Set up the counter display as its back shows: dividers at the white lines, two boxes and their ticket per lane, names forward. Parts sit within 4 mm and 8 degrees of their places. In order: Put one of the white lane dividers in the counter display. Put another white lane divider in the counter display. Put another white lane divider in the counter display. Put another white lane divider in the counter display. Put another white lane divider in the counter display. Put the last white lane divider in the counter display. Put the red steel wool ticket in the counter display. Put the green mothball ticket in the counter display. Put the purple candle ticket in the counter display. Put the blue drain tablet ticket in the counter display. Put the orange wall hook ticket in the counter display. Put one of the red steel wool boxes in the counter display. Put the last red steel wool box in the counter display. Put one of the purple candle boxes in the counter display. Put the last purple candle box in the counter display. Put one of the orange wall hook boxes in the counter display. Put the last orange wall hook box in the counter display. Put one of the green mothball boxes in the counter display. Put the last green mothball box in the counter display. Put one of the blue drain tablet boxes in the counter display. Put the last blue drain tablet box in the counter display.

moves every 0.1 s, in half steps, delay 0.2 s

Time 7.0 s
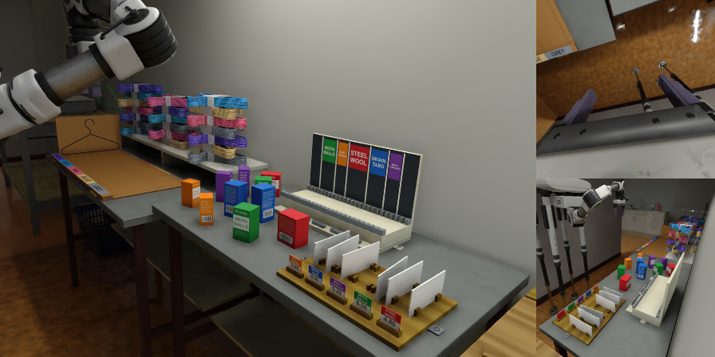C516 R382522512500600500562500421110e440488449

hold
B501499500
B503495500
B506490501
B509485501
B512480502
B515475502
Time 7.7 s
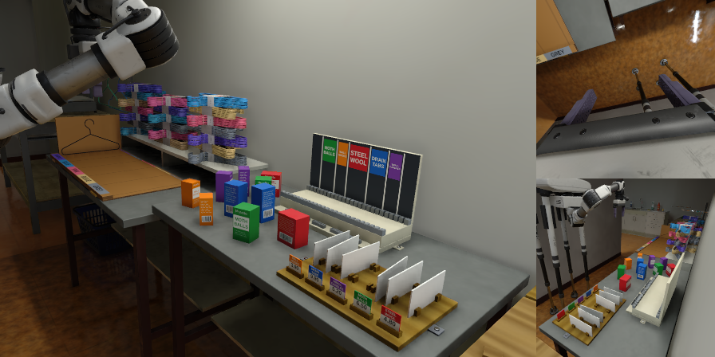C516 R383522511501600500562500421110e442488448

B518471502
B520467502
B522464503
B523461503
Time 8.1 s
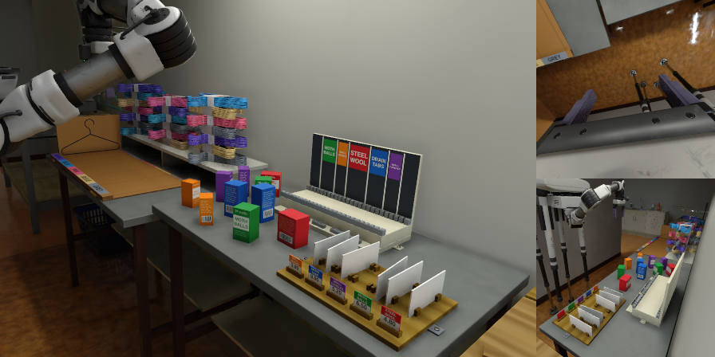C516 R393521508501600500562500422110e452488445

B525458503
B526456503
B527455503
B527455503
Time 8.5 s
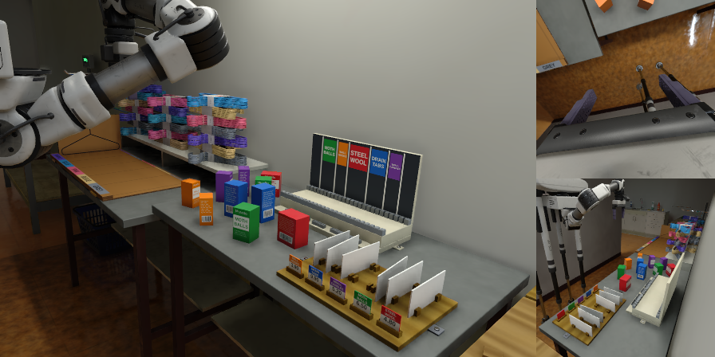C516 R410522502500600500563500422110e469488439

B528455503
B527456504
B526457504
B525458503
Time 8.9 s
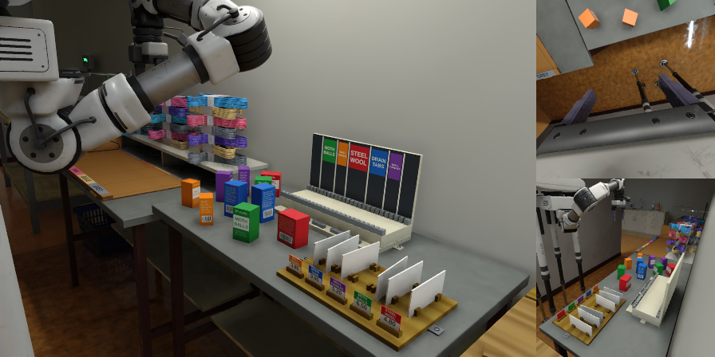C516 R429521495500600500564500423110e489488433

B524460502
B523463502
B520467503
B518471503
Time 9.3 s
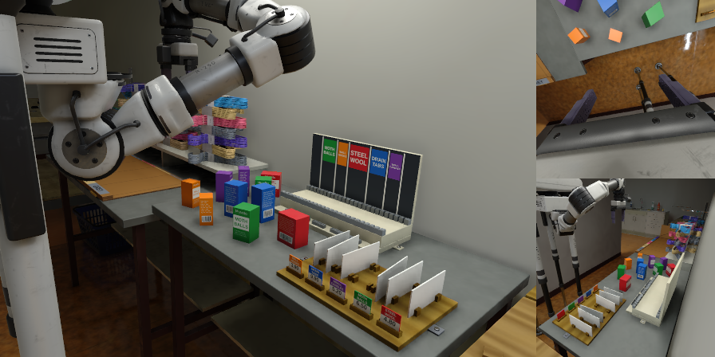C516 R447521489500600500564500423110e508488428

B515475502
B513479501
B510483501
B507488501
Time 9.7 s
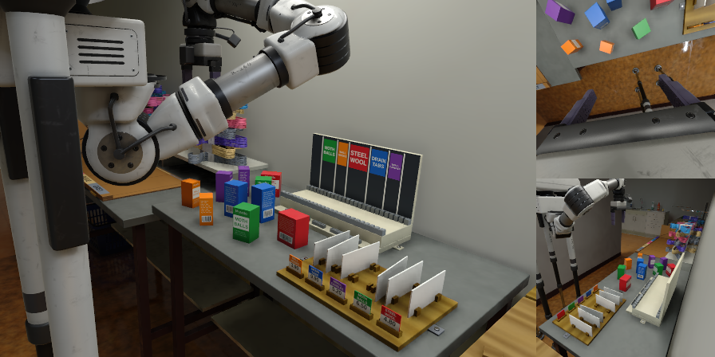C516 R461521485500600500565500424110e522488424

hold
hold
hold
hold
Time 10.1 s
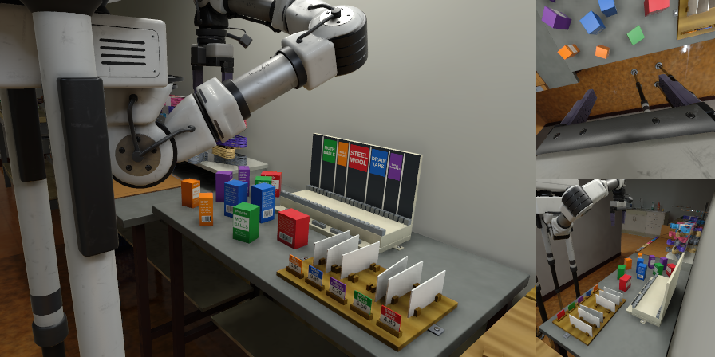C516 R466522483500600500565500424110e527488422

hold
R513508495500500500460
R530518489500500500460
R554534479500500500460
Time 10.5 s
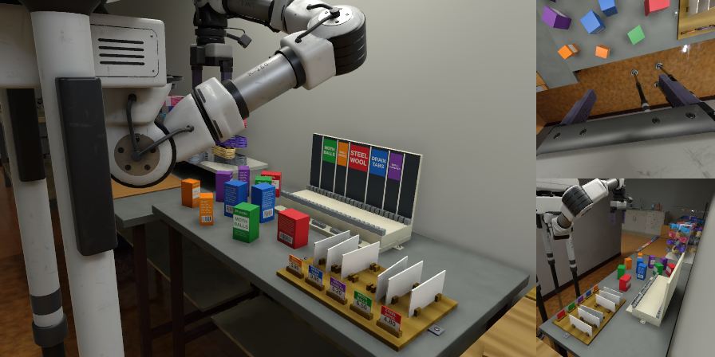C516 R466522483500600500565500424110e527488422

R574546470
R587554465500500500460
R593558463500500500460e530544410
R595560462500500500460e518528399
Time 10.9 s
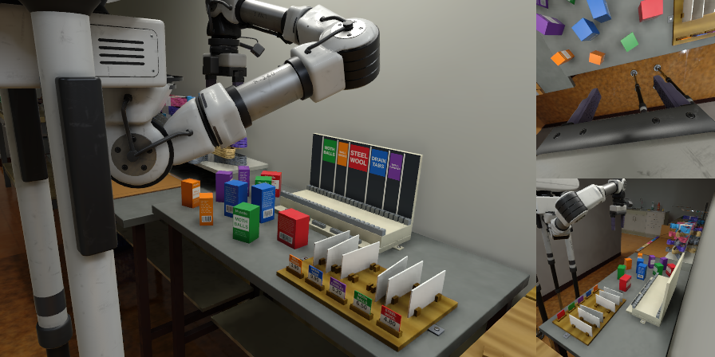C516 R476528479500600500565500424086e533495414

R595558462500500500460e512528401
R595558464500500500460e503518405
R594560465500500500469e498520411
R593562463
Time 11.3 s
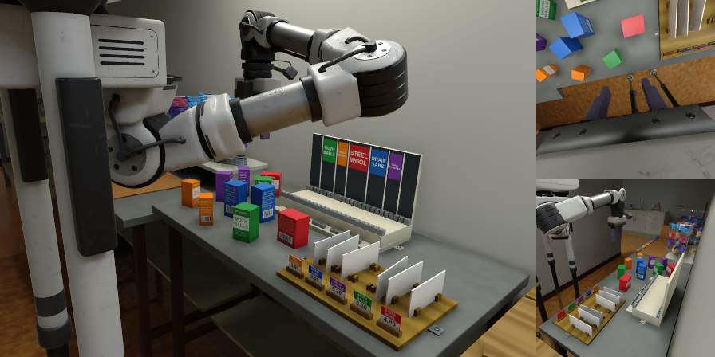C516 R495540471500600500565500424047e537504395

R591566463
R590570466
R586572467
R580576470
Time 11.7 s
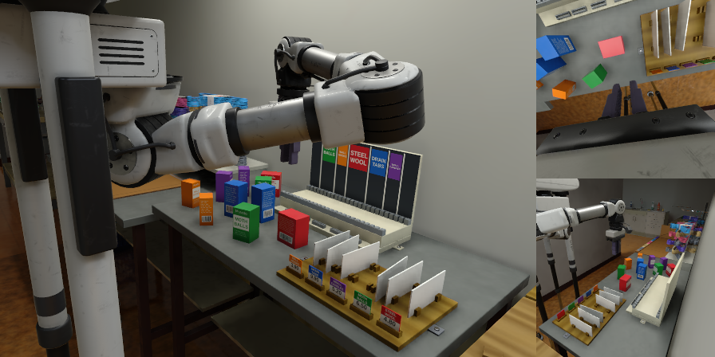C516 R514553464499600500565501424016e538511378

R577582471
R563586474
R550586479
R530570489
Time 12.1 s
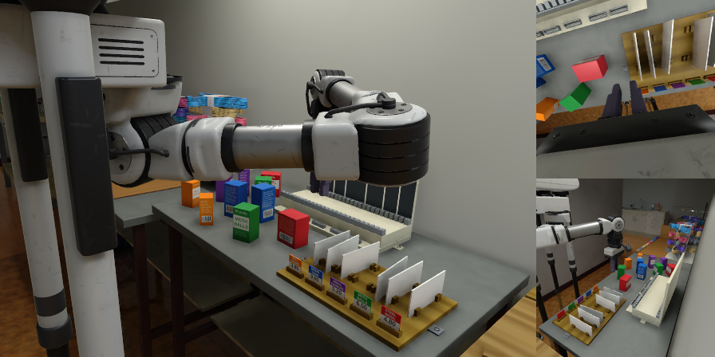C516 R531569457499600500565501424016e537523368

R513548495
R502524499
R500508500
hold
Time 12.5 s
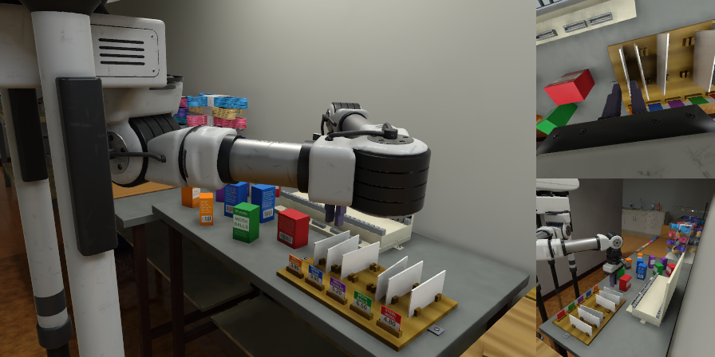C516 R539584454499600500565501424016e536530365

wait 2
R499512498
R500528496500502500500
R500540496
R499542496
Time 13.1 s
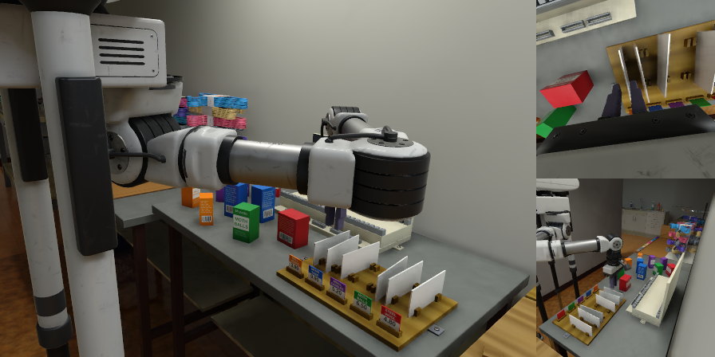C516 R539585454500600500565500424016e536531364

R499538498
R500532500
R500520500
hold
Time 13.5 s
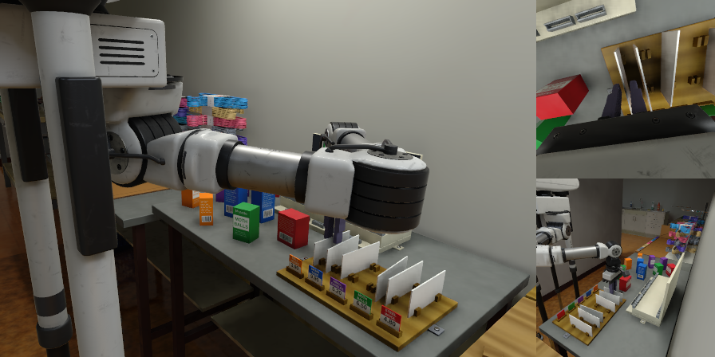C516 R538594453500600500564500423016e535535364

hold
R500498500500500500484
hold
hold
hold
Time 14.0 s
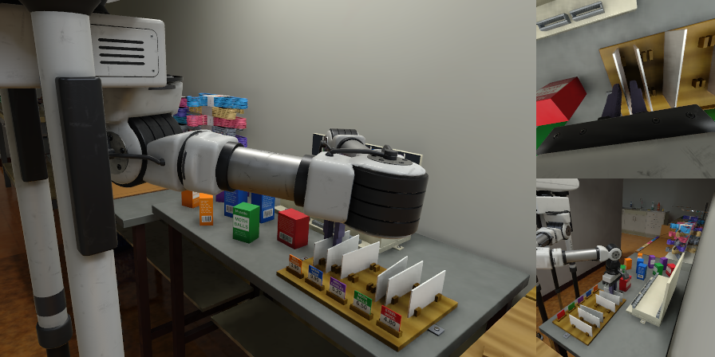C516 R538596453500600500564500423016e535536364

hold
hold
hold
hold
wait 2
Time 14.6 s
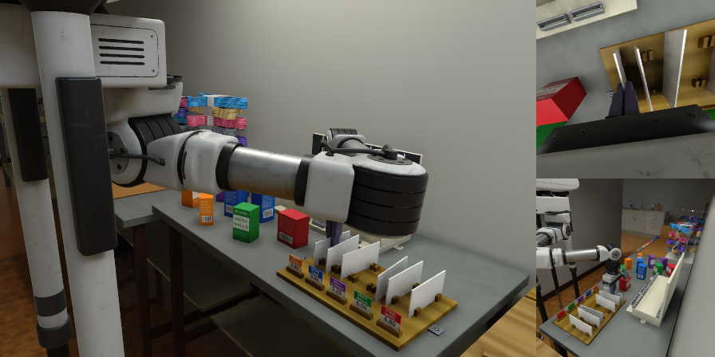C516 R539596453500600500564500423002e535536364

R500490500
R500478500
R500464500
R500454504
R498440524
R495432549
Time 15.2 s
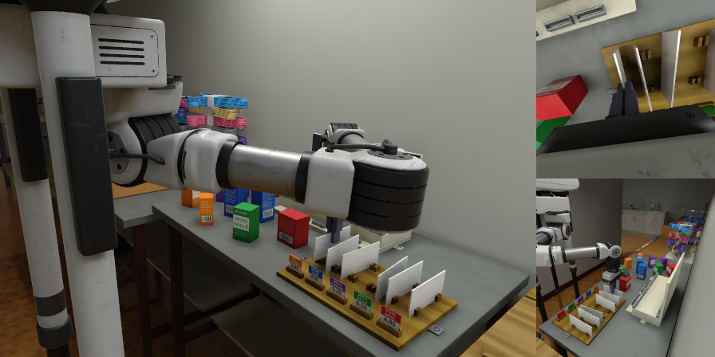C516 R539592453500600500564500423002e535534364

R492442576
R491460595
R489476607
R488486609e515498612
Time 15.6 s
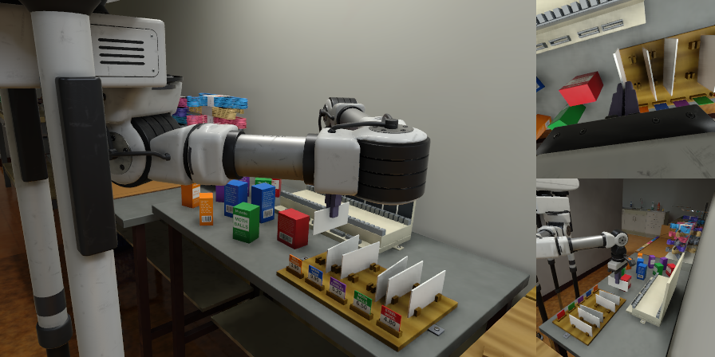C516 R538579462500600500564500423002e538527373

R488496609e508502610
R488500609
R488502609
R488502609
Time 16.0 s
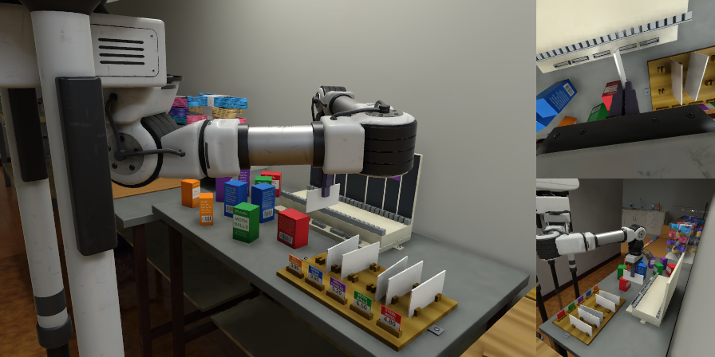C516 R535576485499600500564500423002e541525396

R490502609
R490502609
R490506609
R490508609501500497500
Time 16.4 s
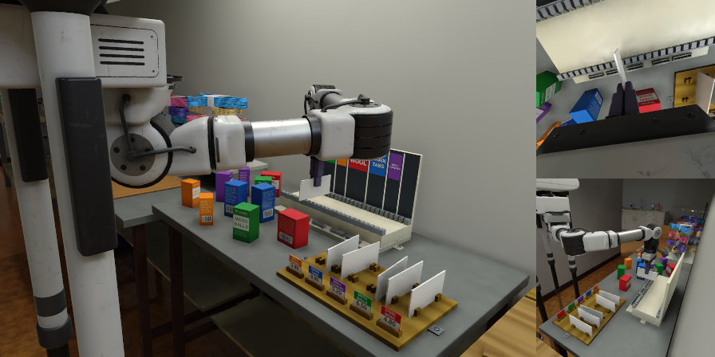C516 R533576507499600500564500423002e539524418

R491512602
R492516591
R494522564
R497524537
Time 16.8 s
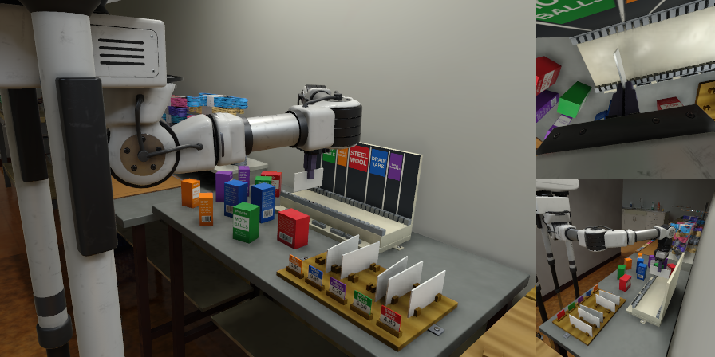C516 R531578529499600500564500423002e530525440

R501516515
hold
hold
hold
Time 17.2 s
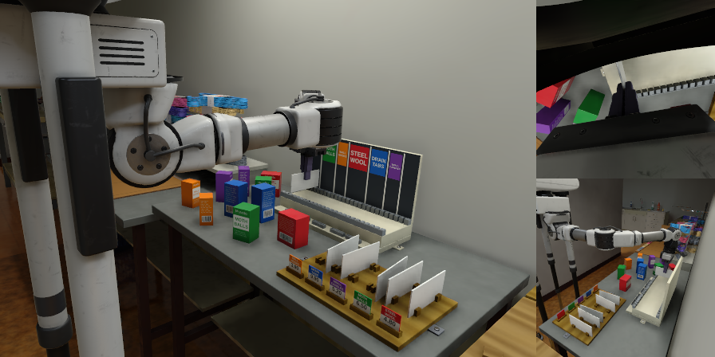C516 R530582539500600500564500423002e525527449

R501502502
R503504503
R503506503
R503508503
R501508502
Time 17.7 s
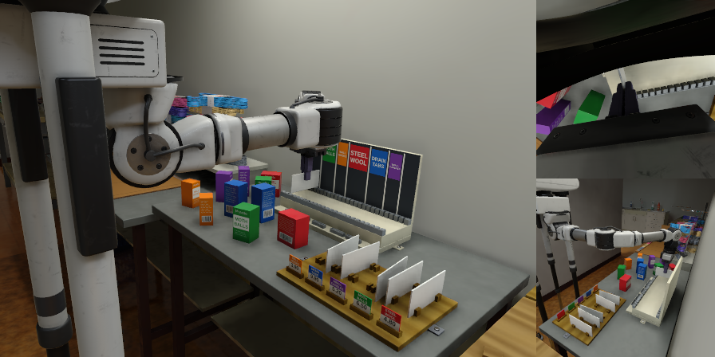C516 R530582539500600500564500423002e525527450

R501510502
R500510500
R500510500
R500510500
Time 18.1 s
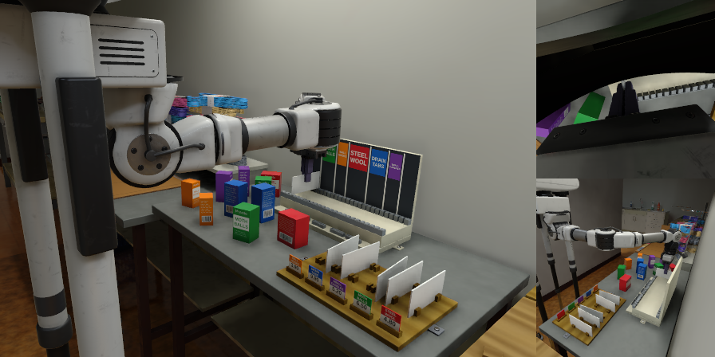C516 R530584540500600500564500423002e524528450

R500512500
R500512500
R502510499
R502506499
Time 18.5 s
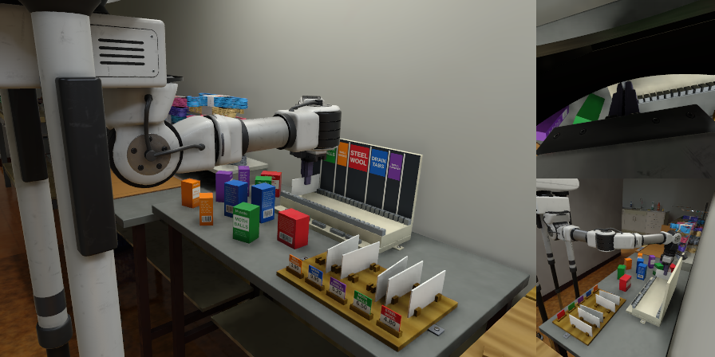C516 R530586540500600500564500423002e524529450

hold
hold
R500502500500500500512
hold
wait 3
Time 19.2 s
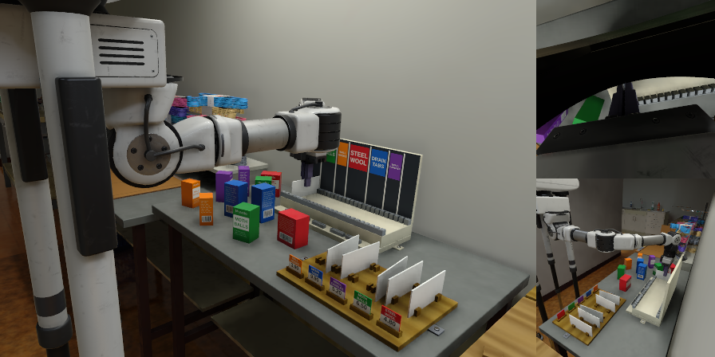C516 R530587540499600500564501423002e524530450

hold
hold
hold
hold
hold
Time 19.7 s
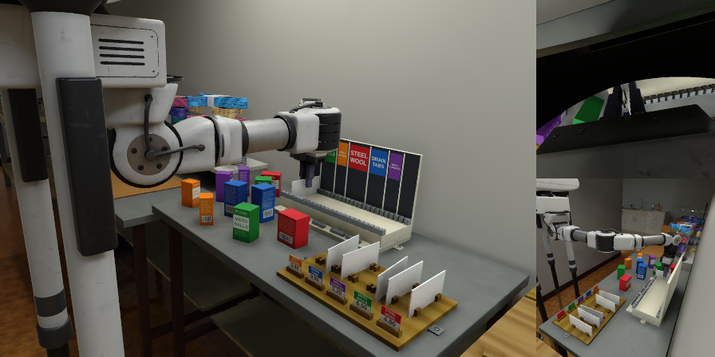C516 R530587540499600500564501423014e524530450

hold
hold
hold
R500486500
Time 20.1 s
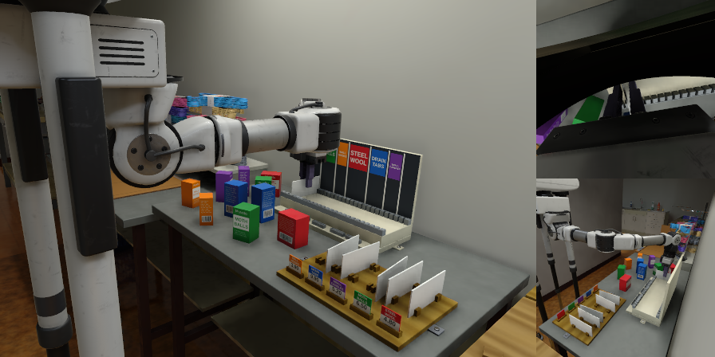C516 R530587540499600500564501423014e524530450

R500466500
R500438500
R502422493
R506438459500498500500
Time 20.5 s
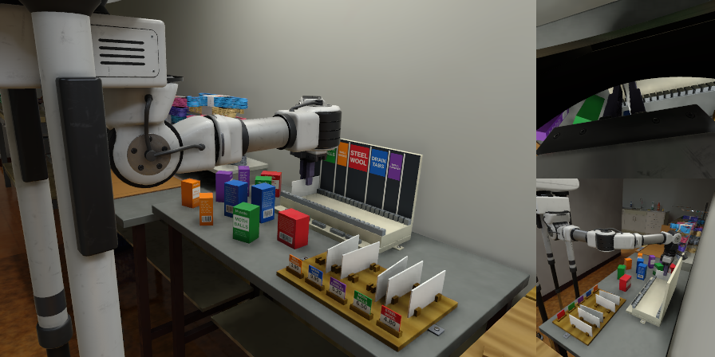C516 R530584540500600500564500423014e524528450

R512470419500498500503
R515498394500496500500
R516508389
R516516389e543516394
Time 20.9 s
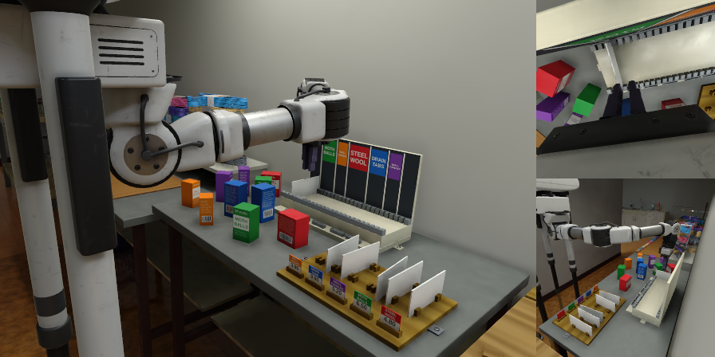C516 R531573532500600500565500424014e529522442

R515518387499498503500
R515520387499496503500
R516518389
R516520389498496501500
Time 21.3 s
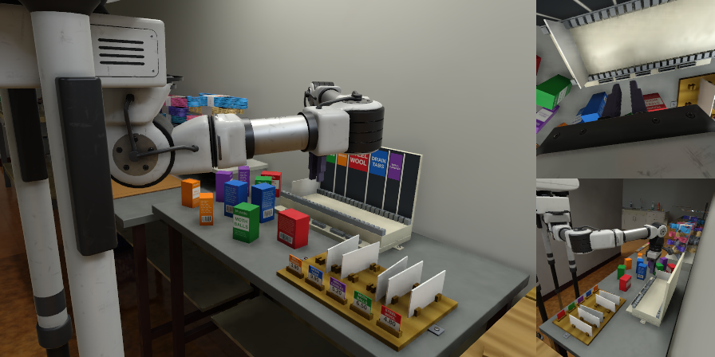C516 R535575509500600501566500425017e539524419

R516520389
R516520389498496501500
R516518389
R516518389500498500500
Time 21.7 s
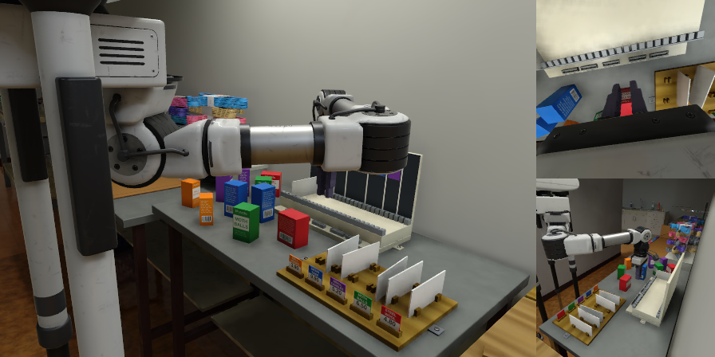C516 R538579486500600500568500427017e542526397

R515518392500498500500
R514518396501496502500
R514516407
R512512429498498501500e475514435
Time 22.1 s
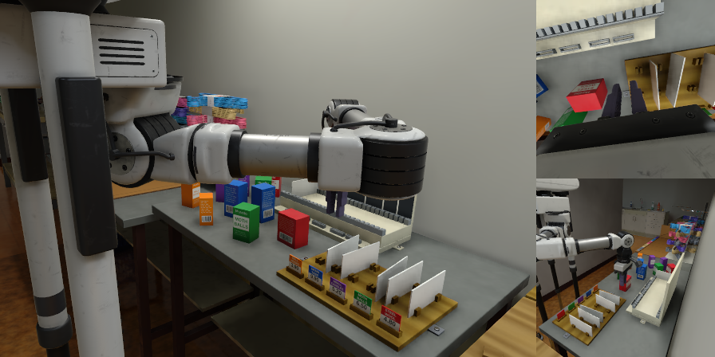C516 R541582463501600501569500428017e539528373

R506508453
R502504478
hold
hold
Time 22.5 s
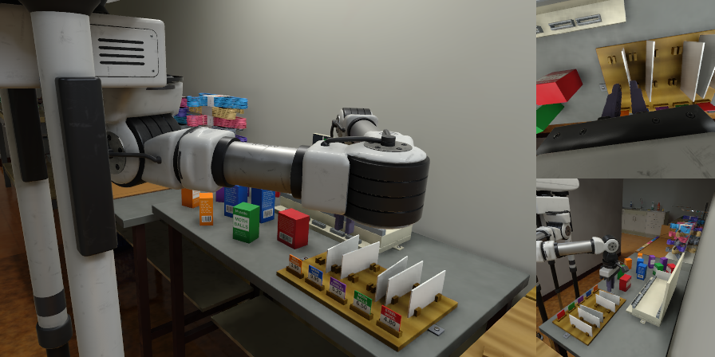C516 R543585448500600501571501429017e533531359

hold
hold
R501512497
R501526497
R499538498
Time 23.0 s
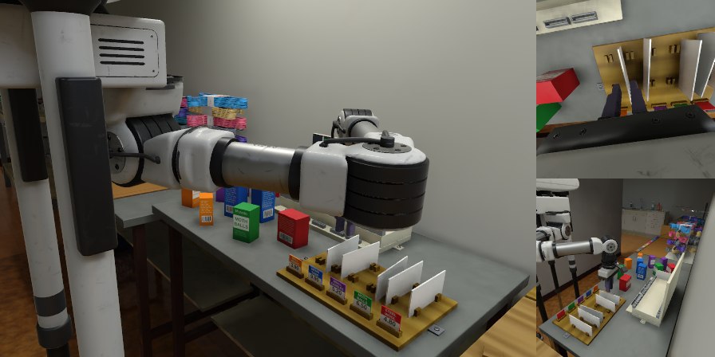C516 R543585447500600500571500429017e533531358

R500540500
R500538500
R500532500
R500518500
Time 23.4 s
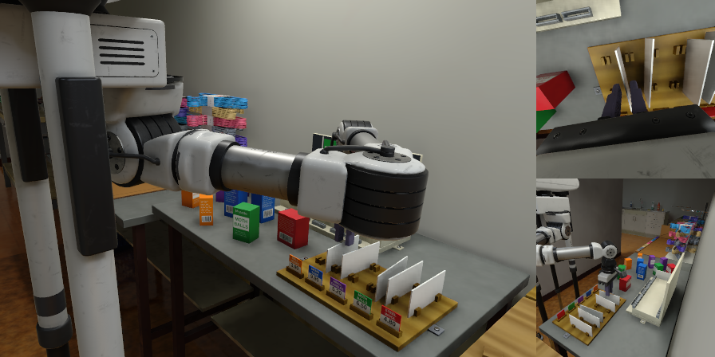C516 R544592447500600500571500429017e533534358

hold
hold
R500500500500500500483
hold
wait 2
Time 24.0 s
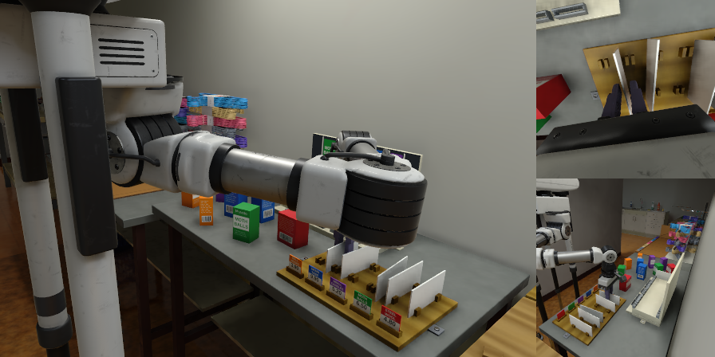C516 R544596447500600500571500429017e533536358

hold
hold
hold
hold
hold
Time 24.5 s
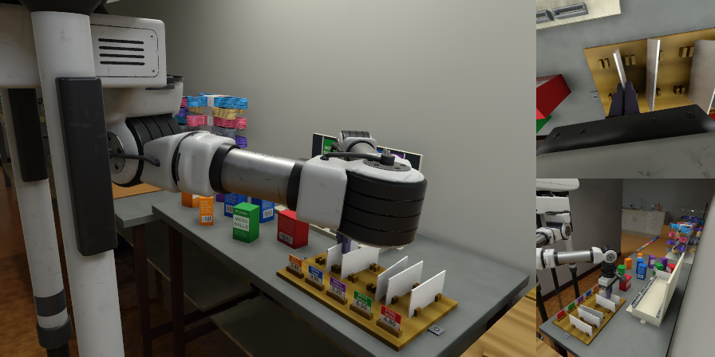C516 R544596447500600500571500429002e533536358

hold
R500490500
R500476500
R501462502
R500454511
R498450541500502500500
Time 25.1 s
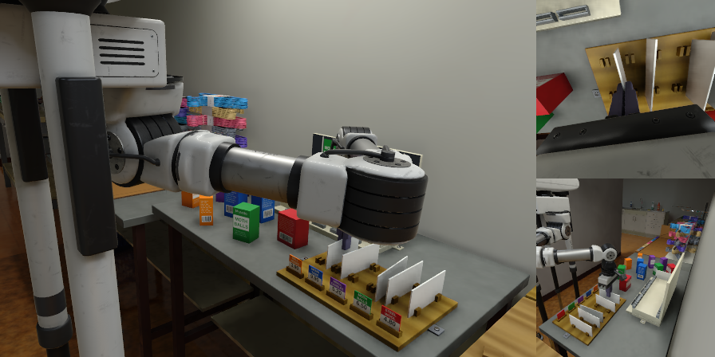C516 R544593447500600500571500429002e533535358

R496452574
R494464598500502500500
R494474609500504500500
R496484613
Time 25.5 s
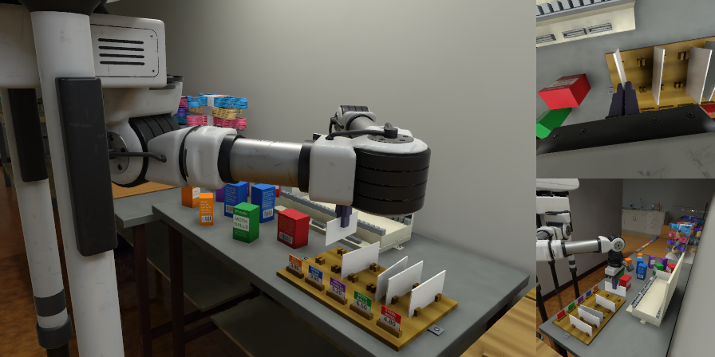C516 R543583457500600500570500429002e536530365

R496488613502504499500
R494492614
R494492614502504499500
R494494614e496502613
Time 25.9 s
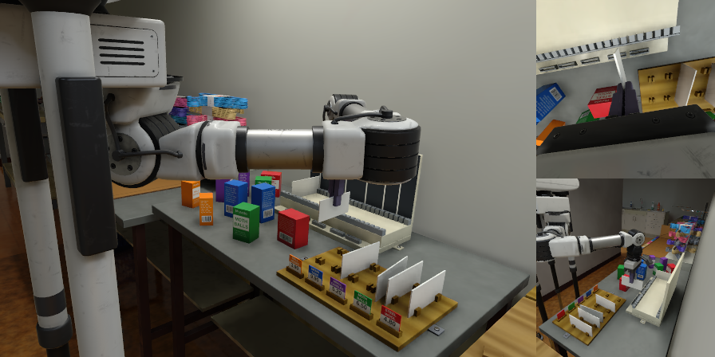C516 R542580480500600500568500427002e541527388

R496494613499504498500
R496498613
R495500611501504497500
R495504607
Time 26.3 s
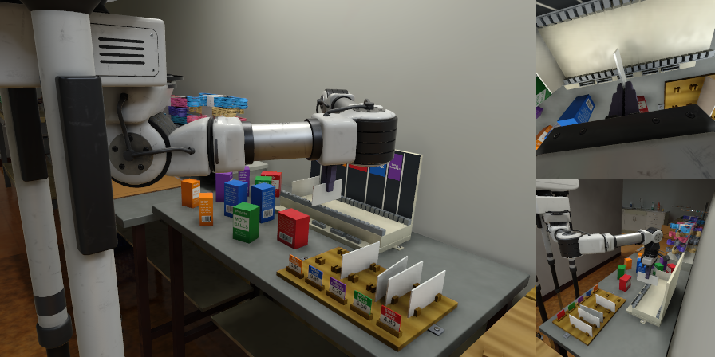C516 R541578504500600500566500425002e540526412

R497508595502502499500
R500516568
R500520540
R503514518
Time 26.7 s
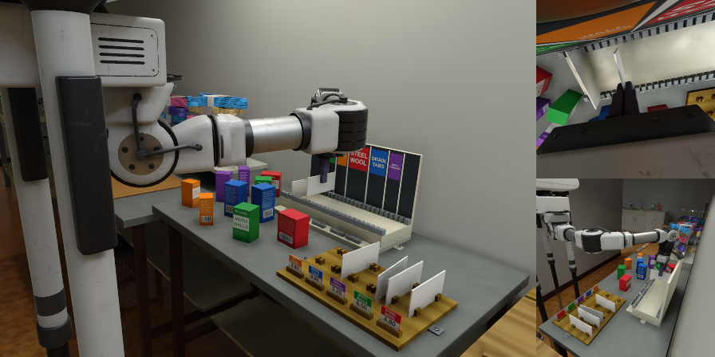C516 R540579525499600500565500424002e534526434

hold
R500502500500502500500
hold
hold
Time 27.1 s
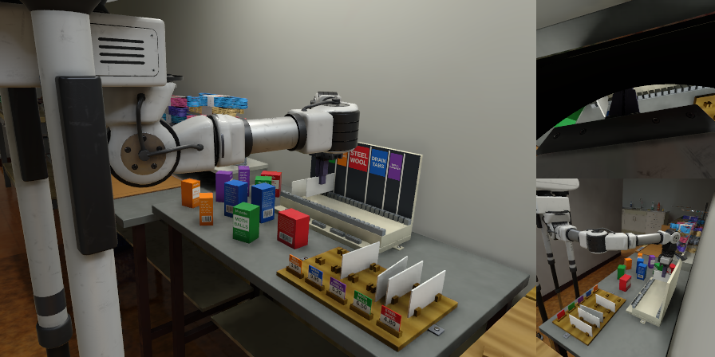C516 R540582529500600500565500424002e531527439

hold
R499504498
R499508498
R499510498
R500510500
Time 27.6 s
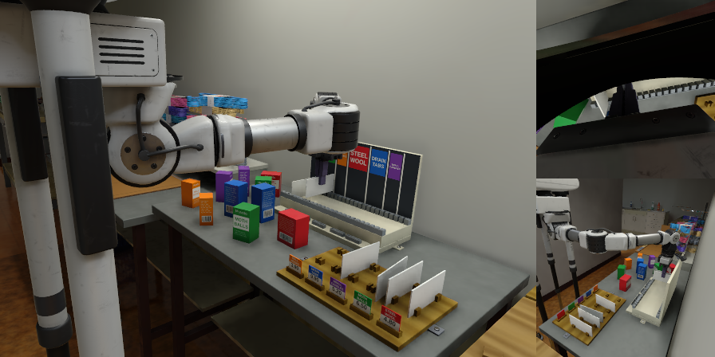C516 R540582528500600500564500423002e531527439

R500512500
R500512500
R500510500
R502510499
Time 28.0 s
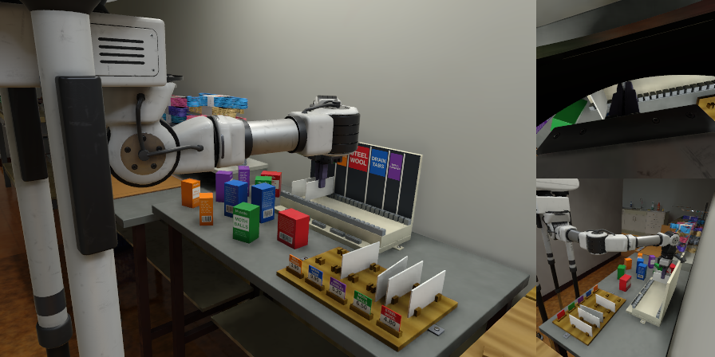C516 R540585528500600500564500423002e531528439

R502510499
R500510500
R500506500
hold
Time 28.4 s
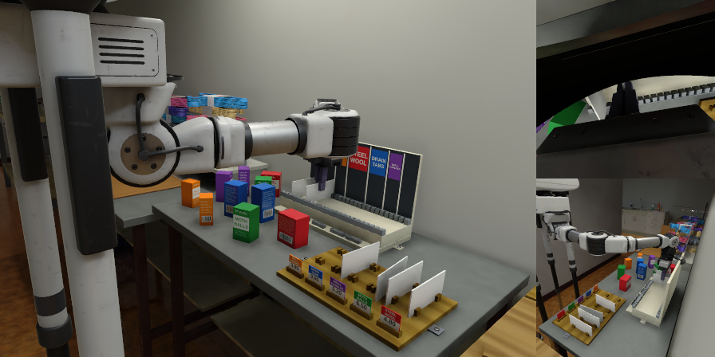C516 R540587528500600500564501423002e531530439

hold
R500502500500500500512
hold
hold
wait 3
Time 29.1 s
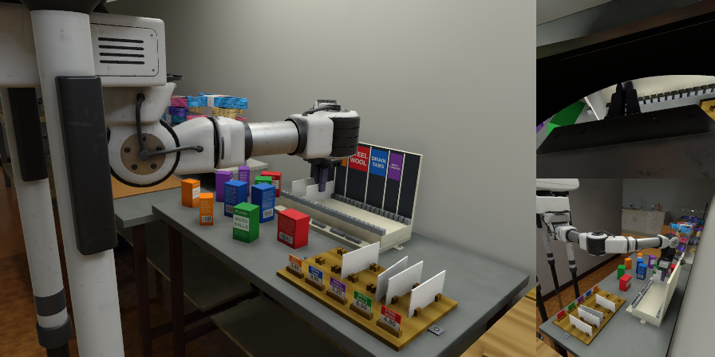C516 R540587528500600500564500423012e531530439

hold
hold
hold
hold
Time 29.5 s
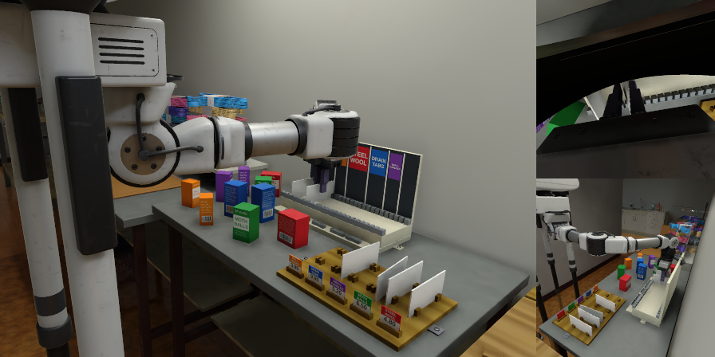C516 R540587528500600500564500423014e531530439

hold
hold
hold
hold
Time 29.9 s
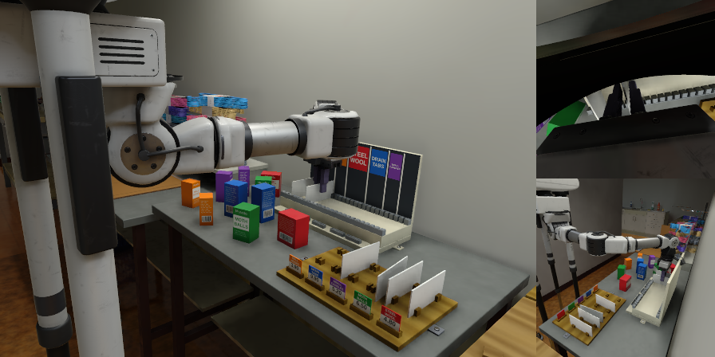C516 R540587528500600500564500423014e531530439

hold
hold
R500486500
R500468500
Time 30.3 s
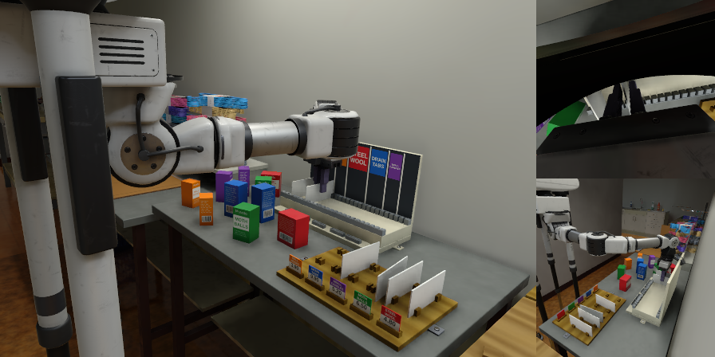C516 R540587528500600500564500423014e531530439

R500440500
R502426493
R505438462
R511466427500500500503
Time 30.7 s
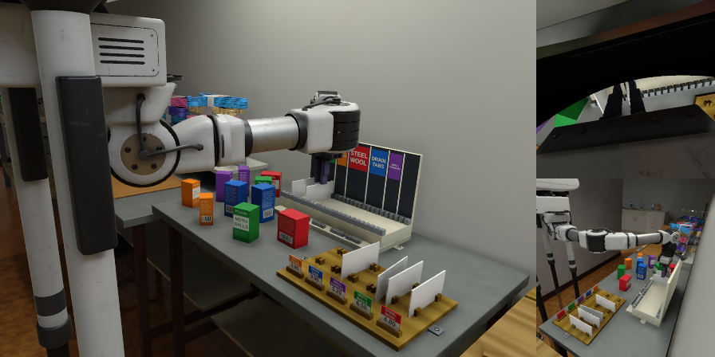C516 R540579528500600500564501423014e531527439

R514492403500502500500
R515506394
R515514392
R515518394498502501500
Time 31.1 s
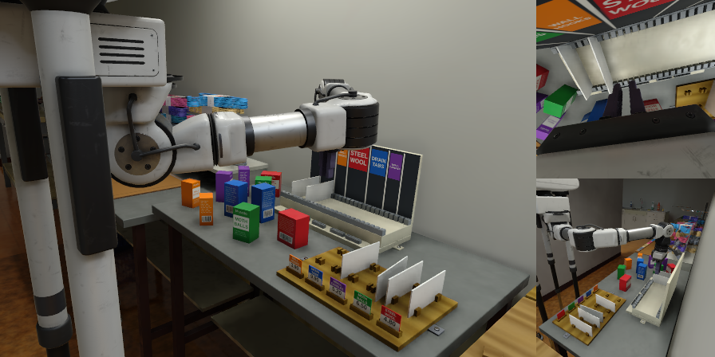C516 R542573513500600501564500423017e536522426

R515518394e514518396
R515520394499502503500
R514520394501502502500
R514518394
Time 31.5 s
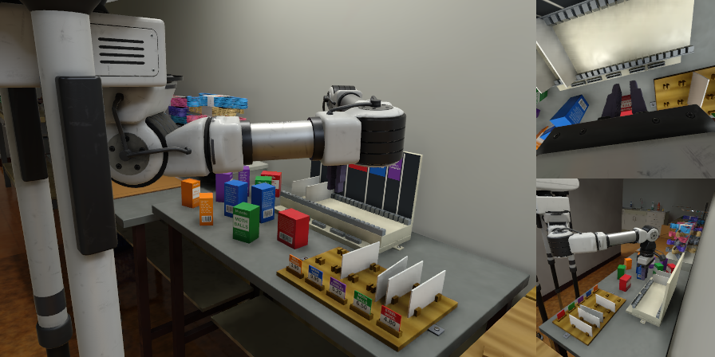C516 R545576491501600500563500422017e541524404

R515518394498502501500
R515518394
R515520394498502501500
R514518396500502500500
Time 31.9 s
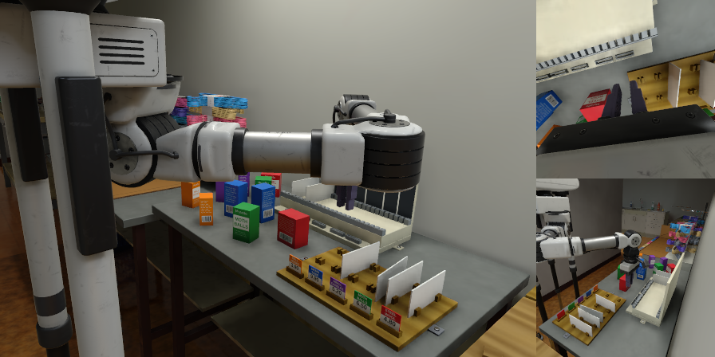C516 R548580469500600501562500421017e540527382

R514516401500502500500
R514516411
R509512434498502501500
R505508457
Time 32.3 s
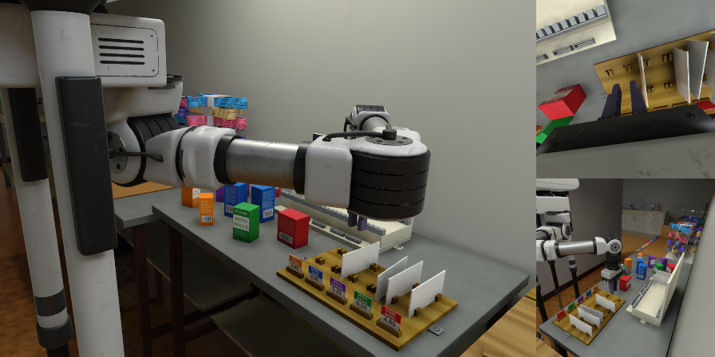C516 R551584448500600501561500421017e534530362

R502504478
hold
hold
hold
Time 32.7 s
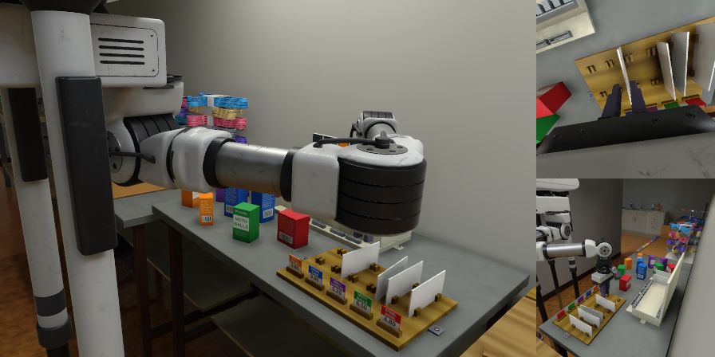C516 R552585440500600500560500420017e530530353

hold
R500512500
R500526500
R499536498e499526496
R499540498
R500538500
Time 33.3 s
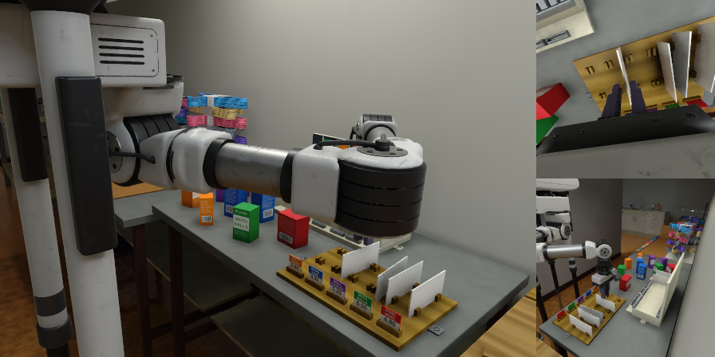C516 R552588440500600500560500420017e530532353

R501530502
R498520501
hold
hold
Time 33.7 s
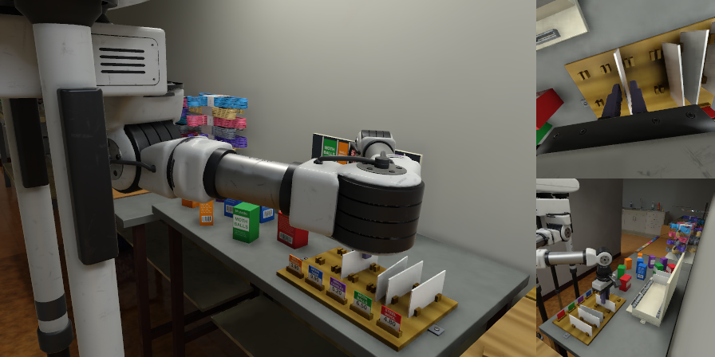C516 R552595440500600500560500420017e530536353

R500500500500500500483
hold
hold
hold
hold
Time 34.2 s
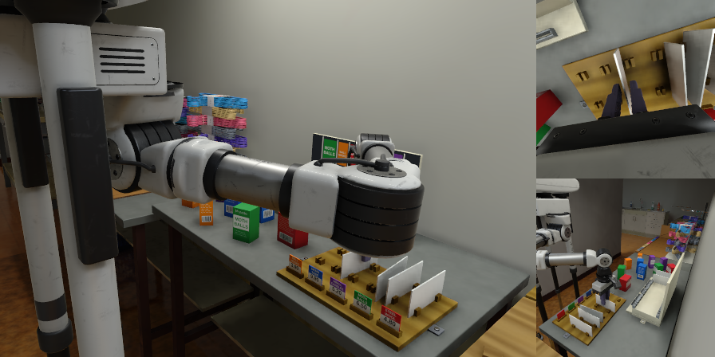C516 R552596440500600500560500420010e530537353

hold
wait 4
R500488500
R500476500
R501462502
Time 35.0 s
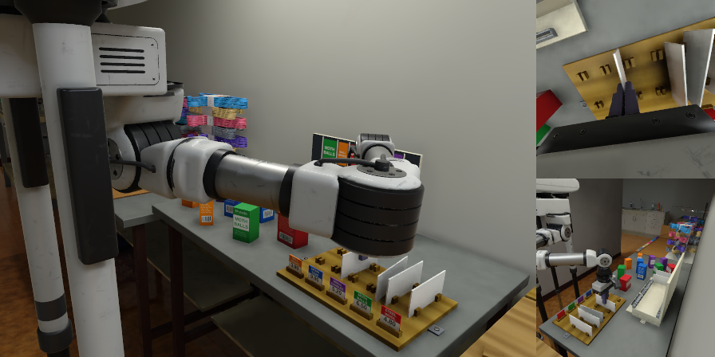C516 R552596440500600500560500420002e530537353

R500452511
R499442537
R497438565500498500500
R495448589
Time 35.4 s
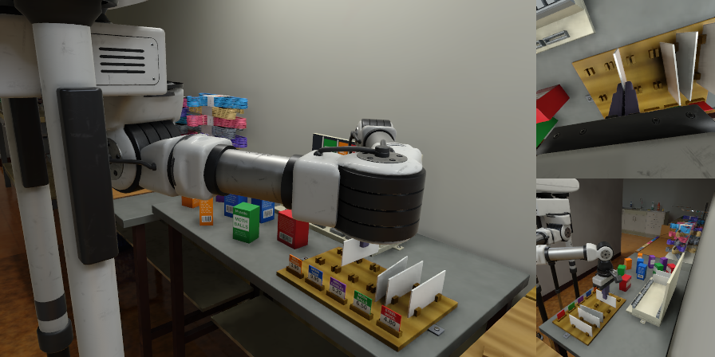C516 R552588441500600500560500420002e531533353

R492466603
R493480612500498500500
R492490614
R494496614502498499500
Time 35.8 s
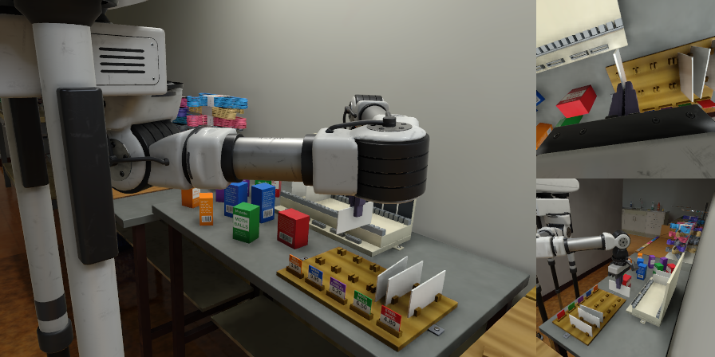C516 R551578460500600500561500421002e537527369

R494498614
R494500614502498499500
R492500614
R494502614499496498500
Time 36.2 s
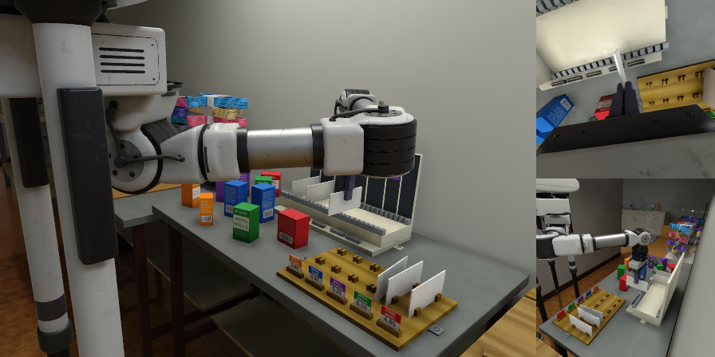C516 R549577484500600500562500422002e541525392

R493504612
R494510607
R496516596502498499500
R498520567
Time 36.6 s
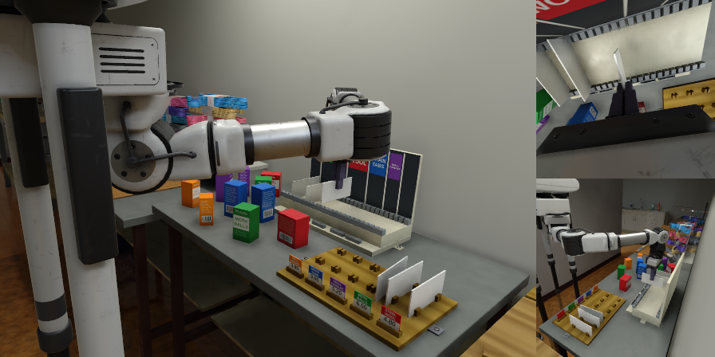C516 R548578507500600499564500423002e539525416

R500522539
R500514517
R500506506
hold
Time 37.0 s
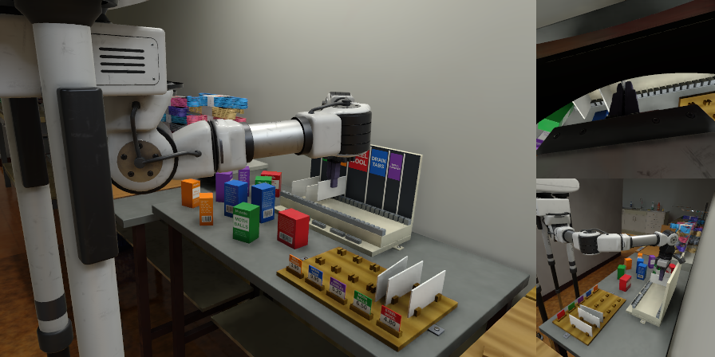C516 R547581520500600500564500423002e535527431

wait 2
R499504498
R499508498
R501510497
R501512497
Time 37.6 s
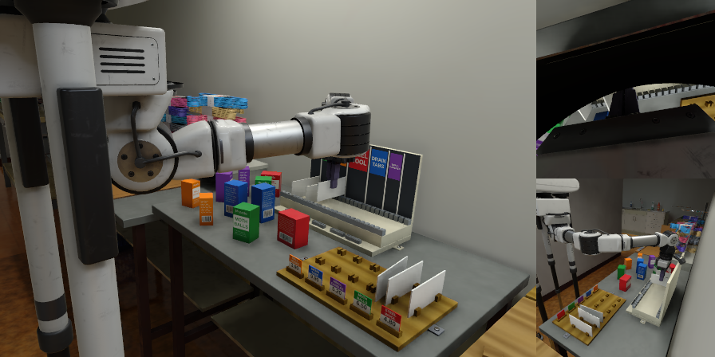C516 R547582520500600500564500423002e535527431

R500512500
R500512500
R500512500
R500510500
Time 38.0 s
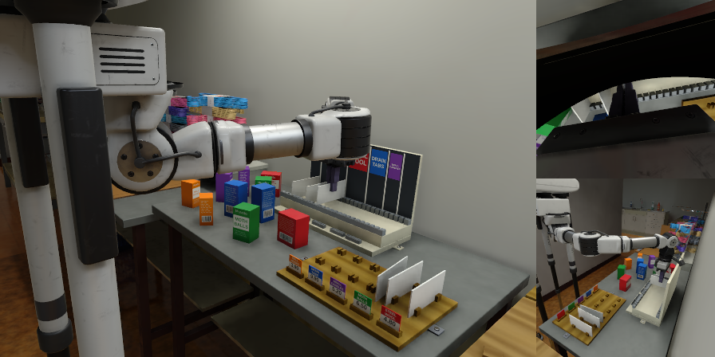C516 R547584520500600500564500423002e535528431

R500510500
R500510500
hold
hold
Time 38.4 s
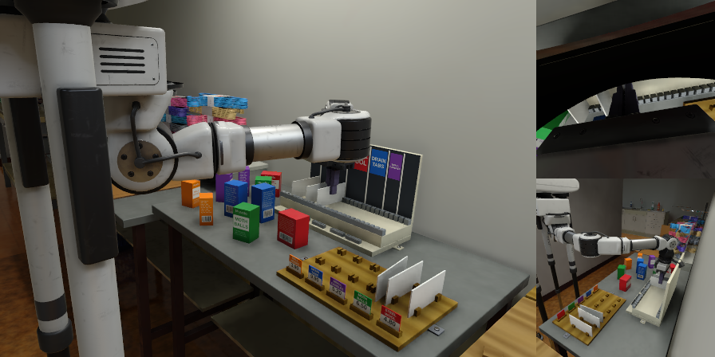C516 R547587520500600500564500423002e535530431

hold
R500502500500500500512
hold
hold
hold
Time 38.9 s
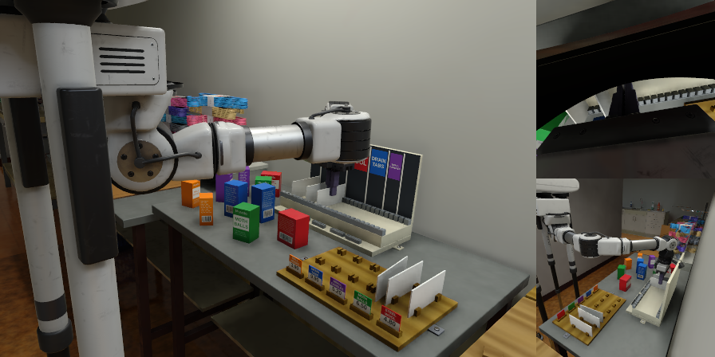C516 R547587520500600500564500423002e535530431

hold
hold
hold
hold
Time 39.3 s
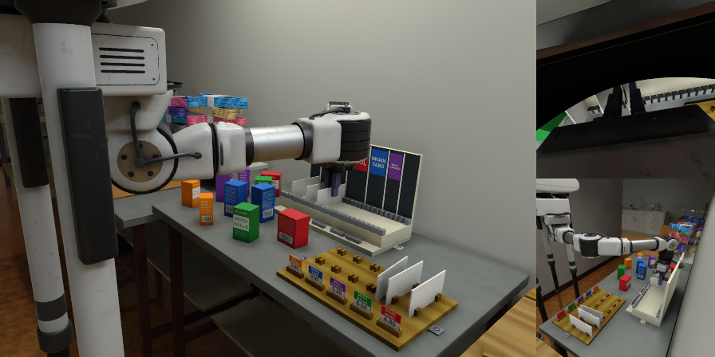C516 R547588520500600500564500423014e535530431

R500482500
R500462500
R501434497
R502420489
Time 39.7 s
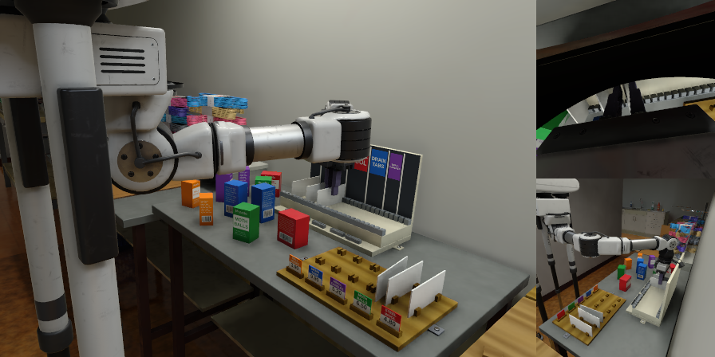C516 R547585520500600500564500423014e535530431

R509438450500498500500
R515474411
R521500387501496502500
R520512383
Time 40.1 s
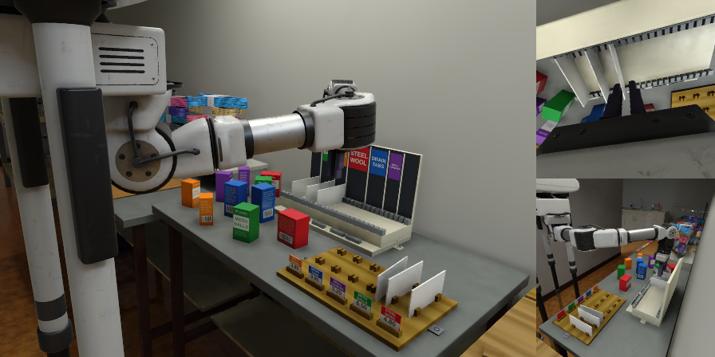C516 R548572513500600500565500424014e536523427

R518516384498496501500
R518518384498496501500
R520518383
R520518383500498500500
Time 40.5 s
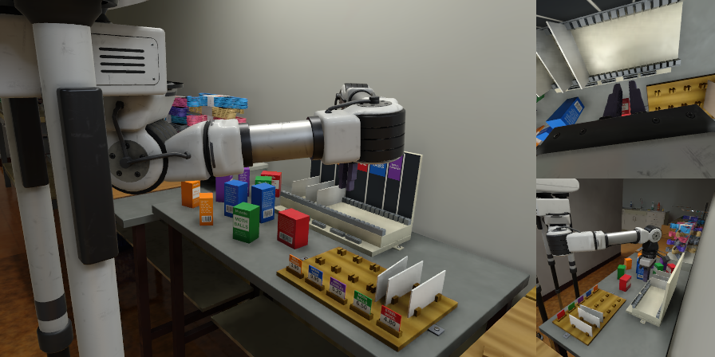C516 R552574490500600500567500426014e541523404

R519518386500496500500
R519518386
R519518386498496501500
R519518386498496501500
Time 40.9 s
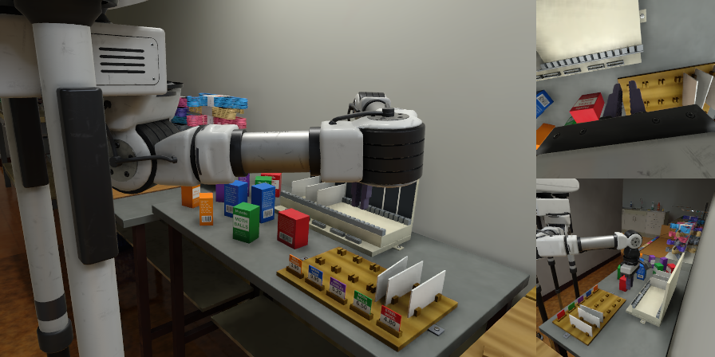C516 R556578466500600501569500427014e540525380

R519518386
R519518386500498500500
R518518390500496500500
R518516401
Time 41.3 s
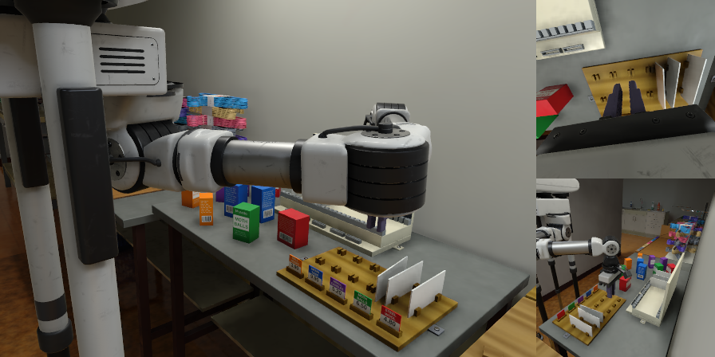C516 R560582442500600500570500429014e533527359

R514512424498498501500
R509508450
R503504475
hold
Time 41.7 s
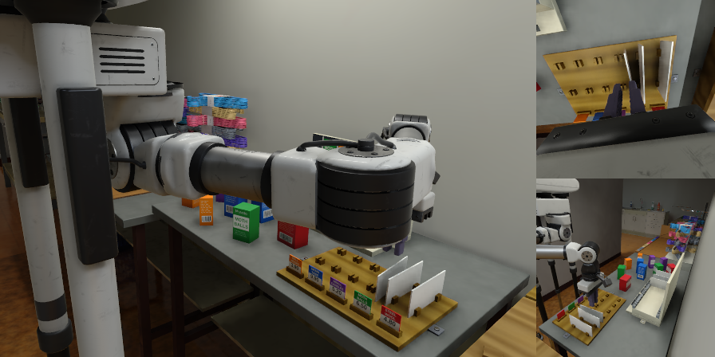C516 R563585424500600500572500430014e524529344

R500500500500500500500
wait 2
R500510500
R497522499
R497528499
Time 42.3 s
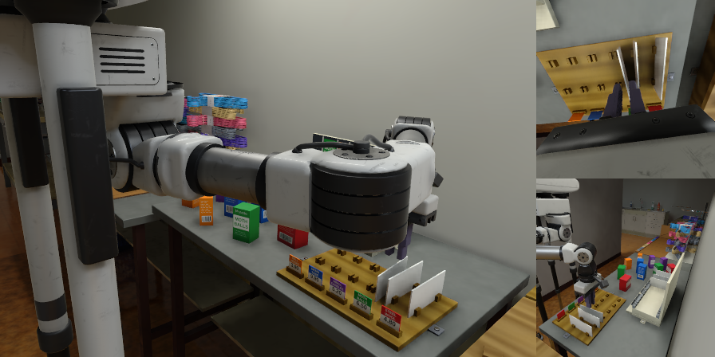C516 R563585422500600500572500430014e523530341

R500528500
R500528500
R500526500
R500526500
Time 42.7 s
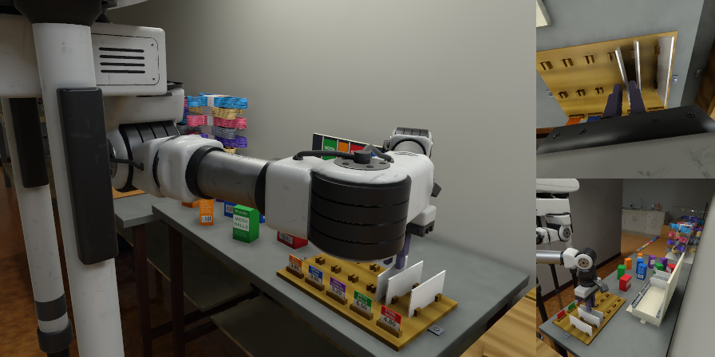C516 R563591422500600500572500430014e522532341

R500522500
R500514500
hold
hold
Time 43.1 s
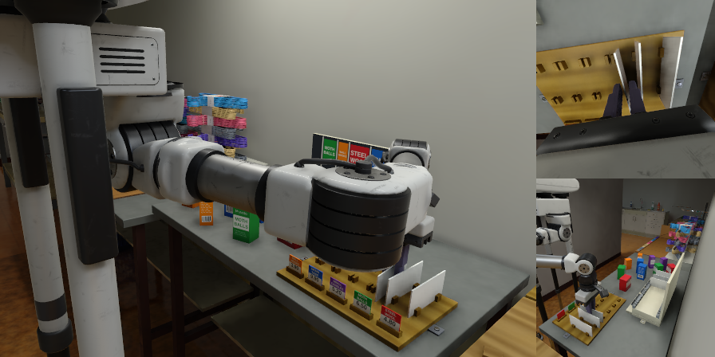C516 R563596422500600500572500430014e523535341

R500500500500500500486
hold
hold
hold
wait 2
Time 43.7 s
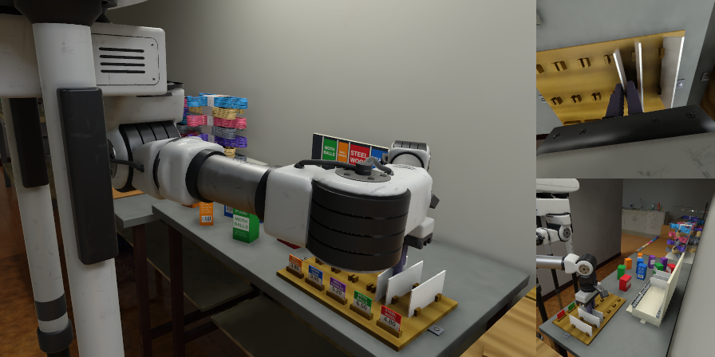C516 R563596422500600500572500430003e522535341

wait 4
R500488500
R500476500
R500462504
R499452515
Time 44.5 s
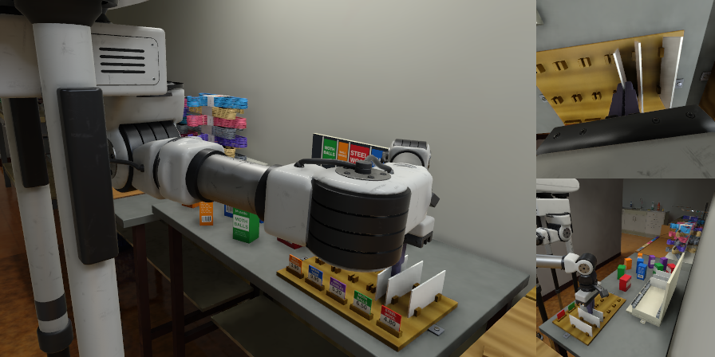C516 R563595422500600500572500430002e522534341

R498448546
R497452576500502500500
R496464602500504500500
R496476613500504500500
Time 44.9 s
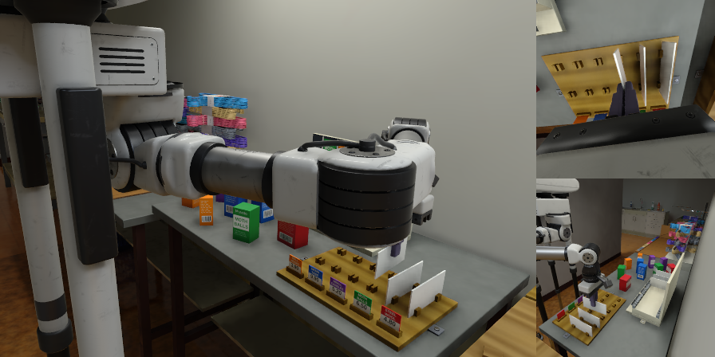C516 R563585428500600500571500430002e524530344

R494486615500504500500
R493490616500504500500
R493492616502504499500
R493492616502504499500
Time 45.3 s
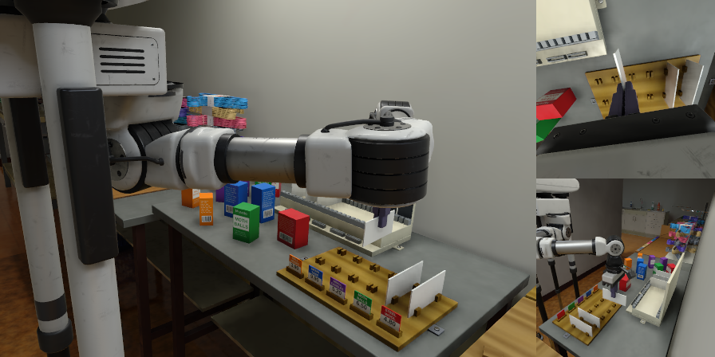C516 R562580451500600500569500428002e534526362

R494494615
R494494615500504500500
R494496615
R494498615501504497500
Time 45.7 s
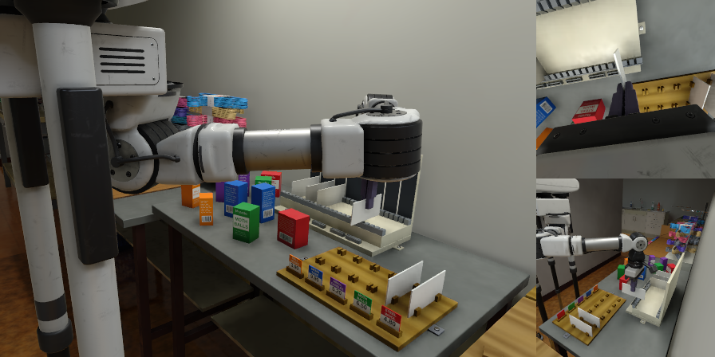C516 R560579475500600500568500426002e540525384

R495504611501504497500
R495508600502504499500
R497516572
R498520541
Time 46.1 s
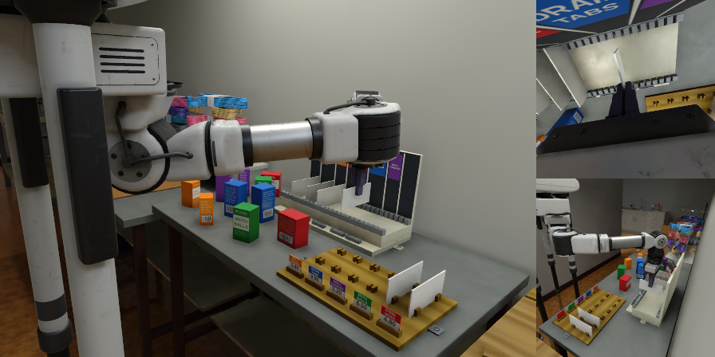C516 R559579498500600500565500424002e541524408

R500514517
hold
R502500499
hold
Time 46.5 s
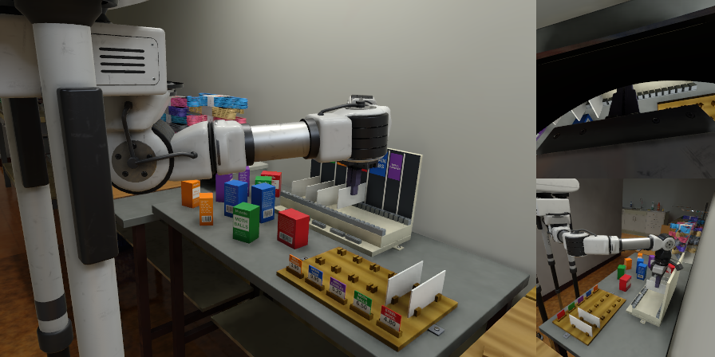C516 R559582506500600501565501424002e539526418

hold
R499504498
R499508498
R499510498
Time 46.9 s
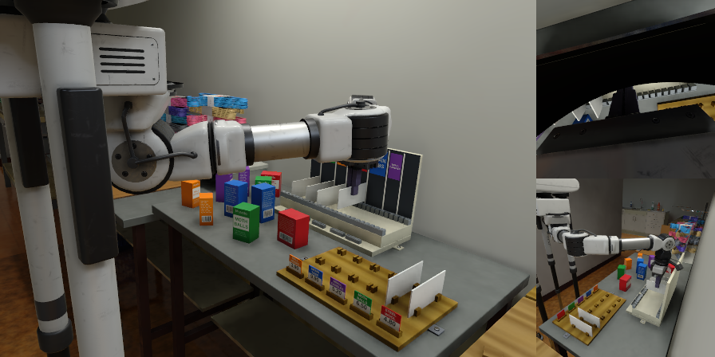C516 R559582506500600501565501424002e539526418

R499510498
R500512500
R500512500
R500512500
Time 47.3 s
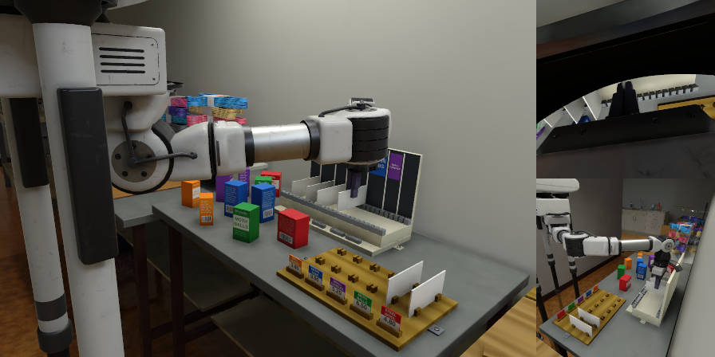C516 R559584506500600501565501424002e539527418

R500512500
R500512500
R500510500
hold
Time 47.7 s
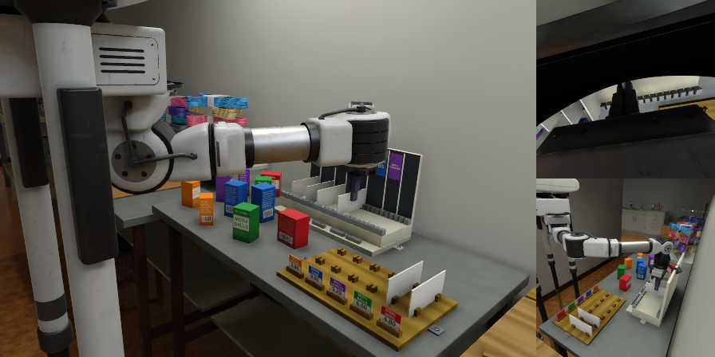C516 R559586506500600501565501424002e539528418

R500502500
hold
hold
R500502500500500500512
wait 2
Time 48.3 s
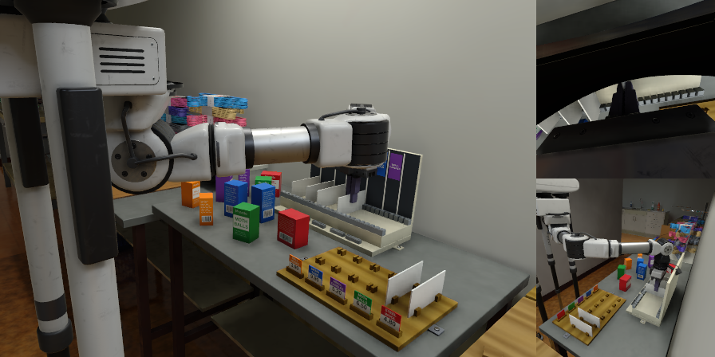C516 R559587506500600501565501424002e539529418

hold
hold
hold
hold
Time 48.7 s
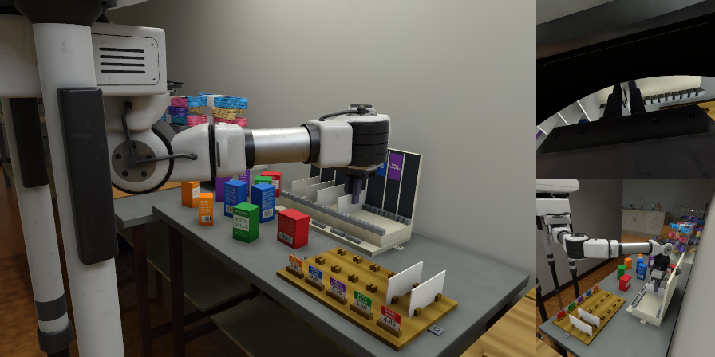C516 R559588506500600501565501424014e539529418

hold
R500482500
R500462500
R500434496
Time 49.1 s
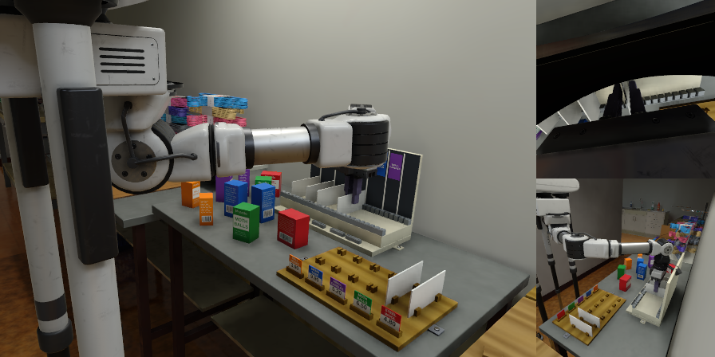C516 R559587506500600501565501424014e539529418

R501420487
R506440448
R510476408500502500503
R514504384
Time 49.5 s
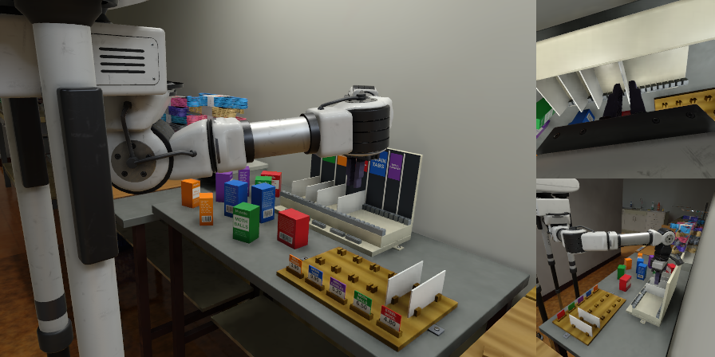C516 R559574504500600501565501424014e539523417

R513514382
R513520382
R514520384
R514520384498500501500
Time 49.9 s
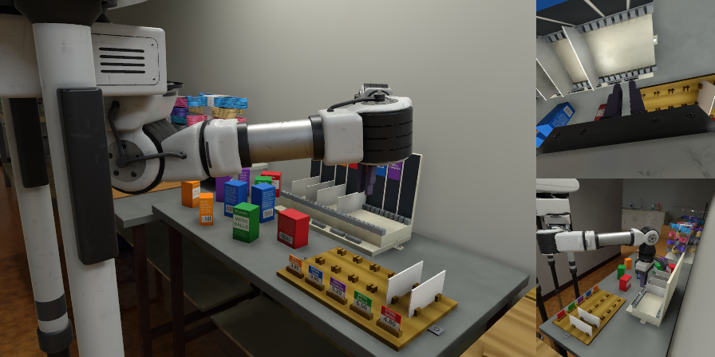C516 R561574481501600501564501423016e541522396

R512520384
R512520384
R514520384
R514520384
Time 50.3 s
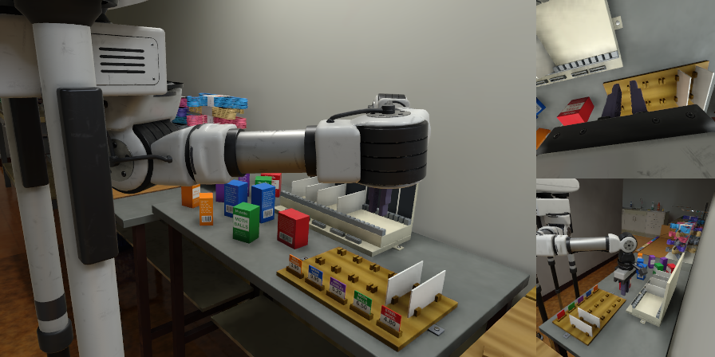C516 R564578457501600501564500423017e538524373

R512520384
R512520391
R511518400
R510514424
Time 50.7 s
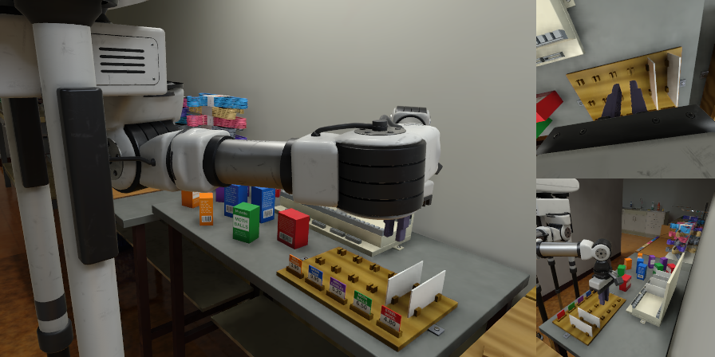C516 R566582433500600501564500423017e530526353

R504510449
R502504476
R501502491
hold
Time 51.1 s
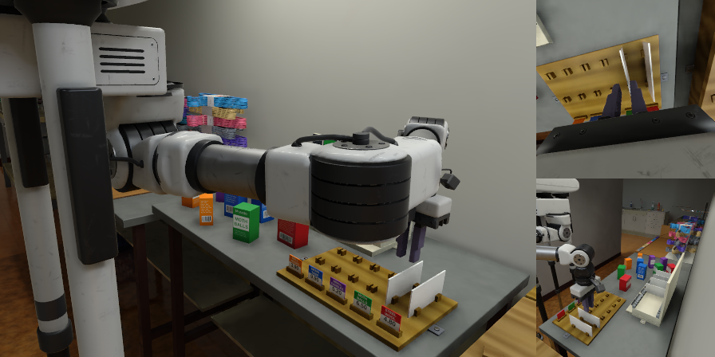C516 R568585418500600501564500423017e522528341

R500500500
R500502500e503492501
R500512500
R500524500
R500538500
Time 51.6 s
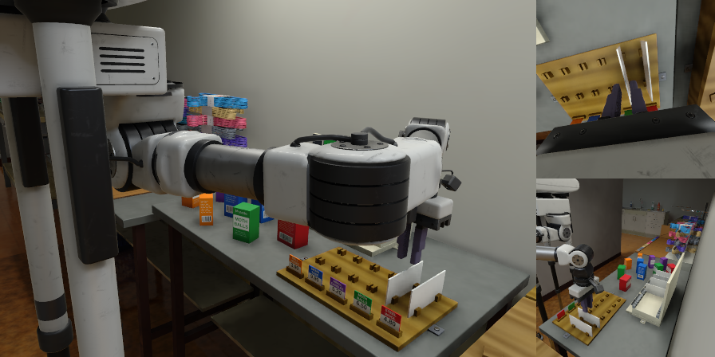C516 R568585418500600500564500423017e522527341

R500540500
R500538500
R500530500
R501518502
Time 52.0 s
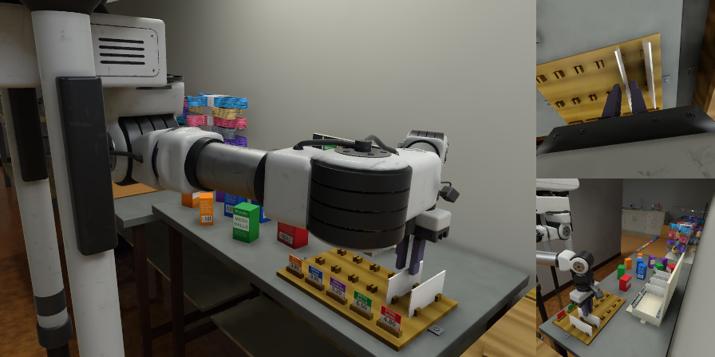C516 R568592418500600500564500423017e522530341

hold
hold
R499500498500500500483
hold
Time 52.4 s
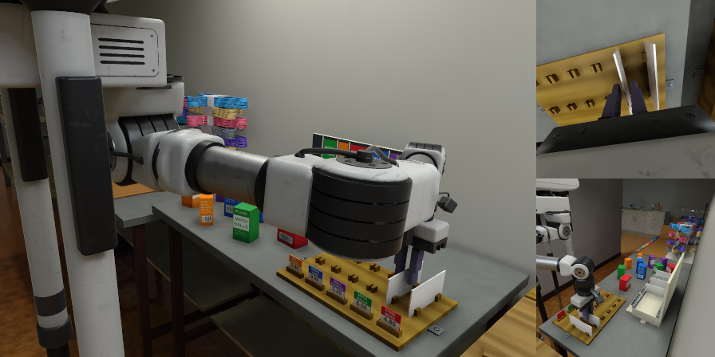C516 R568596418500600500564500423017e522532341

hold
hold
hold
hold
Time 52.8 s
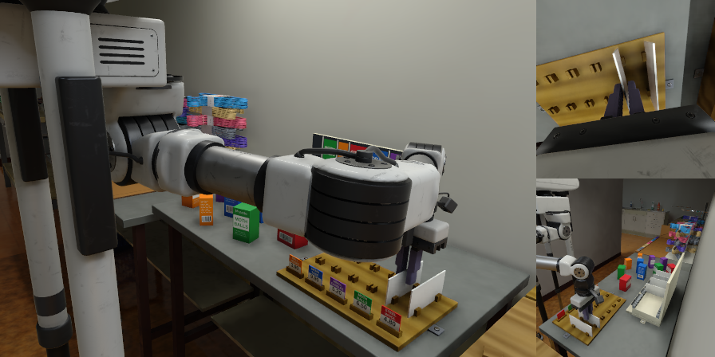C516 R568596418500600500564500423004e522532341

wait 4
R500490500
R499478503
R500466506
R501462515
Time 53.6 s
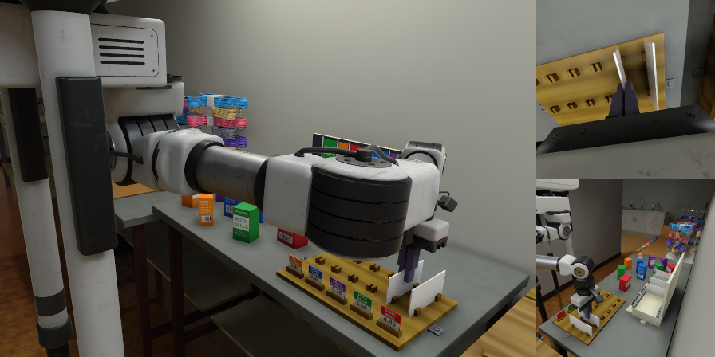C516 R568595418500600500564500423002e522532341

R500458540
R500458568
R500464592
R500472601
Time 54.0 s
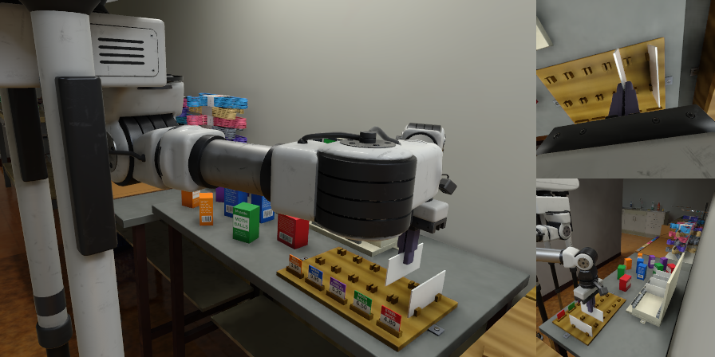C516 R568587423500600500564500423002e524528343

R499480605
R500486607
R500490607
R500490607
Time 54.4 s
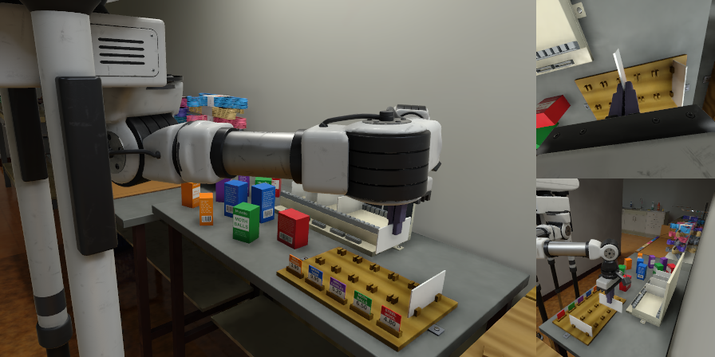C516 R568581444500600500564500423002e533524359

R501490604
R501492604
R500494607
R500496607
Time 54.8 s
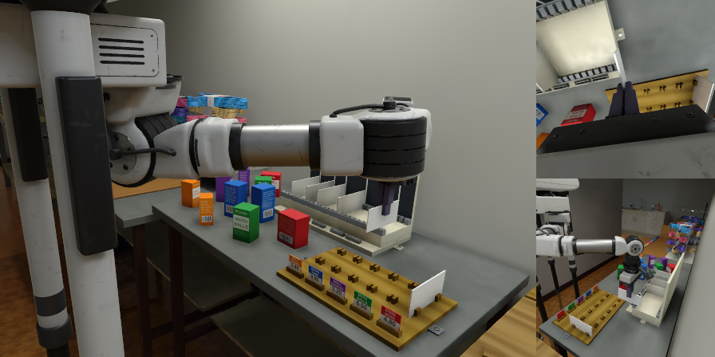C516 R568579466500600500564500423002e539523379

R499502599
R499508588
R500514562
R501516536
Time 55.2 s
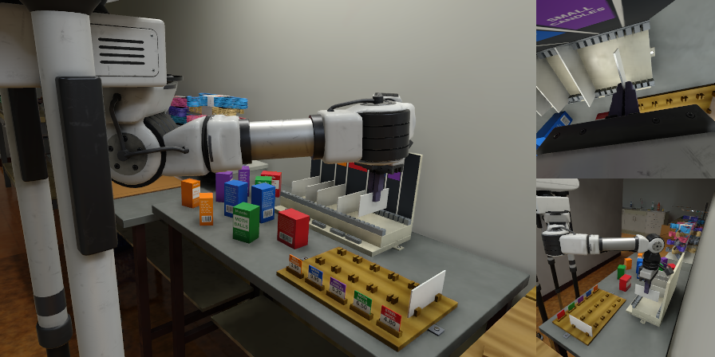C516 R568579487500600500564500423002e541523400

R501512515
hold
hold
hold
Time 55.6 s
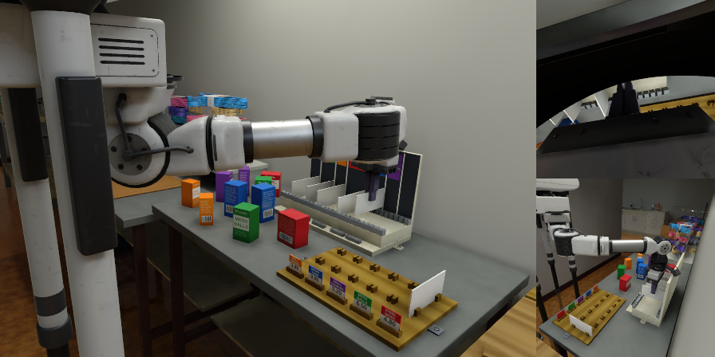C516 R568582495500600500564500423002e541524409

R499502498
R499506498500498500500
R501510497
R502510499
R500510500
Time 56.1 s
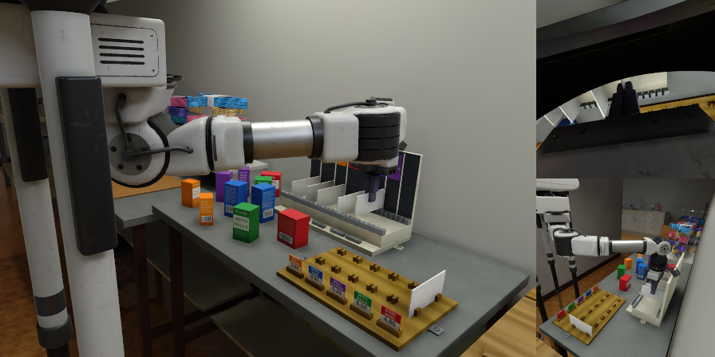C516 R568582494500600501565500424002e541525409

R498512501
R500512500
R500512500
R500510500
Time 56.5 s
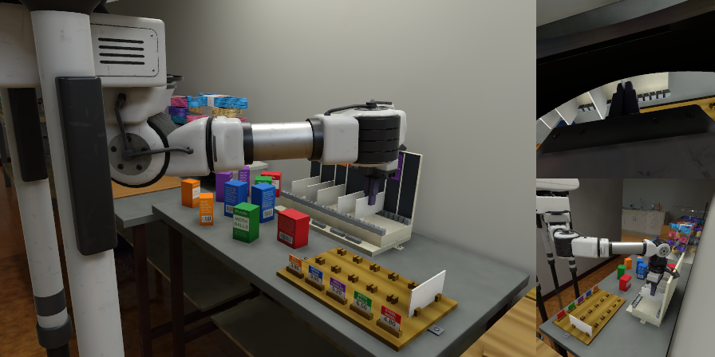C516 R568585494500600500565500424002e541526409

R500512500
R500508500
R500504500
hold
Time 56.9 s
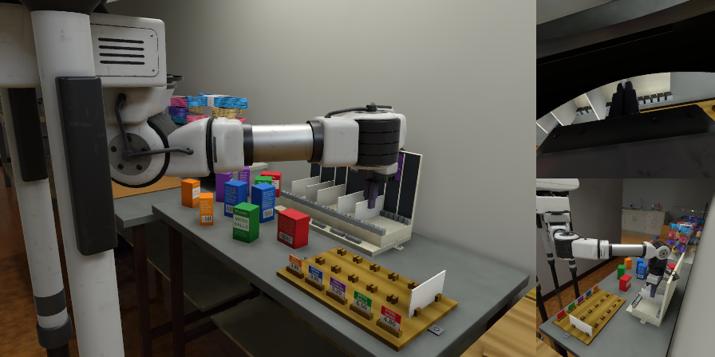C516 R568587494500600501565500424002e541527409

hold
R500502500500500500512
hold
hold
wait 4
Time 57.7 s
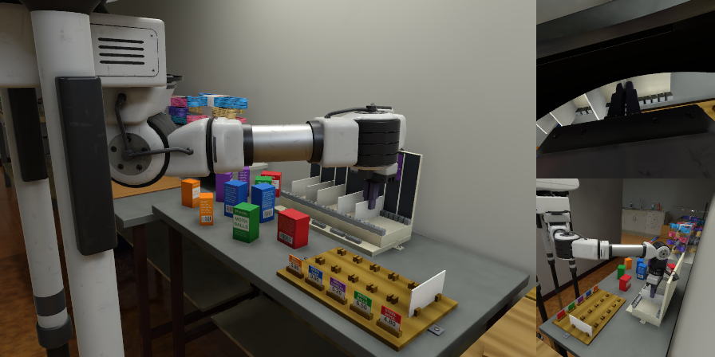C516 R568587494500600500565500424012e541527409

hold
hold
hold
hold
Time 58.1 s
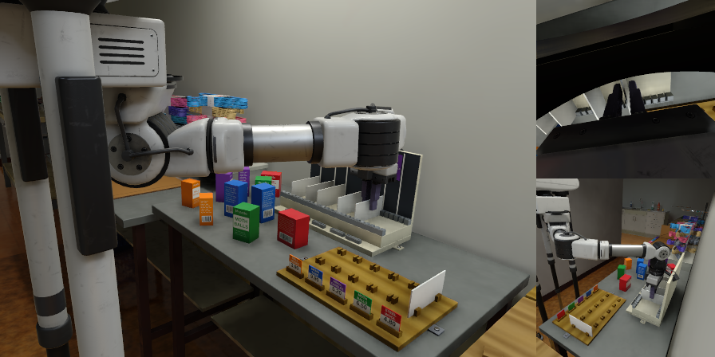C516 R568587494500600500565500424014e541527409

hold
hold
hold
hold
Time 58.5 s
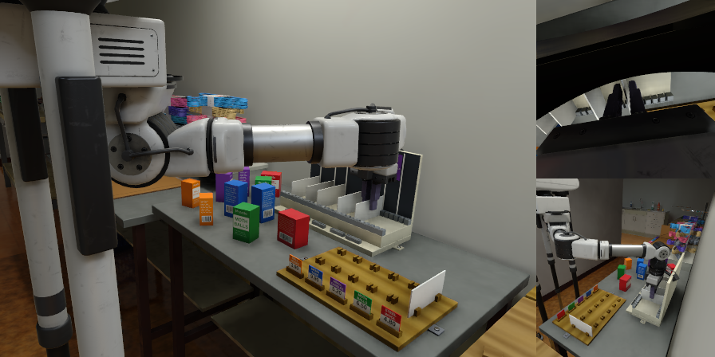C516 R568587494500600500565500424014e541527409

hold
R500484500
R500464500
R501434497
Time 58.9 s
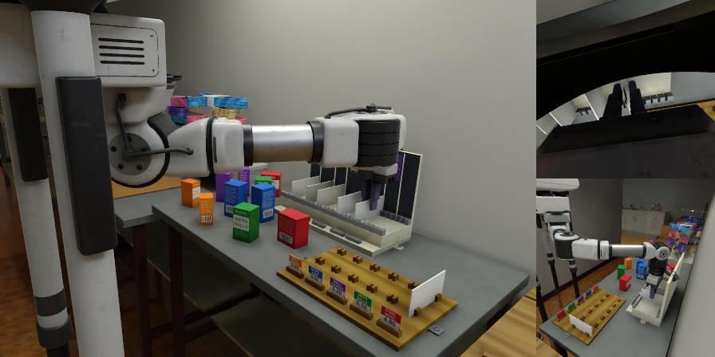C516 R568587494500600500565500424014e541527409

R501420491
R506440453
R507476412500500500503e504494415
R511502387
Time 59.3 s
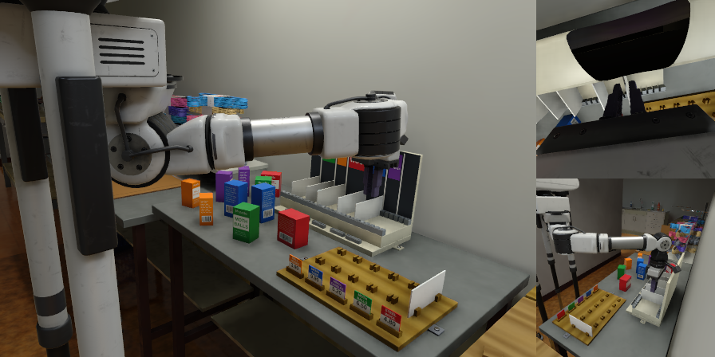C516 R568576494500600501565500424014e540521408

R510512385
R509516388
R509520388
R510520385
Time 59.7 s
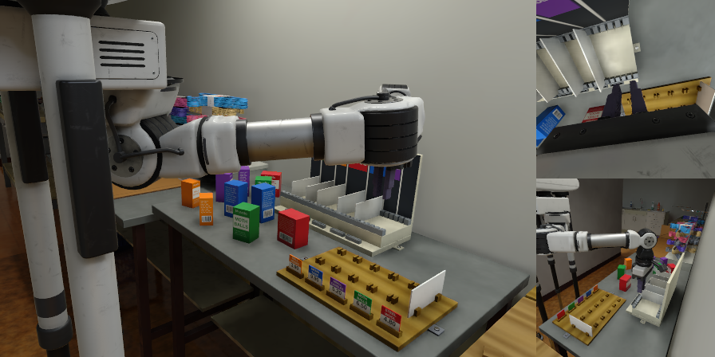C516 R570574473501600501565500424017e541521388

R510520385
R511520387
R511522387
R511522387
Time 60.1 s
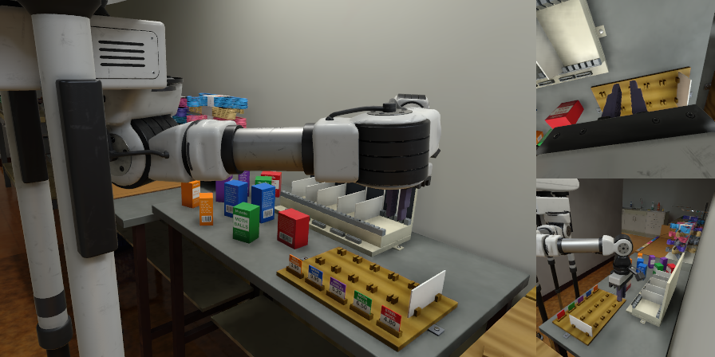C516 R572578450501600501565500424017e536523367

R509520388
R508518392498502501500
R508518403
R508514426
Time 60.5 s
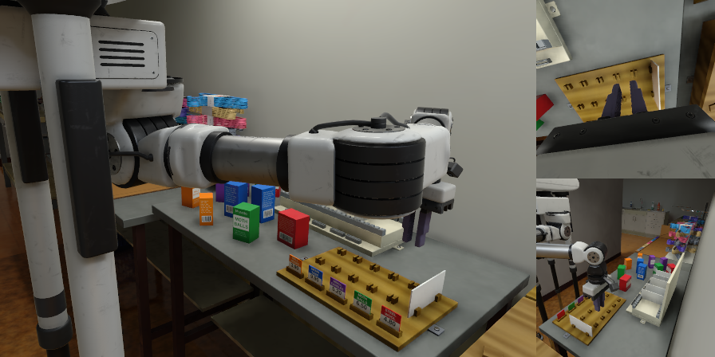C516 R574582426501600501565500424017e528525349

R505508451
R502504476
R501502491
hold
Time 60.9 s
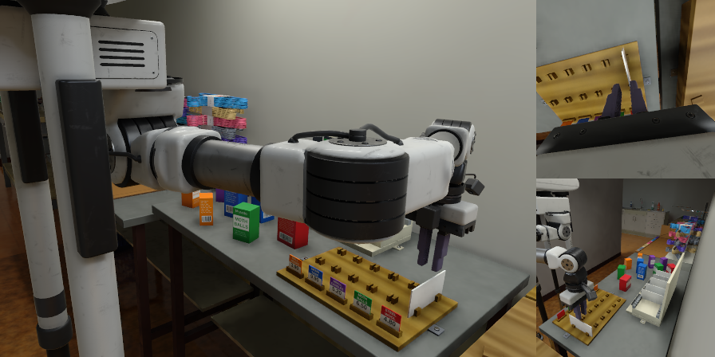C516 R575585410500600500564500423017e520527339

hold
R500512500
R500526500
R500536500
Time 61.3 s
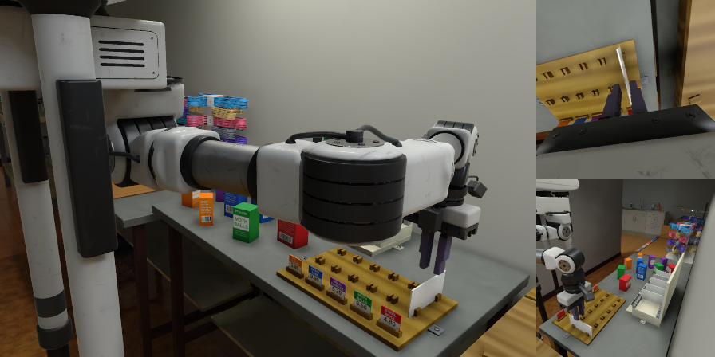C516 R575585409500600500564500423017e520527338

R500540500500498500500
R498538501
R500532500
R501518502
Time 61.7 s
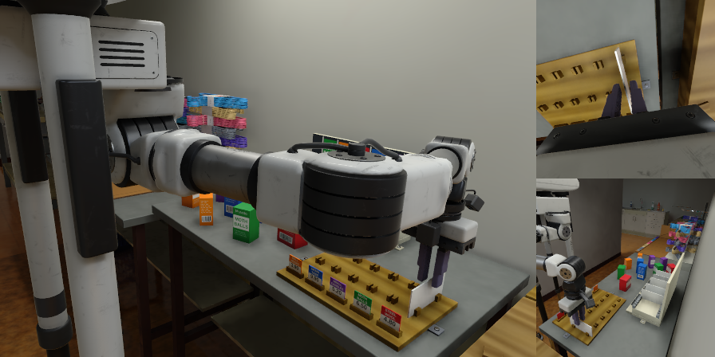C516 R575593409500600500565500424017e520530338

hold
hold
R499500498500500500483
hold
hold
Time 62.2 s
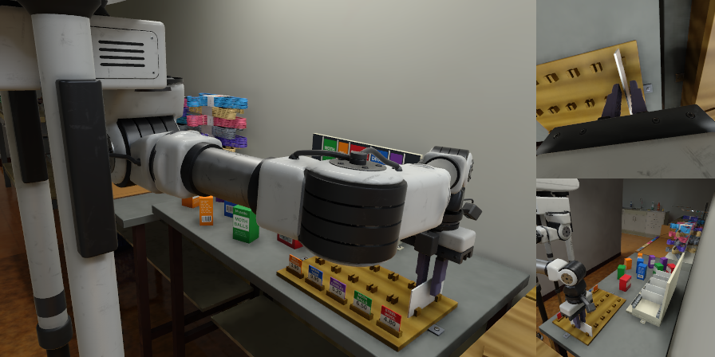C516 R575596409500600500565500424017e520532339

hold
hold
hold
hold
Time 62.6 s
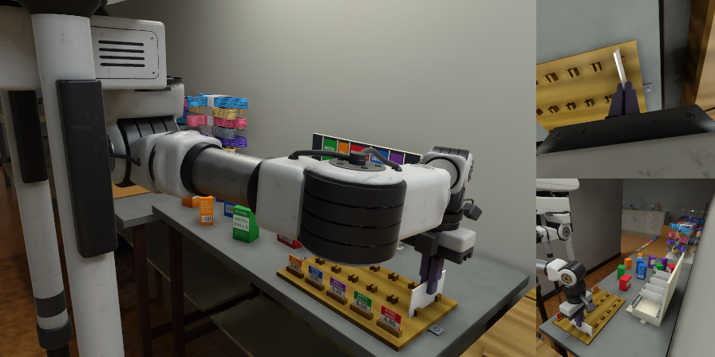C516 R575596409500600500565500424002e520532338

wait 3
R500488500e500500500
R500476504e503496501
R500470517
R501468536
R499468566
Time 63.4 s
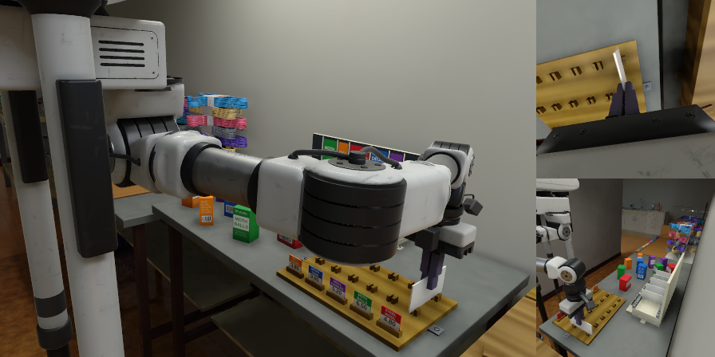C516 R575593409500600500565500424002e520532338

R500470592
R499474610
R498478614
R499480616
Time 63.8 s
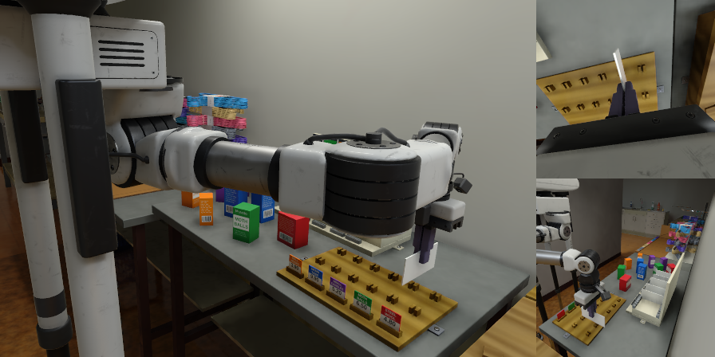C516 R575587424500600500565500424002e526528347

R501482615
R501482615
R499482616
R499484616
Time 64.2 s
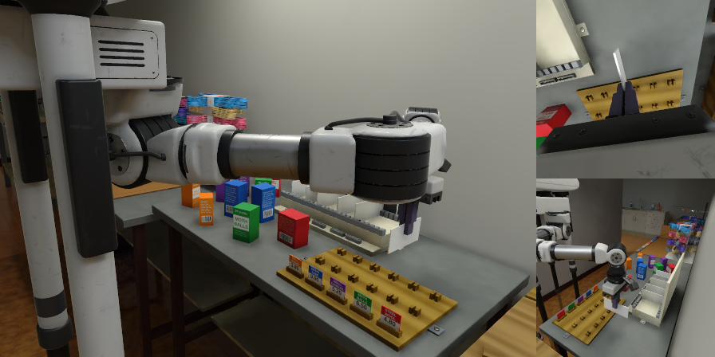C516 R575583448500600500565500424002e536526365

R499488616
R501494609
R500498601
R500508573
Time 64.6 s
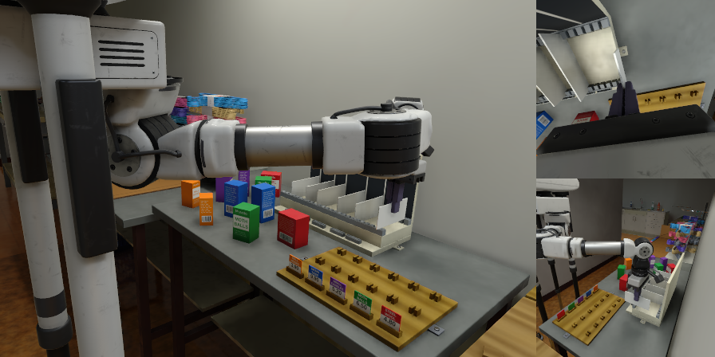C516 R575580472500600500565500424002e541524387

R500514545
R502512516
R500506506
R500502500
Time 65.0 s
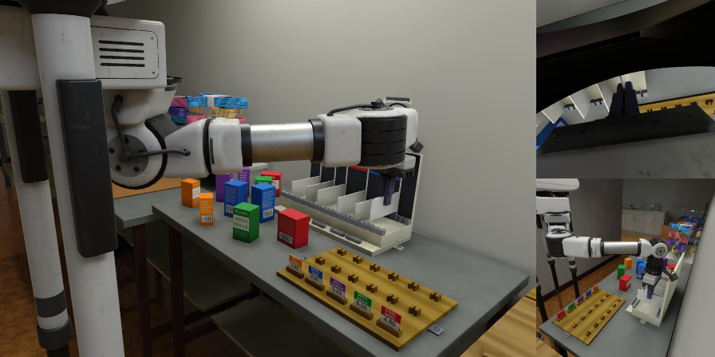C516 R575581486500600500565500424002e541525402

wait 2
R499504498
R499508498
R499512498
R500512500
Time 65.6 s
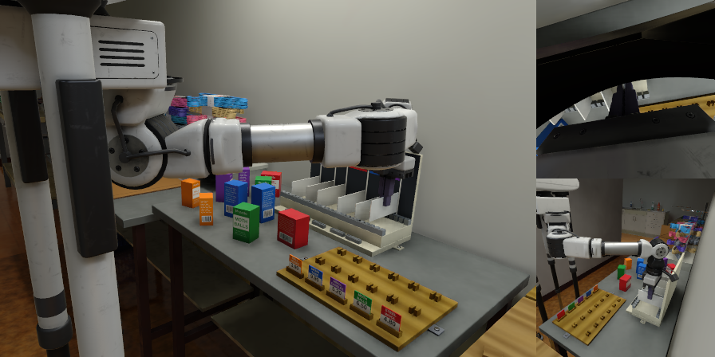C516 R575582486500600500565500424002e541525403

R500512500
R500510500
R500510500
R500510500
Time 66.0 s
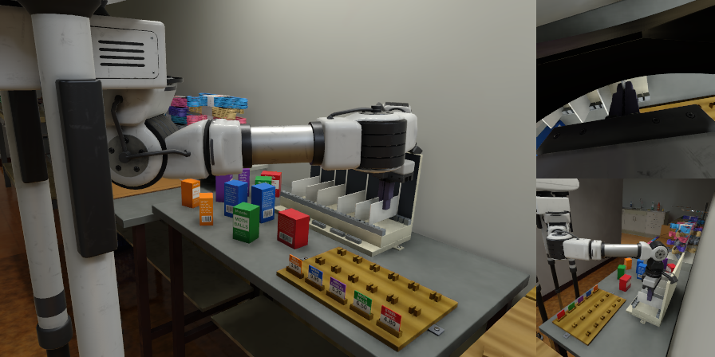C516 R575584486500600500565500424002e541527403

R500512500
R500510500
R500506500
hold
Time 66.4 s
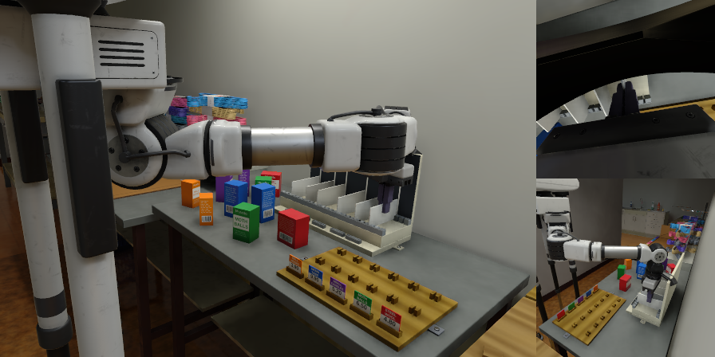C516 R575587486500600500565500424002e541528403

hold
R500502500501500502512
hold
hold
hold
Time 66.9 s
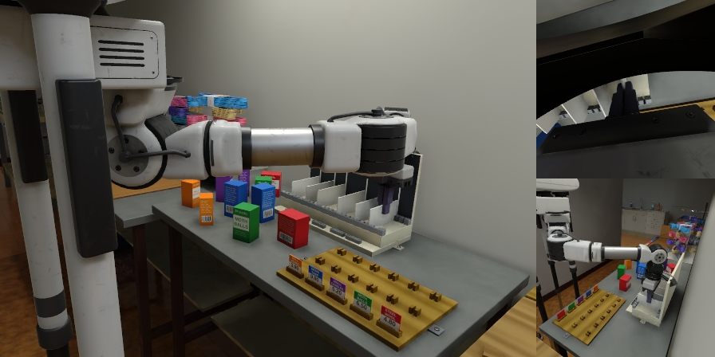C516 R575587486500600500565500424002e541528403

hold
R500500500
hold
hold
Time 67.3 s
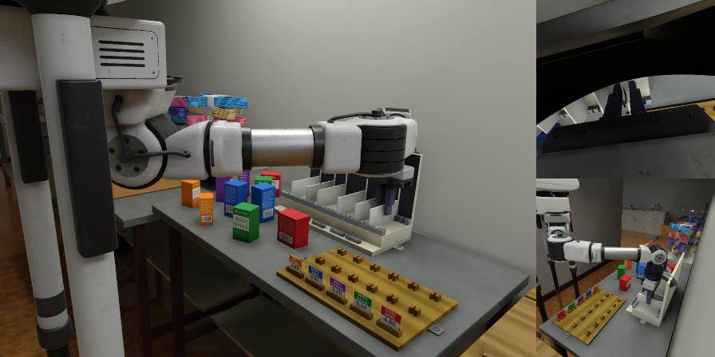C516 R575587486499600500565501424014e541528403

hold
hold
hold
hold
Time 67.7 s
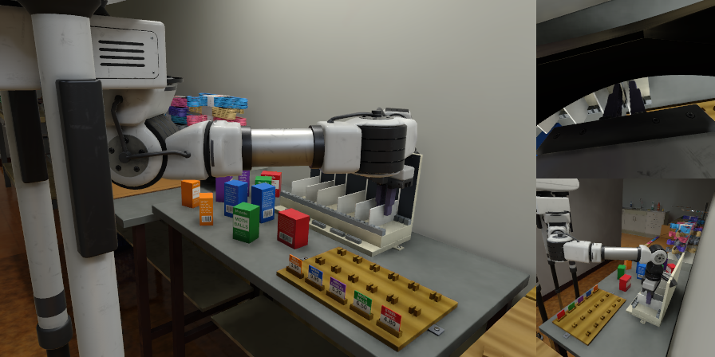C516 R575587486499600500565501424014e541528403

R500484500
R500464500
R499434498500502500500
R498420490500506500500
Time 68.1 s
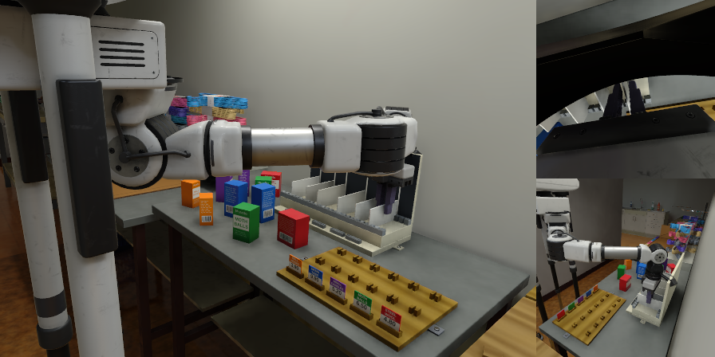C516 R575585486499600500565501424014e541528403

R491442452500522500500
R479478412500542500500
R477504389500552500500
R476514385500554500500e486508383
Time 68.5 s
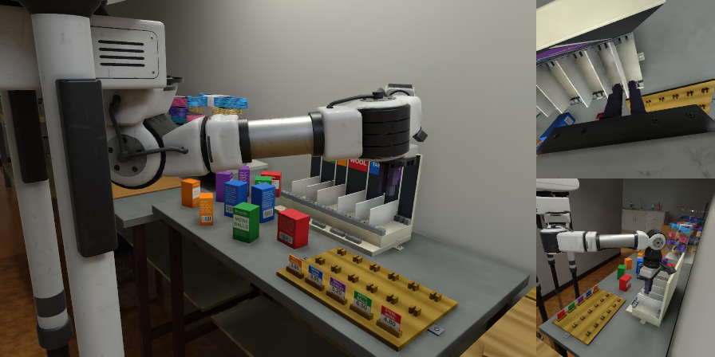C516 R574573480500600501557501417014e541521399

R475520388499554503500
R474524386499554503500
R474524386500554500500
R474524386500554500500
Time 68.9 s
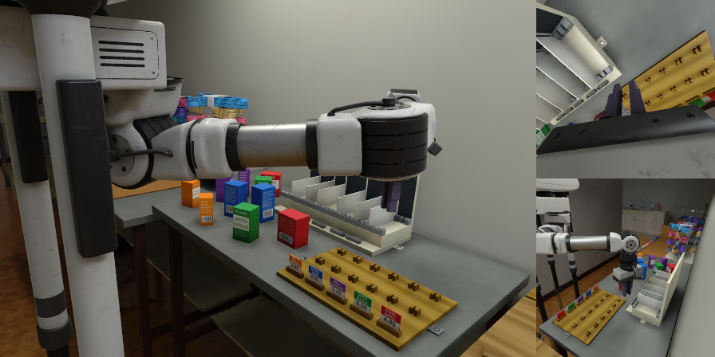C516 R569576457500600501522501402014e538522375

R475522390501552502500
R477522389499552503500
R477524387499552503500
R475524388498552501500
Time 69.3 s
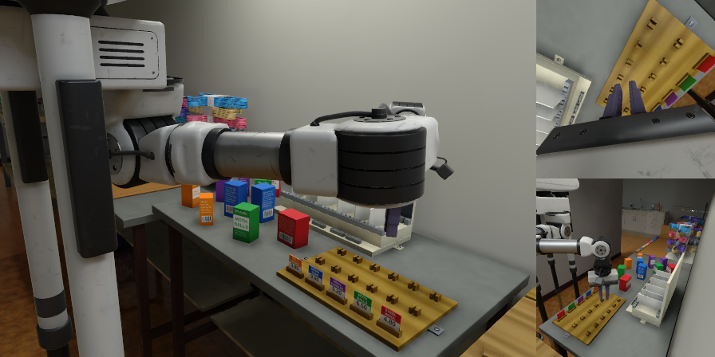C516 R564580433500600501484501401014e529523352

R475522390500552500500
R475520390500552500500
R477520393499550503500
R478520403499546503500e426514440
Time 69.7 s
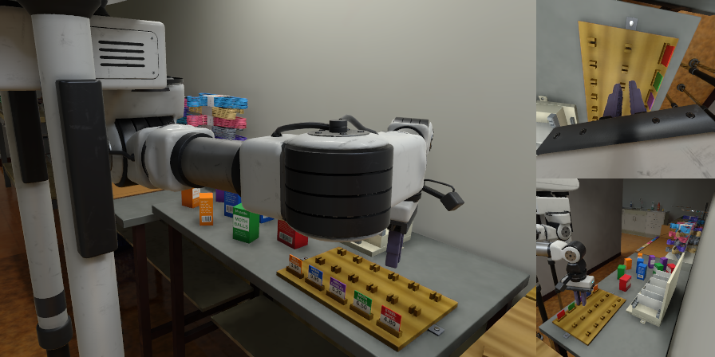C516 R558585410501600501448501414014e516524334

R485516427498536501500
R490510450500524500500
R495504476
hold
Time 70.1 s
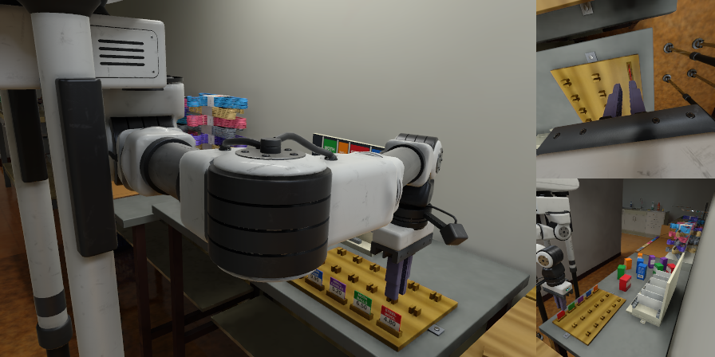C516 R554589392500600500425500433014e501526321

R500500500498500501500
hold
hold
R498510501
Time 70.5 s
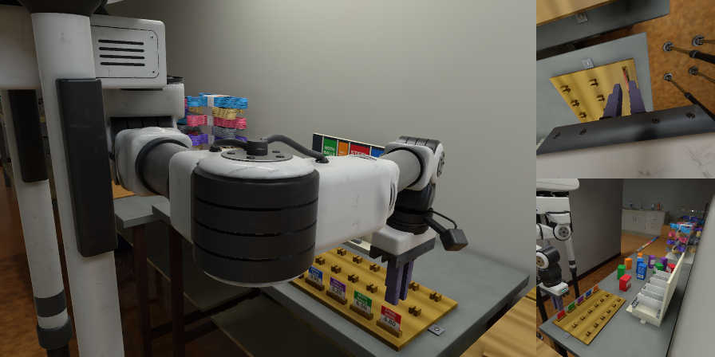C516 R554589390500600500424500436014e498526320

R498522501
R498532501
R499534498
R499532498
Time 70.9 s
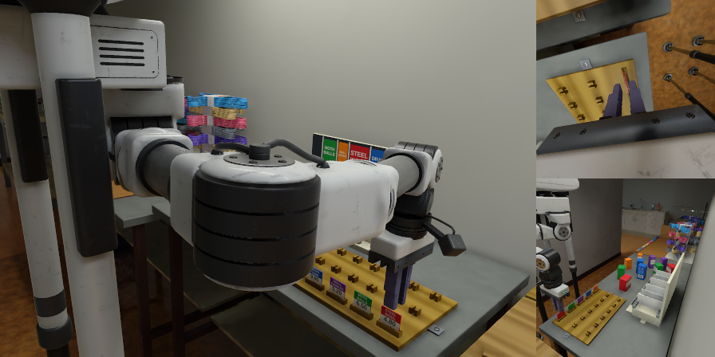C516 R554592390500600500424500436014e498527320

R500526500
R501514502
hold
R500500500
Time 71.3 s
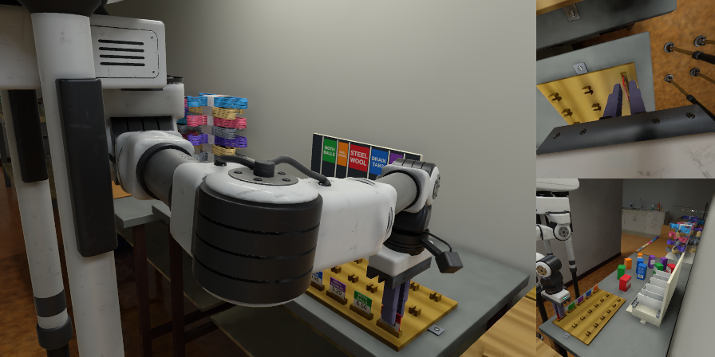C516 R554598390500600500424500436014e498530320

R499500498500500500486
hold
hold
hold
hold
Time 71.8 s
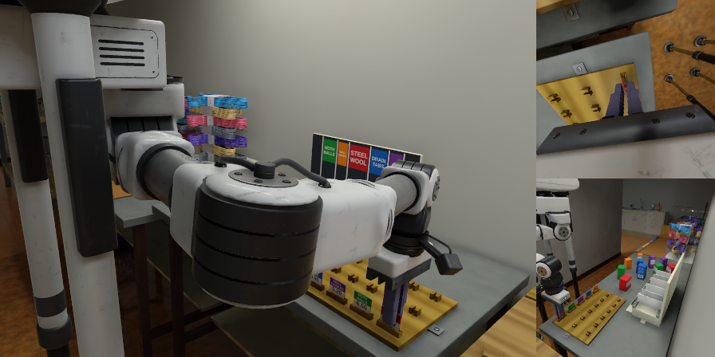C516 R554598390500600500424500436002e498530320

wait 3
R500490500
R500476500
R500458500
R500444504
R497436525
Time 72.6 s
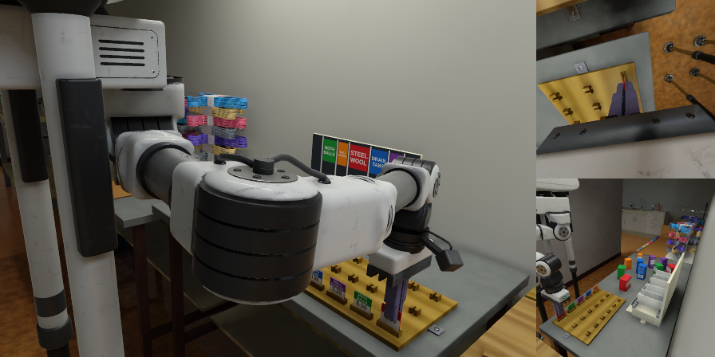C516 R554596390500600500424500436002e498529320

R493440550
R487464580
R484486598
R483500609
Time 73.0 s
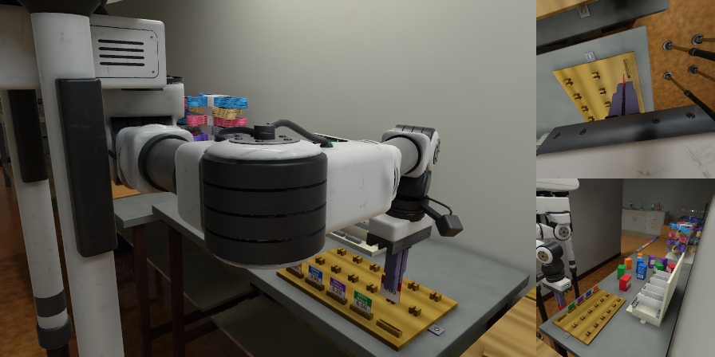C516 R553584395500600500424500436002e501523322

R483504609
R483508609
R483508609
R483508609e564508585
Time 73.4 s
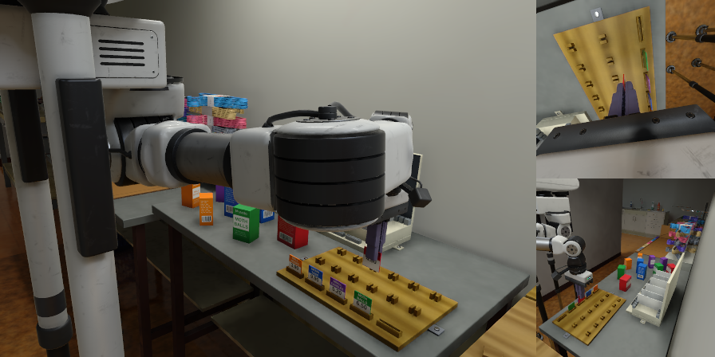C516 R550583416500600500424500436002e515521334

R482506610e560510584
R482506610
R482506610
R483510607
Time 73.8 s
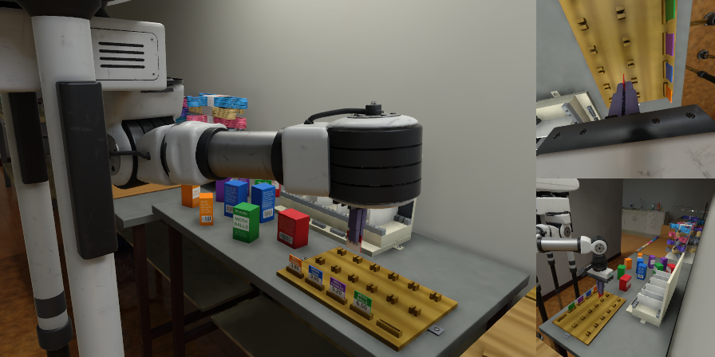C516 R546584439500600500423500436002e529522351

R483508609
R483508609
R482508610
R483510607
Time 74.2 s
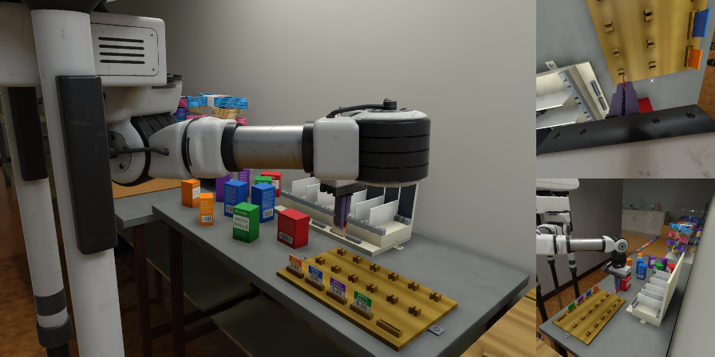C516 R543586461500600500424500436002e538522372

R482514605
R484518600
R487522590
R490524564
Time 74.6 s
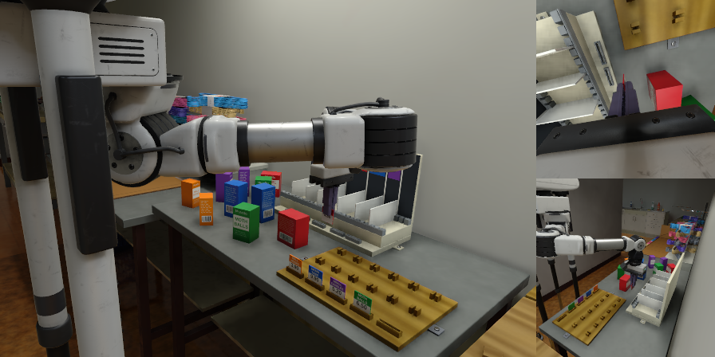C516 R539588484500600500424499436002e541524394

R494522536
R499514513
hold
R500500500
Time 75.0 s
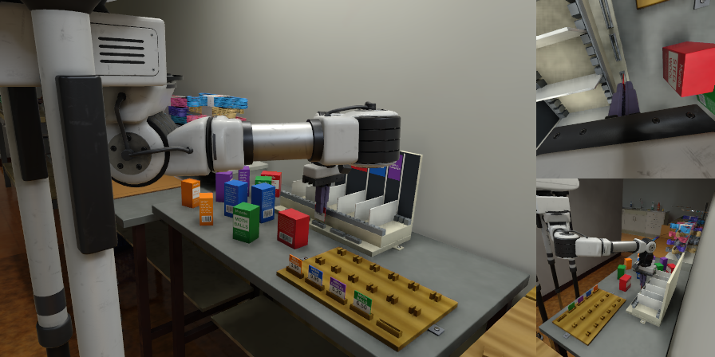C516 R537593498500600500424500436002e541526408

hold
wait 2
R500502500
R501504502
R501508504
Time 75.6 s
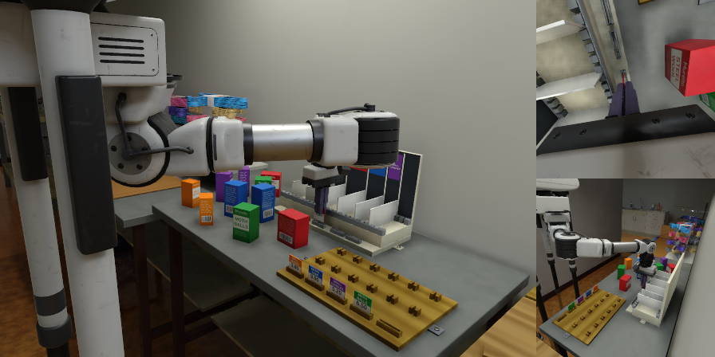C516 R537593498500600500424500436002e541527409

R501510502
R500512500
R500512500
R500512500
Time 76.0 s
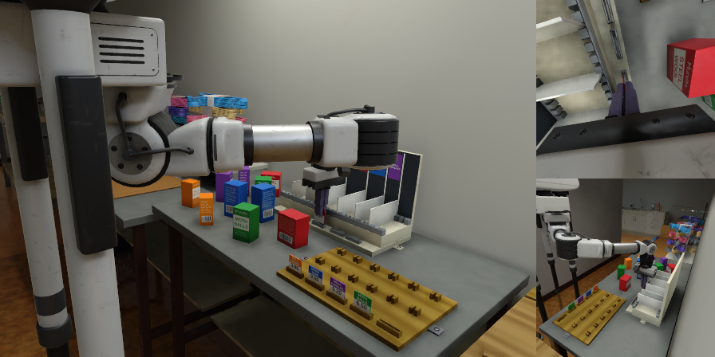C516 R537595499500600500424500436002e541528409

R500510500
R500508500
hold
hold
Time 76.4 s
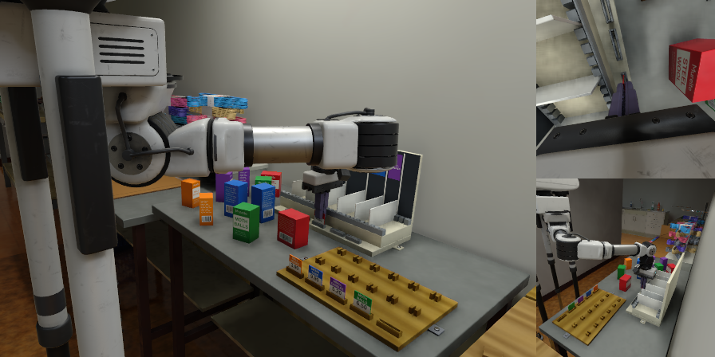C516 R537597499500600500424500436002e541529409

hold
R500500500500500500512
hold
hold
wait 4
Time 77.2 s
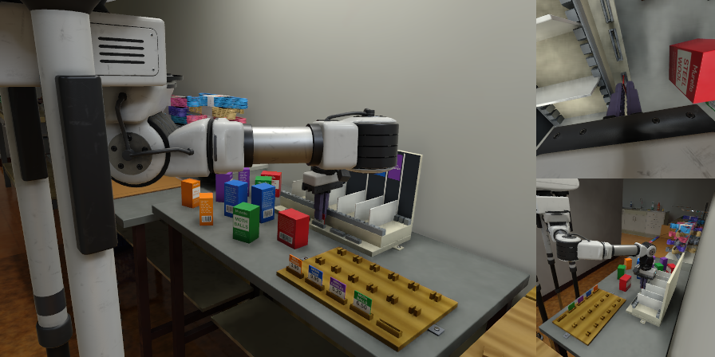C516 R537597499500600500424500436013e541529409

hold
R500484500
R500464500
R500436500
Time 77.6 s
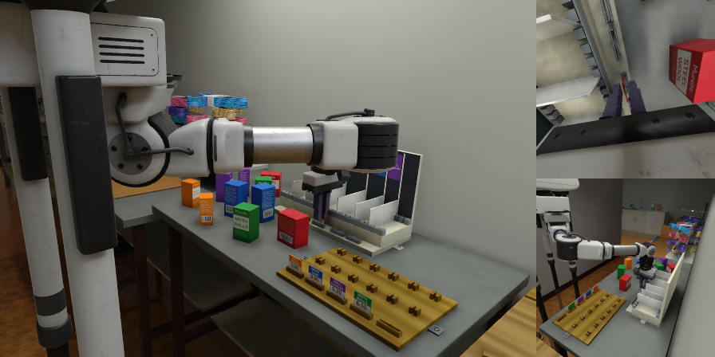C516 R537597499500600500424500436014e541529409

R501420491
R504436454
R507466412e504488409
R509492388
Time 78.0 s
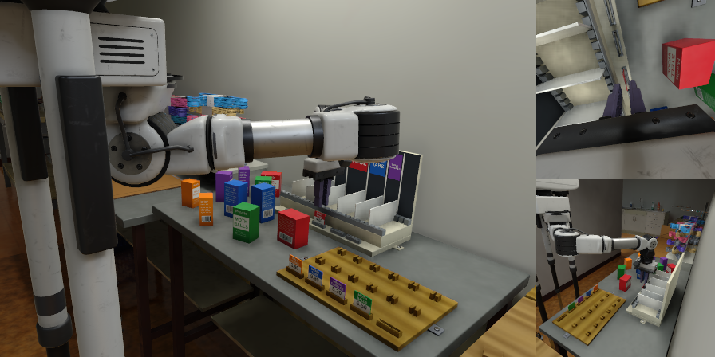C516 R537586498500600500424500435014e541523408

R509502383
R509508383500500500500
R509512383
R510512385
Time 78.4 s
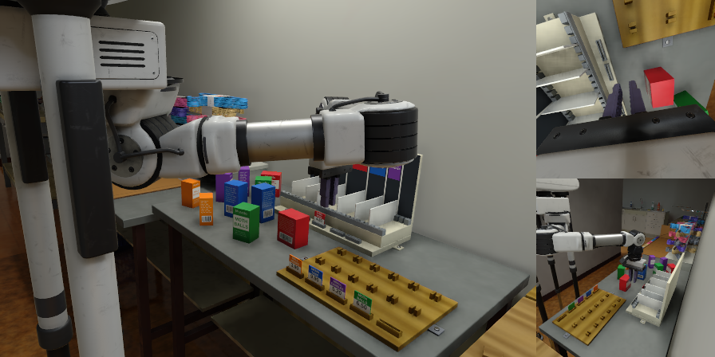C516 R539582478500600501424501436014e541521388

R508512386
R508510386
R507512384
R510512385
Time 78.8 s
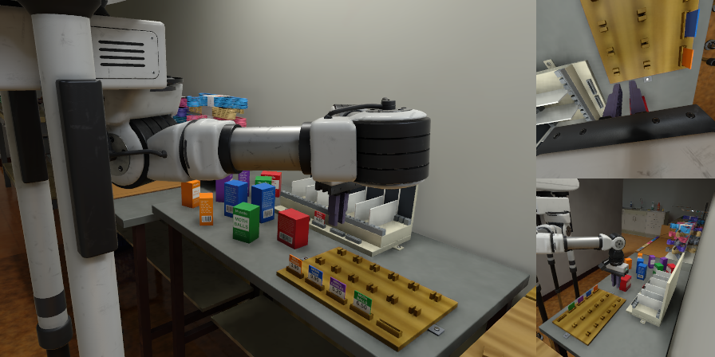C516 R541584454500600501424501436014e535522364

R510512385
R510510385
R508510386e423512414
R508510392
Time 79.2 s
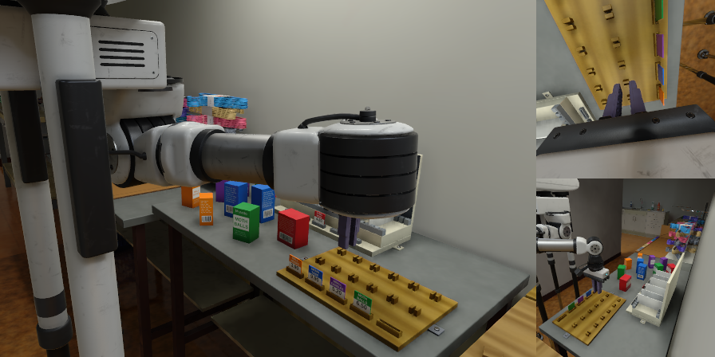C516 R542586430500600501424501436014e523523342

R508510403
R506508425
R504506449
R503502475
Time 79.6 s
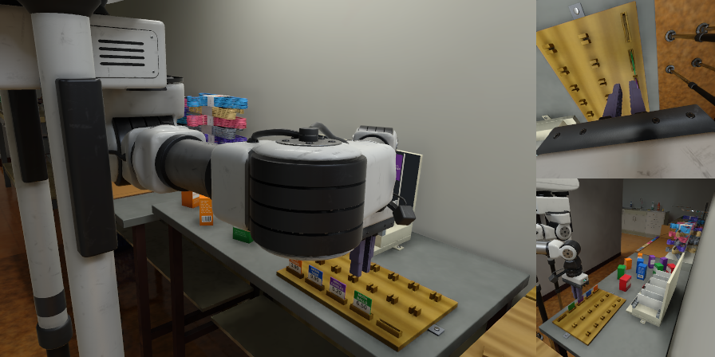C516 R544589408500600501424501436014e506525326

hold
R500500500
hold
R500502500
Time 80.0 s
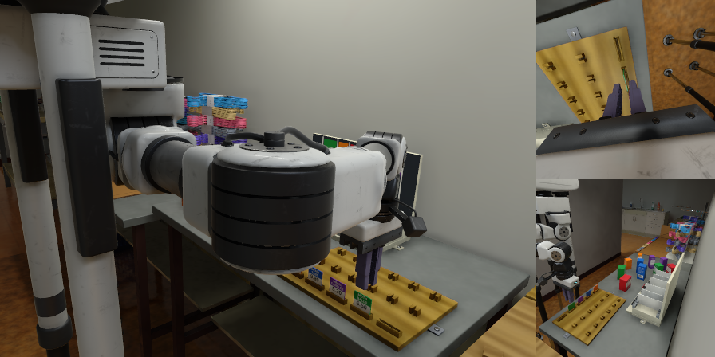C516 R544589401500600501424500435014e501525322

R501510502
R501520502
R499530503
R501534502
R500532500
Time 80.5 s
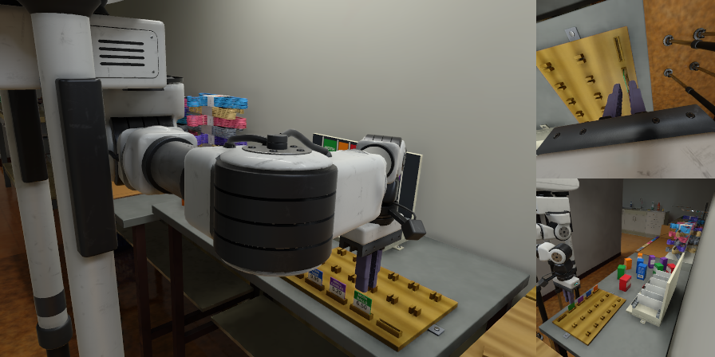C516 R544591401500600500424500436014e502526322

R500526500
hold
R500504500
hold
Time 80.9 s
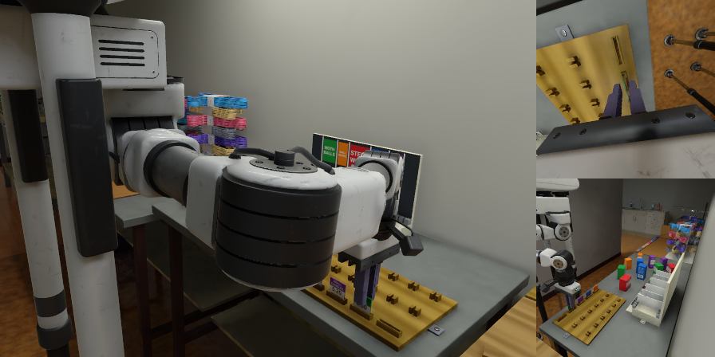C516 R544598401500600500424500436014e502529322

R500500500500500500486
hold
hold
hold
hold
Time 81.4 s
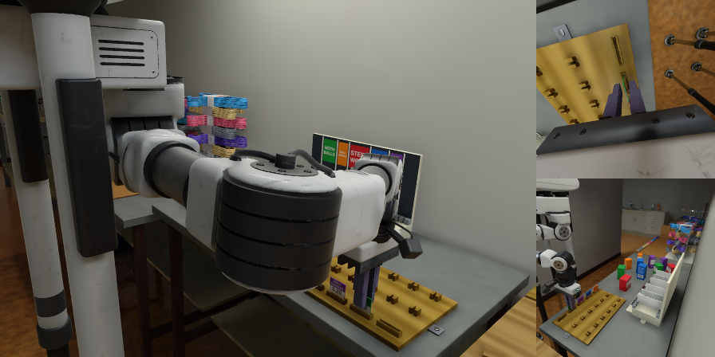C516 R544598401500600500424500436012e502529322

hold
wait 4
R500490500
R500476500
R499456503
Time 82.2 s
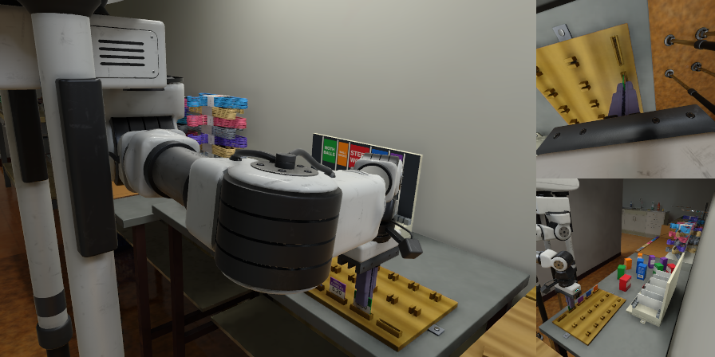C516 R544598401500600500424500436002e502529322

R498440511
R493426533
R489422556
R483434579
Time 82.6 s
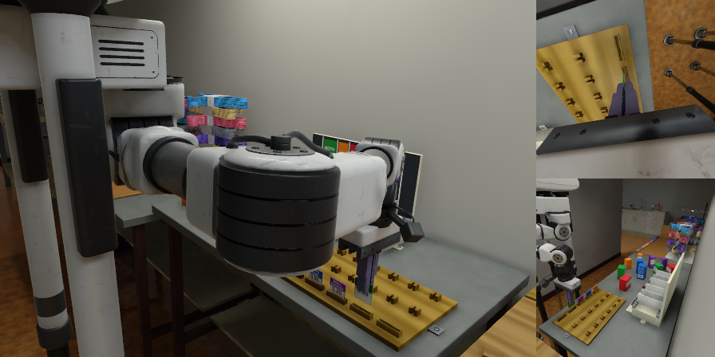C516 R544590402500600500424500436002e502525323

R479454598
R476478607
R477492609
R475502610
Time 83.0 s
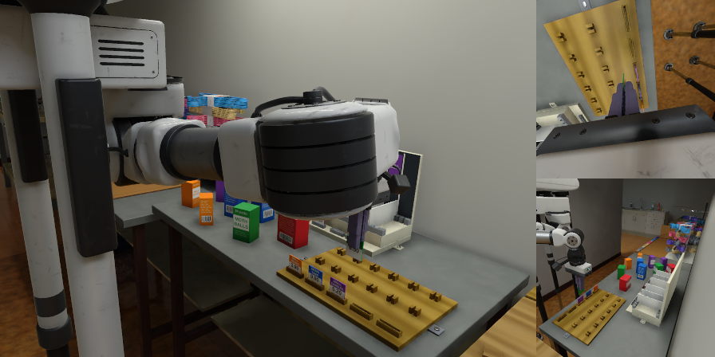C516 R541577417500600500424500436002e513517332

R475506610
R475508610e560504603
R475508610
R475508610
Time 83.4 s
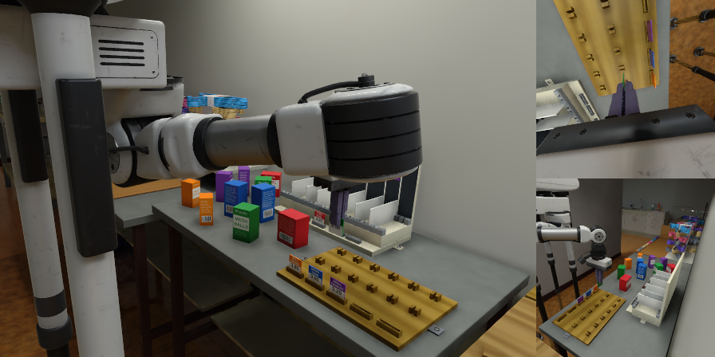C516 R536576440500600500424500436002e527514351

R477508609
R477508609
R475508610
R475508610
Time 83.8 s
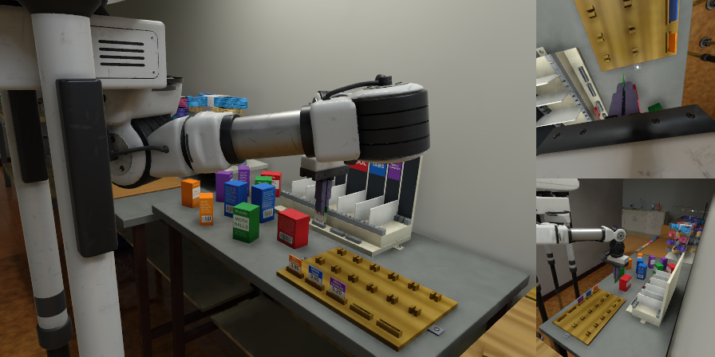C516 R531578463500600500424500436002e537515373

R475508610
R477510609
R477512609
R477518609
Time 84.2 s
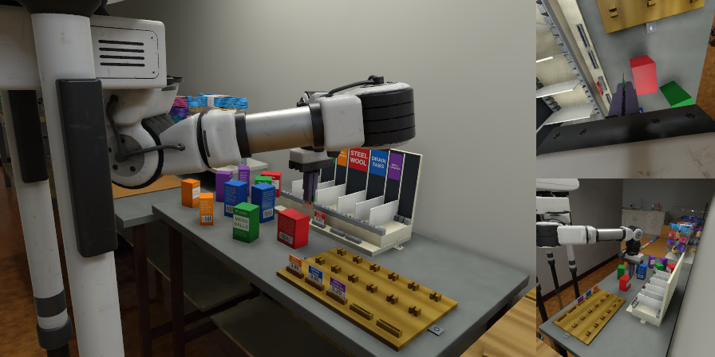C516 R526579486500600500424500436002e540516397

R476526605
R478538596
R483548579
R491548548
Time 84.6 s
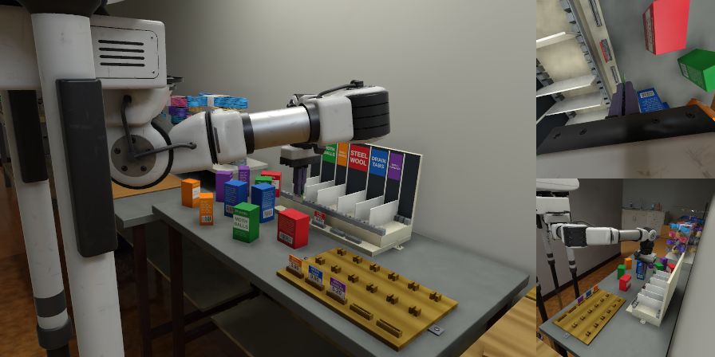C516 R521583508500600500424500436002e538519420

R496538523
R500520506
R500508500
hold
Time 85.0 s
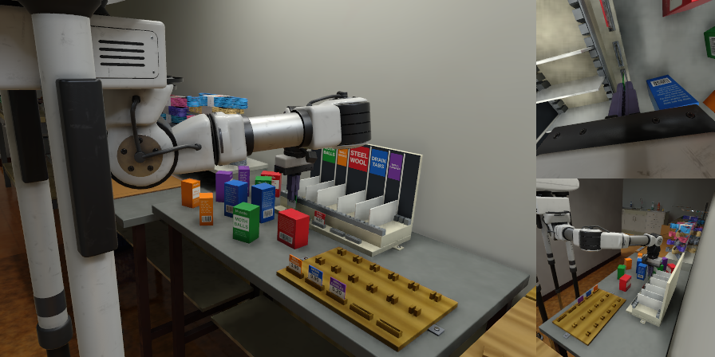C516 R519592520500600500424500436002e534524432

hold
R500500500
R501504502
R501508502
R501510502
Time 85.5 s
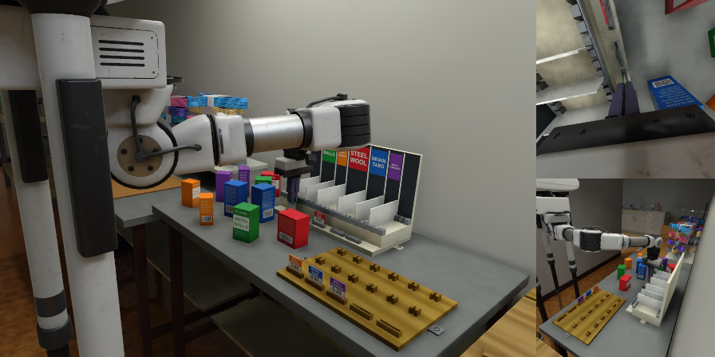C516 R519593520500600501424500436002e535525432

R500510500
R500510500
R500510500
R500510500
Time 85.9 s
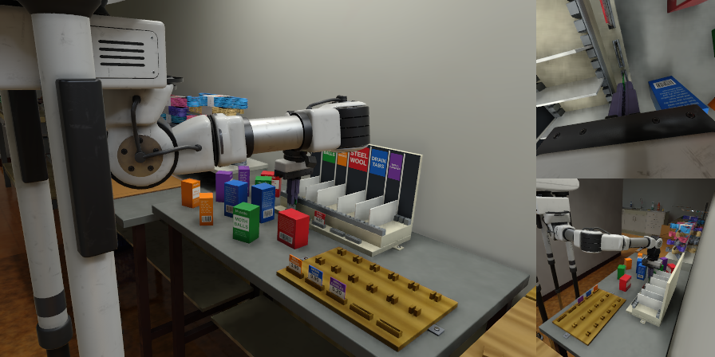C516 R519595520500600501424500436002e534525432

R500510500
hold
hold
hold
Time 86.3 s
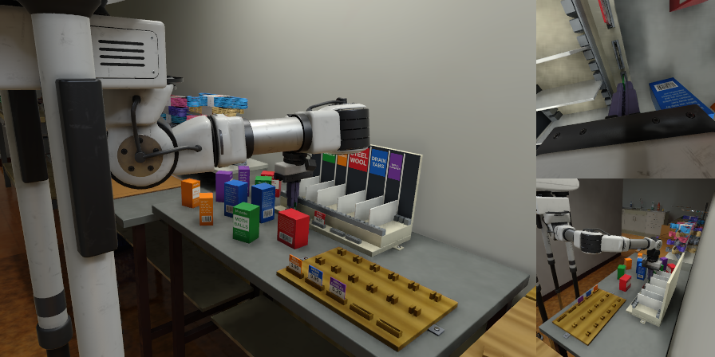C516 R519597520500600501424500436002e534526432

R500500500500500500512
hold
hold
hold
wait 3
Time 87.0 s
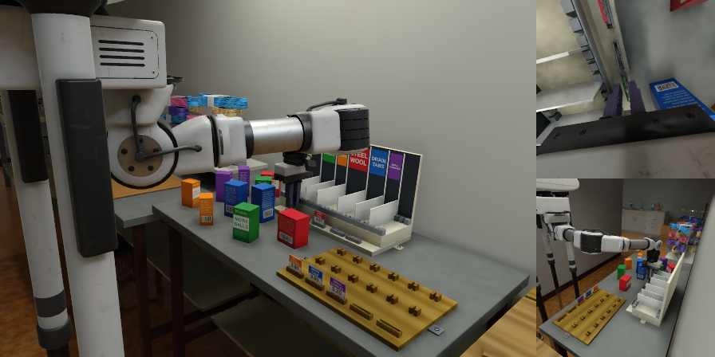C516 R519597520500600501424500436014e534527432

hold
R500486500
R500466500
R500436500
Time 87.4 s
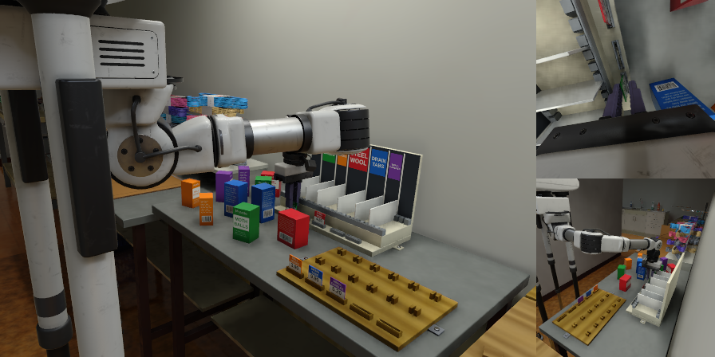C516 R519597520500600501424500436014e534527432

R501418491
R506434455
R514466413
R518492390
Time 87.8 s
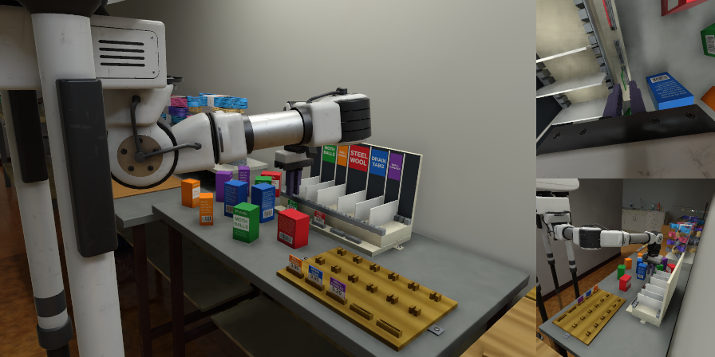C516 R519586520500600501424501436014e534521431

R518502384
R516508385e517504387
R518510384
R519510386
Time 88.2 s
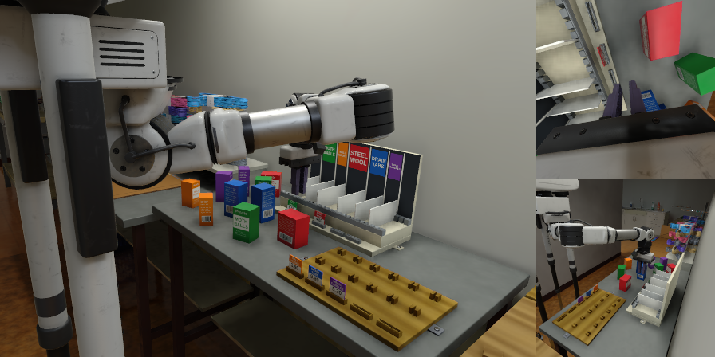C516 R522582500500600501424501436014e539517411

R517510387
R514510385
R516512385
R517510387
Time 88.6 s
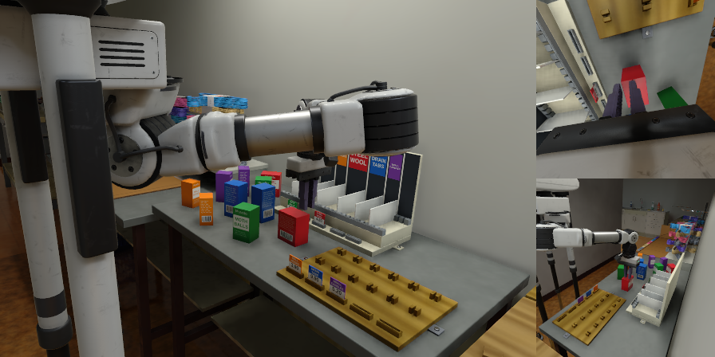C516 R526583476500600501424501436014e540517387

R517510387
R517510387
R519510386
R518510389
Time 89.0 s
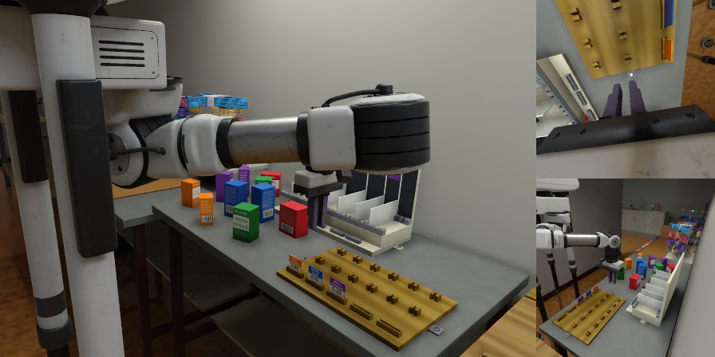C516 R529586452500600501424501435014e534518363

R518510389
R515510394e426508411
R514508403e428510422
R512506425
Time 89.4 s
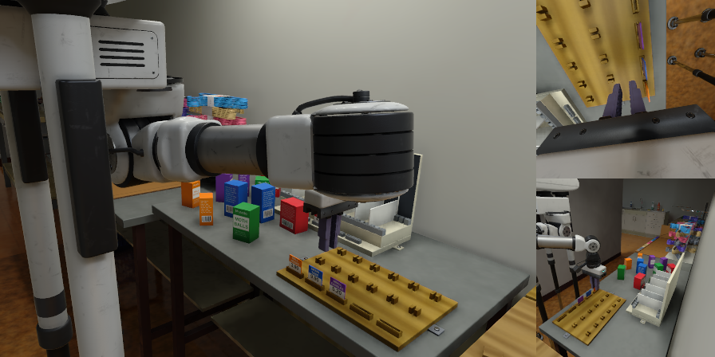C516 R533588429500600501424501435014e520518340

R509504450
R504504477
hold
R500500500
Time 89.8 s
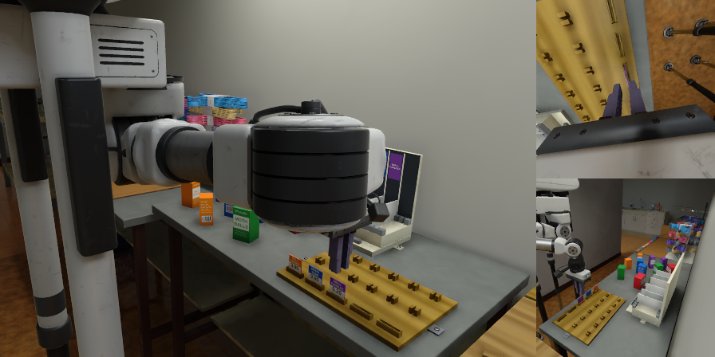C516 R535589413500600501424501436014e508520327

hold
R500500500
R501510502
R501520502
R501530502
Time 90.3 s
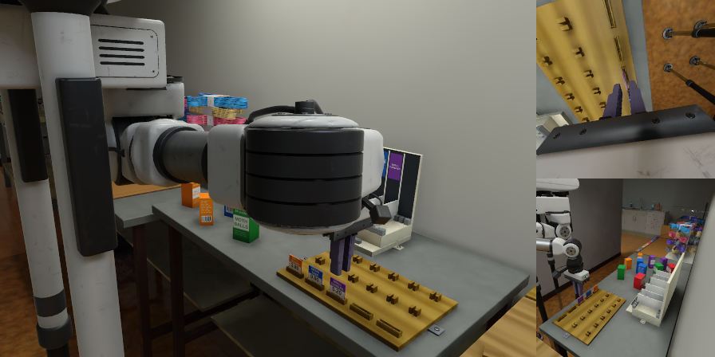C516 R535589412500600500424500435014e507520327

R500534500
R500532500
R500526500
R500516500
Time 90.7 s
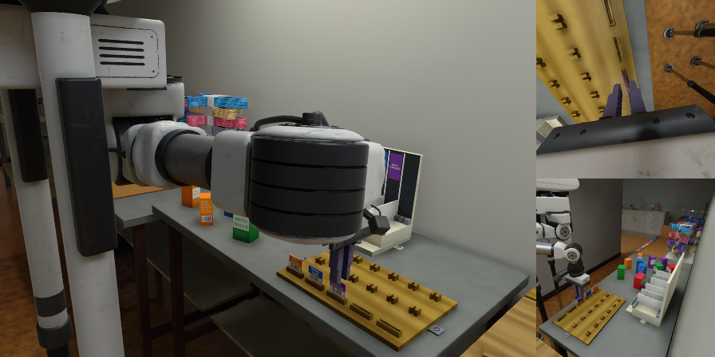C516 R535595412500600500424500436014e508522327

hold
hold
R500500500500500500486
hold
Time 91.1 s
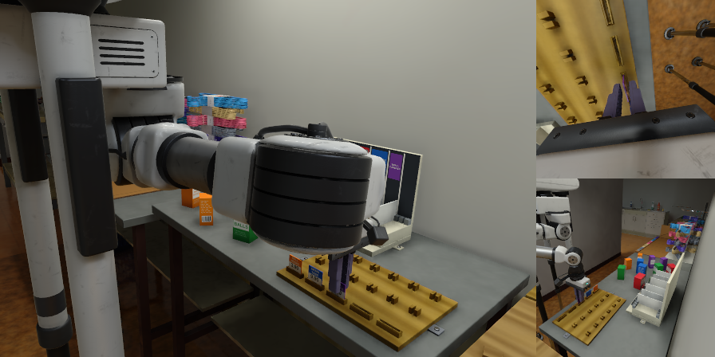C516 R535598412500600500424500436014e509524328

hold
hold
hold
hold
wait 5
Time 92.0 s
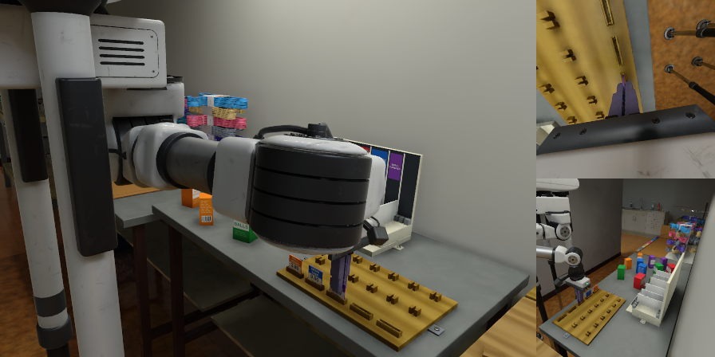C516 R535598412500600500424500436002e509524328

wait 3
R500488500
R501476504
R507472525
R517476551
R526480580
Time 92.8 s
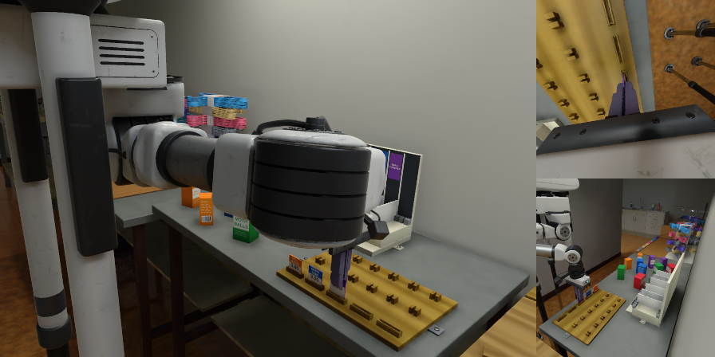C516 R535595413500600500424500436002e509523328

R532484597
R534486607
R535490611
R535492611
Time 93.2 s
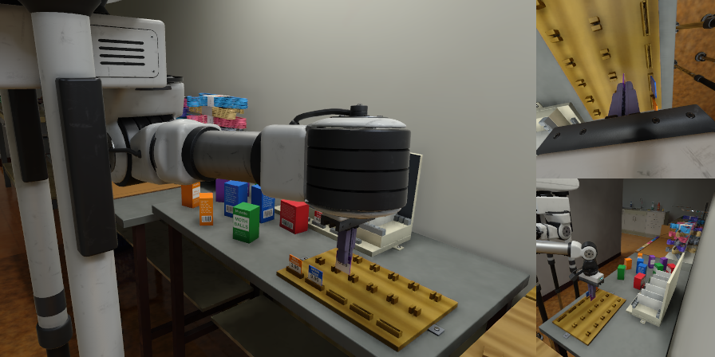C516 R541591430500600500424500436002e521521340

R535494609
R535496609
R535500609
R534506602
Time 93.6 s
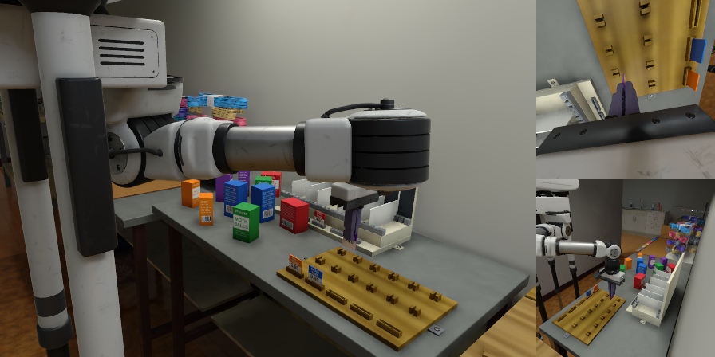C516 R548590452499600500424500436002e534521362

R531510593
R523516566
R513520540
R506516517
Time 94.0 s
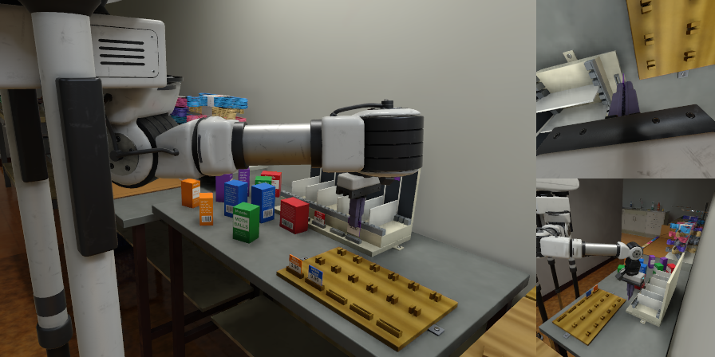C516 R555591473499600500424500436002e540523383

hold
hold
hold
R501502497
R499504498
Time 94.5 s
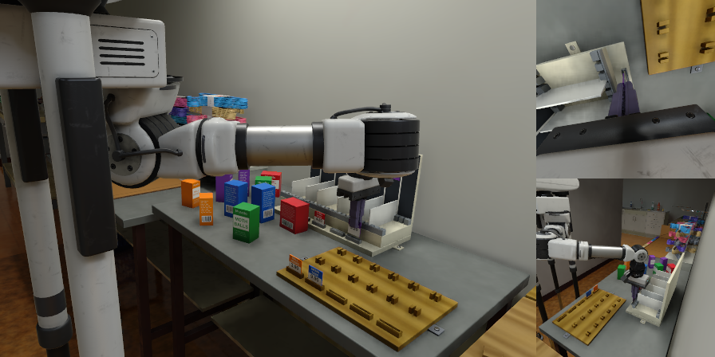C516 R556593476500600501424500436002e541525388

R499508498e500512496
R500510500
R500512500
R500512500
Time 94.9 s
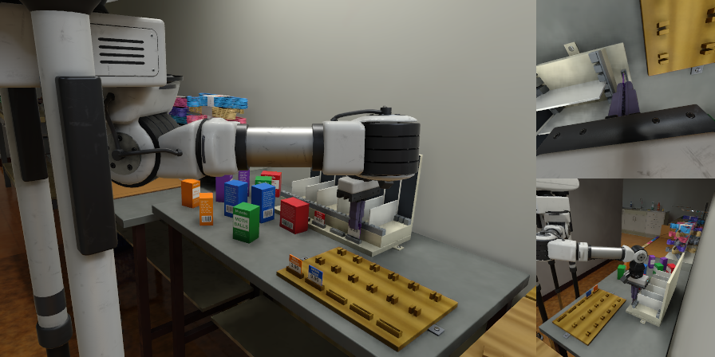C516 R556594476500600501424500436002e541526388

R500510500
R500510500
R500508500
hold
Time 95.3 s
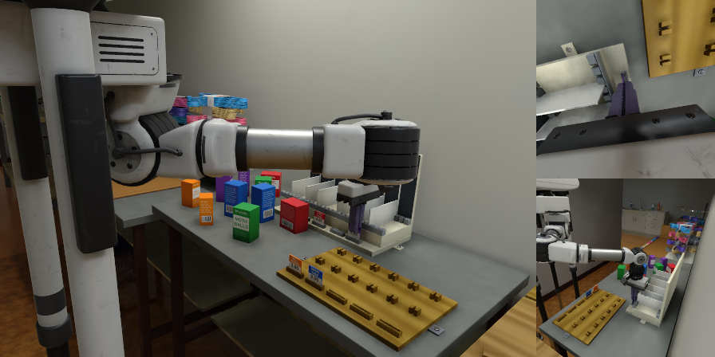C516 R556597476500600501424500436002e541527388

hold
R500502500500500500512
hold
hold
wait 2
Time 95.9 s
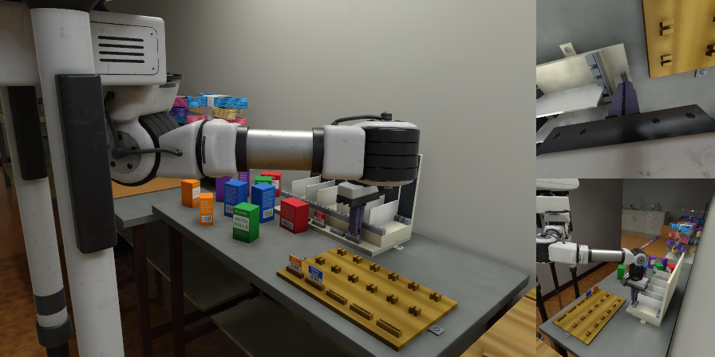C516 R556597476500600501424500436002e541528388

hold
hold
hold
hold
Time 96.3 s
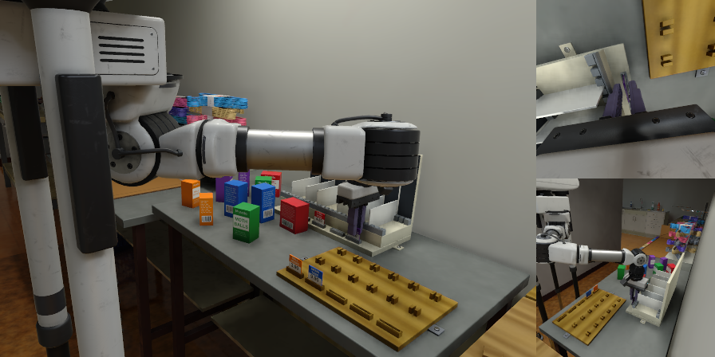C516 R556598476500600501424500436014e541528388

R500484500
R500466500
R500440500
R499422498
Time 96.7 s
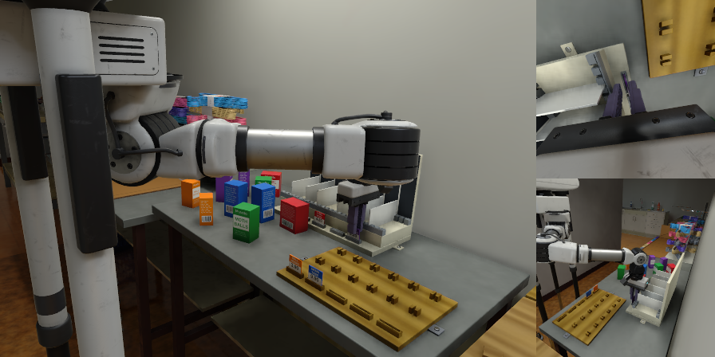C516 R556596476500600501424500436014e541528388

R492416486
R482426470
R467460442
R454494419
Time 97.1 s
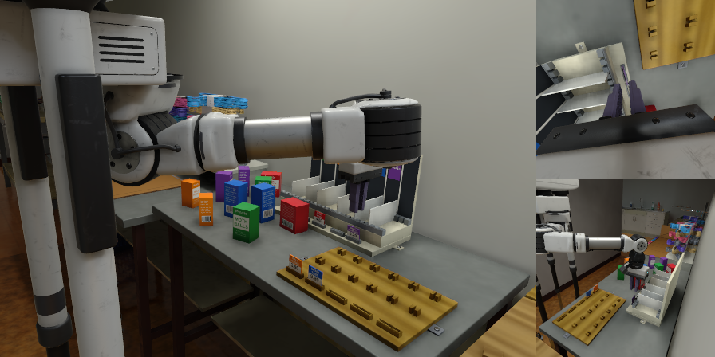C516 R555580474500600501424501435014e540520386

R449518406
R448524407
R448526407
R448526407
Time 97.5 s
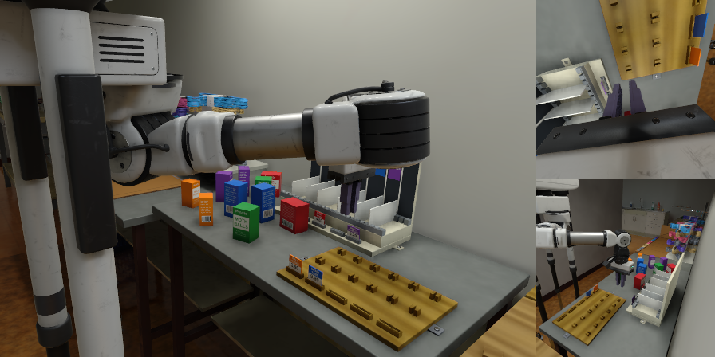C516 R546579458501600501424501436014e537517371

R448528407
R448528408498500501500e448512415
R452526413e445516418
R456522423
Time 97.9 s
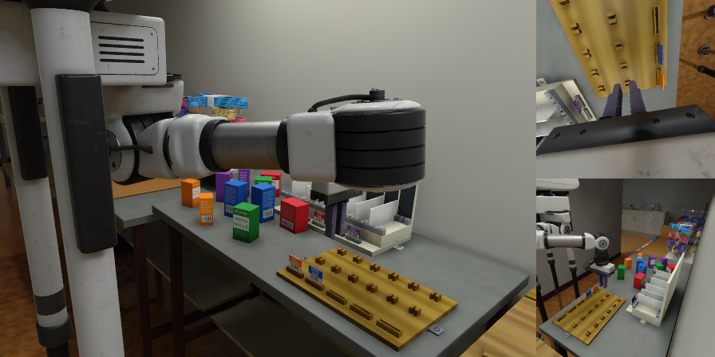C516 R535585439501600501424501436014e528518351

R467516442
R477512462
R491506482
hold
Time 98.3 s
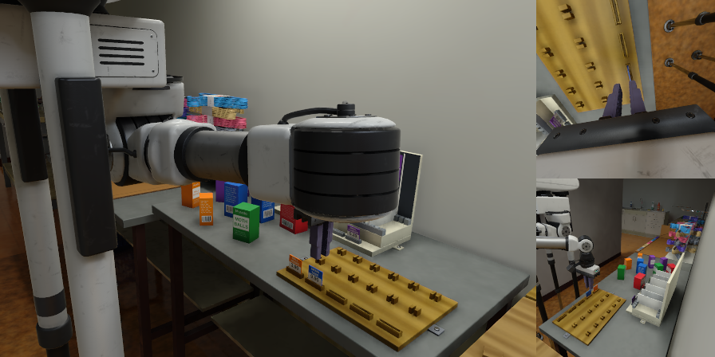C516 R527589424501600500424501436014e517521336

R500500500
hold
R500502500
R500510500
R501520502
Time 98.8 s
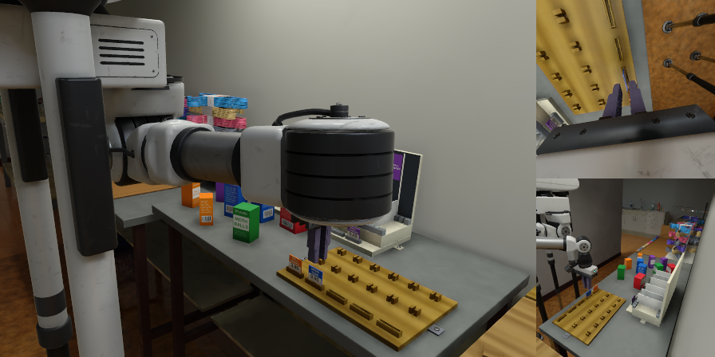C516 R526589423500600500424500436014e516521334

R501528502
R500534500
R500532500
R498526501
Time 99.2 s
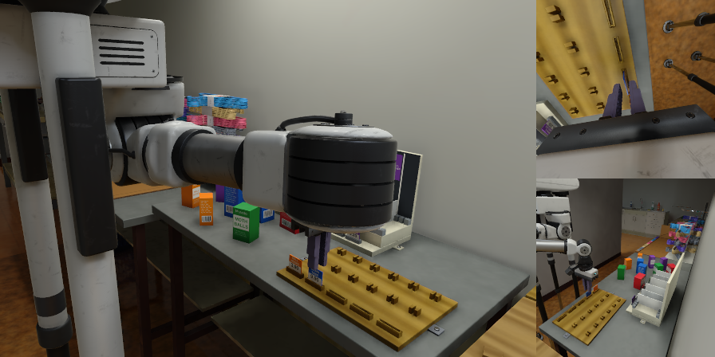C516 R526594423500600500424500436014e516523335

R498514501
hold
hold
R500500500500500500486
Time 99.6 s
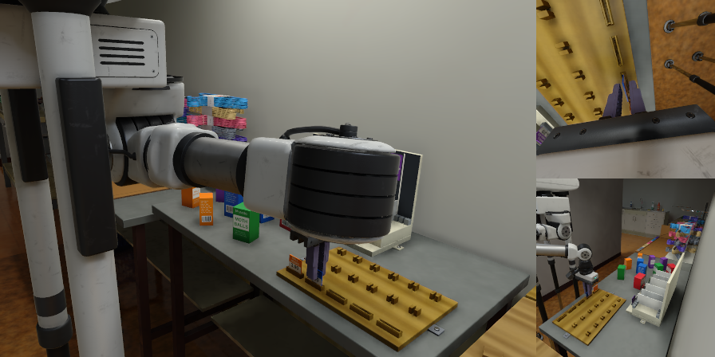C516 R526598423500600500424500435014e517525335

hold
hold
hold
hold
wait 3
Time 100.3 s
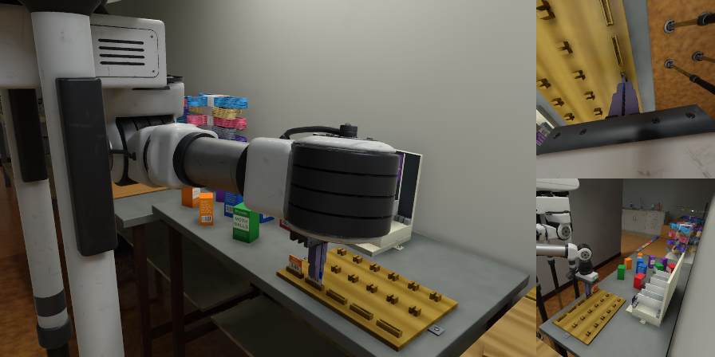C516 R526598423500600500424500435002e517525335

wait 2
R500488500
R502476499
R502456499
R500442504
R502430527
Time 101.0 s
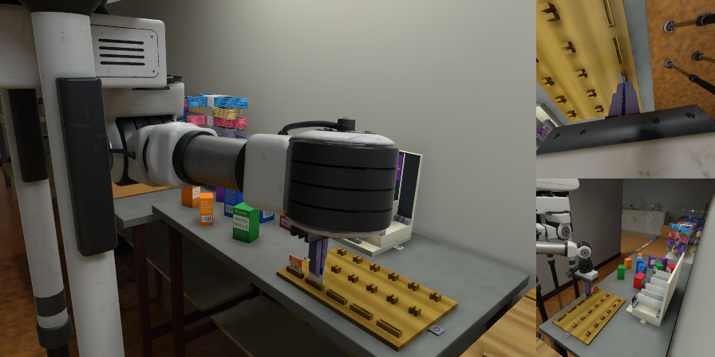C516 R526595423500600500424500436002e517524335

R505428554
R510446582
R512468598
R519484608
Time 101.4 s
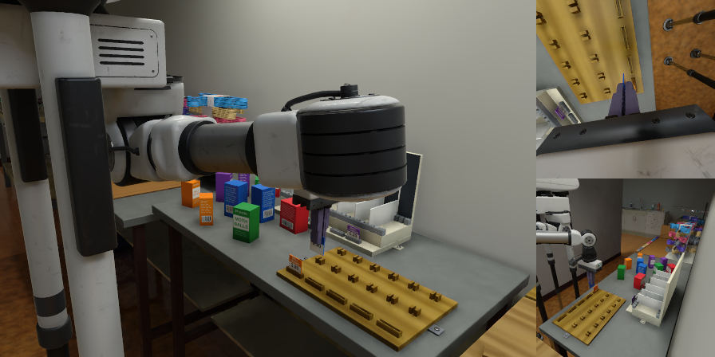C516 R527581430500600500424500435002e519517339

R530488606
R537492604
R543492601
R547494602
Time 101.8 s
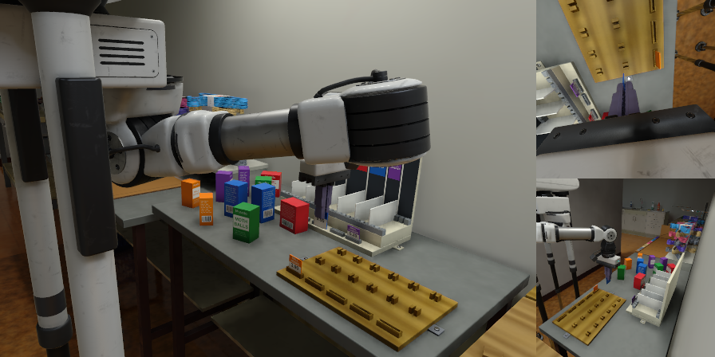C516 R531577452500600500424500435002e532514360

R548500599
R549518595
R546538587
R536562568
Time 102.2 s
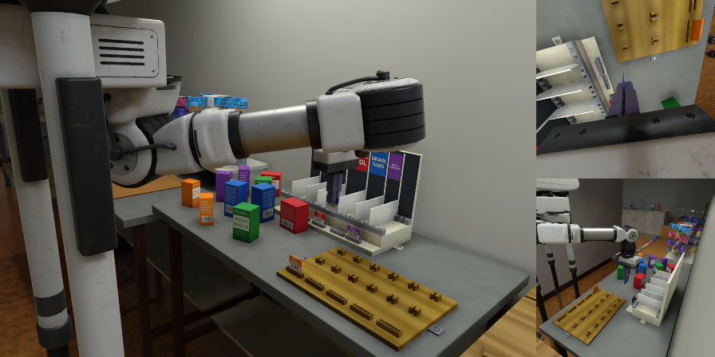C516 R541576473500600500424499436002e539514381

R525574544
R514568520
R507548506
R502524499
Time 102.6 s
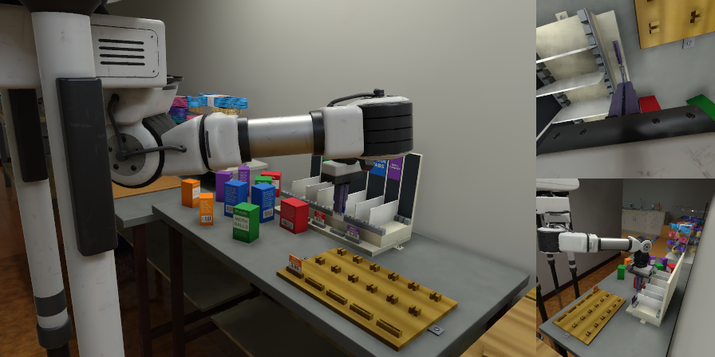C516 R547589486500600500424500435002e541520396

hold
hold
R500500500
hold
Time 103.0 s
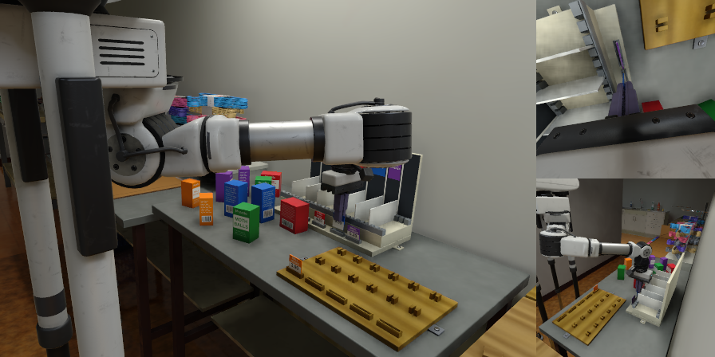C516 R548593486500600500424500435002e541523397

R500504500
R500508500
R500510500
R500512500
R500512500
R500510500
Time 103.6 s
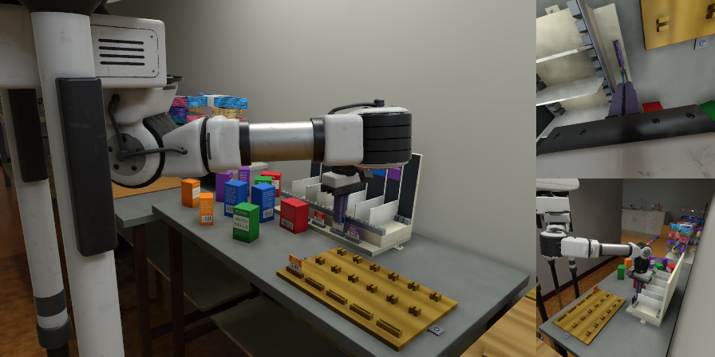C516 R548594486500600500424500435002e541524397

R500510500
R500510500
hold
hold
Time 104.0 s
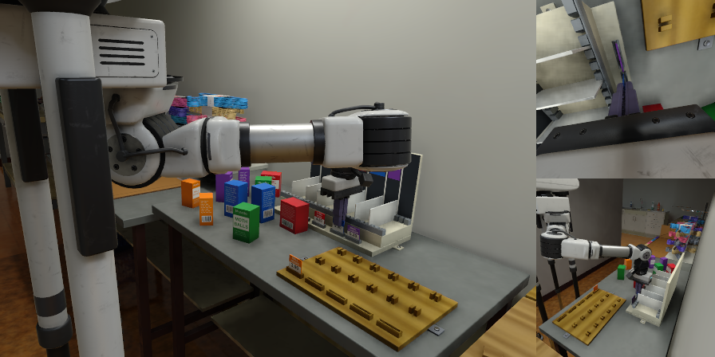C516 R548597486500600500424500435002e541525397

R500502500500500500512
hold
hold
hold
hold
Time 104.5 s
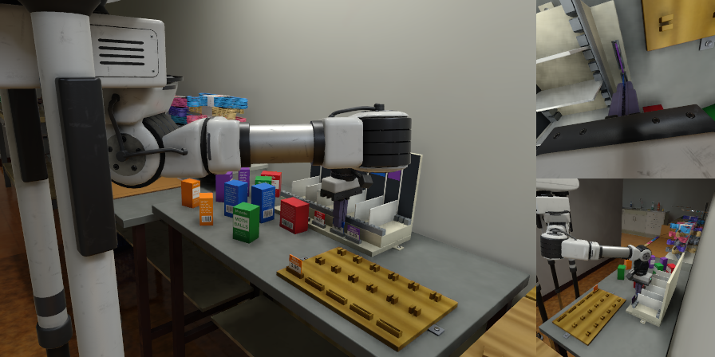C516 R548597486500600500424500436002e542526397

hold
hold
hold
R500484500
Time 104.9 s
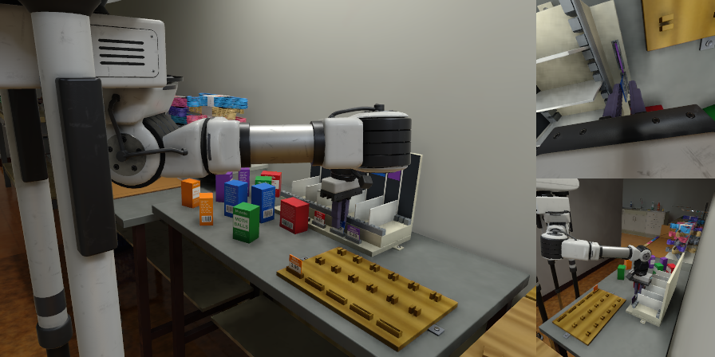C516 R548597486500600500424500436014e542526397

R500464500
R500436500e498476494
R495422493
R477438462
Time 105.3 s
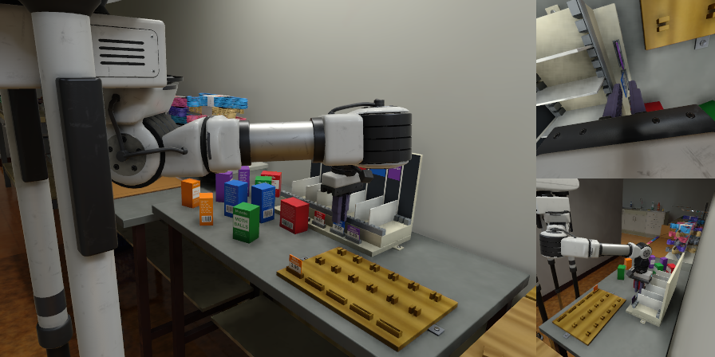C516 R548593486500600500424500435014e541524397

R457470426
R445498405
R442508402
R442516402
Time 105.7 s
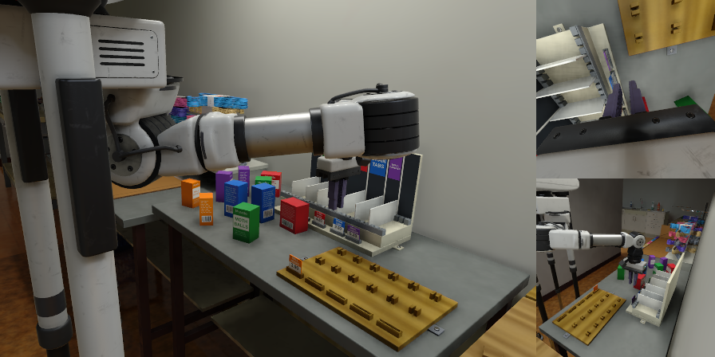C516 R542582476501600500424501436014e540518389

R441518400
R441518400
R442518402
R446518407
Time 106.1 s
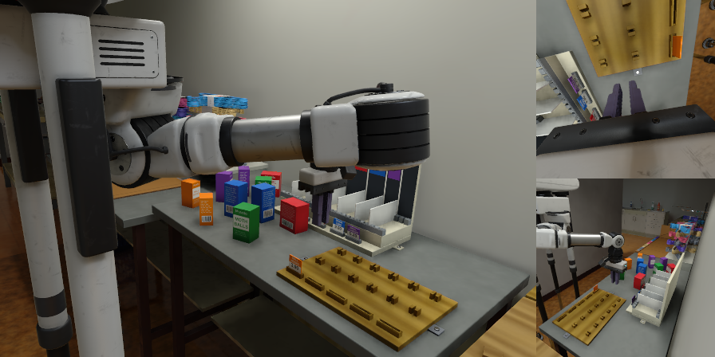C516 R530585456501600500424501435014e536517369

R449516417
R461512438
R476508458
R488504479
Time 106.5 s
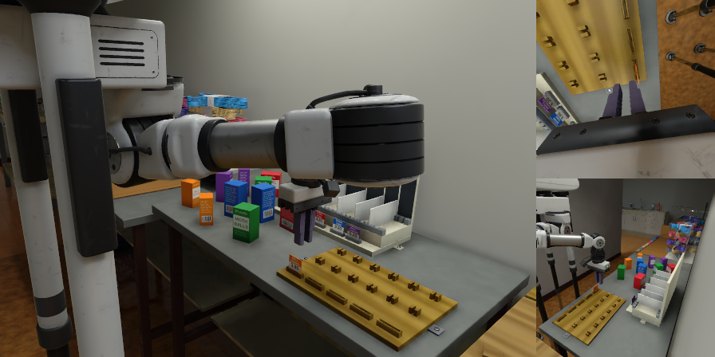C516 R519588438501600500424501435014e528517351

hold
hold
hold
R500510500
R501520502
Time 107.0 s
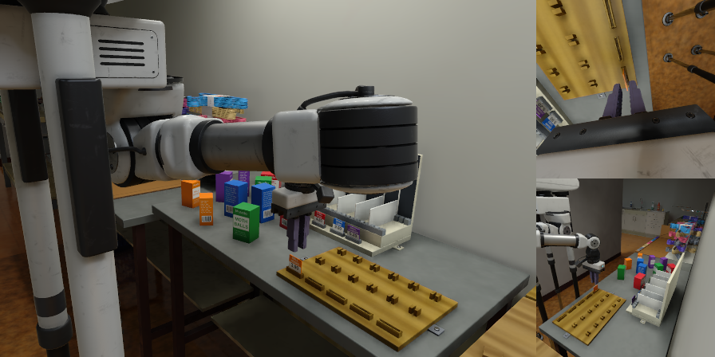C516 R517589434500600500424500435014e524517345

R501530502e506522504
R501532502
R500530500
R500524500
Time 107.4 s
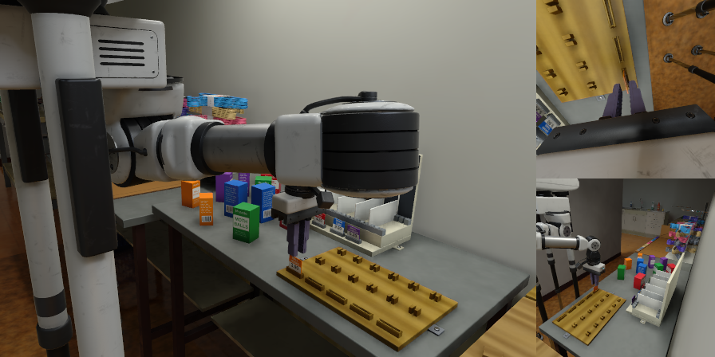C516 R517593434500600500424500435014e525519346

R500516500
hold
R500500500
R500500500500500500486
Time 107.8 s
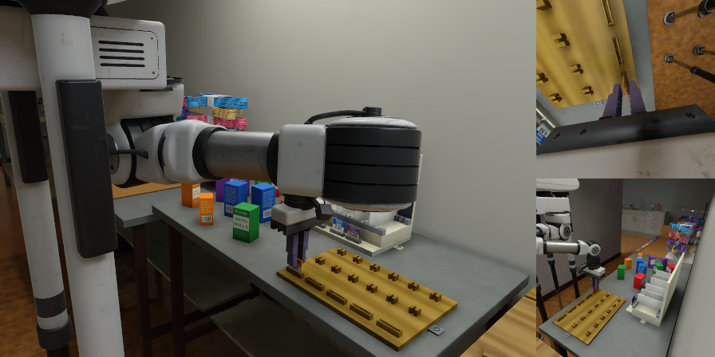C516 R517598434500600500424500435014e526522346

R500500500
hold
hold
hold
hold
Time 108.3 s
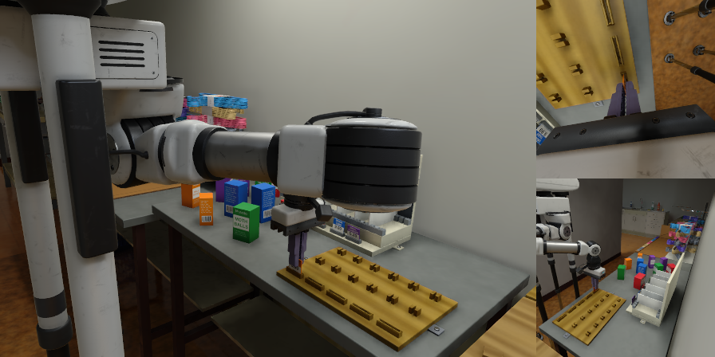C516 R517598434500600500424500435002e526522346

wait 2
R500488500
R500474500
R501452502
R501438508
R507434540
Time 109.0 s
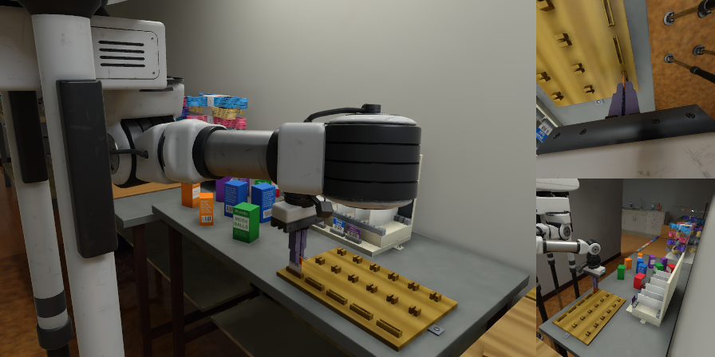C516 R517596434500600500424500435002e525521346

R512440577
R514456604
R515472612
R515482614
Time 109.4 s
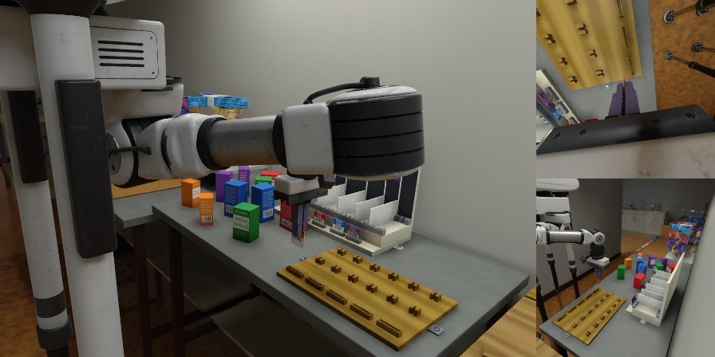C516 R518583442500600500424500436002e529514353

R515486614
R516490616
R518494615
R518498615
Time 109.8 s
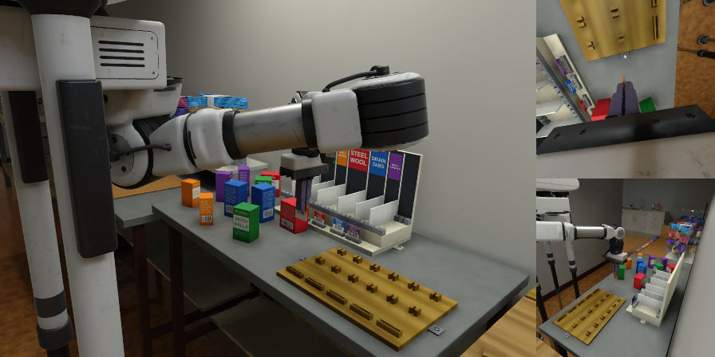C516 R521578465500600500424500435002e537512378

R516504616
R515516614
R517532607
R514554589
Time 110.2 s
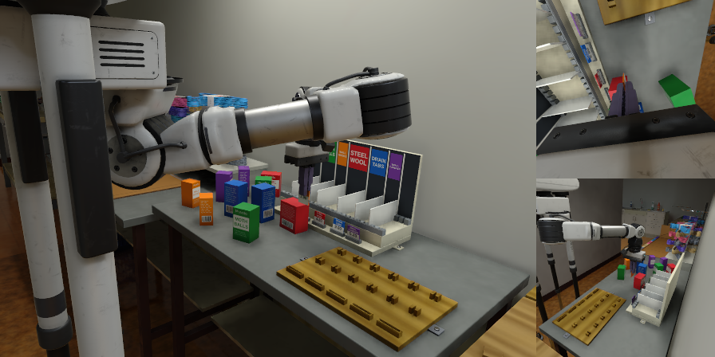C516 R525577489500600500424499436002e540513401

R512570566
R507566536
R503550514
R501526502
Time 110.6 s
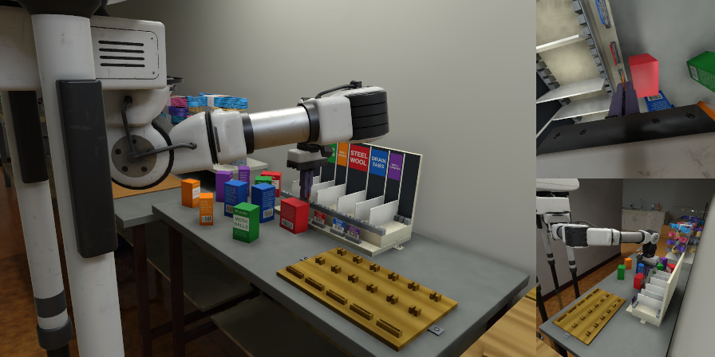C516 R527586508500600500424499435002e538519420

R502510499
hold
hold
R500502500
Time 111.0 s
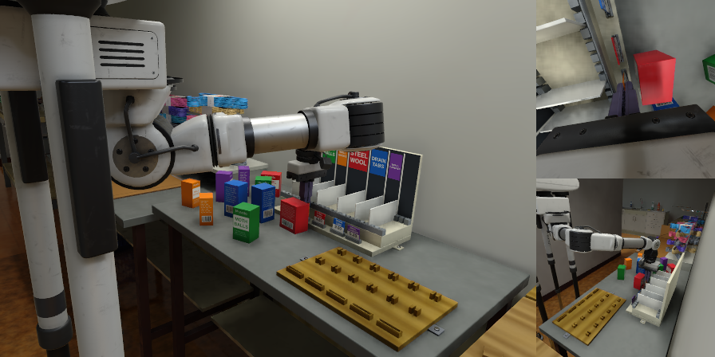C516 R528593510500600500424500435002e538523422

R500506500
R500510500
R500510500
R500510500
R500510500
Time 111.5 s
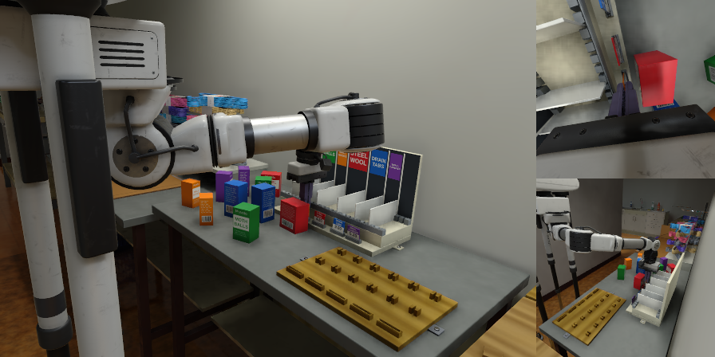C516 R528594510500600500424500435002e538523422

R500512500
R500512500
R500508500
hold
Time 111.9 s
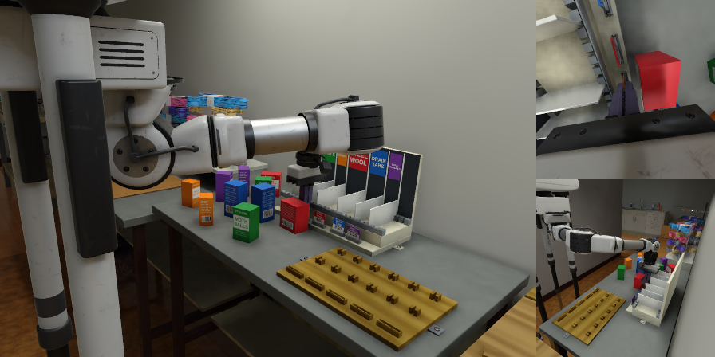C516 R528596510500600500424500435002e538524422

hold
R500504500500500500512
hold
hold
hold
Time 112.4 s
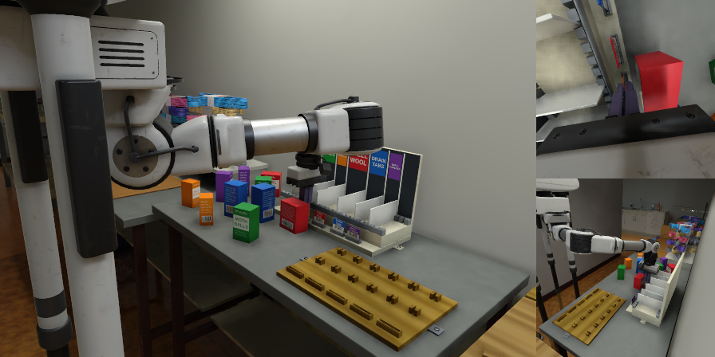C516 R528597510500600500424500436002e538525422

hold
hold
hold
hold
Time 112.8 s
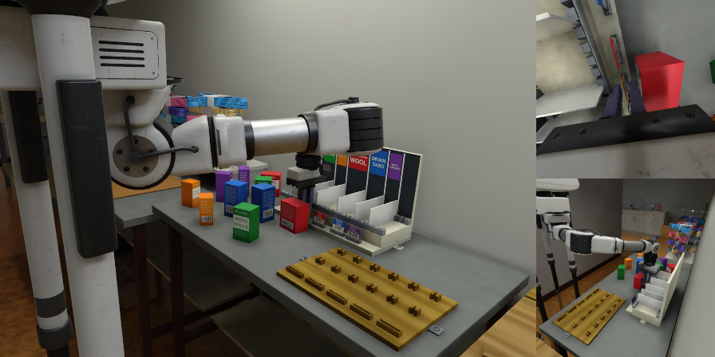C516 R528597510500600500424500435014e538525422

R500486500
R500468500
R500440500
R499422498500504500500
R499418496500524500500
R495430493500548500540
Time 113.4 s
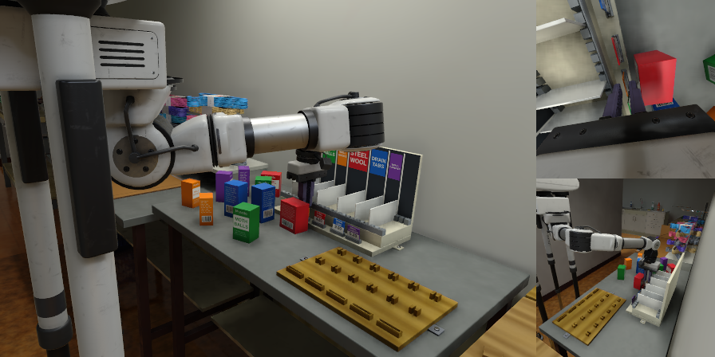C516 R528591510500600500424500436014e538522422

R492454490500564500540
R489478489500572500540
R491494488500576500540e501492491
R491500488500578500540e501492491
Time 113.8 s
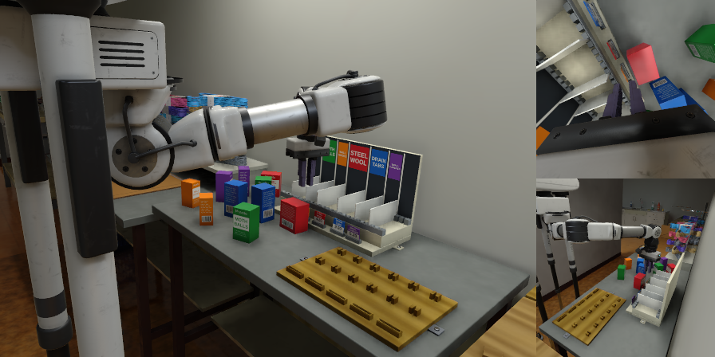C516 R527577509500600501408501460014e537513420

R491502488501578502540
R491504488501578502535
R491508486498578501500
R491510488498576501500
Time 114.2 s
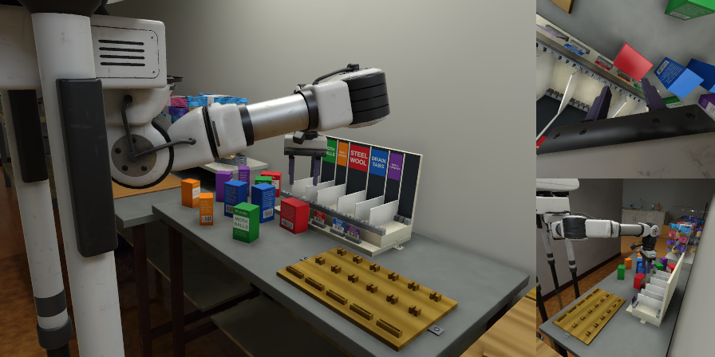C516 R525576507500600501401500514060e537511417

R491514488500572500500
R492518490500564500500
R495522493500548500500
R497522497500530500500
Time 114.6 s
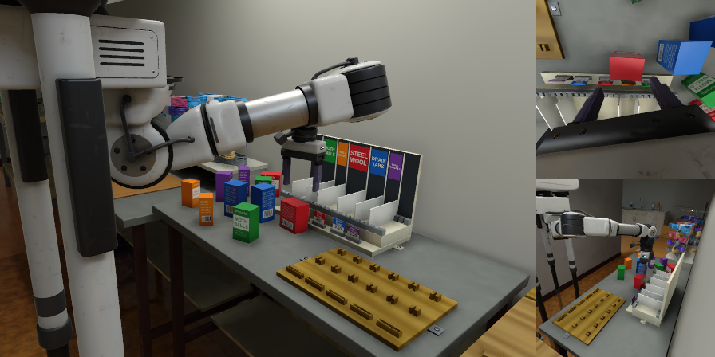C516 R523578504500600500422500563081e537508416

R497516497
R499506498500504500500
R500500500
hold
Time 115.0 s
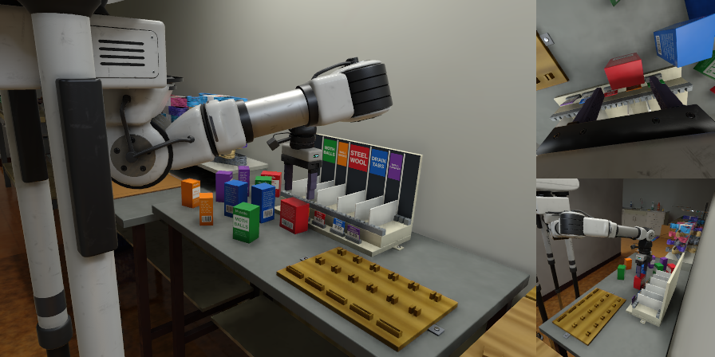C516 R522582503500600500440500580081e537509416

hold
hold
R501510502500498500500
R501520504500496500500
R501530502
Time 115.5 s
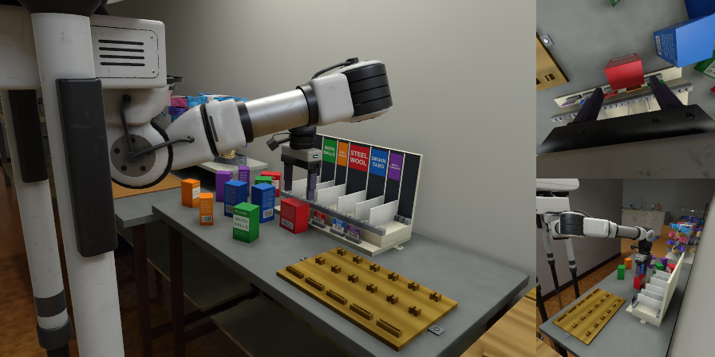C516 R522582503500600500440500580081e537509416

R500534500500498500500
R498532501
R498526501
R500516500
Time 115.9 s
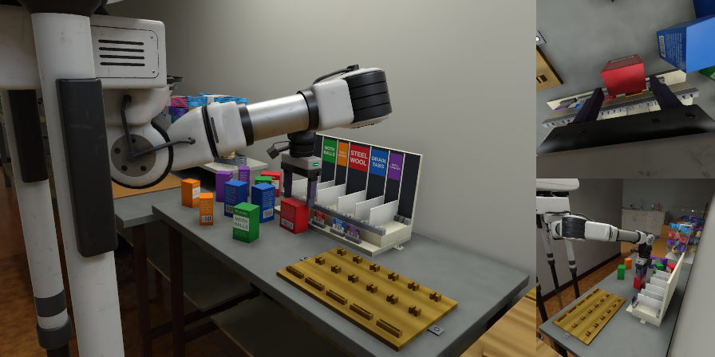C516 R522589503500600500438500579081e537511417

hold
hold
R500500500500500500482
hold
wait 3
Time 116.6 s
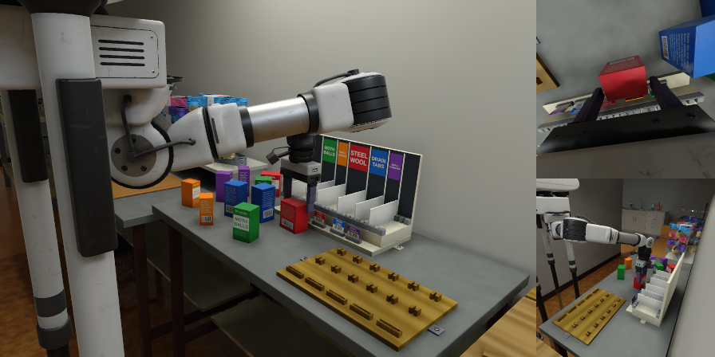C516 R522592503500600500438500579081e537513417

hold
R500500500500500500495
hold
hold
hold
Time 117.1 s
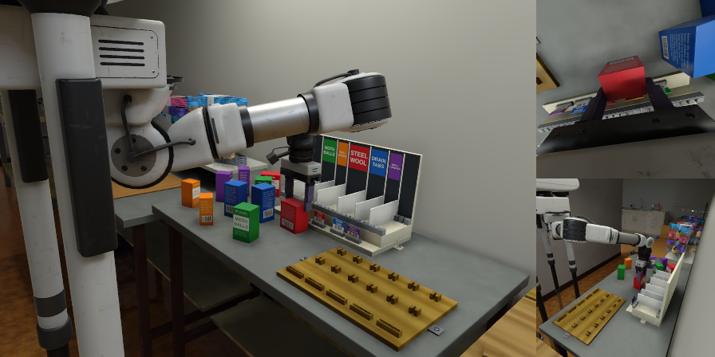C516 R522591503500600500438500579065e537513417

R500484500
R500466500
R503436501500496500500
R505416502500486500500
R515402505500462500500
R522404509498438501500
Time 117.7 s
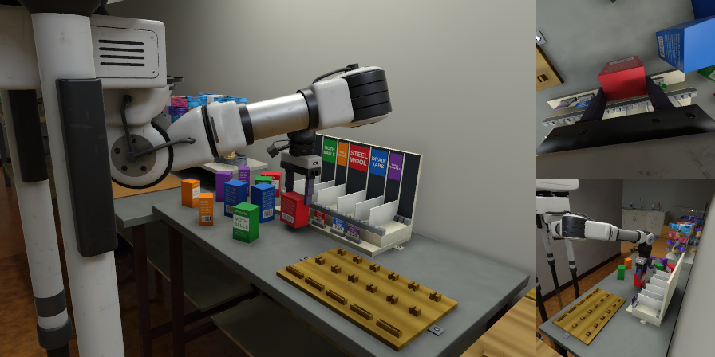C516 R522585503500600500438500578065e537510416

R532426511498418501500
R533450513500408500500
R537472512500402500500
R537484512500402500500
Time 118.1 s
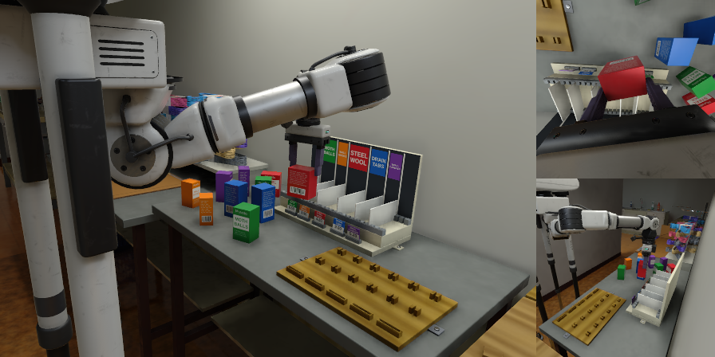C516 R526566505500600500412500548065e535504416

R537492512500402500500
R535496513502400499500
R535496513502400499500
R535496513500402500500
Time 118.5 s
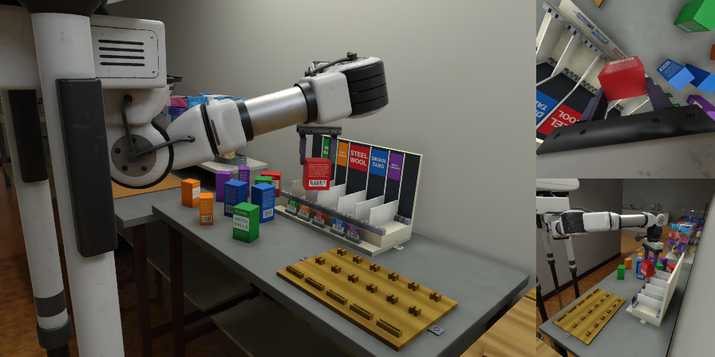C516 R534562507500600500402500481065e536508418

R535496513500402500500
R537496512500400500500
R535496513502400499500
R537496512501402497500
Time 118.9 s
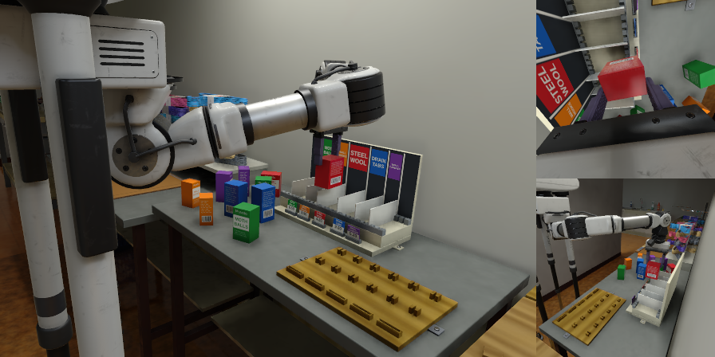C516 R541561510500600500438500422065e536511421

R537498512499402498500
R535502513500402500500
R532506511500406500500
R530510510500416500500
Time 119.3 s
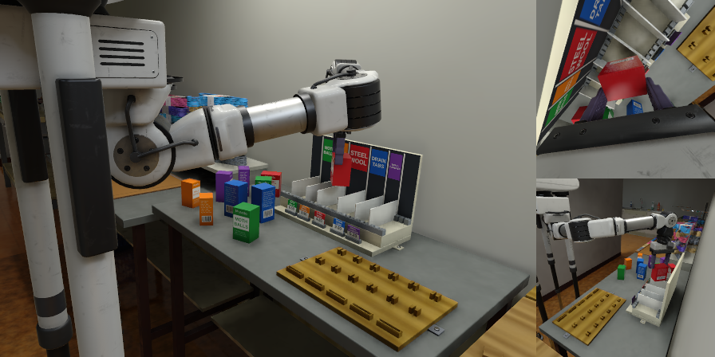C516 R549560512500600500503500400065e536514424

R522516507500436500500
R515520505500460500500
R507514502502482499500
hold
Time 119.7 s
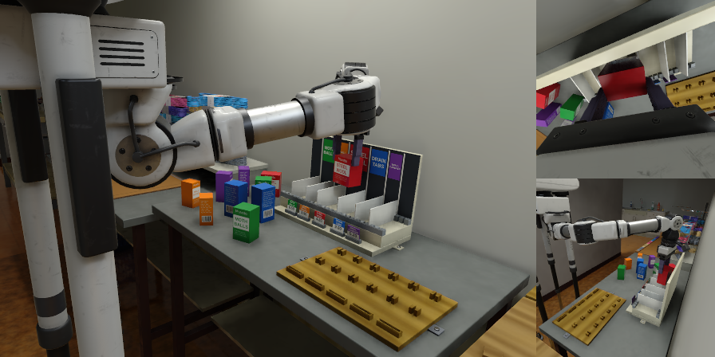C516 R554562514499600500558500418065e535516428

hold
R500500500500500500500
hold
hold
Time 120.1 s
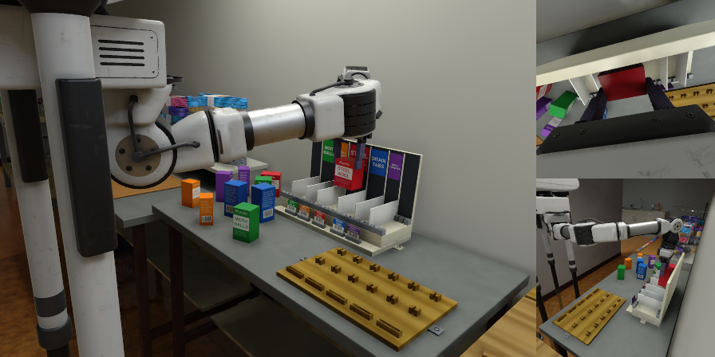C516 R555564515500600501564501424065e535517427

R499504498499500498500
R499508498500500496500
R500512500
R500516500
R500526500
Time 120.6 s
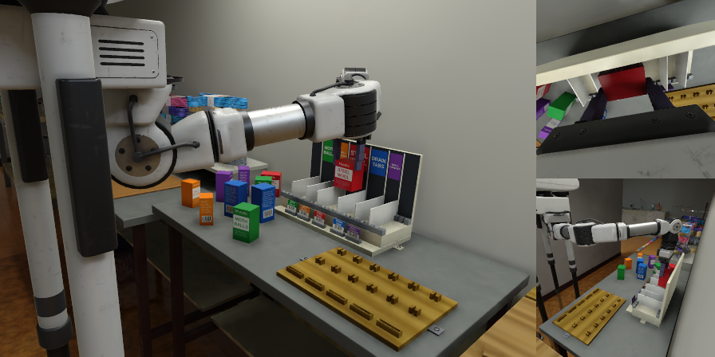C516 R555565514501600501564500424065e535517427

R500534500
R500538500
R498538501
R499534498
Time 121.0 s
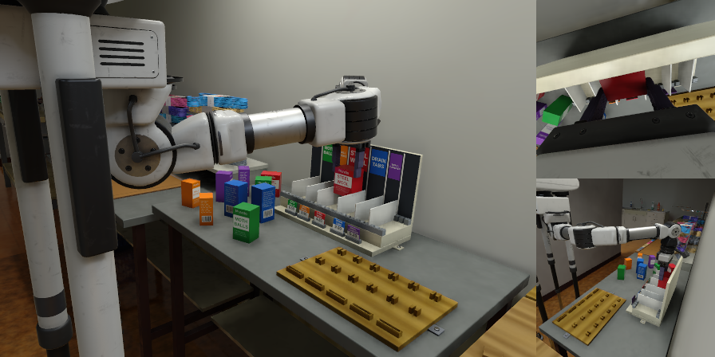C516 R555571514501600501564500424065e536520427

R500530500
R500524500
R498520501
R500510500
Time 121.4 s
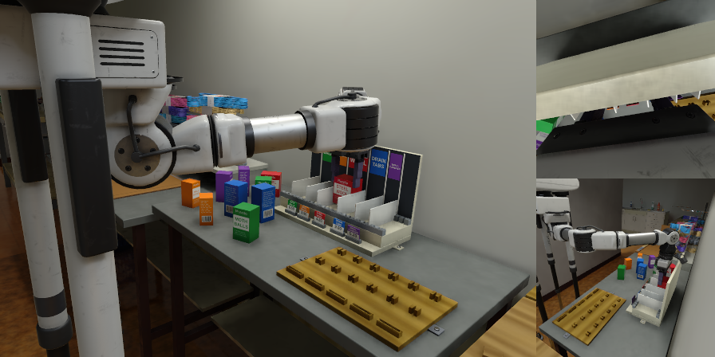C516 R555578514501600501564500424065e537523426

hold
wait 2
R500500500500498500510
R500500500500498500509
R500500500500500500500
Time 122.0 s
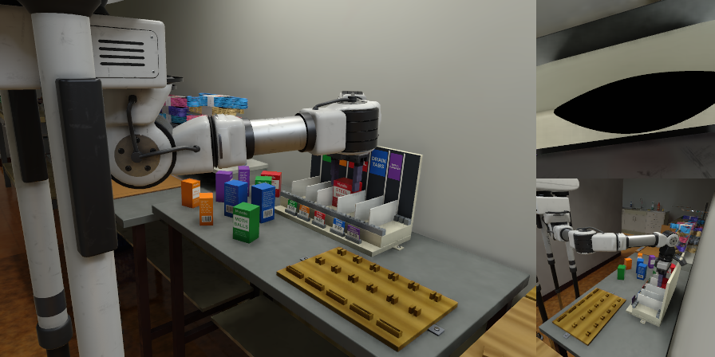C516 R555580514501600501564500424065e537525426

hold
hold
hold
hold
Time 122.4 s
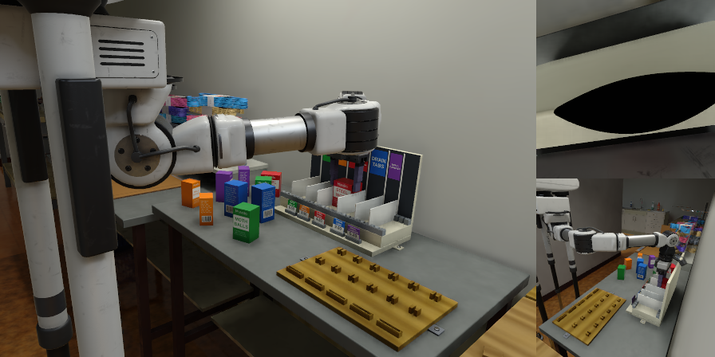C516 R555580514501600501565500424074e537525426

hold
R500486500
R500466500
R500438500
R496418501500502500500
R485408510498516501500
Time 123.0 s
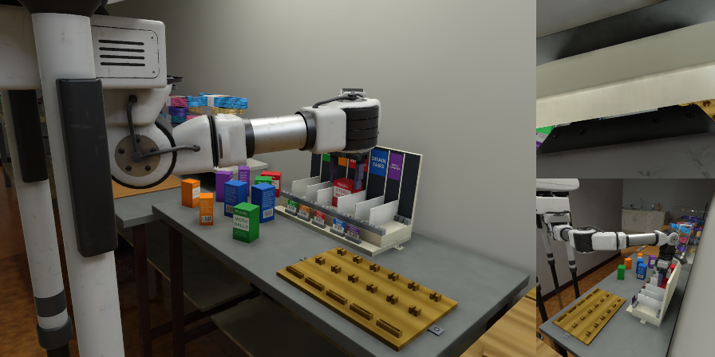C516 R555577514501600501565500424074e536523426

R467412521499534503500
R444442534500554504500
R428478542498570505507
R422508549498578505500
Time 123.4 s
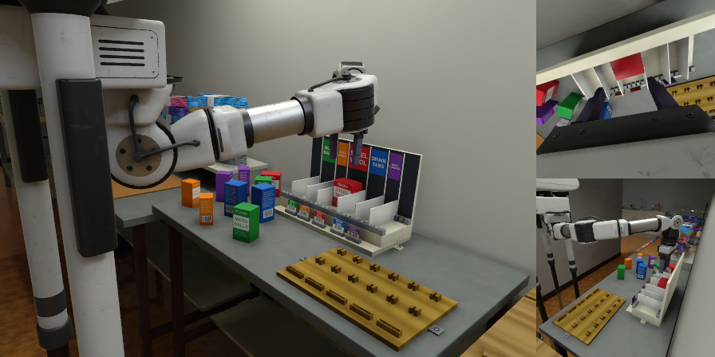C516 R552559516501600500556500417074e534514429

R421520551498580505500
R424528552500580506500
R427530555502580506500
R433530560502580506500
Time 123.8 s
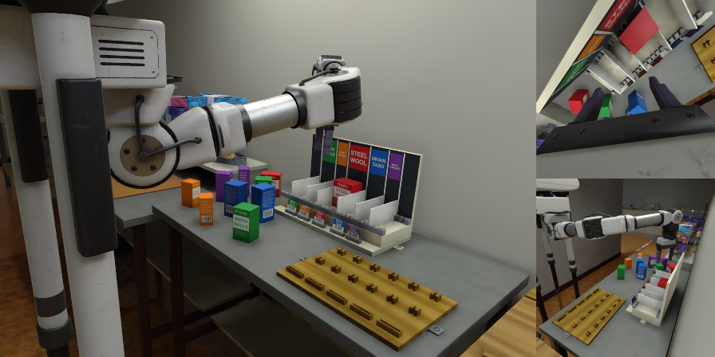C516 R537558526497600500506500400081e530513438

R435530565502580506500
R441530569504580505500
R446530572504580505500
R452528576506580504500
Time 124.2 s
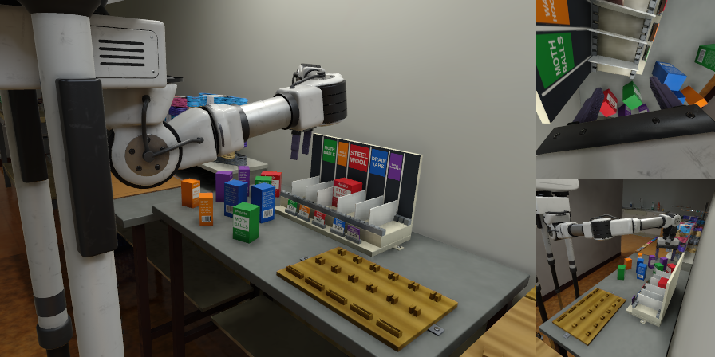C516 R522564538494600503451500413081e525515447

R456530581505580502500
R459532584505580502500
R461534583506578500500
R466538579506574500500
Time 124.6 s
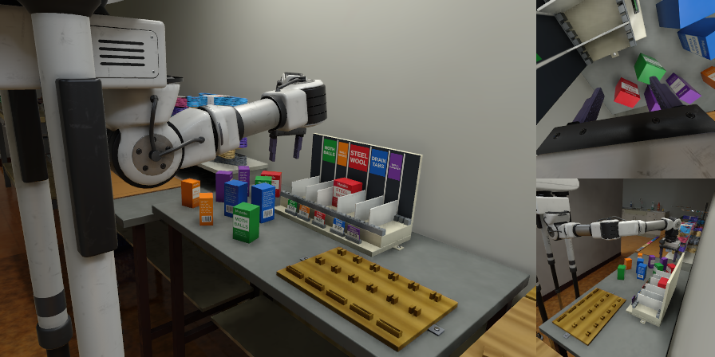C516 R512570554495599509412500453081e516518459

R469540571506566500500
R479538551504548500500
R489532528502526499500
R497518510502512499500
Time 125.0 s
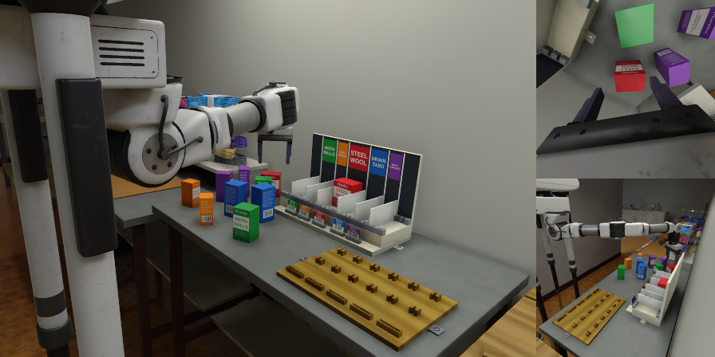C516 R505578570500599514400499503081e501523472

hold
hold
hold
R503510503
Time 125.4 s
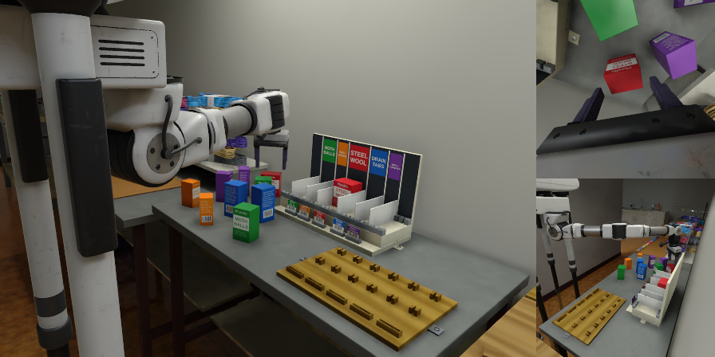C516 R503583574502599515401500516081e496525475

R505520502
R503532501
R503534501
R501532502
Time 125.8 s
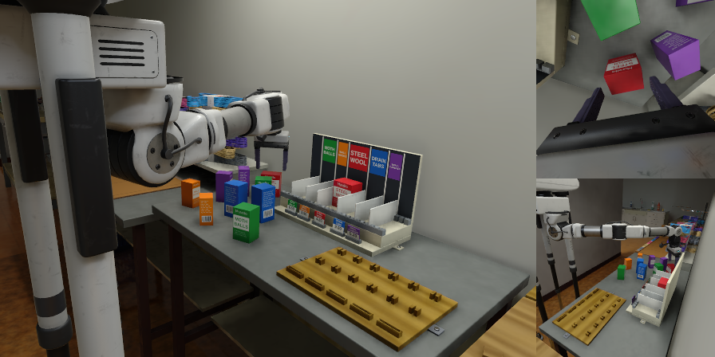C516 R504584574502599515401500516081e496526475

R500526500
R500516500
hold
R500500500
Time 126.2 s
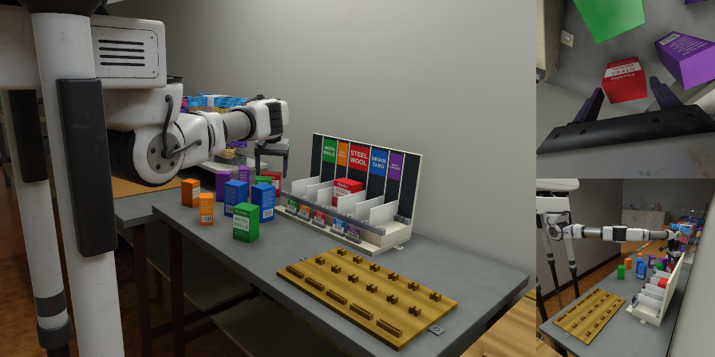C516 R504591574502599515401500516081e496529476

R500498500500500500482
hold
R500500500
hold
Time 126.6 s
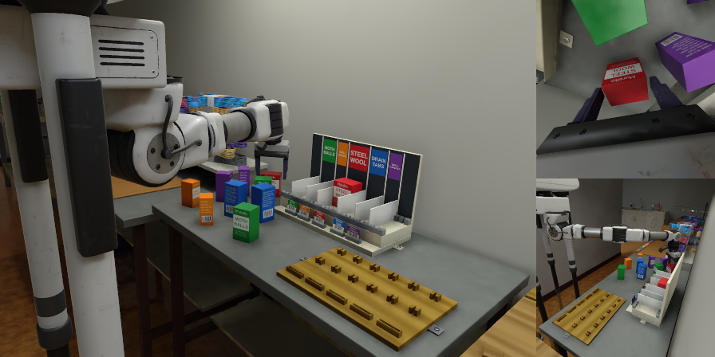C516 R504591574502599515401500516081e496530476

hold
hold
R500500500500500500495
hold
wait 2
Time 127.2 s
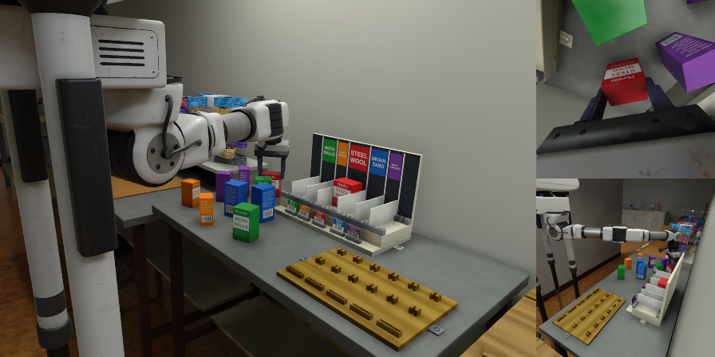C516 R504591574502599515401500516065e496530476

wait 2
R500486500
R500468500
R500438496
R500418489500502500500
R503406473500506500500
R506408453500510500500
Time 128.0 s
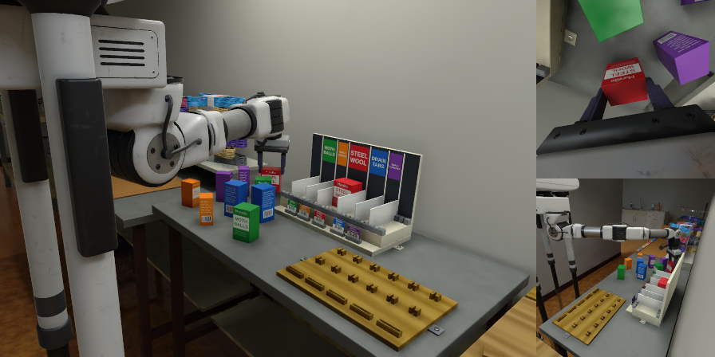C516 R504585574502599515401500516065e496526475

R509422428500516500500
R511444410498520501500
R512468397499522503500
R515484392499522503500
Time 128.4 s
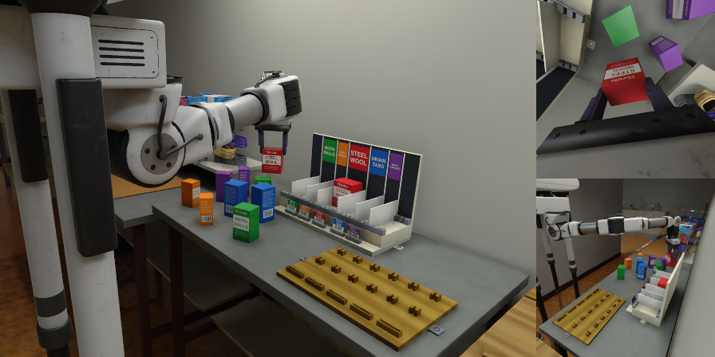C516 R505567565504599516403500523065e507515466

R522492389498524501500e568478404
R530494392498526501500e557482408
R545494399499528503500e550484406
R558496405499530503500e543488409
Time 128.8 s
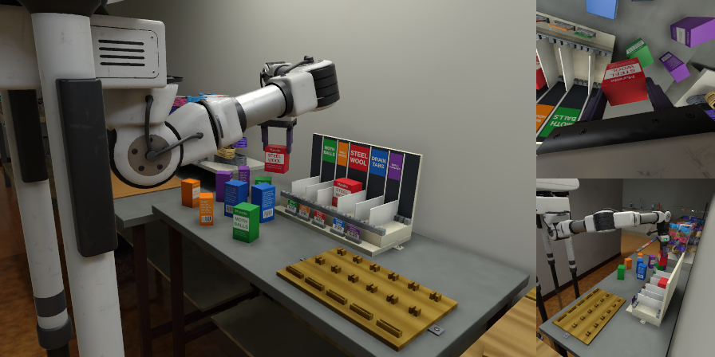C516 R508562543506599515408500538065e523508447

R573496417498530501500
R585496430498528501500
R595494441500528500500
R598498448500526500500
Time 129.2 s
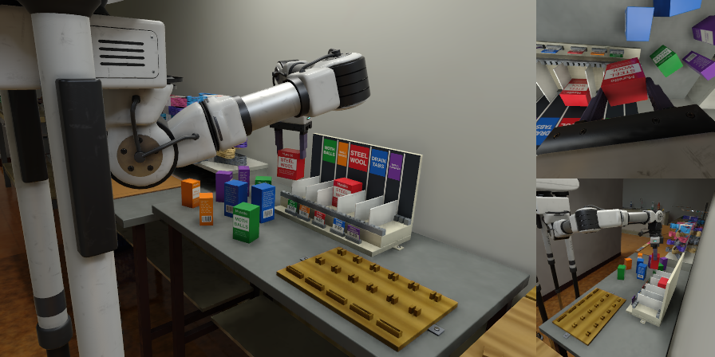C516 R519561524509599513417500556065e532505428

R596504453500524500500
R585512459498522501500
R560518471500516500500
R533522485499510498500
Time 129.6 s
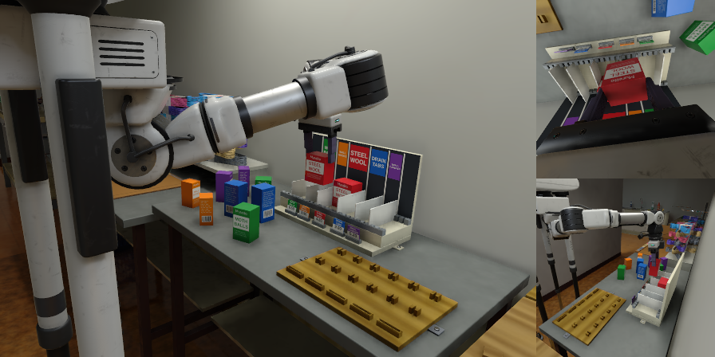C516 R539560513511599511429500571065e535505416

R515514494
R504506499
hold
hold
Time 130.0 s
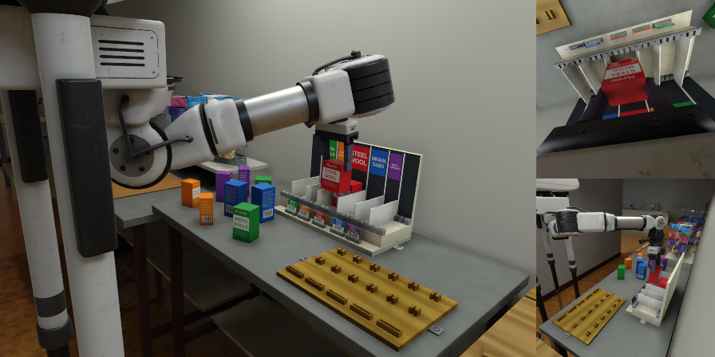C516 R548564508512599510435500576065e537506413

R503502501501500502500
R503506501
R503512501
R500516500
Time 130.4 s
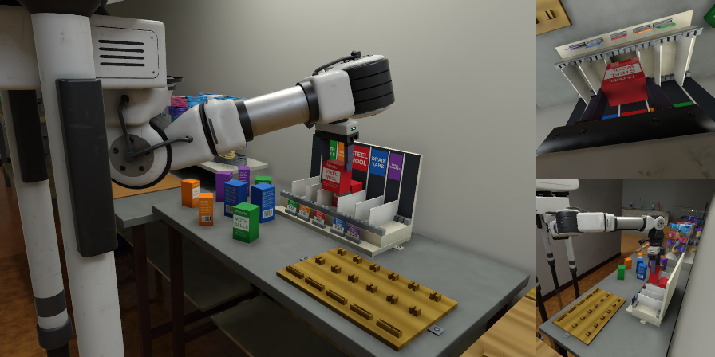C516 R548564508512599510435500576065e537507413

R500526500
R503532501
R503538501
R503538501
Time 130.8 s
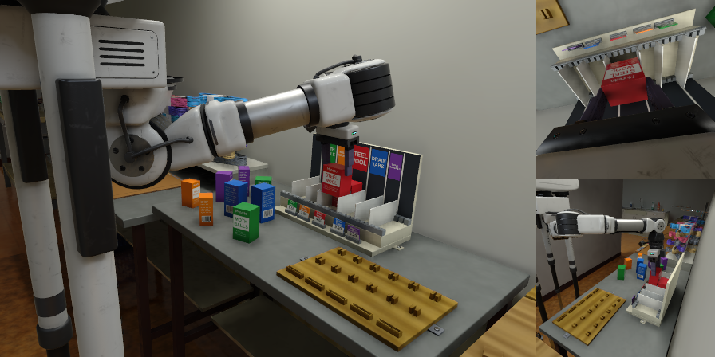C516 R548568508511599510435500576065e537508413

R500536500
R500530500
R500524500
R500518500
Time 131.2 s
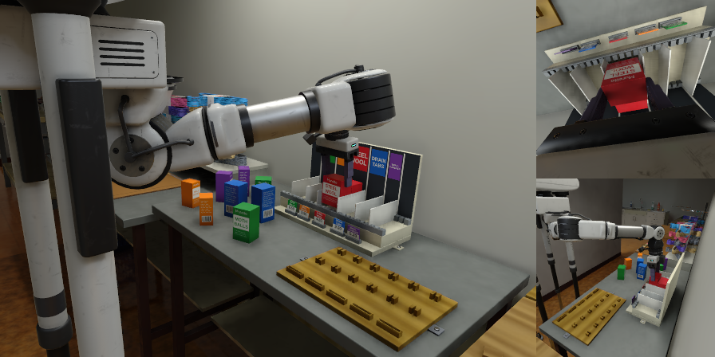C516 R548576509511599510435500576065e538512413

R500510500
hold
hold
hold
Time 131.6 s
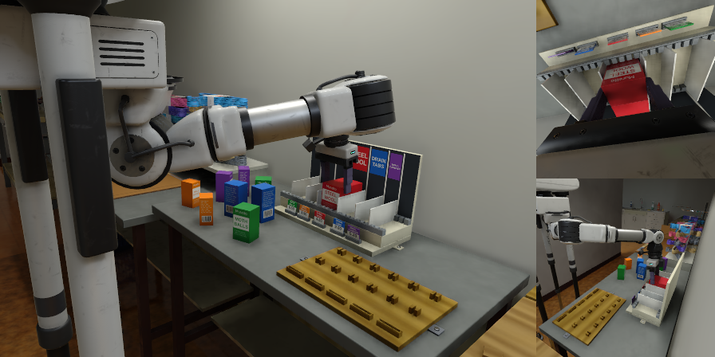C516 R548580509511599510435500576065e538514414

R500500500500500500510
R500500500500500500509
hold
hold
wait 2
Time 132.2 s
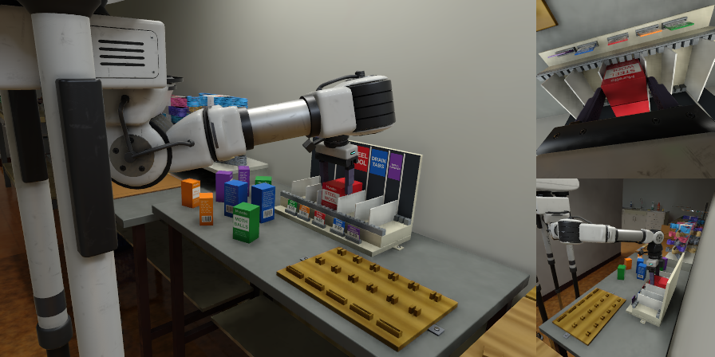C516 R548580509511599510435500576075e538514414

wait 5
R500486500
R500468500
R500440500
R494424502498502501500
R465438520499512503500
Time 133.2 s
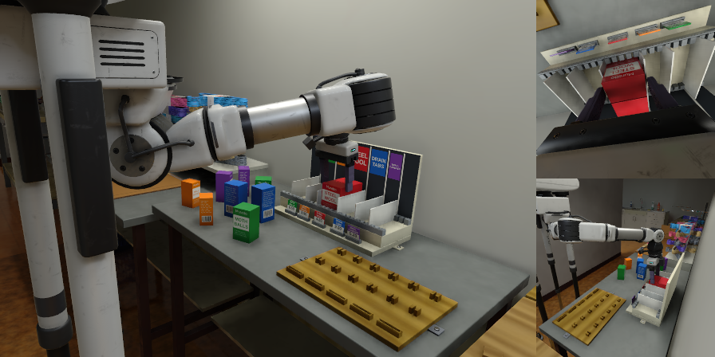C516 R548577509511599510435500576074e538512413

R431468539497522503477
R410496551497528503500
R405508553497530503500
R404514551498530505500
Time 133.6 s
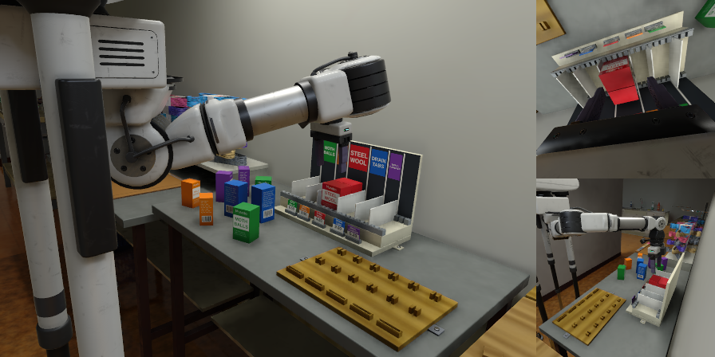C516 R542565512510599508442499581074e536506418

R404516551498530505500
R405518553498528505500
R405518553498528505500
R405520553500530504500
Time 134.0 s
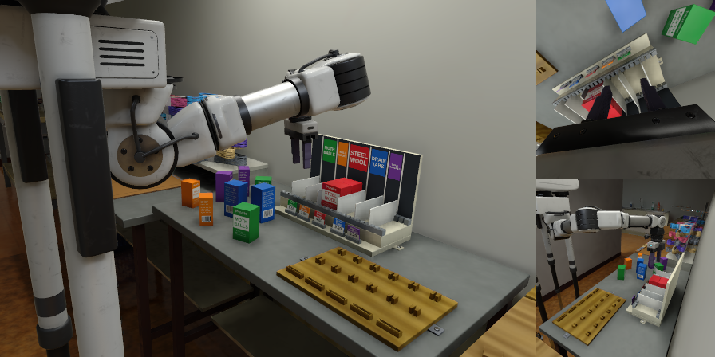C516 R522567523509600504460500592051e530505432

R405520553500530504500
R405518553500530504500
R405518553500530506500
R405518553500530506500
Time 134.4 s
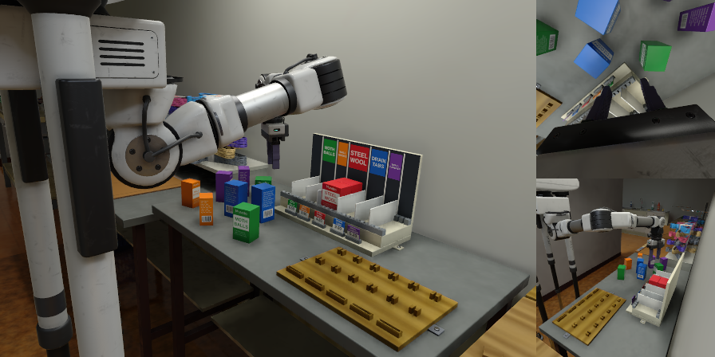C516 R502571535506600501480500598051e522507447

R407518552500528504500
R410518551501526504500
R419516546501524504500
R440512533501520504500
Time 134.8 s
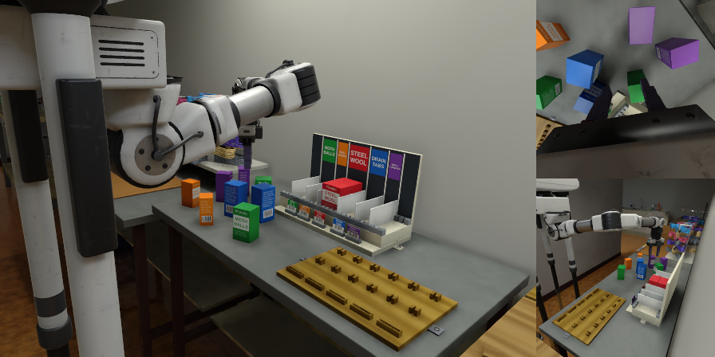C516 R483575546503600500502500600051e511510461

R461506521501512502500
R481504512501506502500
hold
hold
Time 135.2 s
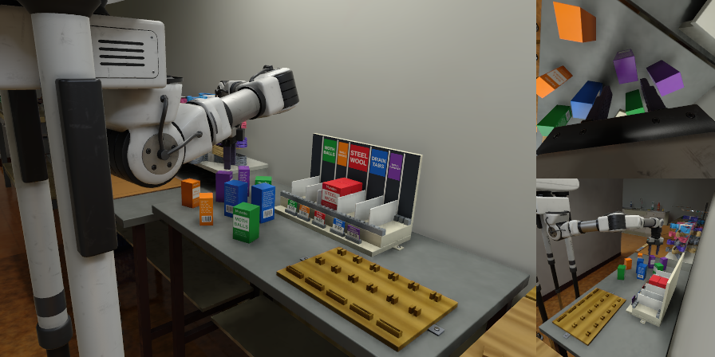C516 R469577553500600500516500599051e502513470

hold
R501508502
R501518504500502500500
R501530504
R501532502
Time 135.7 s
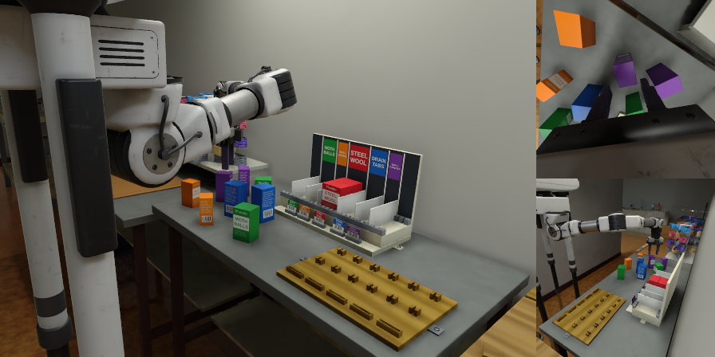C516 R469578554500600500517500599051e501513470

R500530500
R500524500
R500516500
hold
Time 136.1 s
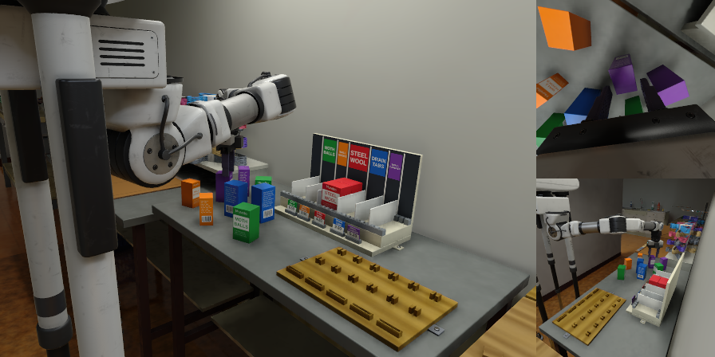C516 R469584554500600500518500598051e501516471

hold
R500498500500500500482
hold
hold
hold
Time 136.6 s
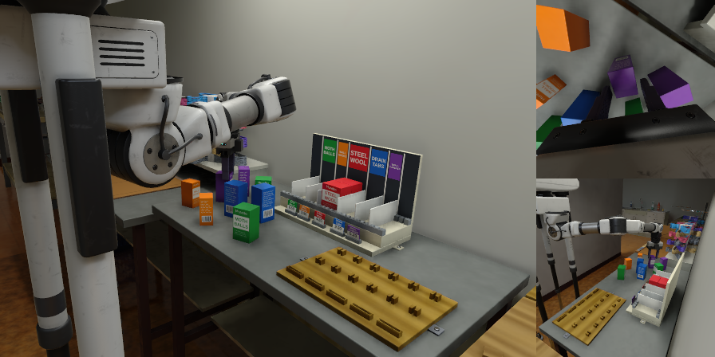C516 R469586554500600500518500598051e501517471

hold
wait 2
R500500500502500499495
hold
R502500499500500500500
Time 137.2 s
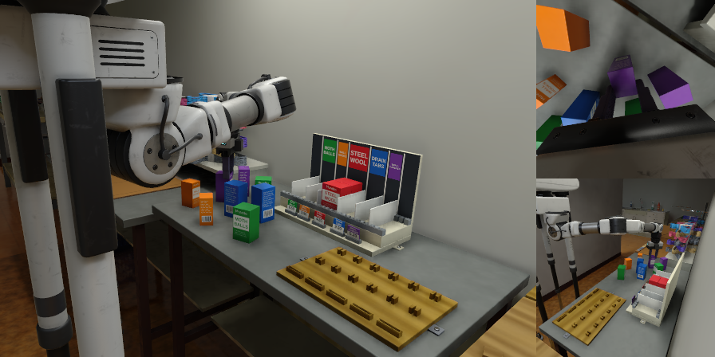C516 R469586554500600500518500598036e501517471

hold
hold
hold
R500486500
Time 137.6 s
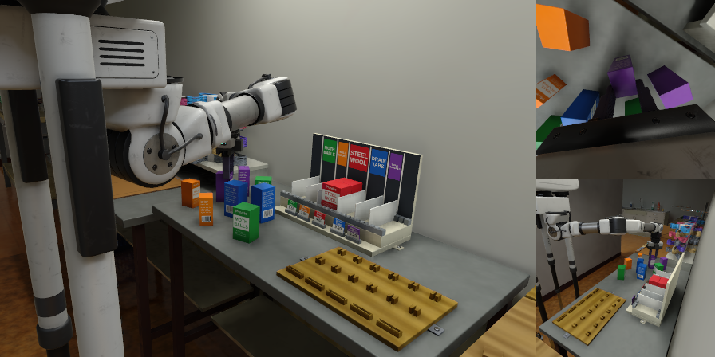C516 R469586554500600500518500598036e501517471

R500466500
R504438499500496500500
R511418494500490500500
R527408486500470500500
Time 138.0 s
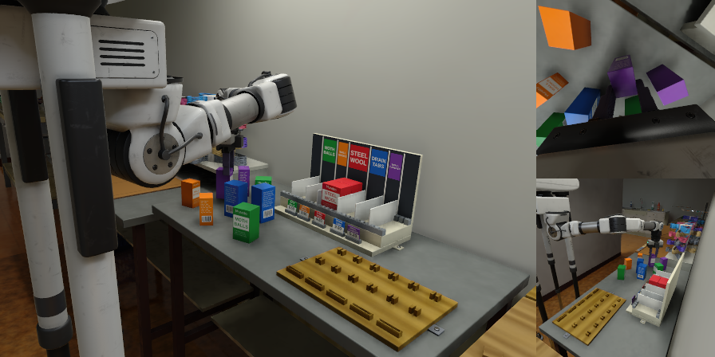C516 R469582554500600500517500598036e501516471

R543410473500450500500
R565424463500430500500
R579442455500416500500
R586462450498408501500
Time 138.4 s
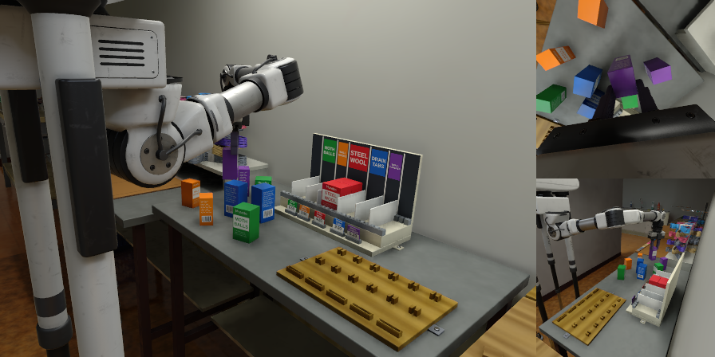C516 R476563550500600501491499600036e504508466

R587474448498404501500
R587484448500402500500
R587490448500402500500
R590492449499402498500
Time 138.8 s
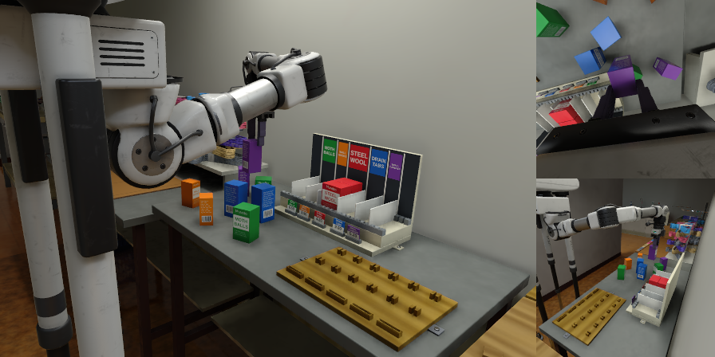C516 R493556540499600500432499574036e515505455

R590492449499402498500e543518443
R588492450500402500500
R587492448500402500500
R587492448500402500500
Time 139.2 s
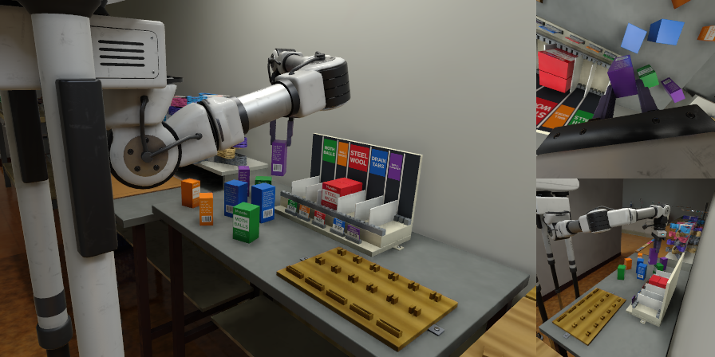C516 R512554529500600500401500513036e525507443

R589492447500402500500
R590492449500402500500
R590492449499402498500
R587492448499400498500
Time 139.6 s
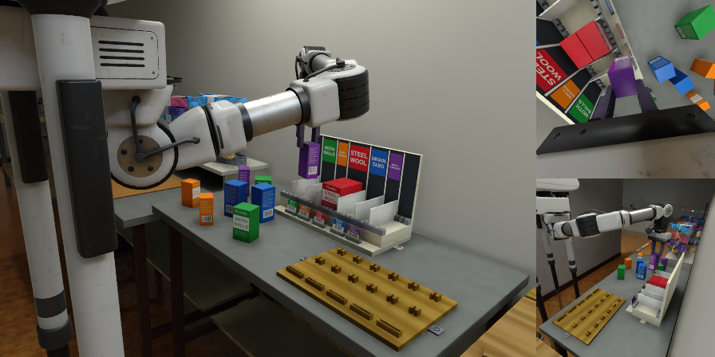C516 R530552518499600501416500446036e532510431

R587492448499400498500
R590494449500402500500
R590496449500402500500e508488465
R588500450500402500500e506488464
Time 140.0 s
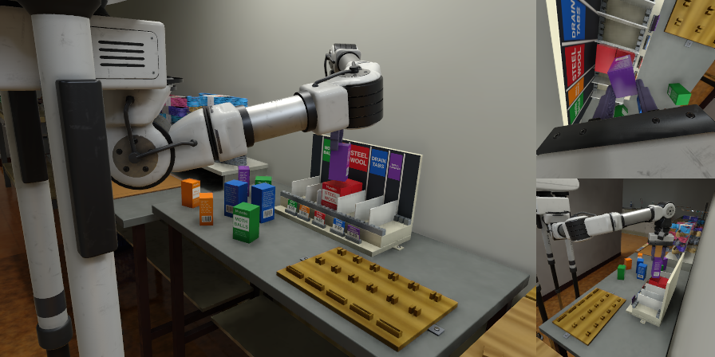C516 R548551507500600500470500404036e536512421

R585506448499404498500
R580524452499410498500
R570538459499422498500
R544540475500448500500
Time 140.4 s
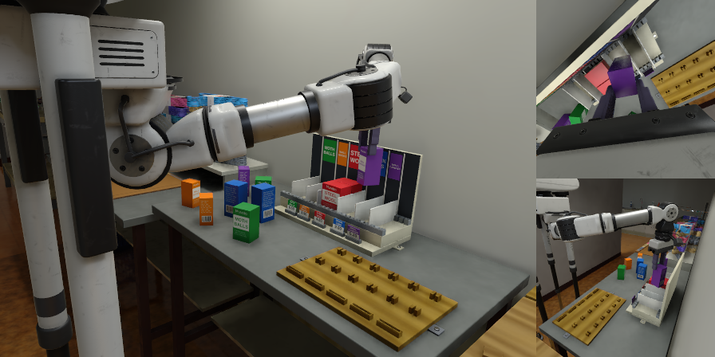C516 R566551497500600500537500407036e538511414

R519534488500474500500
R506520498
hold
hold
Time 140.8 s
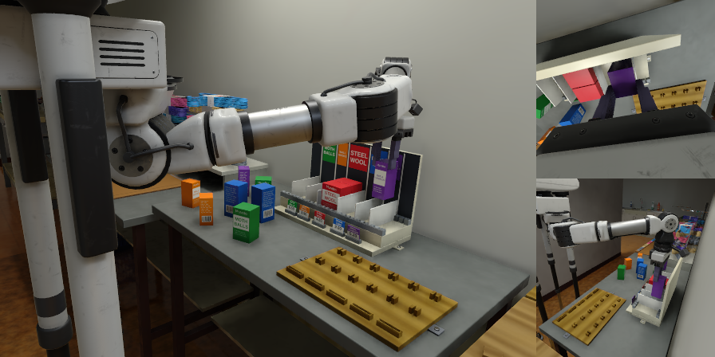C516 R574559492500600500565500424036e539516411

hold
hold
hold
R498500501
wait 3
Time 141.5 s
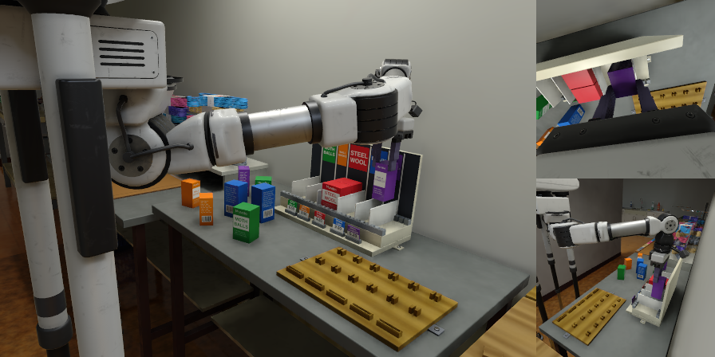C516 R574559492500600500565500424036e539516410

R502504499
R501508497
R501512497
R500516500
R500524500
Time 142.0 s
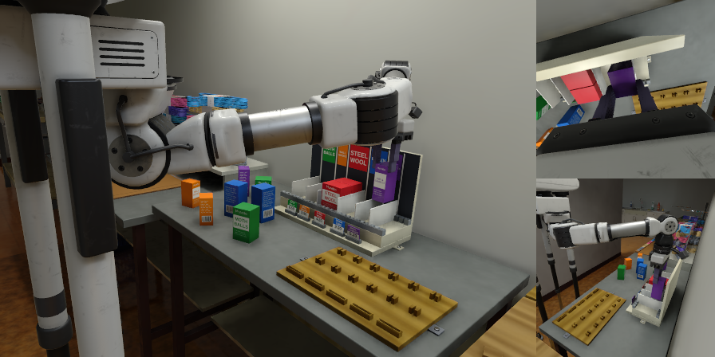C516 R574561492500600500565500424036e540517410

R500534500
R500538500
R500538500
R500532500
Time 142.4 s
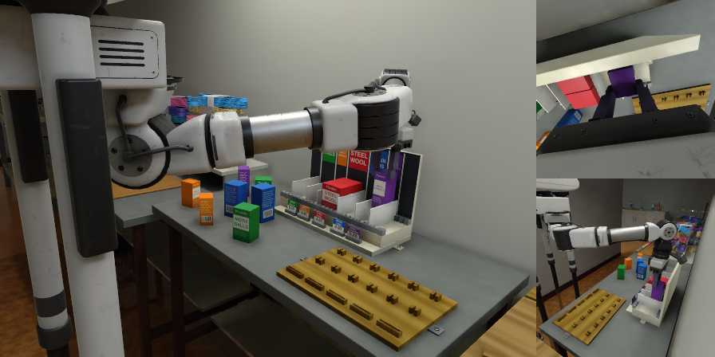C516 R574566492500600500565500424036e540519409

R500528500
R500524500
R499520498
R500510500
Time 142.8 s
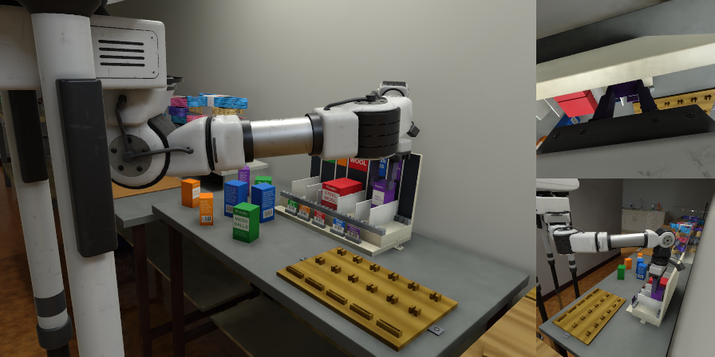C516 R574573492500600500565500424036e540523409

hold
R500502500
hold
R500502500502500499510
R500502500500500500508
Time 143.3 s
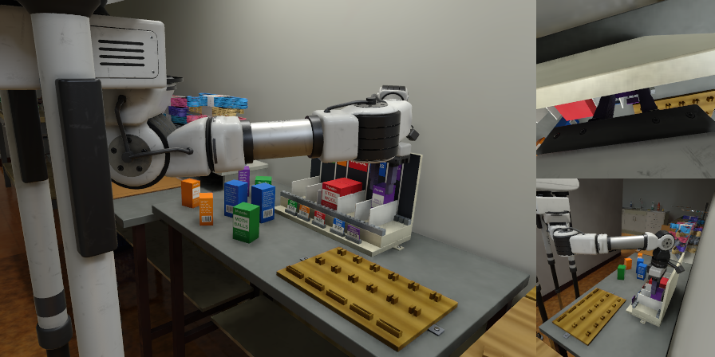C516 R574575492500600500565500424036e541524409

hold
hold
hold
hold
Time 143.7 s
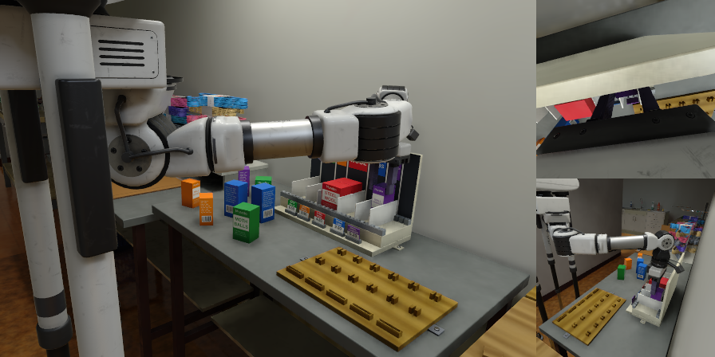C516 R574575492500600500565500424046e541524409

hold
hold
R500484500
R500464500
R499434503
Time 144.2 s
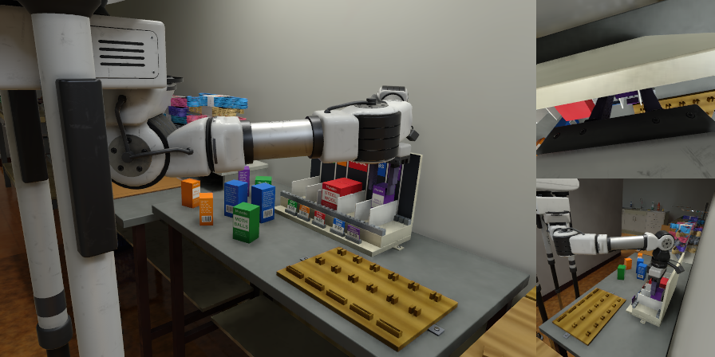C516 R574575492500600500565500424044e541524408

R490418508500506500500
R461438534500526500500
R428476559500544500507
R413504576500554500500
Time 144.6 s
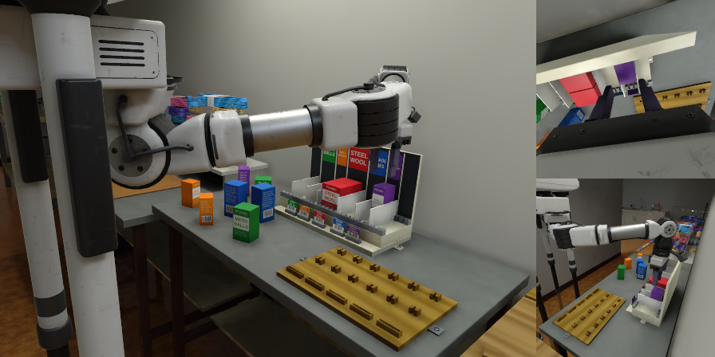C516 R573561493500600501562500421044e540518410

R411512576500558500500
R411516574500560500500
R411518574500558500500
R411520574500558500500
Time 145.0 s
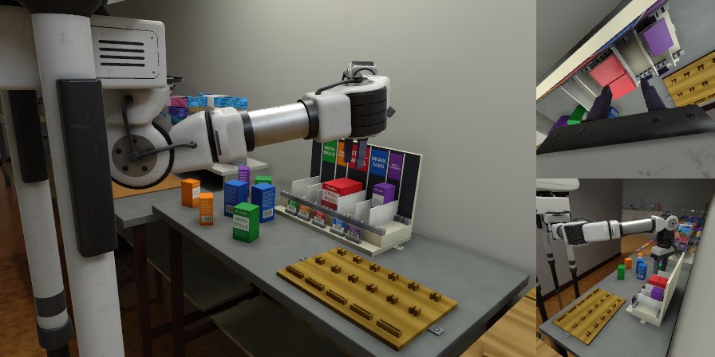C516 R555561508500600500528500404051e537516419

R411520574501558502500
R411518574501558502500
R411518574500558500500
R411518574502558499500
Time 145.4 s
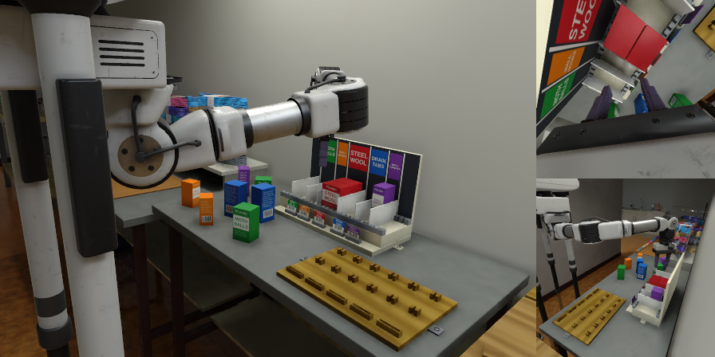C516 R537565523500600500486500401051e533516432

R411520574502558499500
R413520576500558500500
R411520576500558500500
R412520574502558499500
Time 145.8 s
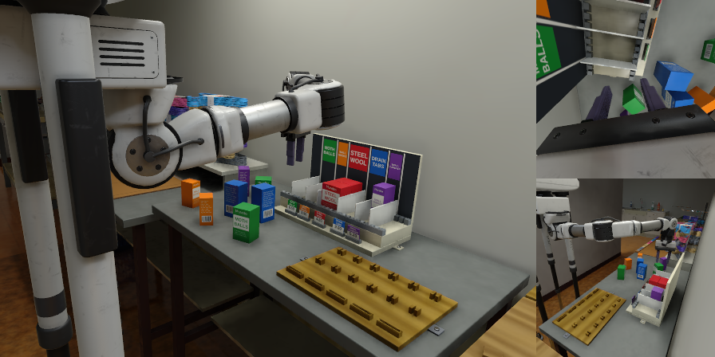C516 R518569539500600500448500415051e525517447

R412518574502558499500
R412518574502558499500
R411518574500556500500
R415518570502554499500
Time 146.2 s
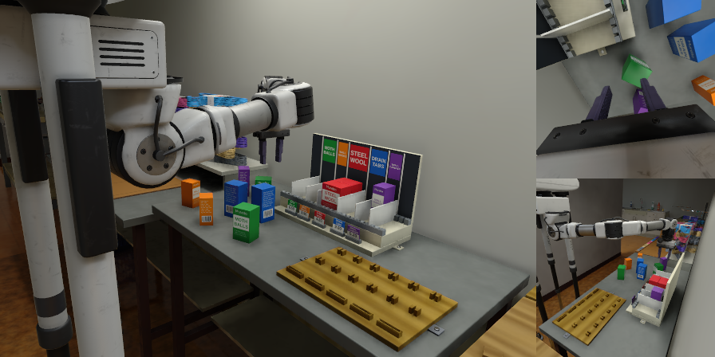C516 R500573554500600500418500443051e511519463

R422516566502550499500
R442512550502538499500
R461508534500526500500
R483504517
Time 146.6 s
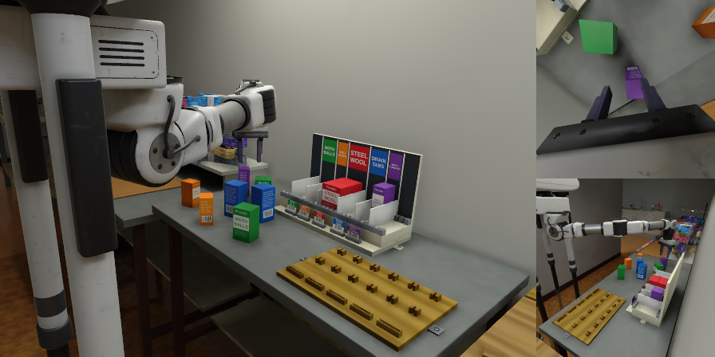C516 R483577569500600500403500477051e491522478

R493502505503504501500
R500500500
R502498499500500500500
hold
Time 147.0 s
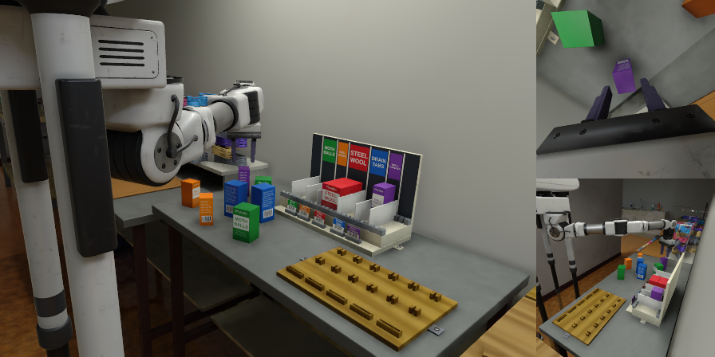C516 R480578572500600501401500486051e482523482

hold
R503510501
R501520502
R499532503
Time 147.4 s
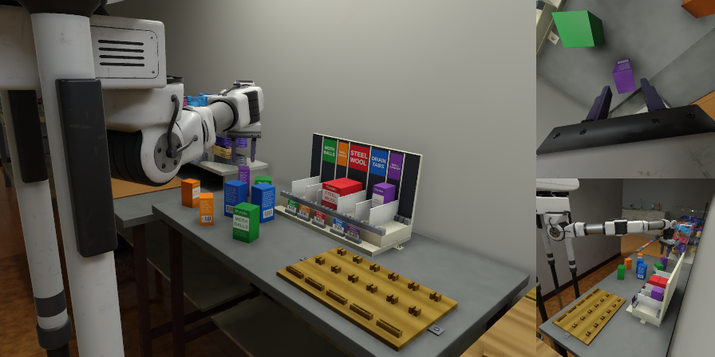C516 R480578572500600500401500485051e482523482

R499534503
R500532500
R500526500
hold
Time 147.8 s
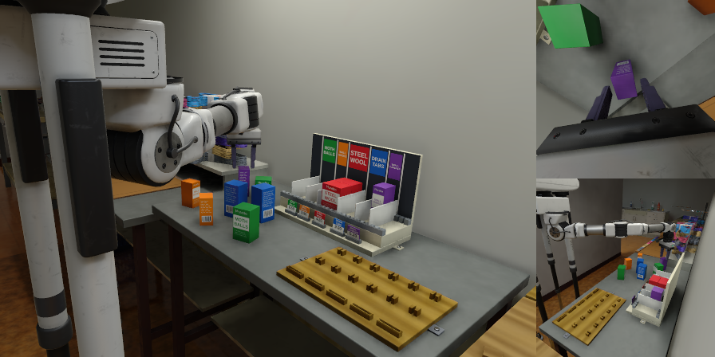C516 R480584572500600500401500485051e481526482

hold
R500500500
R500500500500502500482
hold
hold
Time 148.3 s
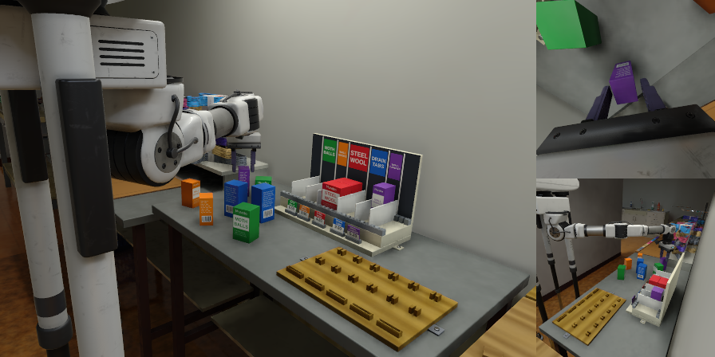C516 R480586572500600500401500485051e482528482

hold
R500500500500500500494
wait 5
R500484500
R502466499
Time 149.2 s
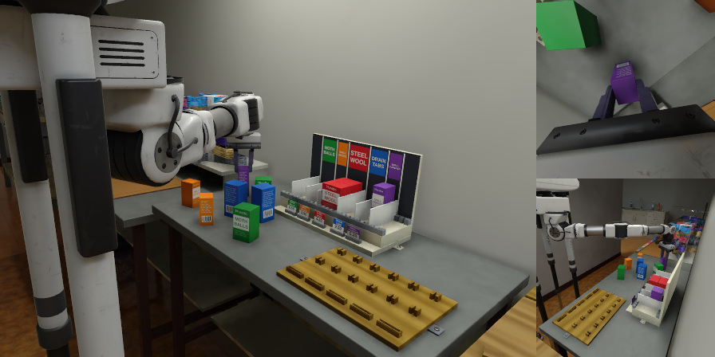C516 R480587572500600500401500486036e482528482

R503436497500498500500
R507416491500494500500
R518406474500482500500
R532412454500470500500
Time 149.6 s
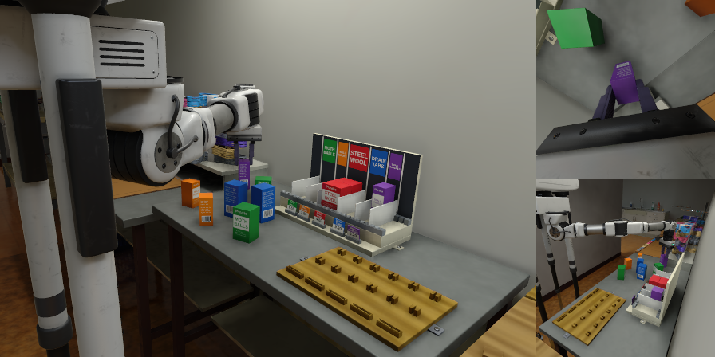C516 R480578572500600500401500485036e482525482

R546424435500462500500
R553436424499456503500
R556448417499450503500
R559454413498446501500
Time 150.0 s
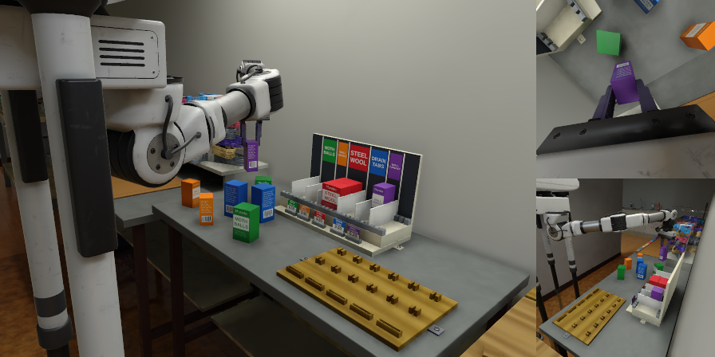C516 R487560562501600501407501464036e495514474

R563460412498446501500
R564462414498446501500e571490422
R566464415498446501500
R569464416498444501500
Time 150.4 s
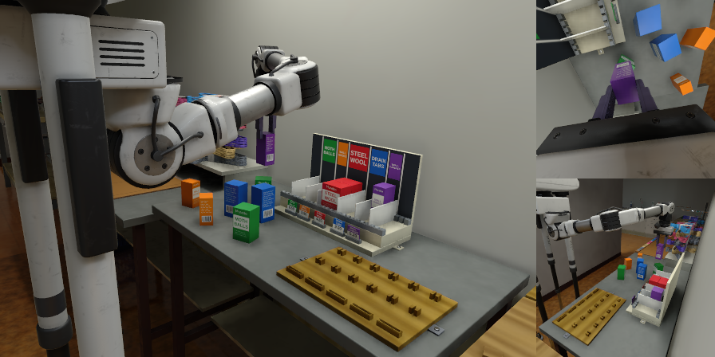C516 R500551544500600501426500432036e513508459

R572464419500444500500
R573466421500446500500
R576464424498448501500
R579464427498446501500
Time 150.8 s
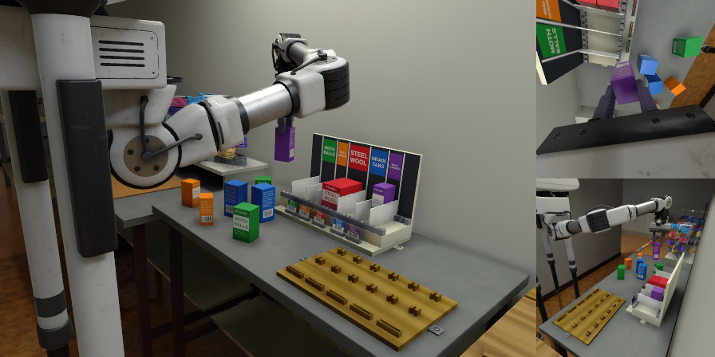C516 R514544527500600501458501409036e525507442

R581464431500446500500e523482431
R583466430500448500500e517472432
R586464433500448500500e513478437
R587468437499448498500
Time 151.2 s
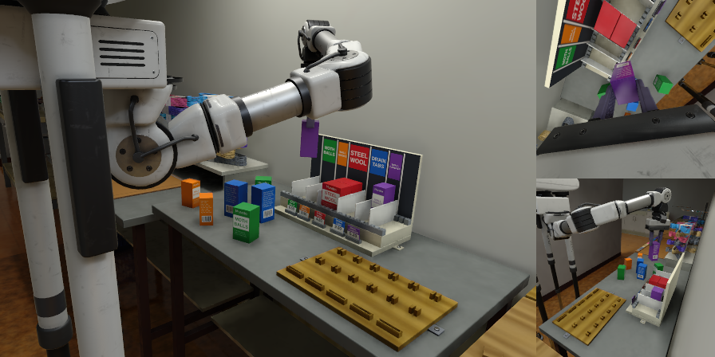C516 R530536512500600501495501400036e532504427

R590476438499446498500
R591488436499446498500
R587514437500448500500e510500447
R579540444500452500500e510508447
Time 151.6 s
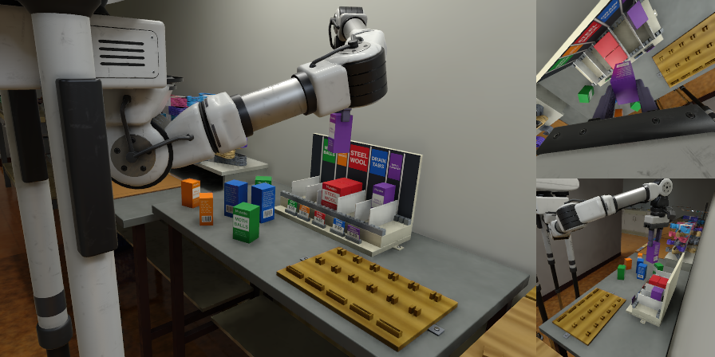C516 R548530498500600500532500405036e535502416

R564568454500462500500e515530456
R546590468500472500500e518550463
R529600480499482498500e515550473
R515594490499490498500
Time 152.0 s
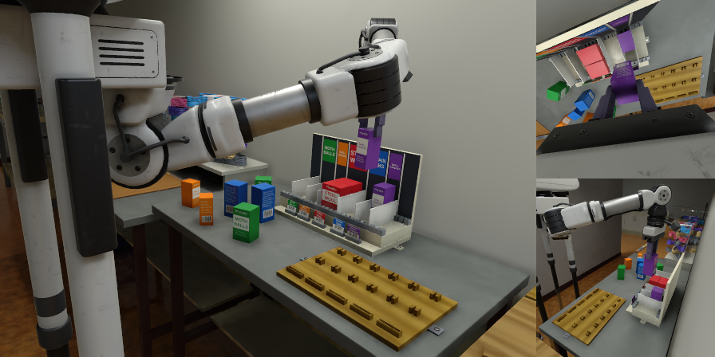C516 R563540487500600501559501419036e537505405

R507572495500496500500
R501546497
R500522500
hold
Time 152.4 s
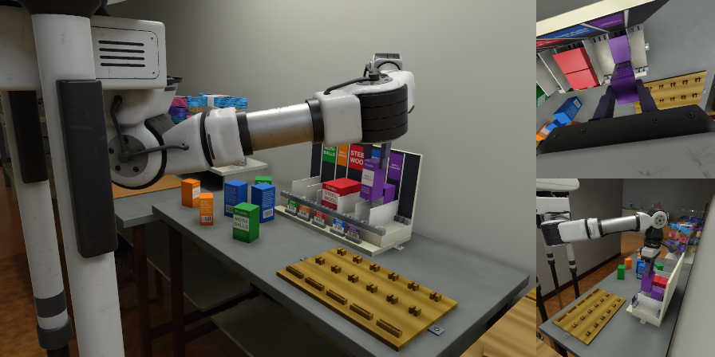C516 R566558485500600501564500424036e540514401

hold
hold
R503502501498498501500
R505506502
R503510501
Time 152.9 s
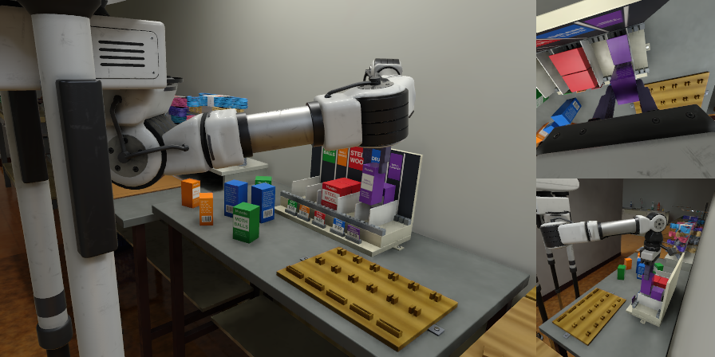C516 R566559485500600501564500424036e540516400

R500514500
R500524500
R503532501
R503538501
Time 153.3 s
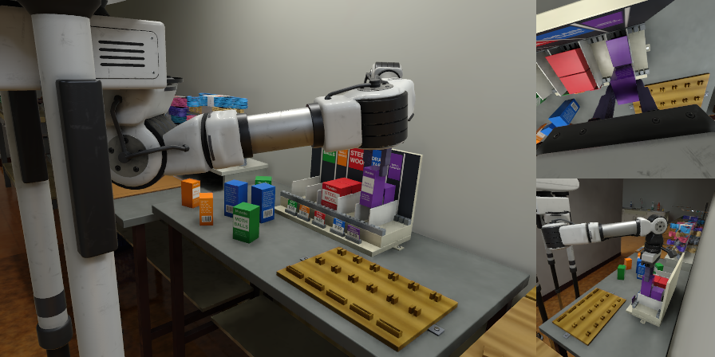C516 R567562486500600500565500424036e540517401

R501538502
R500536500
R500532500
R500526500
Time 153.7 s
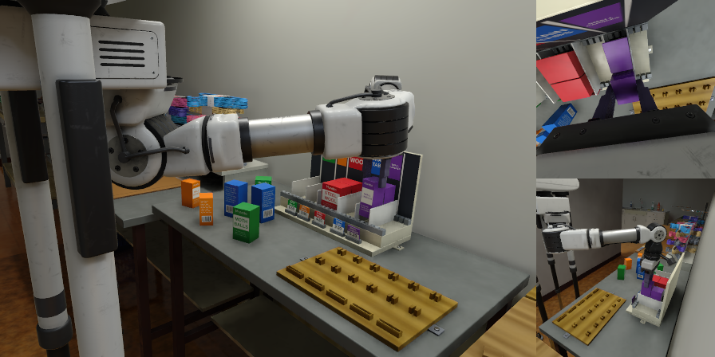C516 R567570486500600500565500424036e541520401

R500520500
R500512500
hold
hold
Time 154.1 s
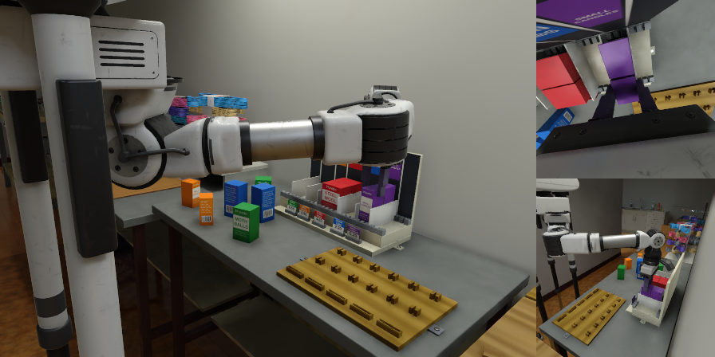C516 R567575486500600500565500424036e541523401

R500502500500500500510
R500502500500500500508
hold
hold
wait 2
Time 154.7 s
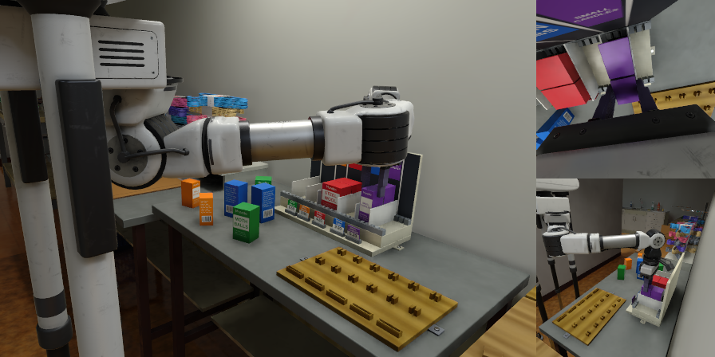C516 R567575486500600500565500424042e541523400

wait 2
R500484500
R502466499
R500440500
R494424502500504500500
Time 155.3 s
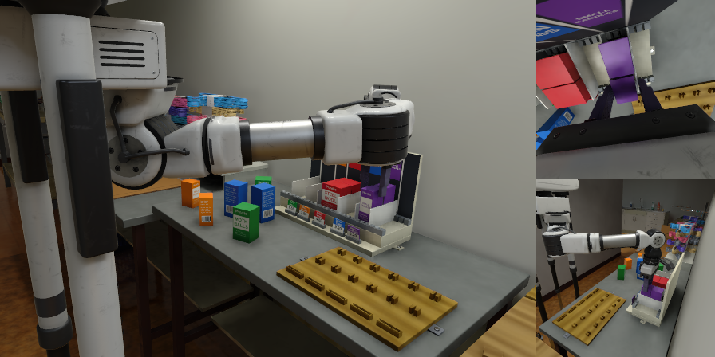C516 R567573486500600500565500424044e541523400

R460438509500522500500
R423468516500542500507
R399494521500554500500
R393508523501558502500
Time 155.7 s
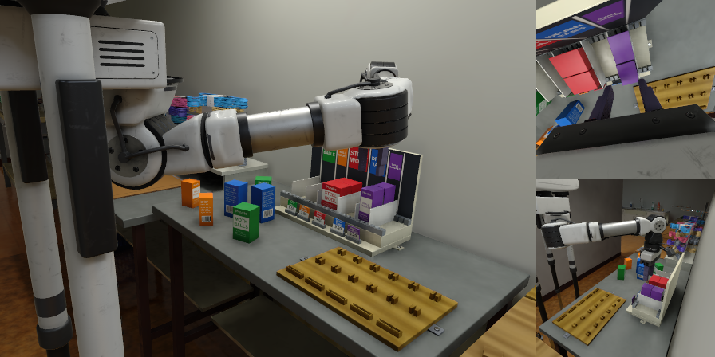C516 R562561487500600500557500418044e540516401

R391514524499560503500
R391518524499560503500
R393518523501560502500
R394518521500560500500
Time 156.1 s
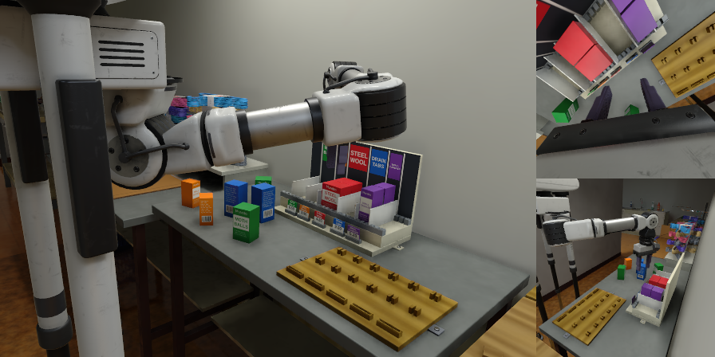C516 R540562492500600500519500402051e540514402

R393518523500560500500
R393518523501560502500
R393518523501560502500
R393518523501560502500
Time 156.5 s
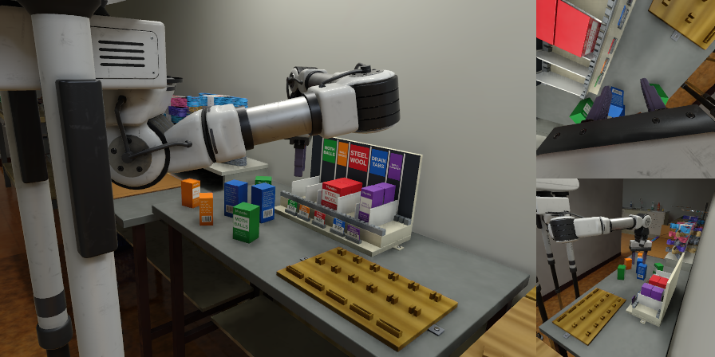C516 R518566497500600500477500403051e539512408

R393518523500560500500
R393518523500560500500
R393518523500560500500
R394520521501560502500
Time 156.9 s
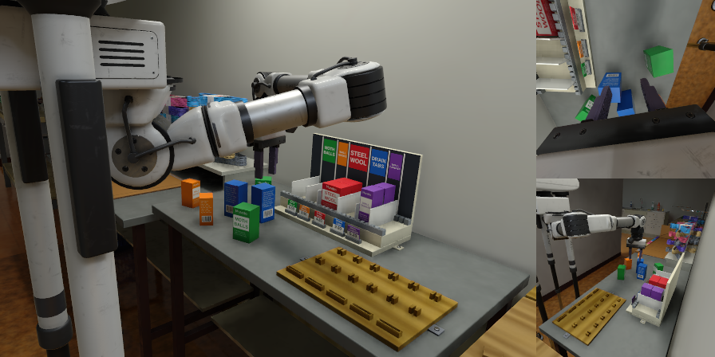C516 R496570502500600500439500421051e536509419

R395522523501560502500
R395524523500558500500
R403528522500554500500
R415530519500548500500
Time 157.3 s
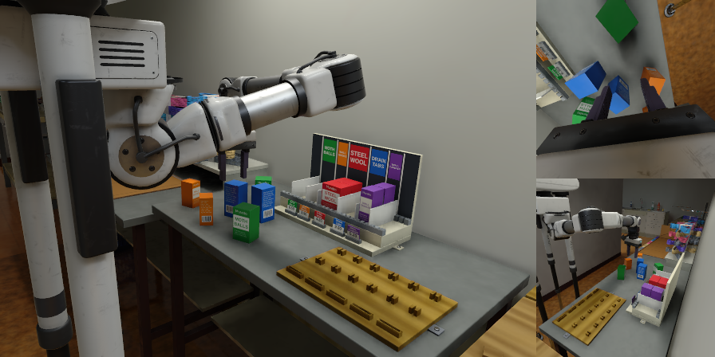C516 R474574506500600500412500453051e530506433

R440528512501534502500
R466526506500520500500
R486516503
hold
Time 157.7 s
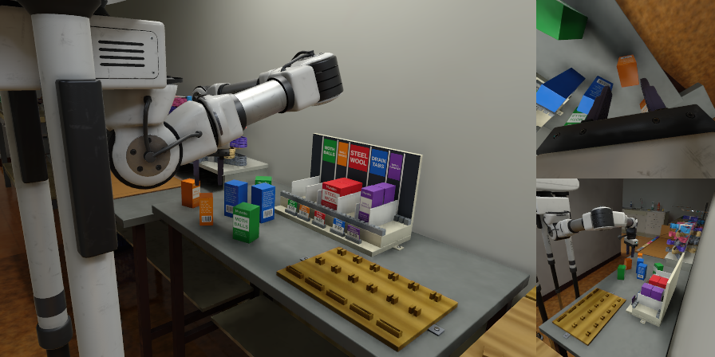C516 R459580510500600500402500481051e522505447

R500500500501500502500
hold
hold
R501510502
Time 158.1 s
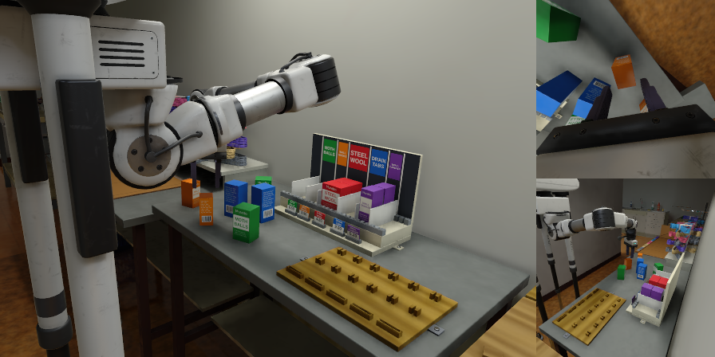C516 R458582510500600500401500483051e521506449

R499520503
R499530503
R499534503500502500500
R500534500
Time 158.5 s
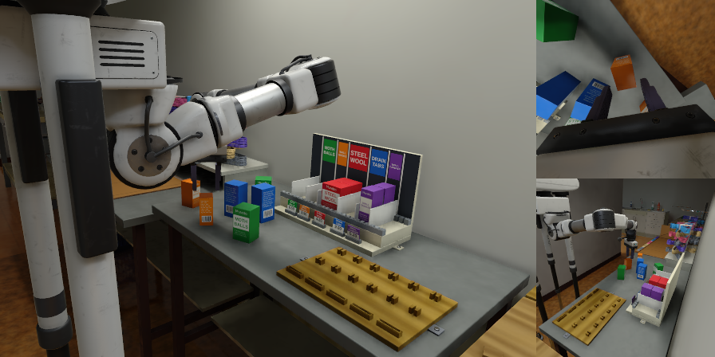C516 R458584510500600500401500483051e521507449

R500528500
R500516500
hold
hold
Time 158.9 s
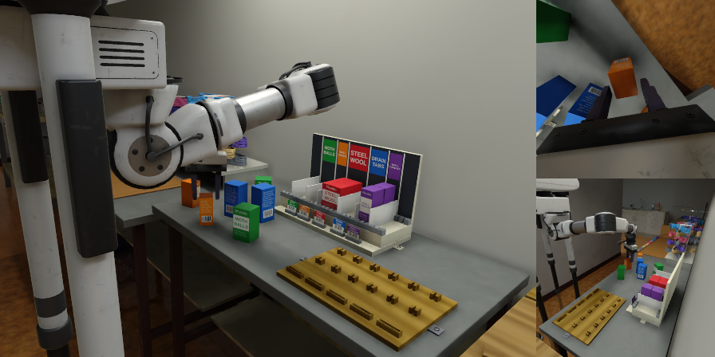C516 R458591510500600500401500484051e521510450

R500500500500500500482
hold
hold
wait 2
R500500500500500500495
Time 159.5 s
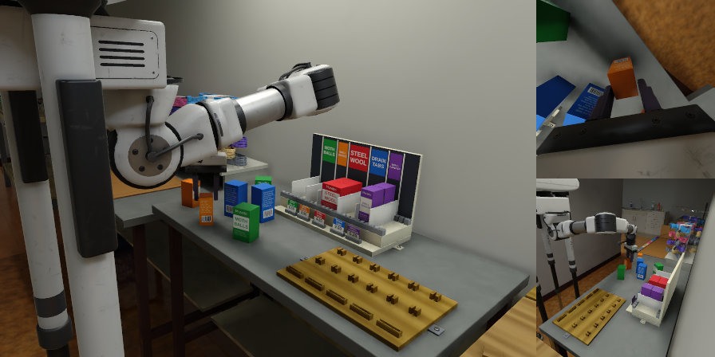C516 R458591511500600500401500484037e521511450

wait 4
R500484500
R504464499500496500500
R518438496500478500500
R535422491498458501500
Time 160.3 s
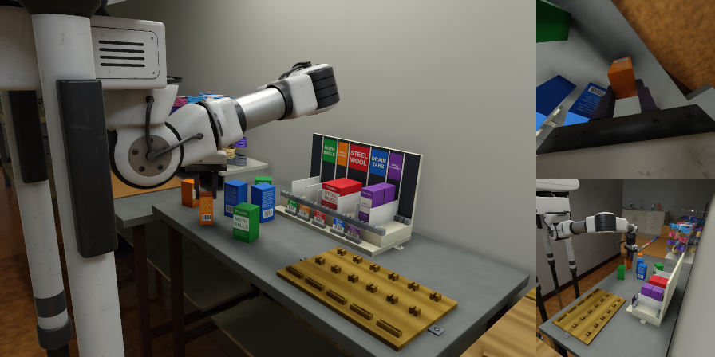C516 R458589511500600500401500483036e521510450

R553416488499440503500
R566422488499426503500e531496447
R573432489499418503500
R578440492496418501500
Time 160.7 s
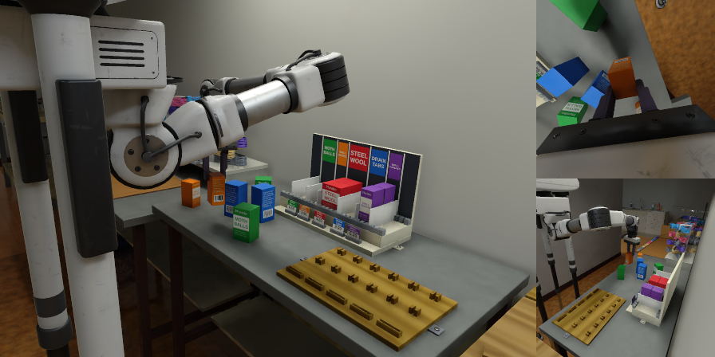C516 R466573509499600500412499452036e524505443

R587444499496418501500
R597444508496420501500
R603448517498426501500
R603452523497430499500
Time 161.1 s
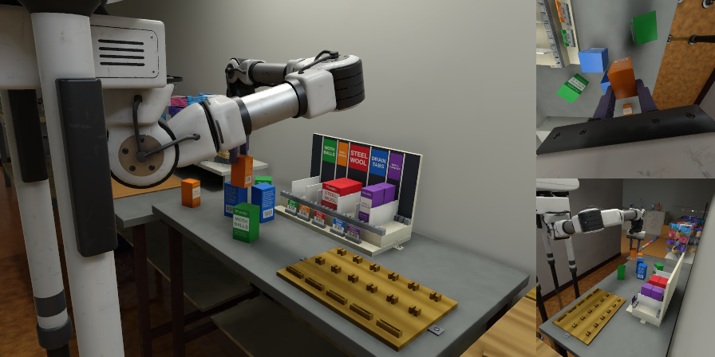C516 R483560507498600497453496412036e530506433

R603456529497436499500
R604460533497440499500
R606464537499444498500
R607466539499444498500
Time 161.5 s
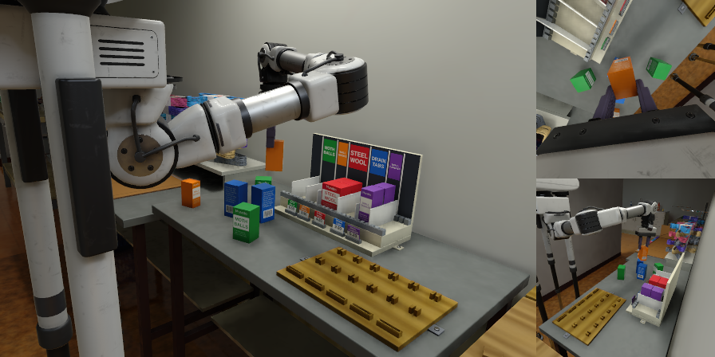C516 R504550512499600494499494400036e531507431

R607474541499446498500
R605488541499446496500
R603516540499448496500
R593544536499452496500
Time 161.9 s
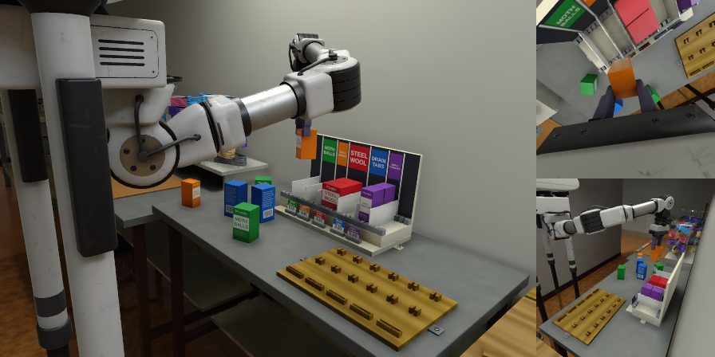C516 R527544520502600494537493407036e529507436

R568574528499466498500
R541586519501478497500
R521576509
R508550503
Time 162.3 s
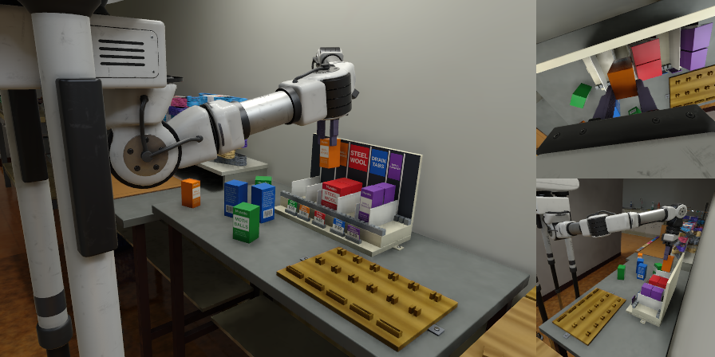C516 R543554526504600493562492422036e527511443

R501526502
R498510501500498500500
hold
R500498500500500500500
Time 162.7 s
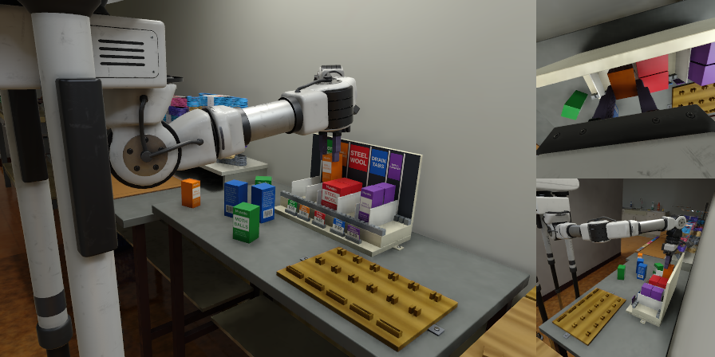C516 R545564527505600494564492424036e528517442

R500498500
hold
R500502500
R499506498504500500500
R499510498
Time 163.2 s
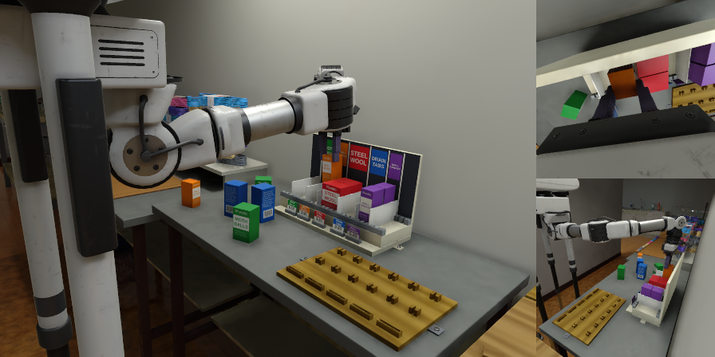C516 R545564527505600494564492424036e528517442

R501510497503500501500
R500512500
R500512500
R500512500
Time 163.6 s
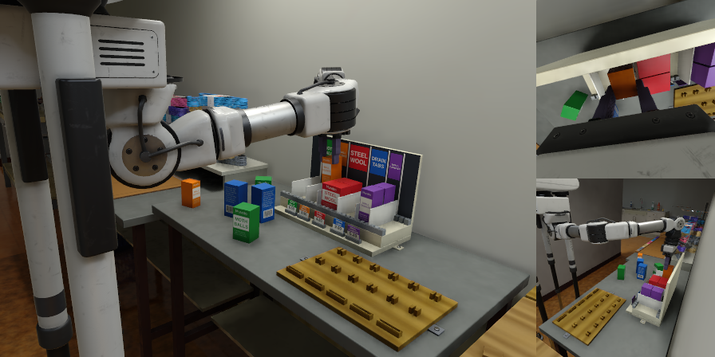C516 R545565527505600496564494424036e529518441

R502512499
R502512499
R500512500
R500512500
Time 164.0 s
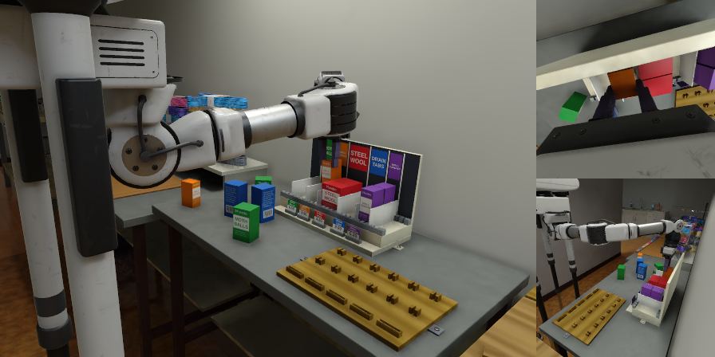C516 R545568527505600496564494424036e530519441

R500512500
R500512500
R499512498
R501512497
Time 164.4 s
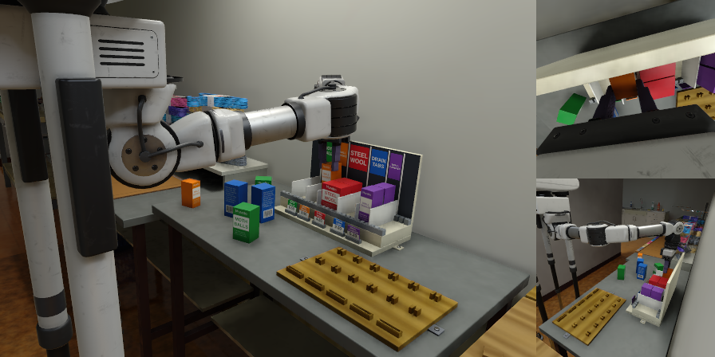C516 R545570527505600496564494424036e530520440

R502510499
R500510500
R498512501
R500512500
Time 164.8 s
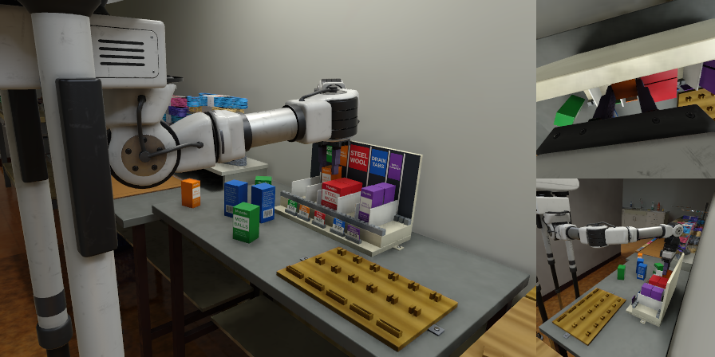C516 R545573526505600496564494424036e530522440

R500512500
R500512500
R500512500503500501500
R502512499503500503500
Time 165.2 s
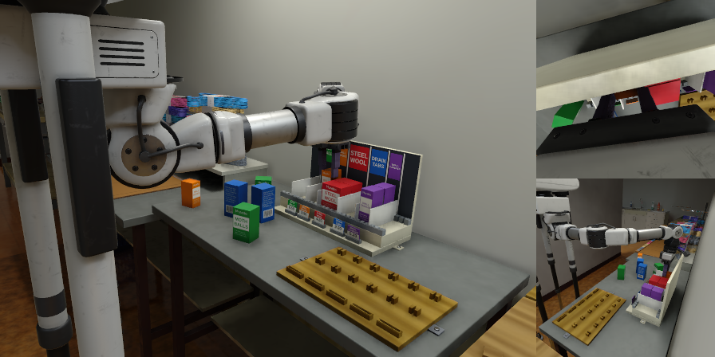C516 R545575526505600496564494424036e530523440

R501510497504500505500
R502510499506500504500
R502510499506500504500
R501508497
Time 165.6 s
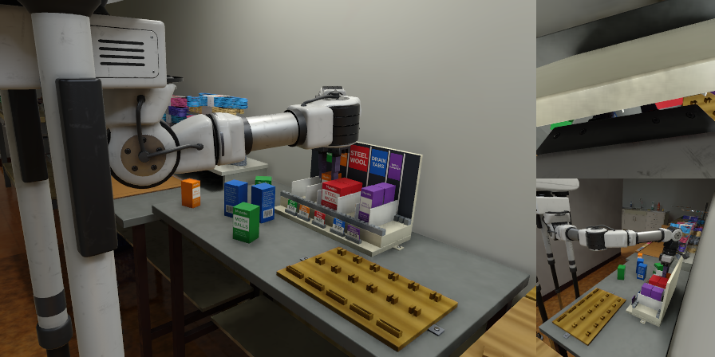C516 R545578526503600498564496424036e531524439

hold
R498502501
hold
hold
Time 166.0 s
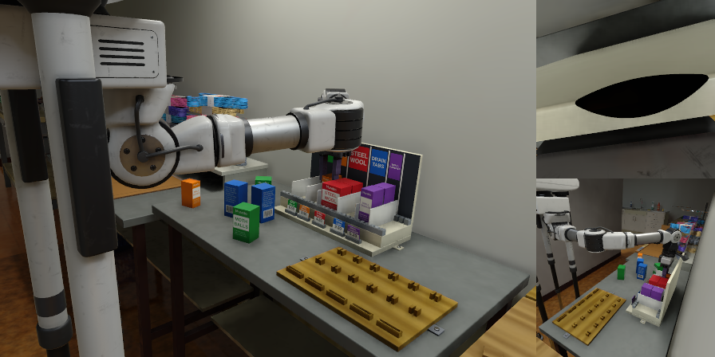C516 R546579526501600500564500424036e532526437

R500502500501500502510
R500502500501500502503
hold
hold
hold
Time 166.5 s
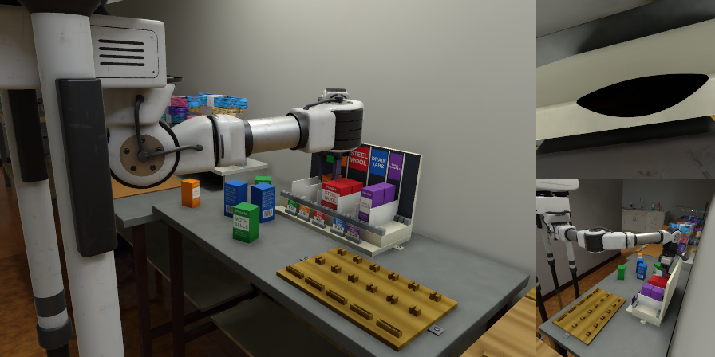C516 R545579526500600501565501424045e532526437

hold
hold
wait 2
R500486500
R500466500
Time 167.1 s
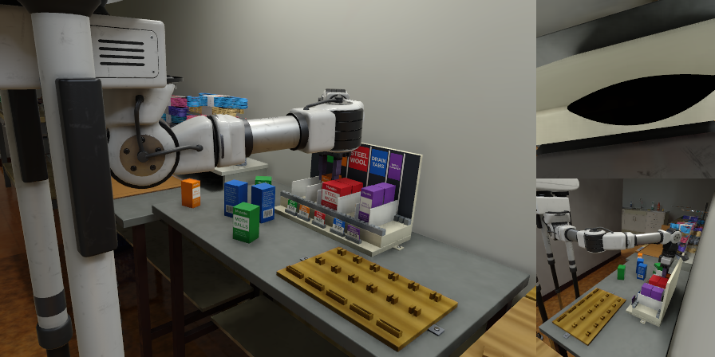C516 R545579526500600501564500424039e532526437

R500438500
R494422500500502500500
R457438506498514501500
R419472511497528503512
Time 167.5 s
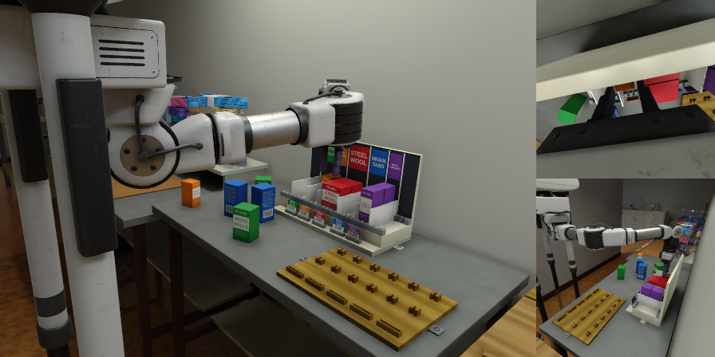C516 R545571526500600501564500423039e532523437

R394500514497536503500
R390512514497538503500
R387516513498538505500
R387520513498538507500
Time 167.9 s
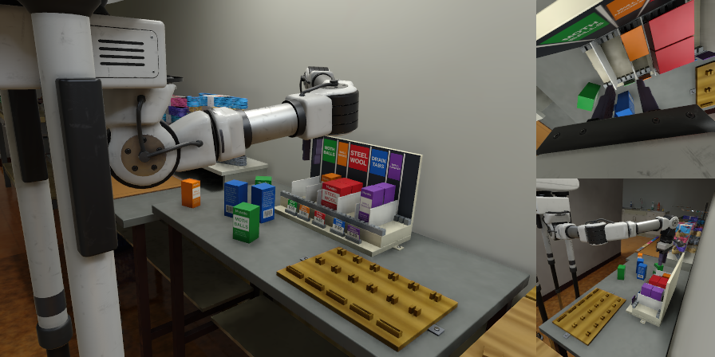C516 R529565528499600499548500412039e530518439

R390520514500538506500
R390522514500538504500
R390520514498538505500
R388520515498538507500
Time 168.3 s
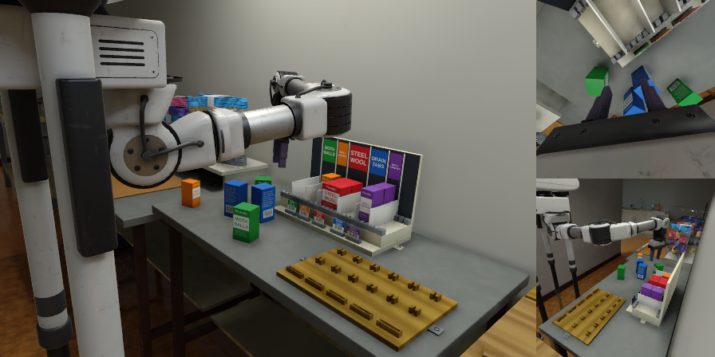C516 R506569531495600499523501403051e528520444

R390520516500538506500e476514537
R390520516501538504500e474516538
R390520514500538504500
R388520515500538506500
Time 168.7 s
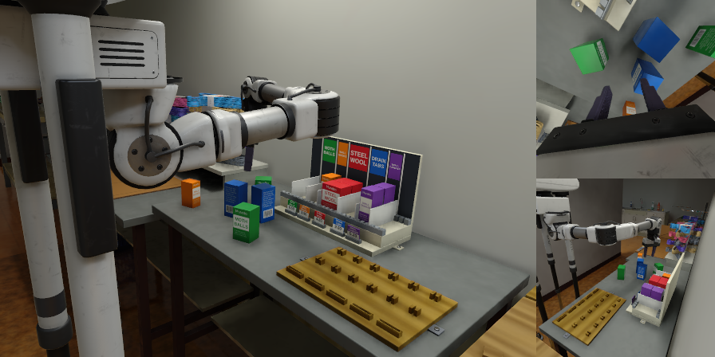C516 R483574534492600501496500400051e523522451

R390522514502538506500
R392520515502538506500
R399518515502536506500
R407518514501532504500
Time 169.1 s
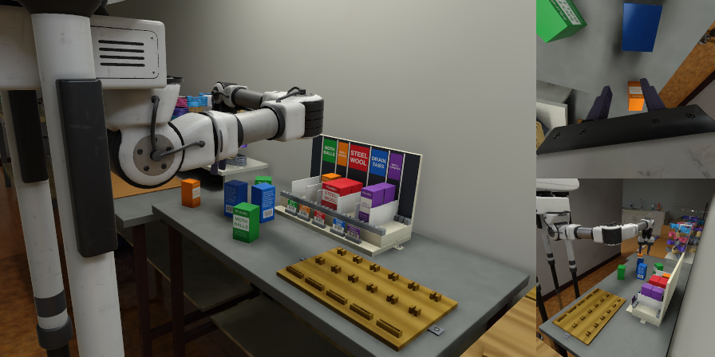C516 R460578537489599504469500405051e516524459

R429514510501524504500
R453508507501516502500
R478504504503508501500
hold
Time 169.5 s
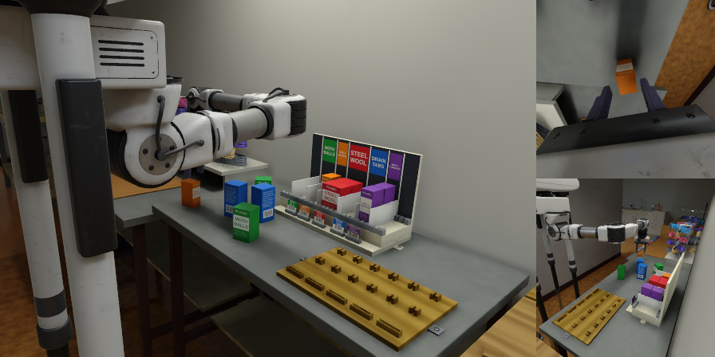C516 R443581540487599507450500413051e508525467

hold
hold
hold
R501510502
R500522504
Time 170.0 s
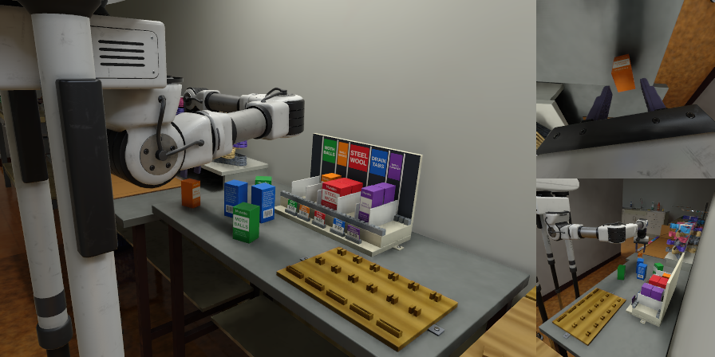C516 R441582540487599508448501414051e507525468

R499532503
R499534503
R500532500
R500526500
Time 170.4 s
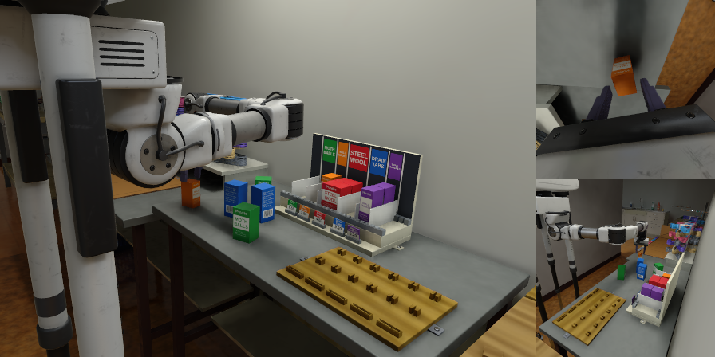C516 R441586541487599508449500414051e507527468

R500516500
hold
hold
R500500500500500500482
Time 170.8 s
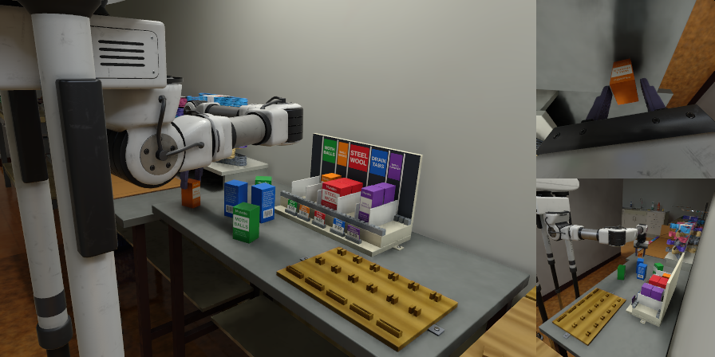C516 R441591541487599508449500414051e507530468

hold
hold
hold
hold
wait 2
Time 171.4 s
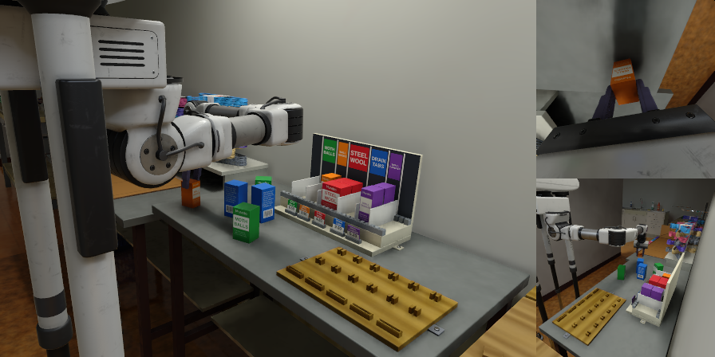C516 R441591541487599508449501414036e507530468

R500500500500500500495
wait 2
R500486500
R502468499
R504442499500502500500
R510422498498506501500
R530410495500516500500
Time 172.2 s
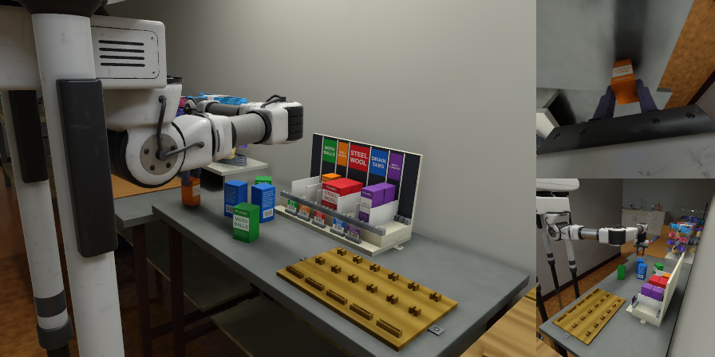C516 R441588541487599508449501414036e507528468

R552412491500528500500
R573428485500542500500
R590444483499552498500
R600462481501556497500
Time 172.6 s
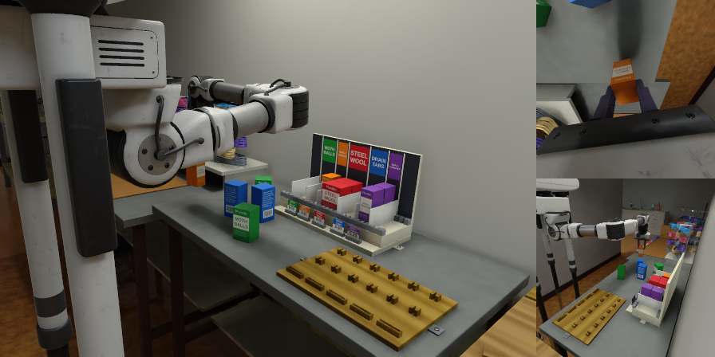C516 R447571540488599510439501420036e510520465

R606474479501558497500
R607486479501560497500e543486443
R610492480499562498500
R609494478499562498500
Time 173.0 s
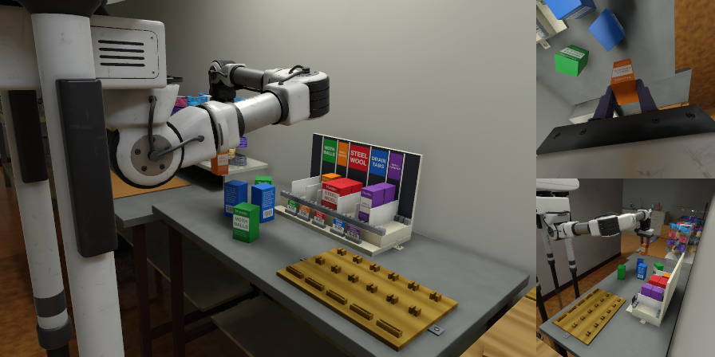C516 R467562536494599514414502450036e520513453

R609494478501562497500
R609494476501562497500
R609496478499562498500
R609496478499560498500
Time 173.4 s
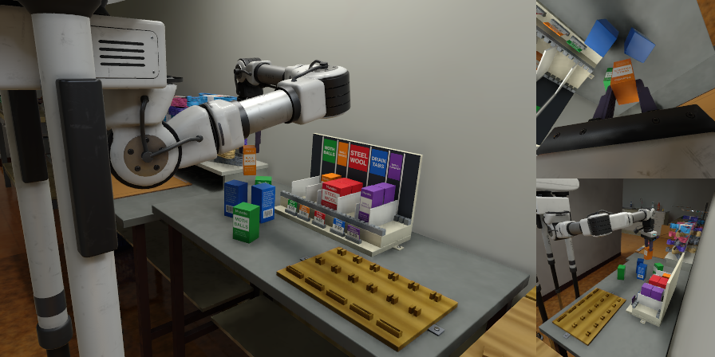C516 R489560531502599515400503492036e527510442

R609496476499560498500
R608498474499562496500
R609500476499562496500
R600504477499556498500
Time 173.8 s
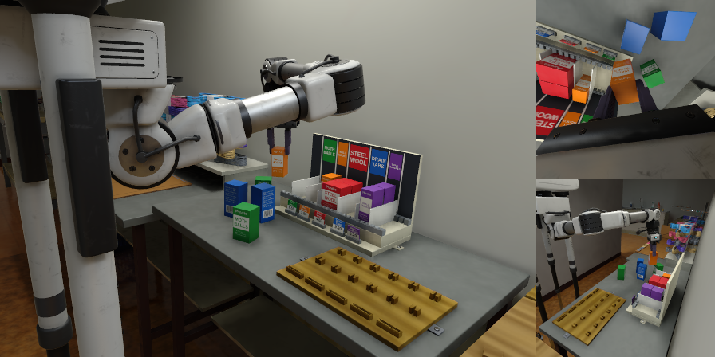C516 R512559526509599513406504535036e531508433

R588510479499550498500
R563516485499536498500
R538520492499522498500
R516514496
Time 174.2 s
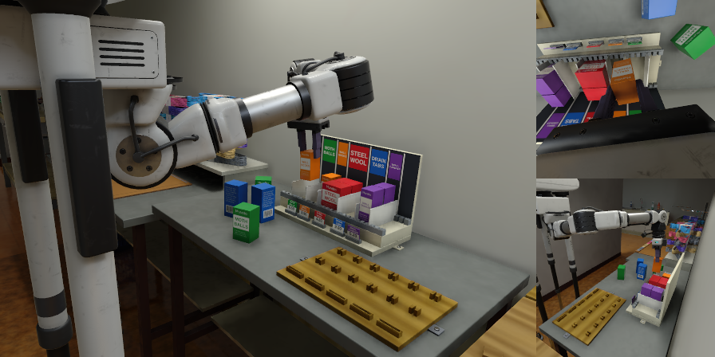C516 R532560521514599507428505570036e533507428

R504504499500502500500
R500500500
hold
hold
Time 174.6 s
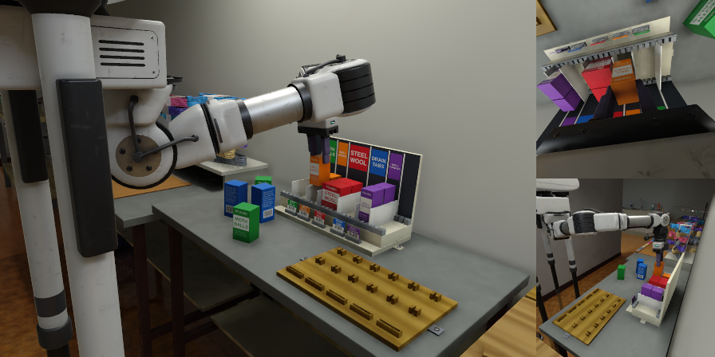C516 R537563520515599505436506576036e533508427

hold
R500500500
R503504503
R504506505499500503500
R503510503
R501510502
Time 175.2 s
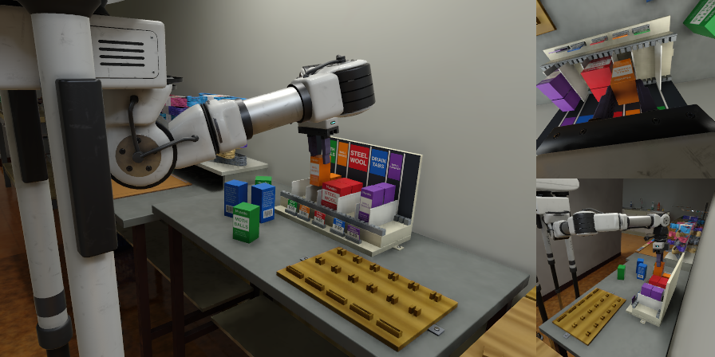C516 R538564521515599505436506576036e533508428

R500512500
R500512500
R500512500
R500510500
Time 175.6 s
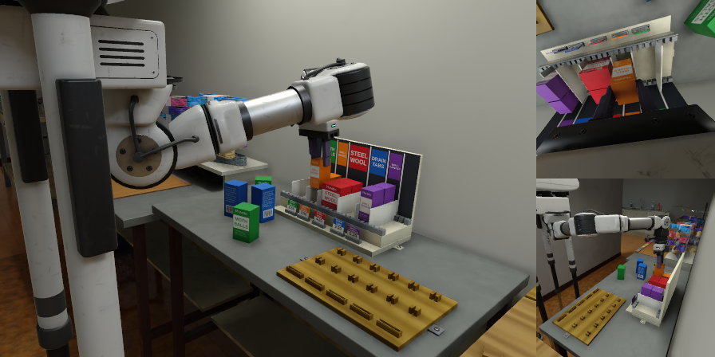C516 R538566521514599505436506576036e533509428

R500510500
R500510500
R500512500
R500512500
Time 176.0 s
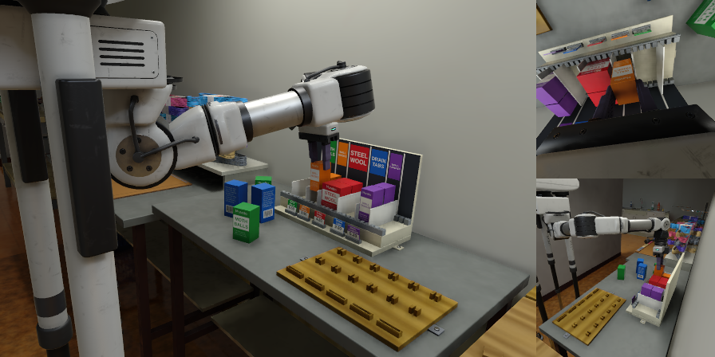C516 R538568521514599505436506576036e533510428

R502510499
R502510499
R502512499
R500512500
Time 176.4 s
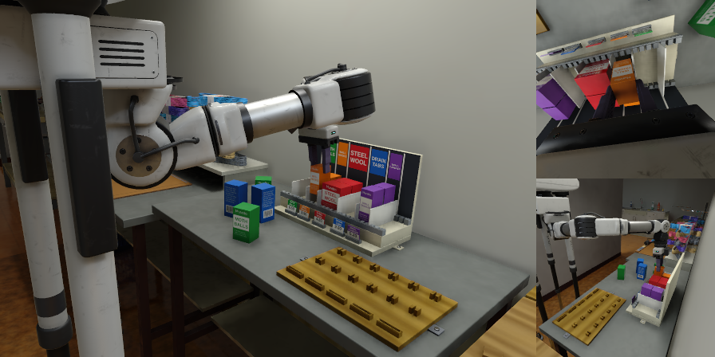C516 R538570521514599505436505576036e534511428

R500512500
R500512500
R500512500
R500510500
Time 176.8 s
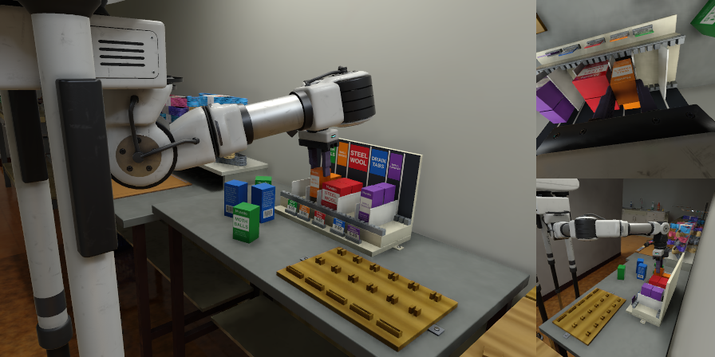C516 R538573521514599505436506576036e534513428

R500510500
R502510499
R502510499
R500510500503500501500
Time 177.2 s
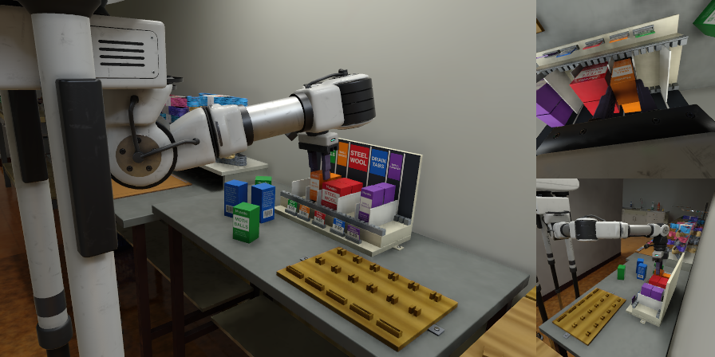C516 R538575521514599505436505576036e534514428

R500510500505500502500
R502510499506500504500
R502510499506500504500
R499508498504500505500
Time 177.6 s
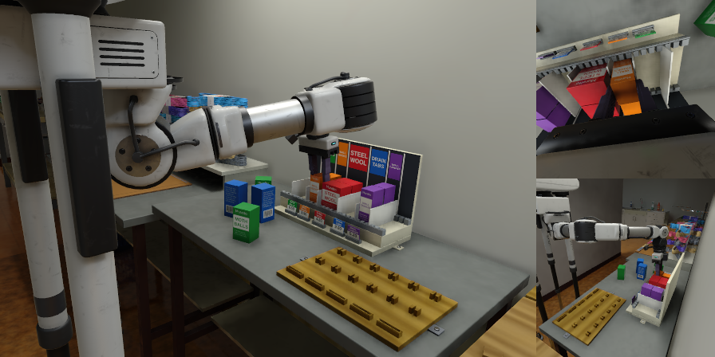C516 R539577521513599507436503576036e535515427

hold
R500500500
hold
hold
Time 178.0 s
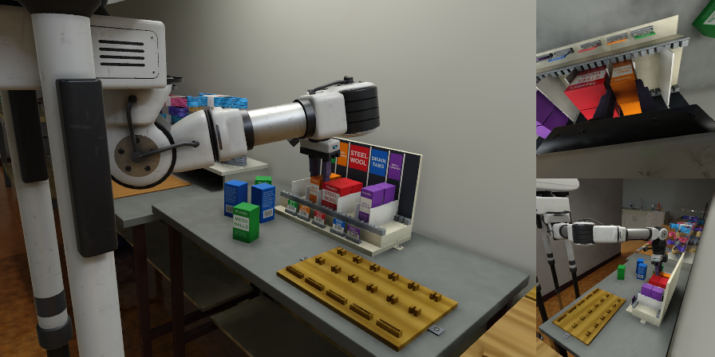C516 R539579521511599509435500576036e536517425

R500500500500500500510
R500500500500500500503
hold
hold
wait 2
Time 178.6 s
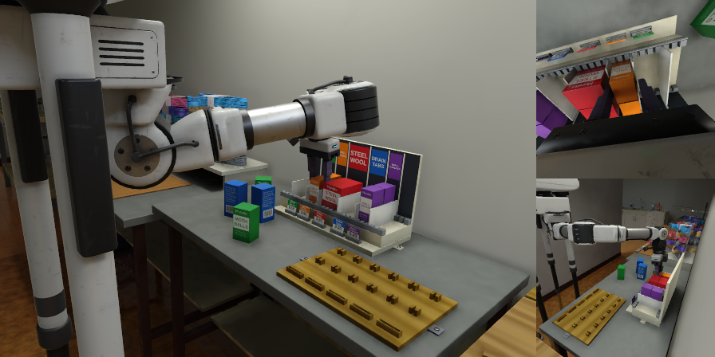C516 R538578521511599510435500576044e536517426

hold
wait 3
R500486500
R500468500500498500500
R497442503500490500500
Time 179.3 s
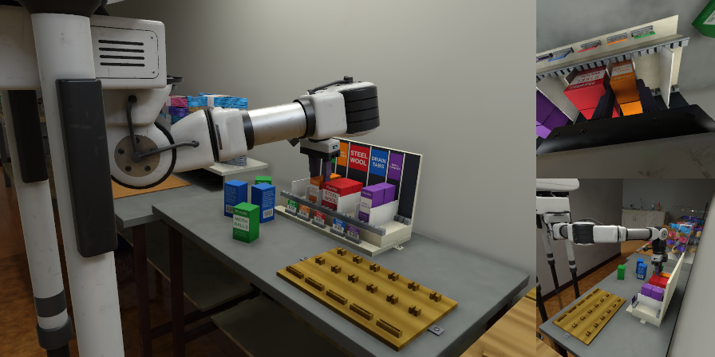C516 R539579521511599509435500576039e536517425

R491428505500476500500
R478442515498446501500e495490508
R467470519496420501527
R462496523496406501500
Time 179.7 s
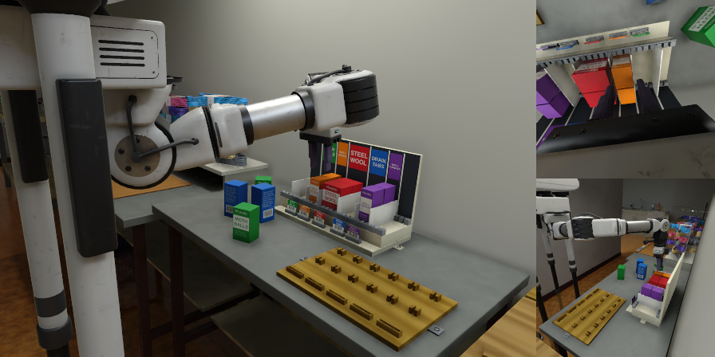C516 R538566521510599511427500568039e535512425

R464504522496402501500
R463510520496402501500
R461514521496402501500
R463516520497404499500
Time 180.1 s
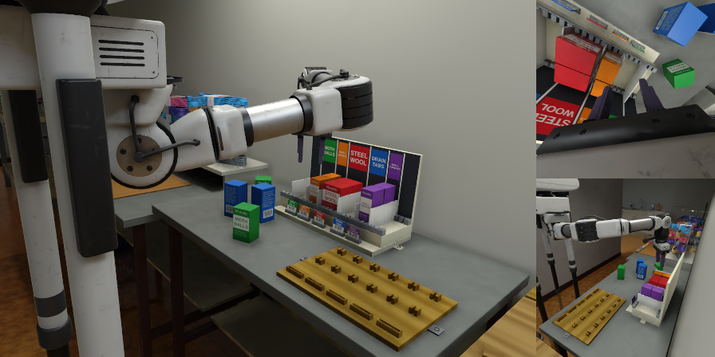C516 R530565526501599511400500508054e534514429

R463516520497402499500
R465516520497402497500
R465516520497402497500
R465516520497404497500
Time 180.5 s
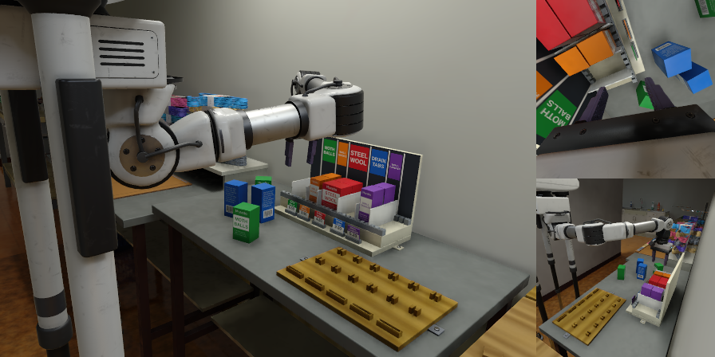C516 R522568530495600507418500442066e532518436

R465516520499404498500
R467516521499402498500
R467516521500402496500
R467516521500402496500
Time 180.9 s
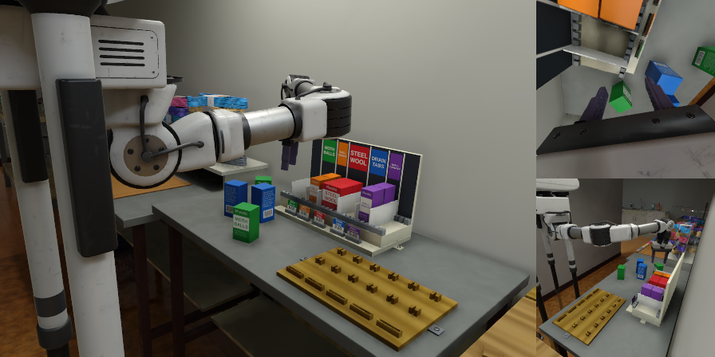C516 R515572534494600501474500403066e528521444

R467516519500404496500
R467516521501404497500
R465514522501402497500
R466514524504402499500
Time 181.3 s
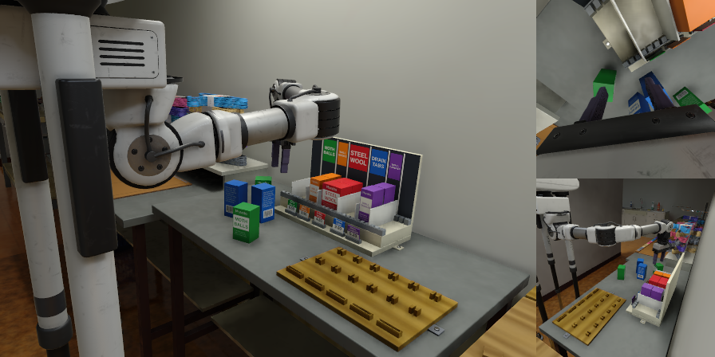C516 R508575538497600498542499409066e524523450

R465516522504404499500
R469516520504408499500
R471514520504416499500
R478510515502438499500
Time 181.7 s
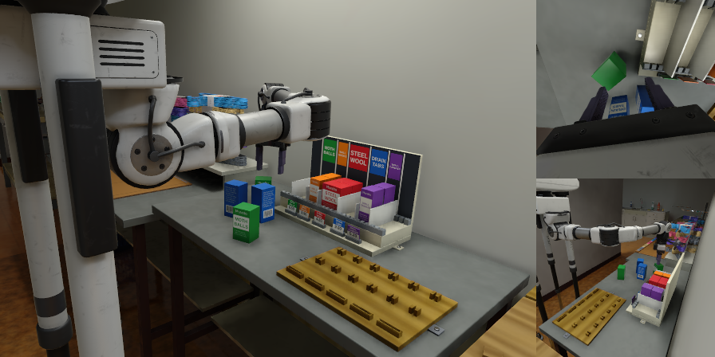C516 R501578543499600499590500457066e520524455

R486506509502460499500
R493502505500480500500
R498500501500492500500
R500500500
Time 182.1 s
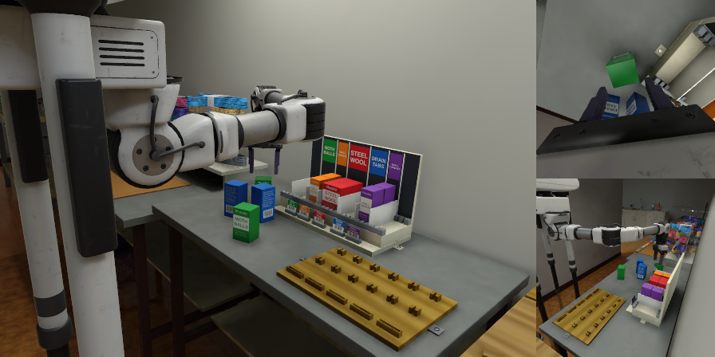C516 R497580546500600500600500495066e517526458

hold
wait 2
R501512502
R501524502
R501534502
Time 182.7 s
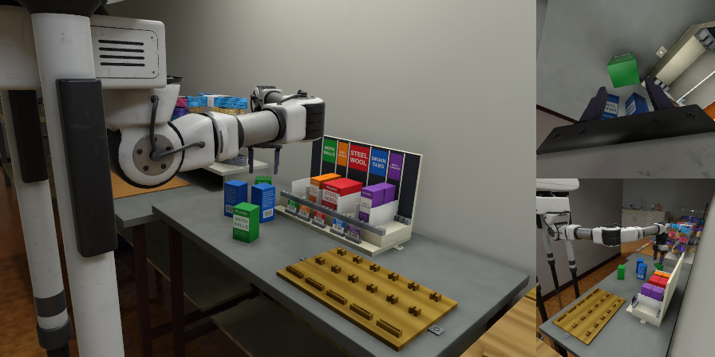C516 R497580546500600500600500497066e517526459

R501536502
R500534500
R500528500
R500516500
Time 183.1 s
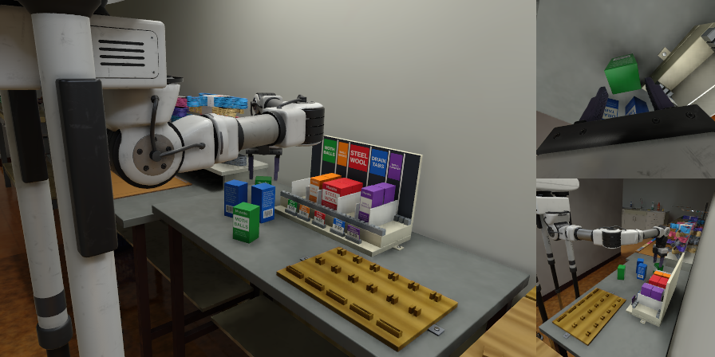C516 R497586546500600500600500497066e517529459

R500506500
hold
R500500500500500500482
hold
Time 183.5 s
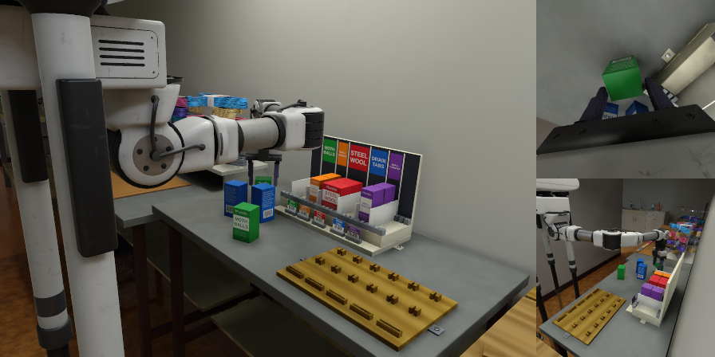C516 R497590546500600500600500497066e517531459

hold
hold
hold
hold
hold
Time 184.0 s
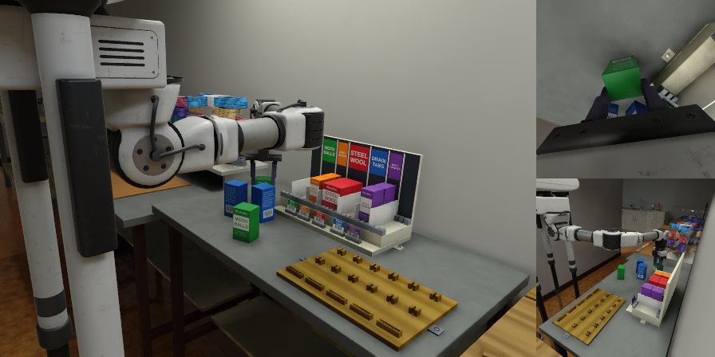C516 R497590546500600500600500497051e517531459

R500500500500500500495
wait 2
R500486500
R502468499500502500500
R508442499500504500500
R516424496500510500500
R531414492501520497500
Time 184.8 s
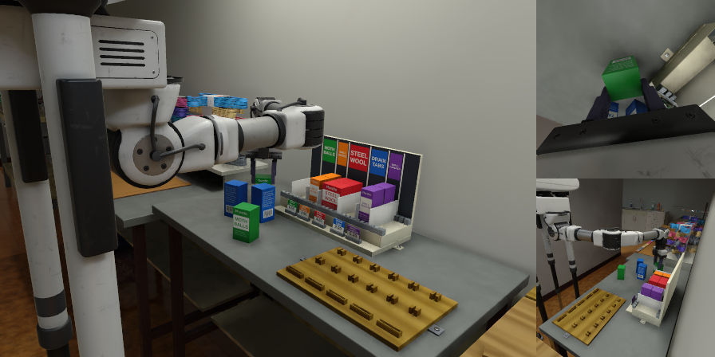C516 R497587546500600500600500497050e517529459

R550414490500530496500
R569424485498542494500
R583440482497552493500
R595458479496558491500
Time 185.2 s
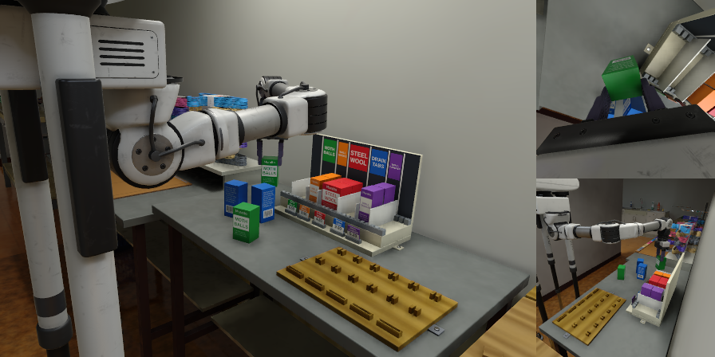C516 R504571545502600500599498483050e518520457

R600472477495562491500
R596482477495560493500
R586494478495554493500
R561506486496538495500
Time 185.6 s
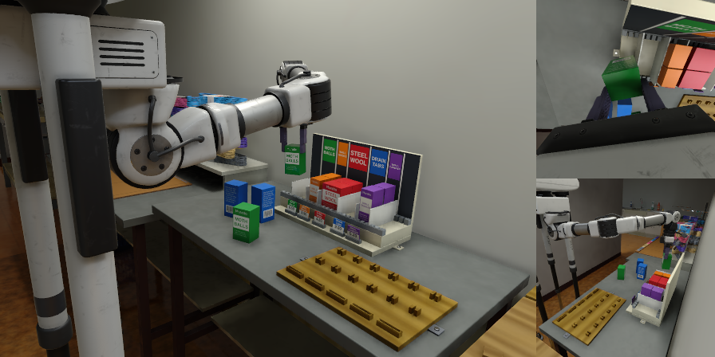C516 R522561541506600496584492446050e519514454

R535514491499522496500
R514514497499508498500
hold
hold
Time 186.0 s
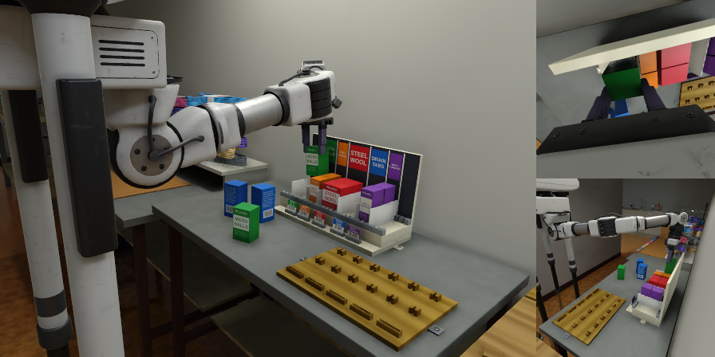C516 R535561537507599491565489425050e519514454

hold
R500502500
R502504499503500503500
R501508497505500502500
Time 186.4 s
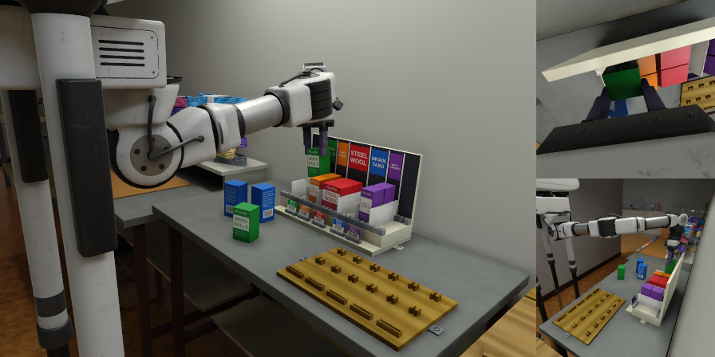C516 R536562537508599491564488424050e519515454

R501510497
R498512501
R499512503
R500512500
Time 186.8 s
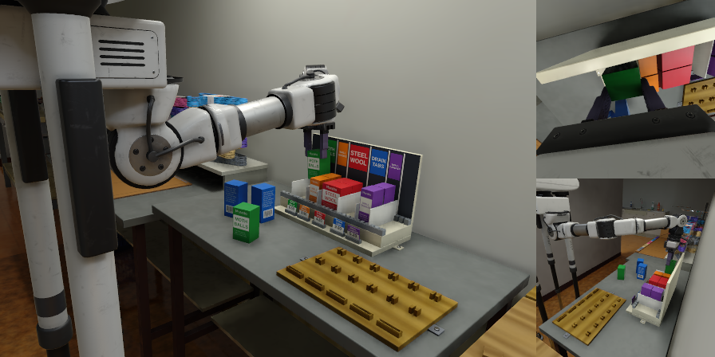C516 R536564537507600493564491424050e521516452

R502512499
R499512498
R500512500
R500512500
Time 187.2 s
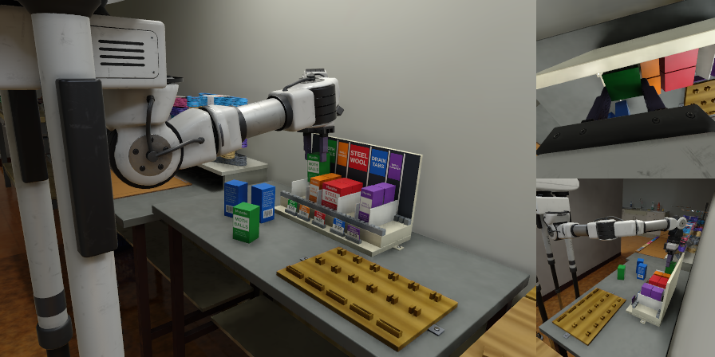C516 R536567537507600493564491424050e521517452

R500512500
R500512500
R500510500
R500510500
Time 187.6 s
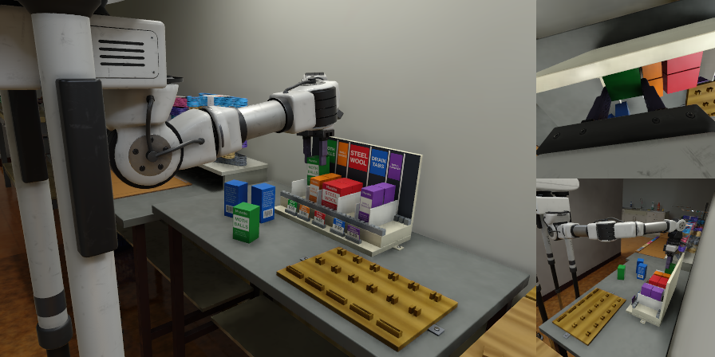C516 R536569537507600493564490424050e522518452

R500510500
R500512500
R500512500
R500512500
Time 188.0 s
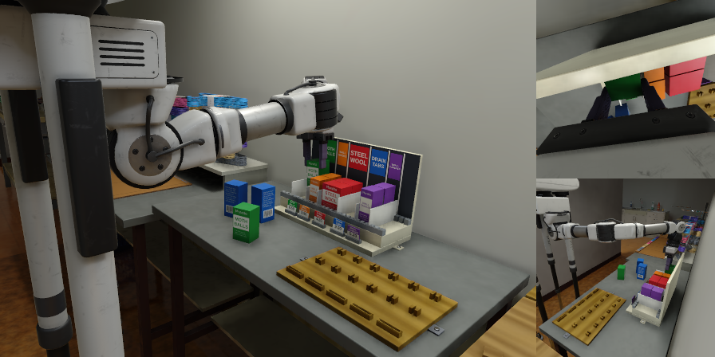C516 R536571537507600493564491424050e522519452

R500512500
R500512500
R500512500
R499510498
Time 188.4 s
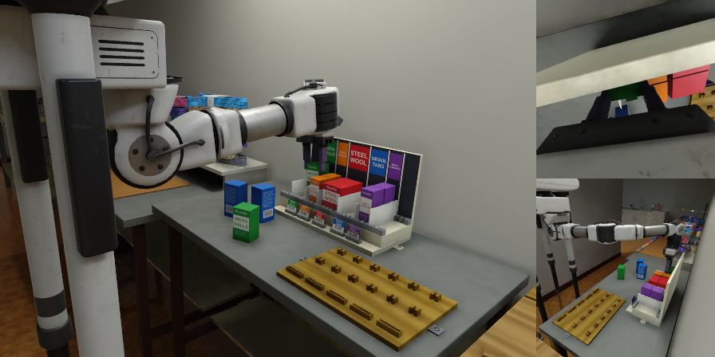C516 R536574537507600493564491424050e522521452

R501510497501500502500e505516496
R502510499503500503500e507516491
R502510499507500506500
R503508497509500507500
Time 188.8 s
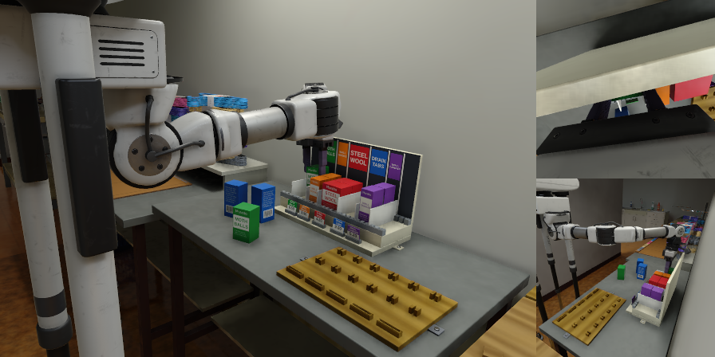C516 R536576537506600494564491424050e523522451

R502506495510500509500
R501504497507500508500
R502502499503500503500
R500500500
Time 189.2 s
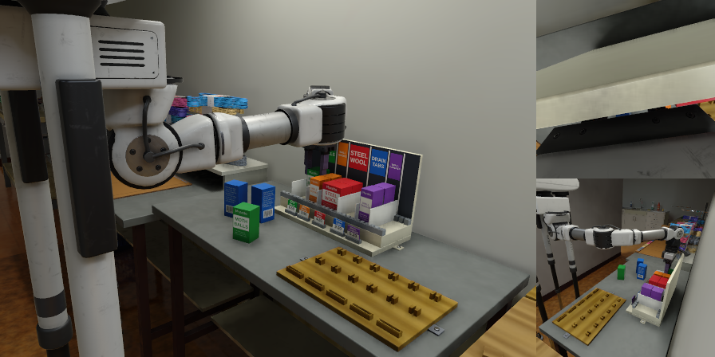C516 R537578536501600500565500424050e526525448

hold
hold
R500500500500500500510
R500500500500500500503
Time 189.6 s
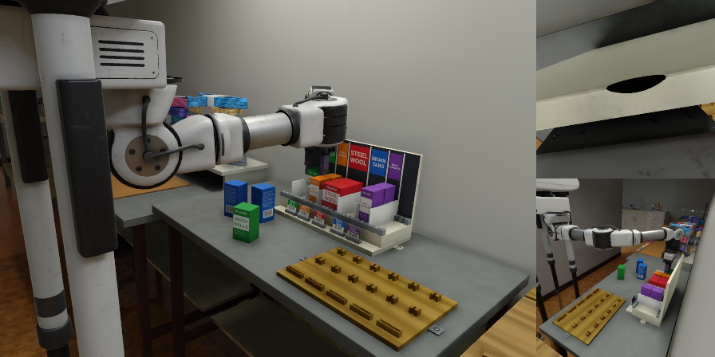C516 R537578536500600501565500424050e527525447

hold
hold
hold
hold
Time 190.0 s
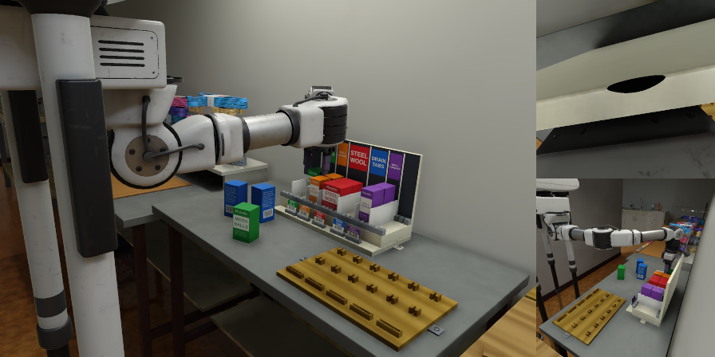C516 R537578536500600501565500424055e527525447

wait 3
R500484500
R500466500
R500436500
R493420494
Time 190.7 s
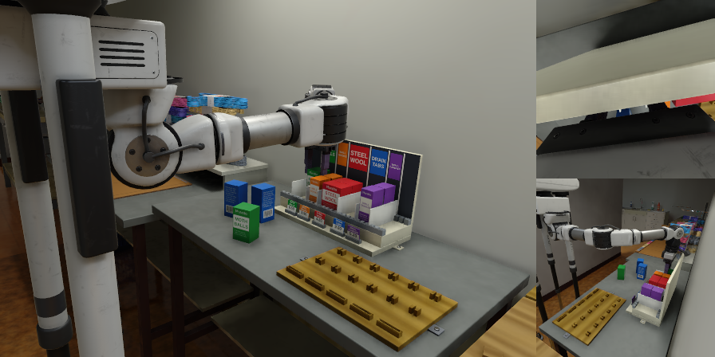C516 R537576536500600501565500424053e527525447

R466442466500494500500
R441482435500488500512
R428512416500484500500
R423522416499484503500
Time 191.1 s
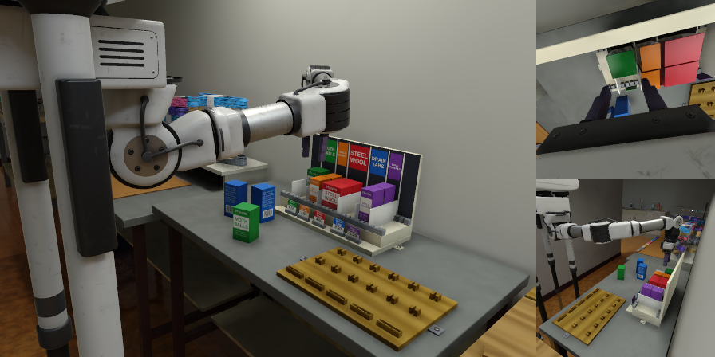C516 R532564532501600501567500426053e527518444

R421528416499484503500
R423530416498484501500
R423532414498484501500
R423532416499484503500
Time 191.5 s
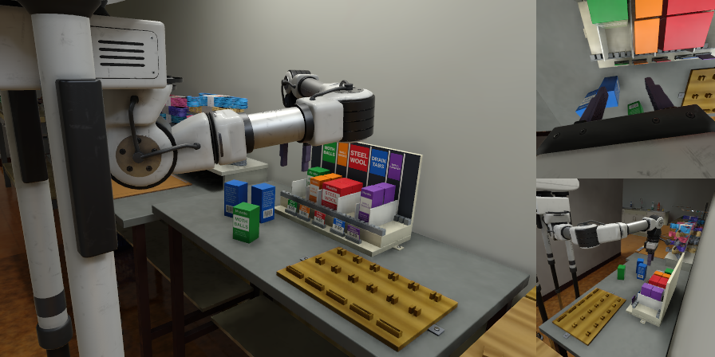C516 R517568515501600501575500434065e535520429

R423530416499484503500
R424530418499484503500
R425530421498486501500e510520464
R432528427498488501500
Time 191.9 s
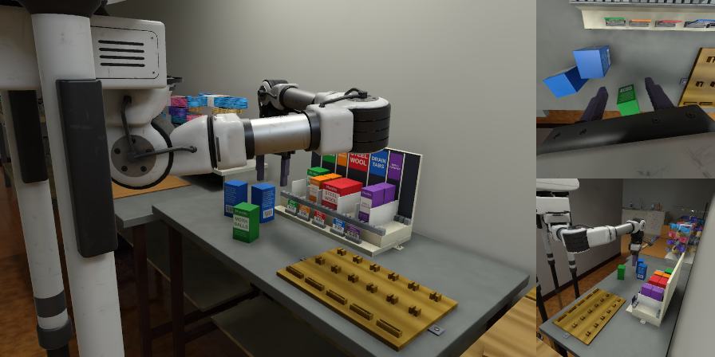C516 R501575497501600501582500443065e539522417

R449520444498490501500
R466514461499492503500
R482508481
hold
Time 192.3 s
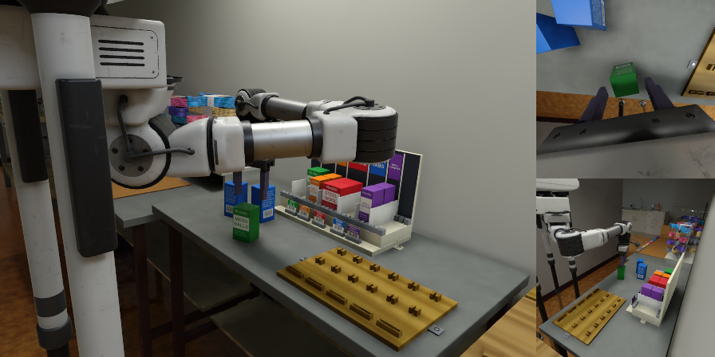C516 R489579484501600500586499450065e540525411

R500500500500500500500
hold
R500502500
R499512503
R499522503500502500500
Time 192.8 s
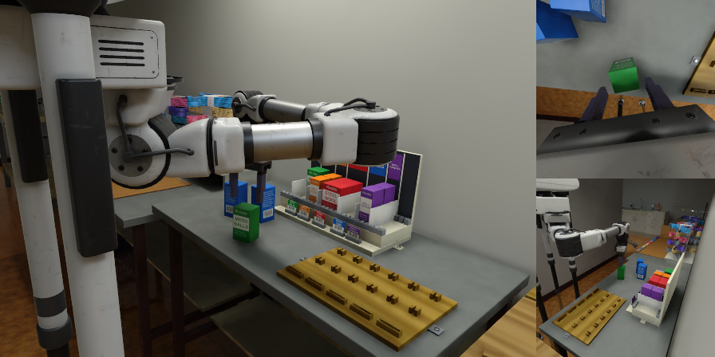C516 R488580483500600500587500450065e541526410

R499532503
R501538502
R500536500
R500528500
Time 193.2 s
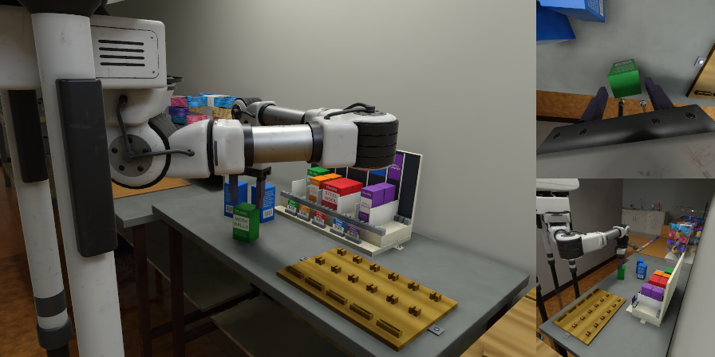C516 R488585483500600500586500450065e541527411

R500516500
hold
hold
R500500500500500500482
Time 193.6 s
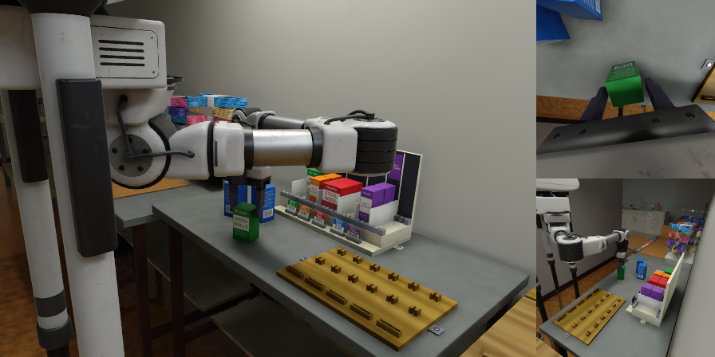C516 R488590483500600500586500450065e541530411

hold
hold
hold
hold
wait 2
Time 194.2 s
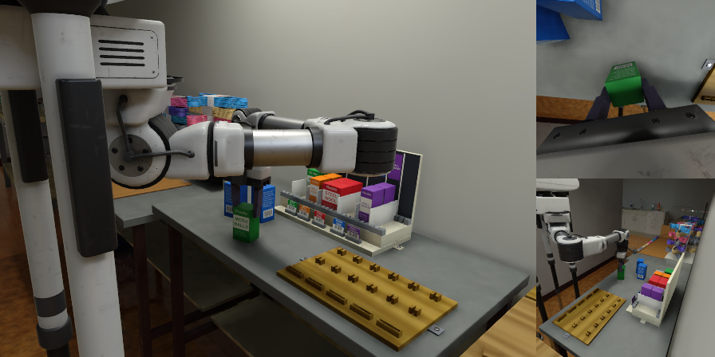C516 R488590483500600500586500450051e541530411

R500500500500500500495
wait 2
R500484500
R500466500
R503438501
R505416507500502500500
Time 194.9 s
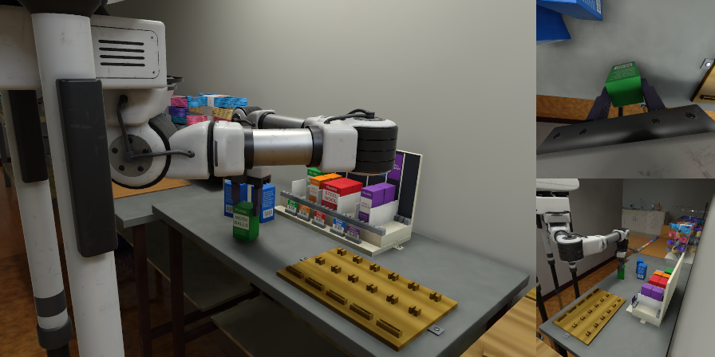C516 R488588483500600500586500450050e541530411

R511402517499504498500
R519400527499508498500
R531410544497514497500
R542424561496518495500
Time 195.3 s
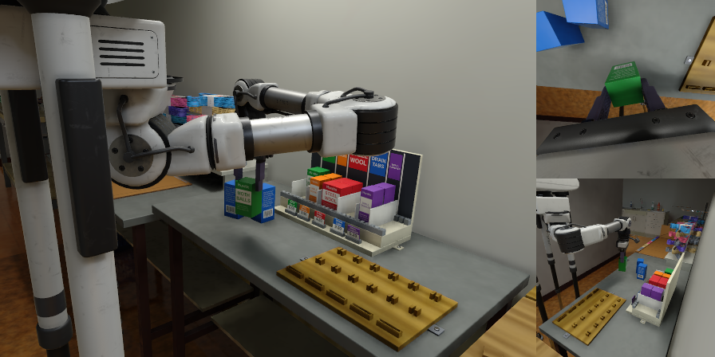C516 R489571486501600500585499448050e540521411

R554442576496520495500
R562454579498518494500
R568464579498516494500e476464550
R571468580498516494500e472458549
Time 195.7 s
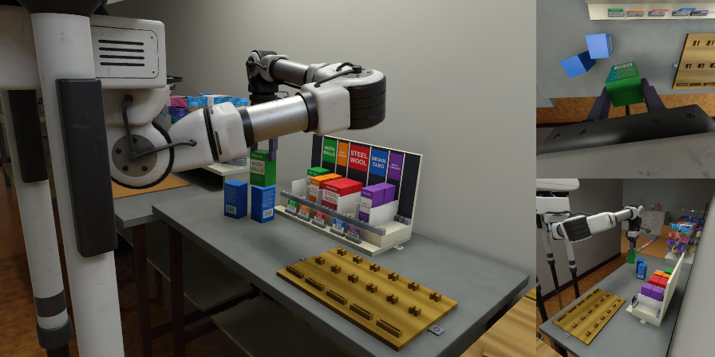C516 R499556498503600497578496438050e537512419

R573470581498514494500e468466557
R576476582498514494500e468484561
R577494580499512496500e468500568
R574516577499512496500
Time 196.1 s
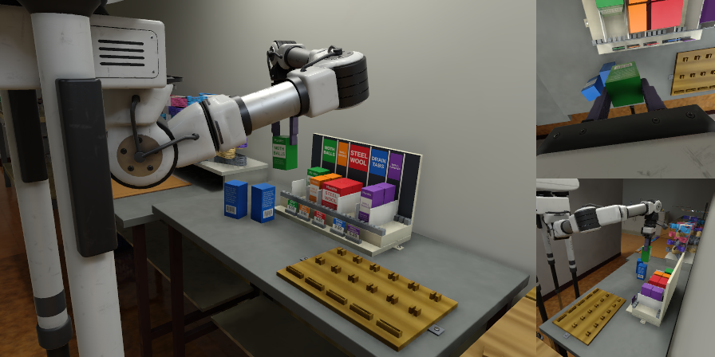C516 R513549515505600494571492430050e531505430

R558546562499510496500
R539568541499506496500
R520568520
R509550507
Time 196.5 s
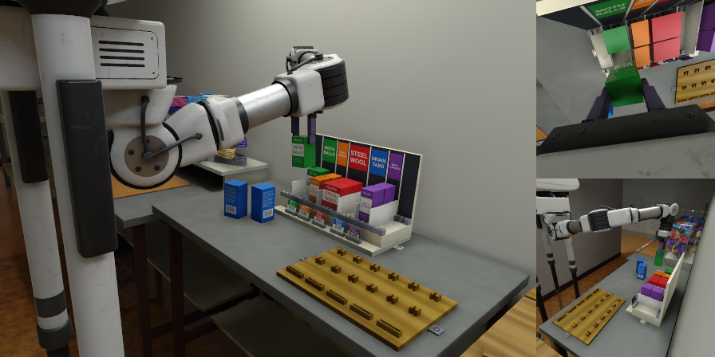C516 R526554529506599492565490424050e525507444

R503526501
hold
hold
hold
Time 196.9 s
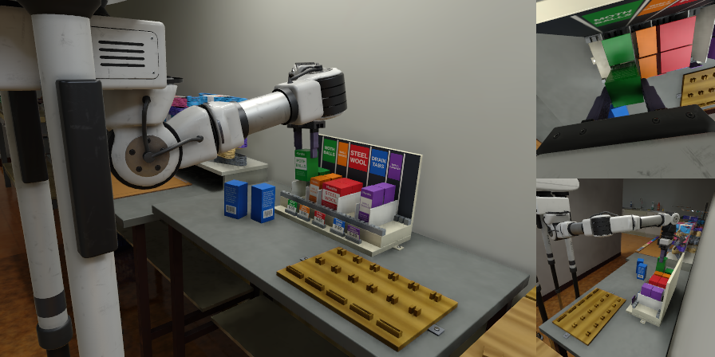C516 R528562531507599492564489424050e525512446

R501502502
R503504503503500501500
R503508503
R503510501
R500512500
R500512500
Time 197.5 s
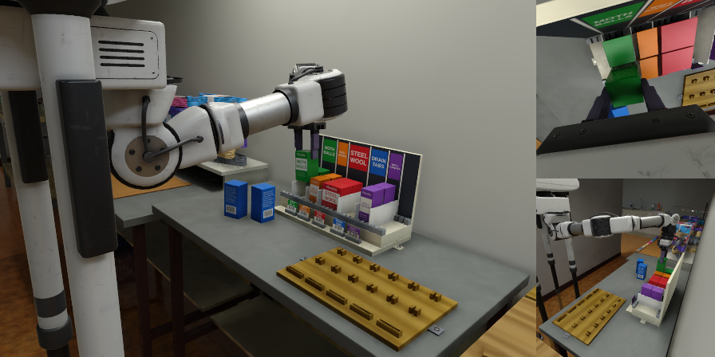C516 R529563531506600493564491424050e525513445

R502512499
R502510499
R500510500
R500512500
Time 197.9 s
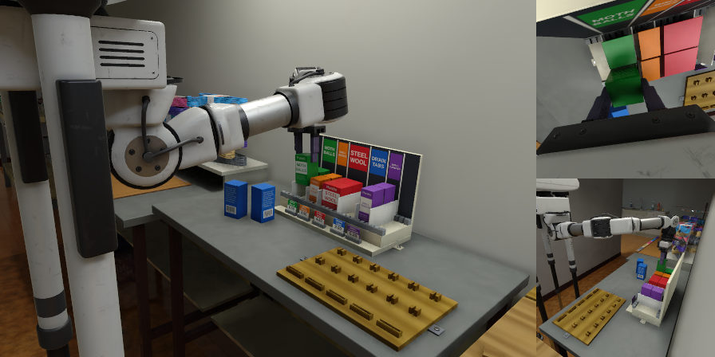C516 R529566531506600493564491424050e526514445

R500512500
R502512499
R502512499
R500512500
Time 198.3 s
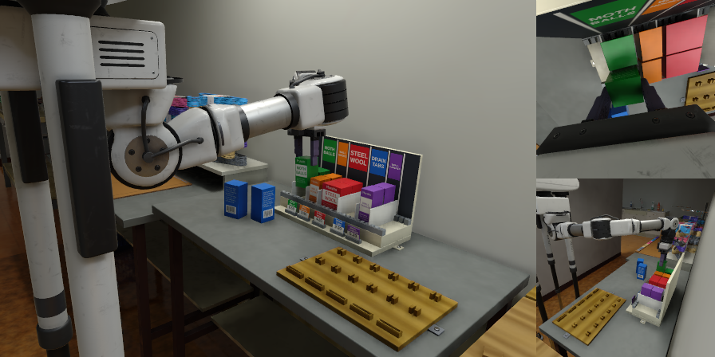C516 R529568531507600493564491424050e526515445

R500512500
R500512500
R502510499
R502510499
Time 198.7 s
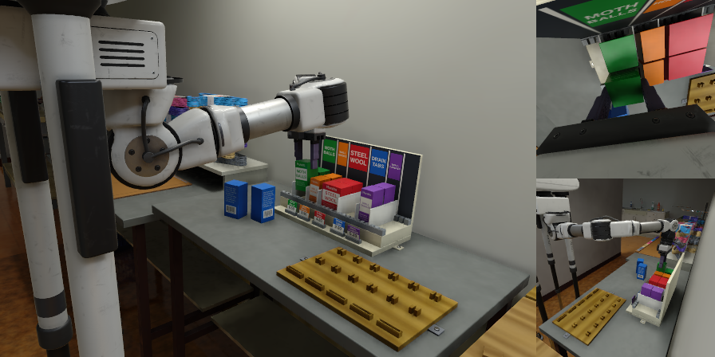C516 R529571531507600493564491424050e526516445

R502510499
R500512500
R500512500
R500512500
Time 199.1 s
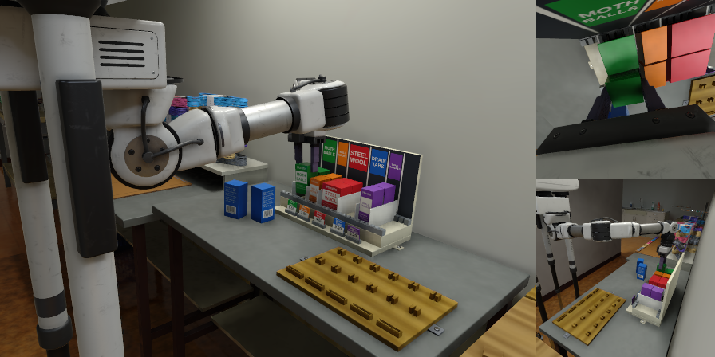C516 R529573531506600493564491424050e526517445

R500512500501500502500
R502510499503500503500
R501510497506500504500
R501508497507500506500
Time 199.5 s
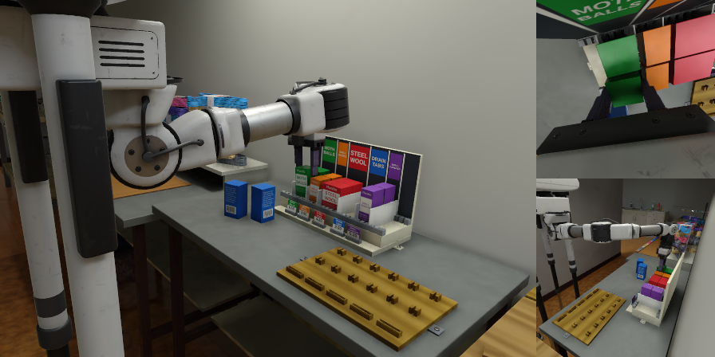C516 R529575531506600493564491424050e527519445

R501508497507500506500
R504508499507500506500
R501508497506500504500
hold
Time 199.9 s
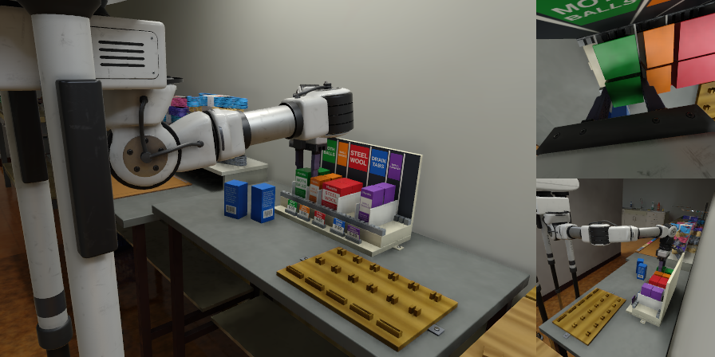C516 R530577530502600498565497424050e529520442

hold
hold
R500500500500500500510
R500500500500500500503
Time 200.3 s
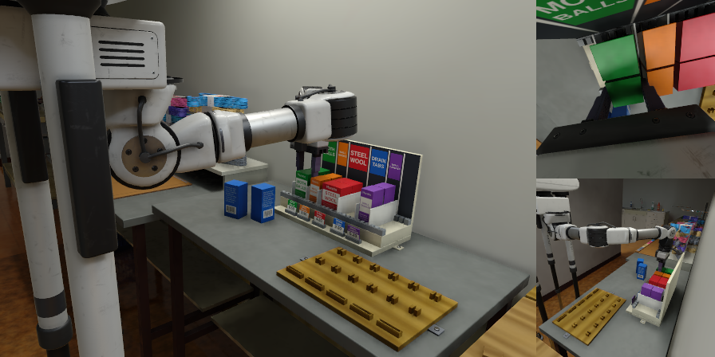C516 R530578530501600500565500424050e530522440

hold
hold
hold
hold
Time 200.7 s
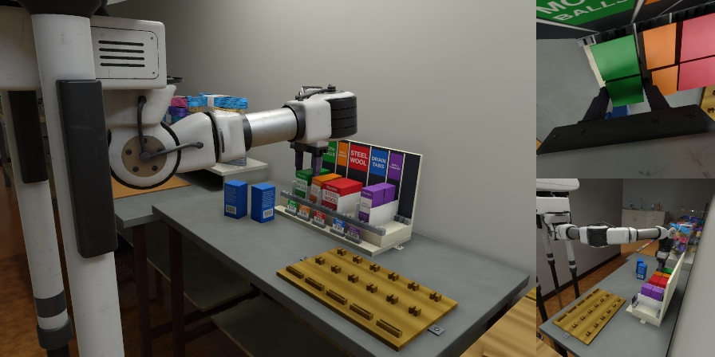C516 R530578530501600500565500424060e530522440

hold
hold
R500484500
R500464500
R500436500500502500500
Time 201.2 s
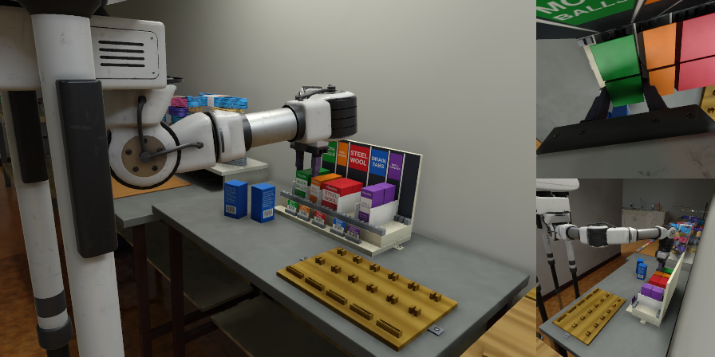C516 R530578530501600500565500424053e530522440

R496420500501508502500
R476438498500540500500
R454474496500574500512
R442502494500592500500
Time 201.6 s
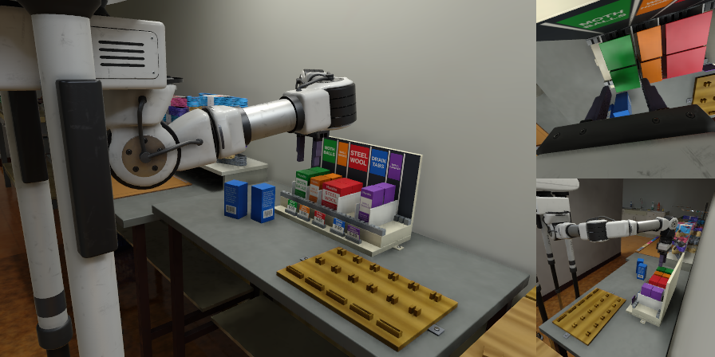C516 R529565530500600501561500421053e529516440

R442510494501596502500
R440514493501598502500
R440516495500598500500
R440518495498596501500
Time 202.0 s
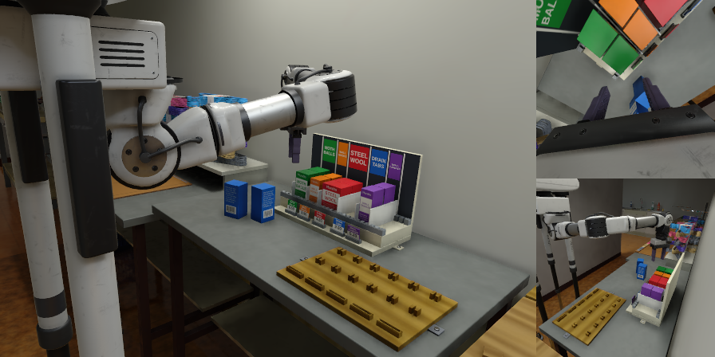C516 R518565529500600501501501400065e528512440

R440518495499596503500
R440518493501598502500
R440518493500598500500
R440518493500596500500
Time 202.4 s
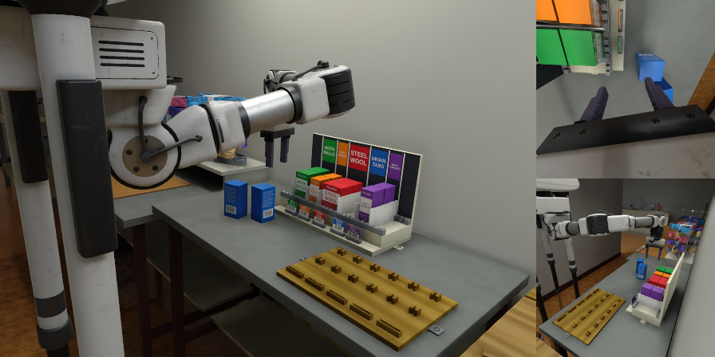C516 R505568528500600500437500422065e527510441

R440518495500596500500
R442518494500598500500
R442518494501596502500
R444518493501592502500
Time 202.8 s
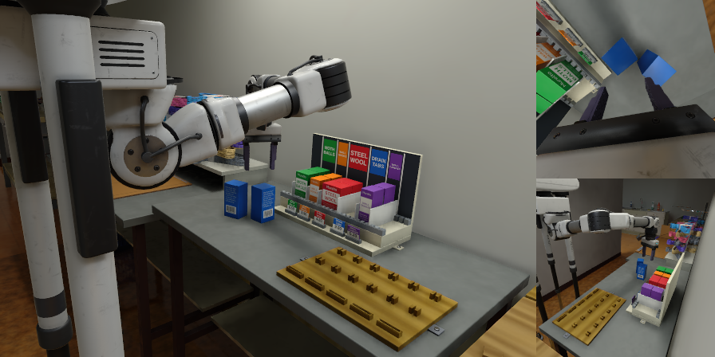C516 R493572527500600500402500480065e525508443

R449516496500584500500
R461512498500564500500
R473508497500544500500
R489502498500522500500
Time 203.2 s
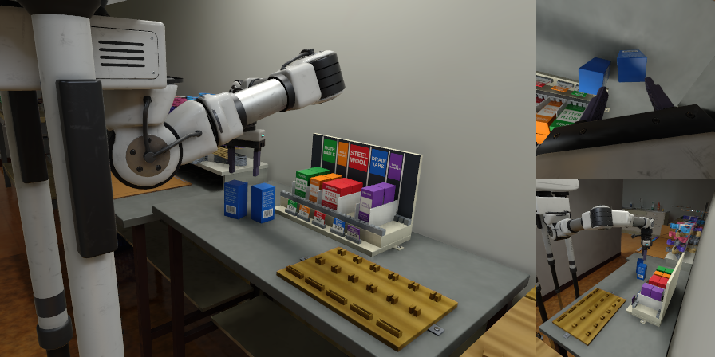C516 R482576526500600500409500541065e522504446

hold
R500500500
hold
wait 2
R500512500
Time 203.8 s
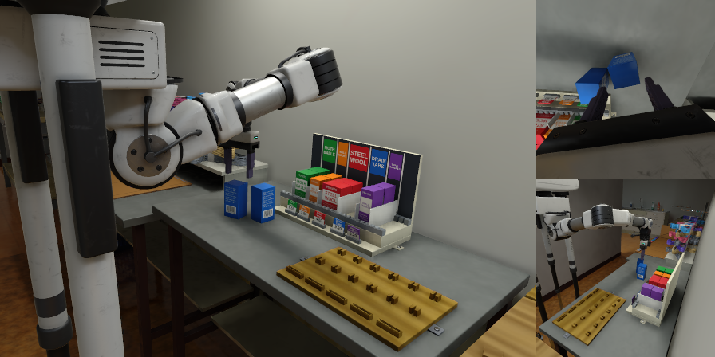C516 R479576525500600500415500553065e521503447

R500522500500502500500
R498532501
R499536503
R500536500
R502528499
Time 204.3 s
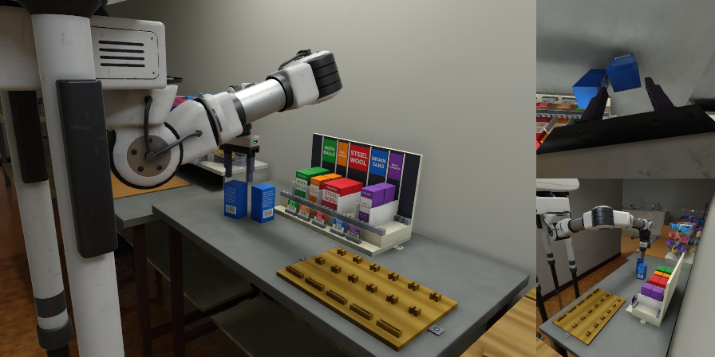C516 R479580525500600500416500554065e521505448

R500514500
R500506500
hold
R500500500500500500482
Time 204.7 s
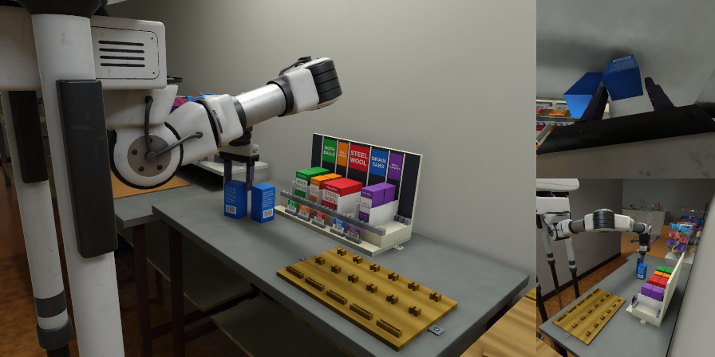C516 R479586526500600500416500554065e521508449

hold
hold
hold
hold
hold
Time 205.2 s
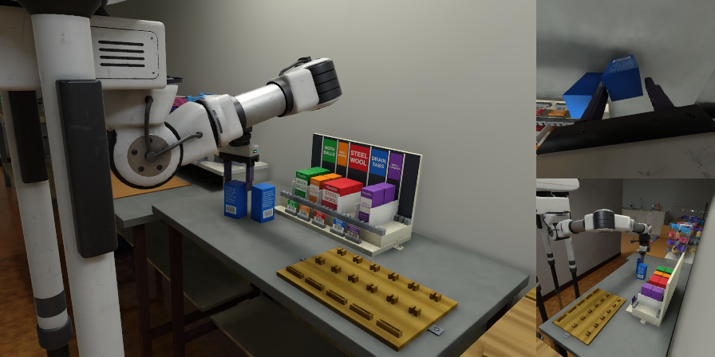C516 R479586526500600500416500554058e521508449

hold
R500500500500500500495
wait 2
R500484500
R500464500
R502434499
R500410500
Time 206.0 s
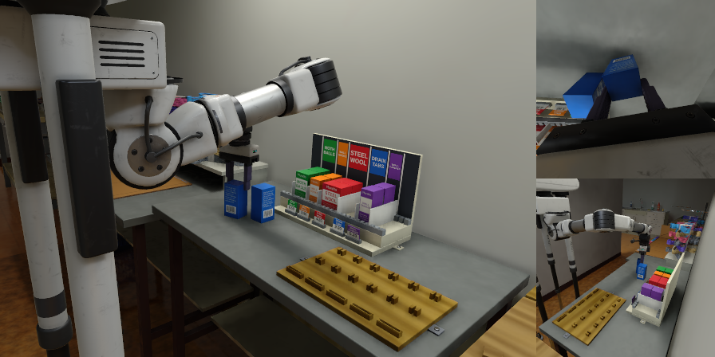C516 R479585526500600500416500554051e521507449

R500392500e500478489
R506390500498492501500e508504493
R540410491498462501500e522520479
R576434482501428502500e531520463
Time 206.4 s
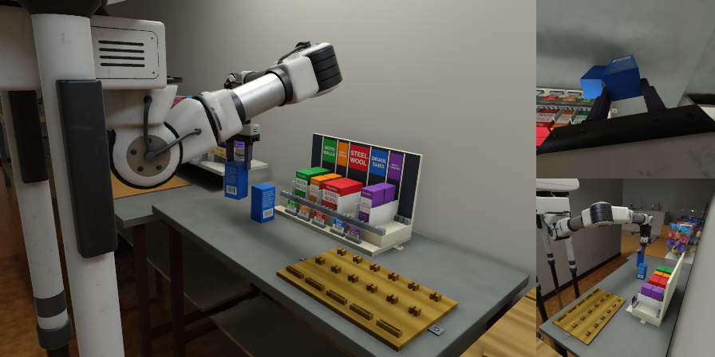C516 R479568525500600501416500554051e521501446

R598452476501410502500
R602462474501404502500e528502451
R602468474499402503500e524500455
R601470473498402501500
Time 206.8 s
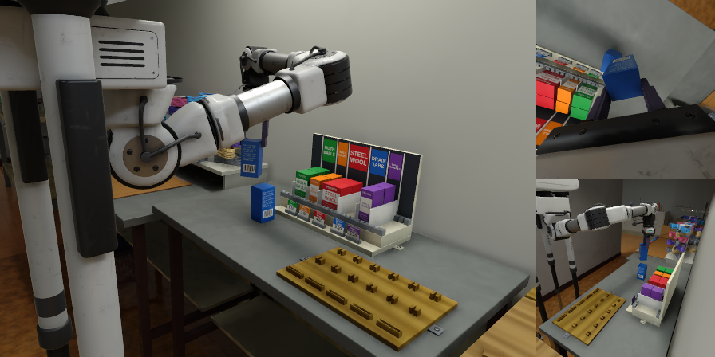C516 R492553522499600500401499515051e526505439

R601472473498402501500
R602470474500402500500
R603470474498402501500
R602470474498400501500e503484475
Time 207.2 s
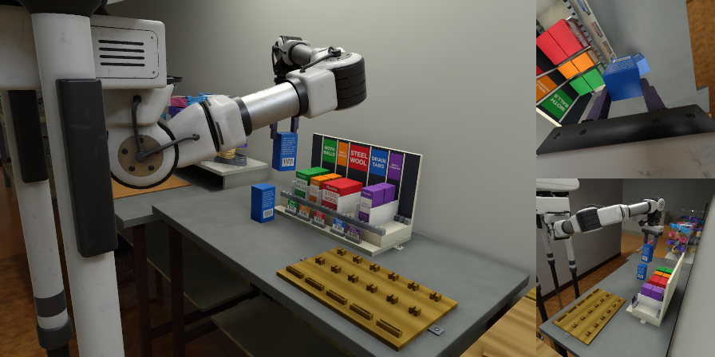C516 R513546517498600499415497448051e531505431

R602472474498400501500e501480480
R603472474498402501500e501488485
R603484474497402499500
R602498474497402499500
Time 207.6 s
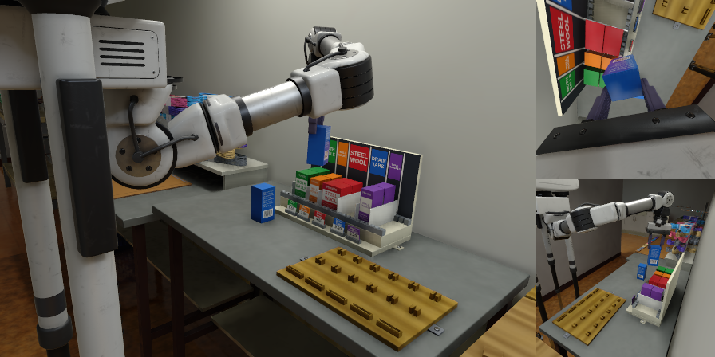C516 R534540511499600496468496405051e532504426

R598524476497406499500
R590550477497414499500
R566576483499436498500
R540588491499460498500
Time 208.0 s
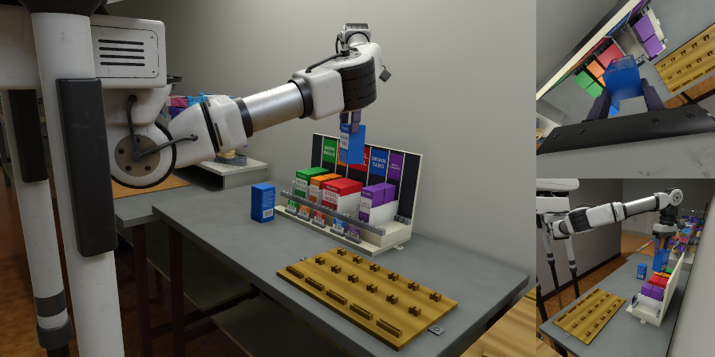C516 R555540506501600495535495407051e533506425

R516574496499480498500
R506550498
R502524499
hold
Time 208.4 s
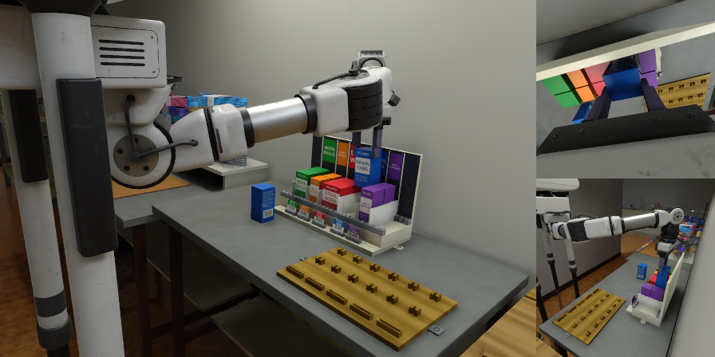C516 R565556503504600495564494423051e536514422

hold
hold
R497500499502500499500
R497504497504500499500
R499510496
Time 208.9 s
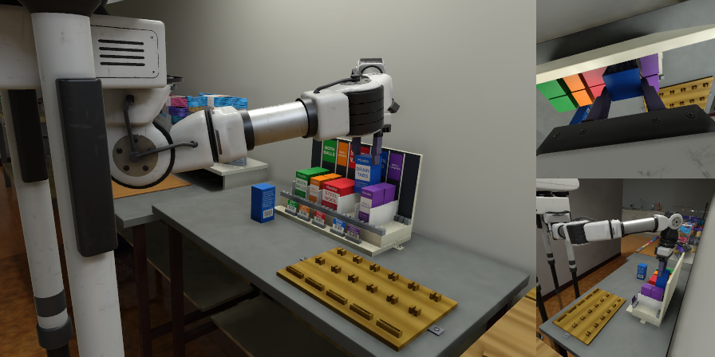C516 R565559503504600495564493423051e537515421

R499512498503500501500
R500512500
R500512500
R500512500
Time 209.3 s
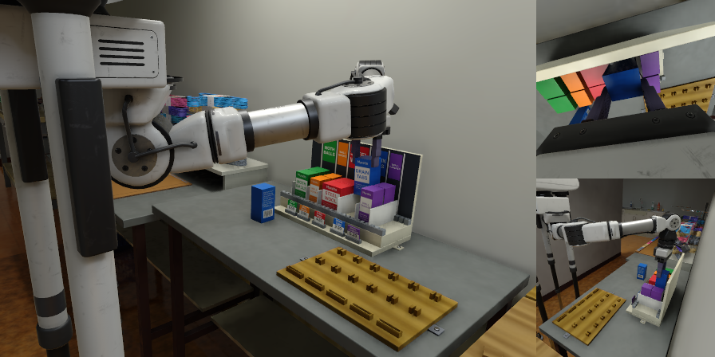C516 R565560503505600497564495423051e538516419

R500512500
R502510499
R502510499
R500512500
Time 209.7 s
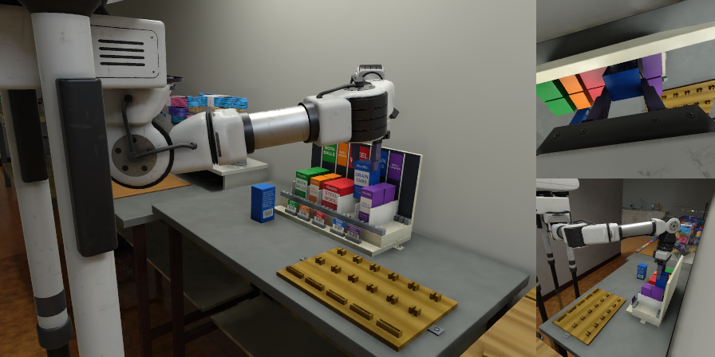C516 R565563503504600497564495423051e538518419

R500512500
R500512500
R500512500
R500512500
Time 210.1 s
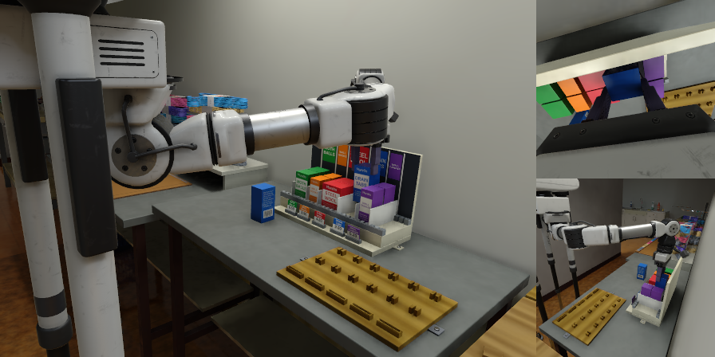C516 R565565503504600497564495423051e538519419

R500512500
R499510498
R499510498
R500510500
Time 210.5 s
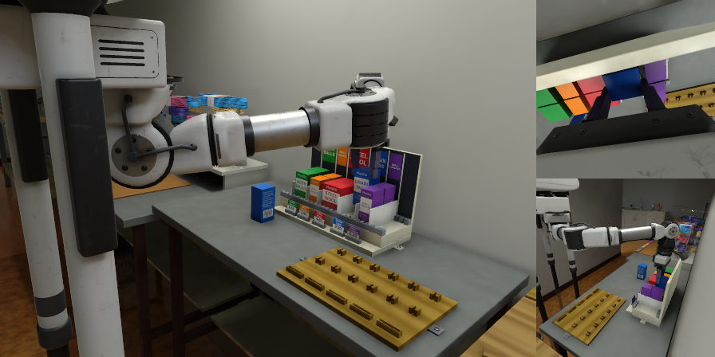C516 R565568503504600497564495423051e538520418

R500512500
R500512500
R500512500
R502510499503500501500
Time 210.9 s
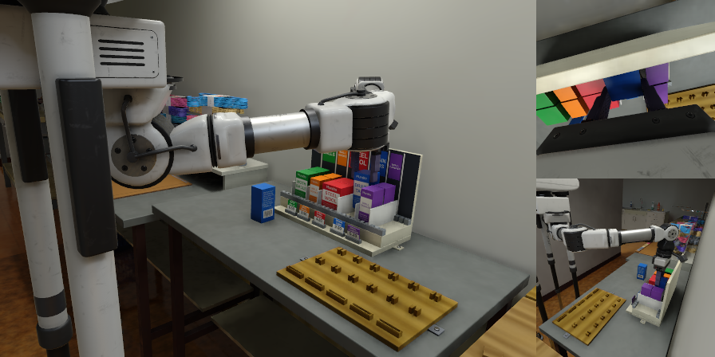C516 R565570502504600497564495423051e539521418

R502510499503500503500
R501510497506500504500
R501512497506500504500
R501508497504500505500
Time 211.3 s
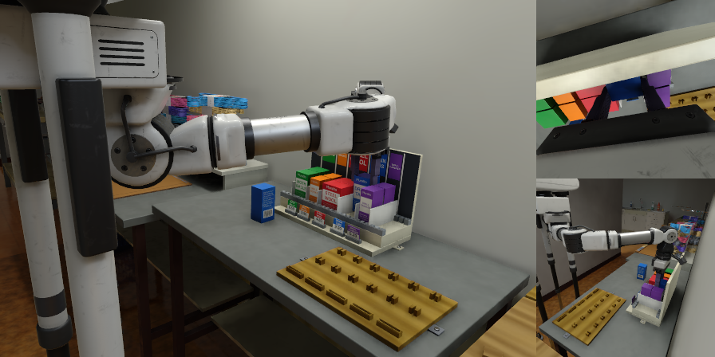C516 R565573502503600498564497423051e539523417

hold
hold
hold
R500500500500500500510
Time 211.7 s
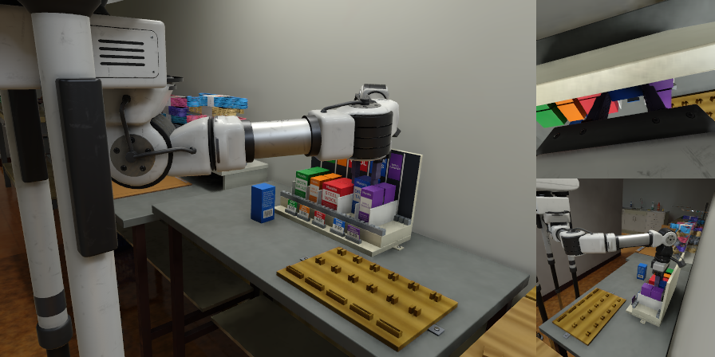C516 R565574502500600501564501423051e539525416

R500500500500500500503
hold
hold
hold
hold
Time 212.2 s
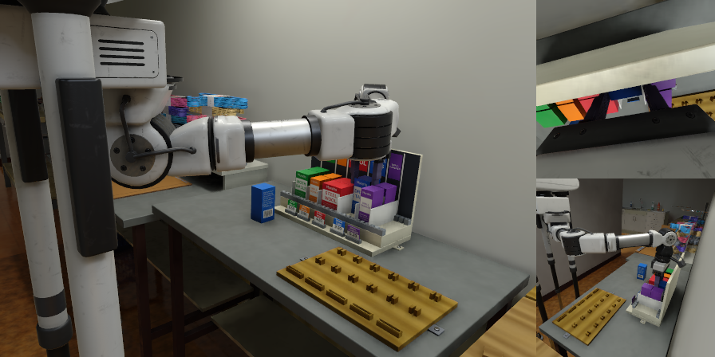C516 R565574502500600501564501423060e539525416

hold
R500486500
R500466500
R500438500
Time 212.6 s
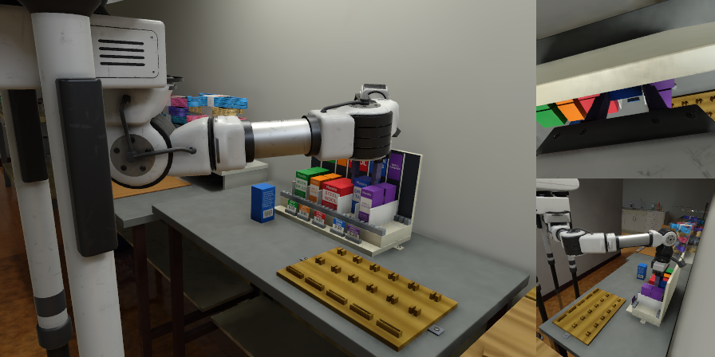C516 R565574502500600501564501423054e539525416

R494422502500504500500
R459444509500526500500
R419480518500552500512
R395510523500566500500
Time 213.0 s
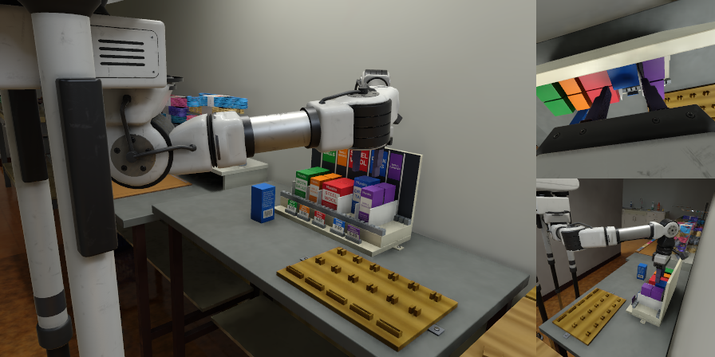C516 R565564502500600501563501423054e539519417

R393520523500568500500
R393528523499570503500
R393530523499570503500
R393530523501568502500e494512530
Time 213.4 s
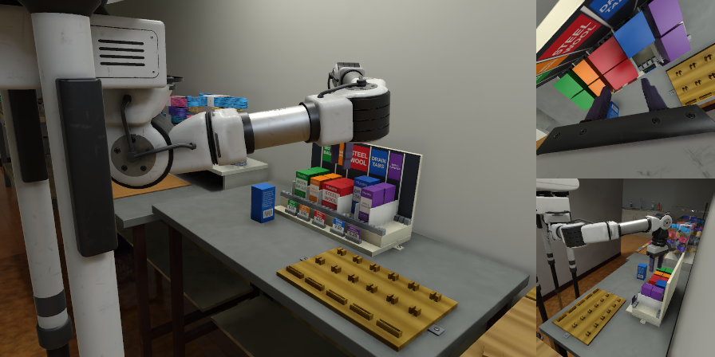C516 R546563506502600501527501404058e538517417

R394530521501568502500
R394532521501570502500
R395530523501568502500
R400528523501564502500
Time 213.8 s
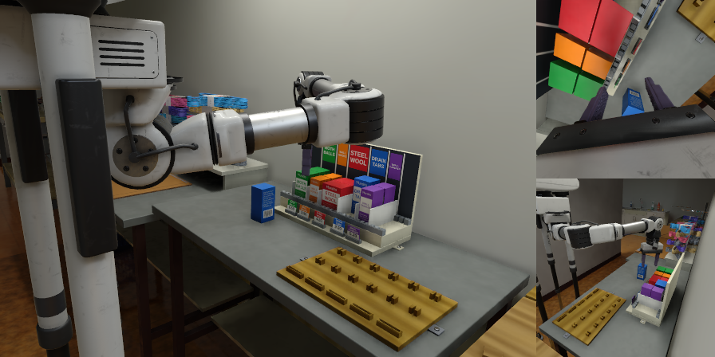C516 R524569511501600501479501402066e537519423

R409526519500560500500
R430520514498546501500
R455512511501530502500
R479506506501516502500
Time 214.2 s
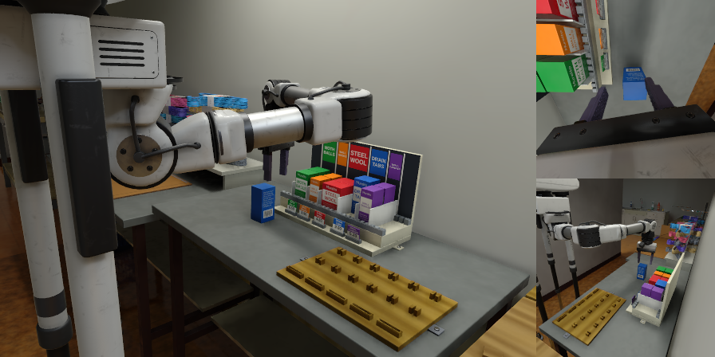C516 R504575516501600500437501422066e534520431

hold
hold
hold
hold
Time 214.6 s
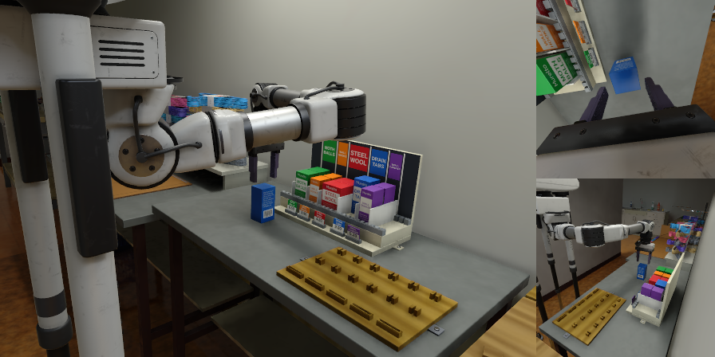C516 R498577517500600500427500432066e533520434

R499512498
R499522498
R501532497
R502534499
R500534500
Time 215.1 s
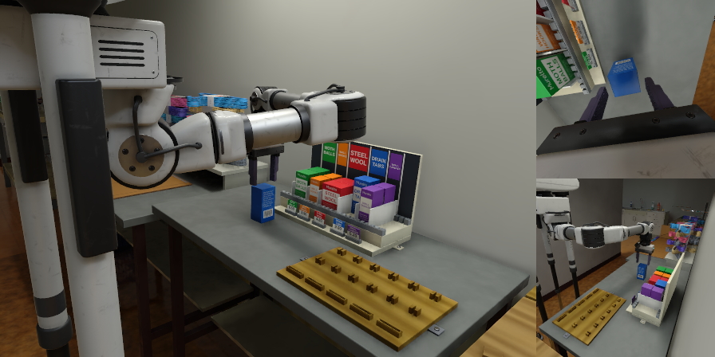C516 R498580517500600500427500432066e533521434

R500528500
R500516500
hold
hold
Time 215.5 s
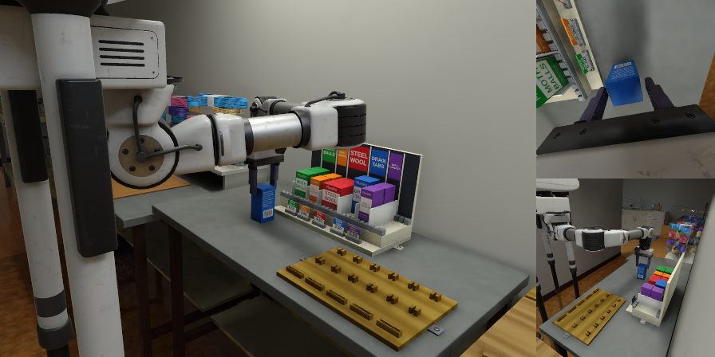C516 R498586517500600500427500432066e533524434

R500500500500500500482
hold
hold
hold
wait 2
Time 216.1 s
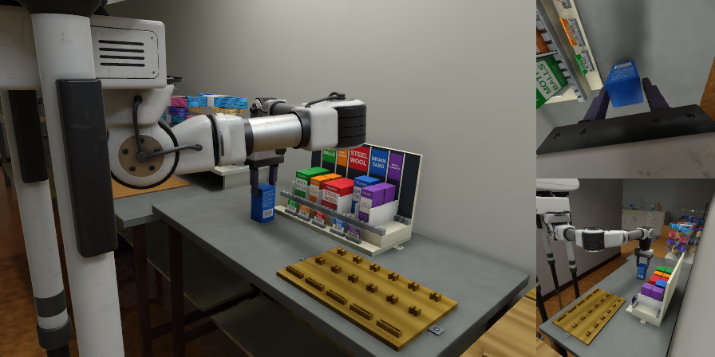C516 R498586517500600500427500432052e533525434

R500500500500500500495
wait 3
R500486500
R504468500500496500500
R516442496500488500500
R531426491500478500500
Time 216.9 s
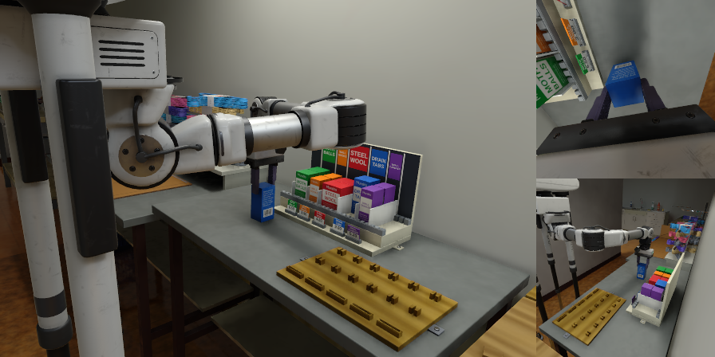C516 R498585517500600500427500432051e533524434

R547416484500466500500
R562418479498456501500
R572422475496448501500
R577428473496442501500
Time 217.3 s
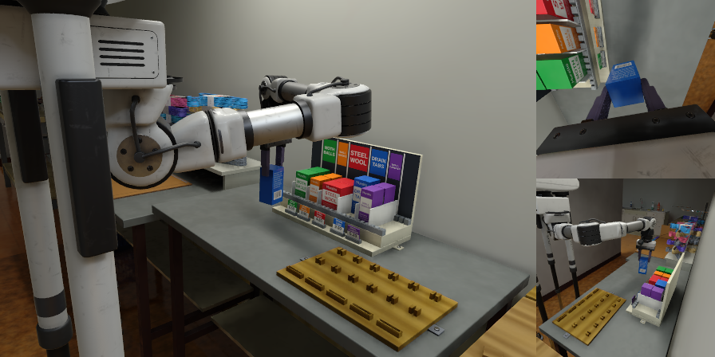C516 R505569514500600500441500419051e534518431

R583434471498438501500
R587438471497436499500e502464465
R589442470497436499500e499460470
R589442470497434499500
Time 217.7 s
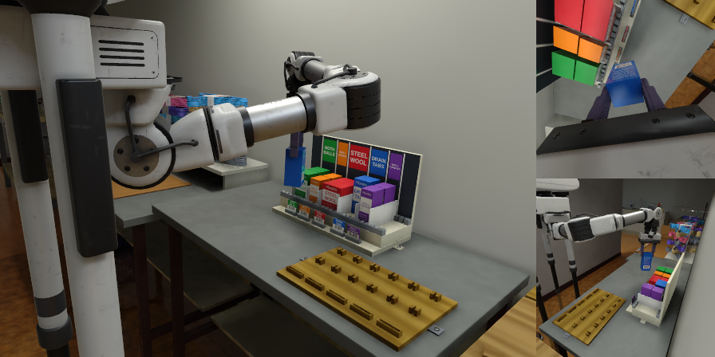C516 R522555508499600498479498402051e536513423

R591450468497432499500
R595464468497430499500
R595492468497430497500e500484478
R589524470497434497500e503496475
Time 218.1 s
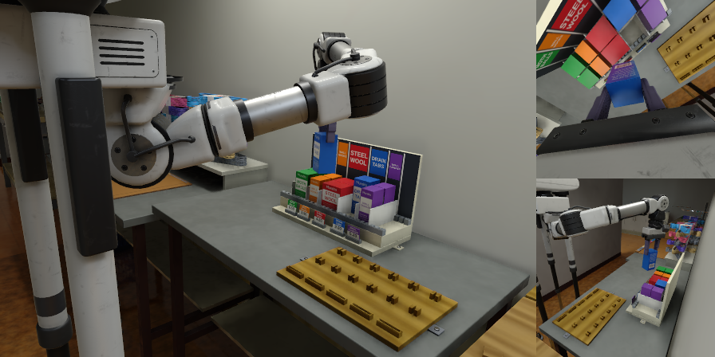C516 R540544502501600497526496404051e536507417

R564556478497452497500e509518478
R538574488497470499500e511536485
R516566496e509530490
R504546499500496500500
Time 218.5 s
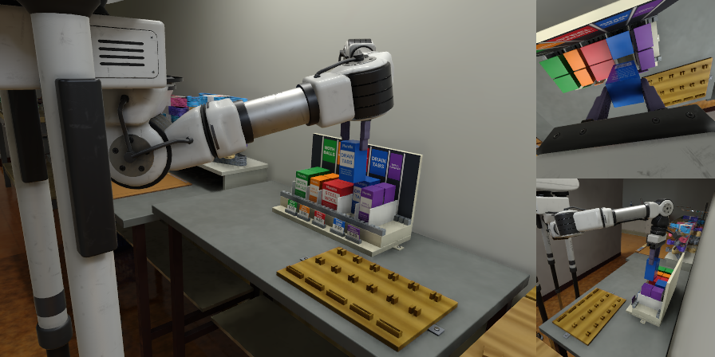C516 R556550497504600495561494421051e537507413

R500522500
hold
R500498500
hold
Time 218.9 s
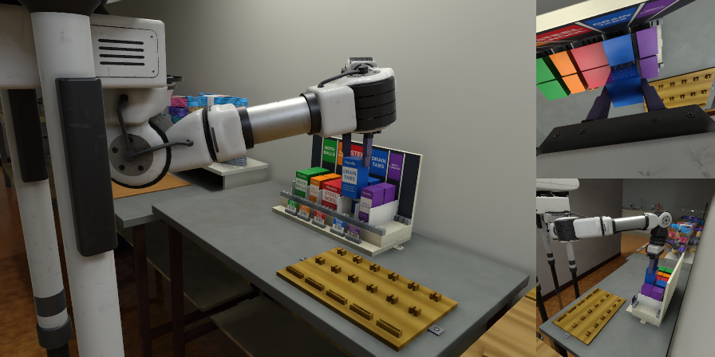C516 R557559496504600495564494424051e538512412

hold
hold
R501500502
R501504504499500498500
R502506506
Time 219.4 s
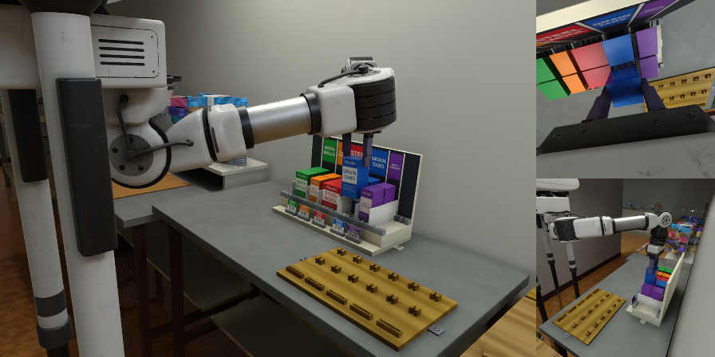C516 R557559496504600495564494424051e538512412

R501510504497500499500
R501510502
R500512500
R500512500
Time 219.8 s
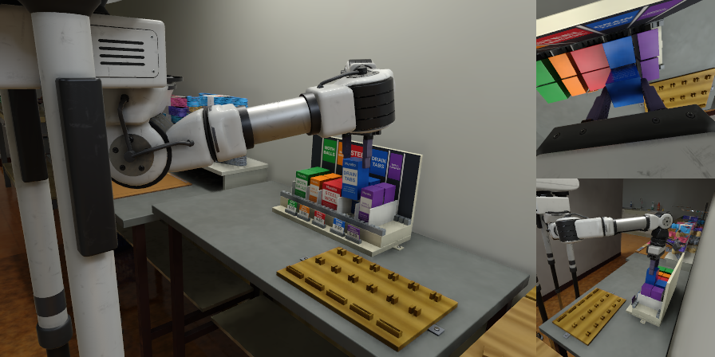C516 R558560497505600494564492424051e538512413

R500512500
R500510500
R500510500
R500512500
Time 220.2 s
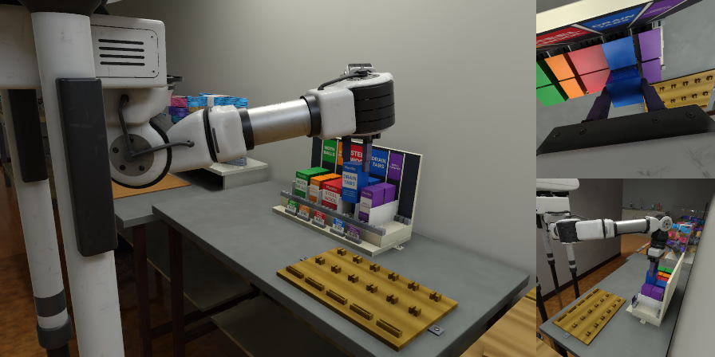C516 R558563497505600494564492424051e538513413

R500512500
R500512500
R502510499
R502510499
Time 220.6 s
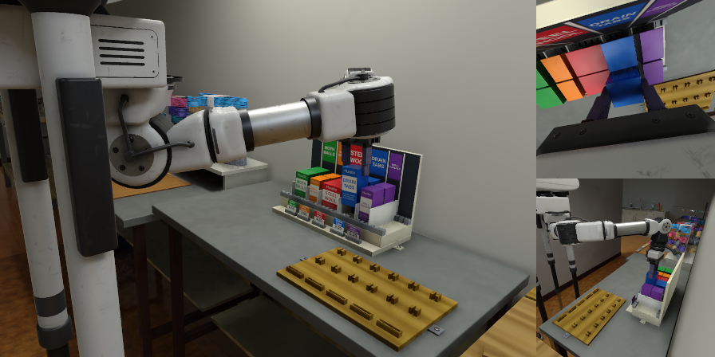C516 R558565497505600494564492424051e539515413

R500510500
R500512500
R500512500
R500512500
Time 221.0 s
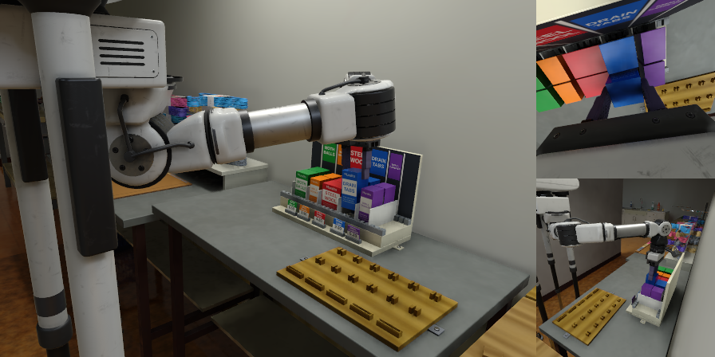C516 R558567497505600494564492424051e539516413

R500512500
R500512500
R500510500
R500510500
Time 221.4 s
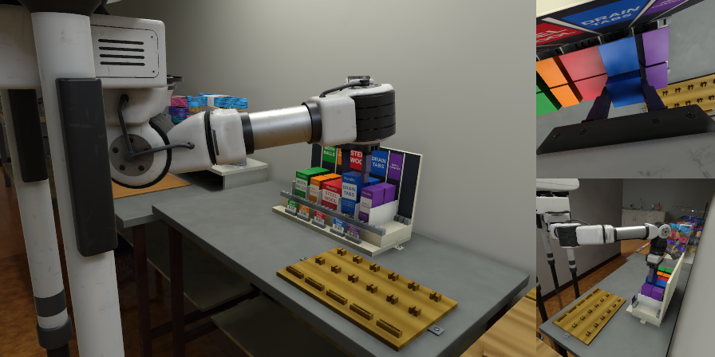C516 R558570497505600494564492424051e539517412

R502510499503498501500
R502510499505498502500
R502508499506500504500
R501508497507502506500
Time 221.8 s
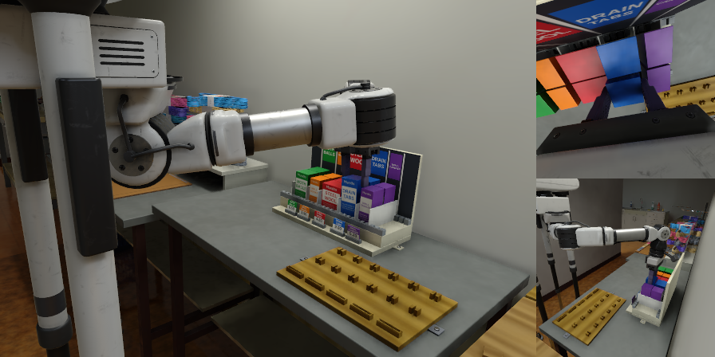C516 R558572497505600495565493424051e539518412

R503510497507500506500
R501508497504500505500
hold
R500500500
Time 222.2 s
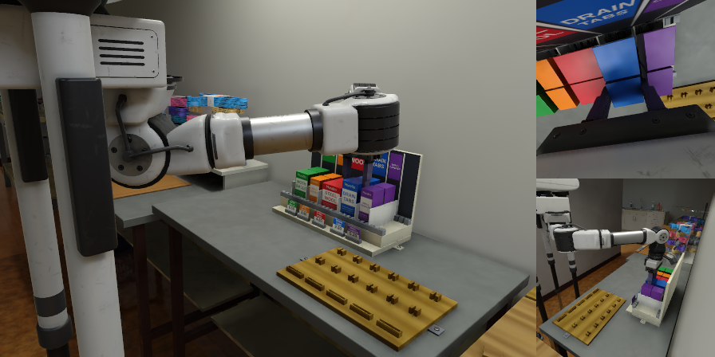C516 R559574497501600500565499424051e540521409

hold
hold
hold
R500500500500500500510
R500500500500500500503
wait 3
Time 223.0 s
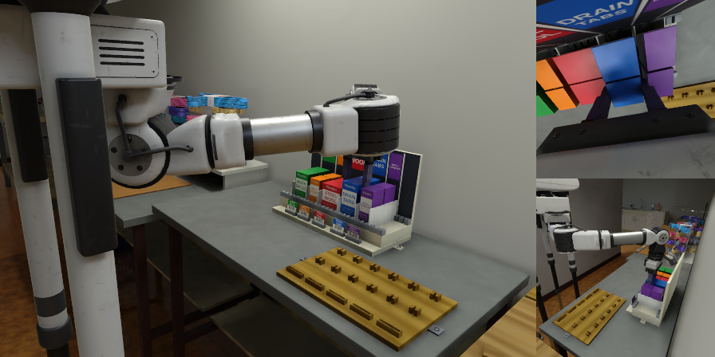C516 R559575497500600500565500424051e540521409

hold
R500486500
R500470500
R494448496
R484434487
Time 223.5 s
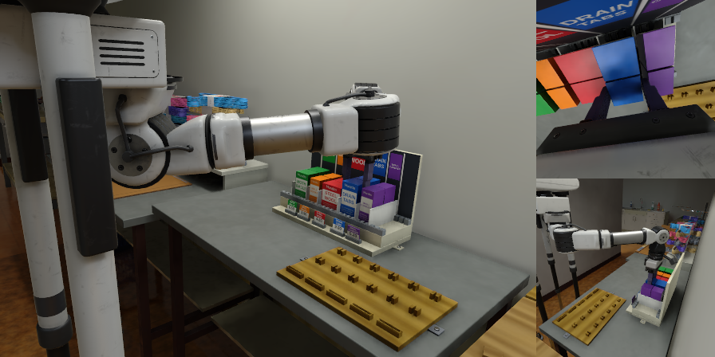C516 R559573497500600500564500424054e540521409

R463434469
R444442453500500500527
R431450443
R428454440
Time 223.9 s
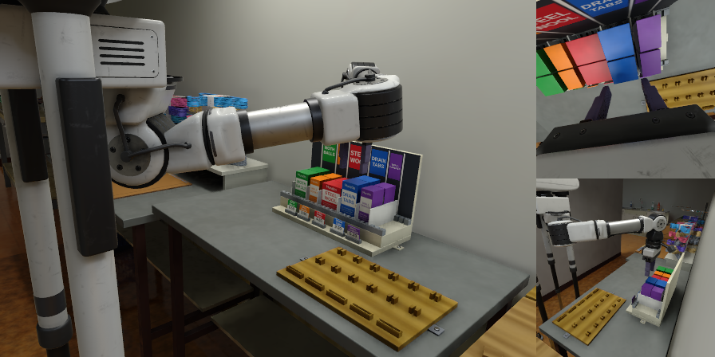C516 R553560492501600500565500424054e540515406

R426458440501500502500
R426460440
R429462443
R438466449
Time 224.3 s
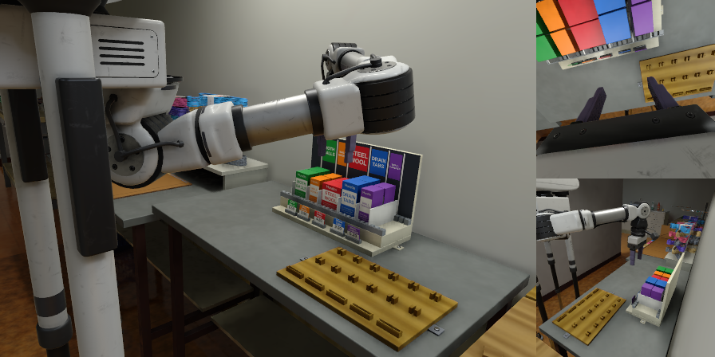C516 R539551480501600501565500424080e539509393

R454476462
R469484475
R485492489
hold
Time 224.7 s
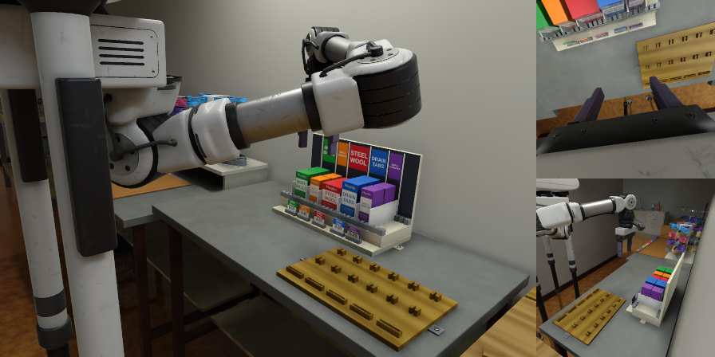C516 R527545471501600501565500424081e537506384

hold
R498500501
hold
hold
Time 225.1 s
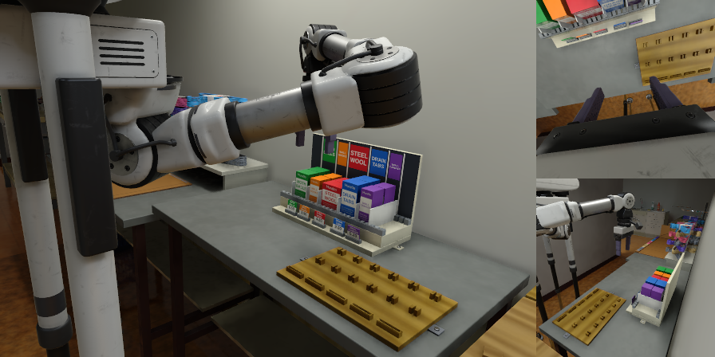C516 R526544470500600500565500424081e537505383

hold
hold
hold
hold
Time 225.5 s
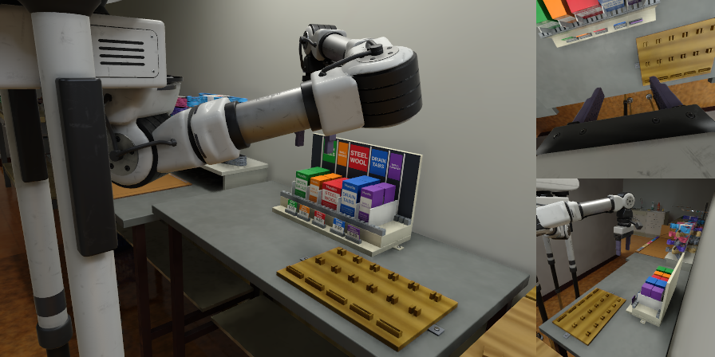C516 R526544470500600500565500424081e537505383

done
